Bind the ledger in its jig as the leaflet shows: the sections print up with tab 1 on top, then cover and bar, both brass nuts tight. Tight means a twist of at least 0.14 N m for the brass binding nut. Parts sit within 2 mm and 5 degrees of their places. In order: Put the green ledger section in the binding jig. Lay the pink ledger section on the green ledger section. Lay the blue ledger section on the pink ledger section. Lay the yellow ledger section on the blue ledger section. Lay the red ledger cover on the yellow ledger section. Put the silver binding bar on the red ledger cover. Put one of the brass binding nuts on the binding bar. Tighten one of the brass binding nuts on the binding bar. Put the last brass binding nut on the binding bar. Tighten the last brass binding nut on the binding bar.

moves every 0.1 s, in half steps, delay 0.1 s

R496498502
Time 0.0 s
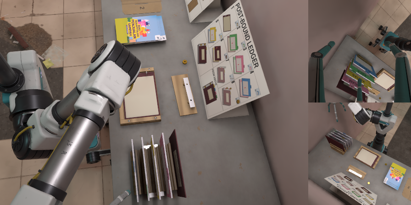C569 R468673232500600500474500597175t500404700i583548700m417548700e477622321

B500503501
B500512502
B500525504
B500537506
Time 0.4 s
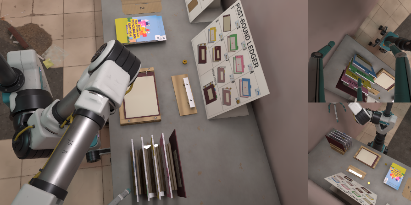C569 R468674235499600501474499597175t500404700i583548700m417548700e476623327

R494490518 B500547508
B500555509
B500560510
B500563510
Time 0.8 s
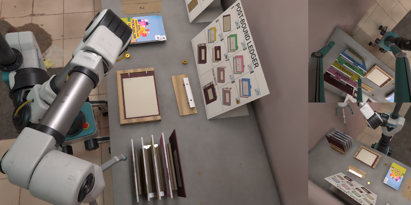C569 R464673263500600500471500596175t500404700i583548700m417548700e469623354

B500563511
B500561511
B500557510
B500551508
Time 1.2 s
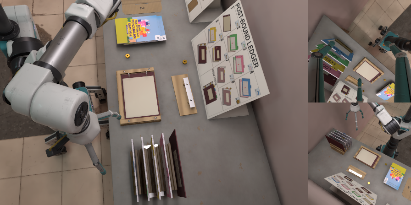C569 R459673292499600500468500595175t500404700i583548700m417548700e462623381

B500543507
B500533506
B500521504
B500509502
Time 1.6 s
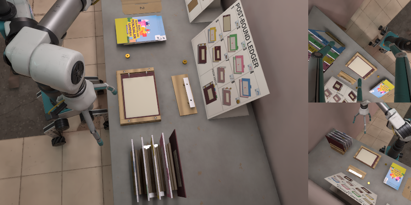C569 R455673308500600499467500594175t500404700i583548700m417548700e458622395

hold
hold
hold
hold
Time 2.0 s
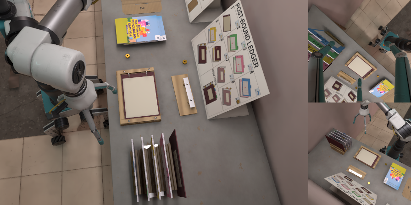C569 R456674306499600500466500594175t500404700i583548700m417548700e458622396

hold
B500500500
R494486505e511504496
R493472500e517498488
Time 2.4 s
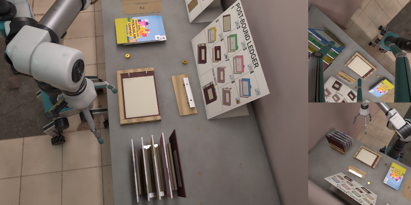C569 R456672307500600500466500594175t500404700i583548700m417548700e458622397

R491454498501500498500e518488483
R493438500e516480482
R494430501e512474481
R499434502e509472484
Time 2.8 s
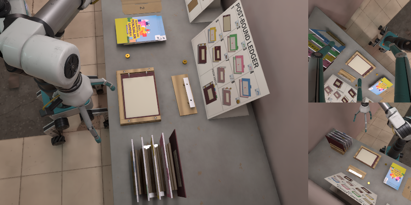C569 R455664307500600500466500594175t500404700i583548700m417548700e460619394

R499438502e507472488
R499446502e507474490
R500450503e510476490
R500460503e513480493
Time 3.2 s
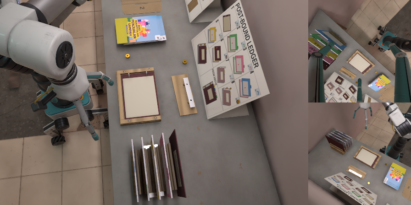C569 R455656307500600500466500594175t500404700i583548700m417548700e460615393

R502474504499500502500e515494494
Re514504495
hold
hold
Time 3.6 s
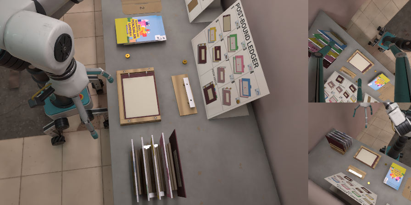C569 R456653307499600500466500594175t500404700i583548700m417548700e462614393

hold
hold
R502498501501504498500t500505500i495497500m505497500e500496493
R511500499502508497500t500511500i491495500m509495500e496490495
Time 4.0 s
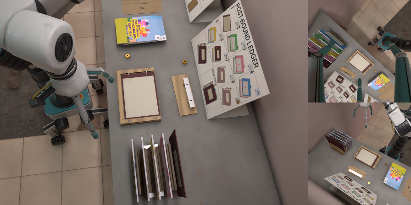C569 R456653307499600500467500594172t500407700i580546700m420546700e462614393

R525504497503516492500t500512500i490494500m510494500e494486491
R539508492506526489500t500511500i491495500m509495500e493482490
R552512492507534485500t500511500i490495500m510495500e489476489
R563516490508540483500t500511500i490495500m509495500e484468488
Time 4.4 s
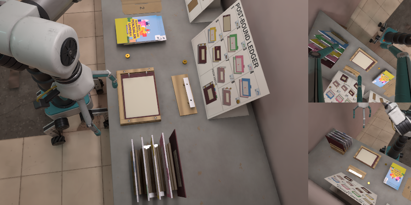C569 R462654306504600502478499598145t500421700i569540700m431540700e460611392

R569516489509542482500t500511500i491495500m509494500e480464490
R570518491509544482500t500511500i491494500m509494500e490476487
R570518491509544482500t500511500i491494500m510494500e499490484
R570520488509544482500t500511500i490494500m510495500e501492486
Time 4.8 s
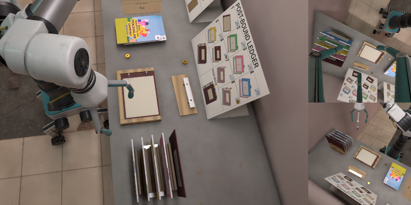C569 R474657304514599505501495600117t500436700i557533700m443532700e458607391

R566526480509540482500t500511500i490494500m510495500e510500477
R558536467508536483500t500511500i490494500m510494500e523510467
R549554449505530486500t500511500i490494500m510494500e538524454
R542570432503522490500t500512500i490494500m510494500e546530440
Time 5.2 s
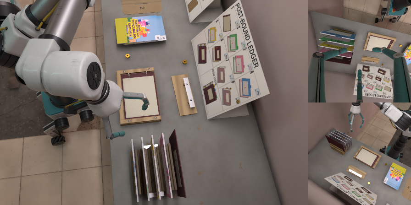C569 R485663299523597506521489597088t500450700i544525700m456525700e460608387

R533582417503518492500t500512500i490494500m510494500
R526588409503514492500t500512500i489494500m510494500
R523590404502514491500t500512500i489494500m511494500
R523592404500514493500t500513500i489494500m511494500
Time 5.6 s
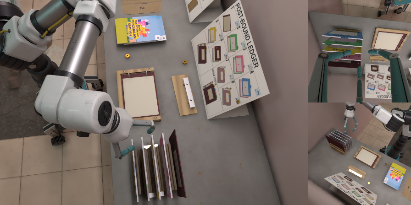C569 R491677285527596506529486595058t500466700i531518700m469518700e468612374

R521586410500512493500t500513500i489494500m511494500
R519578419501510496500t500512500i489494500m511494500
R513560437501508496500t500506500i495497500m509495500
R508542456500506497500t500504500i495497500m505497500
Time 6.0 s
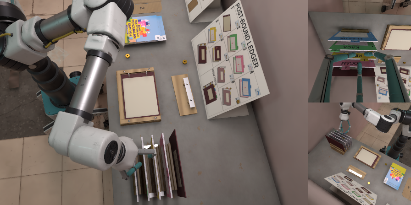C569 R495690272530595505534484593028t500481700i518511700m482511700e473618361

R503522477t500504499i495497499m504497499
R500508490t500511497i487492496m511494496
Rt500499500i499499500m501500500
Rt500496501
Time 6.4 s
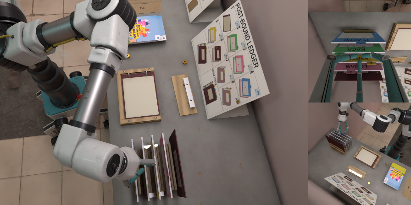C569 R496693268531595504536484592014t500486699i511506698m489507698e474620359

hold
hold
Rm499500500
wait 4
R496494502
R495494504
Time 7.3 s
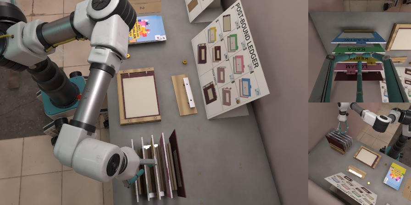C569 R496693268531595504536484592022t500482700i515508700m485509700e474620359

hold
hold
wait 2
R497502500
R497512498
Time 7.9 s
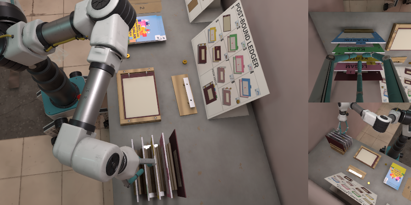C569 R495693269531595504536484592022t500482700i515508700m485509700e474619359

R498526496499502502500
R498540496
R500548497
R498550499
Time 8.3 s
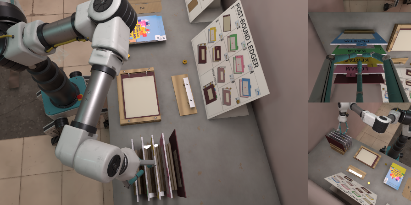C569 R496698268530595504536485592022t500482700i515508700m485509700e475622358

R497542500
R496530502
R496518502
hold
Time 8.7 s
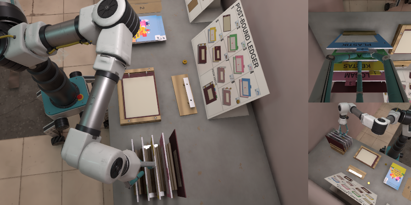C569 R496705268530595504537485592022t500482700i515508700m485509700e476625358

hold
Rt500503500i497499500m503499500
Rt500505500i495498500m504497500
Rt500505500i495497500m504497500
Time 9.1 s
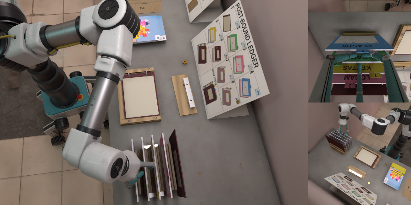C569 R495706268530595504537485592017t500485700i512507700m487508700e476625358

Rt500505500i496497500m504497500
Rt500505500i496497500m505498500
Rt500505500i495497500m505498500
Rt500505500i495498500m501500500
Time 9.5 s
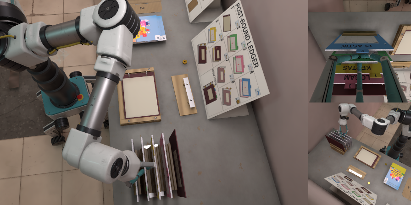C569 R495705268530595504537485592008t500490700i508504700m490506700e476625358

Rt500506500i495498500m500500499
Rt500502499i497499499m505497498
Rt500505497i492496496m511494496
Rt500509496i488493494m517491494
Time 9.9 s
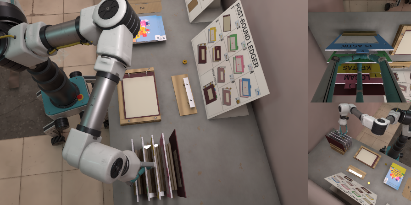C569 R495706268530595504537485592003t500494699i506502700m490506700e476625358

Rt500511496i485492493m517490493
Rt500510496
Ri486493494
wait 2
Re493482487
Re478450483
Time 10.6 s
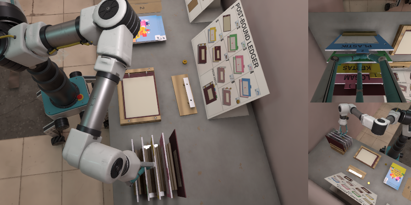C569 R495706268530595504537485592002t500495699i505502699m490505700e476625358

Re461420475
Re450406470
Re442404463
Re439408458
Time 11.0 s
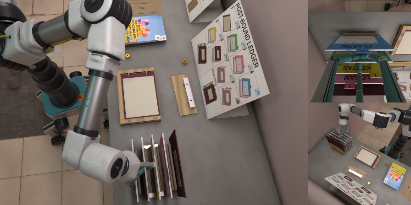C569 R495706268530595504537485592002t500495699i505502699m490505700e469611355

Re435412453
Re432418448
Re430426444
Re428432440
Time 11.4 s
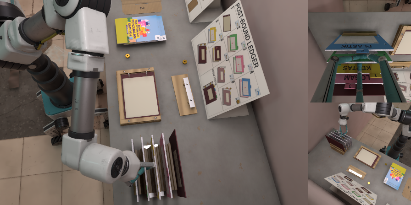C569 R495706268530595504537485592002t500495699i505502699m490505700e458596348

Re426440436
Re427446431
R499492502e438460443
R499486502e461476462
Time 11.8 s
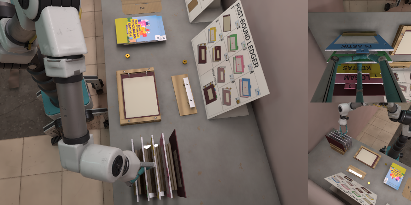C569 R495706268530595504537485592002t500495699i505502699m490505700e446586340

R499474502499500504500
R500460503498500509500
R504446505498500519500
R504438508495498529500
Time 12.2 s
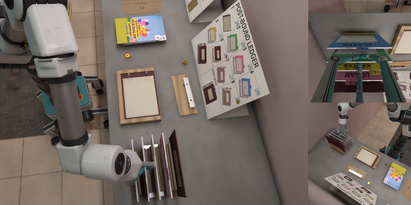C569 R496701268526597503537487592001t500495699i505502699m491505700e445586342

R503440522496498535500
R499448544496500532500
R493462575498500526500
R484476606498500516500e504504591
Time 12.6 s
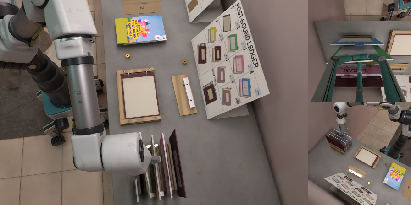C569 R495693275508600501538496592001t500495699i505502699m491505700e451590353

R482486629e484494603
R478492644e471490611
R477494649e464494616
R476496650e450490608
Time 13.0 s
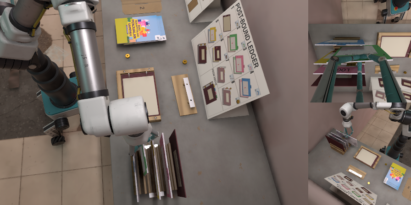C569 R493692294506600500538498592001t500495699i505502699m491505700e447588373

R476498650e445494604
R474498649500500503500e443500605
R470500648501500508500e449514607
R465502647499500514500e446514597
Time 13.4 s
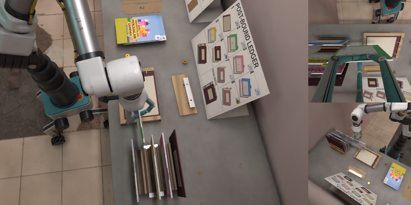C569 R489692318504600500538499592001t500495699i505502699m491505700e437588391

R461504644500500520500e440502572
R457506638498500526500e439492547
R456514623499500527500e449486521
R463524600499500524500e468488506
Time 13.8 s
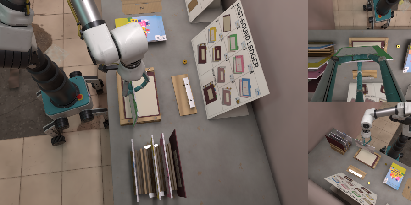C569 R482693340492600498538505592001t500495699i505502699m491505700e426588403

R474536571498500519500e489488489
R484546541e505484471
R490544520e515486464
R494536508e517490471
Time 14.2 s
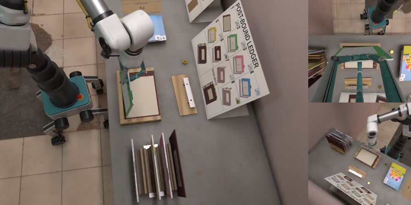C569 R479700349484599497538509592001t500495699i505502699m491505700e424586400

R495524504e515496481
hold
hold
hold
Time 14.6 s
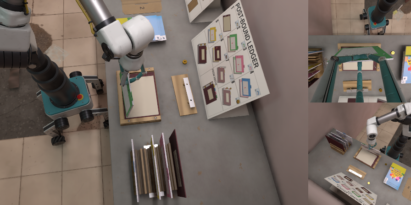C569 R479704349484599498538508592001t500495699i505502699m491505700e426585398

hold
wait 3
R500500503500508500500
R505502504500514497500
R509508504500520497500
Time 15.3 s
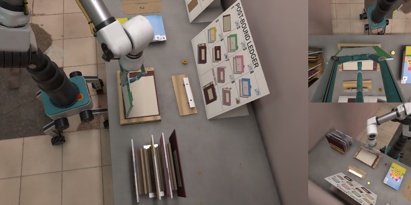C569 R479704349484599498540508591001t500495699i505502699m491505700e426585399

R512512504500524497500
R516514505499518504500
R523512503499510512500
R529510502499504522500
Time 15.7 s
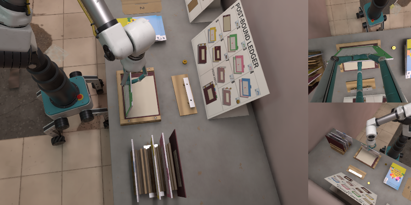C569 R482706350483598499550509586001t500495699i505502699m491505700e431588399

R533510500498500526500
R536510500498498526500
R536510500501496526500
R539514502500496530500e584552466
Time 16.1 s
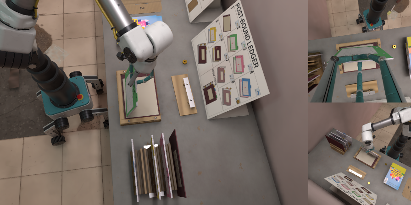C569 R486708350471596499548516586001t500495699i505502699m491505700e442595398

R545518504500494536500e595566462
R550524508500494540500e604584459
R553528510500492546500e608600454
R550534510499492547500
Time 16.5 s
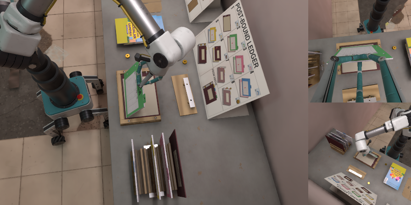C569 R493710350452588498541525588001t500495699i505501699m491505700e457606392

R547536508500492546500
R540538508500494540500
R532536507502494534500
R525536507503496522500
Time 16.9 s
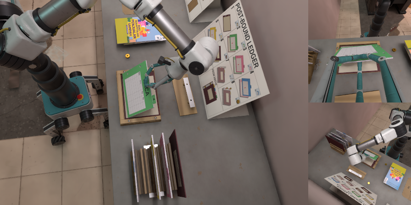C569 R499715351433574495530533589001t500495699i505501699m491505700e471624385

R518534506505496514500
R512534507505496506500
R507534508506496502500
R504536508
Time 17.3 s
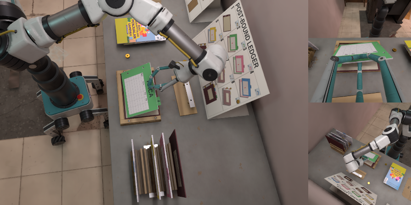C569 R503722352426568495525533591002t500495698i505501699m491506700e475633381

R502536507506498499500
R502534504506498499500e517530478
R502534501506498499500
R502528501506500499500i486495494m517489492
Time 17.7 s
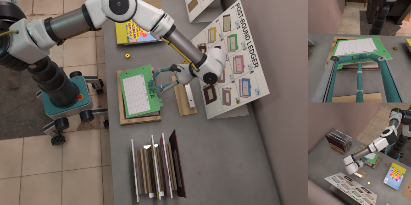C569 R503727353426567496523531592003t500495698i506501699m490506701e477637380

R502520501i486494494m518489492
R500512500
R501506498501500498500
R502502497
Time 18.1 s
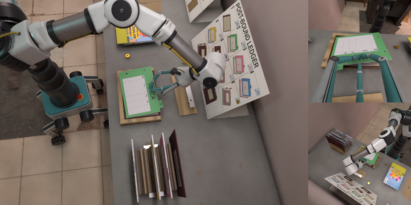C569 R504731353426567497523529593003t500495698i506501698m489507702e478639378

R504498495
hold
R500498497
R497498498
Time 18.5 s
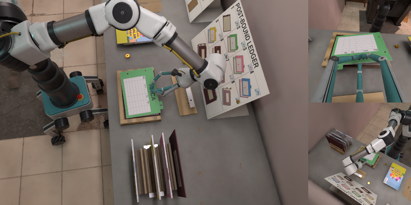C569 R505731352426567497523529593003t500495698i506501698m488507702e478640377

R495498496
hold
hold
Ri486494495
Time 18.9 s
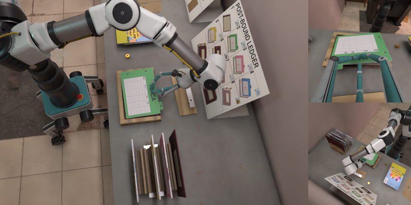C569 R505731352426567498523529593003t500495698i506501698m488507702e478640377

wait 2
R496488502500500497500
R496476505497500498500
R492460504494500495500
R486448502491502496500
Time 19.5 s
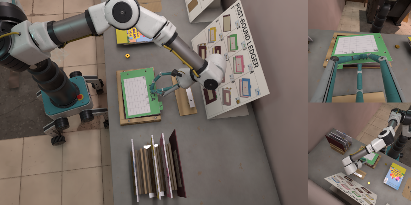C569 R504728352426568497523530592003t500495698i506501698m489507702e477638378

R477438497489504494500e483452515
R469436494490504493500
R462438494494506485500
R455442493495506476500m516490493
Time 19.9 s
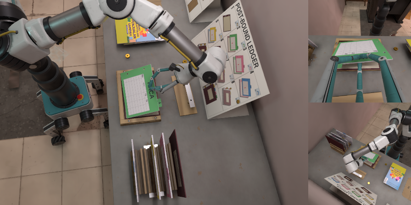C569 R502720351428570495526533591001t500495698i506501699m491506700e473627383

R451446495498508466500
R446448494499508459500
R444454495500508454500
R442458493498508453500e400394535
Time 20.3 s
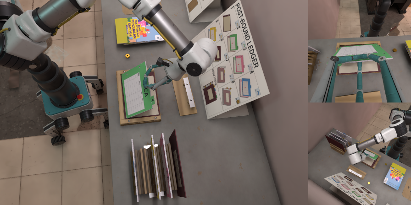C569 R494712350445583497537527589001t500495698i505502699m491505700e460610390

R439464494499508452500
R436468494499508452500
R435472496501508453500
R434476497500506457500
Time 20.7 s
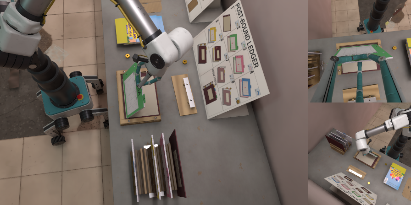C569 R487708349469595499547516587001t500495698i505501699m491505700e442594396

R441476498500500467500
R451476498500494477500
R466478499500490487500
R477480500501488496500e474482495
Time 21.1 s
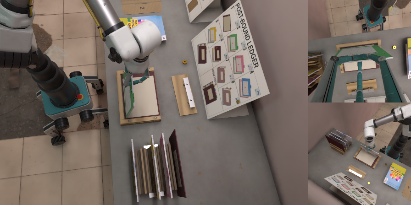C569 R480705349483599499548509587001t500495698i505501699m491505700e428586398

R487484500e489490494
R493490500499494502500e499496494
R494494501
hold
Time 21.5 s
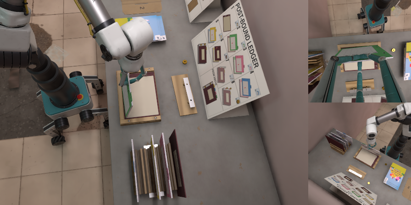C569 R478704349484599499544508589001t500495698i505501699m491505700e426585398

hold
hold
hold
R502500504501508498500
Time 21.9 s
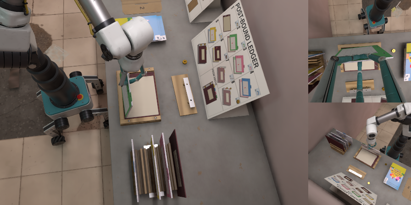C569 R478703349484599498544509589001t500495698i505501699m491505700e426585398

R505504506501514496500
R508510509501518496500
R511512509500518497500
R517512508500514507500
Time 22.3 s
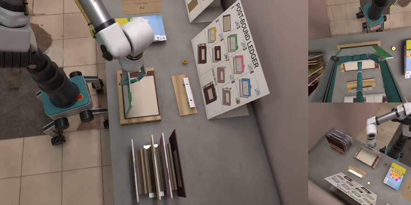C569 R480705349485599500550508586001t500495698i505501699m491505700e427586399

R524512505499508517500
R532510502500502523500
R536510500499500524500
R536508500499498524500
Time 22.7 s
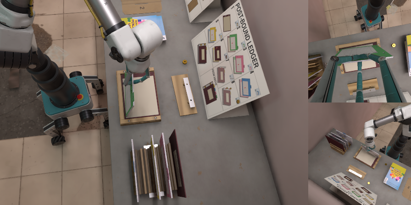C569 R484707350477597500553512584001t500495698i505501699m492505700e436591398

R534508501498496526500e577546476
R540512503500496530500
R546518505500494536500
R550524508501494541500
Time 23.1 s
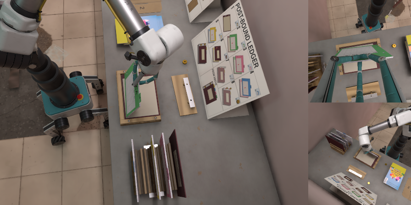C569 R489708350462593499549520585001t500495698i505501699m492505700e449599394

R551530509500492546500
R548534509499492547500
R546536510499492544500
R538538509500494540500
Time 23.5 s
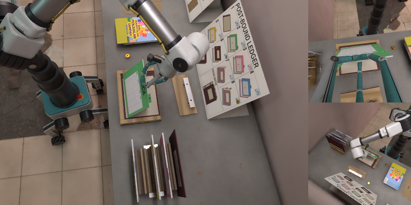C569 R496713351441581497539531587001t500495698i505501699m492506700e465616388

R532536507500494533500
R525536507503496522500e554586453
R518534506505496514500e537562458
R511534506506496505500
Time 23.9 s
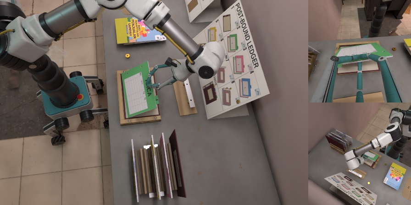C569 R501718352428569496530537588001t500495698i505501699m492506700e474630382

R505534506
R504534508506498499500
R504534505506498499500
R505534504507498500500
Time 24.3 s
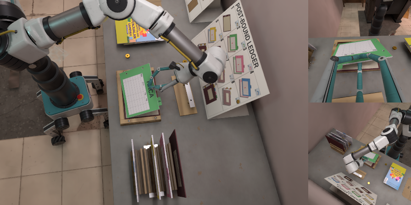C569 R503724353426568496528535590002t500495698i506500699m491506701e476634380

R503534502
R500528503506500499500
R500522503
R500512500
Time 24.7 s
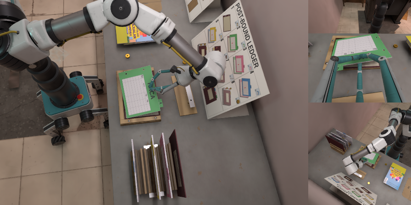C569 R504729353426567498527532591003t500495698i506500699m489507702e478638378

R502506497
R502500497m518489491
R504498495
R501498496
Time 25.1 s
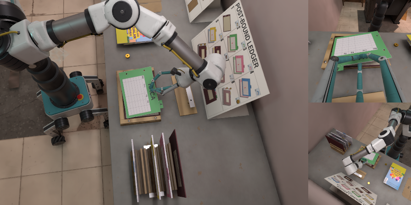C569 R504730353426567499527531591003t500495698i506500698m489507702e478639377

R498498496
hold
R494498498
hold
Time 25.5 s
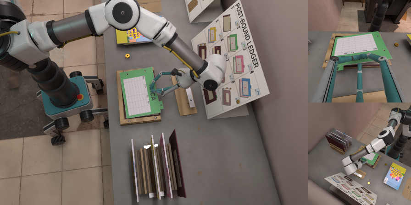C569 R504730352426567499527531591003t500495698i506500698m489507702e478639377

R496498499
hold
hold
R497488500498498499500
R496476502497498498500
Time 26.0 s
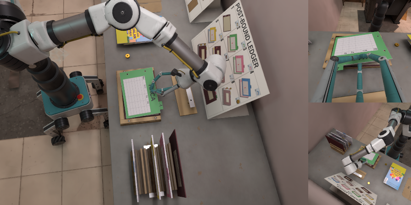C569 R504730352426567498526532591003t500495698i506501698m489507702e478639377

R490460500494500498500
R484446498491502496500e486462512
R476438495491504496500e479452514
R469436494490504493500e474440518
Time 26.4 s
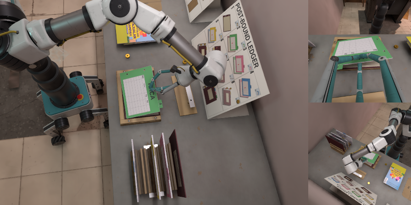C569 R503723351427568496528535590002t500495698i506501699m491506701e476633380

R462438494492506484500
R456440494494506475500
R452446494497506465500
R449450494499508459500
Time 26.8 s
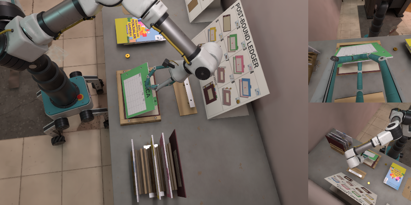C569 R497715350435576496534534588001t500495698i505501699m492506700e467618386

R445454493500508454500
R441458495501508453500e402394533
R438462495499508452500e395400528
R437468497499508452500
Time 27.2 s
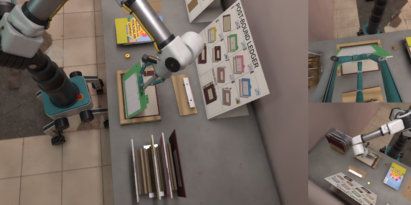C569 R490710349456590499546523586001t500495698i505501699m492506700e451601393

R435472496501506453500m515490494
R435476496500504457500
R442476496500500467500
R452476496500496477500
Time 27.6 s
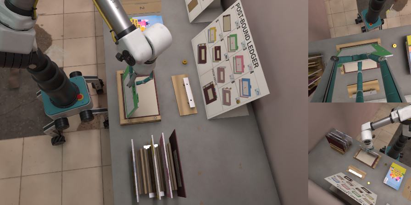C569 R481706349481598500552510585001t500495698i505501699m492506700e433588396

R466476499501492488500
R476480499500488497500
R486486499
R492490501
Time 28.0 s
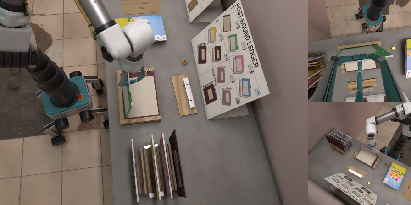C569 R478703348484599499548509587001t500495698i505501699m492506700e426585397

R496494502
hold
hold
hold
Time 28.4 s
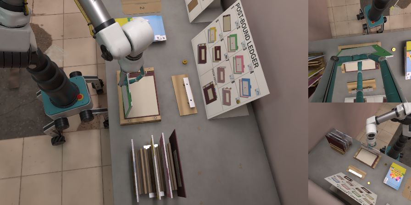C569 R478703348483599499547509588001t500495698i505501699m492506700e426585397

hold
R501500506501506498500e506498492
R506504509500512497500e509502494
R510508513501518496500e512506497
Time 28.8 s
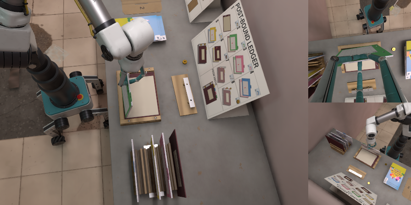C569 R479704349484599500550508586001t500495698i505501699m492506700e426585397

R512512514501520498500
R519512512501516506500
R525512507499508514500
R533510503499502522500
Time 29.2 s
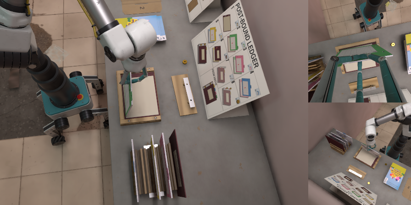C569 R482706350482598501557509582001t500495698i505501699m492506700e431587398

R534510501499500524500
R534510501499498524500
R534510501499496524500
R539512502500494530500
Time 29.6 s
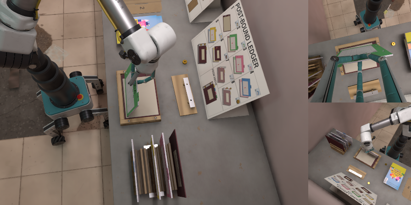C569 R487707350469595500554518582001t500495698i505501699m492506700e442594396

R546518505500494536500
R550526508500494543500e608588457
R553530510500494546500
R550534510499492547500
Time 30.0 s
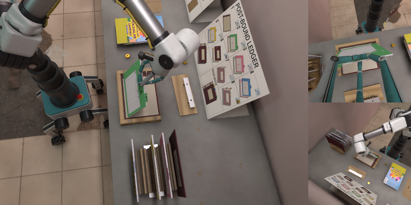C569 R494711351446584499545530584001t500495698i505501699m492506700e457606391

R546536510499492544500
R538536509500494540500
R532536507500494533500
R524534505503496522500
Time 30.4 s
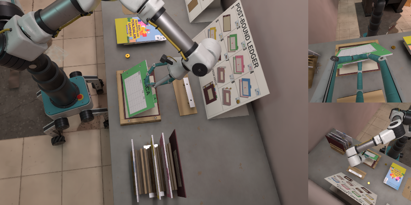C569 R500716352429571496534539586001t500495698i506501699m492506700e471624384

R518534506504496511500
R510534507506496505500
R506534509506496502500m515490493e519538479
R504534508507498500500e519532475
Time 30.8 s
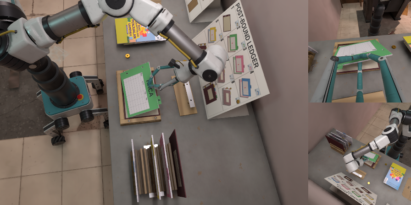C569 R502721353427568497531538587001t500495698i506500699m491506700e475632381

R504536505506498499500
R503534502506498499500
R502534501506498499500
R502528501
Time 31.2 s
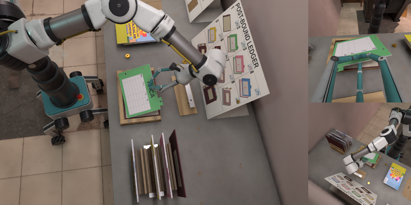C569 R503727354426567498530535589002t500495698i506500699m490507701e477636379

R502522501
R500512500501500498500i485496495
R501504498501500498500
R502500497m517488491
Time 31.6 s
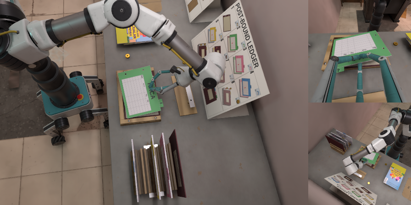C569 R504730354426567499529534589003t500495698i506500699m489507702e478638378

R504498495i485495494m518489491
hold
R500498497
R497498498i485495495
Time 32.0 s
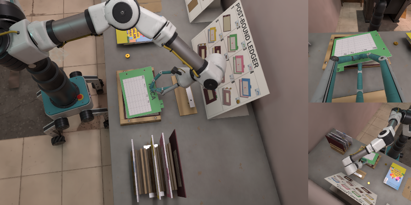C569 R504730353426567499529534589003t500495698i506500698m489507702e478639377

R495498496
hold
hold
hold
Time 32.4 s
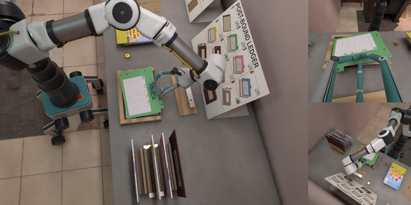C569 R504730353426567499529534589003t500496698i506500698m489508702e478639377

R496488499
R496478499497500498500
R491460496492502497500
R486446495491502496500
R476438495491504496500m517489492
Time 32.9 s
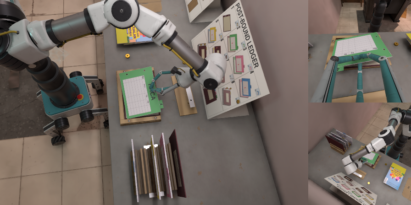C569 R504727352426567498530536589002t500496698i506501699m490507701e477635379

R469436494490506493500
R462438494492506484500e464424528
R458442493495506474500
R452446494497508465500
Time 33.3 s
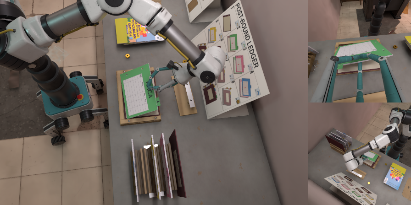C569 R499717350432573497536537586001t500495698i506501699m492506700e471623384

R446450494499508459500
R444454495500508454500
R441458495501508453500e403394534
R438462495499508452500e397400529
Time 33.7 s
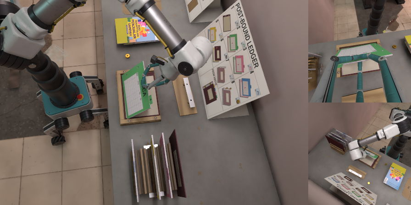C569 R492711350451587500547527584001t500495698i505501699m492506700e456605391

R438468495499508452500e392408526
R435472496500506454500e390416522
R435476496500504457500e394426517
R442476496500500467500e409442511
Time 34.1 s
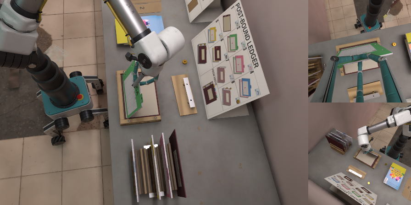C569 R486707349472596501555515582001t500495698i506501699m492506700e438590396

R453476499500496477500
R466478499499492489500
R477480500500490497500
R486484499500490500500
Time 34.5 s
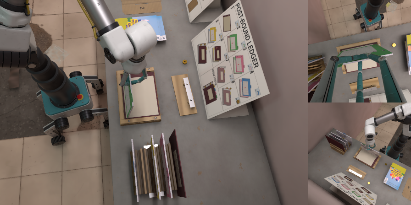C569 R479704349484599501555508583001t500495698i506501699m492506700e428584397

hold
hold
R496496502
hold
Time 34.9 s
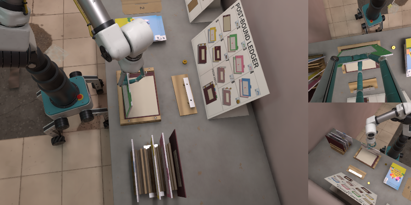C569 R478703348484599500552508585001t500495698i506501699m492506700e427584397

hold
hold
R501502506500508500500
R504506511501516498500
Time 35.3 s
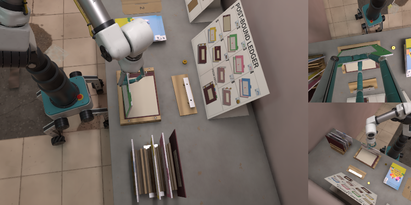C569 R478703349484599500552508585001t500495698i506501699m492506700e427584397

R509510514503520500500
R512512514502520501500
R521514511501514508500
R531514506501508518500
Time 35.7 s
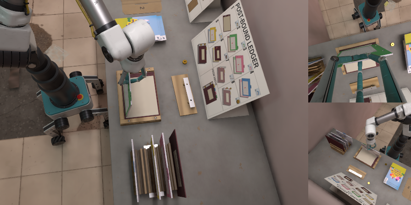C569 R480705350484599503560508580001t500495698i506501699m492506700e430586398

R538512504499504524500
R537512501499500527500
R537512501499498527500e581548474
R539514502500496530500m514490494e586554467
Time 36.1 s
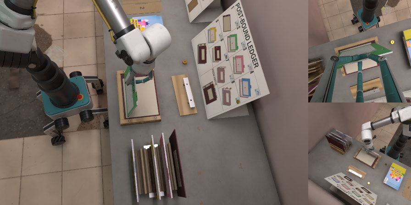C569 R486707351469595503560517578001t500495698i506501699m492506700e442593396

R546520505499494537500
R552526507500492543500
R556532510501492548500
R554536511500492550500
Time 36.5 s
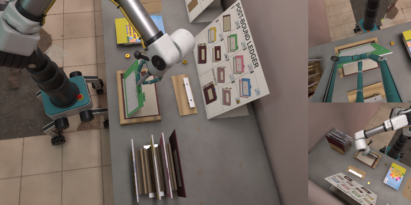C569 R492710351452588502553527580001t500495698i506501699m492506700e457606391

R548538509501492548500
R543540510500492543500
R534538508501494531500
R525536507504496521500
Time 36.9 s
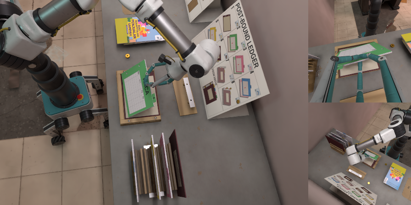C569 R499716353431572499540540583001t500495698i506501699m492506700e472625383

R515536507504496511500e535560461
R511536506506496505500
R505538506507498500500
R504538505507498500500
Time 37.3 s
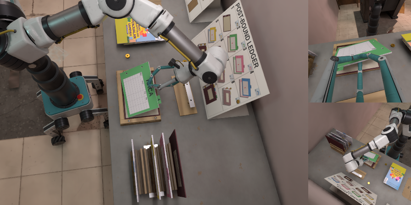C569 R502722353426567499535540585002t500495698i506500699m492507700e476632379

R504536505506498499500
R503536502506498499500
R503530502506500499500
R502524501m516489492
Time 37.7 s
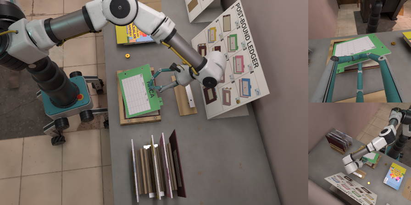C569 R503727354426567501534537586003t500495698i506500699m491507701e478637377

R500514500503500500500
R501506498m517488492
R502502497i485496495
R504500495
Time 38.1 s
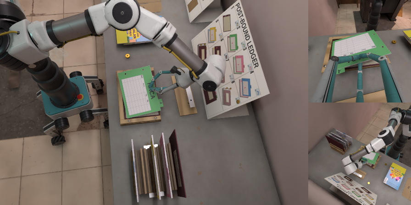C569 R504730354425566502534536587003t500495698i506500699m490508702e478639376

hold
R498498496
Ri485497495m517487491
hold
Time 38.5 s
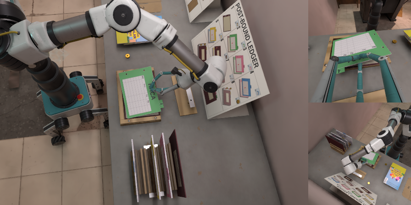C569 R504730353425566502534536587003t500495698i506500699m489507702e479640375

R496498499
R496498499
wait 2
R497488498498500496500
R497476498495500496500
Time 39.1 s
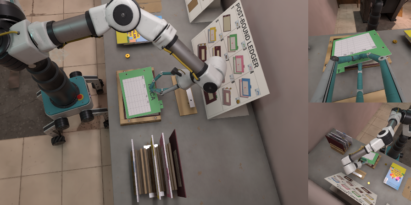C569 R504730353425566502534536587003t500495698i506500699m489507702e479639375

R491458496494500495500m517487491
R486446495491502496500i485498495e490462507
R478438493491504496500
R470436493490504493500i485495494
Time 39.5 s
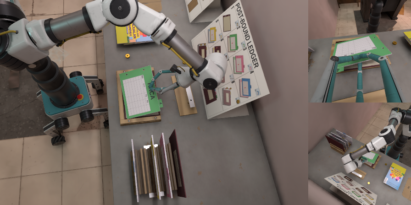C569 R503723351427568500536539585002t500495698i506500699m491506700e476633378

R462438494492506484500m515488493
R456440494494506475500m514488493
R449444494497508465500
R446450494499508459500e419386536
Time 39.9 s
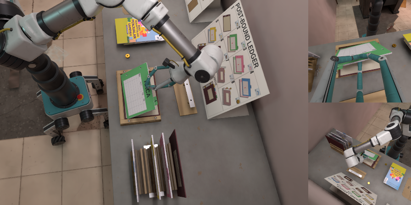C569 R497714350437578500544536582001t500495698i506501699m492506700e468618385

R445454493500508454500
R442460493501508453500
R438462495499508452500
R435468496499508452500
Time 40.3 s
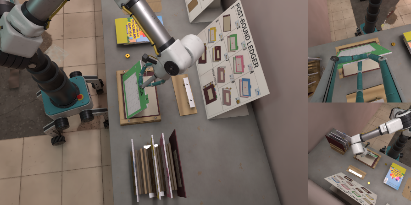C569 R490709349456590503555524580001t500495698i506501699m492506700e452600391

R434472497500506454500e389416523
R435476496500504457500e392424513
R442476496500500467500e407440507
R452476496500496477500e429456504
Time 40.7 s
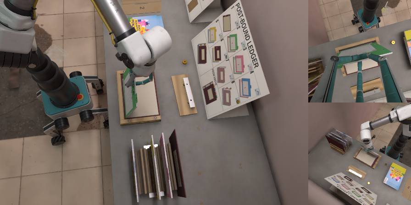C569 R482706349479598504561510579001t500495698i506501699m492505700e434587394

R466476499500492487500
R477480500499488494500
R486486502
R492490501499494502500
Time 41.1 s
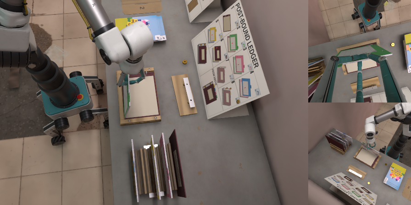C569 R478703348485599503557507582001t500495698i506501699m492505700e427583395

hold
hold
hold
hold
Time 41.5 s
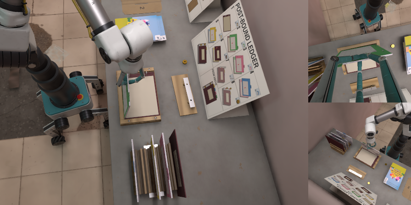C569 R478703348484599502556507582001t500495698i506501699m492505700e427583395

hold
R501500506503504500500
R504502511504506498500
R509506514506508499500
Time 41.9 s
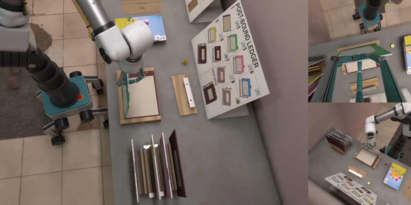C569 R479703349484599504558506581001t500495698i506501699m492505700e427583395

R513508515506508499500
R520510513504506508500
R528510509501504516500
R534510506500500523500
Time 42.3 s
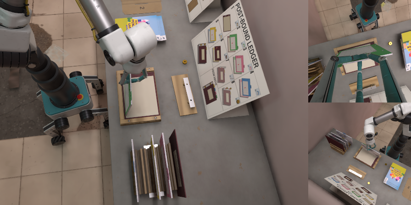C569 R481705351481598506560507580001t500495698i506501699m492505700e432585394

R536510502499500524500
R536508500499498524500
R534510498499496524500e575546474
R542514502500496530500
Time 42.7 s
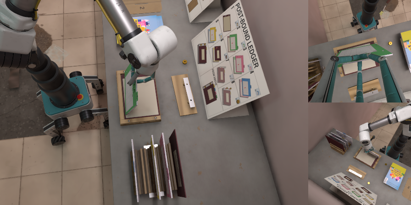C569 R487707351468594506558515580001t500495698i506501699m492505700e443592393

R546520505500494536500
R554526509500492543500
R554532511500492546500
R550536510499492547500
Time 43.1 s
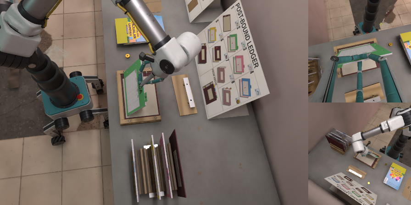C569 R495711352445583504549528583001t500495698i506501699m492505700e459605388

R546538510500494546500
R540538508500494540500
R532536507501494531500
R524534508503494520500e548582456
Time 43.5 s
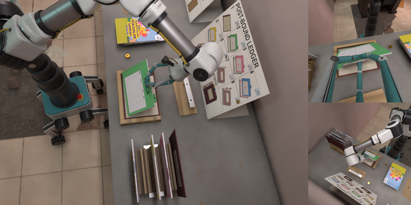C569 R500716353429571502539537584001t500495698i506501699m492505700e472624381

R517534508504496511500
R511534506506498505500
R508534506506498502500
R506536505507498500500
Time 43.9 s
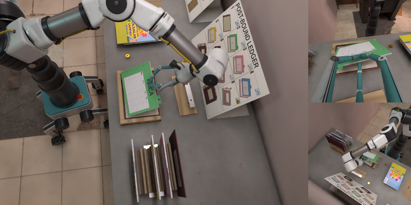C569 R503721354426567502536537586001t500495698i506500699m491505700e476632377

R504536505506498499500
R502536504506498499500m515489493
R503532502506498499500
R502528501
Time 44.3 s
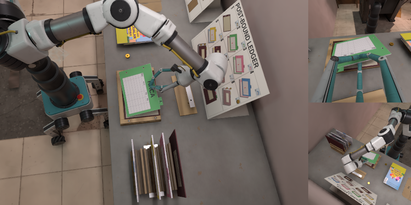C569 R504727354425566503534534587002t500495698i506500698m490506701e478637375

R502522501504500498500
R500512500
R501506498501500498500
R502500497m518489491
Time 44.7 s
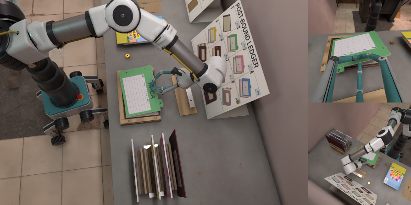C569 R504730354425566504534533588003t500495698i506500698m489507702e479639374

R502498497
R501498496
hold
R497498498
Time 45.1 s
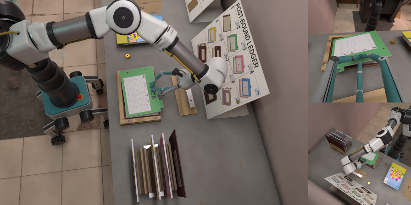C569 R505730354425566504534533588003t500495698i506500698m489507702e479640373

R495498496
hold
hold
hold
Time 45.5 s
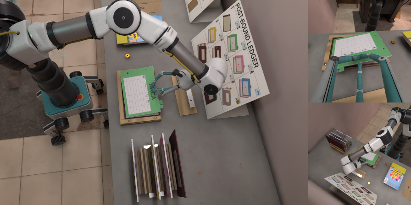C569 R505730353425566504534533588003t500496698i506501698m489507702e479640373

hold
R497488498498500499500
R496476495497500498500
R492460494494502495500
R486446492491502496500
R478438493491504496500
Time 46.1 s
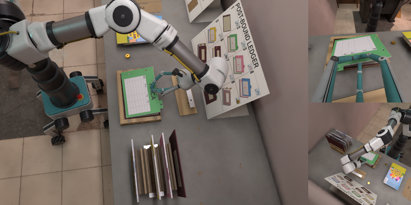C569 R504726352426567503535535587001t500496698i505502698m490506701e478636375

R470434493492504494500
R462436491493506487500
R455438493494506478500m516490493
R449442494496508466500e434392537
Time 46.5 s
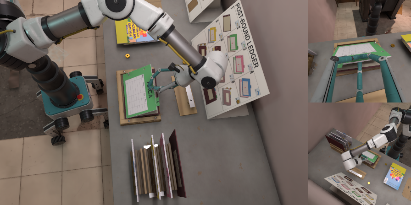C569 R500716350430572502540536584001t500496698i505502699m491506700e472624381

R446446494499508459500
R442452493500508454500
R441456495499508452500
R435460496499508452500
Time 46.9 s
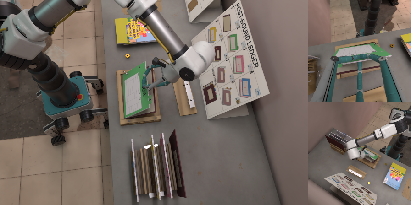C569 R493710349449586505551525582001t500495698i505502699m491506700e458605388

R434466497499508452500e390406529
R432472496498506453500e386412521
R432474496498504456500e388422515
R440476497500500464500
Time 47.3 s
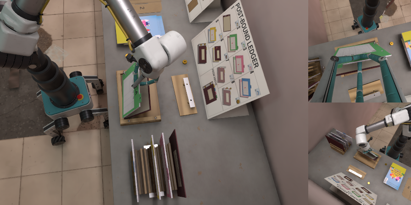C569 R486706349471596506559513580001t500495698i506501699m491506700e439590393

R451476498501496476500
R466478499501492488500
R477480500500488497500
R487484500
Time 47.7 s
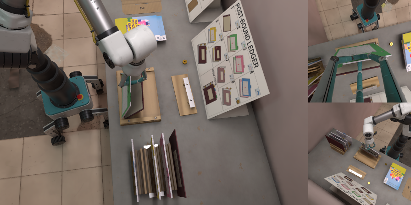C569 R479703348484598506557504582001t500495698i505501699m492506700e428584394

R492488501
hold
hold
hold
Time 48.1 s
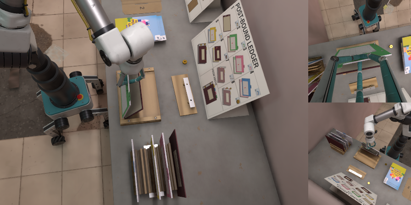C569 R478702348483598505555505583001t500495698i506501699m492506700e427584394

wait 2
R496502502502504494500
R495510504504510491500
R495516504506512489500
R498518503505512494500
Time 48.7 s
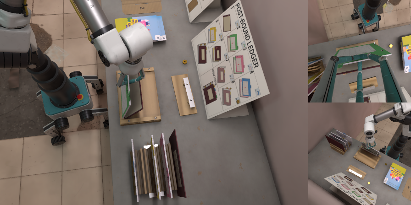C569 R478703349486599507558502582001t500495698i506501699m492506700e427583393

R508516503504508505500
R519514505501504518500
R528512503499502527500
R533512503500500530500
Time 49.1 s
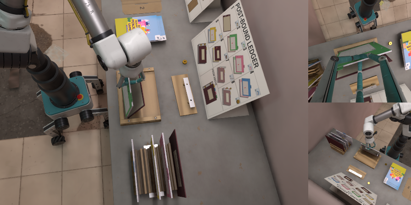C569 R481706349481598509561504579001t500495698i506501699m492506700e433586392

R534510501499498527500e581546479
R534510501499496527500e578546474
R537514501500496530500
R543518503500494536500
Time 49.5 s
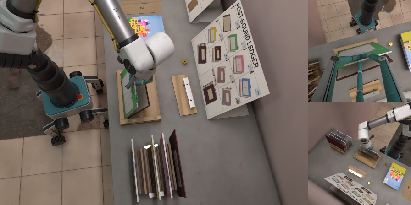C569 R485708349466593509558514580001t500495698i506501699m492506700e445593390

R551524506501494541500
R552530507500492546500
R551534509502492547500
R547536508500492546500
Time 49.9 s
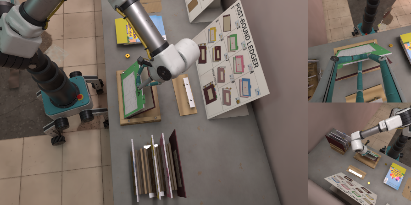C569 R492711350447584507551525582001t500495698i506501699m492506700e461608385

R541536509501494541500
R534536508502494534500
R525536507502494524500
R518534506505496514500e538568464
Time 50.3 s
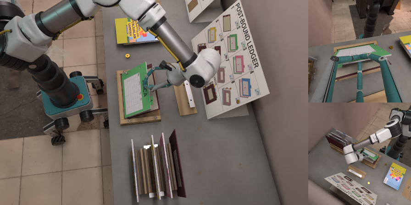C569 R498716350429570506541535584001t500495698i505501699m492505700e473625379

R511534506505496506500e527548468
R508534506506498502500
R505534506507498500500
R502536507507498500500
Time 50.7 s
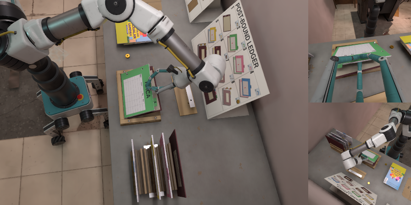C569 R501722351426567506538534586001t500495698i505501699m491505700e476631375

R501538506507498500500m516491493
R498536506
R496532505506500499500
R495524504
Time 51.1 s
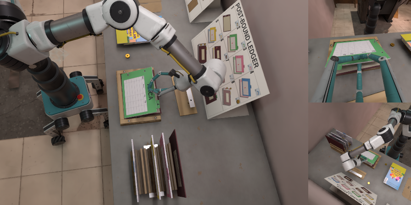C569 R502728351425566507537532587002t500496698i505502699m489505700e478636374

R493516502503500500500
R494512501
R497512500
R498510499
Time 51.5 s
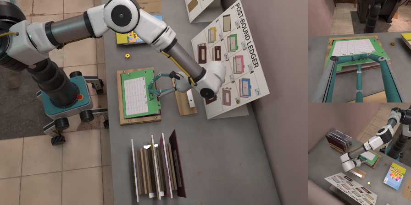C569 R502729351425566508536531588002t500495698i505501698m488505700e479638373

R494506498
hold
R492502497
R491500496
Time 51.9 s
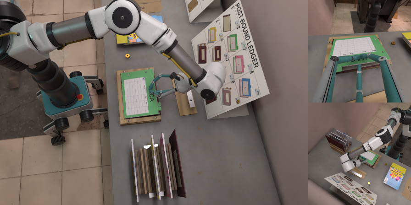C569 R503730351425566508537531588003t500496698i505501698m488506701e479638372

hold
hold
hold
R494500498
R498500499
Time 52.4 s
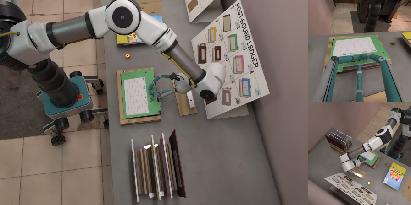C569 R503730351425566508537531588002t500497697i505502699m488507701e479638372

R500500500
R500500503
hold
R501498506
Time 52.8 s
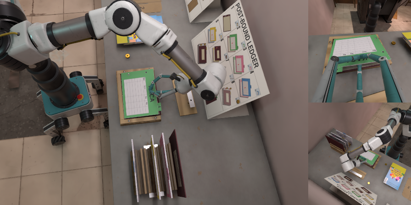C569 R503730351425566508537531588003t500496698i506502699m488506701e479639372

hold
R499498502
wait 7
R499498504501496498500
R501498508501494498500
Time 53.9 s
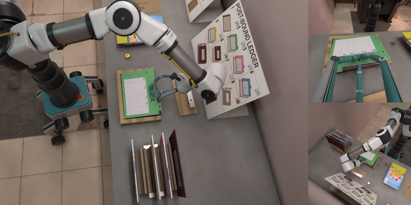C569 R503730351425566508537531588003t500496698i506502699m488506701e479639372

R503498510501492498500
R504498511500492500500
R503498510
R501498508498496499500
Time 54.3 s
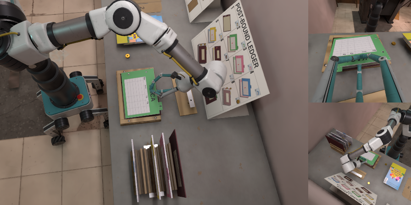C569 R504730352425566505533530589003t500496698i505502699m488506701e479640373

R499498504500496497500
R499496504
R498496503
R496496502500500500500
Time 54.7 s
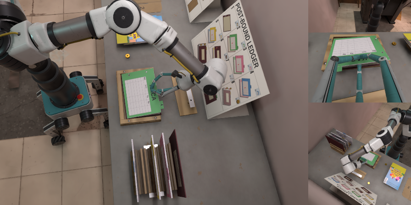C569 R504730353425566504531531590003t500496698i505502699m488506701e479640374

hold
hold
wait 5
R496500502500500497500
R496504502497500498500
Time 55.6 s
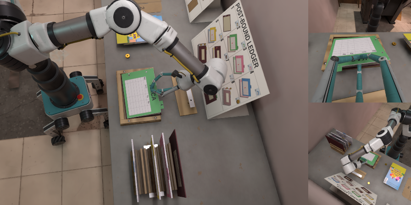C569 R504730353425566504531531590003t500496698i505502699m488506701e479640374

R496508502495502496500
R496514502494502495500t500508497i487493495
R494516501t500503499i492497497m514493494e501506498
R494512501495500496500t500493501i503503500m504499497e502504494
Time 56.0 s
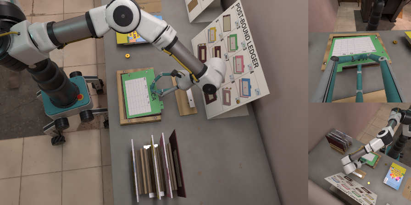C569 R504733353426567502533533589003t500496698i505502699m487506701e479640375

Rt500486502i511507501m497503498e503506492
R499498502t500484502i511507501m496504498
R516496505i510507501m495504499
R535492507500500497500t500497500i503502500m497502500
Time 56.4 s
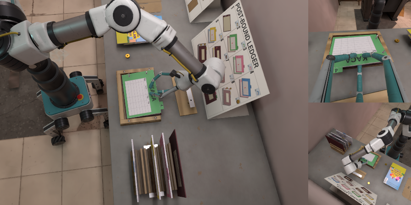C569 R505733353427568501533533588027t500480700i516509700m483510699e479640375

R545478504502500491500t500501500
R543462503503500482500
R528450499504502478500m501499500
R511452499503500477500
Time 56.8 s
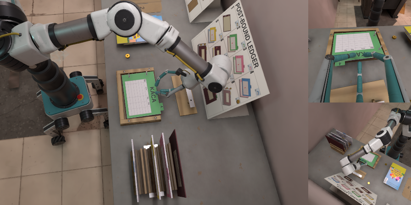C569 R512729353431573502535530589027t500481700i517510699m482511699e479639373

R501466498502500484500m501499500
hold
hold
hold
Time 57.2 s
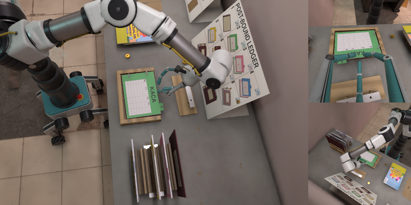C569 R513726353437577503537527589026t500481700i517510699m483510699e477633375

hold
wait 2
R495490494501500496500t500502499i498499499m502499499
R493478482500500490500t500506498i493496498m507496498
R489458461500500480500t500501500i499499500m501499500e478438493
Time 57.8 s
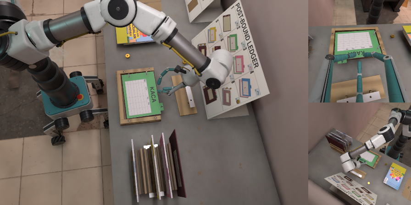C569 R513725352437578503537526589024t500482699i516509699m484509699e476631375

R485440443499498472500t500504499i495497499m505497499e464418505
R482420425501498463500t500498501i502501501m498501501e451402508
R480410411500496457500
R479404406501496453500
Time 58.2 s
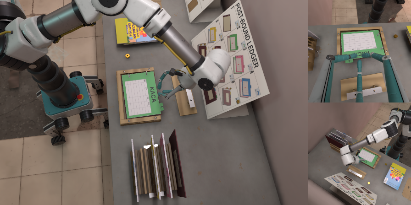C569 R512717343450587503540520589017t500484699i513507699m487507698e469615376

R477402402499496452500
R475402401499496452500
R477402399499496452500e417396457
R477404399499496452500e413400446
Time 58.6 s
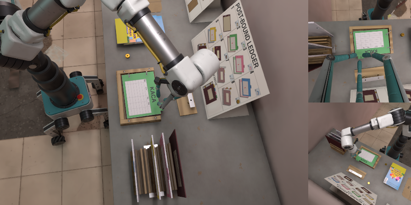C569 R511701325478598503542506590021t500483699i514508699m485508699e455596373

R477406399499496452500
R479414396500496454500
R483426394500498457500
R490448384499498462500e452462421
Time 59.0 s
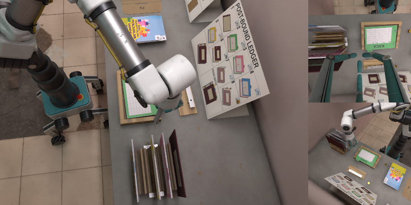C569 R510688311501600503541497591021t500483699i514508699m485508699e441582364

R496470376500498467500e480484421
R500488369499498472500e510506424
R505500365499498474500e520516417
R506504371498498476500e529524419
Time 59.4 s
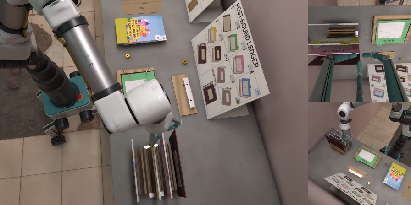C569 R511684291519598504538489592021t500483699i514508699m485508699e439581352

R504506382499500479500e526524419
R502504408499500484500
R501502436499500489500
R498498463
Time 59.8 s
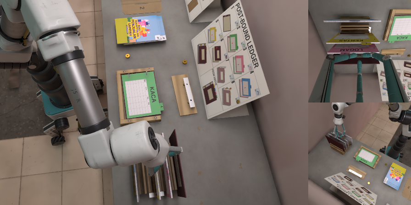C569 R513685273529596505537484592021t500483699i514508699m485508699e441583341

hold
hold
hold
hold
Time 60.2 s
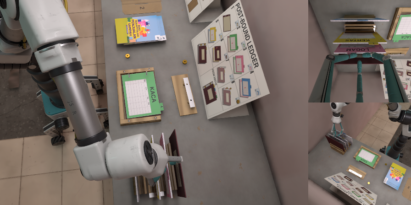C569 R513685269531595504536484592021t500483699i514508699m485508699e441583340

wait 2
R498504503
R499512502
R500528503
R500540503
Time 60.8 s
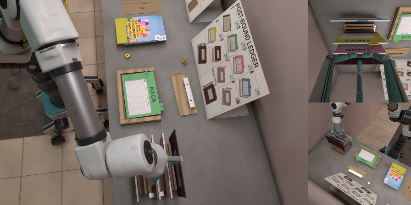C569 R513687269531595504536484592021t500483699i514508699m485508699e442584339

R499550502
R497552500498500499500
R497542500
R499530502
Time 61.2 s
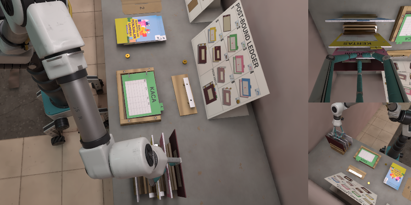C569 R514696269531595504536485592021t500483699i514508699m485508699e443585337

R496516502
hold
hold
R498498503t500502500i498499500m501499500
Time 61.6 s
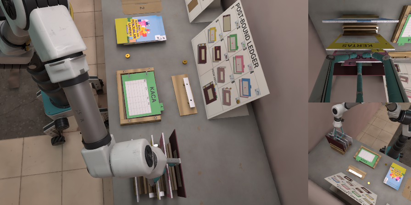C569 R514697269531595504536485592021t500483699i514508699m485508699e444586336

Rt500504500i497498500m503498500
Rt500504500i496498500
Rt500504500i497498500m504498500
Rt500504500i496498500m503498500
Rt500504500m503498500
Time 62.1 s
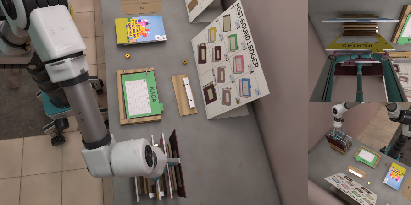C569 R514697270531595504536485592010t500489699i510506699m489506699e444586336

Rt500504500i496498500m504498500
Rt500505500i496498500m500501500
Rt500505500i496498500
Rt500505500i496498500
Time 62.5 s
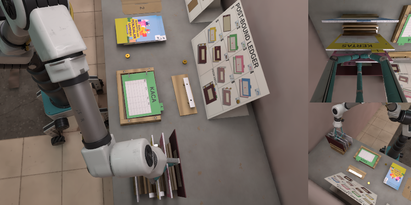C569 R514697270531595503536485592005t500494700i506504699m488507700e444586336

Rt500501499i499499499m502499499
Rt500504498i494496497m508495497
Rt500508496i489493495m513492495
Rt500511496i486492494m516491494
hold
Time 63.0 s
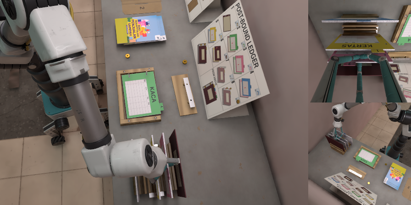C569 R514697270531595504536485592002t500495699i505502699m489506699e444586336

Ri487493494
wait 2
R497490500
R497482500500500500500
R499468502498498506500
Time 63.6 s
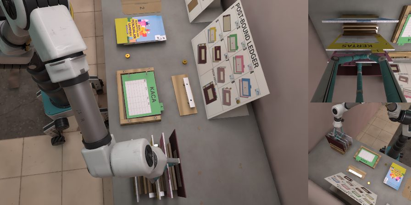C569 R514697269531595504536485592002t500495699i505502699m490506699e444586337

R500454503497498513500
R505444504497496523500
R506440509496496532500m514492494
R501444526496496535500e548538529
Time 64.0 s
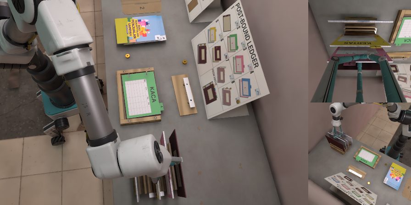C569 R514690270521598503536490593001t500496699i505502699m490506699e449589341

R496454548496498532500e538528539
R489466580496498522500e518510562
R482478609497498513500e501496584
R475488632e485486599
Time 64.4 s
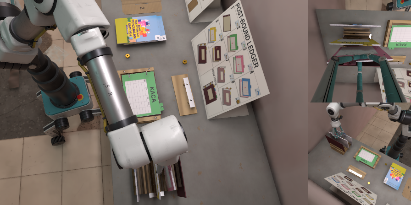C569 R512684280507600501536497593001t500495699i505502699m491506699e452590352

R473492641e474484603
R472496645e467486606
R471498647e463490605
R471498647500500503500e461494604
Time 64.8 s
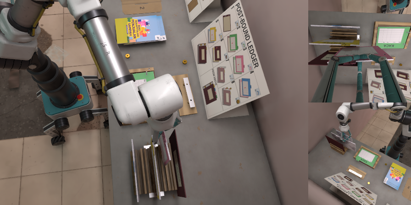C569 R508684305506600500535498594001t500495699i505502699m491506699e445587371

R468500644e458498601
R458504637501500506500e457504598
R444512629500500510500e457512596
R426520617498500516500e459518590
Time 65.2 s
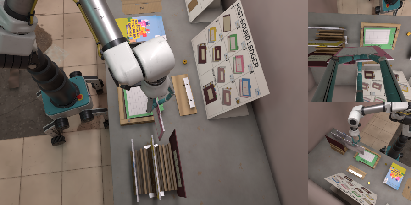C569 R503685324504600500535499594001t500495699i505502699m491506699e437587389

R413528607499500522500e454510573
R406532597497500523500e450498552
R405536588496500525500e448486528
R417542572497500520500e463490519
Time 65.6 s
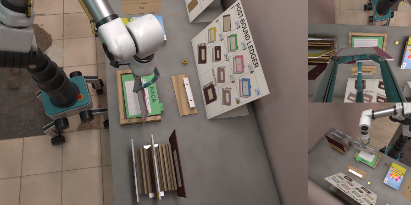C569 R489690341492600498535505593001t500495699i505502699m491506699e428587400

R435548556497500518500e478492503
R458552536499500512500e497490485
R478552519e513494477
R490542507e520498480
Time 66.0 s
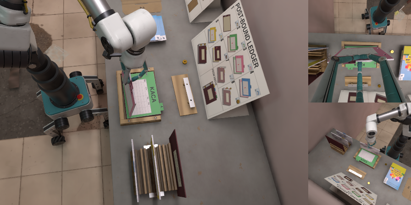C569 R480698348484599496535509593001t500495699i505502699m491506699e425585400

R495530504e521502486
R498516503e514504491
R496506502
hold
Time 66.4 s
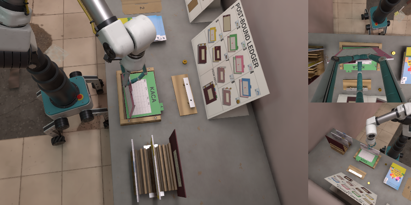C569 R480703348484599497535509593001t500495699i505502699m491506699e426586399

hold
hold
hold
hold
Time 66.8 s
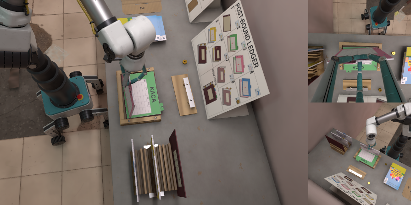C569 R480703348484599497535509593001t500495699i505502699m491506699e426586399

R500500503499506504500
R504502505500512510500
R510506507500516513500
R514508508499518514500
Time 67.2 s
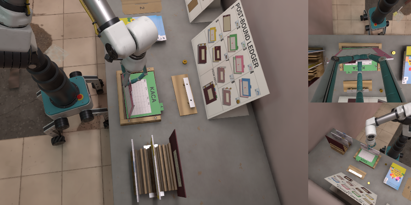C569 R480703348480598498539510592001t500495699i505502699m491506699e430588399

R521512509499512514500
R530514507498508519500
R545518507498502526500
R555522507496502535500
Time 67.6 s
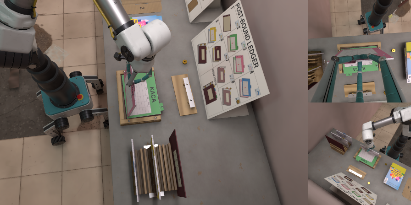C569 R484705349470595498543515589001t500495699i505502699m491506699e439593398

R554524506495500536500
R545524504494500534500e593572470
R536520502497500528500
R529516502497500523500
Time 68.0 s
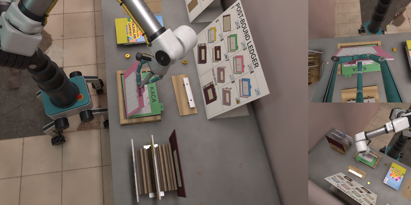C569 R492709350452588496539525589001t500495699i505502699m491506699e453604395

R529516502499500522500
R529518502499498524500
R534522506500496530500
R537528508502494534500
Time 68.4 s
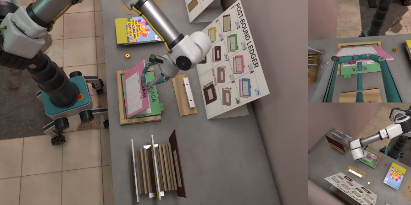C569 R496712350441581495534531589001t500495699i505502699m491506699e463614391

R536532510500494533500
R531534509501496528500
R523534510503496520500
R517534508504496511500
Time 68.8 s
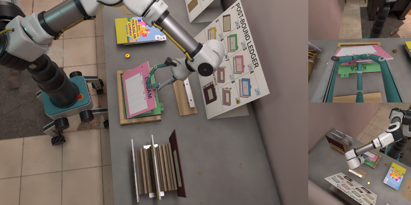C569 R501717351428569493525535590001t500495699i505502699m491506699e472628385

R510534507506498505500
R507534508506498502500e519536475
R505534506506498502500e519536475
R505534506506498502500e519536475
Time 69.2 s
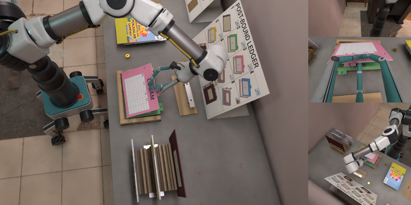C569 R503723352427568494523533592002t500495699i505502698m489506700e475634382

R504534505506498499500e516534479
R501532506506498499500
R501530506
R501520506504500498500
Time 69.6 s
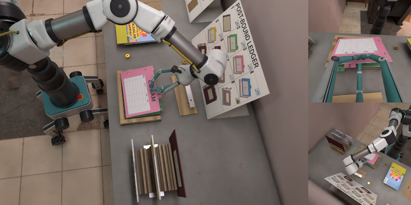C569 R504728353426567495522531593003t500495699i505502698m488507700e477638380

R500512503
R500504500
R501502498
R502498497500500500500
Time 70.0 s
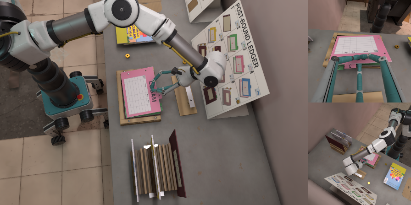C569 R505730353426568496522530593003t500496699i505502698m487507701e478639379

hold
R501496496
R498498496
R495498496
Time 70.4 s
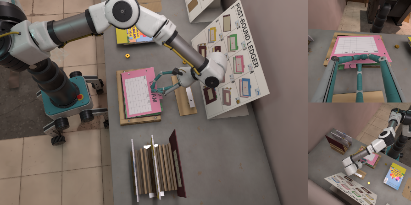C569 R505729352426567496522530593003t500496699i504502698m487507701e478640378

hold
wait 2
R496496499
R495498496501502498500
R495498496501504498500
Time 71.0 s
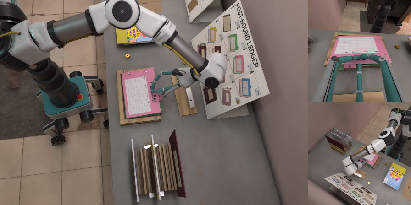C569 R505729352426567496522530593003t500496699i504502698m487507701e478640378

R495498496
hold
hold
hold
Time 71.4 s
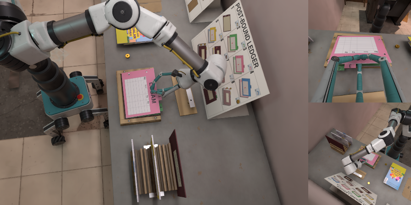C569 R505730351426567498524529593003t500496699i504503698m487507701e478640378

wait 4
R496500502497500498500
R496502502494500498500
R496504502492500497500
R496506502
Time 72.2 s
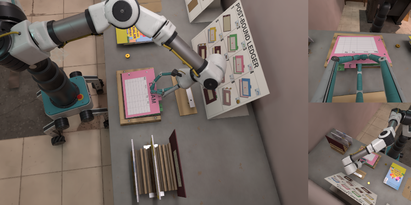C569 R505730351426568496524531592003t500496698i504503698m487507701e478640379

hold
R497502500497500498500
R497500500498500499500
hold
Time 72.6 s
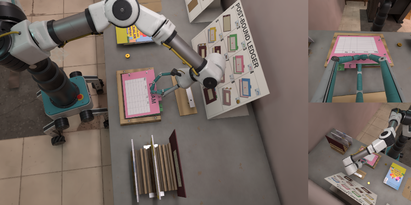C569 R505731351427568495525533591003t500496698i504503698m487507701e478640380

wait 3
R496498502498500499500
R496500502497500498500
R496502502t500503498i494496497m512493494
R496502502497502498500t500493500i504502500m503499497
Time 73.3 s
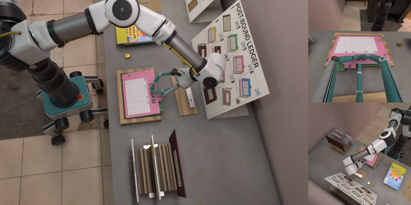C569 R505731351427568494525534591003t500496698i504503698m487507701e478640380

Rt500486501i512507501m497502498
R502498501t500486502i512508502m496503500
R520496503t500490501i510507501m496503500
R538490504500500497500t500497500i503502500m498501500
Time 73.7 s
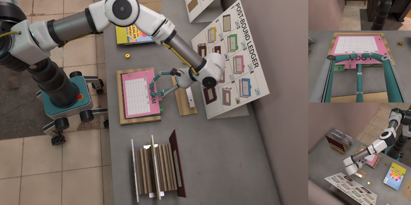C569 R505732351427568494526535590024t500482700i515509699m483510700e478641380

R543476503500500490500e511510466
R540460500502500481500i499499500
R524450501504500478500m501499500
R510454500503500480500
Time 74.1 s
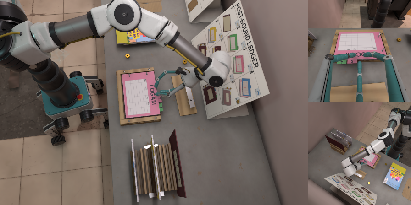C569 R512729351431573495527533590027t500480699i517510699m482510699e478639377

R503468500501500486500
R498482499
hold
hold
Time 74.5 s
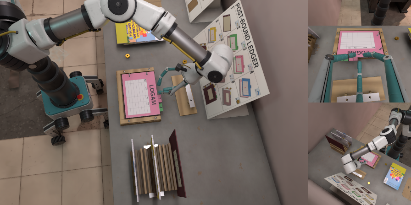C569 R514724351437578495530530591026t500480699i517510699m483510699e476633379

hold
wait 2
R490490493501500496500t500501500i499499500m502499500
R485484481503500490500t500506499i493496498m507496498
R470468460503500480500t500501500i499500500m501499500
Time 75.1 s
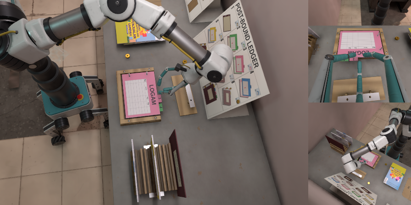C569 R513724350439579496530529591022t500482699i515508699m485508699e475631380

R457454437503498470500t500505498i494497498m506497498e456400502
R445442417502498461500t500499500i503502501m497502501e437374497
R435434405504498455500t500499501i502501501
R431430397504500452500
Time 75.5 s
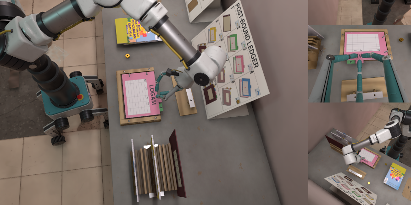C569 R507717338455589497535520592020t500484699i514508699m486508699e466612380

R429430393505500451500
R429430393502500451500e403376449
R429432393502500451500
R427432394502500451500
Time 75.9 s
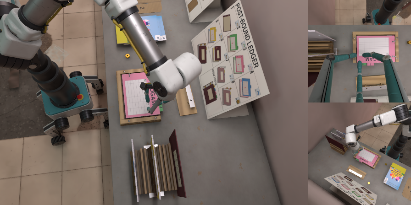C569 R500708323477597500538509592022t500482700i515509699m485509699e449591374

R429436393504498452500e394408424
R435444390504498455500e417436437
R445454385503500460500e449464448
R458470377502500464500e490490450
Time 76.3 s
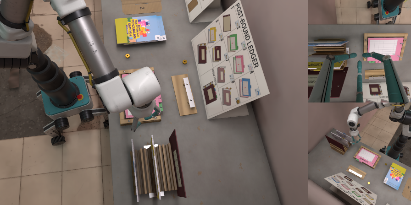C569 R491698306503600503539496592022t500482700i515509699m485509699e434578363

R471484370500500470500e524510443
R482498363499500474500e551528433
R487504359500500477500e555534419
R490506364499500479500e554540413
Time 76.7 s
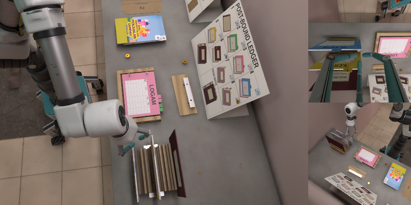C569 R488696283521598505537488592022t500482700i515509699m485509699e438580354

R489504376499500482500e539534406
R491502403499500484500e522524419
R494502432499500489500
R495500464
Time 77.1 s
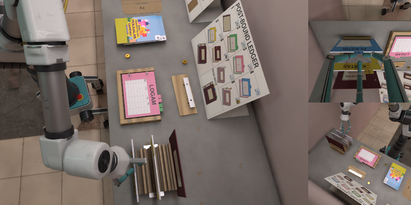C569 R487697266529596505536484592022t500482700i515509699m485509699e442584341

hold
hold
hold
hold
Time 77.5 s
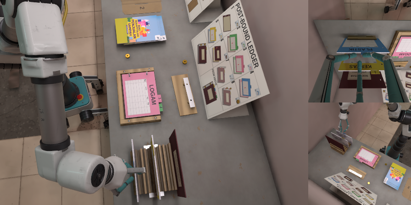C569 R487697263531595504536484592022t500482700i515509699m485509699e442584340

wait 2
R496504502
R496512502
R496526502500502500500
R496538502
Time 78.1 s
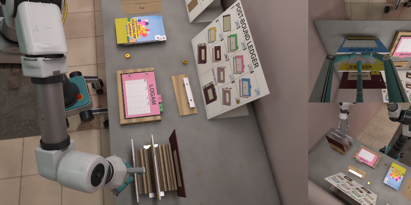C569 R487699263531595504536484592022t500482700i515509699m485509699e443584339

R496548502
R498548503
R497540500
R498530503
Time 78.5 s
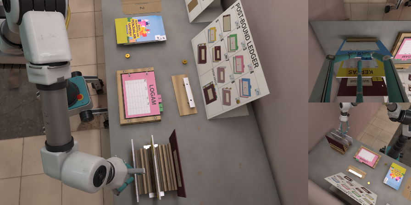C569 R487707263531595504536484592022t500482700i515509699m485509699e444586336

R497516500
hold
hold
Rt500503500i498499500m502499500
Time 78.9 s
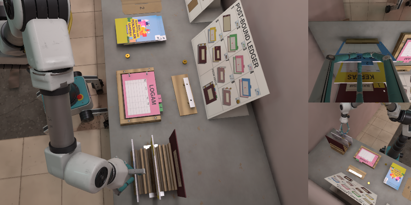C569 R487709263531595504536484592022t500483700i515509699m485509699e445587335

Rt500505500i496498500m504498500
Rt500505500
Rt500505500i496498500m504498500
Rt500505500i496498500m504498500
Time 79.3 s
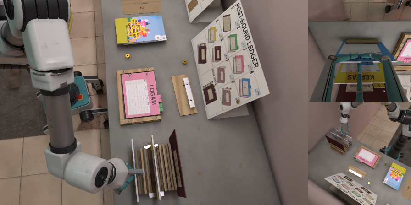C569 R487709263531595504536484592012t500488700i511507699m489507699e445587335

Rt500505500i496498500m504498500
Rt500506500i496497500m499500500
Rt500506500i496497500
Ri496497500m500500499
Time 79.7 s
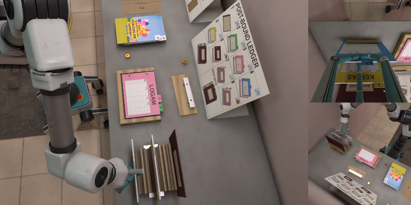C569 R487709263531595504536484592005t500495700i506504700m488507700e445587335

Ri496497500
Rt500505498i495497498m507496498
Rt500509496i490494495m512493496
Rt500513494i486492493m516491494
Rt500512495
Rm515491494
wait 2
Re493500482
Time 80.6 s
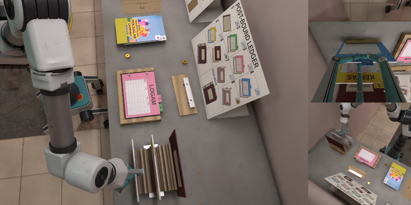C569 R487709263530595504536485592002t500497699i505503700m489507700e445587335

Re479492471
Re466486462
Re464486462
R496490502
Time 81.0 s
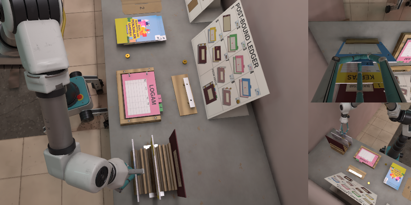C569 R487709263531595504536484592002t500497699i505503700m489507700e440584332

R499482502499500502500e501504498
R499464502498500506500e534516531
R500446503497500513500e560528556
R504428505497500523500e572538567
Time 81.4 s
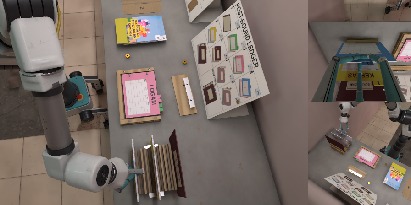C569 R487705263528596503537486592002t500497699i505503700m490507700e442585336

R506418512496500532500e571542569
R504422531496500535500
R497436556496500532500
R489456587499500522500
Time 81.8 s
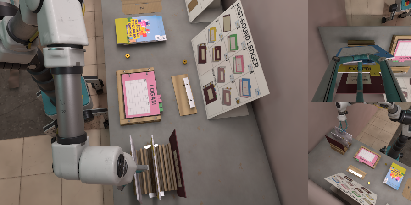C569 R487693268509600501539496592001t500497699i505503699m490507699e451590350

R484474616500500513500
R480486635e481492611
R478492644e468492617
R477494649e460494618
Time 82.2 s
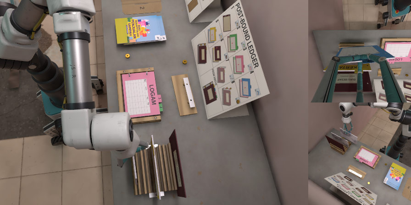C569 R485691286506600500539497592001t500497699i505503699m491507699e449589369

R477496649e448492614
R477498649e443496610
R479496650500500503500e442506612
R481494649500500510500e450524615
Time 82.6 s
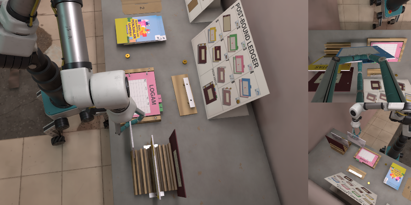C569 R482691309505600500539498592001t500497699i505503699m491507699e439588389

R489494650499500517500e451526604
R495494648499500524500e447508570
R500496638498500529500e444484530
R500506616498500526500e459478504
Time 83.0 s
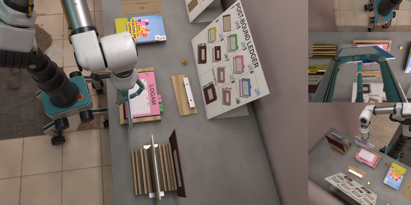C569 R480691335492600499539504592001t500497699i505503699m491507699e429590403

R501518591499500522500e480484493
R501534558499500514500e499486479
R500542533e508484466
R496540515e513486467
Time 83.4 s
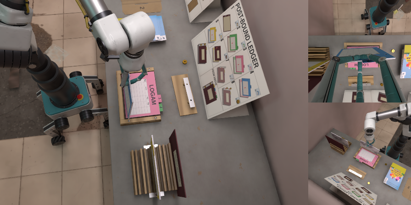C569 R480695344484599497538509592001t500497699i505503699m491507699e427588402

R496528505
R496516502
R498506503
hold
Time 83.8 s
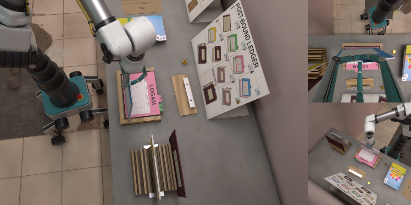C569 R480699345484599498538508592001t500497699i505503699m491507699e427586400

hold
hold
hold
hold
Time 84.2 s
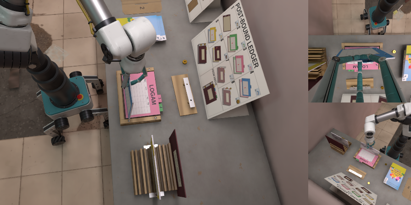C569 R480700345484599498538508592001t500497699i505503699m491507699e427586400

R499502502505502504500
R500508500510506510500
R504516498513510515500
R508520499515512519500
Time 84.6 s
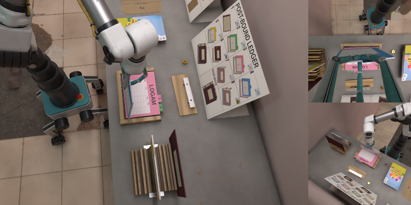C569 R480701345480598502540506591001t500497699i505503699m491507699e431587397

R514520501512510517500
R522520504506506515500
R538518506500502523500
R551520509498500532500
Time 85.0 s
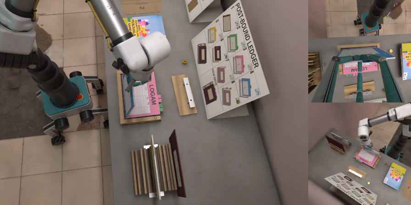C569 R483704345470595508543506590001t500497699i505503699m491506699e441591392

R561528509497500540500
R564534509495500546500e616602460
R560536508495500546500
R552536507494500544500
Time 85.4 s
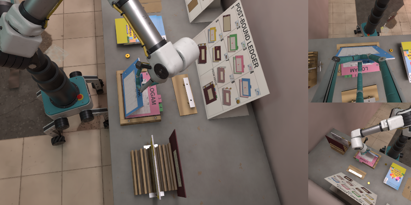C569 R492708347449586506540518590001t500497699i505503699m491506699e458606388

R544532506496500538500
R535528504497500530500
R527524501496500525500
R523520500497500520500
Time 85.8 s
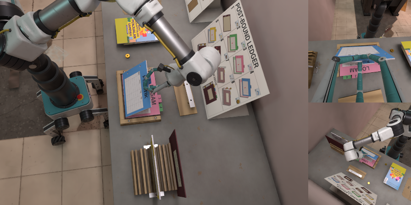C569 R498713347432573503535528589001t500497699i504503699m490506699e470621382

R520520503499498517500
R519522505502498514500
R515526507503498510500
R511528509504498505500
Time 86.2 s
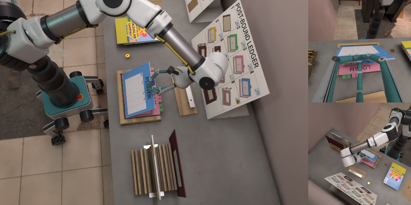C569 R501716347427568503532531590001t500497699i505503699m490507699e475630378

R507532510506498502500
R504534511507498500500
R501534508507498500500e513532480
R501534508506498499500e516530479
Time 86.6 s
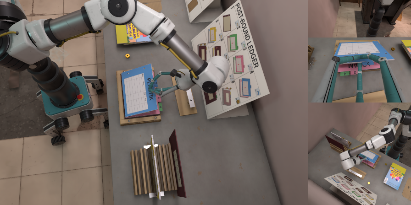C569 R503722348426567504530528591002t500497699i504503699m489507700e477635376

R501534508506498499500
R502534507506498499500
R501528506
R499520504504500501500
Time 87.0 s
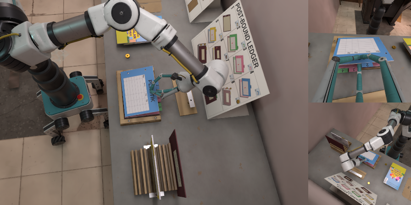C569 R504728349426567505529526592003t500497699i504503699m486507701e479638374

R499512502
R501506498
R504500495
R506498495
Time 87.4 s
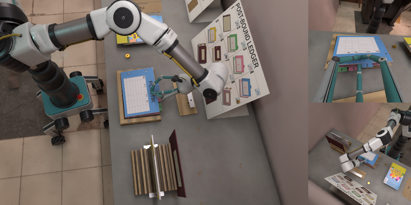C569 R505729349425566506529525592003t500497699i503504699m486507701e480641373

R504498495
R501498496
R496498495500500497500
hold
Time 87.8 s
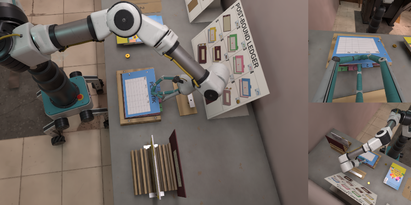C569 R505729348425566506529525592003t500497699i503505699m486507701e480641372

R495496496
hold
hold
hold
R498498503494496498500
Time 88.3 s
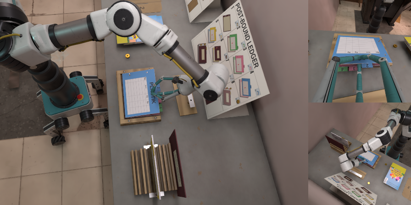C569 R505729348425566506530525592003t500498699i503505699m486507701e480641372

R498500503488492496500
R497502508479488494500
R497504508476486495500
R497504508481488495500t500504498i494494496m513493494
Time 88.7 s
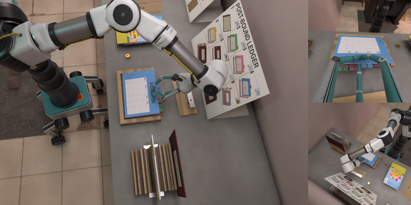C569 R505730348427568497525532591003t500498699i504504699m486507701e478641378

R499502504t500492500i504501499m504499497
R510500503494496498500t500484500i511505500m498502498
R524496501497498498500t500484501i512506501m497503498
R540480503499500492500t500489501i510506502m496503500
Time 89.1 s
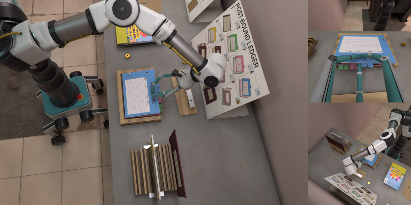C569 R507730348428568491523537590021t500483699i514508699m484509699e478642380

R549464502502500484500t500497501i504502501m497502500
R534452501504500478500i501501500m499500500
R517450501504500475500t500501500i499500500m500499500e487444500
R503462500m501499500
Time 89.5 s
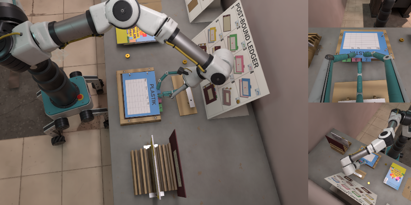C569 R514724348436576492527532591027t500480700i517510700m482510699e477638379

hold
hold
hold
hold
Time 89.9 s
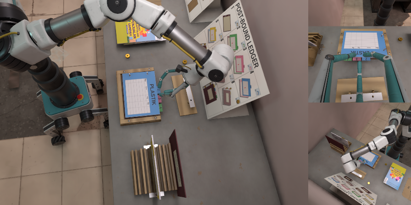C569 R514723348438578492527532591026t500480700i517510700m483510699e476634380

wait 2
R495490494501500496500t500502499i498498499m502499499
R491482483502500491500t500506498i492495497m507496498
R484464465502500481500t500501500i498499500m501500500e480440497
R477448447503500472500t500504499i495498499m505498499
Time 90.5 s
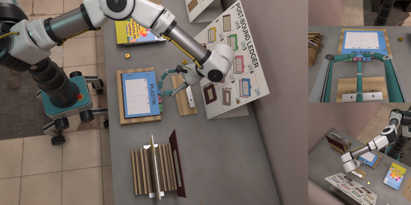C569 R514722346440579492528530591017t500484698i512507698m487507698e474630380

R471432430504500462500t500498501i503502501m498502501
R465426418506500456500i503501501
R465420410505500454500m497501501
R462418408506500452500e424380467
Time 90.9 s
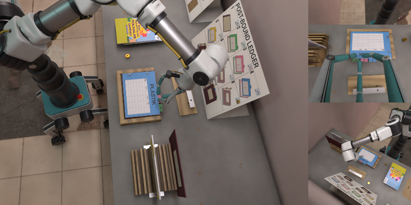C569 R511713335457590495534521592021t500483699i514508699m486509699e465610380

R462418405506500452500e418384455
R462418405504500452500e414390447
R462418408504500452500
R463420406504500452500
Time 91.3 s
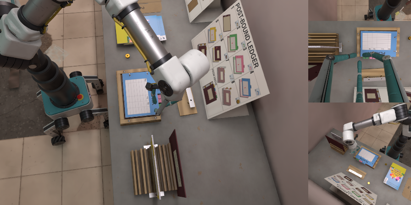C569 R508701320482598498538509592022t500483699i515508699m485508699e450591373

R465428405504500455500
R468438397504500458500e427440424
R477456389504500462500e456464423
R484474379504500468500e489488431
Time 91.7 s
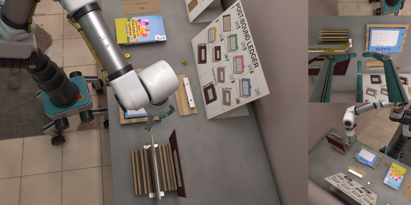C569 R504690305507600501538496592022t500483699i515508699m485508699e437580362

R490490371503500472500e519508432
R494500367502500474500e526516419
R494504372501500476500e530522417
R494506382500500480500e526522417
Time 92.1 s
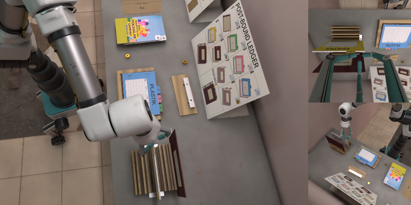C569 R504688282523597504537487592022t500483699i515508699m485508699e439581350

R496504409499500484500e523522434
R497502438499500489500e519520452
R497500465e515516471
hold
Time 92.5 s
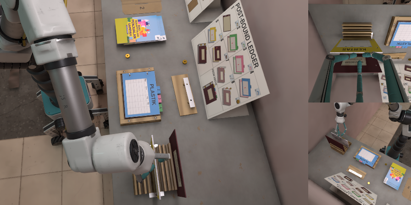C569 R505689270530595505536484592022t500483699i515508699m485508699e442583343

hold
hold
hold
hold
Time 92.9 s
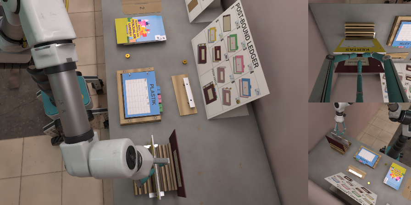C569 R504689269531595504536485592022t500483699i515508699m485508699e442583342

hold
R498502503
R498510503
R499526504
R499538504502502501500
R499548502
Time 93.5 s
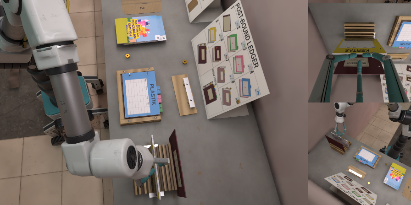C569 R505694269530595504536484592022t500483699i515508699m485508699e443584342

R497550500
R496542502
R496530502
hold
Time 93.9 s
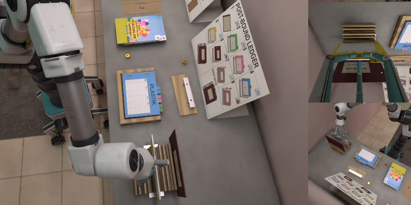C569 R505700269530595504537484592022t500483699i515508699m485508699e445586339

R498506503
hold
Rt500502500i497499500m502499500
Rt500504500i495498500m504498500
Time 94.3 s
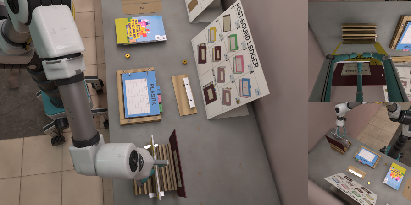C569 R505701269530595504537484592020t500484699i514508700m486508699e445586339

Rt500504500
Rt500504500i496497500m504498500
Rt500504500i496497500m504498500
Rt500504500i496497500
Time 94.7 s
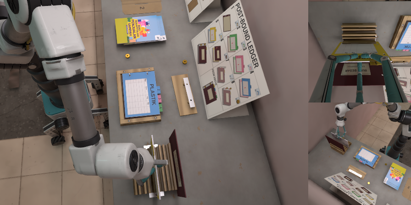C569 R505701269530595504537484592009t500489699i509504700m490506699e445586339

Rt500504500i495498500m499500500
Rt500504500i495498500m499500500
Rt500505500i495498500
Rt500505500
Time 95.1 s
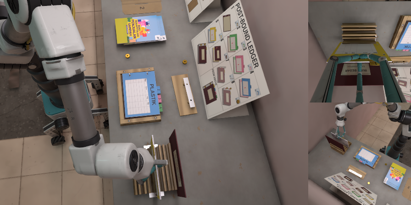C569 R505701269530595504537484592005t500494700i505503701m488507700e445586339

Rt500501500i497499499m502499499
Rt500504498i492496496m508496497
Rt500508496i487492494m513493495
Rt500510496i484491493m516491494
R497496500m515492494
Rt500509496
Ri484492493
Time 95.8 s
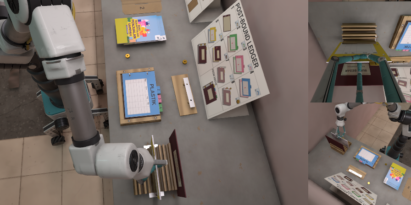C569 R505701269530595504537484592002t500496698i505502700m489506699e445586339

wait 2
R499490502
R499482502499500502500
R499466502497500508500
R500450503496500515500
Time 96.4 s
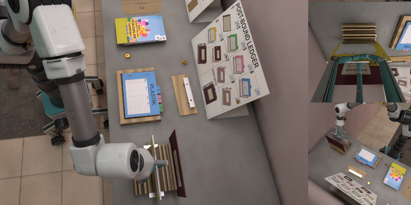C569 R505699269529596504537485592002t500496698i505502700m490506699e446586340

R502440507496500525500
R503438515497502533500
R500444536496502535500
R496456565497502530500e531524559
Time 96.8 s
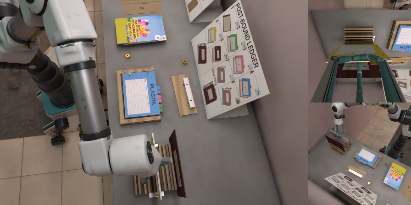C569 R505691271514599502539493592001t500495698i504502700m490505699e452591348

R489470597e509506580
R482482625e489494597
R479490643499500504500e476490610
R480494651e468492614
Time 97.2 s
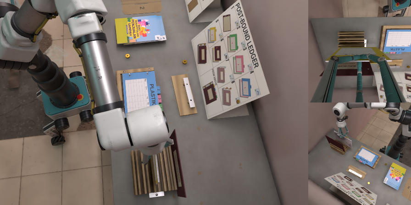C569 R503688288506600501540497592001t500495698i504502700m490505699e450590364

R481496654e463496615
R478498654e458500614
R473498651500500503500e455506612
R467498648501500506500e452512609
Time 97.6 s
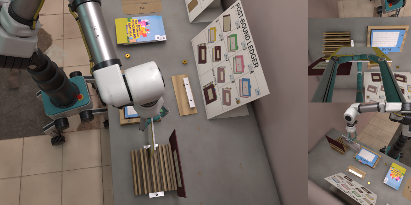C569 R500688312505600500540498592001t500495698i504502700m490505699e443589385

R455502642501500511500e451516601
R440504635499500517500e440502578
R427508625499500524500e430482549
R418512616499500527500e428472525
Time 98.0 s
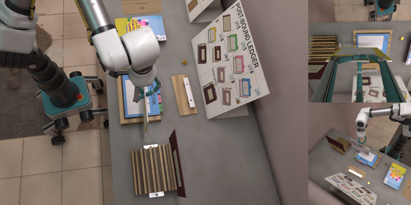C569 R492689334497600499540502592001t500495698i504502700m490505699e432589400

R426520597498500526500e446478514
R440530575499500522500e467488507
R460542550e491494498
R477550527e508494483
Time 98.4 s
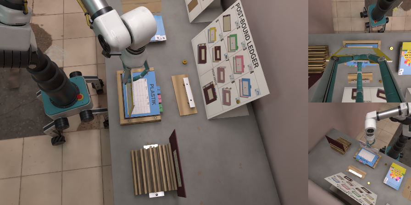C569 R481693347485599498539508592001t500495698i504502700m490505699e424587403

R489542511e513490473
R494532505e513488470
R496518502500500500500e510492477
Re509496484
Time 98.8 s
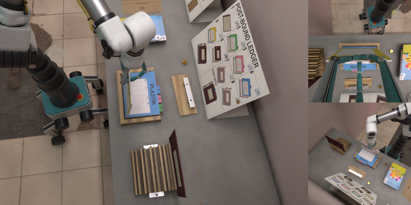C569 R480700349484599498539508592001t500495698i504502700m490505699e425585399

hold
hold
hold
hold
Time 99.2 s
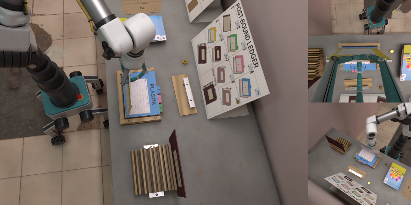C569 R480700349484599498539508592001t500495698i504502700m490505699e425585399

hold
R502500504500500507500
R505504506499500512500
R511510506498500516500
R515514507498500516500
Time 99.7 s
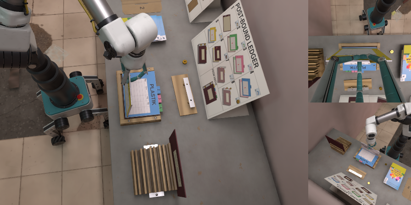C569 R480701349480598498539510592001t500495698i504502700m490505699e429587399

R528516506499498522500
R542518507498500526500
R557524508498500536500
R564532509494500544500e625588465
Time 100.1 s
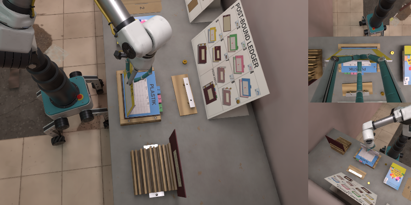C569 R484703350468595497537515592001t500495698i504502700m490505699e441594398

R564538509495500549500
R561542509494500551500
R557542508494500548500
R551542506494500544500
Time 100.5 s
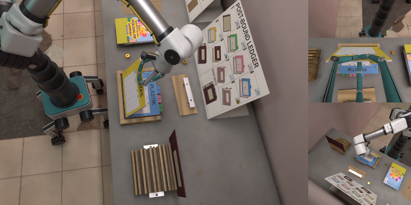C569 R494708351445583494531527591001t500495698i504502700m490505699e460611391

R541540506495500536500
R532536504497500528500
R525530504498500519500
R520526503
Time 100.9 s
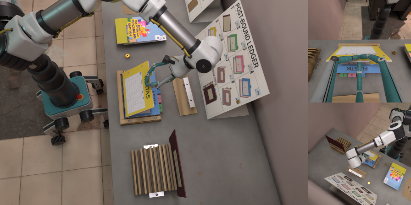C569 R500715351428569492524536590001t500495698i504502700m490505699e471627385

R516524502
R513524500
R510526500
R508528499e517530478
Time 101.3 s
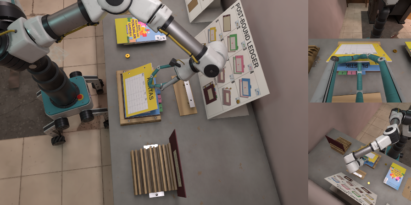C569 R503718352427568492524536590001t500495698i505502700m490506699e474632383

R507532500
R506534502
R503536502
R503534502
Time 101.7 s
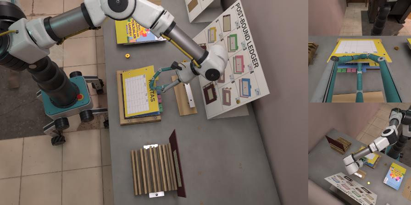C569 R504725352427568492523536590002t500496698i505501700m489506700e476636381

R500528503
R499522502m516491493
R499514502
R499506502500500497500
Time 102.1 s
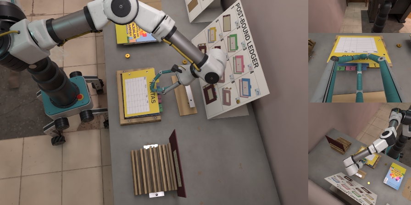C569 R505728352427568492524536590003t500496698i505501700m488507701e477639381

hold
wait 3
Rt500503498i491496495m512494494
Rt500493501i502503499m503499497
Rt500486501i511508500m497502498
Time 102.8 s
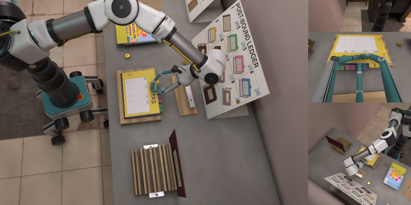C569 R505729352427568492524536590004t500495698i505501699m487507701e477640381

Rt500487502i512509501m495503499
Ri512509501
Ri504503500m497502500
Ri499500500
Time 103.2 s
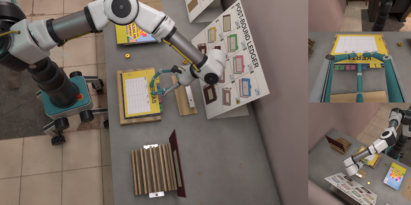C569 R505729352427568492524536590028t500481700i518511699m482510700e477639381

Ri498499500
Rm501499500
R499496502
R510496503m502499500
R526494502
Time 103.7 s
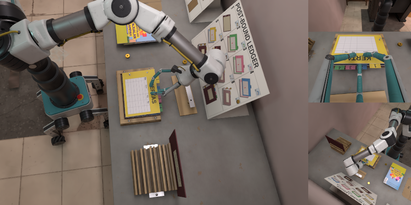C569 R506729352427568492524536590027t500481700i517510699m481511700e477640381

R542480502502500491500m502499499
R547464501502500484500
R533452500503500477500
R516450499503500477500e490446497
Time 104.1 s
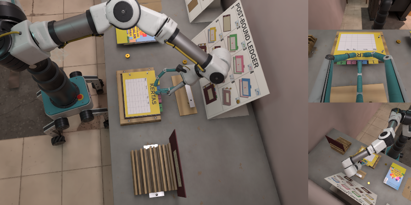C569 R513726352432573493526533591026t500481700i517510699m483510699e478639378

R503464500m500500501
R498478499
hold
hold
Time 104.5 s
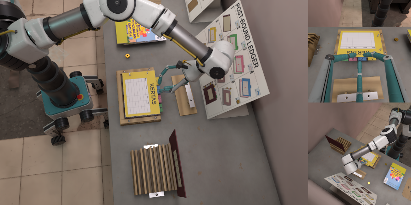C569 R514722352437577493528531591026t500481700i517510699m483510700e476632379

R496496502
hold
hold
hold
R498488493499500494500t500502499i498499499m503498499
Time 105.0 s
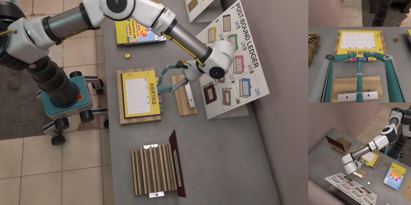C569 R514722352437577493528531591026t500481700i517510699m483510700e476632379

R496478482500500490500t500506498i493496498m508495497
R495458464503500480500t500501500i499499500m502499499
R494440445505500471500t500504499i496497499m505497498
R496420426504500462500t500498501i503501501m496502501
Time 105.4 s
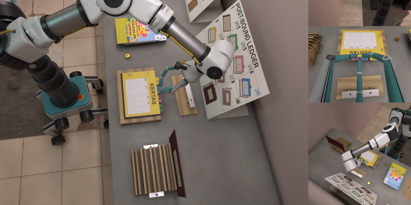C569 R515717347444583494531527591017t500484699i513508698m488507698e472624380

R494408415504500458500i502501501e445388473
R495402408505500454500m496502502
R495400405504500452500
R493400404504500452500
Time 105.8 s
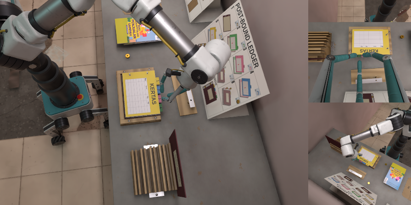C569 R516702331469595497537515592022t500483699i515509699m485509700e462605376

R493400404504500452500e426402448
R493400404504500452500e423408439
R493402401505500451500
R494410400505500454500
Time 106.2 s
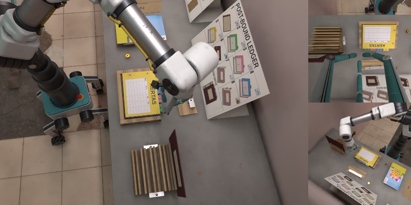C569 R517688318491600500539504592022t500483699i515509699m485508700e449589368

R495424395504500455500
R498446388502500461500
R501466380503500467500
R504484372502500471500e495498408
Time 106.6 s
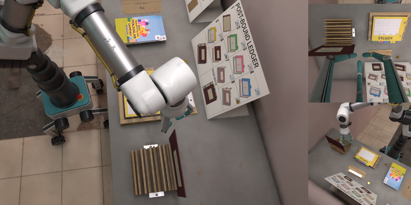C569 R519679300514599502539493592022t500483699i515509699m485508700e440581356

R508498368502500474500e506510404
R507504372500500477500e519520416
R504506382500500480500e518522421
R502504408499500484500e515520434
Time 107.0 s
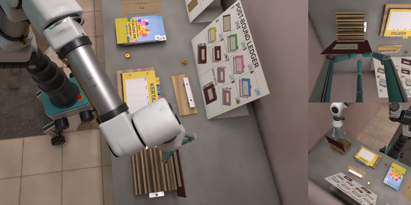C569 R521679279526596504537486592022t500483699i515509699m485508700e440582342

R500502437500500487500e509516446
R500498464
hold
hold
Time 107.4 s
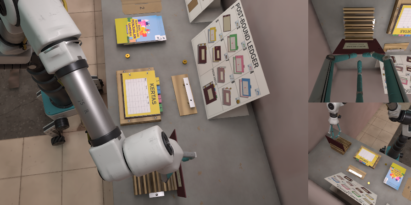C569 R522679271531595504536484592022t500483699i515509699m485508700e441583337

hold
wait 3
R500504503499500502500
R502510504500500503500
R506526505499500504500
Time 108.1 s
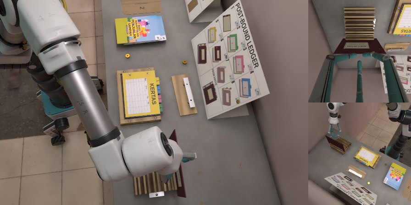C569 R522680271531595504536485592022t500483699i515509699m485508700e441584337

R508538503501500506500
R505548504499500504500
R502552501
R499544502
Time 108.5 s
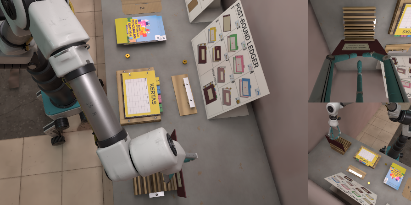C569 R523687271528596504537486592022t500483699i515509699m485508700e445587336

R496532502
hold
R496506502
hold
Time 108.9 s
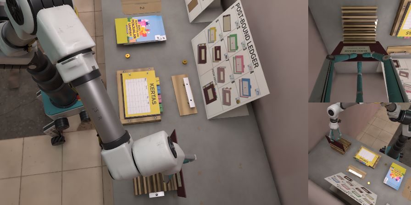C569 R523692271528596503537486592022t500483699i515509699m485508700e446588335

Rt500502500i498499500m503499500
Rt500504500i496498500m505498500
Rt500504500m505497500
Rt500504500i496498500m505497500
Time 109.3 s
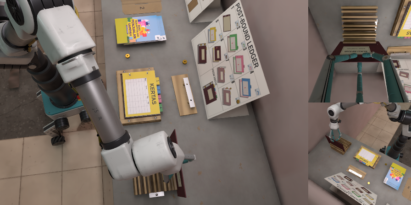C569 R523692271528596503537486592015t500486699i513507699m488507700e446588335

Rt500504500i496498500m504497500
Rt500504500i496498500m505497500
Rt500504500i496498500m505497500
Rt500505500i496497500m501500499
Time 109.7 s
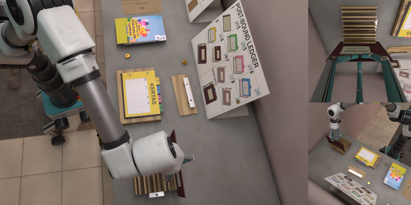C569 R523692271528596503537486592007t500490699i509505700m492505700e446588335

Rt500505500i495497500m500500499
Rt500505500i495497500
Rt500503499i496498498m507496498
Rt500506497i492496496m513492496
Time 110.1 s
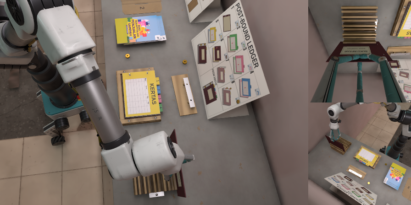C569 R523692271528596503537486592003t500494700i505503700m491506700e446588335

Rt500510495i487493493m517490493
Rm517490492
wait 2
R499490502
R499482502500500500500
R499468502499500504500m516490493
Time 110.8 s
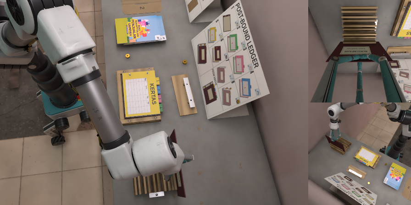C569 R523691271528596504537486592000t500495699i505502699m492505700e446588336

R500456503499500512500
R502444504497500523500e537530508
R503440512497500530500
R500444530496502532500
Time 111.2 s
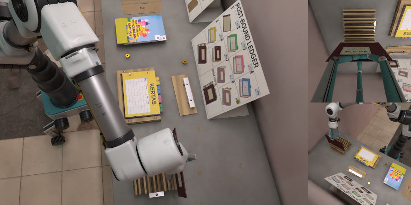C569 R523685272521598503538489592000t500495699i505502699m493504700e450590338

R496454552497502528500
R488468584497500520500
R485478612
R480488631e485482592
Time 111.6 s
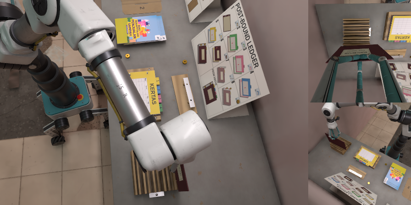C569 R522679282506600501539497592000t500495699i505502699m493505700e453591349

R479492640e476478597
R477496641e471480597
R478498644e470486598
R477498641e467492596
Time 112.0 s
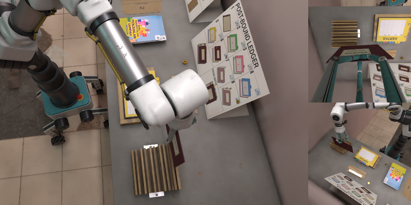C569 R520678302505600500539497592000t500495699i505502699m493505700e447587366

R473498641500500503500e465496594
R460502631501500506500e462498589
R444508619500500507500e458500584
R422516602499500512500e456500577
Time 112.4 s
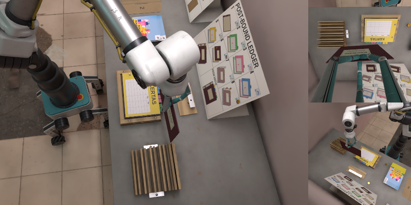C569 R514679326504600500539499592000t500495699i505502699m493505700e440586382

R402520586498500516500e454500573
R389524576498500519500e452502569
R383526571500500520500e452506566
R383530567499500522500e454510563
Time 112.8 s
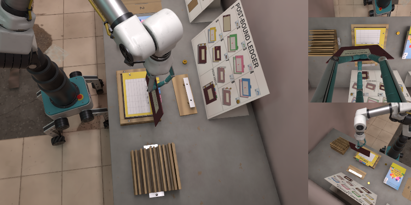C569 R500682337496600499539503592000t500495699i505502699m493505700e431586395

R390532562500500520500e454504550
R408538551499500517500e463498529
R430544539499500512500e476494509
R455550523498500509500e496496499
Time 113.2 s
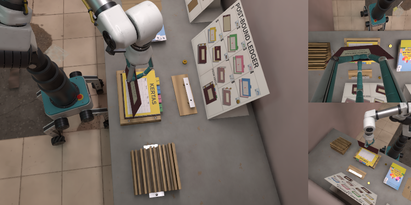C569 R483688347486599498539507592000t500495699i505502699m493505700e423586402

R475550513e512502494
R488542506
R495530504
hold
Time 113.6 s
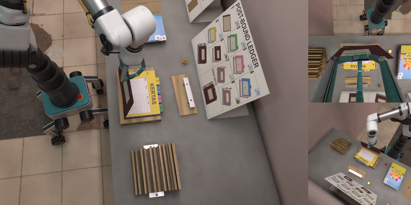C569 R479696349483599498538509592000t500495699i505502699m493505700e424586402

hold
hold
hold
hold
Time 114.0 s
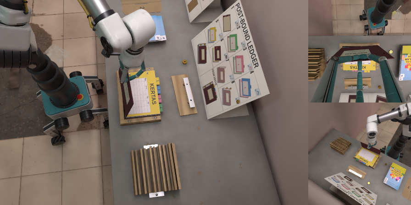C569 R479697349483599498538509592000t500495699i505502699m493505700e424586402

hold
hold
R502502501500506500500
R508506503499512502500
R510510503498514503500e527510491
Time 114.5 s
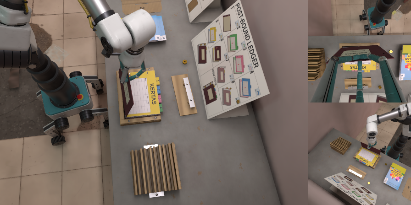C569 R480698349483599498541509591000t500495699i505502699m493505700e425587402

R515514504498512506500e533508483
R524516505498508516500e556512470
R538516506497504528500e584532466
R552520507495502539500e611556467
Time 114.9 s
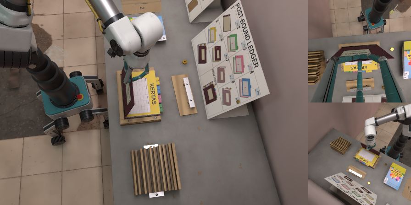C569 R484701350473596497544515588000t500495699i505502699m493505700e432589399

R563526510493500545500e628580467
R566532510494500548500e634598466
R564536509494500548500e633618468
R560540508495500546500e626626463
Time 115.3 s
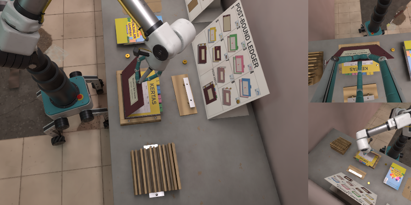C569 R492705351452587495539527588000t500495699i505502699m493505700e452603394

R555542507495500546500
R545542507496500542500
R536540505496500535500
R529538505496500525500
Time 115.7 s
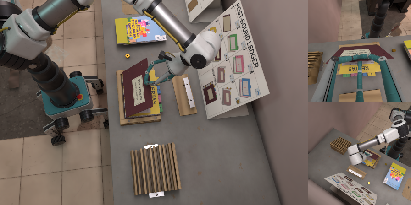C569 R499711351432573492531538587000t500495699i505502699m493505700e468622388

R522536504498500516500
R516534505
R514534505
R512534504
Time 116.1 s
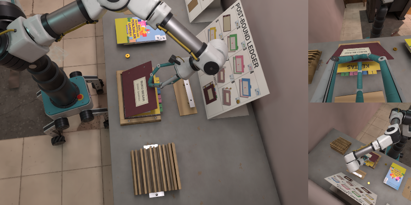C569 R503716352427568492528541587000t500495699i505501699m493505700e474631385

R510532503
R510528500
R508526499e519528475
R507526498
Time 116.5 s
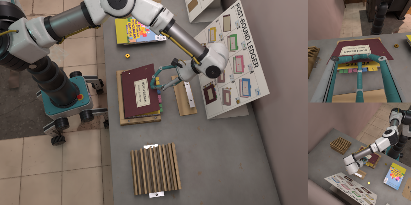C569 R505722352427568492528541587000t500495699i505501699m492505701e476636383

R506526499
R502528501
R500530503
R499526502
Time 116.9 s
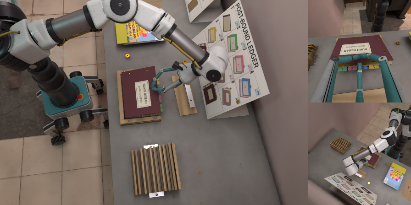C569 R506727352427568492528541587001t500495699i505501699m491506701e477639382

R496520502
hold
hold
Rm518489491
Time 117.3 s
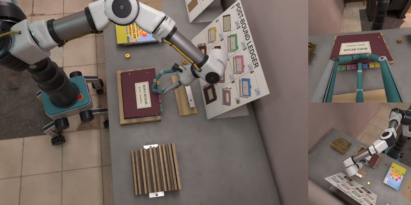C569 R506729352427568492528541587002t500495698i505501698m491506702e477641382

R497500500
hold
hold
hold
Rm518489491
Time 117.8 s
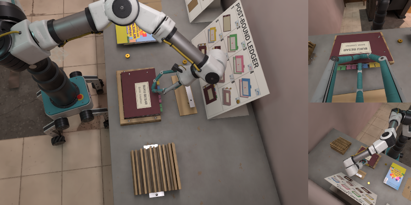C569 R506729352427568492528541587002t500495698i505501698m491506702e477641381

Rt500503498i493498497m512492493
Rt500493500i503504499m501499496
Rt500487501i510508501m494503498
Rt500487502i512509502m492504499
Ri511509503m492503500
Ri504503501m493503500
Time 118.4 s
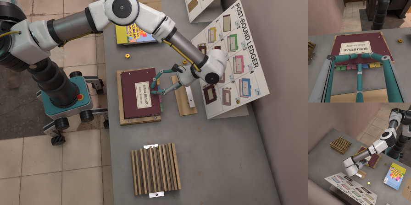C569 R506729352427568492529541587022t500482700i516509699m487508699e477641382

Ri500500501m494503501
Ri498499499m494503501
Rm494503502
R499498502
R513498503m494504502
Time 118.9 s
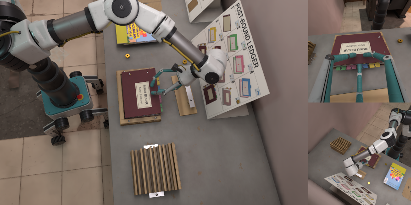C569 R506729352427568492529541587025t500481700i516510699m484509698e477641382

R528494503m494504502
R542480502502502491500
R546464502502502484500
R533452500503500477500m503498500
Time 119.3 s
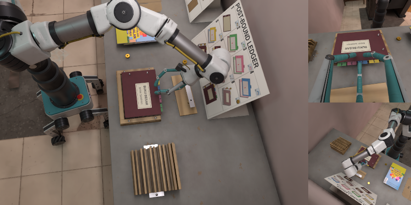C569 R512728352430571493530539587029t500481700i516510699m479512700e479642378

R514450498503500477500m504498499
R503464500501500483500m504498499
R497478500
Rm501499500
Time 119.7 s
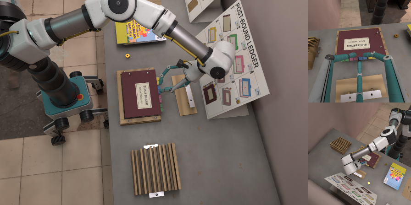C569 R515722352437577493534535587026t500481700i516510699m483510699e476634381

hold
hold
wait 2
R502496501507492498500t500495499i505502500m495503500e503500482
R506494502513484493500t500491499i508504500m492505500
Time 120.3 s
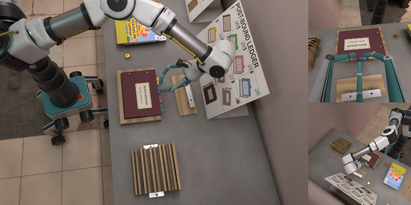C569 R515722352437578493534535587026t500480700i516510699m483510699e476634381

R513488503525466487500t500492500m493504500
R520484503536448480500e488460496
R528480503545428474500e481454508
R534480506551416469500e477454517
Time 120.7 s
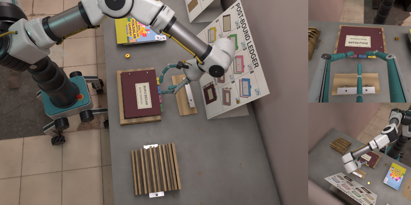C569 R518721352445583493518520596044t500471700i524514699m476514700e473627381

R536480505550408468500e473458525
R539482505548402466500e472456517
R540486503543398467500e476460512
R539494502540392468500e480466507
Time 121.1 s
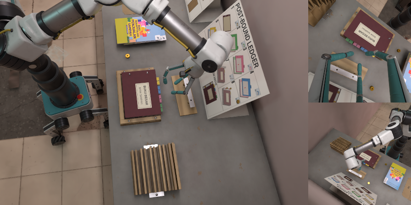C569 R526719352463593495470493595044t500471700i524514699m475514700e468619384

R539504502535390471500e485478506
R540514503531386473500e492490504
R542520504525384474500e497496500
R542524504521384473500e500500500
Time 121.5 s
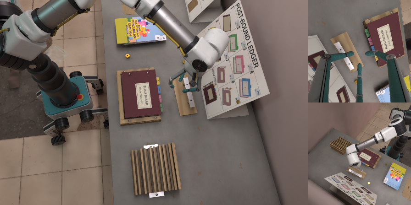C569 R534721353481598497420486558044t500471700i524514699m475514700e466616386

R538524504517390475500e501498496
R534522501513400477500e503506500
R526516502507420480500e505504496
R519512502504442485500
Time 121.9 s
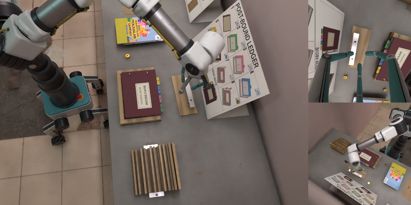C569 R542725353496600500400496497044t500471700i524514699m475514700e465615386

R509506502502466491500
R502500501
hold
hold
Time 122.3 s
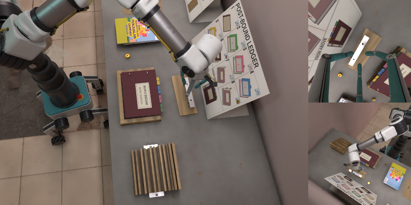C569 R544726353500600500401500483044t500471700i524514699m475514700e465614386

hold
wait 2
R497504500
R497514500
R497530500
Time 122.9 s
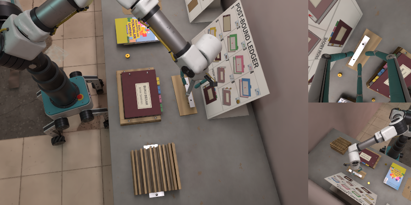C569 R544727353500600500402500482044t500471700i524514699m475514700e465615386

R496542502e515534507
R496550502e516544515
R496550502e518548516
R497542500e515538507
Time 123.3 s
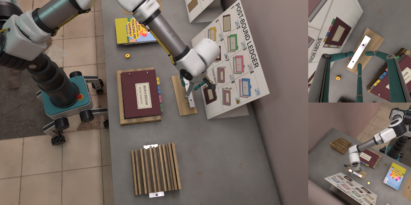C569 R544734354500600500402500483044t500471700i524514699m475514700e467620388

R498530499
R497516500
hold
hold
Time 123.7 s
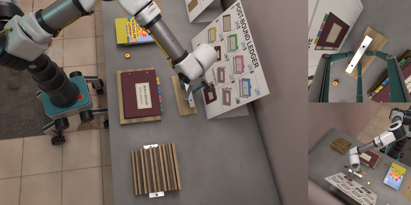C569 R543739353500600500402500482044t500471700i524514699m475514700e468622388

Rt500503500i498499500m503499500
Rt500505500i496498500m504498500
Rt500505500m504497500
Rt500505500i497498500m504497500
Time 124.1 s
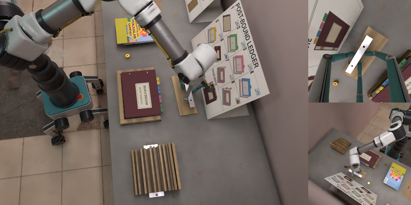C569 R544739353500600500402500482035t500476700i521512699m479512699e468622388

Rt500505500i497498500m504497500
Rt500505500i497498501m504498500
Rt500500499i497498501m501500500
Ri496497500m499500500
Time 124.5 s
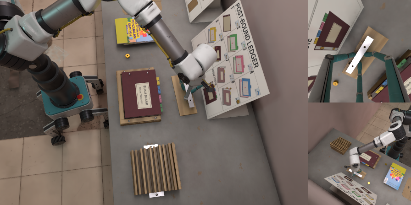C569 R544739353500600500402500482030t500479700i518511700m482511700e468622388

Ri495496500
Rt500501500i498498499m502498499
Rt500507499i495496498m508495498
Rt500511497i490494496m513492496
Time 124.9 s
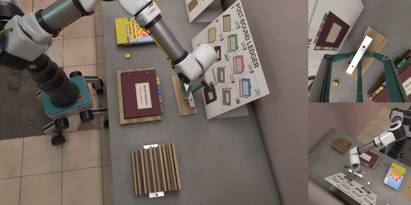C569 R544739353500600500402500482025t500478699i514509699m485510699e468622388

Rt500513496i489492495m512492495
Ri491491496m507492497
Rt500512497i496490498m502491499
Ri497490498m501491499
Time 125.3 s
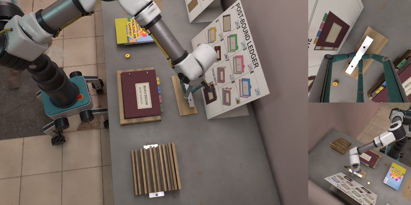C569 R544739353500600500402500482018t500479699i509509698m490509698e468622388

Ri498489498m501490498
hold
Ri499489498m501491498
hold
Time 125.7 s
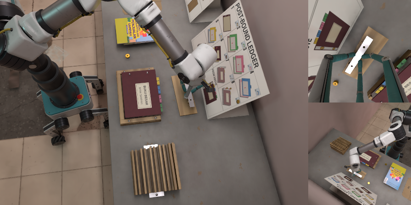C569 R544739353500600500402500482018t500478699i509508698m490508698e468622388

R497492500
R497484500i500489498m499491499
R497466500
R496448502
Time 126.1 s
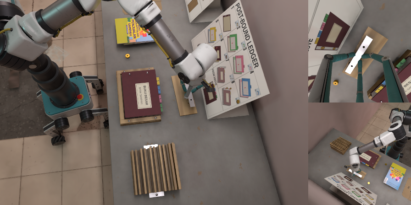C569 R544737353500600500402500482019t500477700i510507698m489507698e468621388

R496432502
R496424502
R497432500
R497446500
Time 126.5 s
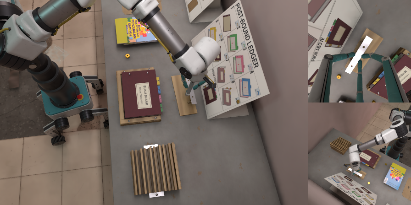C569 R544727353500600500402500483019t500477700i510507698m489507698e465617389

R496466502t500515496m500491499
hold
hold
hold
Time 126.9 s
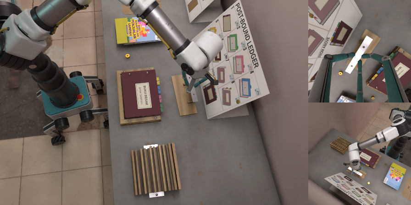C569 R543723353500600500402500482019t500477700i510507698m489507698e464615389

hold
hold
B498508504
B495522510
R494494508498500499500 B491537516
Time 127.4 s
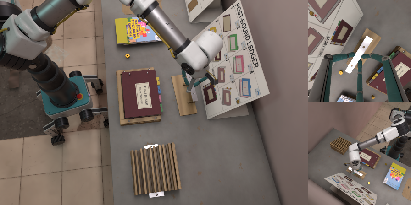C569 R542724360499600501402500481019t500477700i510507698m489507698e462615394

B488548520
B487554523
R494492508 B487552523
B488545521
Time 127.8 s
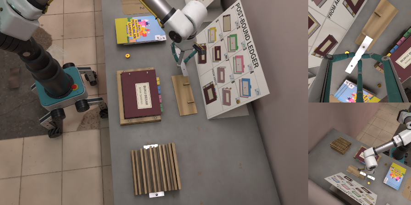C569 R531722392500600499403500475019t500477700i510507698m489507698e448615421

B491534516
B495519510
hold
hold
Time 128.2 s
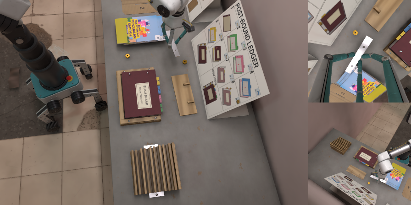C569 R525722406501600499404500471019t500477700i510507698m489507698e443616430

hold
hold
hold
hold
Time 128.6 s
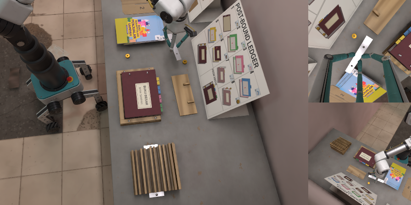C569 R526723403500600500404500472019t500477700i510507698m489507698e443615430

hold
hold
hold
hold
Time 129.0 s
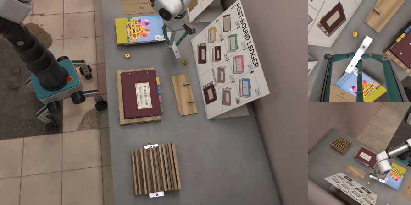C569 R526723405500600500404500471019t500477700i510507698m489507698e443615431

R488496493500514500500 B500500500
R475496486500530500500
R452496474500562500500
R430496459500592500500
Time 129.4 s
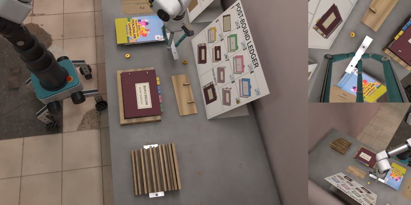C569 R521723402500600500400500492019t500477700i510507698m489507698e441614433

R413496446500620500500
R403496436500636500500
R395496433500646500500e473500535
R394498431500648500500t500515495i499491498e479504531
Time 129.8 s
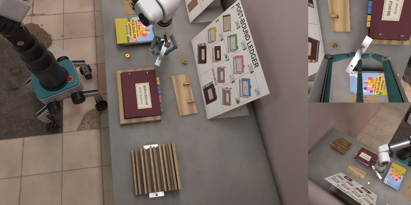C569 R509723393500600500415500552019t500477700i510507698m489507698e436613439

R397500431499642502500e485508526
R403504436499628502500e491512521
R416512446499600502500
R430520457499570502500
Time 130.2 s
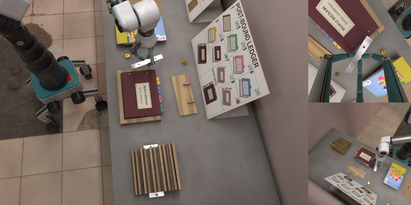C569 R492724382500600500476500597019t500478699i510507698m489507698e433614443

R450520470499540502500
R469516481
R482510491
hold
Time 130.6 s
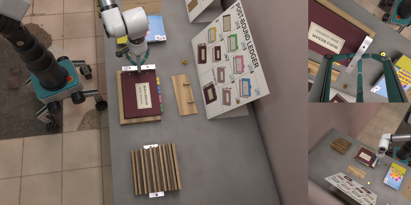C569 R487727379500600500488500599019t500478699i510507698m489507698e433615444

hold
hold
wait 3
R498498493501500496500
R498502486500500493500
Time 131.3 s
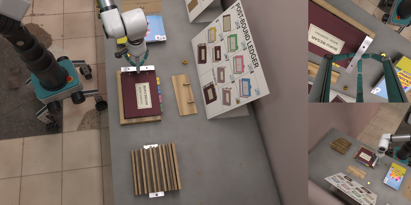C569 R487727378500600500488500599019t500478699i510507698m489507698e433615444

R497504480499500492500
R497508480499500492500
R498510486
R498512493
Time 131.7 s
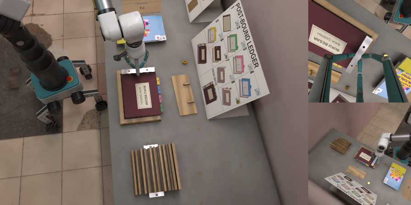C569 R487729375504600500488501599019t500478699i510507698m489507698e434615442

R497512498
R497510500
hold
hold
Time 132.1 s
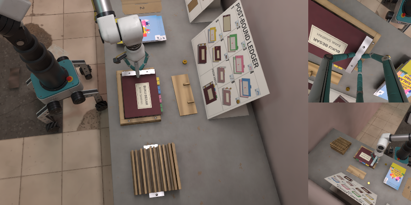C569 R487731375505600500488501599019t500478699i510507698m489507698e435616442

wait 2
Rt500508498i500495499m500495499
Rt500500501i500500501m500500501
Rt500499500i501500500m499500500
Rt500498500i502500500m498501500
Rt500498499i503500499m497500499
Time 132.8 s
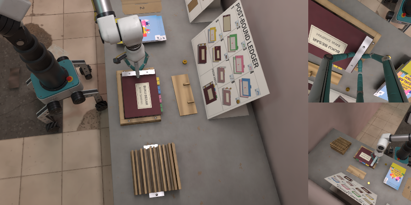C569 R487731375505600499488501599022t500475700i511508698m489508698e435616442

Rt500498500i503501500m497501500
Rt500498500i503501500m497501500
Rt500499500i506503501m494503501
Ri506503501
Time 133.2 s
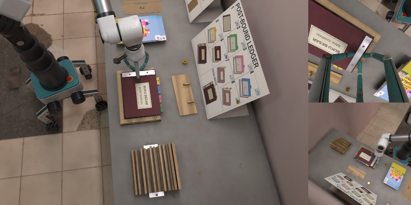C569 R487731375505600499488501599031t500473699i515510698m483510699e435616442

Rt500501500
R497486500t500502500i504502501
R497466500t500503500
R497448500t500502500
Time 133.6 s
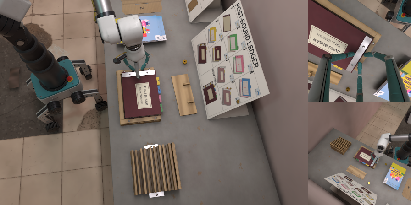C569 R487730375505600499488501599034t500475699i520512699m481511699e434615442

R496440502i501500500m499501500
R496450502m498501500e486478495
R497466500
Ri501500500
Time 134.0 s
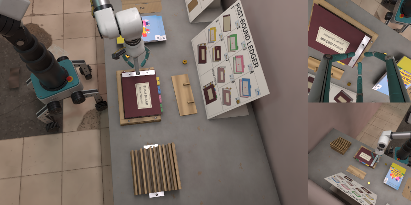C569 R487722375505600499488501599035t500476699i520512699m479512699e431611443

hold
hold
hold
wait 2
R493498510500488500500t500501500i498499500m501499500e497482488
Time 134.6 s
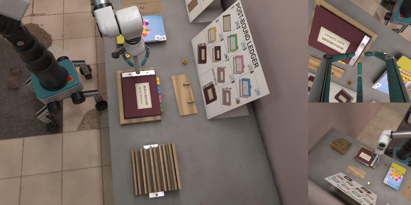C569 R487721375505600499487501599036t500476699i521512699m479512699e431611442

R487498520499472502500t500505499i493496498m506496498e486466482
R478496539499446502500t500501500i499499500m501499500e469440471
R469496557496420502500t500504499i495497499m505497499e455434476
R460496575496394505500t500498501i503501502m498501502e446432479
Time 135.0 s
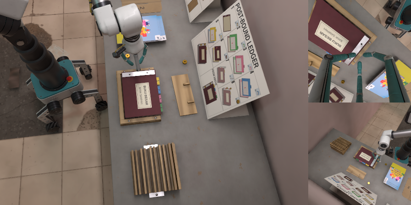C569 R485721379504600500464502593028t500479699i517510699m482510698e426603440

R455496589496378505500i502501501m498501501e440426469
R454504590496368505500e447432464
R456512587499364504500
R463528572500370503500
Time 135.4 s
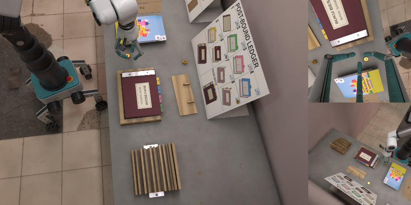C569 R478722393501600499413501549032t500478700i519511700m481511699e417592436

R471540558500380503500
R478542541500406500500
R485534526500432500500
R491520516500460500500
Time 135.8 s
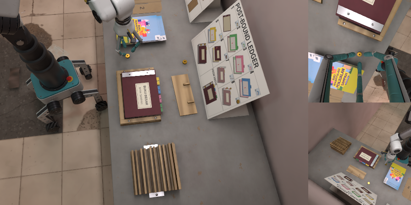C569 R474729401500600499400500494032t500478700i519511700m480511699e417588429

hold
hold
hold
R497498500
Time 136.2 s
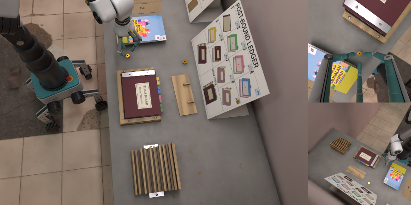C569 R474730402500600500401500486032t500478700i519511700m480511699e417588428

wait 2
R497504500501494498500
R496514502501490498500
R496528502501486498500
R497540500500486500500e538520486
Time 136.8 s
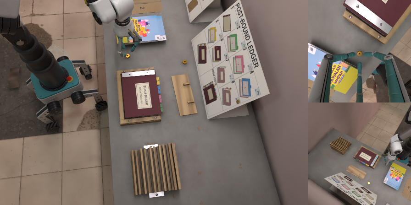C569 R474732402501600500402501481032t500478700i519511700m480511699e419588425

R497548500500490500500e540534510
R497550500e537544531
R496542502e529542535
R496530502e521536529
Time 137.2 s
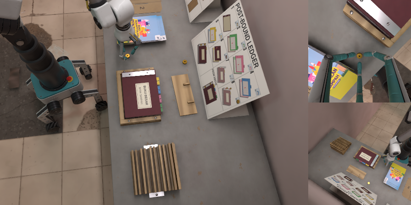C569 R474740402500600500403500477032t500478700i519511700m480511699e424593428

R497518500e515524517
Re510514507
hold
Rt500503500i497498500m502499500
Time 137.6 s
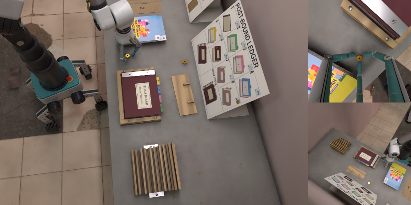C569 R474742402500600500403500477032t500478700i519511700m480511699e425595431

Rt500505500i496497500m504498500
Rt500505500
Rt500505500i496498500m504498500
Rt500504500i496498500m504497500
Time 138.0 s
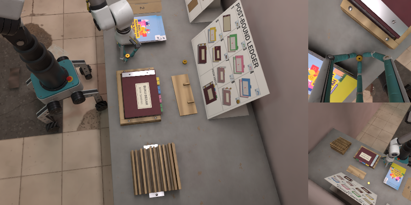C569 R474742402500600500403500477023t500483700i516509699m484509699e425595431

Rt500501500i499500500m500499500
Rt500505498i494497498m506497498
Rt500509497i489494496m511494496
Rt500511496i486492495m514492495
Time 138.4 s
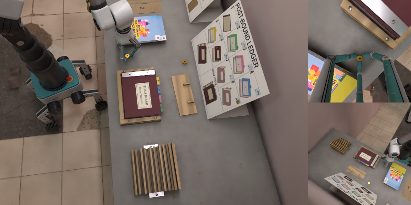C569 R474743402500600500403500477018t500486699i514508699m486509699e425595431

hold
hold
R497490500m513492495
R497478500
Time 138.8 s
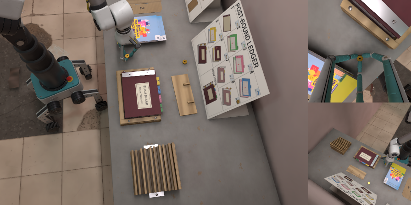C569 R474743402500600500403500477017t500487699i513507699m487508699e425595431

R497458500
R496440502500498500500
R498422496500490500500
R500412487500476500500
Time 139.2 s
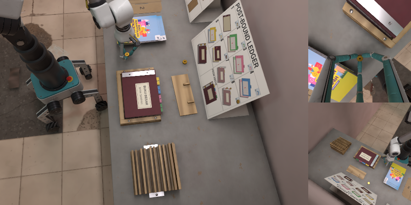C569 R474736402500600500403501476017t500487699i513507699m487508699e420593433

R503414467500452500500
R504426445500428500500
R508448420500402500500
R511468400500384500500
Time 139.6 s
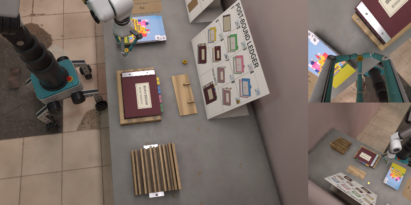C569 R475724396501600500413501451017t500487699i513507699m487508699e415585425

R513486391500378500500
R512500396500382500500
R510512412498398499500
R505520434498416499500e531502397
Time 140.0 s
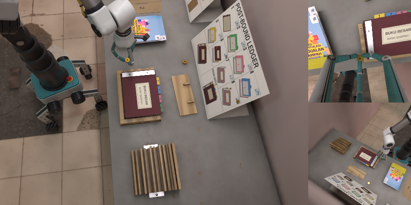C569 R477722379500600501460501408016t500487699i513507699m487508699e420580402

R503518457498440499500
R501514476498460499500
R499508489
R498502496498490499500
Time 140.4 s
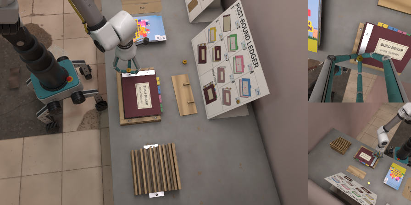C569 R478725372500600501494501400016t500487699i513507699m487508699e422581393

hold
hold
hold
Rt500508498i486493495m513491495
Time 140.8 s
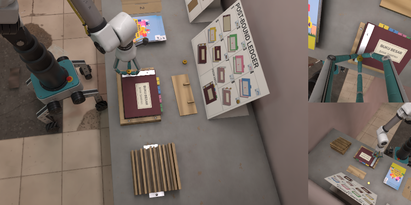C569 R478725372501600500495500400016t500487699i513507699m487508699e422581392

hold
hold
R499500502500492500500
R499502502500484500500
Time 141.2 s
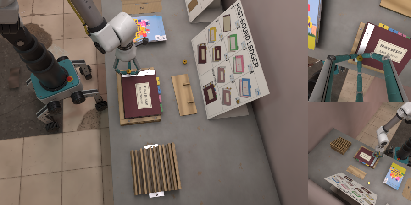C569 R478725372501600500496500400017t500486699i512507699m486507699e422581392

R499504502500472500500
R499506502500462500500
R498508503500460500500
R499510504500462500500
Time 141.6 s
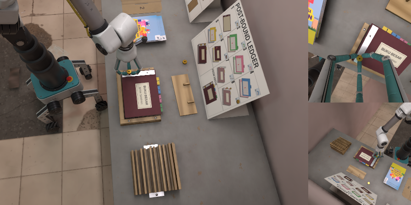C569 R478727372500600500514500401017t500486699i512507699m486507699e423581388

R499510502500474500500
R499510502t500509497i488493495m514493495
R499510502
R499506502500506500500
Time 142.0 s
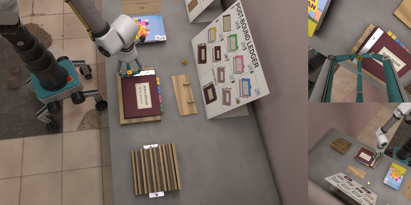C569 R478729372500600500525500403017t500486699i513507699m487508699e424582385

R499504502500546500500
R499500502500590500500e518512559
R499498502500626500500
R500498500500642500500
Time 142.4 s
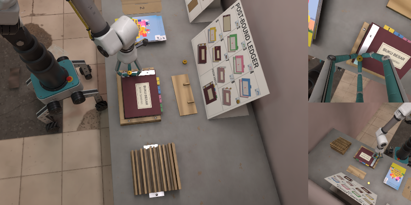C569 R478729372500600501487501401016t500486699i513507699m487509699e426583392

R500498500500650500500m512490494
R500498500500652500500
R500498500497652500500
R500498500497652500500
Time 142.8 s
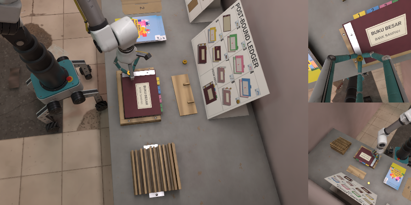C569 R478730372500600501418500443016t500486699i513507699m487508698e428587408

R500498500498652499500
R501498498500652500500
R500498497500652500500
R500498497500652500500
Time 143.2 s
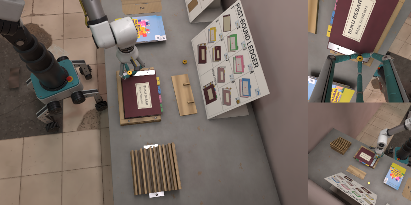C569 R478730372500600500405499532016t500487699i513507699m487509698e431595422

R498498499500652500500
R497498498500652500500i486494495m512490495
R497498498500652500500
R496498499500652500500e515554547
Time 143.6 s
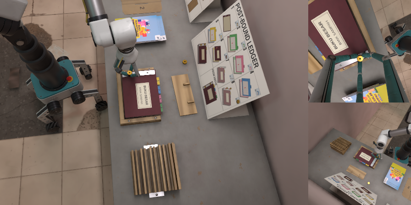C569 R478730371500600501451499587016t500487699i513508699m487509698e433604433

R497498500499652502500
R497498500499652502500e512546534
R497498500500654500500
R496498499500654500500
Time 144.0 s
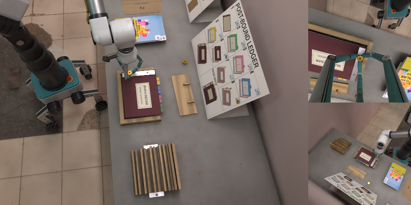C569 R478730372500600500542500591016t500487699i513507699m487508698e434611440

R496498499500654500500e511544526
R496498502502652501500
R496498502500652500500e508536519
R496498502500652500500e506512502
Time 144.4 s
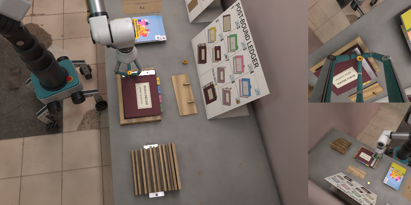C569 R478730372500600500596500529016t500486699i513507699m487508698e435618444

R496498502500654500500e504504498
R499498502500646500500
R497498500500606500500
R499498502500562500500
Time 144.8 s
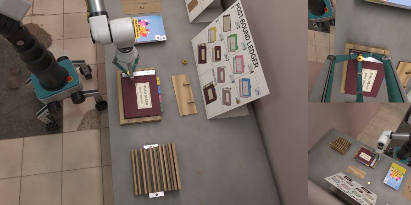C569 R478730372500600500593500464016t500486699i513507699m487508698e435619446

R497498500
hold
hold
hold
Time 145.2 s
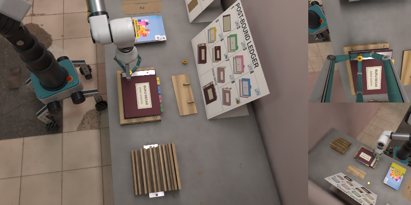C569 R478730372500600500588500453019t500485699i514507699m486508699e435620446

hold
Rt500504499i493497498m506496498
Rt500499500i499500500m500500501
Ri501501500m499500500
Rt500499500i501501500m498501500
Rt500498500i501501500
Ri501501500
hold
Rt500499500
R497498500500474500500t500498500i501501500m499500500e501466473
R497498500500428500500e499448459
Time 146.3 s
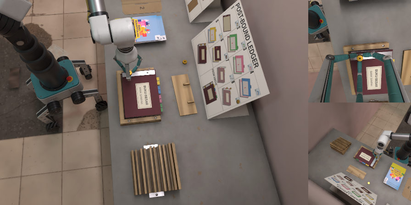C569 R478730372500600500588500453023t500482699i516509699m485509699e435619445

R500496500500384500500e496440452
R500496500500358500500m499501500
R500494500500348500500e497454458
R499496502500346500500
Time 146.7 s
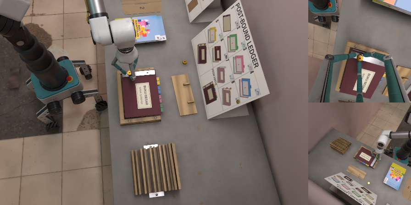C569 R478730372500600500599500511026t500481699i517510699m483510699e434610439

R497496500501344498500t500499500e496452452
R499496502500342497500e496452446
R499496502500342497500
R497496500498342499500
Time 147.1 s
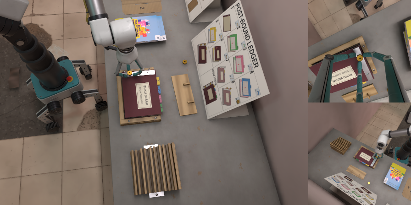C569 R478730372500600500547500588027t500480699i517510699m483510699e432602431

R497496500498342499500
R497498500500342500500
R499496502500342500500
R497496500500342500500
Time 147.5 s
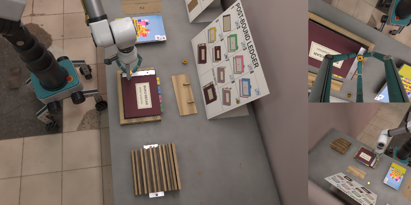C569 R478730372500600500474500596027t500480699i517510699m483510699e430594421

R498496503500344497500
R496498502500344497500
R497498500501344498500
R497498500500342500500
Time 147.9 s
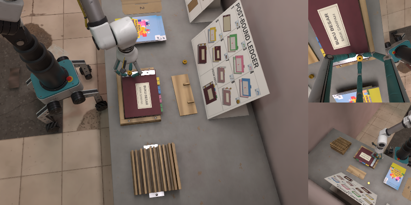C569 R478730372500600500410500543027t500480699i517510699m483510699e428587407

R499496502500342500500
R499496502500342500500
R498496503501342498500
R497496500501344498500
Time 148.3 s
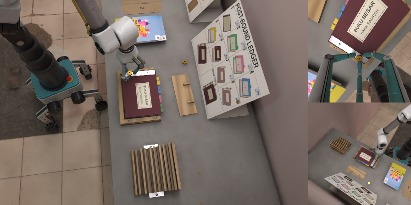C569 R478730372499600500414499449027t500480699i517510699m483510699e426583391

R497496500501344498500t500504500i496498500m503498500
R497496500501344498500
R499498502500396500500t500504500
R497498500500490500500t500500501i498498500m503498500
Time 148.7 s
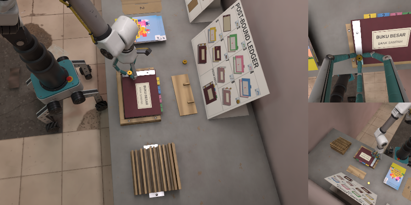C569 R478729372500600500471500404021t500483699i514508699m485508699e424583376

R497498500500576500500t500503499i497497499m503498499
R496496502500630500500t500507497i492495497m508495497
R498496503500652500500t500512495i487493495m512492495e518508592
R499498502500660500500t500510497
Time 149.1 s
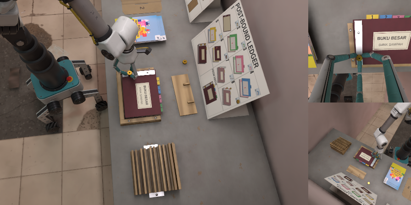C569 R478730372500600501432500427017t500484698i513506699m488508698e425582385

R499496502498662499500i486495495m510492496
R497496500498662499500
R497496500500662500500m510491496
R497496500500662500500
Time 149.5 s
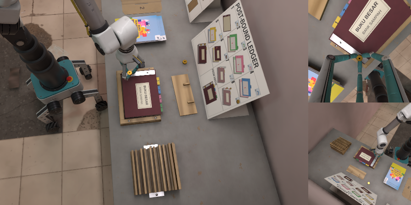C569 R478730372500600500400500507017t500485699i512507699m487508699e427585402

R500498500500662500500
R500498500499662502500
R499496502499662502500
R499496502500662500500
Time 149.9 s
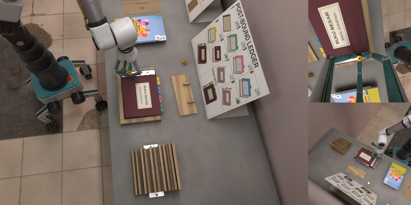C569 R478730372500600501434499575016t500485698i512507699m487508699e430593419

R499496502498662499500e519560577
R500498500498662499500
R500498500500664500500
R500498500500664500500e517560553
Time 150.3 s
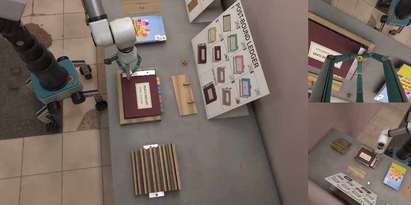C569 R478730372500600500517500599017t500485698i512508699m487508699e432602431

R500496500500664500500
R498496499500662500500e514554541
R498496499500662500500
R498498499500662500500e514546528
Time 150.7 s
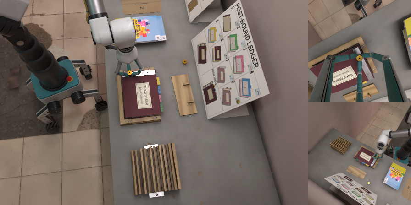C569 R478730372500600500588500548016t500485699i513507699m488508699e434611439

R498498499502664501500
R497498498502664501500
R497498498500664500500t500504499i493498498m505496498e511542521
R497496500500664500500t500501500i500501500m500501500
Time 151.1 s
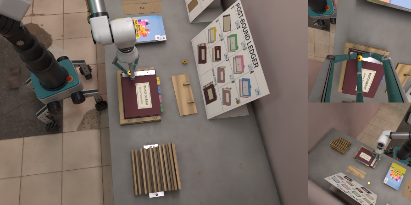C569 R478730372500600500587500452017t500484699i512507699m487507699e435618444

R496496499500610500500t500499500i501501500m499501500
R497498500500514500500t500499500i501501500m499501500
R497498500500426500500t500498500i502501500m498500500e502482484
R497498500500372500500i501501500
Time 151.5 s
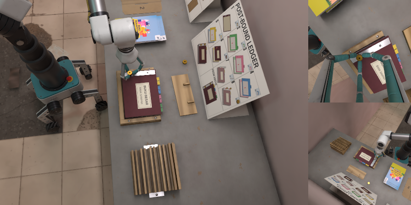C569 R478730372500600500570500429021t500482699i514508699m486509699e435620445

R497496500500348500500e500464470
R496498502500340500500i501501500
R496498502500338500500i502501500m499501500e497456465
R496498502498338499500m498501500
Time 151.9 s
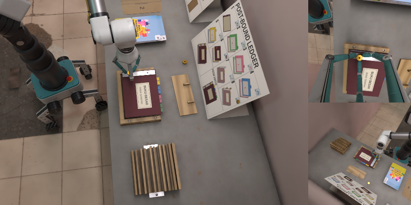C569 R478730372500600500600500505024t500481699i516509699m485509699e434613441

R497496500500336497500t500499500
R497496500500336500500e497454455
R497496500500336500500
R499496502500336500500e495448441
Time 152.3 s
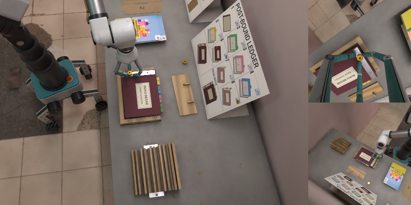C569 R478730372500600500567500574026t500480699i517510699m483510699e433606435

R497498500501338498500
R498498503501338498500
R497496500500336497500e492448426
R499496502498336499500
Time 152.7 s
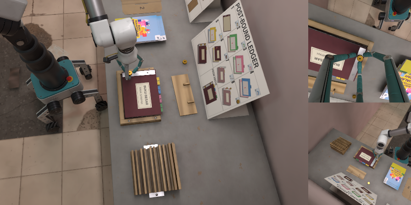C569 R478730372500600501473499596026t500480699i517510699m483510699e431597425

R496496502498336499500e489448409
R496498502498336499500
R497496500501338498500
R497496500501338498500
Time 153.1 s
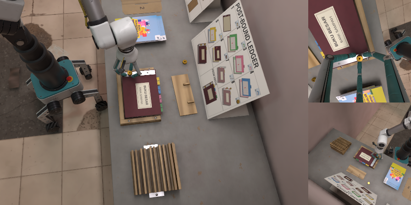C569 R478730372500600500413500549026t500480699i517510699m483510699e429588410

R499496502501338498500
R499498502500336500500
R499496502498336499500
R498498503500338500500
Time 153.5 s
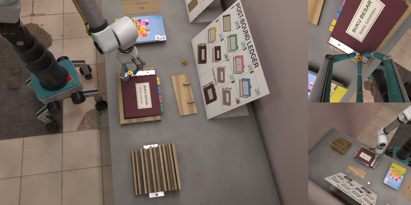C569 R478730372500600500412500452026t500480699i517510699m483510699e426583393

R499496502501338498500t500505500i496498500m503498500
R497496500501338498500
R498496499501364498500i496498500
R497498500500412500500t500499500i497499500m503498500
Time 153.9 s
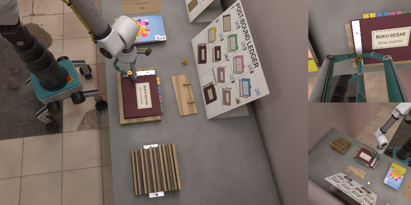C569 R478730372500600500471500404020t500483700i514508699m485508699e424582377

R497498500t500505499i496498499m504498499
Rt500510497i491495497m509495497
Rt500513496i488492495m512494495
hold
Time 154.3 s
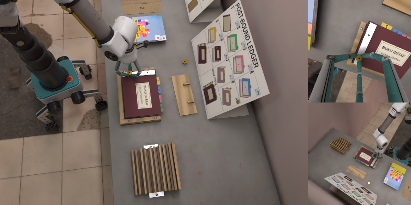C569 R478730372500600500499500400018t500484700i512508699m487507699e424583374

Ri489491495m512493495
R497496500500526500500m511493496
R497496500500574500500e510502543
R496496502500618500500
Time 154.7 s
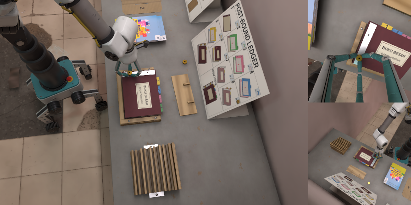C569 R478730372500600500486500401017t500484699i512506699m488508699e424583376

R496496502500646500500
R497496500498658499500
R497496500498660499500i487494495m509491496
R499496502498662499500e521522607
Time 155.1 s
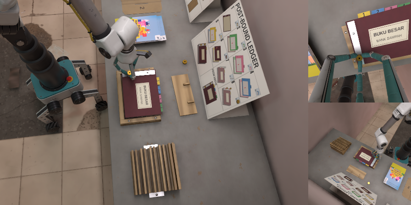C569 R478730372500600500424500435017t500485699i513506699m488508699e425583391

R499496502500662500500
R500496500500662500500
R500496500500662500500
R500496500500662500500
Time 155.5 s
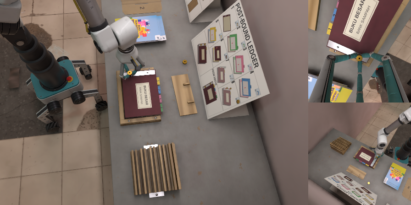C569 R478730372500600501404499529017t500485699i512507699m487508699e428587408

R499496502498662499500m510490495
R497498500498662499500
R497498500499662502500
R500498500500662500500e521564574
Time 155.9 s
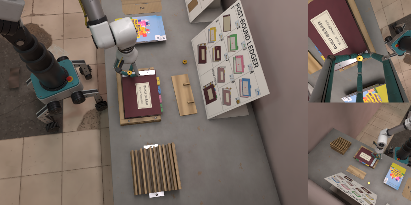C569 R478730372500600500452500588016t500486699i512507699m487508699e431596424

R500498500500662500500
R498496499500664500500e516556555
R497496500500664500500
R497496500500664500500t500509497i486493495
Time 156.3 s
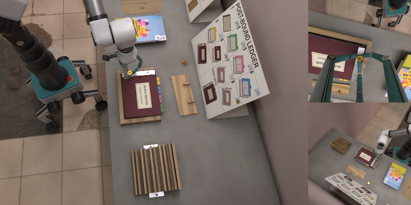C569 R478730372500600500539500592016t500486699i513507699m487507698e433605434

R497498500500662500500e514552538
R498498499500662500500
R498496499502662501500e514546528
R498496499502664501500e513544525
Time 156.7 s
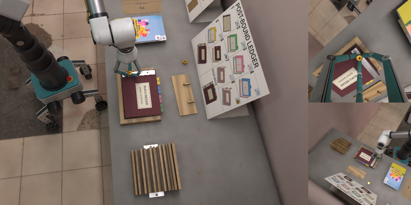C569 R478730372500600500596500528016t500485699i513507699m487507698e434613441

R497496500500664500500i485494495m510493497
R497496500500664500500t500505498i493497497m505497498e510540520
R497498500500664500500t500501500i501500500m501500500
R497498500500610500500t500499500i501501500m499500500
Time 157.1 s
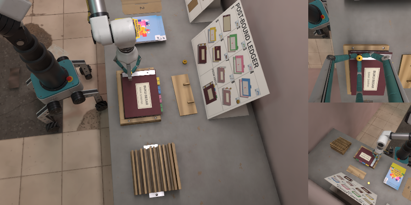C569 R478730372500600500582500442017t500484699i513507699m487507699e435620445

R497498500500514500500t500499500i502501500m499500500e505504496
R497496500500426500500t500498500i502502500m498501500
R497496500500372500500e501468476
R497498500500350500500
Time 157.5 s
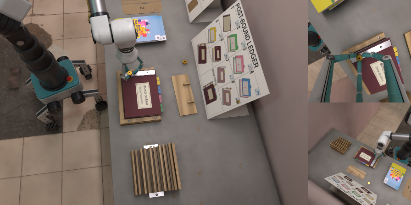C569 R478730372500600500583500444023t500482699i516509699m485508699e435619445

R496498502500340500500m500500499e499460469
R496498502500338500500m499500500
R497496500501336498500t500499500i501501500m499501501
R497496500500336497500e498458460
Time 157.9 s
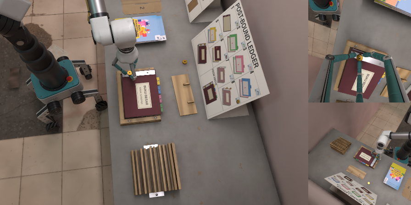C569 R478730372500600500596500528024t500481699i516509699m484509699e434612440

R497496500500336497500m499501501e497454455
R497498500498338499500e495452451
R496498502498338499500
R498498503500336500500e495450441
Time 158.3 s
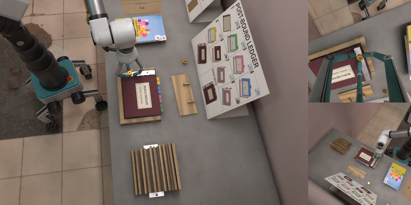C569 R478730371500600500539500592026t500480699i517510699m483509700e433604433

R498496503500336500500
R497496500500336500500
R497496500498338499500e492448418
R499496502500338497500
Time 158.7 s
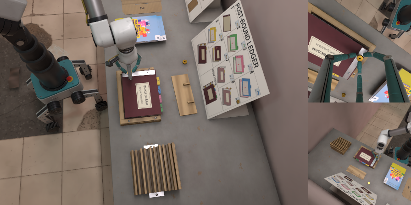C569 R478730372500600500462500593026t500480699i517510699m483509700e431596423

R499496502500336497500
R499496502501336498500
R499498502500336500500
R499498502500338500500
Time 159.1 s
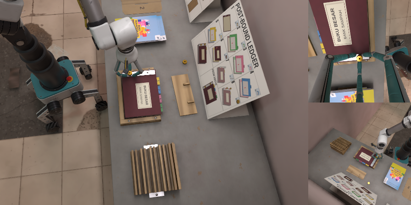C569 R478730372500600500404500528026t500480699i517510699m483509700e428587408

R497496500501338498500
R497496500501338498500
R497496500501338498500
R499496502500338497500t500505500i496498500m505498500
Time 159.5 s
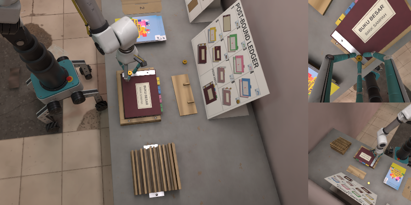C569 R478730372500600500418500443026t500481699i517510699m483509700e426583390

R498498503501338498500
R499498502500390500500t500505500m504498500
R497498500500486500500t500502499m502498499
R497498500500574500500t500505498i494496498m508496497e512506547
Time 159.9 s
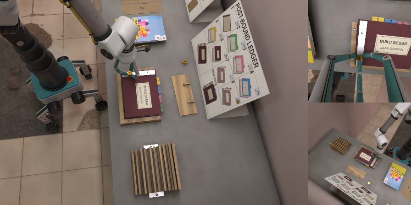C569 R478730372500600500480500402019t500484700i514508699m486507700e424583379

R497498500500630500500t500510496i489494496m513494495
R497496500500652500500t500511496i488493495m514492495
R497496500500660500500i487494495m512492495
R498496499500662500500m512491495
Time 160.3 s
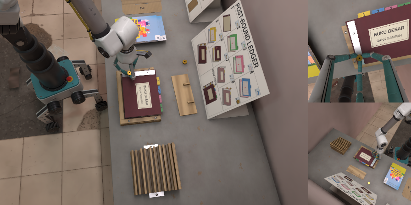C569 R478730372500600501424500435017t500485699i513507699m488508699e426583393

R498496499498662499500
R500496500497662500500
R499496502497662500500
R500496500500662500500
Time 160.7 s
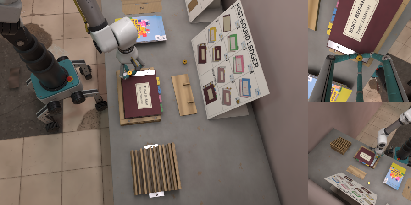C569 R478730372499600500404499529016t500485698i513508699m488508699e429588410

R500496500500662500500
R498496499500662500500
R499496502500662500500e521562581
R499496502498662499500
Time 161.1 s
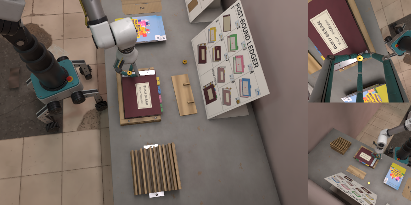C569 R478730372500600501452499588017t500486698i513508699m488508699e431597425

R497496500500662500500e517560563
R497496500500664500500e516558555
R497498500500664500500
R497496500499664502500e516556542
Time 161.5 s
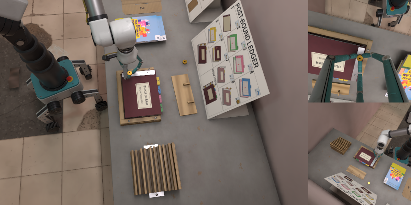C569 R478730372500600500539500592017t500486698i513508699m488508699e433606435

R497496500499662502500
R499496502502662501500e514548531
R497496500500662500500t500509498i486494495m511490495
R497496500500664500500e512544524
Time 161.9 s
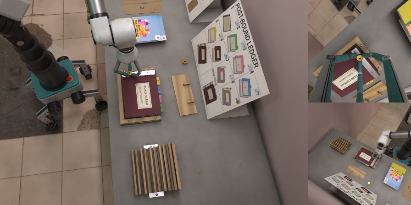C569 R478730372500600500596500528017t500485698i513507699m489508699e434614442

R497496500500664500500
R497496500500664500500t500505499i493497498m506495498e511538516
R497496500500664500500t500500499i501500500m501501500
R497496500500636500500t500499499m500501500
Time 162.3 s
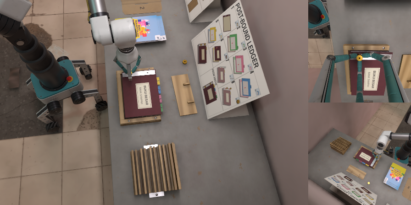C569 R478730372500600500582500442017t500484699i513507699m488508699e435620446

R497498500500590500500t500499499i501501500m499501500
Rt500499500i501502500m498500500
hold
Ri501501500
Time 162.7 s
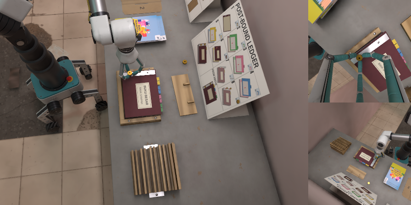C569 R478730372500600500545500410022t500482699i515509699m486509699e436623447

hold
hold
R497496500500450500500e503484487
R497496500500400500500
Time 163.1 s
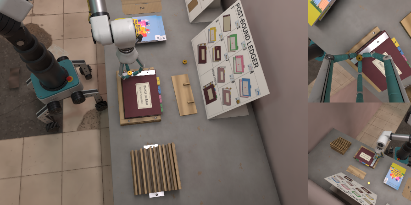C569 R478730372500600500548500412022t500482699i515509699m486509699e436623447

R497496500501362498500i501500500e501466476
R496498502501346498500
R498498503501342498500m498501500e499462472
R498498503498340499500t500499500
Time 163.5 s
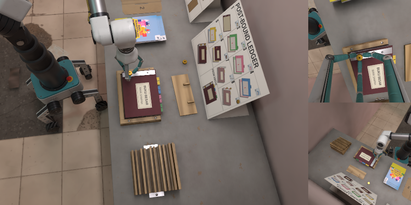C569 R478730372500600500596500472023t500482699i516509699m486509699e435617444

R497496500498338499500i501501500m498501500e498460466
R497496500498338499500
R497496500500338500500m499500500e499456459
R497498500500338500500
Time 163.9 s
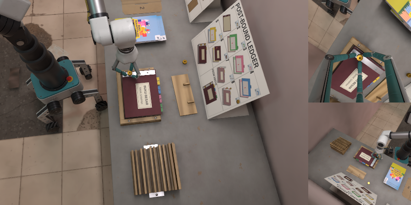C569 R478730372500600500588500547026t500481699i517510699m484510699e434610439

R499498502500338500500m499500500e496450449
R499498502500336500500
R498498503501336498500
R497498500501338498500
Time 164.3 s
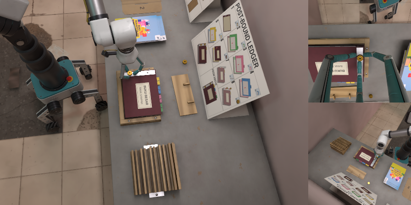C569 R478730372500600500519500598026t500481699i517510699m483509699e433602431

R497496500500338497500t500499501e492448428
R497496500498338499500
R498496503498338499500e490448411
R499496502498338499500t500503500i499499501m502499501
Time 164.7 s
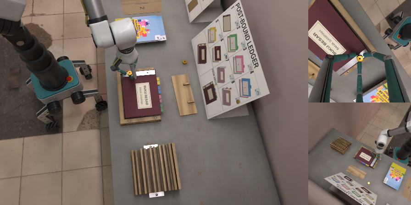C569 R478730371500600500435500576027t500480700i517510699m483510699e430594420

R499496502501338498500t500506499i497498500m504498500
R497496500501354498500t500502500i496498500
R498498506501436498500t500502499i499500500m503499499
R496498512502530501500t500506498i496497498m511495496
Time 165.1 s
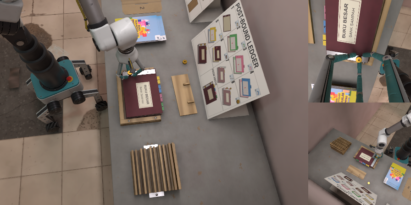C569 R478730370500600500400500504027t500481700i514508699m478510701e428587406

R496498515502604501500t500510496i491495496m519492494
R496498515500640500500t500513496i488493495m521489493
R496496509500656500500i491495497
R498496503500662500500t500508498m512489495
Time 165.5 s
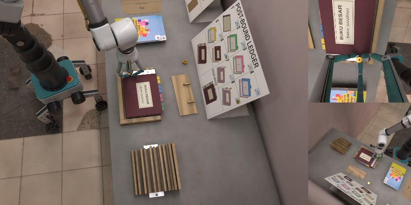C569 R478730372500600500420500560016t500485698i511503697m488511699e430592419

R499496502500664500500t500509497i489499497e523562575
R500496500500664500500
R500496500500662500500
R500496500500662500500t500506498i491500498m508488496e517558553
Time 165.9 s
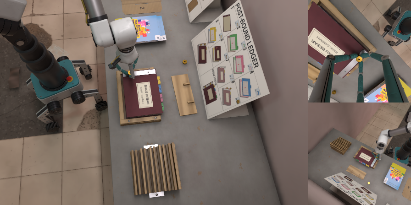C569 R478730372499600500486500599016t500486698i511503697m489514699e432602431

R500496500500662500500t500507498i491501497m508484495
R500496497500662500500t500507498m506481495e514550541
R498498496500662500500i491500497m504481496
R498498496500662500500e514548531
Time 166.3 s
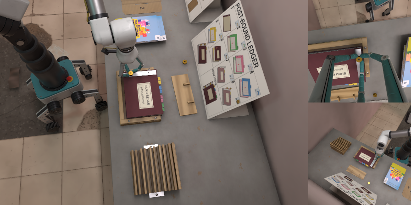C569 R478730372500600501568500574014t500486698i509503697m491514699e434610438

R498498496499662502500
R498498496499664502500e511546529
R496498495499664502500
R495496494499664502500t500507498i493499498m503487497e510540520
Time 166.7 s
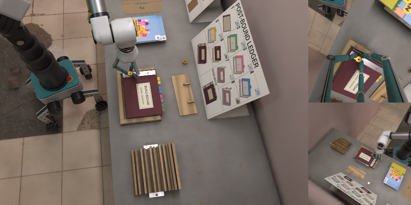C569 R479730373500600501600500494014t500486698i509504697m490513699e435617444

R495498494500662500500t500503499i498500499m501496499e509538517
R495498496500646500500t500501499i501500500m500502500e508534516
R494498498500564500500t500500499i502501500m499502500
R494496498500470500500t500499500i502501500m498502500e504498495
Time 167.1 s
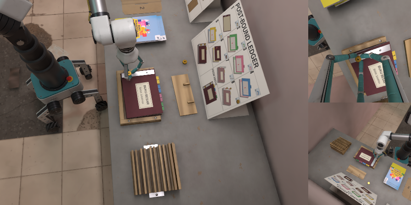C569 R479730372500600501562500422017t500483698i510504697m490514699e436622446

R496498499498394499500e499478484
R496498499498358499500
R497496500498344499500e498464473
R497496500500340500500t500502499
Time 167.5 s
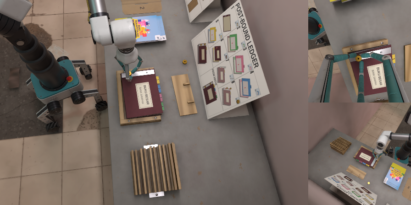C569 R478730372500600500592500462021t500481699i512506697m488515699e435618444

R499496502500340500500e500460467
R497498500500338500500t500503499
R499498502498338499500e496456462
R497498500498338499500t500504499
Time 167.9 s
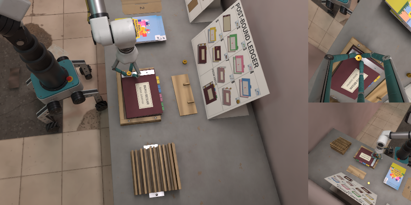C569 R478730372500600500588500547022t500481699i513507697m488515699e434611439

R497496500500338497500i498497499
R497496500500338500500t500504499e496454449
R497496500500338500500i498495499
R497496500500338500500i498494499
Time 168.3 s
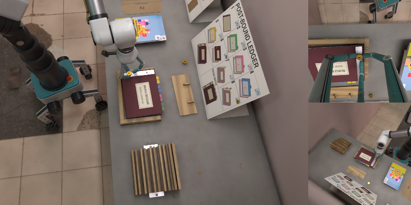C569 R478730372500600500519500598022t500482698i513509698m488515699e433603432

R497498500498338499500t500503499i497493498e493448430
R499498502500346497500i496492498
R500496500500386497500i496491497
Ri495493498
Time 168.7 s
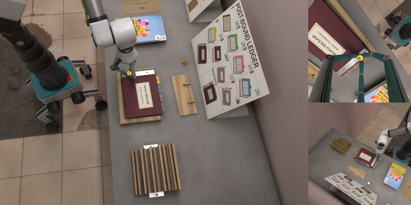C569 R478730371500600500433500574020t500484698i514504697m488515699e431595422

R500496503500472500500t500501500i495496498
R499496504
Rt500500501i494499499
Ri495500499
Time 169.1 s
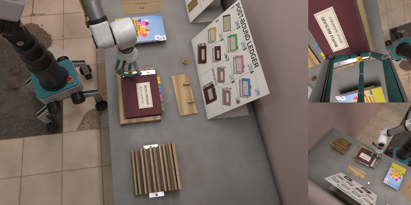C569 R478730372500600500424500565019t500484698i513501697m488515699e430594420

Rt500497500i496502499m498501500
Rt500493500i502507500m493500500
Rt500491500i505510501m493499500
Rt500495501i507511502m494498501
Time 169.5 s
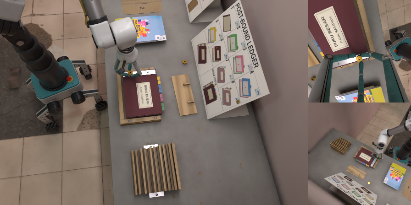C569 R478730372500600500424500565028t500477698i514508697m482515699e430594421

Ri506505502m497498501
Ri504501502
Ri502499501
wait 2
R499498502
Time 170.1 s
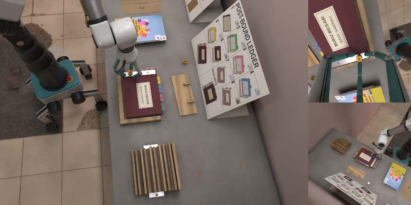C569 R478730372500600500424500565036t500476699i521512700m479513700e430594421

Rt500502500i498498500m503498500
Rt500504500i496497500m504497500
R499498502t500504500m504497500
Rt500504500i495498500m505497500
Rt500504500i496498500
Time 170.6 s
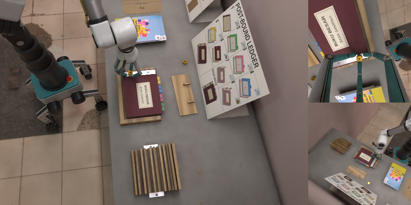C569 R479730372500600500424500565025t500480699i517509699m484510700e430594421

Rt500501500i499500500m501499500
Rt500503499i495497498m506496498
Rt500507497i490494496m512493495
Rt500512496i484491494m517490493
R497496500t500508497i488493495m514492494
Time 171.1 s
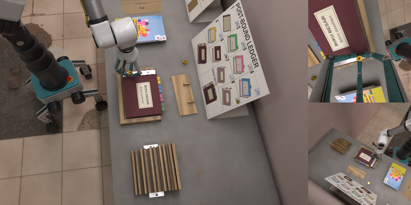C569 R479730372500600500424500565017t500485698i512507698m487508699e430594421

R497496500500506500500t500505499i491495497m511493496
R497496500500534500500
R497496500500566500500i491496497
R497496500500590500500t500507498i490496497m512493496
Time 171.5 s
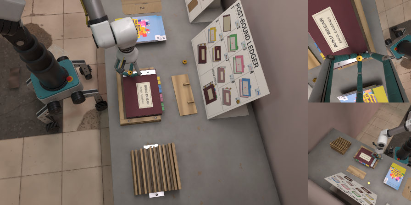C569 R479730372500600500440500580017t500485698i513506698m487508699e431595423

R497496500500602500500t500506498m510493496
R497496500500606500500
R497496500500608500500e514540538
R497496500500608500500
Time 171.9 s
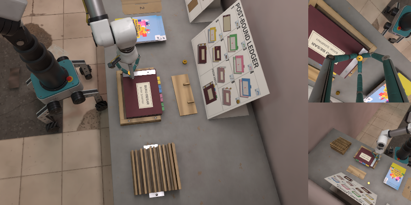C569 R479730372500600500486500599017t500485698i513507699m487508699e432602431

R497496500500608500500
R497496500500608500500
R499496502500610500500i488495495m511492495e512538527
R497496500500610500500i489496496m510492496
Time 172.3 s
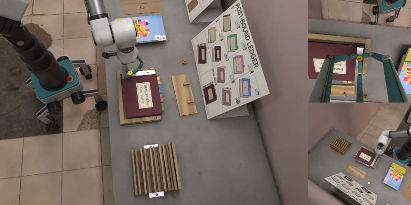C569 R479730372500600500544500590017t500485698i513507699m487508699e433607437

R497496500500610500500
R497496500500608500500e510532520
R497496500500608500500
R497496500500610500500
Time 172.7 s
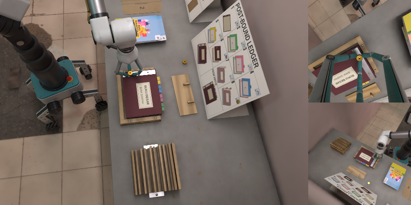C569 R479730372500600500587500549017t500485698i513507698m487508699e434612441

R497496500500604500500
R497496500500576500500
R497496500
Re506504495
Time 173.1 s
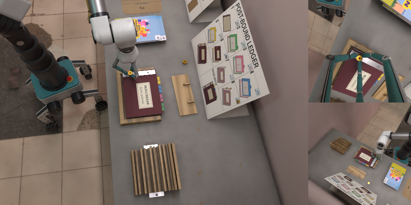C569 R479730372500600500600500506017t500485698i513507698m487508699e435617444

hold
R497496500500502500500
hold
hold
R496496502500486500500t500504499i491498497m507494497
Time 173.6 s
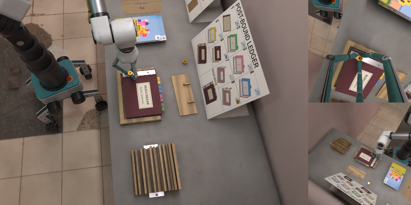C569 R479730372500600500600500503017t500485698i513507698m487508699e435616443

R496496502500472500500t500501499i497499499m502498499
R497496500500472500500t500499500i501500500m499500500
R497496500t500499500i502500500m499501500
Rt500498500i502501500m499501500
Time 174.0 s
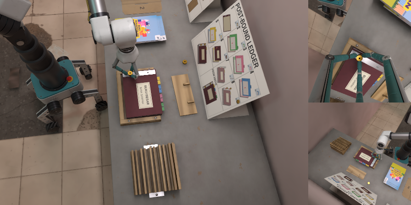C569 R479730372500600500599500516020t500483698i514508699m486508699e435616443

Rt500498500i502501500m499502500
Rt500498500m499501500
Rt500499501i502502500m497502500
Rt500498501i502502500m497501500
Rt500498501i502502501
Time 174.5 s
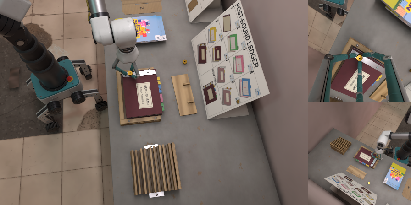C569 R479730372500600500599500517026t500481699i517509699m483510699e435616443

Rt500501501i499499501m502498501
Rt500504500i493496500m504498500
R497496500t500505500i495497500m504497500
Rt500505500i495498500m505497500
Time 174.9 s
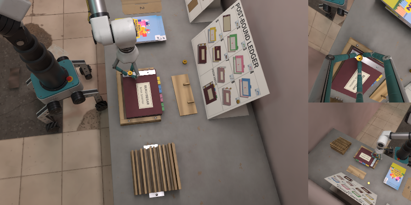C569 R479730372500600500599500517020t500483699i514508700m485509700e435616443

Rt500505500i500501500m504497500
Rt500504499i494496498m505497498
Rt500514495i481489492m518490492
Rt500523490i470482485m529483485
Rt500523490i470483485
Ri470482485m529483485
Ri470482485
Rt500523491m530483485
R498494503500502500500i469481484m531483485
R498494503500518500500t500524490i468481483m531482484
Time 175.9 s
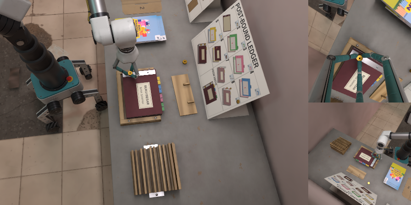C569 R479730372500600500599500517015t500486698i512507699m488507699e435616443

R499496502500534500500i467481483m532482484e506506499
R497496500500548500500t500525489i467480482m532481483
R497494500500554500500
R497494500500558500500t500524490i465482482m531479483
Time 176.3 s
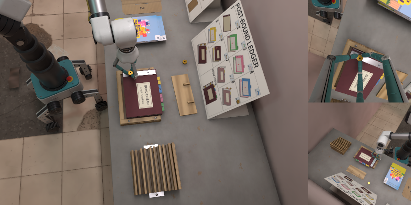C569 R479730372500600500600500491015t500487698i514505699m490510699e435617443

R496494502500556500500i464484483m529478484
R496494502500540500500
hold
Ri464484482m529477483
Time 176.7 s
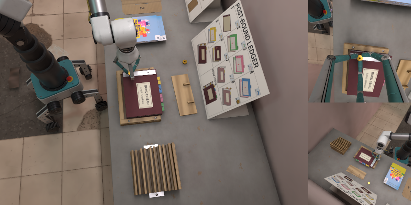C569 R479730372500600500596500471015t500487698i513506699m489509699e435619445

hold
hold
hold
hold
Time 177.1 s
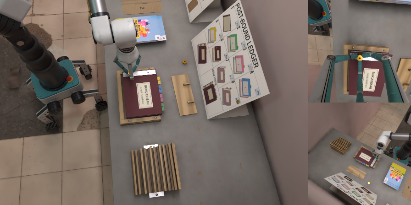C569 R479730372500600500595500470015t500487698i513506699m489508699e435619445

hold
Ri463484482m529477484
R496494502
hold
Ri465482482m531479483
hold
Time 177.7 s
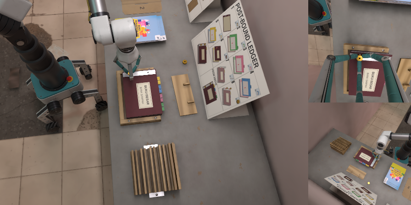C569 R479730372500600500595500470015t500487698i510509699m486505699e435619445

Ri469479483m535483483
R497494500
R497494500500504500500
R497494500500516500500
R497494500500526500500t500524491i470478483m535484483e505502496
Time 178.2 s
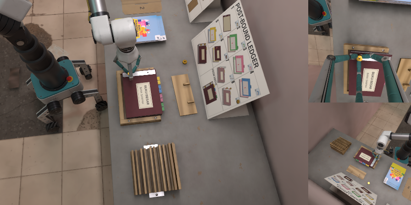C569 R479730372500600500595500469015t500487698i510509699m486506699e435619445

R497494500500524500500
R497494500500516500500m535483482
hold
hold
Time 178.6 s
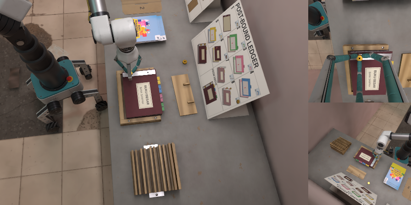C569 R479730372500600500591500458015t500486698i511507699m487507699e435619445

hold
hold
R496496502500484500500t500512496i483490493m518490493e502482484
R496496502500472500500t500501500i500500501m500500501e498464473
R496494502500472500500t500499500i501500500m499501500
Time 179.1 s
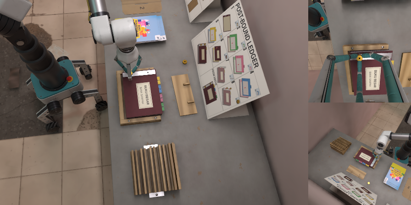C569 R479730372500600500592500461016t500486699i512507699m487507699e435617444

R497494500500476500500t500499500i501500500m499501500
R497496500500446500500t500498500i501500499m499501499e503480480
R497498500498408499500t500498499i502500499m499501499
R497496500500376497500t500496499i503501499m498502499e498464466
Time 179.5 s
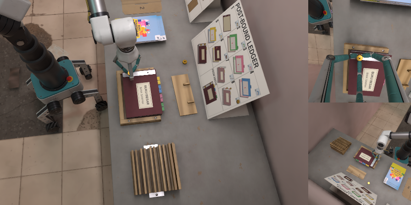C569 R479729372499600500598501482021t500483699i514509700m484509700e434612441

R496498502501360498500t500498500
R497498500500354500500i503502500m498501500e498456456
R497498500500352500500t500499501
R499496502498350499500e494452448
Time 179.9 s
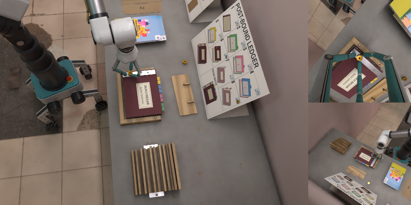C569 R479729372500600500584500554027t500481699i517510699m482510699e433605435

R498496503498358499500t500498501
R498496503500396500500m499501501
R497496500500440500500
hold
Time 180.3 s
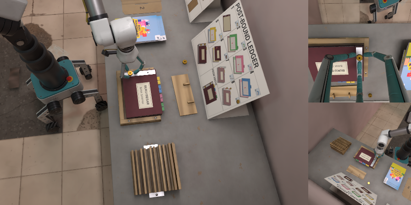C569 R479729372500600500527500596030t500479700i518511699m481511700e431599429

R497498500
hold
hold
Rt500503500i499499501m503498500
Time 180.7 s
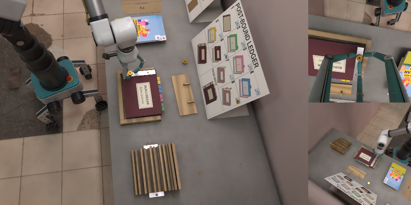C569 R479729372500600500523500597030t500479700i518511699m481511700e431599428

Rt500506500i497498501m505497500
Ri496498500
R497498500t500503499i497498499m503498499
R496498502500506500500t500507498i491495497m509495497
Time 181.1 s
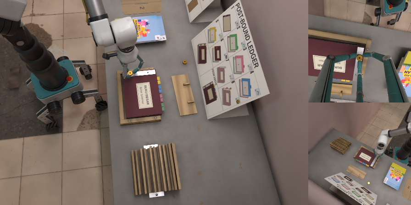C569 R479729372500600500523500597020t500484699i514508699m486508700e431599428

R496498502500534500500t500511496i487492495m514492494
R496498502500566500500t500509497i489494496m512493496
R497498500500590500500e514534528
R498498503500602500500m510493496
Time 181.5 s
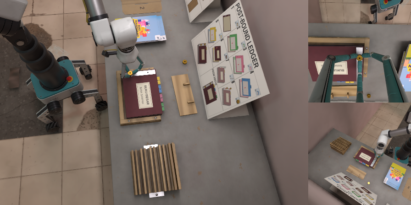C569 R479730372500600500549500587017t500485699i513506699m488509699e432602432

R498498503500606500500m509491496
R498498503500608500500i489497497e512536527
R497498500500608500500
R497496500500604500500i488498496m508489496
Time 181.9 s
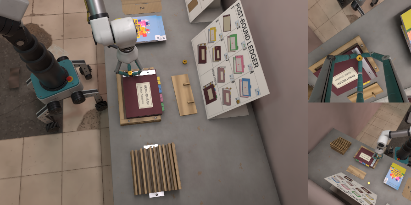C569 R479730372500600500592500539017t500485699i513506699m488509699e433608437

R497498500500576500500
hold
Rt500509498i487499496m509488496
Rt500510497i485498495m511487495
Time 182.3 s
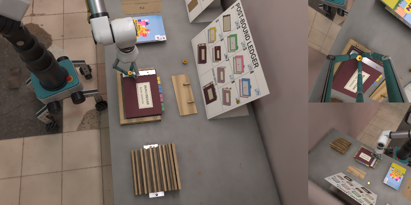C569 R479730372500600500599500515017t500485699i513506699m487508699e434611440

Rt500512496i483497494m513486494
Rt500511496
Ri485497495m512487494
Rt500510497
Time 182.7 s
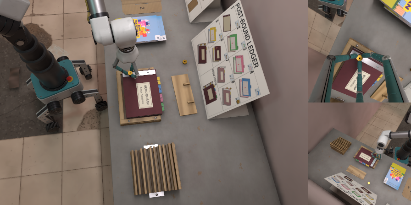C569 R479730372500600500599500515016t500486698i512507698m487507699e434611440

hold
R499500502t500511496i483496494m514487493
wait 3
R497498500500486500500t500506498i492498497m507493497
R497498500500474500500t500501500i500499500m500500501
R497498500500474500500t500499500i501500500m499501500
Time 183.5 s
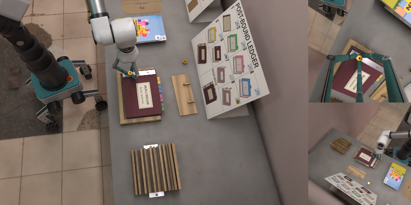C569 R479730372500600500598500520017t500485698i513508698m487507699e434611439

Rt500498500i501501500m499501500
Rt500498500i502501500m499501499
Rt500497500i502501500m498501500
Rt500498500i502501500m498501500
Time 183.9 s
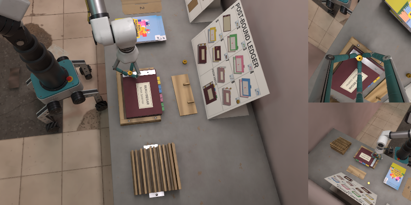C569 R479730372500600500596500527023t500482699i515509699m484509699e434610439

Rt500498500i502501500m497501500
Rt500498500i502501500m498501500
Rt500498501i502501501
Rt500501501i499499501m502500501
Rt500507501i497498501m507497501
R497496500t500505500i496498500m504498500
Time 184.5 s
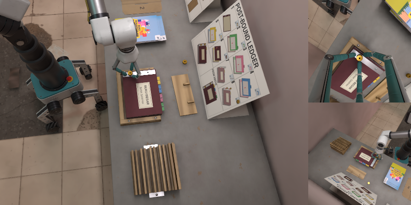C569 R479730372500600500596500527024t500482700i516509700m484509700e434610439

Rt500506500i495497500m501499500
Rt500502499i499499499m502499499
Rt500509497i490494496m512494496
Rt500516494i481489492m521488492
Rt500520492i476486489m525486489
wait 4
R499496502500502500500
R499496502500516500500e505502496
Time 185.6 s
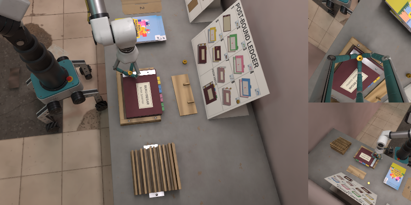C569 R479730372500600500596500527015t500487699i513508699m488507699e434610439

R499496502500534500500
R497496500500548500500
R497496500500554500500
R497496500500558500500i475488489m521483489
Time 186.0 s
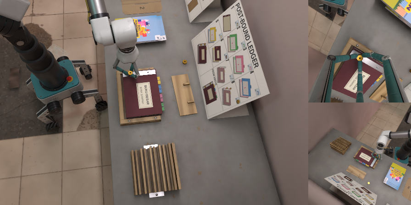C569 R479730372499600500600501506016t500487698i514506699m490510699e434612440

R496496502498556499500e505514506
R496496502498540499500t500519493i471490488m520480489
Rt500522492i467489486m523477487
R497496500500510500500t500518494i472492489m518480490
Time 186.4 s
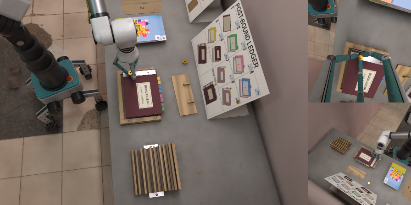C569 R479730372500600500599500483015t500487698i514505699m490509699e434613441

R497496500
Rt500520492i469489487m522479488
Rt500523491i466487485m525477486
R497496500500502500500t501526489i463486482m528475483
R497496500500514500500m528474483
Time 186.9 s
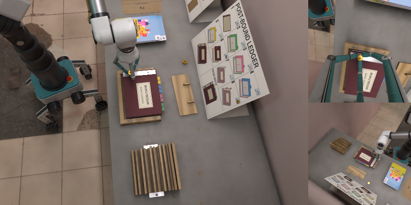C569 R479730372500600500598500480015t500487699i514506699m490509699e434613441

R497496500500526500500
R497496500500526500500t501525490
hold
hold
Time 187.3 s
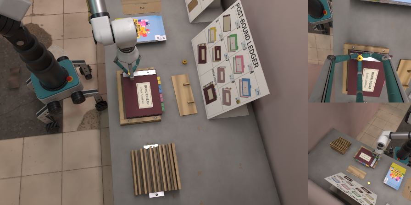C569 R479730372500600500595501470015t500487698i513507699m489508699e435614442

hold
hold
hold
R497496500498486499500t500513496i481493493m515487493
R497496500498472499500t500501500i500500501m500500501
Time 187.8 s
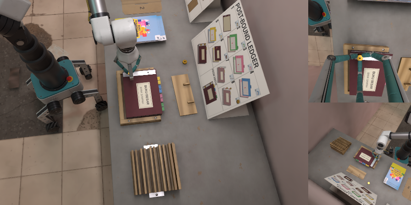C569 R479730372500600500595501468015t500487698i513506699m489508699e435614442

R497496500501472498500t500499500i501500500m499500500
Rt500499500i501501500m499501500
Rt500498499i501501499m499501499
R496496502500498500500t500498499i502501499m498501499
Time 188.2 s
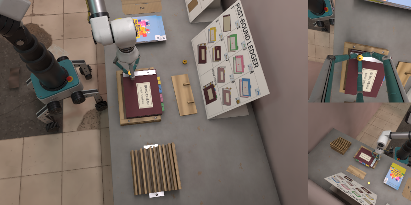C569 R479730372500600500598500481020t500484699i516508700m487509699e434613441

Rt500497500i503501500m497501500
Ri502501500m497502500
Rt500497501m497501501
Ri500501500
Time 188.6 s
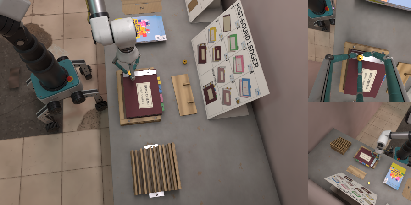C569 R479730372500600500598500481028t500480699i518509699m483511700e434613441

R499498502i500502500m498500500
Rt500499500m499500500
R500498503t500502500i498500500m502498500
Rt500504500i493496500m504497500
Ri492495500
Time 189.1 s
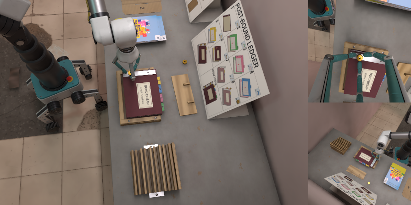C569 R479730372500600500598500481024t500482699i516509699m484509699e434614441

Rt500504500i497498500m504498500
Rt500504500i501500500m504498500
Rt500501500i498499500m501500500
Rt500509497i486492495m512493495
Rt500516494i476486490m521488491
Rt500518493i475485488m524486489
hold
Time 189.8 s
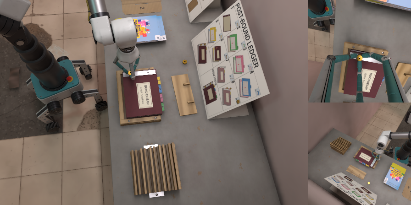C569 R479730372500600500598500481015t500486699i512507699m487507699e434614442

Ri476486489
hold
R497496500500502500500
R497496500500518500500
R497496500500534500500
R497496500500548500500e506514505
R497496500500554500500
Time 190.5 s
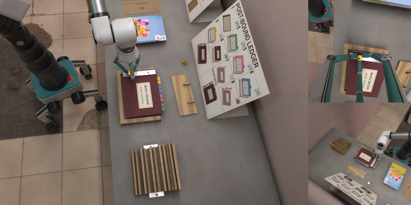C569 R479730372500600500595500467016t500486699i513505699m489509699e435615442

R497496500500558500500t500518493i472488488m523484489
R496496502500556500500t500521492i468488486m524480487
R497496500500542500500i468489485m525478486
Rt500521491i468491485m525476485
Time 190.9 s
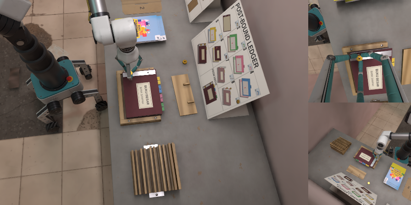C569 R479730372500600500582500443015t500486698i512503699m490511699e435617444

Rt500522491i467492485m525474485
Rt500524490i464492484m527471483
Rm527470483
Ri463493484m526469483
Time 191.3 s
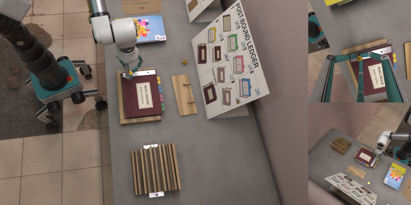C569 R479730372500600501578500438014t500486698i511502698m490511699e435618444

R497496500498502499500i463494484m525469483
R497496500498514499500i463495484m525468483e504500495
R497496500500526500500
R497496500500526500500i463496483m525467482
Ri467493485
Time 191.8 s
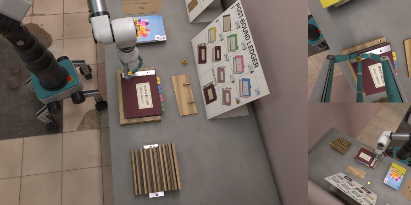C569 R479730372500600500571500430014t500486698i508505698m485509699e435618444

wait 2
Rt500523491i470491486m533472482
hold
R494496501500498500500t500518493i478492490m526480487
R494496501500486500500t500506498i492498497m509492497
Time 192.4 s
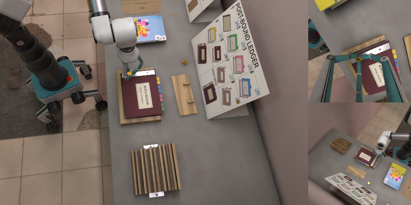C569 R479730372500600500570500429015t500486698i507506698m483508700e435618445

R494496501500474500500t500499500i500501500m499500500
R497496500500474500500t500499500i501501500
R497498500500476500500t500498500i501501500m498500500
R497498500500446500500t500498500i501501500m498501500e505488484
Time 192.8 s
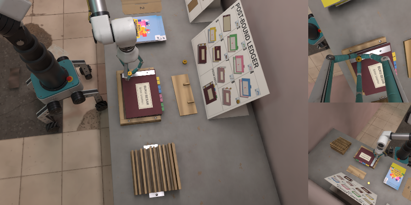C569 R479730372500600500579500438020t500484698i509508699m481508700e435617444

R497498500500408500500t500497500i502501500m497501500
R497496500501376498500m498501500e500466470
R499496502501360498500m500500499
R497496500500354500500i505502500e498460463
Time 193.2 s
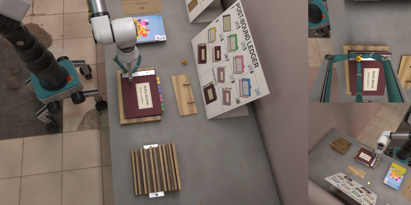C569 R479730372500600500600500491025t500481698i511509699m479509700e434613441

R499498502500352500500m501500500
R499498502498352499500
R499498502500358497500t500501500e498458453
R499496502500396500500
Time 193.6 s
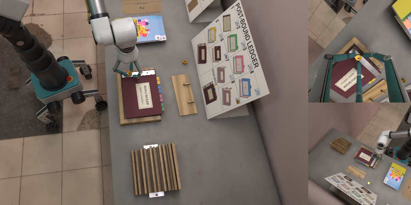C569 R479730372500600500582500558028t500480698i516510699m480509700e433606435

R497496500500440500500t500502500
hold
Rt500502500
hold
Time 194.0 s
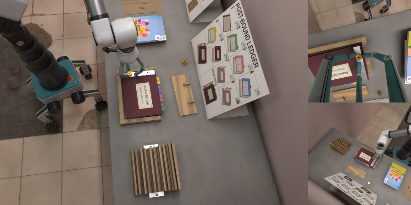C569 R479730372500600500556500583028t500480699i516510699m480509700e432603433

hold
R494498501
R493498500t500499501i500499501m504500500
R491496498i498497501m506499500
R494496498
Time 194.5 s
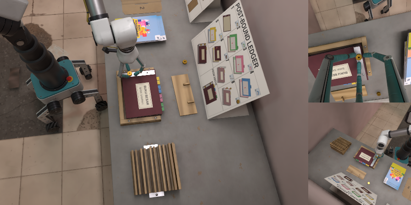C569 R478730372500600500556500583026t500480700i516509699m483509700e432603433

Ri496497500m505497500
Ri496498500m505497500
R497498500t500508498i492496497m508495497
Rt500517494i481489491m519489491
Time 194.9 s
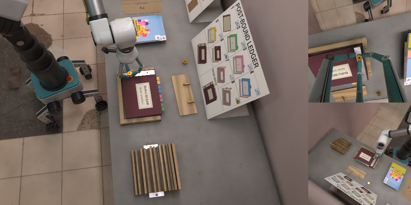C569 R478730372500600500556500583019t500481700i513507700m487507700e432603433

Rt500525490i470483484m530483484
Rt500525490i467481483m533481483
hold
Rm532481483
hold
R497496500500502500500t500523491
R497496500500516500500
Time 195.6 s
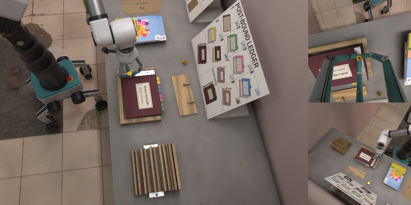C569 R478730372500600500556500583015t500485698i511507699m489507699e432603432

R497496500500534500500
R496496502500548500500
R496496502500556500500i466483483
R496496502500558500500e507520513
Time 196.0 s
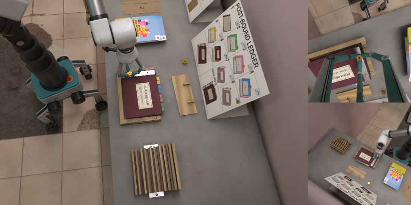C569 R478730372500600500570500572015t500485698i513505699m490509699e433606435

R496496502500556500500i464487483m528478484
R496496502500540500500i463488483m527476484
Ri464490483m527474483
Rt500515495i473497489m518477489
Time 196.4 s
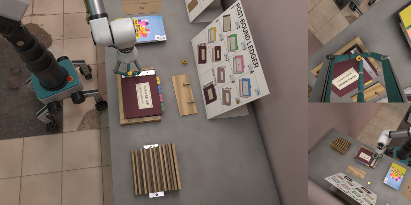C569 R478730372500600500587500550014t500485698i512502698m492511699e433608437

Ri473498490m516477490
Rt500517494i469497488m520474487
Rt500520493i466495486m524472485
R498496499498504499500t500523491i463493483m527470482
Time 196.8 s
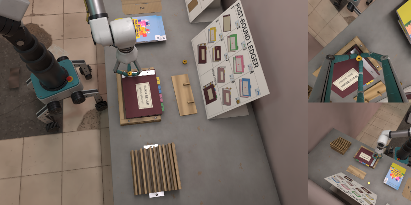C569 R478730372500600501588500548015t500485698i511504699m490510699e433608437

R498496499498514499500i469486484
R496498502500526500500t500526490i487479490m528478484
R500496507500524500500t500521492i496484496m526497490
hold
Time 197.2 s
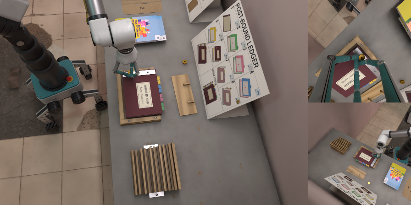C569 R478730371500600500591500540012t500492695i483502689m495489693e433609438

Rt500497502i515497507m504512503
Rt500496504i524509510m492510506
Ri523508508
Ri521506507
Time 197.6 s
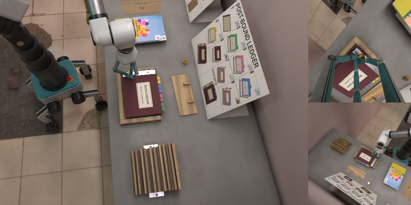C569 R478729371500600499593500536010t500488699i492504693m487495698e433609438

Ri523506507m500506501
R499498502500500500500i525506509m502505500
Rt500501500i528506509m503504500
Ri530506510m503504500
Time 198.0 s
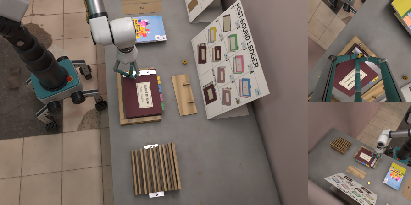C569 R479728371500600499593500536006t500488700i502503695m488502700e433609438

Ri526507508m502504500
Ri523507508
Ri522508507
R495506504i522509507
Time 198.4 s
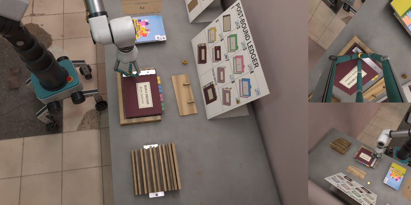C569 R479728370501600499593500536009t500489700i509503698m490506700e433609438

R494504505500494500500t500499500i523510507m499500500
R495502506500478500500t500493500i528513506m494503500
R496498509502456501500t500489500i533517505m491505500
R496498509500424503500i531517504e498476476
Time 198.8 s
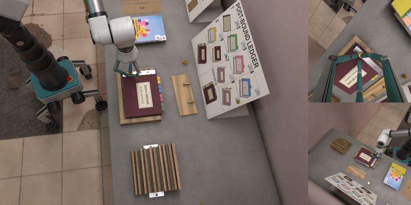C569 R479727370501600499591499541022t500484700i519508701m487507700e433608438

R498494506499394502500i501503499e496466466
R498488506500372500500i483494497
R498488506500360500500i480492497e492452448
R500490507500360500500i487495498e491452443
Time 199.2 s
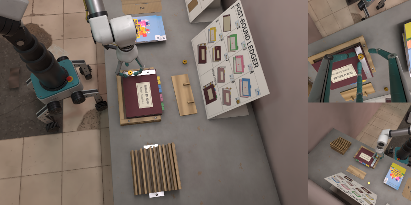C569 R478727372500600500546500589036t500478700i525514701m481511700e431601432

R500492507500364500500i494497499e491454440
R499492504500388500500
R499494504500416500500
R499496504500448500500
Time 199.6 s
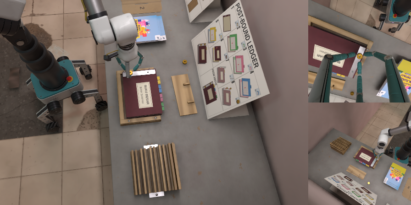C569 R479726372500600500483500599032t500478700i520511700m481511700e428594425

hold
R497496500500488500500
hold
hold
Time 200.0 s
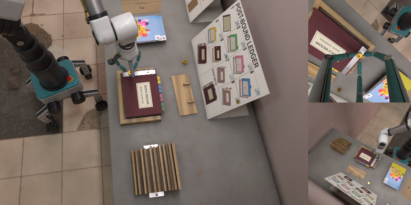C569 R479726373499600500471500596032t500478700i520511700m481511700e428593423

R497498500
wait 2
R496502502
R496506502
R494512501
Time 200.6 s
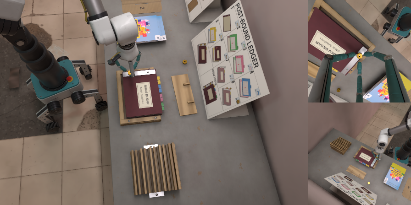C569 R479727373499600500471500596032t500478700i520511700m481511700e428593423

R496516499501500498500
R496516499
R496512499
hold
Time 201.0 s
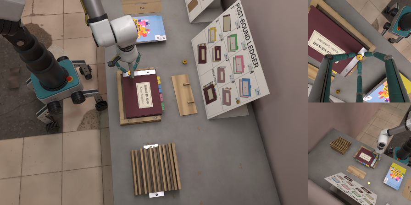C569 R479729372500600500471500596032t500478700i520511700m481511700e430594421

R496502502
hold
Rt500503500i497498500m503499500
Rt500506500i495497500m505498500
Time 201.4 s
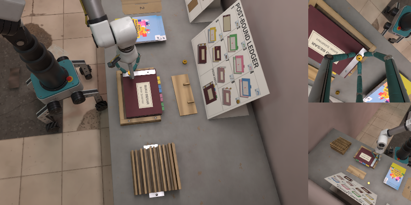C569 R478730372500600500471500596029t500479700i518510700m482510700e430594421

Ri495497500m505497500
Rt500506500i495497500m505497500
Rt500503499i496498499m503498499
Rt500507498i492496497m508495497
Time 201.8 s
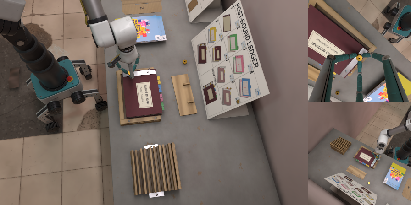C569 R478730372500600500471500596018t500484699i512507699m487508699e430594421

Rt500508497i491495496m509494496
R494496501t500509497i490495496m510494496
R490496500i491495497
R487496500
R486496499m511493496
R487496500t500510497i490494497m512492496
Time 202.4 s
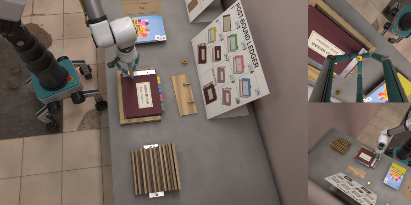C569 R478730372500600500471500596017t500484699i512507699m486508699e429593421

R489496501t500511497i489494496m514491495
Rt500512496i488493495
Rm515491494
Ri489494496
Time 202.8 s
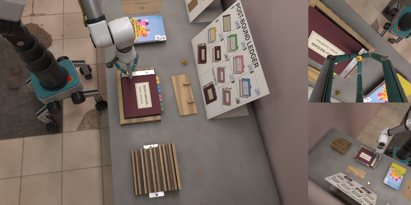C569 R477730372500600500471500596016t500484699i511506699m486508699e429593421

Ri490494496
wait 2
Rt500519493i481489491m524486489
Rt500527489i471483485m534480483
Rt500528488i470483484m535479482
R496496502i471484485
R496496502500508500500
R496496502500524500500t500527489m534479482
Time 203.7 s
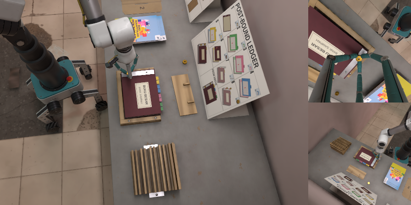C569 R477730372500600500472500596015t500486698i509505698m486508699e429593421

R496496502500538500500
R496496502500546500500
R496496502500548500500
R496496502500550500500i470487486m532475482
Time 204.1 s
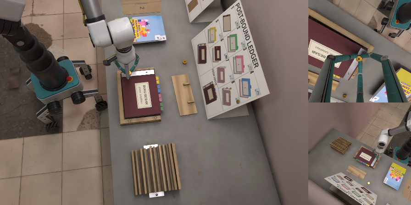C569 R476730372500600501494499600014t500487698i510503698m488511699e430595425

R496496502500542500500t499526490i470489486m532473481
R498496503500528500500i469491486m531471481
Ri470492486m529470482
Rt500519492i478488488m520482489
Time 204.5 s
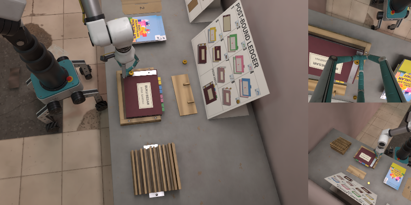C569 R476730372500600500513500599000t500495696i500499694m501506694e430597428

R498498499t500516494i482490491m517484491
Rt500493504i510507505m489499505
Rt500494503m489500505
Rt500496502m490500504
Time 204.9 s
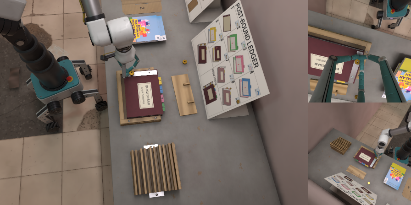C569 R476730372500600501513499599003t500489699i504501697m499509697e430598427

R497498500m491499503
Rm490498503
Rm488498503
Rm487497503
Rm486497503
Rm485496504
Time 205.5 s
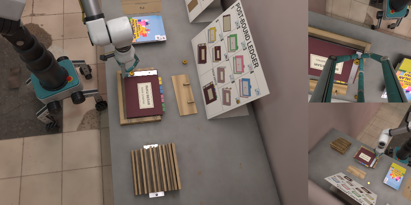C569 R476729373500600501513499599008t500488699i510506699m496508698e430597427

R501494498m484496504
R501488498m483495504
R502482497m482495504
R504474495498502499500t500499500i501500500m482494503
R508476496498504499500t500493500i506503500m477497501
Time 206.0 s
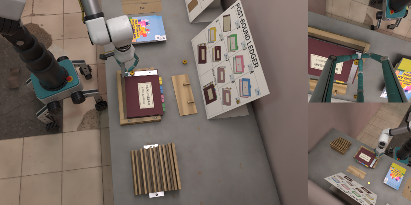C569 R476727373500600501513499599014t500488699i510506699m488511701e429597428

R514482495498506499500t500489500i510505500m474498500
R519488495498508499500m476496499
R516494499500510500500m503504499
R514496501m513504499
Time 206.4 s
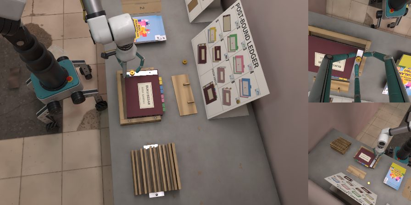C569 R478726372500600500516500599040t500477699i519511699m466508701e429598429

R512496501498508499500m514503499
R509498502m507501499
R504500501
R502508501
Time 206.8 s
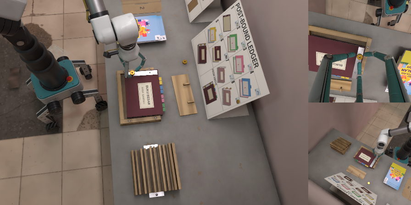C569 R480726372500600500520500598033t500477699i520511699m480511699e430599430

R499516502m501500500
R497520500
R497518500
R497512500
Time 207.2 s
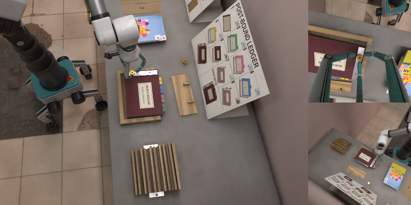C569 R481729372500600500520500598032t500477699i520511699m480511699e432600429

hold
hold
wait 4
R498496503t500504500i497498500m503498500
R498496506t500505500i496498500m504498500
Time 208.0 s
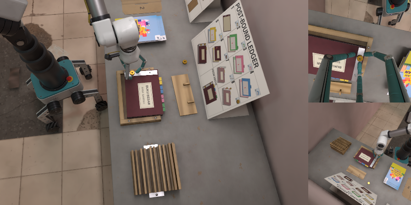C569 R481730372500600500520500598032t500477699i520511699m480511699e432601429

R496496505i496498500m504498500
R493496502t500504499i495497499m505497499
R490498500502502501500t500501500i499500500m501499500
R486498499
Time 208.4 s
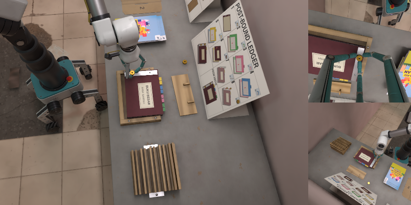C569 R480730372500600500520500598021t500483699i514508699m485509699e432600429

R483498499
R480498500500500500500
R480498500m504498499
R483498499m505498499
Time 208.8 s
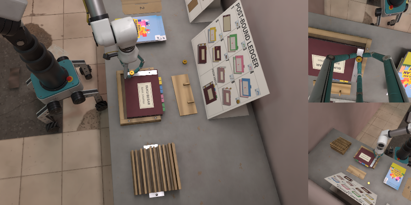C569 R478730372500600500521500598024t500483699i515509699m482510700e431600429

R486498499m506498499
R486496499m506498499
hold
Rt500497500i502501500m505498498
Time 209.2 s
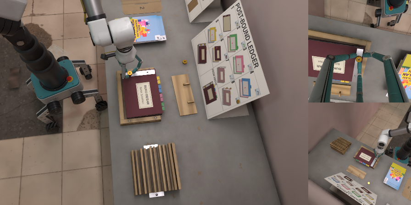C569 R476730372500600500520500598024t500483699i515509699m482510700e431599429

hold
R497498500
hold
hold
hold
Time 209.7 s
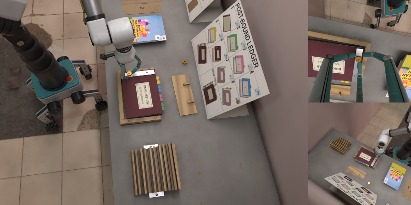C569 R476730372500600500520500598027t500480699i517510699m483510699e431599429

hold
Rm505498498
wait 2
R503496500
R506496499t500502500i498499500m502499499
Rt500505500i496498500m500499500
R501496498m498500500
Rt500501500i500499500m499500501
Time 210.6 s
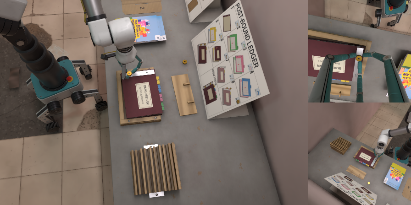C569 R477730372500600500521500598021t500483700i514508699m483509699e431600429

Rt500506498i492495497m509495498
Rt500516494i480488491m522487492
Rt500527488i467481483m534481483
Rt500528488i466481482m534480482
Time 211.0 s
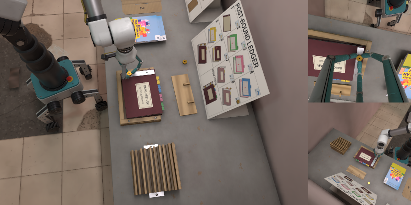C569 R477730371500600500520500598015t500486698i511506698m487508699e431600429

hold
Rt500525489
R499496502500502500500i468482483m534479482
R499496502500516500500e506504499
R499496502500532500500
R499496502498544499500
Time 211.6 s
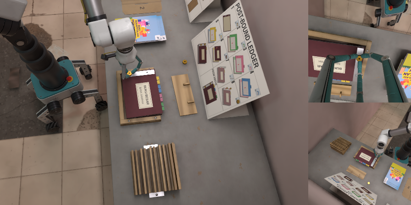C569 R477730372500600500525500597015t500487697i510505698m486509699e431600429

R499496502498548499500t500525490i468484483m533477482
R497496500500536500500
R497496500500522500500t500521492i469489485m527476484
Rt500515495i476494491m520478489
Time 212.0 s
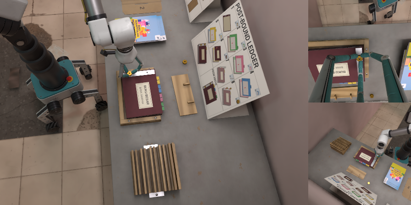C569 R477730372500600500547500588014t500487697i511503698m488511698e432602432

Ri475495491m519477489
Rt500517494i473494489m521476487
Rt500521492i469493486m525474485
R497496500500502500500t500525490i464490483m530471481
R497496500500516500500m529470481
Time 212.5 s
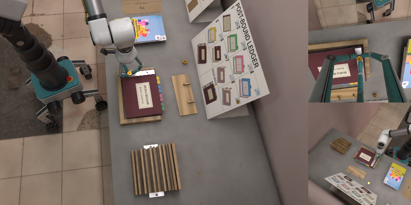C569 R477730372500600500548500588014t500487697i511503698m488511698e432602432

R497496500500530500500i464491483m529469481
R498496499500530500500m528469481
hold
R497496500i464494483m527466481
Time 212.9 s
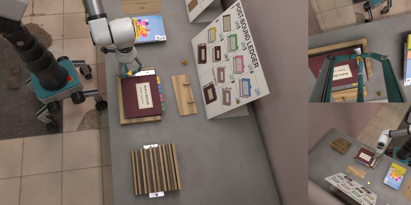C569 R477730372500600501560500580013t500489697i508502697m486513699e432604434

Rt500522491i468495485
Ri469496486m529464480
hold
R498496496500504500500i470497487m529463480
R498496496498516499500
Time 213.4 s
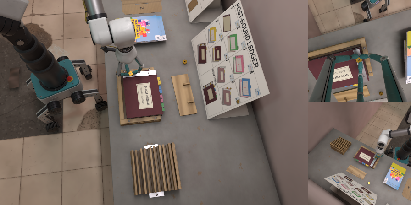C569 R477730372500600501561500579012t500490697i506502696m485512699e432604434

R498496496498530499500i470499487m530462479e506512505
R498496496498530499500
Ri470501488m529461479
hold
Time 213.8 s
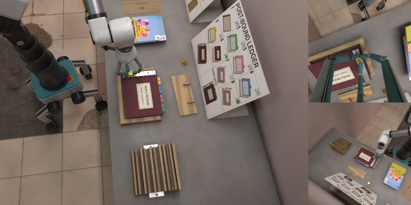C569 R477730372500600500570499571012t500489697i506502696m485513699e432605435

Ri471503488m528459478
R498496493499502502500
Ri471504489
hold
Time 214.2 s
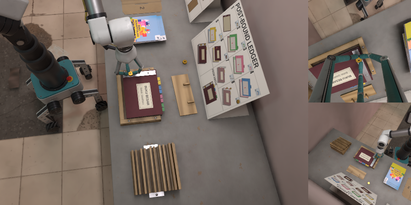C569 R477730372500600500572500570012t500490697i506502696m485513699e433605435

hold
R498496493
Rt500519492i471503488
hold
hold
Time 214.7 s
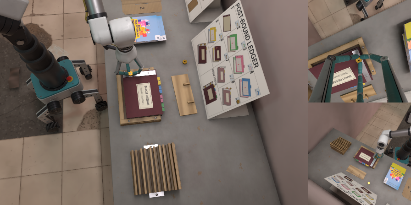C569 R478730373500600500572500570018t500489697i493514693m484511699e433605435

Rt500520492i475497489m531461478
Rt499517494i501495501m530476484
R498496503t500488506i521502509m490516510
R499492504t500476509i530506511m475534517
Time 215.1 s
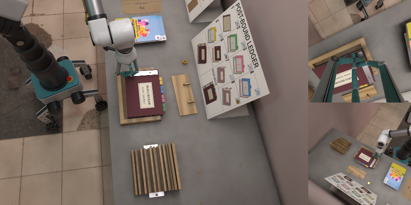C569 R477730371500600500572500569016t500505691i485507690m503478685e433605435

R499488504t500471508i531508509m473534514
R495486504500496500500i529510508m484525507
R495490504500466500500i526507506m494510501
R498494503500428500500i515501502e499474469
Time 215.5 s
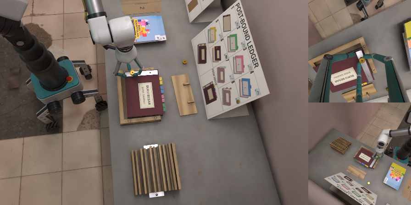C569 R478728371500600500566500575039t500476699i523516700m477512699e431604435

R497496500500398500500i502497500
R497498500500388500500m501501500
R497502500500412500500t500499501i495498500
R498508503m502501501
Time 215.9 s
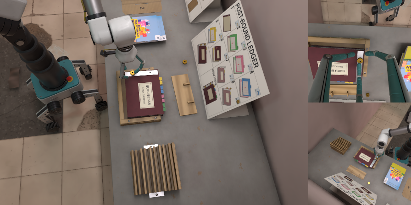C569 R478728371500600500522500598038t500476699i522513700m476512699e430599429

R496510502500476500500
R495512504m503503501
hold
R493512502m503505502
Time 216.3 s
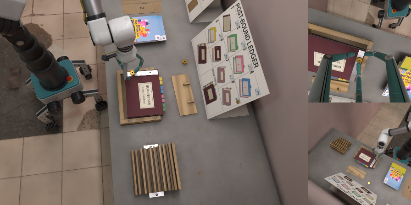C569 R478728371501600500512500599036t500475700i521512700m477509698e430598428

Rm502506503
Rm502507503
hold
Rm502508503
Rm502509503
hold
Rm501510503
R492512504
hold
R492508504m501511504
R492502504
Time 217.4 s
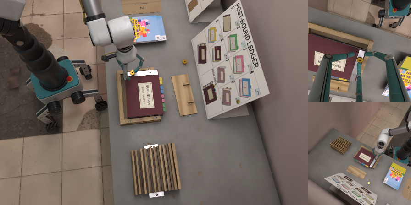C569 R478728371502600500512500599036t500475700i521512700m478511699e430597427

R494496505499504504500
R495490506500508503500m501511503
R502490507500520503500m499508502
R509488504500530500500m500496499
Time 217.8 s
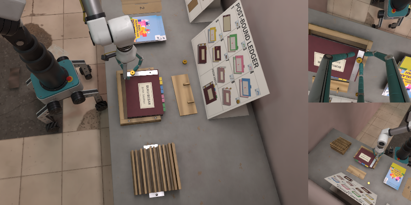C569 R478727372501600500515500599040t500475700i521512700m479522703e430598429

R514492505500538500500m500491498e513520510
R515498507500538500500m500491497
R512506504500530500500
R506512502500520500500
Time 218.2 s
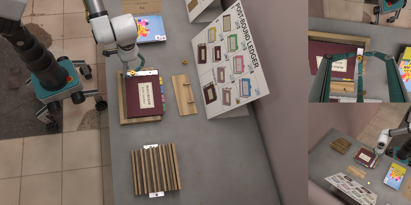C569 R480727372500600500533500595036t500475700i521512700m479513700e431601431

R502514501
R499514502
R497508500500502500500
R497504500
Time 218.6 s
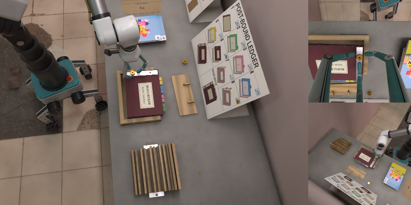C569 R481729372500600500539500592036t500475700i521512700m479512699e432602431

hold
Rt500503500i498498500m502499500
Rt500506500i495497500m504498500
Rt500506500m504498500
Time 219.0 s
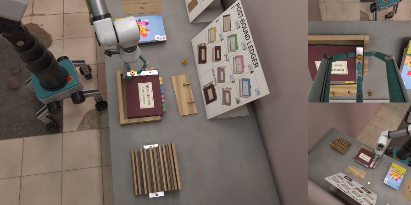C569 R481730372500600500539500592033t500477700i520511700m480512699e433603431

Rt500504500i496498500m504498500
Rt500504499i495497499m504497499
Rt500501500i499499500m502499500
hold
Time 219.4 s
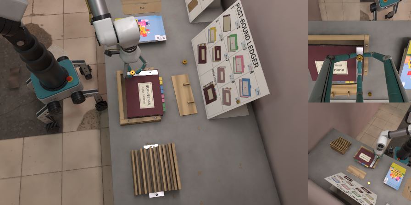C569 R481730372500600500539500592021t500483699i514508699m485509699e433603431

R494498501t500499500
R493498500
R488496499
R486496499
R481498498m501499500
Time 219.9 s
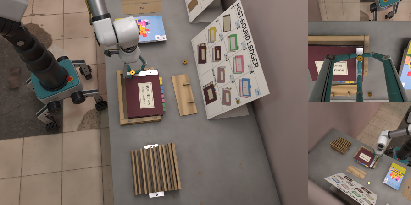C569 R480730372500600500539500592023t500483699i515508700m483510700e432602431

R480498497m503498499
R480498497
R481498498m505497499
R481498498m505497499
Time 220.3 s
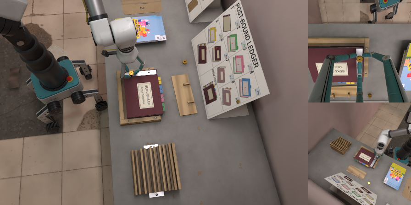C569 R478730372500600500539500592024t500483699i515508700m482510700e432601431

R484498498m505496499
R488496499
Rt500498500i502502500m504497498
R494498501t500495500i505503500m503498498
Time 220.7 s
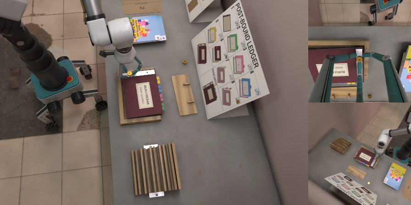C569 R476730371500600500539500592025t500483699i515508700m481511701e431601431

R499498502m503498497
hold
Rm504497498
hold
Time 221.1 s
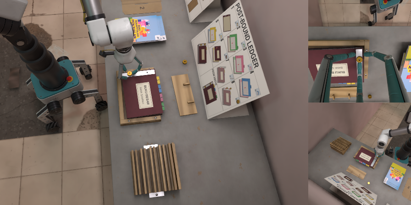C569 R476730371500600500539500592032t500478699i520511700m481511699e431601431

hold
hold
R502486501500494500500
R509474504500484500500m503498499
R529458512498466499500
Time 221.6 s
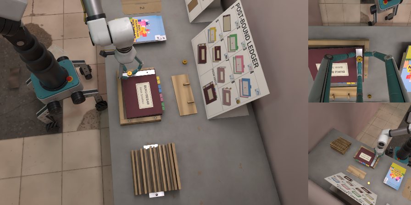C569 R477728372500600500536500593030t500478699i520511700m483510698e431601431

R550450520498448499500m500500501e494486488
R580454531500434500500m497502501
R602466538500424500500m497502501
R620480544500418500500
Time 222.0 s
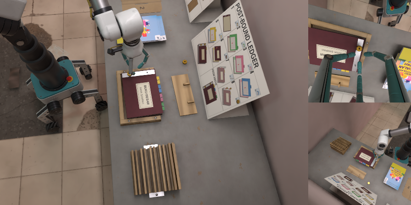C569 R491721376500600500499500600032t500478699i520511700m481511699e430599430

R629490548500416500500
R632494551500414500500
R634494549501414498500e561540453
R634496549501414498500e564548449
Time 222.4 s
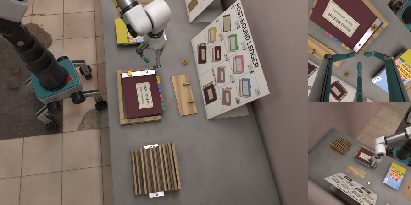C569 R512721384499600499453500588032t500478699i520511700m481511699e438605425

R634496549501416498500e567556445
R628504550501416498500e570568445
R620512547500418497500e570582455
R599528538500424497500e563588467
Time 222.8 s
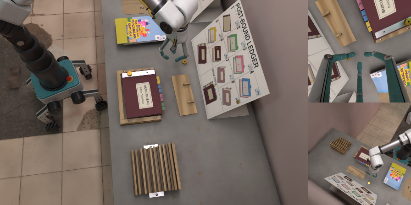C569 R531722391499600499422500563032t500478699i520511700m481511699e449614417

R577540528500434497500e553586473
R550542520501450498500e540574480
R527536513501464498500e529554485
R514520508e520536490
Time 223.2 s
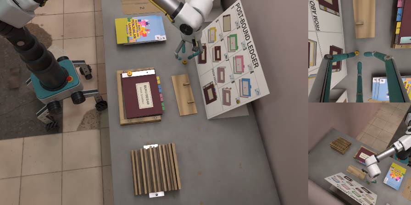C569 R541728394499600499406500535032t500478699i520511700m481511699e455625415

Re511524496
hold
hold
hold
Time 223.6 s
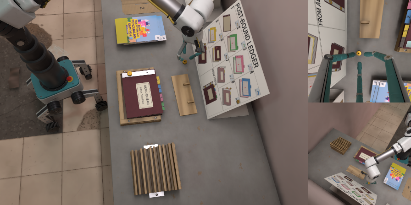C569 R542730395500600499405500531032t500478699i520511700m481511699e456627415

hold
hold
hold
R497506500
R499516502
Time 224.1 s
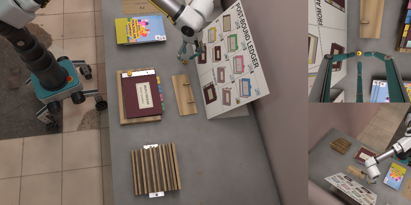C569 R542730395500600499405500532032t500478699i520511700m481511699e456627415

R499532502501500498500
R500544503e516540499
R499550502e518550506
R497550500
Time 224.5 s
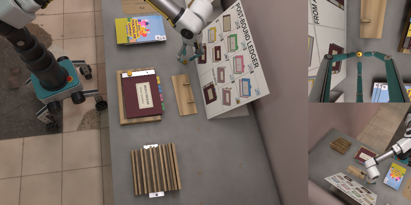C569 R543735395500600500405500532032t500478699i520511700m481511699e457631416

R497542500
R497528500
R497514500
hold
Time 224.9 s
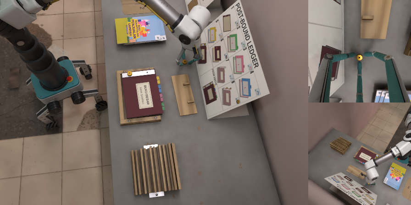C569 R543742395501600500405501532032t500478699i520511700m481511699e458635417

hold
Rt500503500i497498500m502499500
Rt500505500i495497500m504498500
Rt500505500
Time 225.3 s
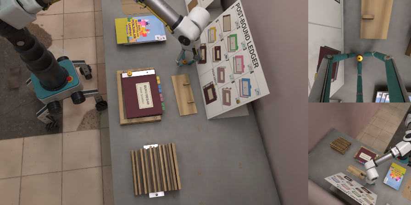C569 R543742395501600500405501532027t500480699i518510700m482510699e458635417

Rt500505500i495497500m504498500
Rt500504500i496498500m504498500
Rm504498500
Rt500503498i495497498m504497498
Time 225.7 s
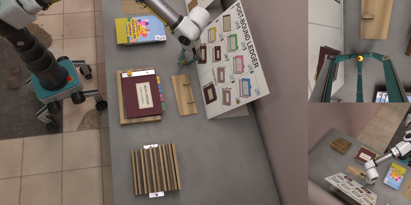C569 R543742395501600500405501532020t500484700i514508700m486509700e458635417

Rt500507497i490494496m509494496
Rt500511496i486492494m513492494
Rt500510497m513492495
hold
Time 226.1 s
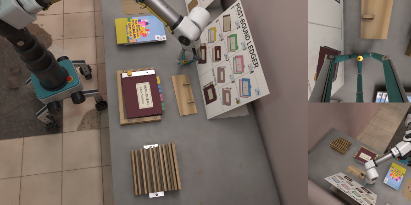C569 R543743395501600500405501532017t500486699i513507699m486508699e458635417

hold
Ri487494495
hold
R496496502
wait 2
R496486502
R496476502
R494452501
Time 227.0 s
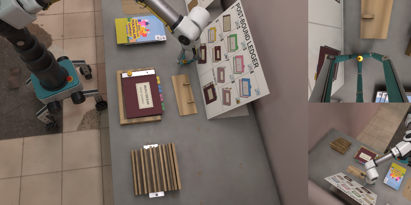C569 R543741395501600500405501532017t500486699i513507699m486508699e458634417

R493432500500498500500
R488414496500486500500
R476406492500470500500
R452414481500440500500
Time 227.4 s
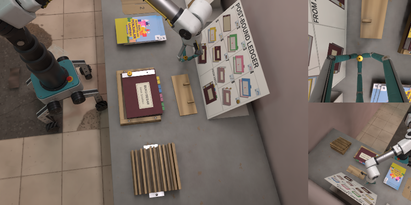C569 R542730394501600500403501525017t500486699i513507699m486508699e455627418

R429428468500414500500
R402452457499390502500e453396469
R383472448499374502500
R371488444499366502500
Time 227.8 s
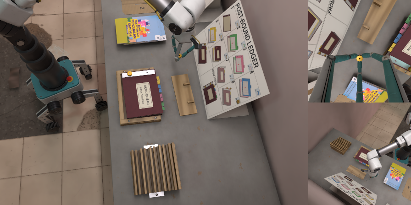C569 R529721388501600500404501473017t500486699i512507699m486508699e447610415

R367496444499362502500
R369500448500364500500
R378506452500372500500
R398514459500388500500
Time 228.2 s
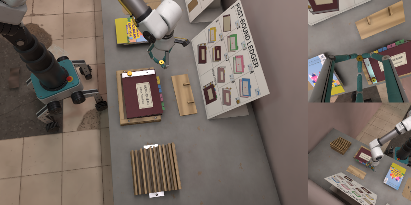C569 R509721379501600500447501415017t500486699i512507699m486508699e436593401

R420520469499408502500
R446520481499434502500
R467516490499456502500
hold
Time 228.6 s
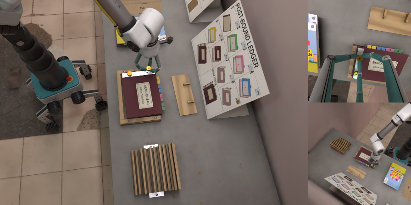C569 R499725375500600500487500401017t500486699i512507699m486508699e432588389

R491502498
hold
hold
hold
hold
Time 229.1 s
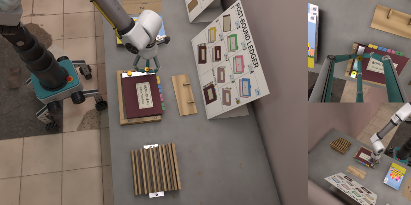C569 R498725374500600500491500400017t500486699i512507699m486508699e432588388

hold
R497498500500492500500
R497500500501484498500
R499504502501472498500
R499506502501462498500
R499508502500460500500
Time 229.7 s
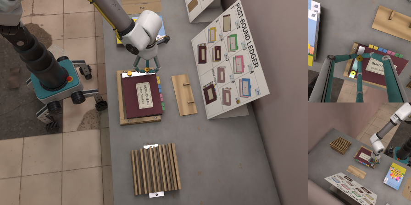C569 R498726374500600500501500400017t500486699i512507699m486508699e432588385

R499508502500464500500
R499510502500474500500
R499510502
R499510502
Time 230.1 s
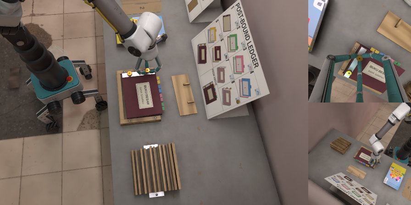C569 R498728375500600501519500402017t500486699i512507699m486508699e433589382

R497506500500506500500
R497504500500546500500
R497500500500594500500
R497498500500630500500
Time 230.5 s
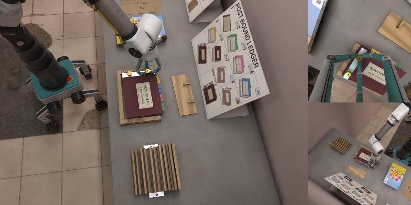C569 R498729375500600501508501400017t500485699i513507699m487508699e434590385

R498498499500648500500
R498498499500654500500
R498498499500656500500
R498498499500656500500
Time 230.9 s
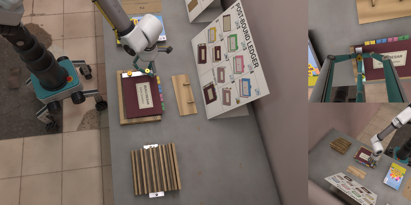C569 R498730374500600501427501432017t500486699i512507698m487508699e436592399

R498498499500658500500
R498498499500658500500
R497498500500658500500i488494496m512490495
R497498500499656502500
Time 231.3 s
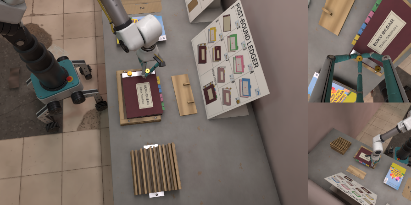C569 R498730374500600501400500501017t500486699i512507698m487509699e437598414

R497498500499656502500
R498498499500656500500
R497498500500658500500
R497498500500658500500
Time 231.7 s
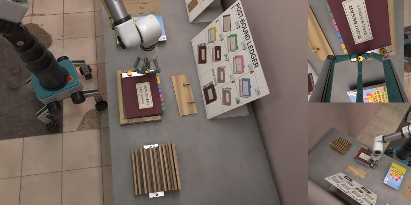C569 R498730374500600500444500583016t500486698i513507699m487509699e439607427

R497498500502658501500e514558548
R497498500502656501500
R497498500502656501500e512550534
R497498500500658500500
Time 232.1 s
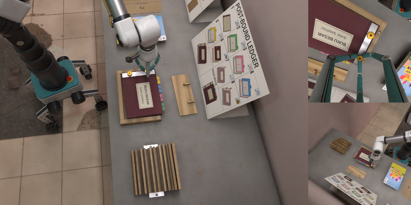C569 R498730374500600501527499596017t500486698i513507699m487508699e440615435

R497498500500658500500t500508498i486494495m511490495
R497498500502658501500e508544526
R499498502502658501500
R499498502502658501500
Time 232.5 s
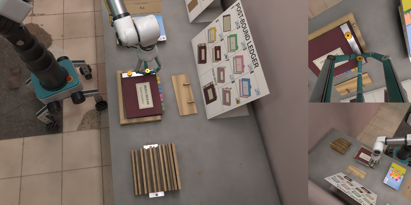C569 R498730374501600500586499552017t500486699i513507699m487508698e441622440

R497498500502650501500e509538514
R497498500500610500500
R497498500500564500500
hold
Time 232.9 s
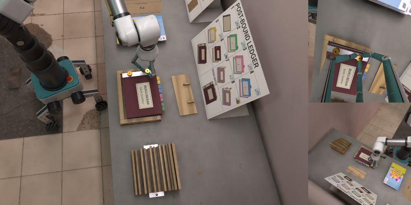C569 R498730375501600500597500477017t500485699i513507699m487507698e441627443

hold
hold
hold
hold
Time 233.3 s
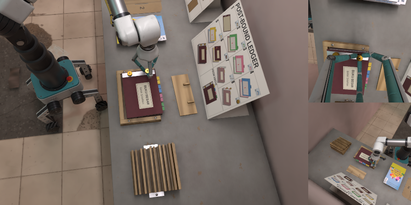C569 R498730374500600500596500473021t500483699i515508699m485508699e441627443

Rt500505499i493498498m505496498
Rt500499500i500500501m501500500
Ri501500500m499500500
Rt500498500i501501500m499500500
Rt500498500i501501499m498501500
Ri501501500m498501500
Ri501501500
Rt500499500i501501500
R497496500500474500500t500499500i501501500
R497496500500428500500t500499500i501501500
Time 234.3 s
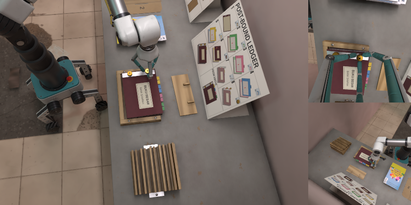C569 R498730374500600500598500480024t500481699i516509699m484509699e441627443

R497496500498386499500t500499500m499501500e503476480
R497496500498360499500m499501501
R499496502498350499500e499460472
R497496500498346499500
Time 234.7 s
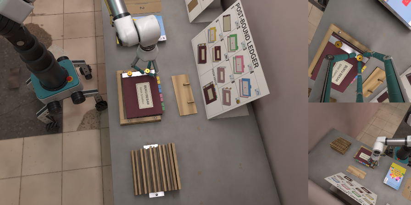C569 R498730374500600500586500551026t500480699i517509699m483510700e441622440

R499496502500346500500
R497496500500344500500e502460461
R499496502498344499500
R498496503498344499500
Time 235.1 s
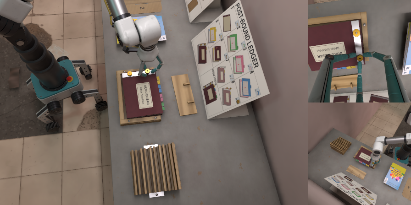C569 R498730374500600500528500596026t500480699i517509699m483510700e440615435

R496496502498344499500e498454450
R497496500498344499500
R497496500500344500500
R499496502500344500500
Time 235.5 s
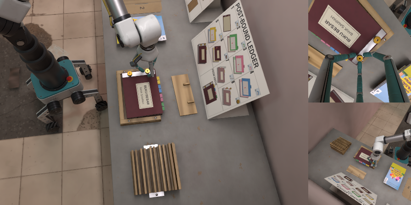C569 R498729374500600500437500578026t500480699i517509699m483510700e439607428

R499496502501344498500
R497496500500344497500e496452419
R497498500500344497500
R496496502500344497500
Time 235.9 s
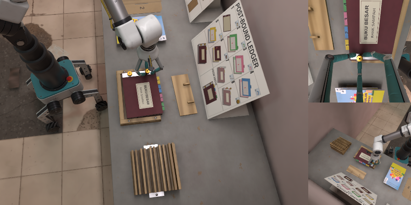C569 R498730374500600500400500504026t500480699i517509699m483510700e438599416

R498496503498344499500
R498496503498344499500
R499496502498344499500
R497498500500344500500
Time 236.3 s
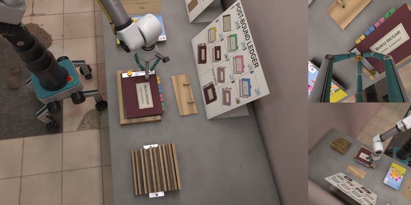C569 R498729374500600500432500427026t500480699i517509699m483510700e436593402

R497496500500344500500t500505500i496498500m505497500
R497496500500344500500
R499496502501396498500i496498500m505497500
R497496500501490498500t500502499i498499499m503498499
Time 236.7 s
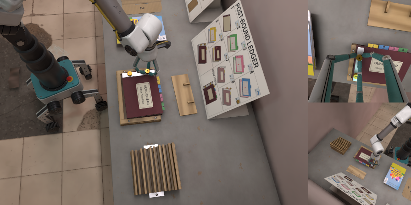C569 R498729374500600500495500400020t500483700i514508700m486508700e434590387

R497498500500576500500t500507497i493495497m508496496
R496498502500630500500t500511496i489493495m513493494
R498496503500652500500t500512496m512492495
R499496502500660500500t500510497i488495496m510491496
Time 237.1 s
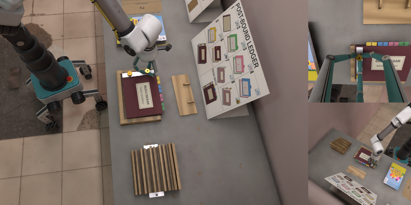C569 R498730374500600500437500422017t500484699i513506699m489508699e435591396

R500496500500662500500
R500496500500662500500
R497496500500662500500m511491495
R497496500500662500500
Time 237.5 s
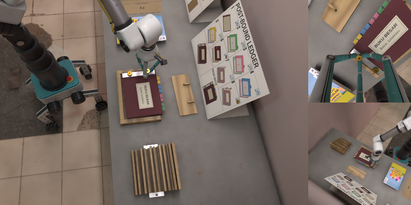C569 R498730374500600500400500500017t500484699i512507698m488508699e437597412

R497496500500662500500
R499496502500664500500
R497496500500664500500m511490495
R497496500500662500500
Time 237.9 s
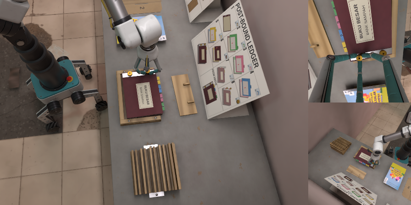C569 R498730374500600500430500571017t500485699i512507698m488508699e439606426

R497496500500662500500e516560552
R497496500500662500500
R498496499502664501500
R497498500502664501500e513552533
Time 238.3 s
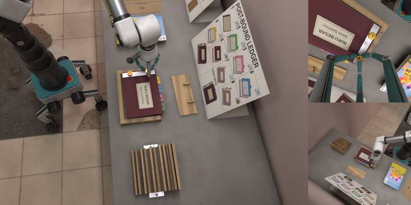C569 R498730374501600500511500599017t500485699i512507699m487508699e440614435

R497498500502664501500
R496496499502662501500
R497496500502662501500e510546523
R497496500502662501500
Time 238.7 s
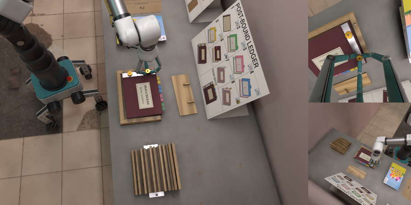C569 R498730374500600501584499554017t500485699i512507699m487508699e441622440

R496496499502664501500e509542517
R496498499502664501500
R496498502500664503500t500504499i494497498m506495498e506536515
R496496502500664503500t500499500i499500500m500500501
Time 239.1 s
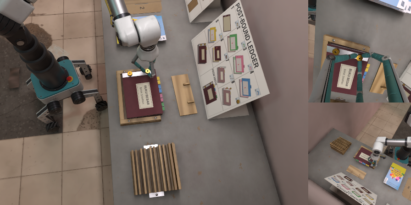C569 R498730374500600501595500467017t500485699i513507699m488508699e442628443

R496496502500610500500i501500500m499500500
R497496500500514500500t500498500i501501500m498500500
R497498500498426499500t500498500i501501500m498500499e503488490
R497498500498372499500
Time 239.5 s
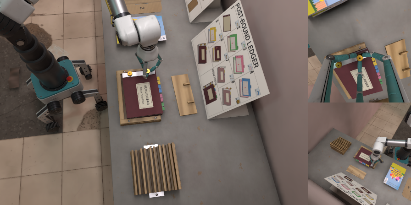C569 R498730374500600500587500450022t500482699i515509699m485508699e442630444

R497498500498348499500m499501500e503468477
R497496500498340499500i501501500m499501500
R497496500500338500500
R497496500500338500500i501501500m499501500e500460470
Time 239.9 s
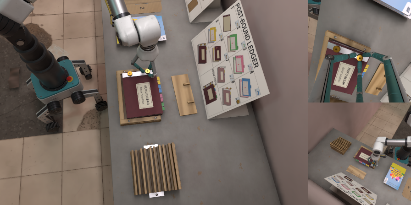C569 R498730374500600500597500523024t500482699i516509699m484509699e441625441

R498496503498338499500t500499500
R498496503498336499500m499500500
R497498500498336499500i501500500e501460463
R497498500498336499500
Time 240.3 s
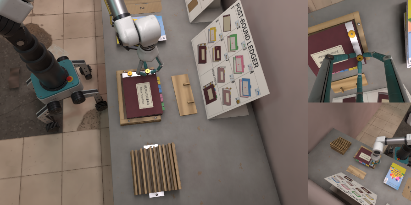C569 R498730374500600500533500594026t500481699i517510699m483510699e440618437

R497496500500336500500e499452452
R497496500500336500500t500499501
R498496503498336499500
R499498502500338497500e497450438
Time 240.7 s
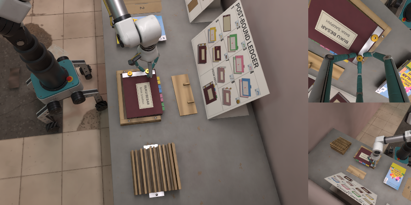C569 R498730374500600500447500585027t500480700i517510699m483509699e440610430

R499496502500338497500
R497496500498338499500
R497496500498336499500
R496496502498336499500e496454409
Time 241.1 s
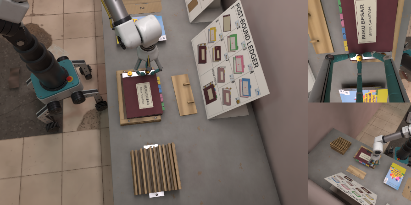C569 R498730374500600500401500511027t500480700i517510699m483509699e438601420

R496496502500336500500
R497496500501338498500
R499496502501338498500
R499496502500338497500
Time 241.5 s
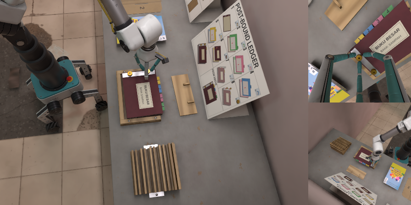C569 R498730374500600500422500438027t500480700i517510699m483509699e436594404

R499496502498336499500t500506500i496498500m504498501
R499496502498336499500
R499496502500364500500t500506500i496498500m504498500
R497496500500412500500t500503499i497498499m503498499
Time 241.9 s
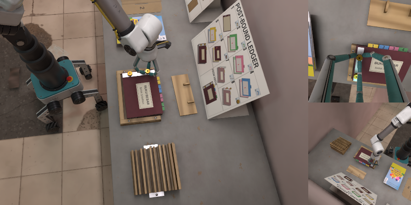C569 R498730374500600500504500400019t500484700i514508700m486508700e435590388

Rt500507497i492495497m508496496
Rt500511495i488493494m513493494
Rt500512496i488493495
Rt500511496i488493495
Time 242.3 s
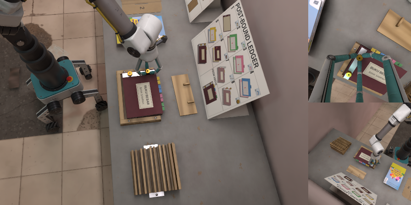C569 R498730374500600500516500401017t500485699i513508699m488507699e434590385

Rm511494496
R497496500500526500500
R497496500500574500500e510510546
R497496500500618500500
R496496502500646500500
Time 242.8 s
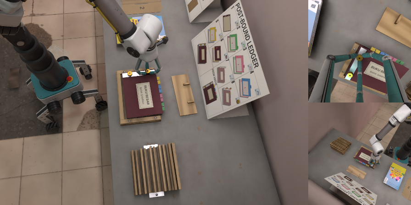C569 R498730374500600500495500400017t500485699i513507699m488507699e435591391

R497496500500658500500
R497496500500662500500
R497496500500662500500
R497496500500662500500
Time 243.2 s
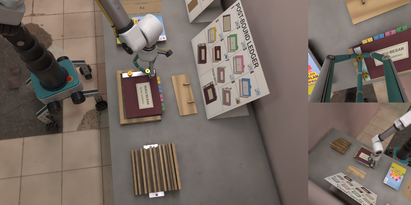C569 R498730374500600500421500439016t500485699i513507699m488508699e436594406

R497496500500662500500t500510497m510492496
R497496500500662500500
R497496500500662500500
R497496500500662500500
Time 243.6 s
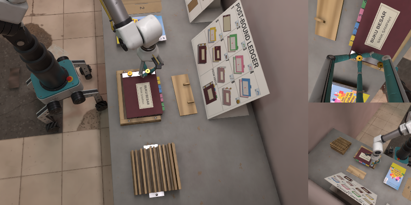C569 R498730374500600501406500533017t500485699i513507698m488507699e438602420

R497496500500662500500
R497496500500664500500
R497496500500664500500e514560551
R497496500502664501500
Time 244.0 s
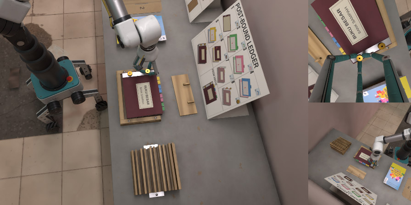C569 R498730374501600500467500595016t500485699i513507698m487508699e440611432

R497496500502662501500i488494496m511491495
R497496500502662501500e513552533
R496496502500662503500
R497496500502664501500e511548526
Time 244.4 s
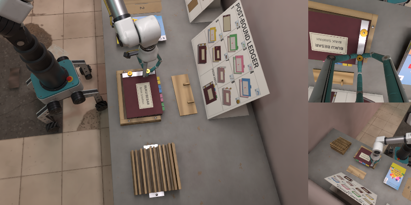C569 R498730374500600501553499585017t500486699i513508699m487508699e441619438

R497496500502664501500
R496496502500664500500e509542517
R496496502502662501500
R497496500502662501500
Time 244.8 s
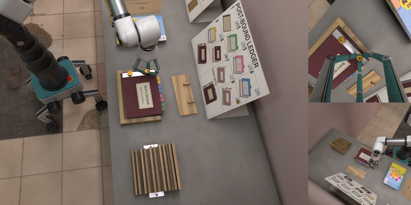C569 R498730374500600500599499512017t500485699i513508699m488507699e441626442

R497496500502664501500t500505499i493497498m505495498e511538509
R497496500502664501500t500499500i500500501m501500500
R497496500500610500500i501500500m499501500
R496496502500514500500t500499500i501501500m498501500e505506496
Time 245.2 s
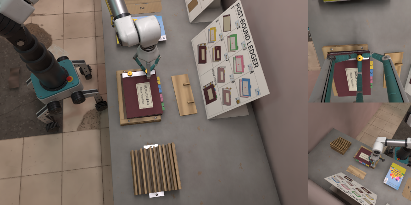C569 R498730374500600501575500434019t500484699i514508700m487509699e442631444

R496498502498426499500t500499500i501501499
R497498500498372499500t500498500m498500500e503476482
R497498500498350499500i501501500
R497496500498342499500m499501500e502464474
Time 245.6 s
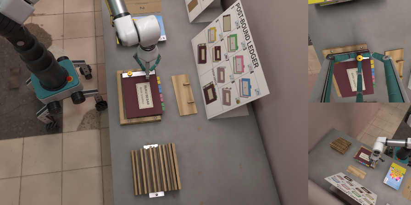C569 R498730374501600500598500479023t500482699i515509699m485509699e442628443

R497498500498338499500m499501500
R497496500498336499500t500499500i501501500
R496496502498336499500m499500500e502462468
R496496502498336499500m499500500
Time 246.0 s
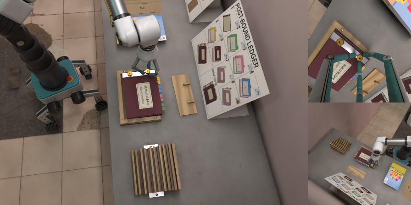C569 R498730374501600500585499553025t500481699i516510699m484510699e441622440

R497496500498336499500i501500500e502458461
R497498500498336499500
R499496502498338499500e500454454
R497498500498338499500
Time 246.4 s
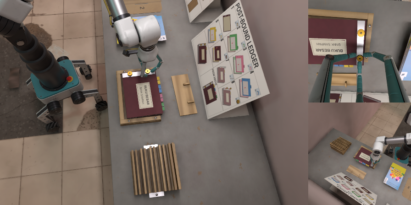C569 R498730374501600500511500599026t500481699i517510699m483510699e440615434

R499496502498336499500
R499496502498336499500e499452442
R498496503498336499500
R496496502498338499500
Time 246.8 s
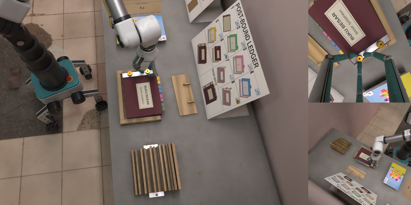C569 R498730374500600500429500571026t500481699i517510699m483510699e439606426

R496496502498338499500
R497496500500336500500e497452412
R497496500500336500500
R497496500501336498500
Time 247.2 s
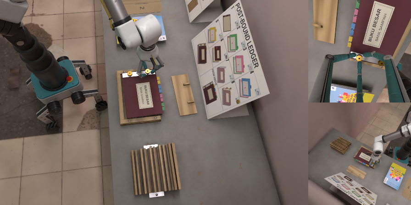C569 R498730374500600500401500489026t500481699i517510699m483510699e438598414

R499496502500338497500
R499496502500338497500
R499496502498338499500t500504500i496498500m504498500
R499496502500336500500
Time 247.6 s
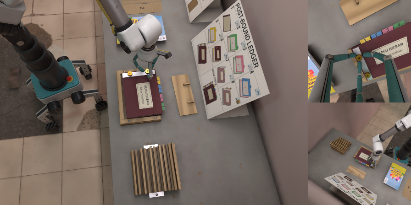C569 R498730374500600500446500416026t500481699i517510699m483510699e436592398

R499496502500390500500t500504500m504498500
R497498500500486500500t500501500m501499500
R496498502500574500500t500505498i494496498m506497498
R496498502500630500500t500509497i489493496m511494496e514524581
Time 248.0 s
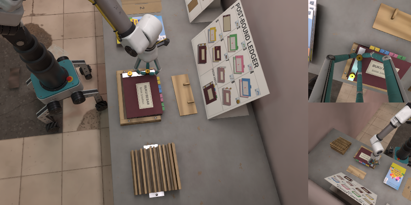C569 R498730374500600500483500401019t500483700i514508699m487508699e435591393

R498496503500652500500t500511496i487493495m512493495
R497496500500660500500
R497496500500662500500m509493496
R497496500500662500500
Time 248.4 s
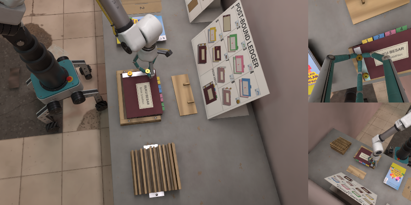C569 R498730374500600500421500438017t500484699i513507699m489507699e437595408

R497496500500662500500i487495495
R497496500500662500500
R497496500500662500500
R497496500500662500500i490494496m512493495
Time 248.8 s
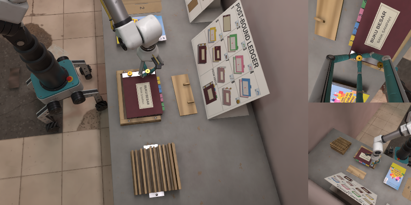C569 R498730374500600501403500523017t500484699i512508698m487507699e438603422

R497496500500664500500
R497496500500664500500e513556553
R497496500500664500500
R497496500500662500500
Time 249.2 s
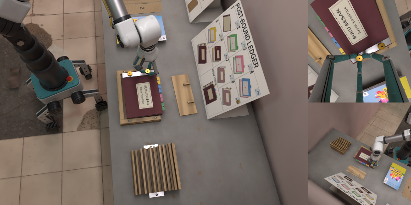C569 R498730374501600500467500595017t500485698i512508698m487508699e440612432

R497496500502662501500t500508498i489492496
R497496500502662501500e513552530
R497496500502664501500
R497496500502664501500e511546521
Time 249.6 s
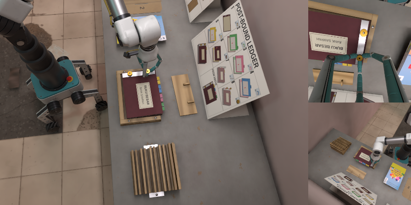C569 R498730374501600500543499590017t500485699i513508699m488508699e441620438

R497496500502664501500
R497496500502664501500e511542516
R496496502502662501500i487494495m510491496
R496496502500662500500e507536513
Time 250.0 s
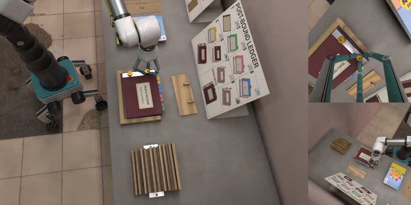C569 R498730374500600501597499522017t500485699i513507699m488508698e442627442

R496496502500662500500t500504499i493497498m505496498
R496496502502664501500t500501500i501499500m501501500
R497496500502638501500t500499500i502500500m500501500
R497496500502590501500t500498500i502500500m499501500
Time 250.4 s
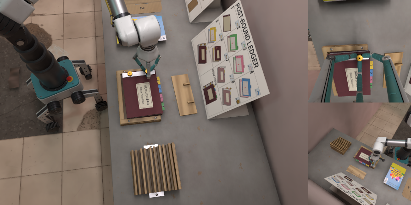C569 R498730374500600500579500439019t500484699i514508699m488509699e442632445

Rt500498500i501501500m498500500
hold
hold
Rt500499500i501501500m498500500
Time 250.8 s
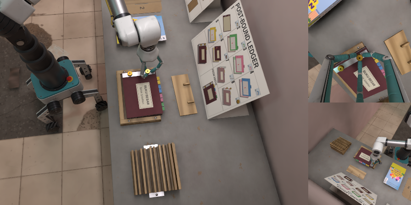C569 R498730374500600501558501419023t500482699i516509699m486509699e442633445

hold
R496498502498474499500t500498500i501501500m498500500e503494492
R496498502498426499500
R497496500498382499500e502476484
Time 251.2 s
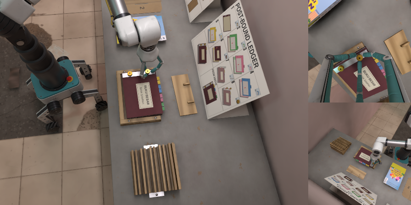C569 R498730374500600500564500423025t500481699i517510699m484509699e442632445

R497496500498356499500
R497496500498344499500e503466477
R497498500498340499500
R497498500498338499500
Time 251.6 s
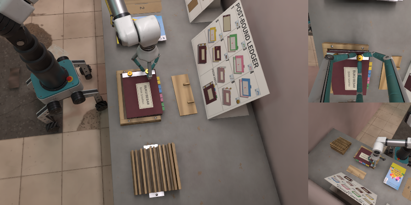C569 R498730374500600500599500489026t500480699i517510699m483509699e442627443

R497498500498338499500e503468472
R498496503500338500500
R499496502498338499500e502460464
R497496500498338499500
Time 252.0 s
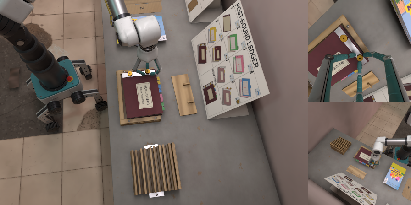C569 R498730374500600500571499570026t500480699i517510699m483509699e441621439

R497496500498338499500
R497496500498336499500e500458460
R496496502498336499500
R497496500498338499500e499452449
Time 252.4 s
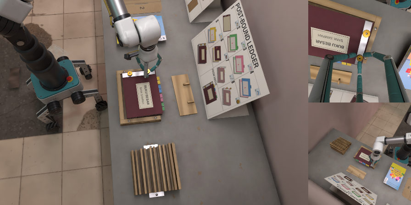C569 R498730374500600500490500600026t500480699i517510699m483509699e440614434

R496498502498338499500
R499498502498338499500
R499496502498338499500
R499496502500338500500t500504500i496498500m503498500e497450422
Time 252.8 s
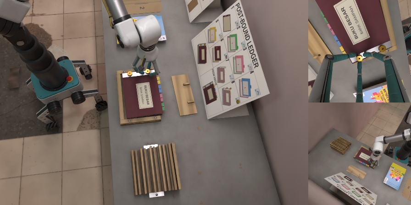C569 R498730374500600500417500555026t500480699i517510699m483509699e439606425

R497496500500338500500
R497496500501390498500t500504500i496498500m503498500
R497496500501484498500t500501500i499499500m501500500
R496496502500574500500t500504499i495497498m507497498
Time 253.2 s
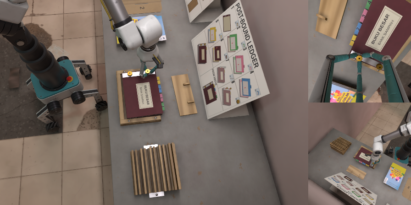C569 R498730374500600501401500483020t500483699i513508699m485508699e438599416

R498496503500628500500t500507497i491495496m511495496
R498496503500652500500t500506498i493496497m508495497
R498496503500658500500t500506498i492497497m508494497
R497496500500660500500t500507498i490496497m508492497
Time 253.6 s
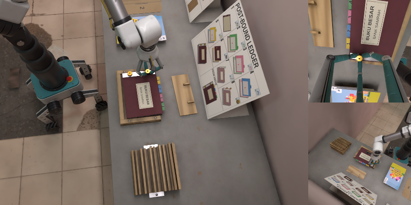C569 R498730374500600500411500546017t500485699i513506699m487509699e439607427

R499496502500662500500t500508498i489496497m510491496e516560548
R499496502502662501500t500509497i488495496m512490495
R499496502502662501500
R497498500502662501500i487494495e515554529
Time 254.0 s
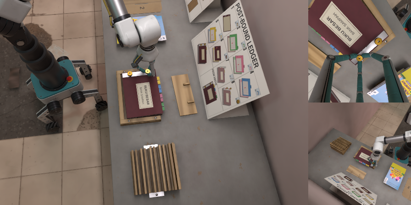C569 R498730374500600501490499600017t500485698i512507699m487508699e440615435

R497496500500662500500
R497496500500662500500e509544524
R497496500500662500500
R497496500502662501500
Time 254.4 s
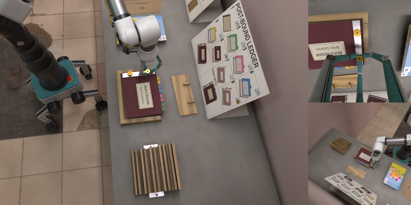C569 R498730375501600500571499570017t500485698i512507699m487508699e441622440

R497496500502662501500e513544513
R497496500502662501500
R496496499502664501500e507536513
R496496499500664500500t500504499i493497498m506495498
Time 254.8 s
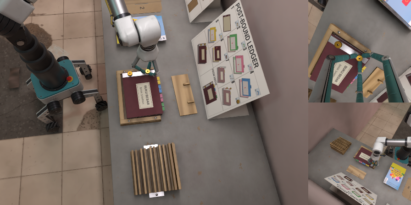C569 R498730374500600500600500500017t500485698i512507699m487508699e442629443

R496496499500664500500t500499500i499500500m500499500e507534510
R496496499500610500500i501501500m499500500
R497496500500514500500t500499500i501501500m498501500
R497498500500426500500t500499500m498501500e504488488
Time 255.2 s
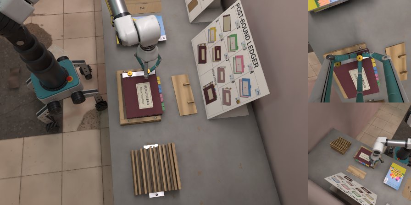C569 R498730374501600500573500431020t500484699i515508699m486509699e442632445

R497498500500372500500t500499500
R496498502500350500500i500500499e503472480
R496496502498342499500i500500499
R497496500498340499500e501464476
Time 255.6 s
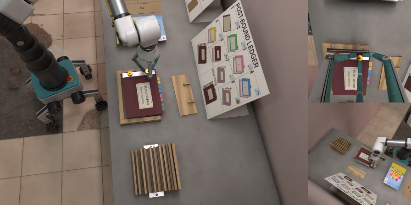C569 R498730374500600500599500489022t500482699i515508699m485510699e442628443

R497496500498338499500
R497498500498338499500
R498498503500338500500e502462468
R496496502500338500500
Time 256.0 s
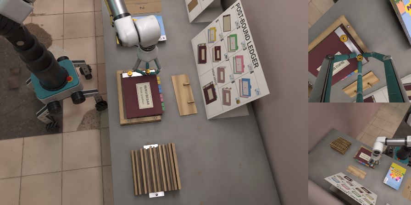C569 R498730374500600500563500577023t500482699i515509699m485510699e441622440

R497496500498338499500i501500500m499500500
R497496500498338499500t500499500i501501500e500458460
R499496502498338499500
R499496502498338499500i501501501m499500500
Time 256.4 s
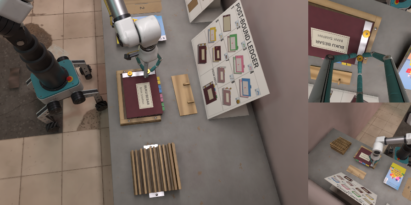C569 R498730374500600500480500598024t500482699i516509699m484510699e440614434

R499496502500338497500t500499501e499452446
R496496502501364498500
R496496502500412500500
hold
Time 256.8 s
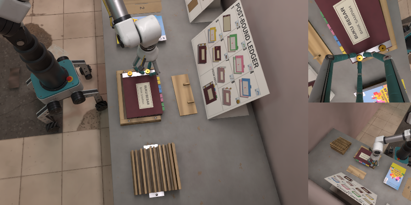C569 R498730374500600501421500561026t500481700i517510700m483510699e439607427

hold
hold
hold
hold
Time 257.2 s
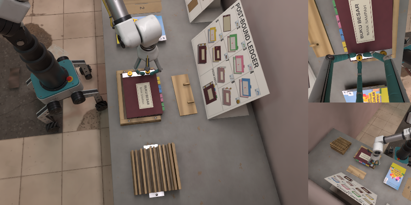C569 R498730374500600500414500551026t500481700i517510700m483510699e439607427

Rt500501500i499500500
Rt500505498i494496498m506497498
Rt500503500i498499500m502499500
Rt500502499i498498499m502499499
Rt500507498i493496498m507496498
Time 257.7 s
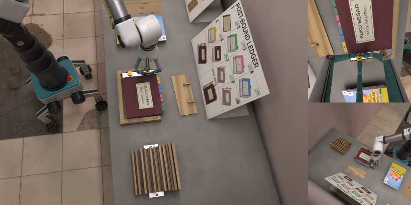C569 R498730374500600500414500552018t500484699i513507698m487508698e439607427

Rt500511496i487492495m513492495
R497498500501516498500t500508498i490495497m510494497
R497496500501544498500t500508498
R497496500500570500500
R497496500500588500500i490495496m509493496
R497496500500594500500t500508497m510493496
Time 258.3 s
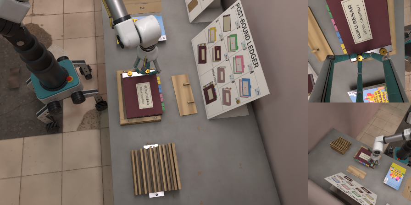C569 R498730374500600501429500571017t500485699i512507699m487508698e440610430

R497498500500598500500i489494496e510534523
R497496500500598500500t500509497
R497496500500598500500m511492496
R497496500500598500500i488493495m511492495
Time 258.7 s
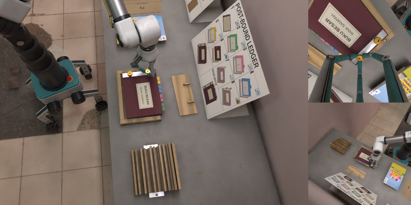C569 R498730374501600500475500597017t500485698i512507698m487508698e440615435

R497498500500598500500
R497496500502598501500t500509497i487493495m512491495e511532511
R497496500502598501500
R497496500502598501500t500510497i486492495m513490495
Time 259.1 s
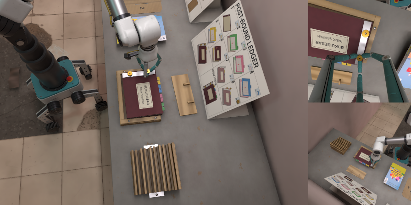C569 R498730374500600500528499596016t500485698i512507698m487508698e441620438

R497496500500598500500e509530512
R497496500500598500500i485492494m513490494
R497496500500598500500
R497496500500598500500e508524506
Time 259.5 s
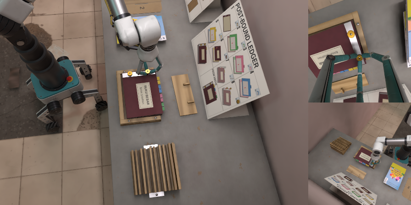C569 R498730374500600500578499563016t500485698i512507699m488508698e441624441

R497496500500598500500
R497496500500598500500
R497496500500598500500
R496496499502582501500
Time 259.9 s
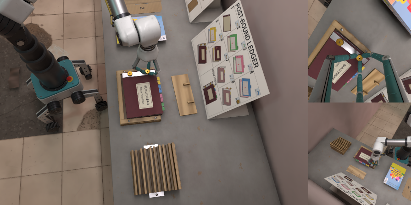C569 R498730374501600500598499520016t500485698i512507699m488508698e442628443

R496496499500554500500
hold
Ri484494494m511489495
hold
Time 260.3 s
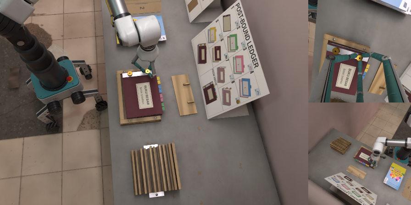C569 R498730374500600500600500491016t500485698i513506699m488509698e442629444

hold
hold
Rt500515495i477490490m517485492
Rt500517494i475490489m519483491
R496496502500512500500
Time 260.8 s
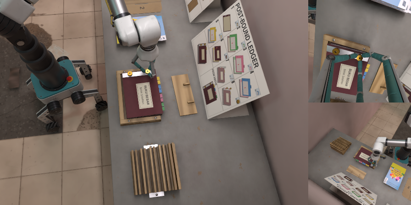C569 R498730374500600500600500490016t500486698i513506698m488508698e442629444

R496496502500534500500e508506493
R497496500500542500500
hold
hold
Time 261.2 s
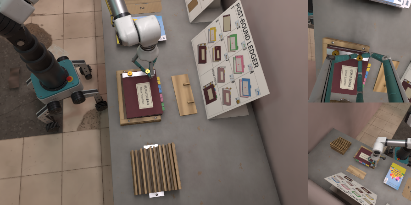C569 R498730374500600500596500474016t500486698i512507698m488508698e442630444

hold
hold
R496496502500502500500
hold
hold
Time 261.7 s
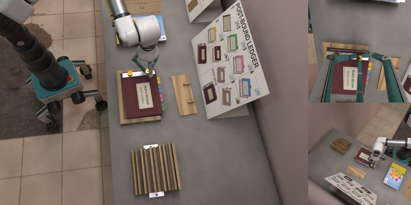C569 R498730374500600500596500471016t500486698i512507698m488508698e442630444

hold
R497496500500522500500
R497496500500542500500i475490489m519482490
R497496500500540500500
hold
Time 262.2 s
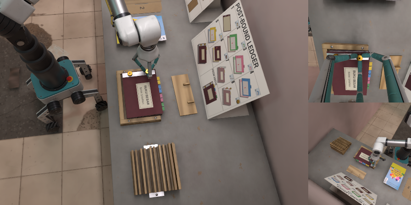C569 R498730374500600500591500459016t500486698i512507698m488508698e442631445

hold
hold
hold
hold
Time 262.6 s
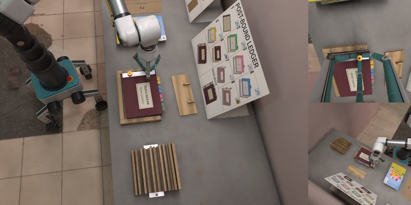C569 R498730374500600500588500453016t500486698i512507698m488508698e442632445

R494496501500524500500
R494496501500542500500
R494496501500542500500e506506495
hold
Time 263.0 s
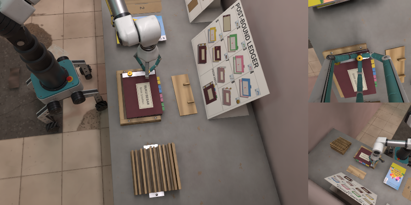C569 R498730374500600500580500440016t500486698i513506698m488508698e442632445

R497496500
Ri473491489
hold
hold
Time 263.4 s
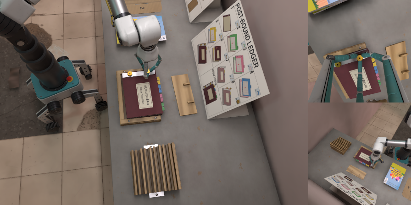C569 R498730374500600500577500436016t500486698i513506698m488508698e442632445

R497496500501522498500
R497496500501542498500
R497496500500540500500i473493489m518481490
R496496499500526500500
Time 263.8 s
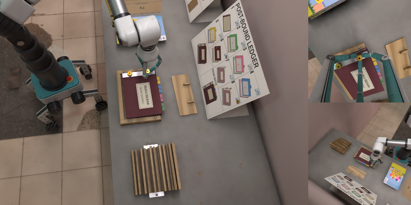C569 R498730374501600500567500425015t500486698i512505698m488509698e442633445

Rt501516494i474495489m517478489
hold
Ri473497490m517477490
hold
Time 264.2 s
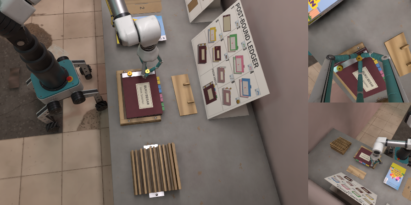C569 R498730375501600500563500422015t500485698i512504698m488509698e442633445

R496496499500498500500t500513496i482495493m515486493
R494496501500486500500t500505499i496496498m504495498
R496496502500474500500t500501500i510492502m499502501
R496496505500474500500t500501499i511493502m497502500
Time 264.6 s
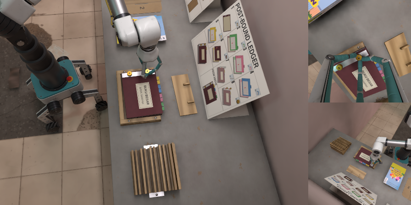C569 R498730374500600501569500427018t500482699i509510698m488509699e442633445

R496496502500476500500t500500499i508495501m497502500
R497496500498454499500t500499499i503498499
R497496500498424499500m498501500e504486488
R497498500498398499500
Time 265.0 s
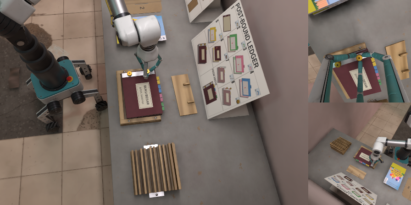C569 R498730374500600500587500450022t500482698i515506698m485511698e442632445

R497496500498386499500
R497498500500380500500t500501500e506478479
R497498500500384500500
R497498500500414500500
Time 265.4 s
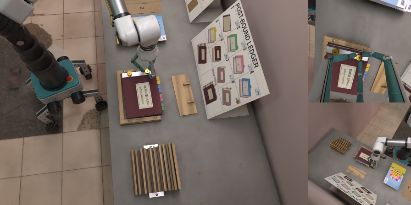C569 R498730374500600500599500511023t500482698i515506698m485511698e442628443

hold
hold
hold
R497496500i499499500
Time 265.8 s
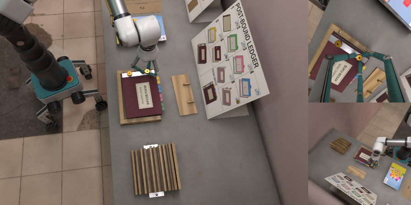C569 R498730374500600500597500525023t500482698i516507698m485511698e442627442

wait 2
R496496502
R495496504498500499500t500499501i502503501m499498501
Rt500505501m504495501
Rt500501500i496500500m502496499
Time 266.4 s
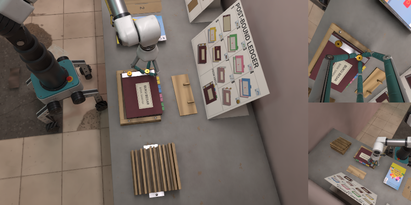C569 R498730375500600500597500525022t500484699i517509699m486509699e441627443

R497498500t500511496i483491494m515491494
Rt500519492i472485488m525485488
Ri476486489
Rt500514495i482488493m519489492
hold
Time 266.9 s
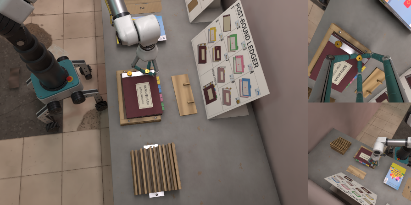C569 R498730375500600500597500525016t500485698i512507698m487508698e441627443

hold
Ri482488492
R497496500500504500500
R497496500500522500500
R497496500500540500500
R497496500500538500500
hold
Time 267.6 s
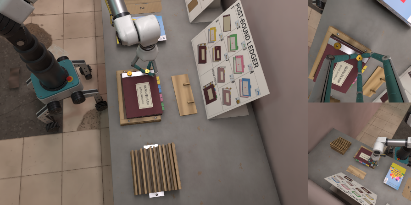C569 R498730374500600500600500508016t500485698i513505698m488508698e441628444

Ri480490492m517487493
hold
hold
hold
R496498502500516500500i479491492m516486492e505500494
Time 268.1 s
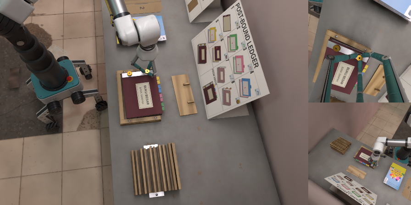C569 R498730374500600500600500505016t500485698i513505698m488508698e441629444

R496498502500530500500
R496498502500530500500
Rt500515495i477491491m517484491
Rt500517494i474490489m520481489
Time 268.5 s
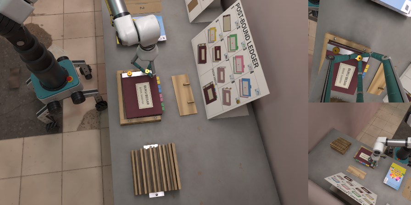C569 R498730374500600500600500493016t500485697i513504698m489509698e441629444

Rt500520493i470489487m523479488
Rt500521492i469489486m524478486
Rm524477486
R497496500500504500500i469489486
R497496500500518500500
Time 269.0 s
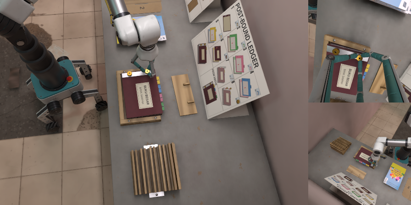C569 R498730375500600500600500490015t500486697i513504698m489509698e441629444

R497496500500530500500
R497496500500530500500i468490485m523476486
hold
Ri468492486m523474486
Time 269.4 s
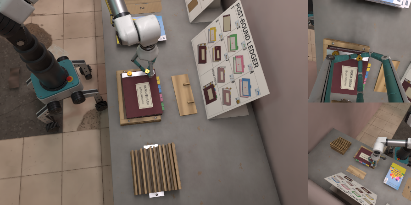C569 R498730375500600500597500477015t500486697i511503697m488509698e441630444

Ri470494487m523474486
hold
Rm522473486
R496496499500498500500t500515494i478493491m518479490
R496496499500484500500t500505499i492499498m506493498
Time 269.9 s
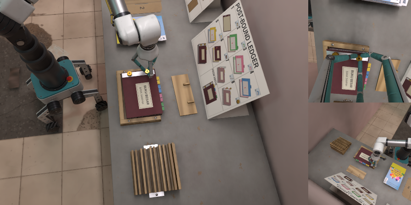C569 R498730375500600500597500476015t500486697i511503697m488509698e442630444

R496496499500472500500t500499500i501500500m500501500
R497496498498474499500t500499500i501501500m499500500
R497496498498478499500t500498500i501501500m499500500
R498496499500466500500m499500500
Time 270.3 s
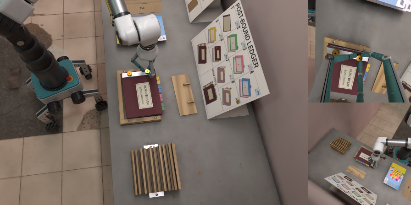C569 R498730375500600500599500488020t500483698i515504698m486511699e441629444

R497496500500446500500i499500499e504484485
R497498500500430500500
R497498500500426500500
R496498502500444500500
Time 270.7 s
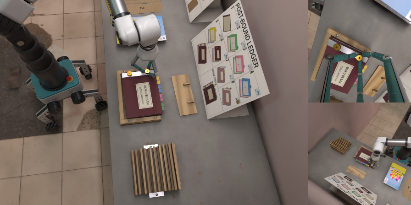C569 R498730375500600500598500521021t500483698i515505697m486511699e441627443

R497496500i498499499
Rt500501500
hold
hold
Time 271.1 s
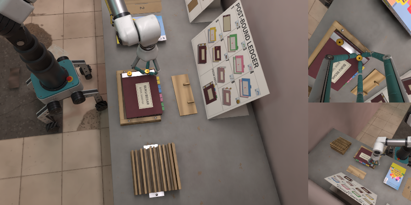C569 R498730375500600500594500534021t500483698i514505697m486511699e441626442

Ri498498499
Rt500501499
hold
Ri497498499
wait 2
R497498500
R498500499t500495502i502505502m500497500
Ri503505502m502496500
Ri503505502m502497501
R497498500t500498501m503498501
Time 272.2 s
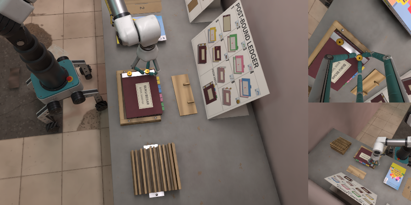C569 R498730374500600500594500534025t500478699i517510699m487508700e441626442

Rt500501500i499500500m501500500
Rt500511497i487492496m513493495
Rt500521493i474485490m525485488
Rt500525490i468482484m532481482
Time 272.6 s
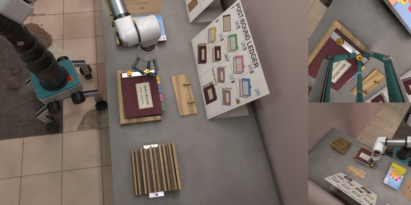C569 R498730374500600500594500534017t500484698i513508698m489507699e441626442

Rt500518493i474485487m527484486
Rt500513495i482487491m519488491
Rt500516494i479484489m522485489
Rt500519493i476482488m525484487
Rt500522492i473480486m528482485
hold
R496496502500502500500
R496496499500516500500t500521492
R496496499500532500500
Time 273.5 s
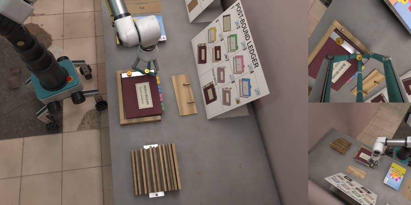C569 R498730374500600500594500534015t500484697i511508698m491506698e441626442

R495496496500546500500
R495496496500548500500
R494496498500538500500i471481485m525481486
hold
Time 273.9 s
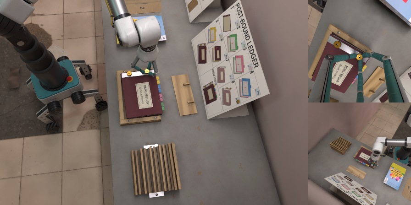C569 R498730374500600500600500510015t500484697i515506698m494508697e442628443

Ri468483484m521479487
hold
Ri467484484m520477487
hold
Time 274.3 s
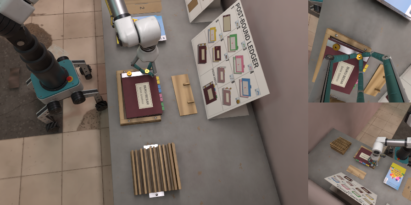C569 R498730374500600500600500506015t500484697i515506698m494509698e442628443

R496496499500504500500m520476487
R496496499500518500500
R494496498500530500500i467485484m519475487
R494496498498528499500e506506495
Ri467486484m519473486
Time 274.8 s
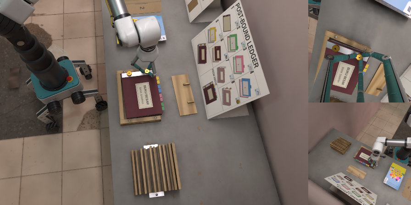C569 R498730374500600500600500495015t500484697i515504698m494509698e442629443

hold
R496496499500504500500t501522492i466488484
Rt501521492i465488484m522478486
hold
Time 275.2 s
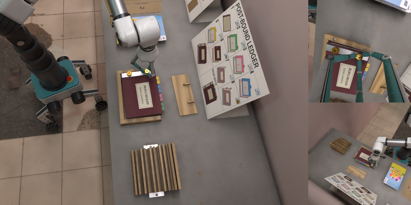C569 R498730374500600500600500491015t500484697i515504698m491505698e442629443

R496496499500504500500
R494496501500518500500
R493496500500532500500t501521492i465489484m523479486
R493496500500530500500
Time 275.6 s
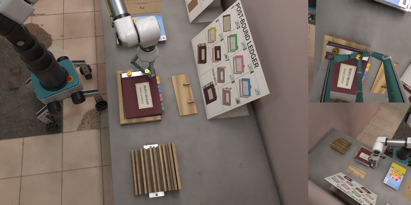C569 R498730374500600500598500482015t500484697i514505698m490505698e442629444

hold
R496496499
hold
hold
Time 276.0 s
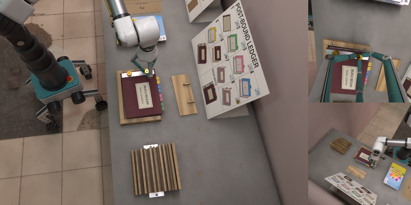C569 R498730374500600500597500477015t500485697i514505698m490505698e442630444

Rt501520492i464489483m524479486
R496496499500504500500
R496496499500518500500
R496496499500532500500
R496496499500530500500
Rt501520493i464490484
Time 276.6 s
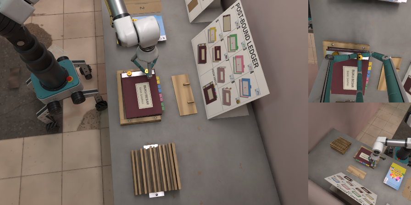C569 R498730374500600500594500466015t500485697i514506698m490505698e442631444

R496496499500510500500
hold
hold
Rt501520493i463490483m524479486
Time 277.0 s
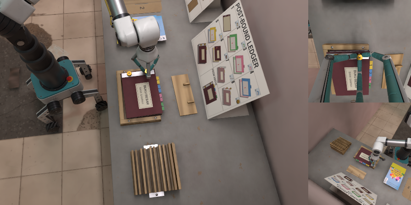C569 R498730374500600500592500462015t500485697i514506698m490505698e442631444

R496496499500498500500t501515495i473490489m519484491
R496496499500486500500t500505498i490497497m506494497
R496496502498474499500t500499500i501500500m499500500
R496496505498474499500t500499500i501501500m499500500
R498494509t500498500m498501500e501494496
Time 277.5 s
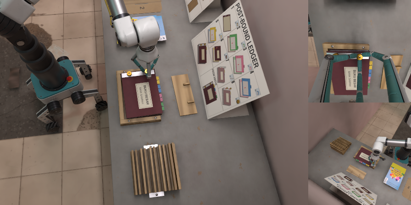C569 R497730374501600500596499471019t500483697i517507699m489507698e442631444

R500488507t500498500i501501500m498501500
R498482506500496500500t500498500
R490474503500492500500t500499500
R482470501500486500500t500502500
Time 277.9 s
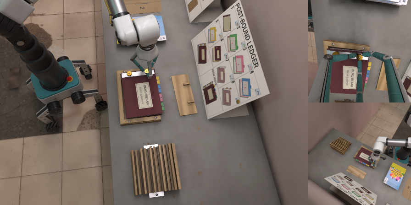C569 R497729374501600500597499475023t500481697i518507699m486508699e441629445

R467474497500476500500t500502500i501501500m499500500
R454482495500466500500t500499501i502502500m495503500
R443490492500458500500t500496502i502503501m494503501
R440494492500452500500t500495502m495503501
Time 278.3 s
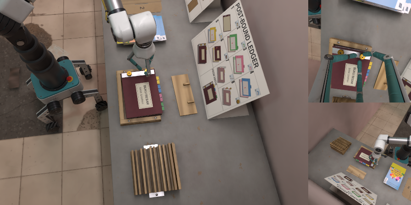C569 R493725374501600500599499489026t500481698i519509699m484509699e438625446

R439496491500450500500e486478502
R438498493499450502500i500501500e484474501
R443500492499456502500t500499500i500501500e487474497
R450506492499462502500e490470490
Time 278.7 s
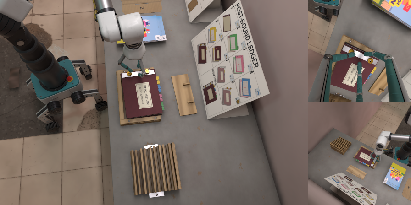C569 R483725372501600500599499516032t500478699i520511700m481511700e435621447

R465516496500472500500e498472483
R477522497e503476480
R488520499500492500500
R494516501
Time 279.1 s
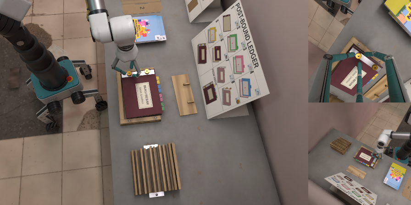C569 R478728372501600500595499530033t500477699i520511700m480511700e434617444

R496510502
hold
hold
hold
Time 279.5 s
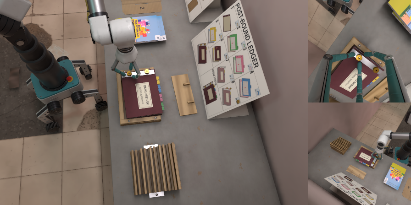C569 R478730372500600500595500531033t500477699i520511700m480511700e435617444

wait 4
R497498498t500502500i497499500m503499500
Rt500508500i493496500m507496500
Rt500511500i490494500m509495500
Rt500503499i495497498m505497498
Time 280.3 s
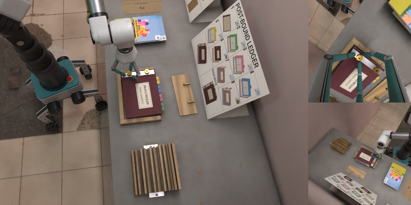C569 R478730371500600500595500531020t500484699i514508700m486508700e435617444

Rt500511496i485491494m515491494
Rt500519492i474485488m525485488
Rt500523491i470483486m529483486
Rt500517494i477487490m522487491
hold
Ri477486490
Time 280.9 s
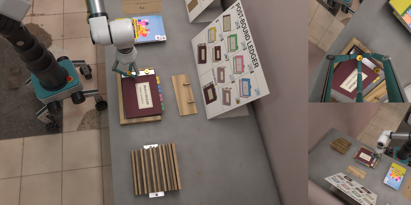C569 R478730371500600500595500531016t500486698i513507699m488507699e435617444

Rm522487490
hold
R497496500500502500500
R498496499500516500500
R498496499500532500500
R497496498500546500500
R497496498500548500500
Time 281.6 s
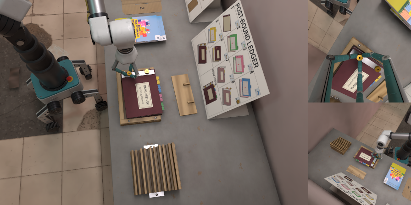C569 R478730371500600500598500518016t500486698i514506699m490508698e435618444

R497496498500538500500i474489489m519486491
hold
Rt500517494i470490487m518482490
Rt500520493i466489485m521480488
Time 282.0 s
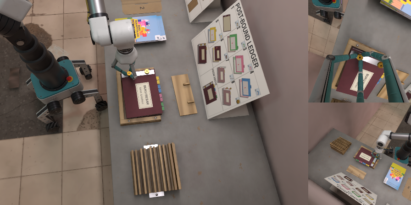C569 R478730371500600500600500502016t500486698i516504699m492509698e436620445

Rt500523491i463488483m524477486
Rt500524491i461487482m525476485
R497496500498502499500i461488482m524476485
R496496499498516499500i461489482e502500497
R496496499500530500500
R496496499500530500500t501523491i460490482m523474485
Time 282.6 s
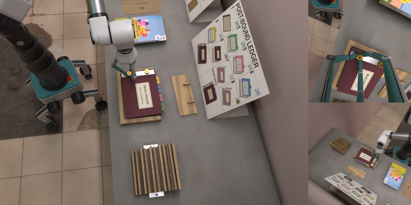C569 R478730371500600500600500498015t500486698i516504699m492509698e435620445

hold
hold
Rt501523491i458493482m521472485
hold
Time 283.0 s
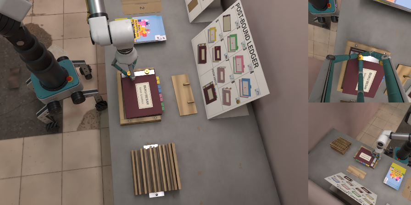C569 R478730371500600500599500487016t500486698i516504699m492510698e436620445

Rt501523491i458494482m520470485
R496496499500500500500t501518494i471489488m519483490
R497496498500486500500t500506498i489498497m506492497
R497496500500474500500t500499500i501500500m499500500
R498496503500474500500i500501500m498500500e500490493
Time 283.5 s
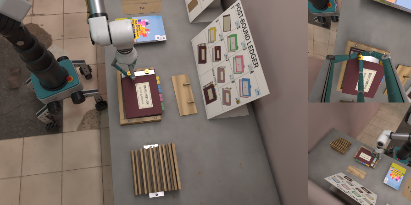C569 R478730371500600500600500493018t500485698i518504700m492510698e436620445

R498494509t500498500i500501500m498500500e495482494
R498486509t500498500i501501500m498500500e493472487
R501476506500496500500t500497500i502501500m498501500e491466483
R510468497500488500500e496468479
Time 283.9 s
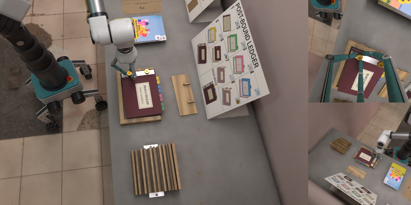C569 R478729371500600500600500501023t500482698i519505700m489512699e434616443

R520466487500478500500t500499502i494502500m496497501e505476474
R533474480500466500500t500501502i493501500e519484462
R543482473500458500500t500503501i493501500
R550490470500452500500t500506500i495498500
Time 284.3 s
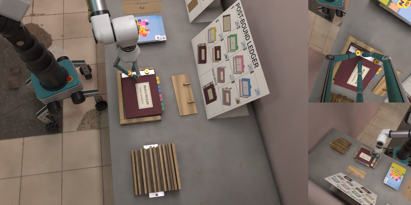C569 R483724369500600500599500516021t500482700i513507700m485509700e435612439

R551494469498450499500t500506500i495498500
R554496469498448499500t500505500i495497500
R554496469498448499500t500506500i495497500
R554496469500448500500t500506500i495497500
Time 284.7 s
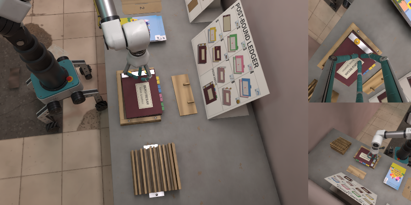C569 R493724363500600500589500546010t500491700i506504700m485509700e440612431

R553496467500448500500t500506500i495497500
R553496467500448500500t500506500e531500440
R554496469500448497500t500505498i494496497m507496498e532504439
R554494469500448497500t500505498i493495497m508495498e530504437
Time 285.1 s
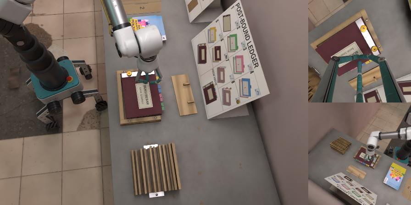C569 R500724358500600500574500567005t500495700i504504700m486508699e445612423

R554494469500448497500t500505498m507496498
R554494469498448499500
R551498469500450500500
R545506471500456500500i494494497
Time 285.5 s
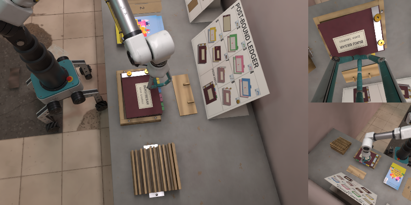C569 R511724353500600500550500587000t500496700i503504700m492505698e449613414

R536516472500466500500t500504498i494495497
R525530477500478497500
R516540479
R503540482
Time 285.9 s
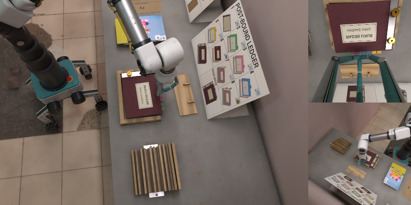C569 R515729349500600500539500592000t500496699i503504700m492505698e453617408

R495532486
R487520490500500500500
R482508497t500503499i495496498
R481502498
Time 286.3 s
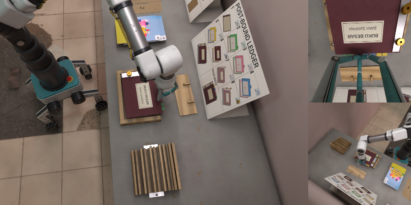C569 R514733347500600500538500592000t500495699i503504700m492505698e454618406

R481498498
R483498499
R486498499t500504498i493494496m504498499
Rt500508496i488492494m509495497
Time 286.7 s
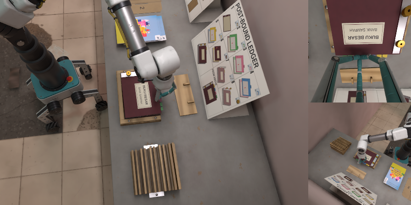C569 R512733347500600500538500592000t500496699i503504700m492504698e454617407

Rt500502499i495496498m501499500
hold
Ri496496498m501500500
Rt500503499i494495497m504498499
Rt500507497i488492494m509495497
Rt500508496i487491493m510494496
R499494502t500505498i491494496m505497498
R503486502t500500499i497497498m500500499
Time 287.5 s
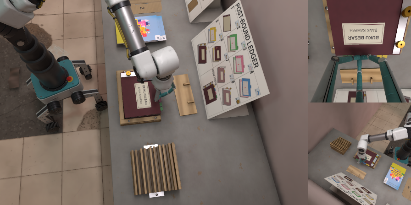C569 R512733347500600500538500592000t500496698i502505699m493503698e454617407

R503468502
R502446504m501501500e492484494
R490424507t500493501i505502500m496504501
R473406509t500477502i520511501m485510502
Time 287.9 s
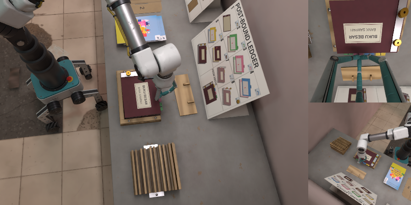C569 R513726347500600500538500592002t500494698i503505699m491505698e452614407

R456398514t500468501i529516501m478513501
R444396517t500475500i525514501m482510501
R441400518i513506500
R443408519t500498500e456452522
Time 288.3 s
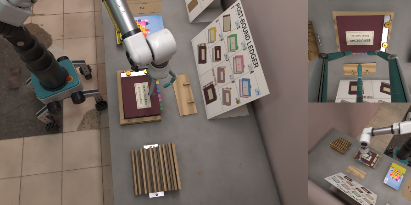C569 R505711349501600500538500592061t500461699i532520700m470517700e444605413

R453426515e463462515
R464444510i500499500
R478466506t500501500i499499499
hold
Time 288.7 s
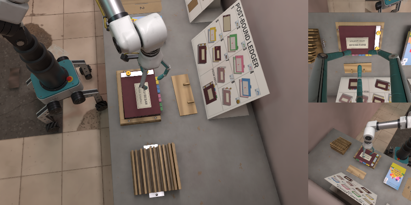C569 R499701351500600500538500592061t500462699i532519700m469518700e438599416

hold
R496496502t500501500i500499500
hold
hold
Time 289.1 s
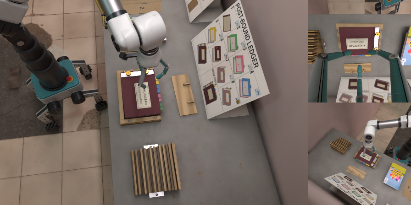C569 R499700351500600500539500592060t500463699i532518699m469518700e438599416

hold
hold
hold
hold
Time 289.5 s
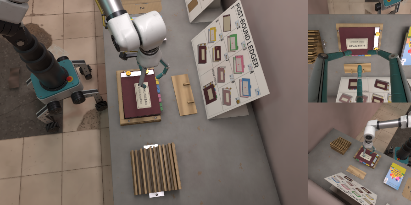C569 R499700351500600500539500592060t500463699i532518699m469518700e438599416

hold
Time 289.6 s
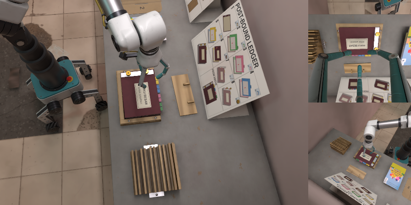C569 R499700351500600500539500592060t500463699i532518699m469518700e438599416

hold
hold
hold
hold
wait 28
done
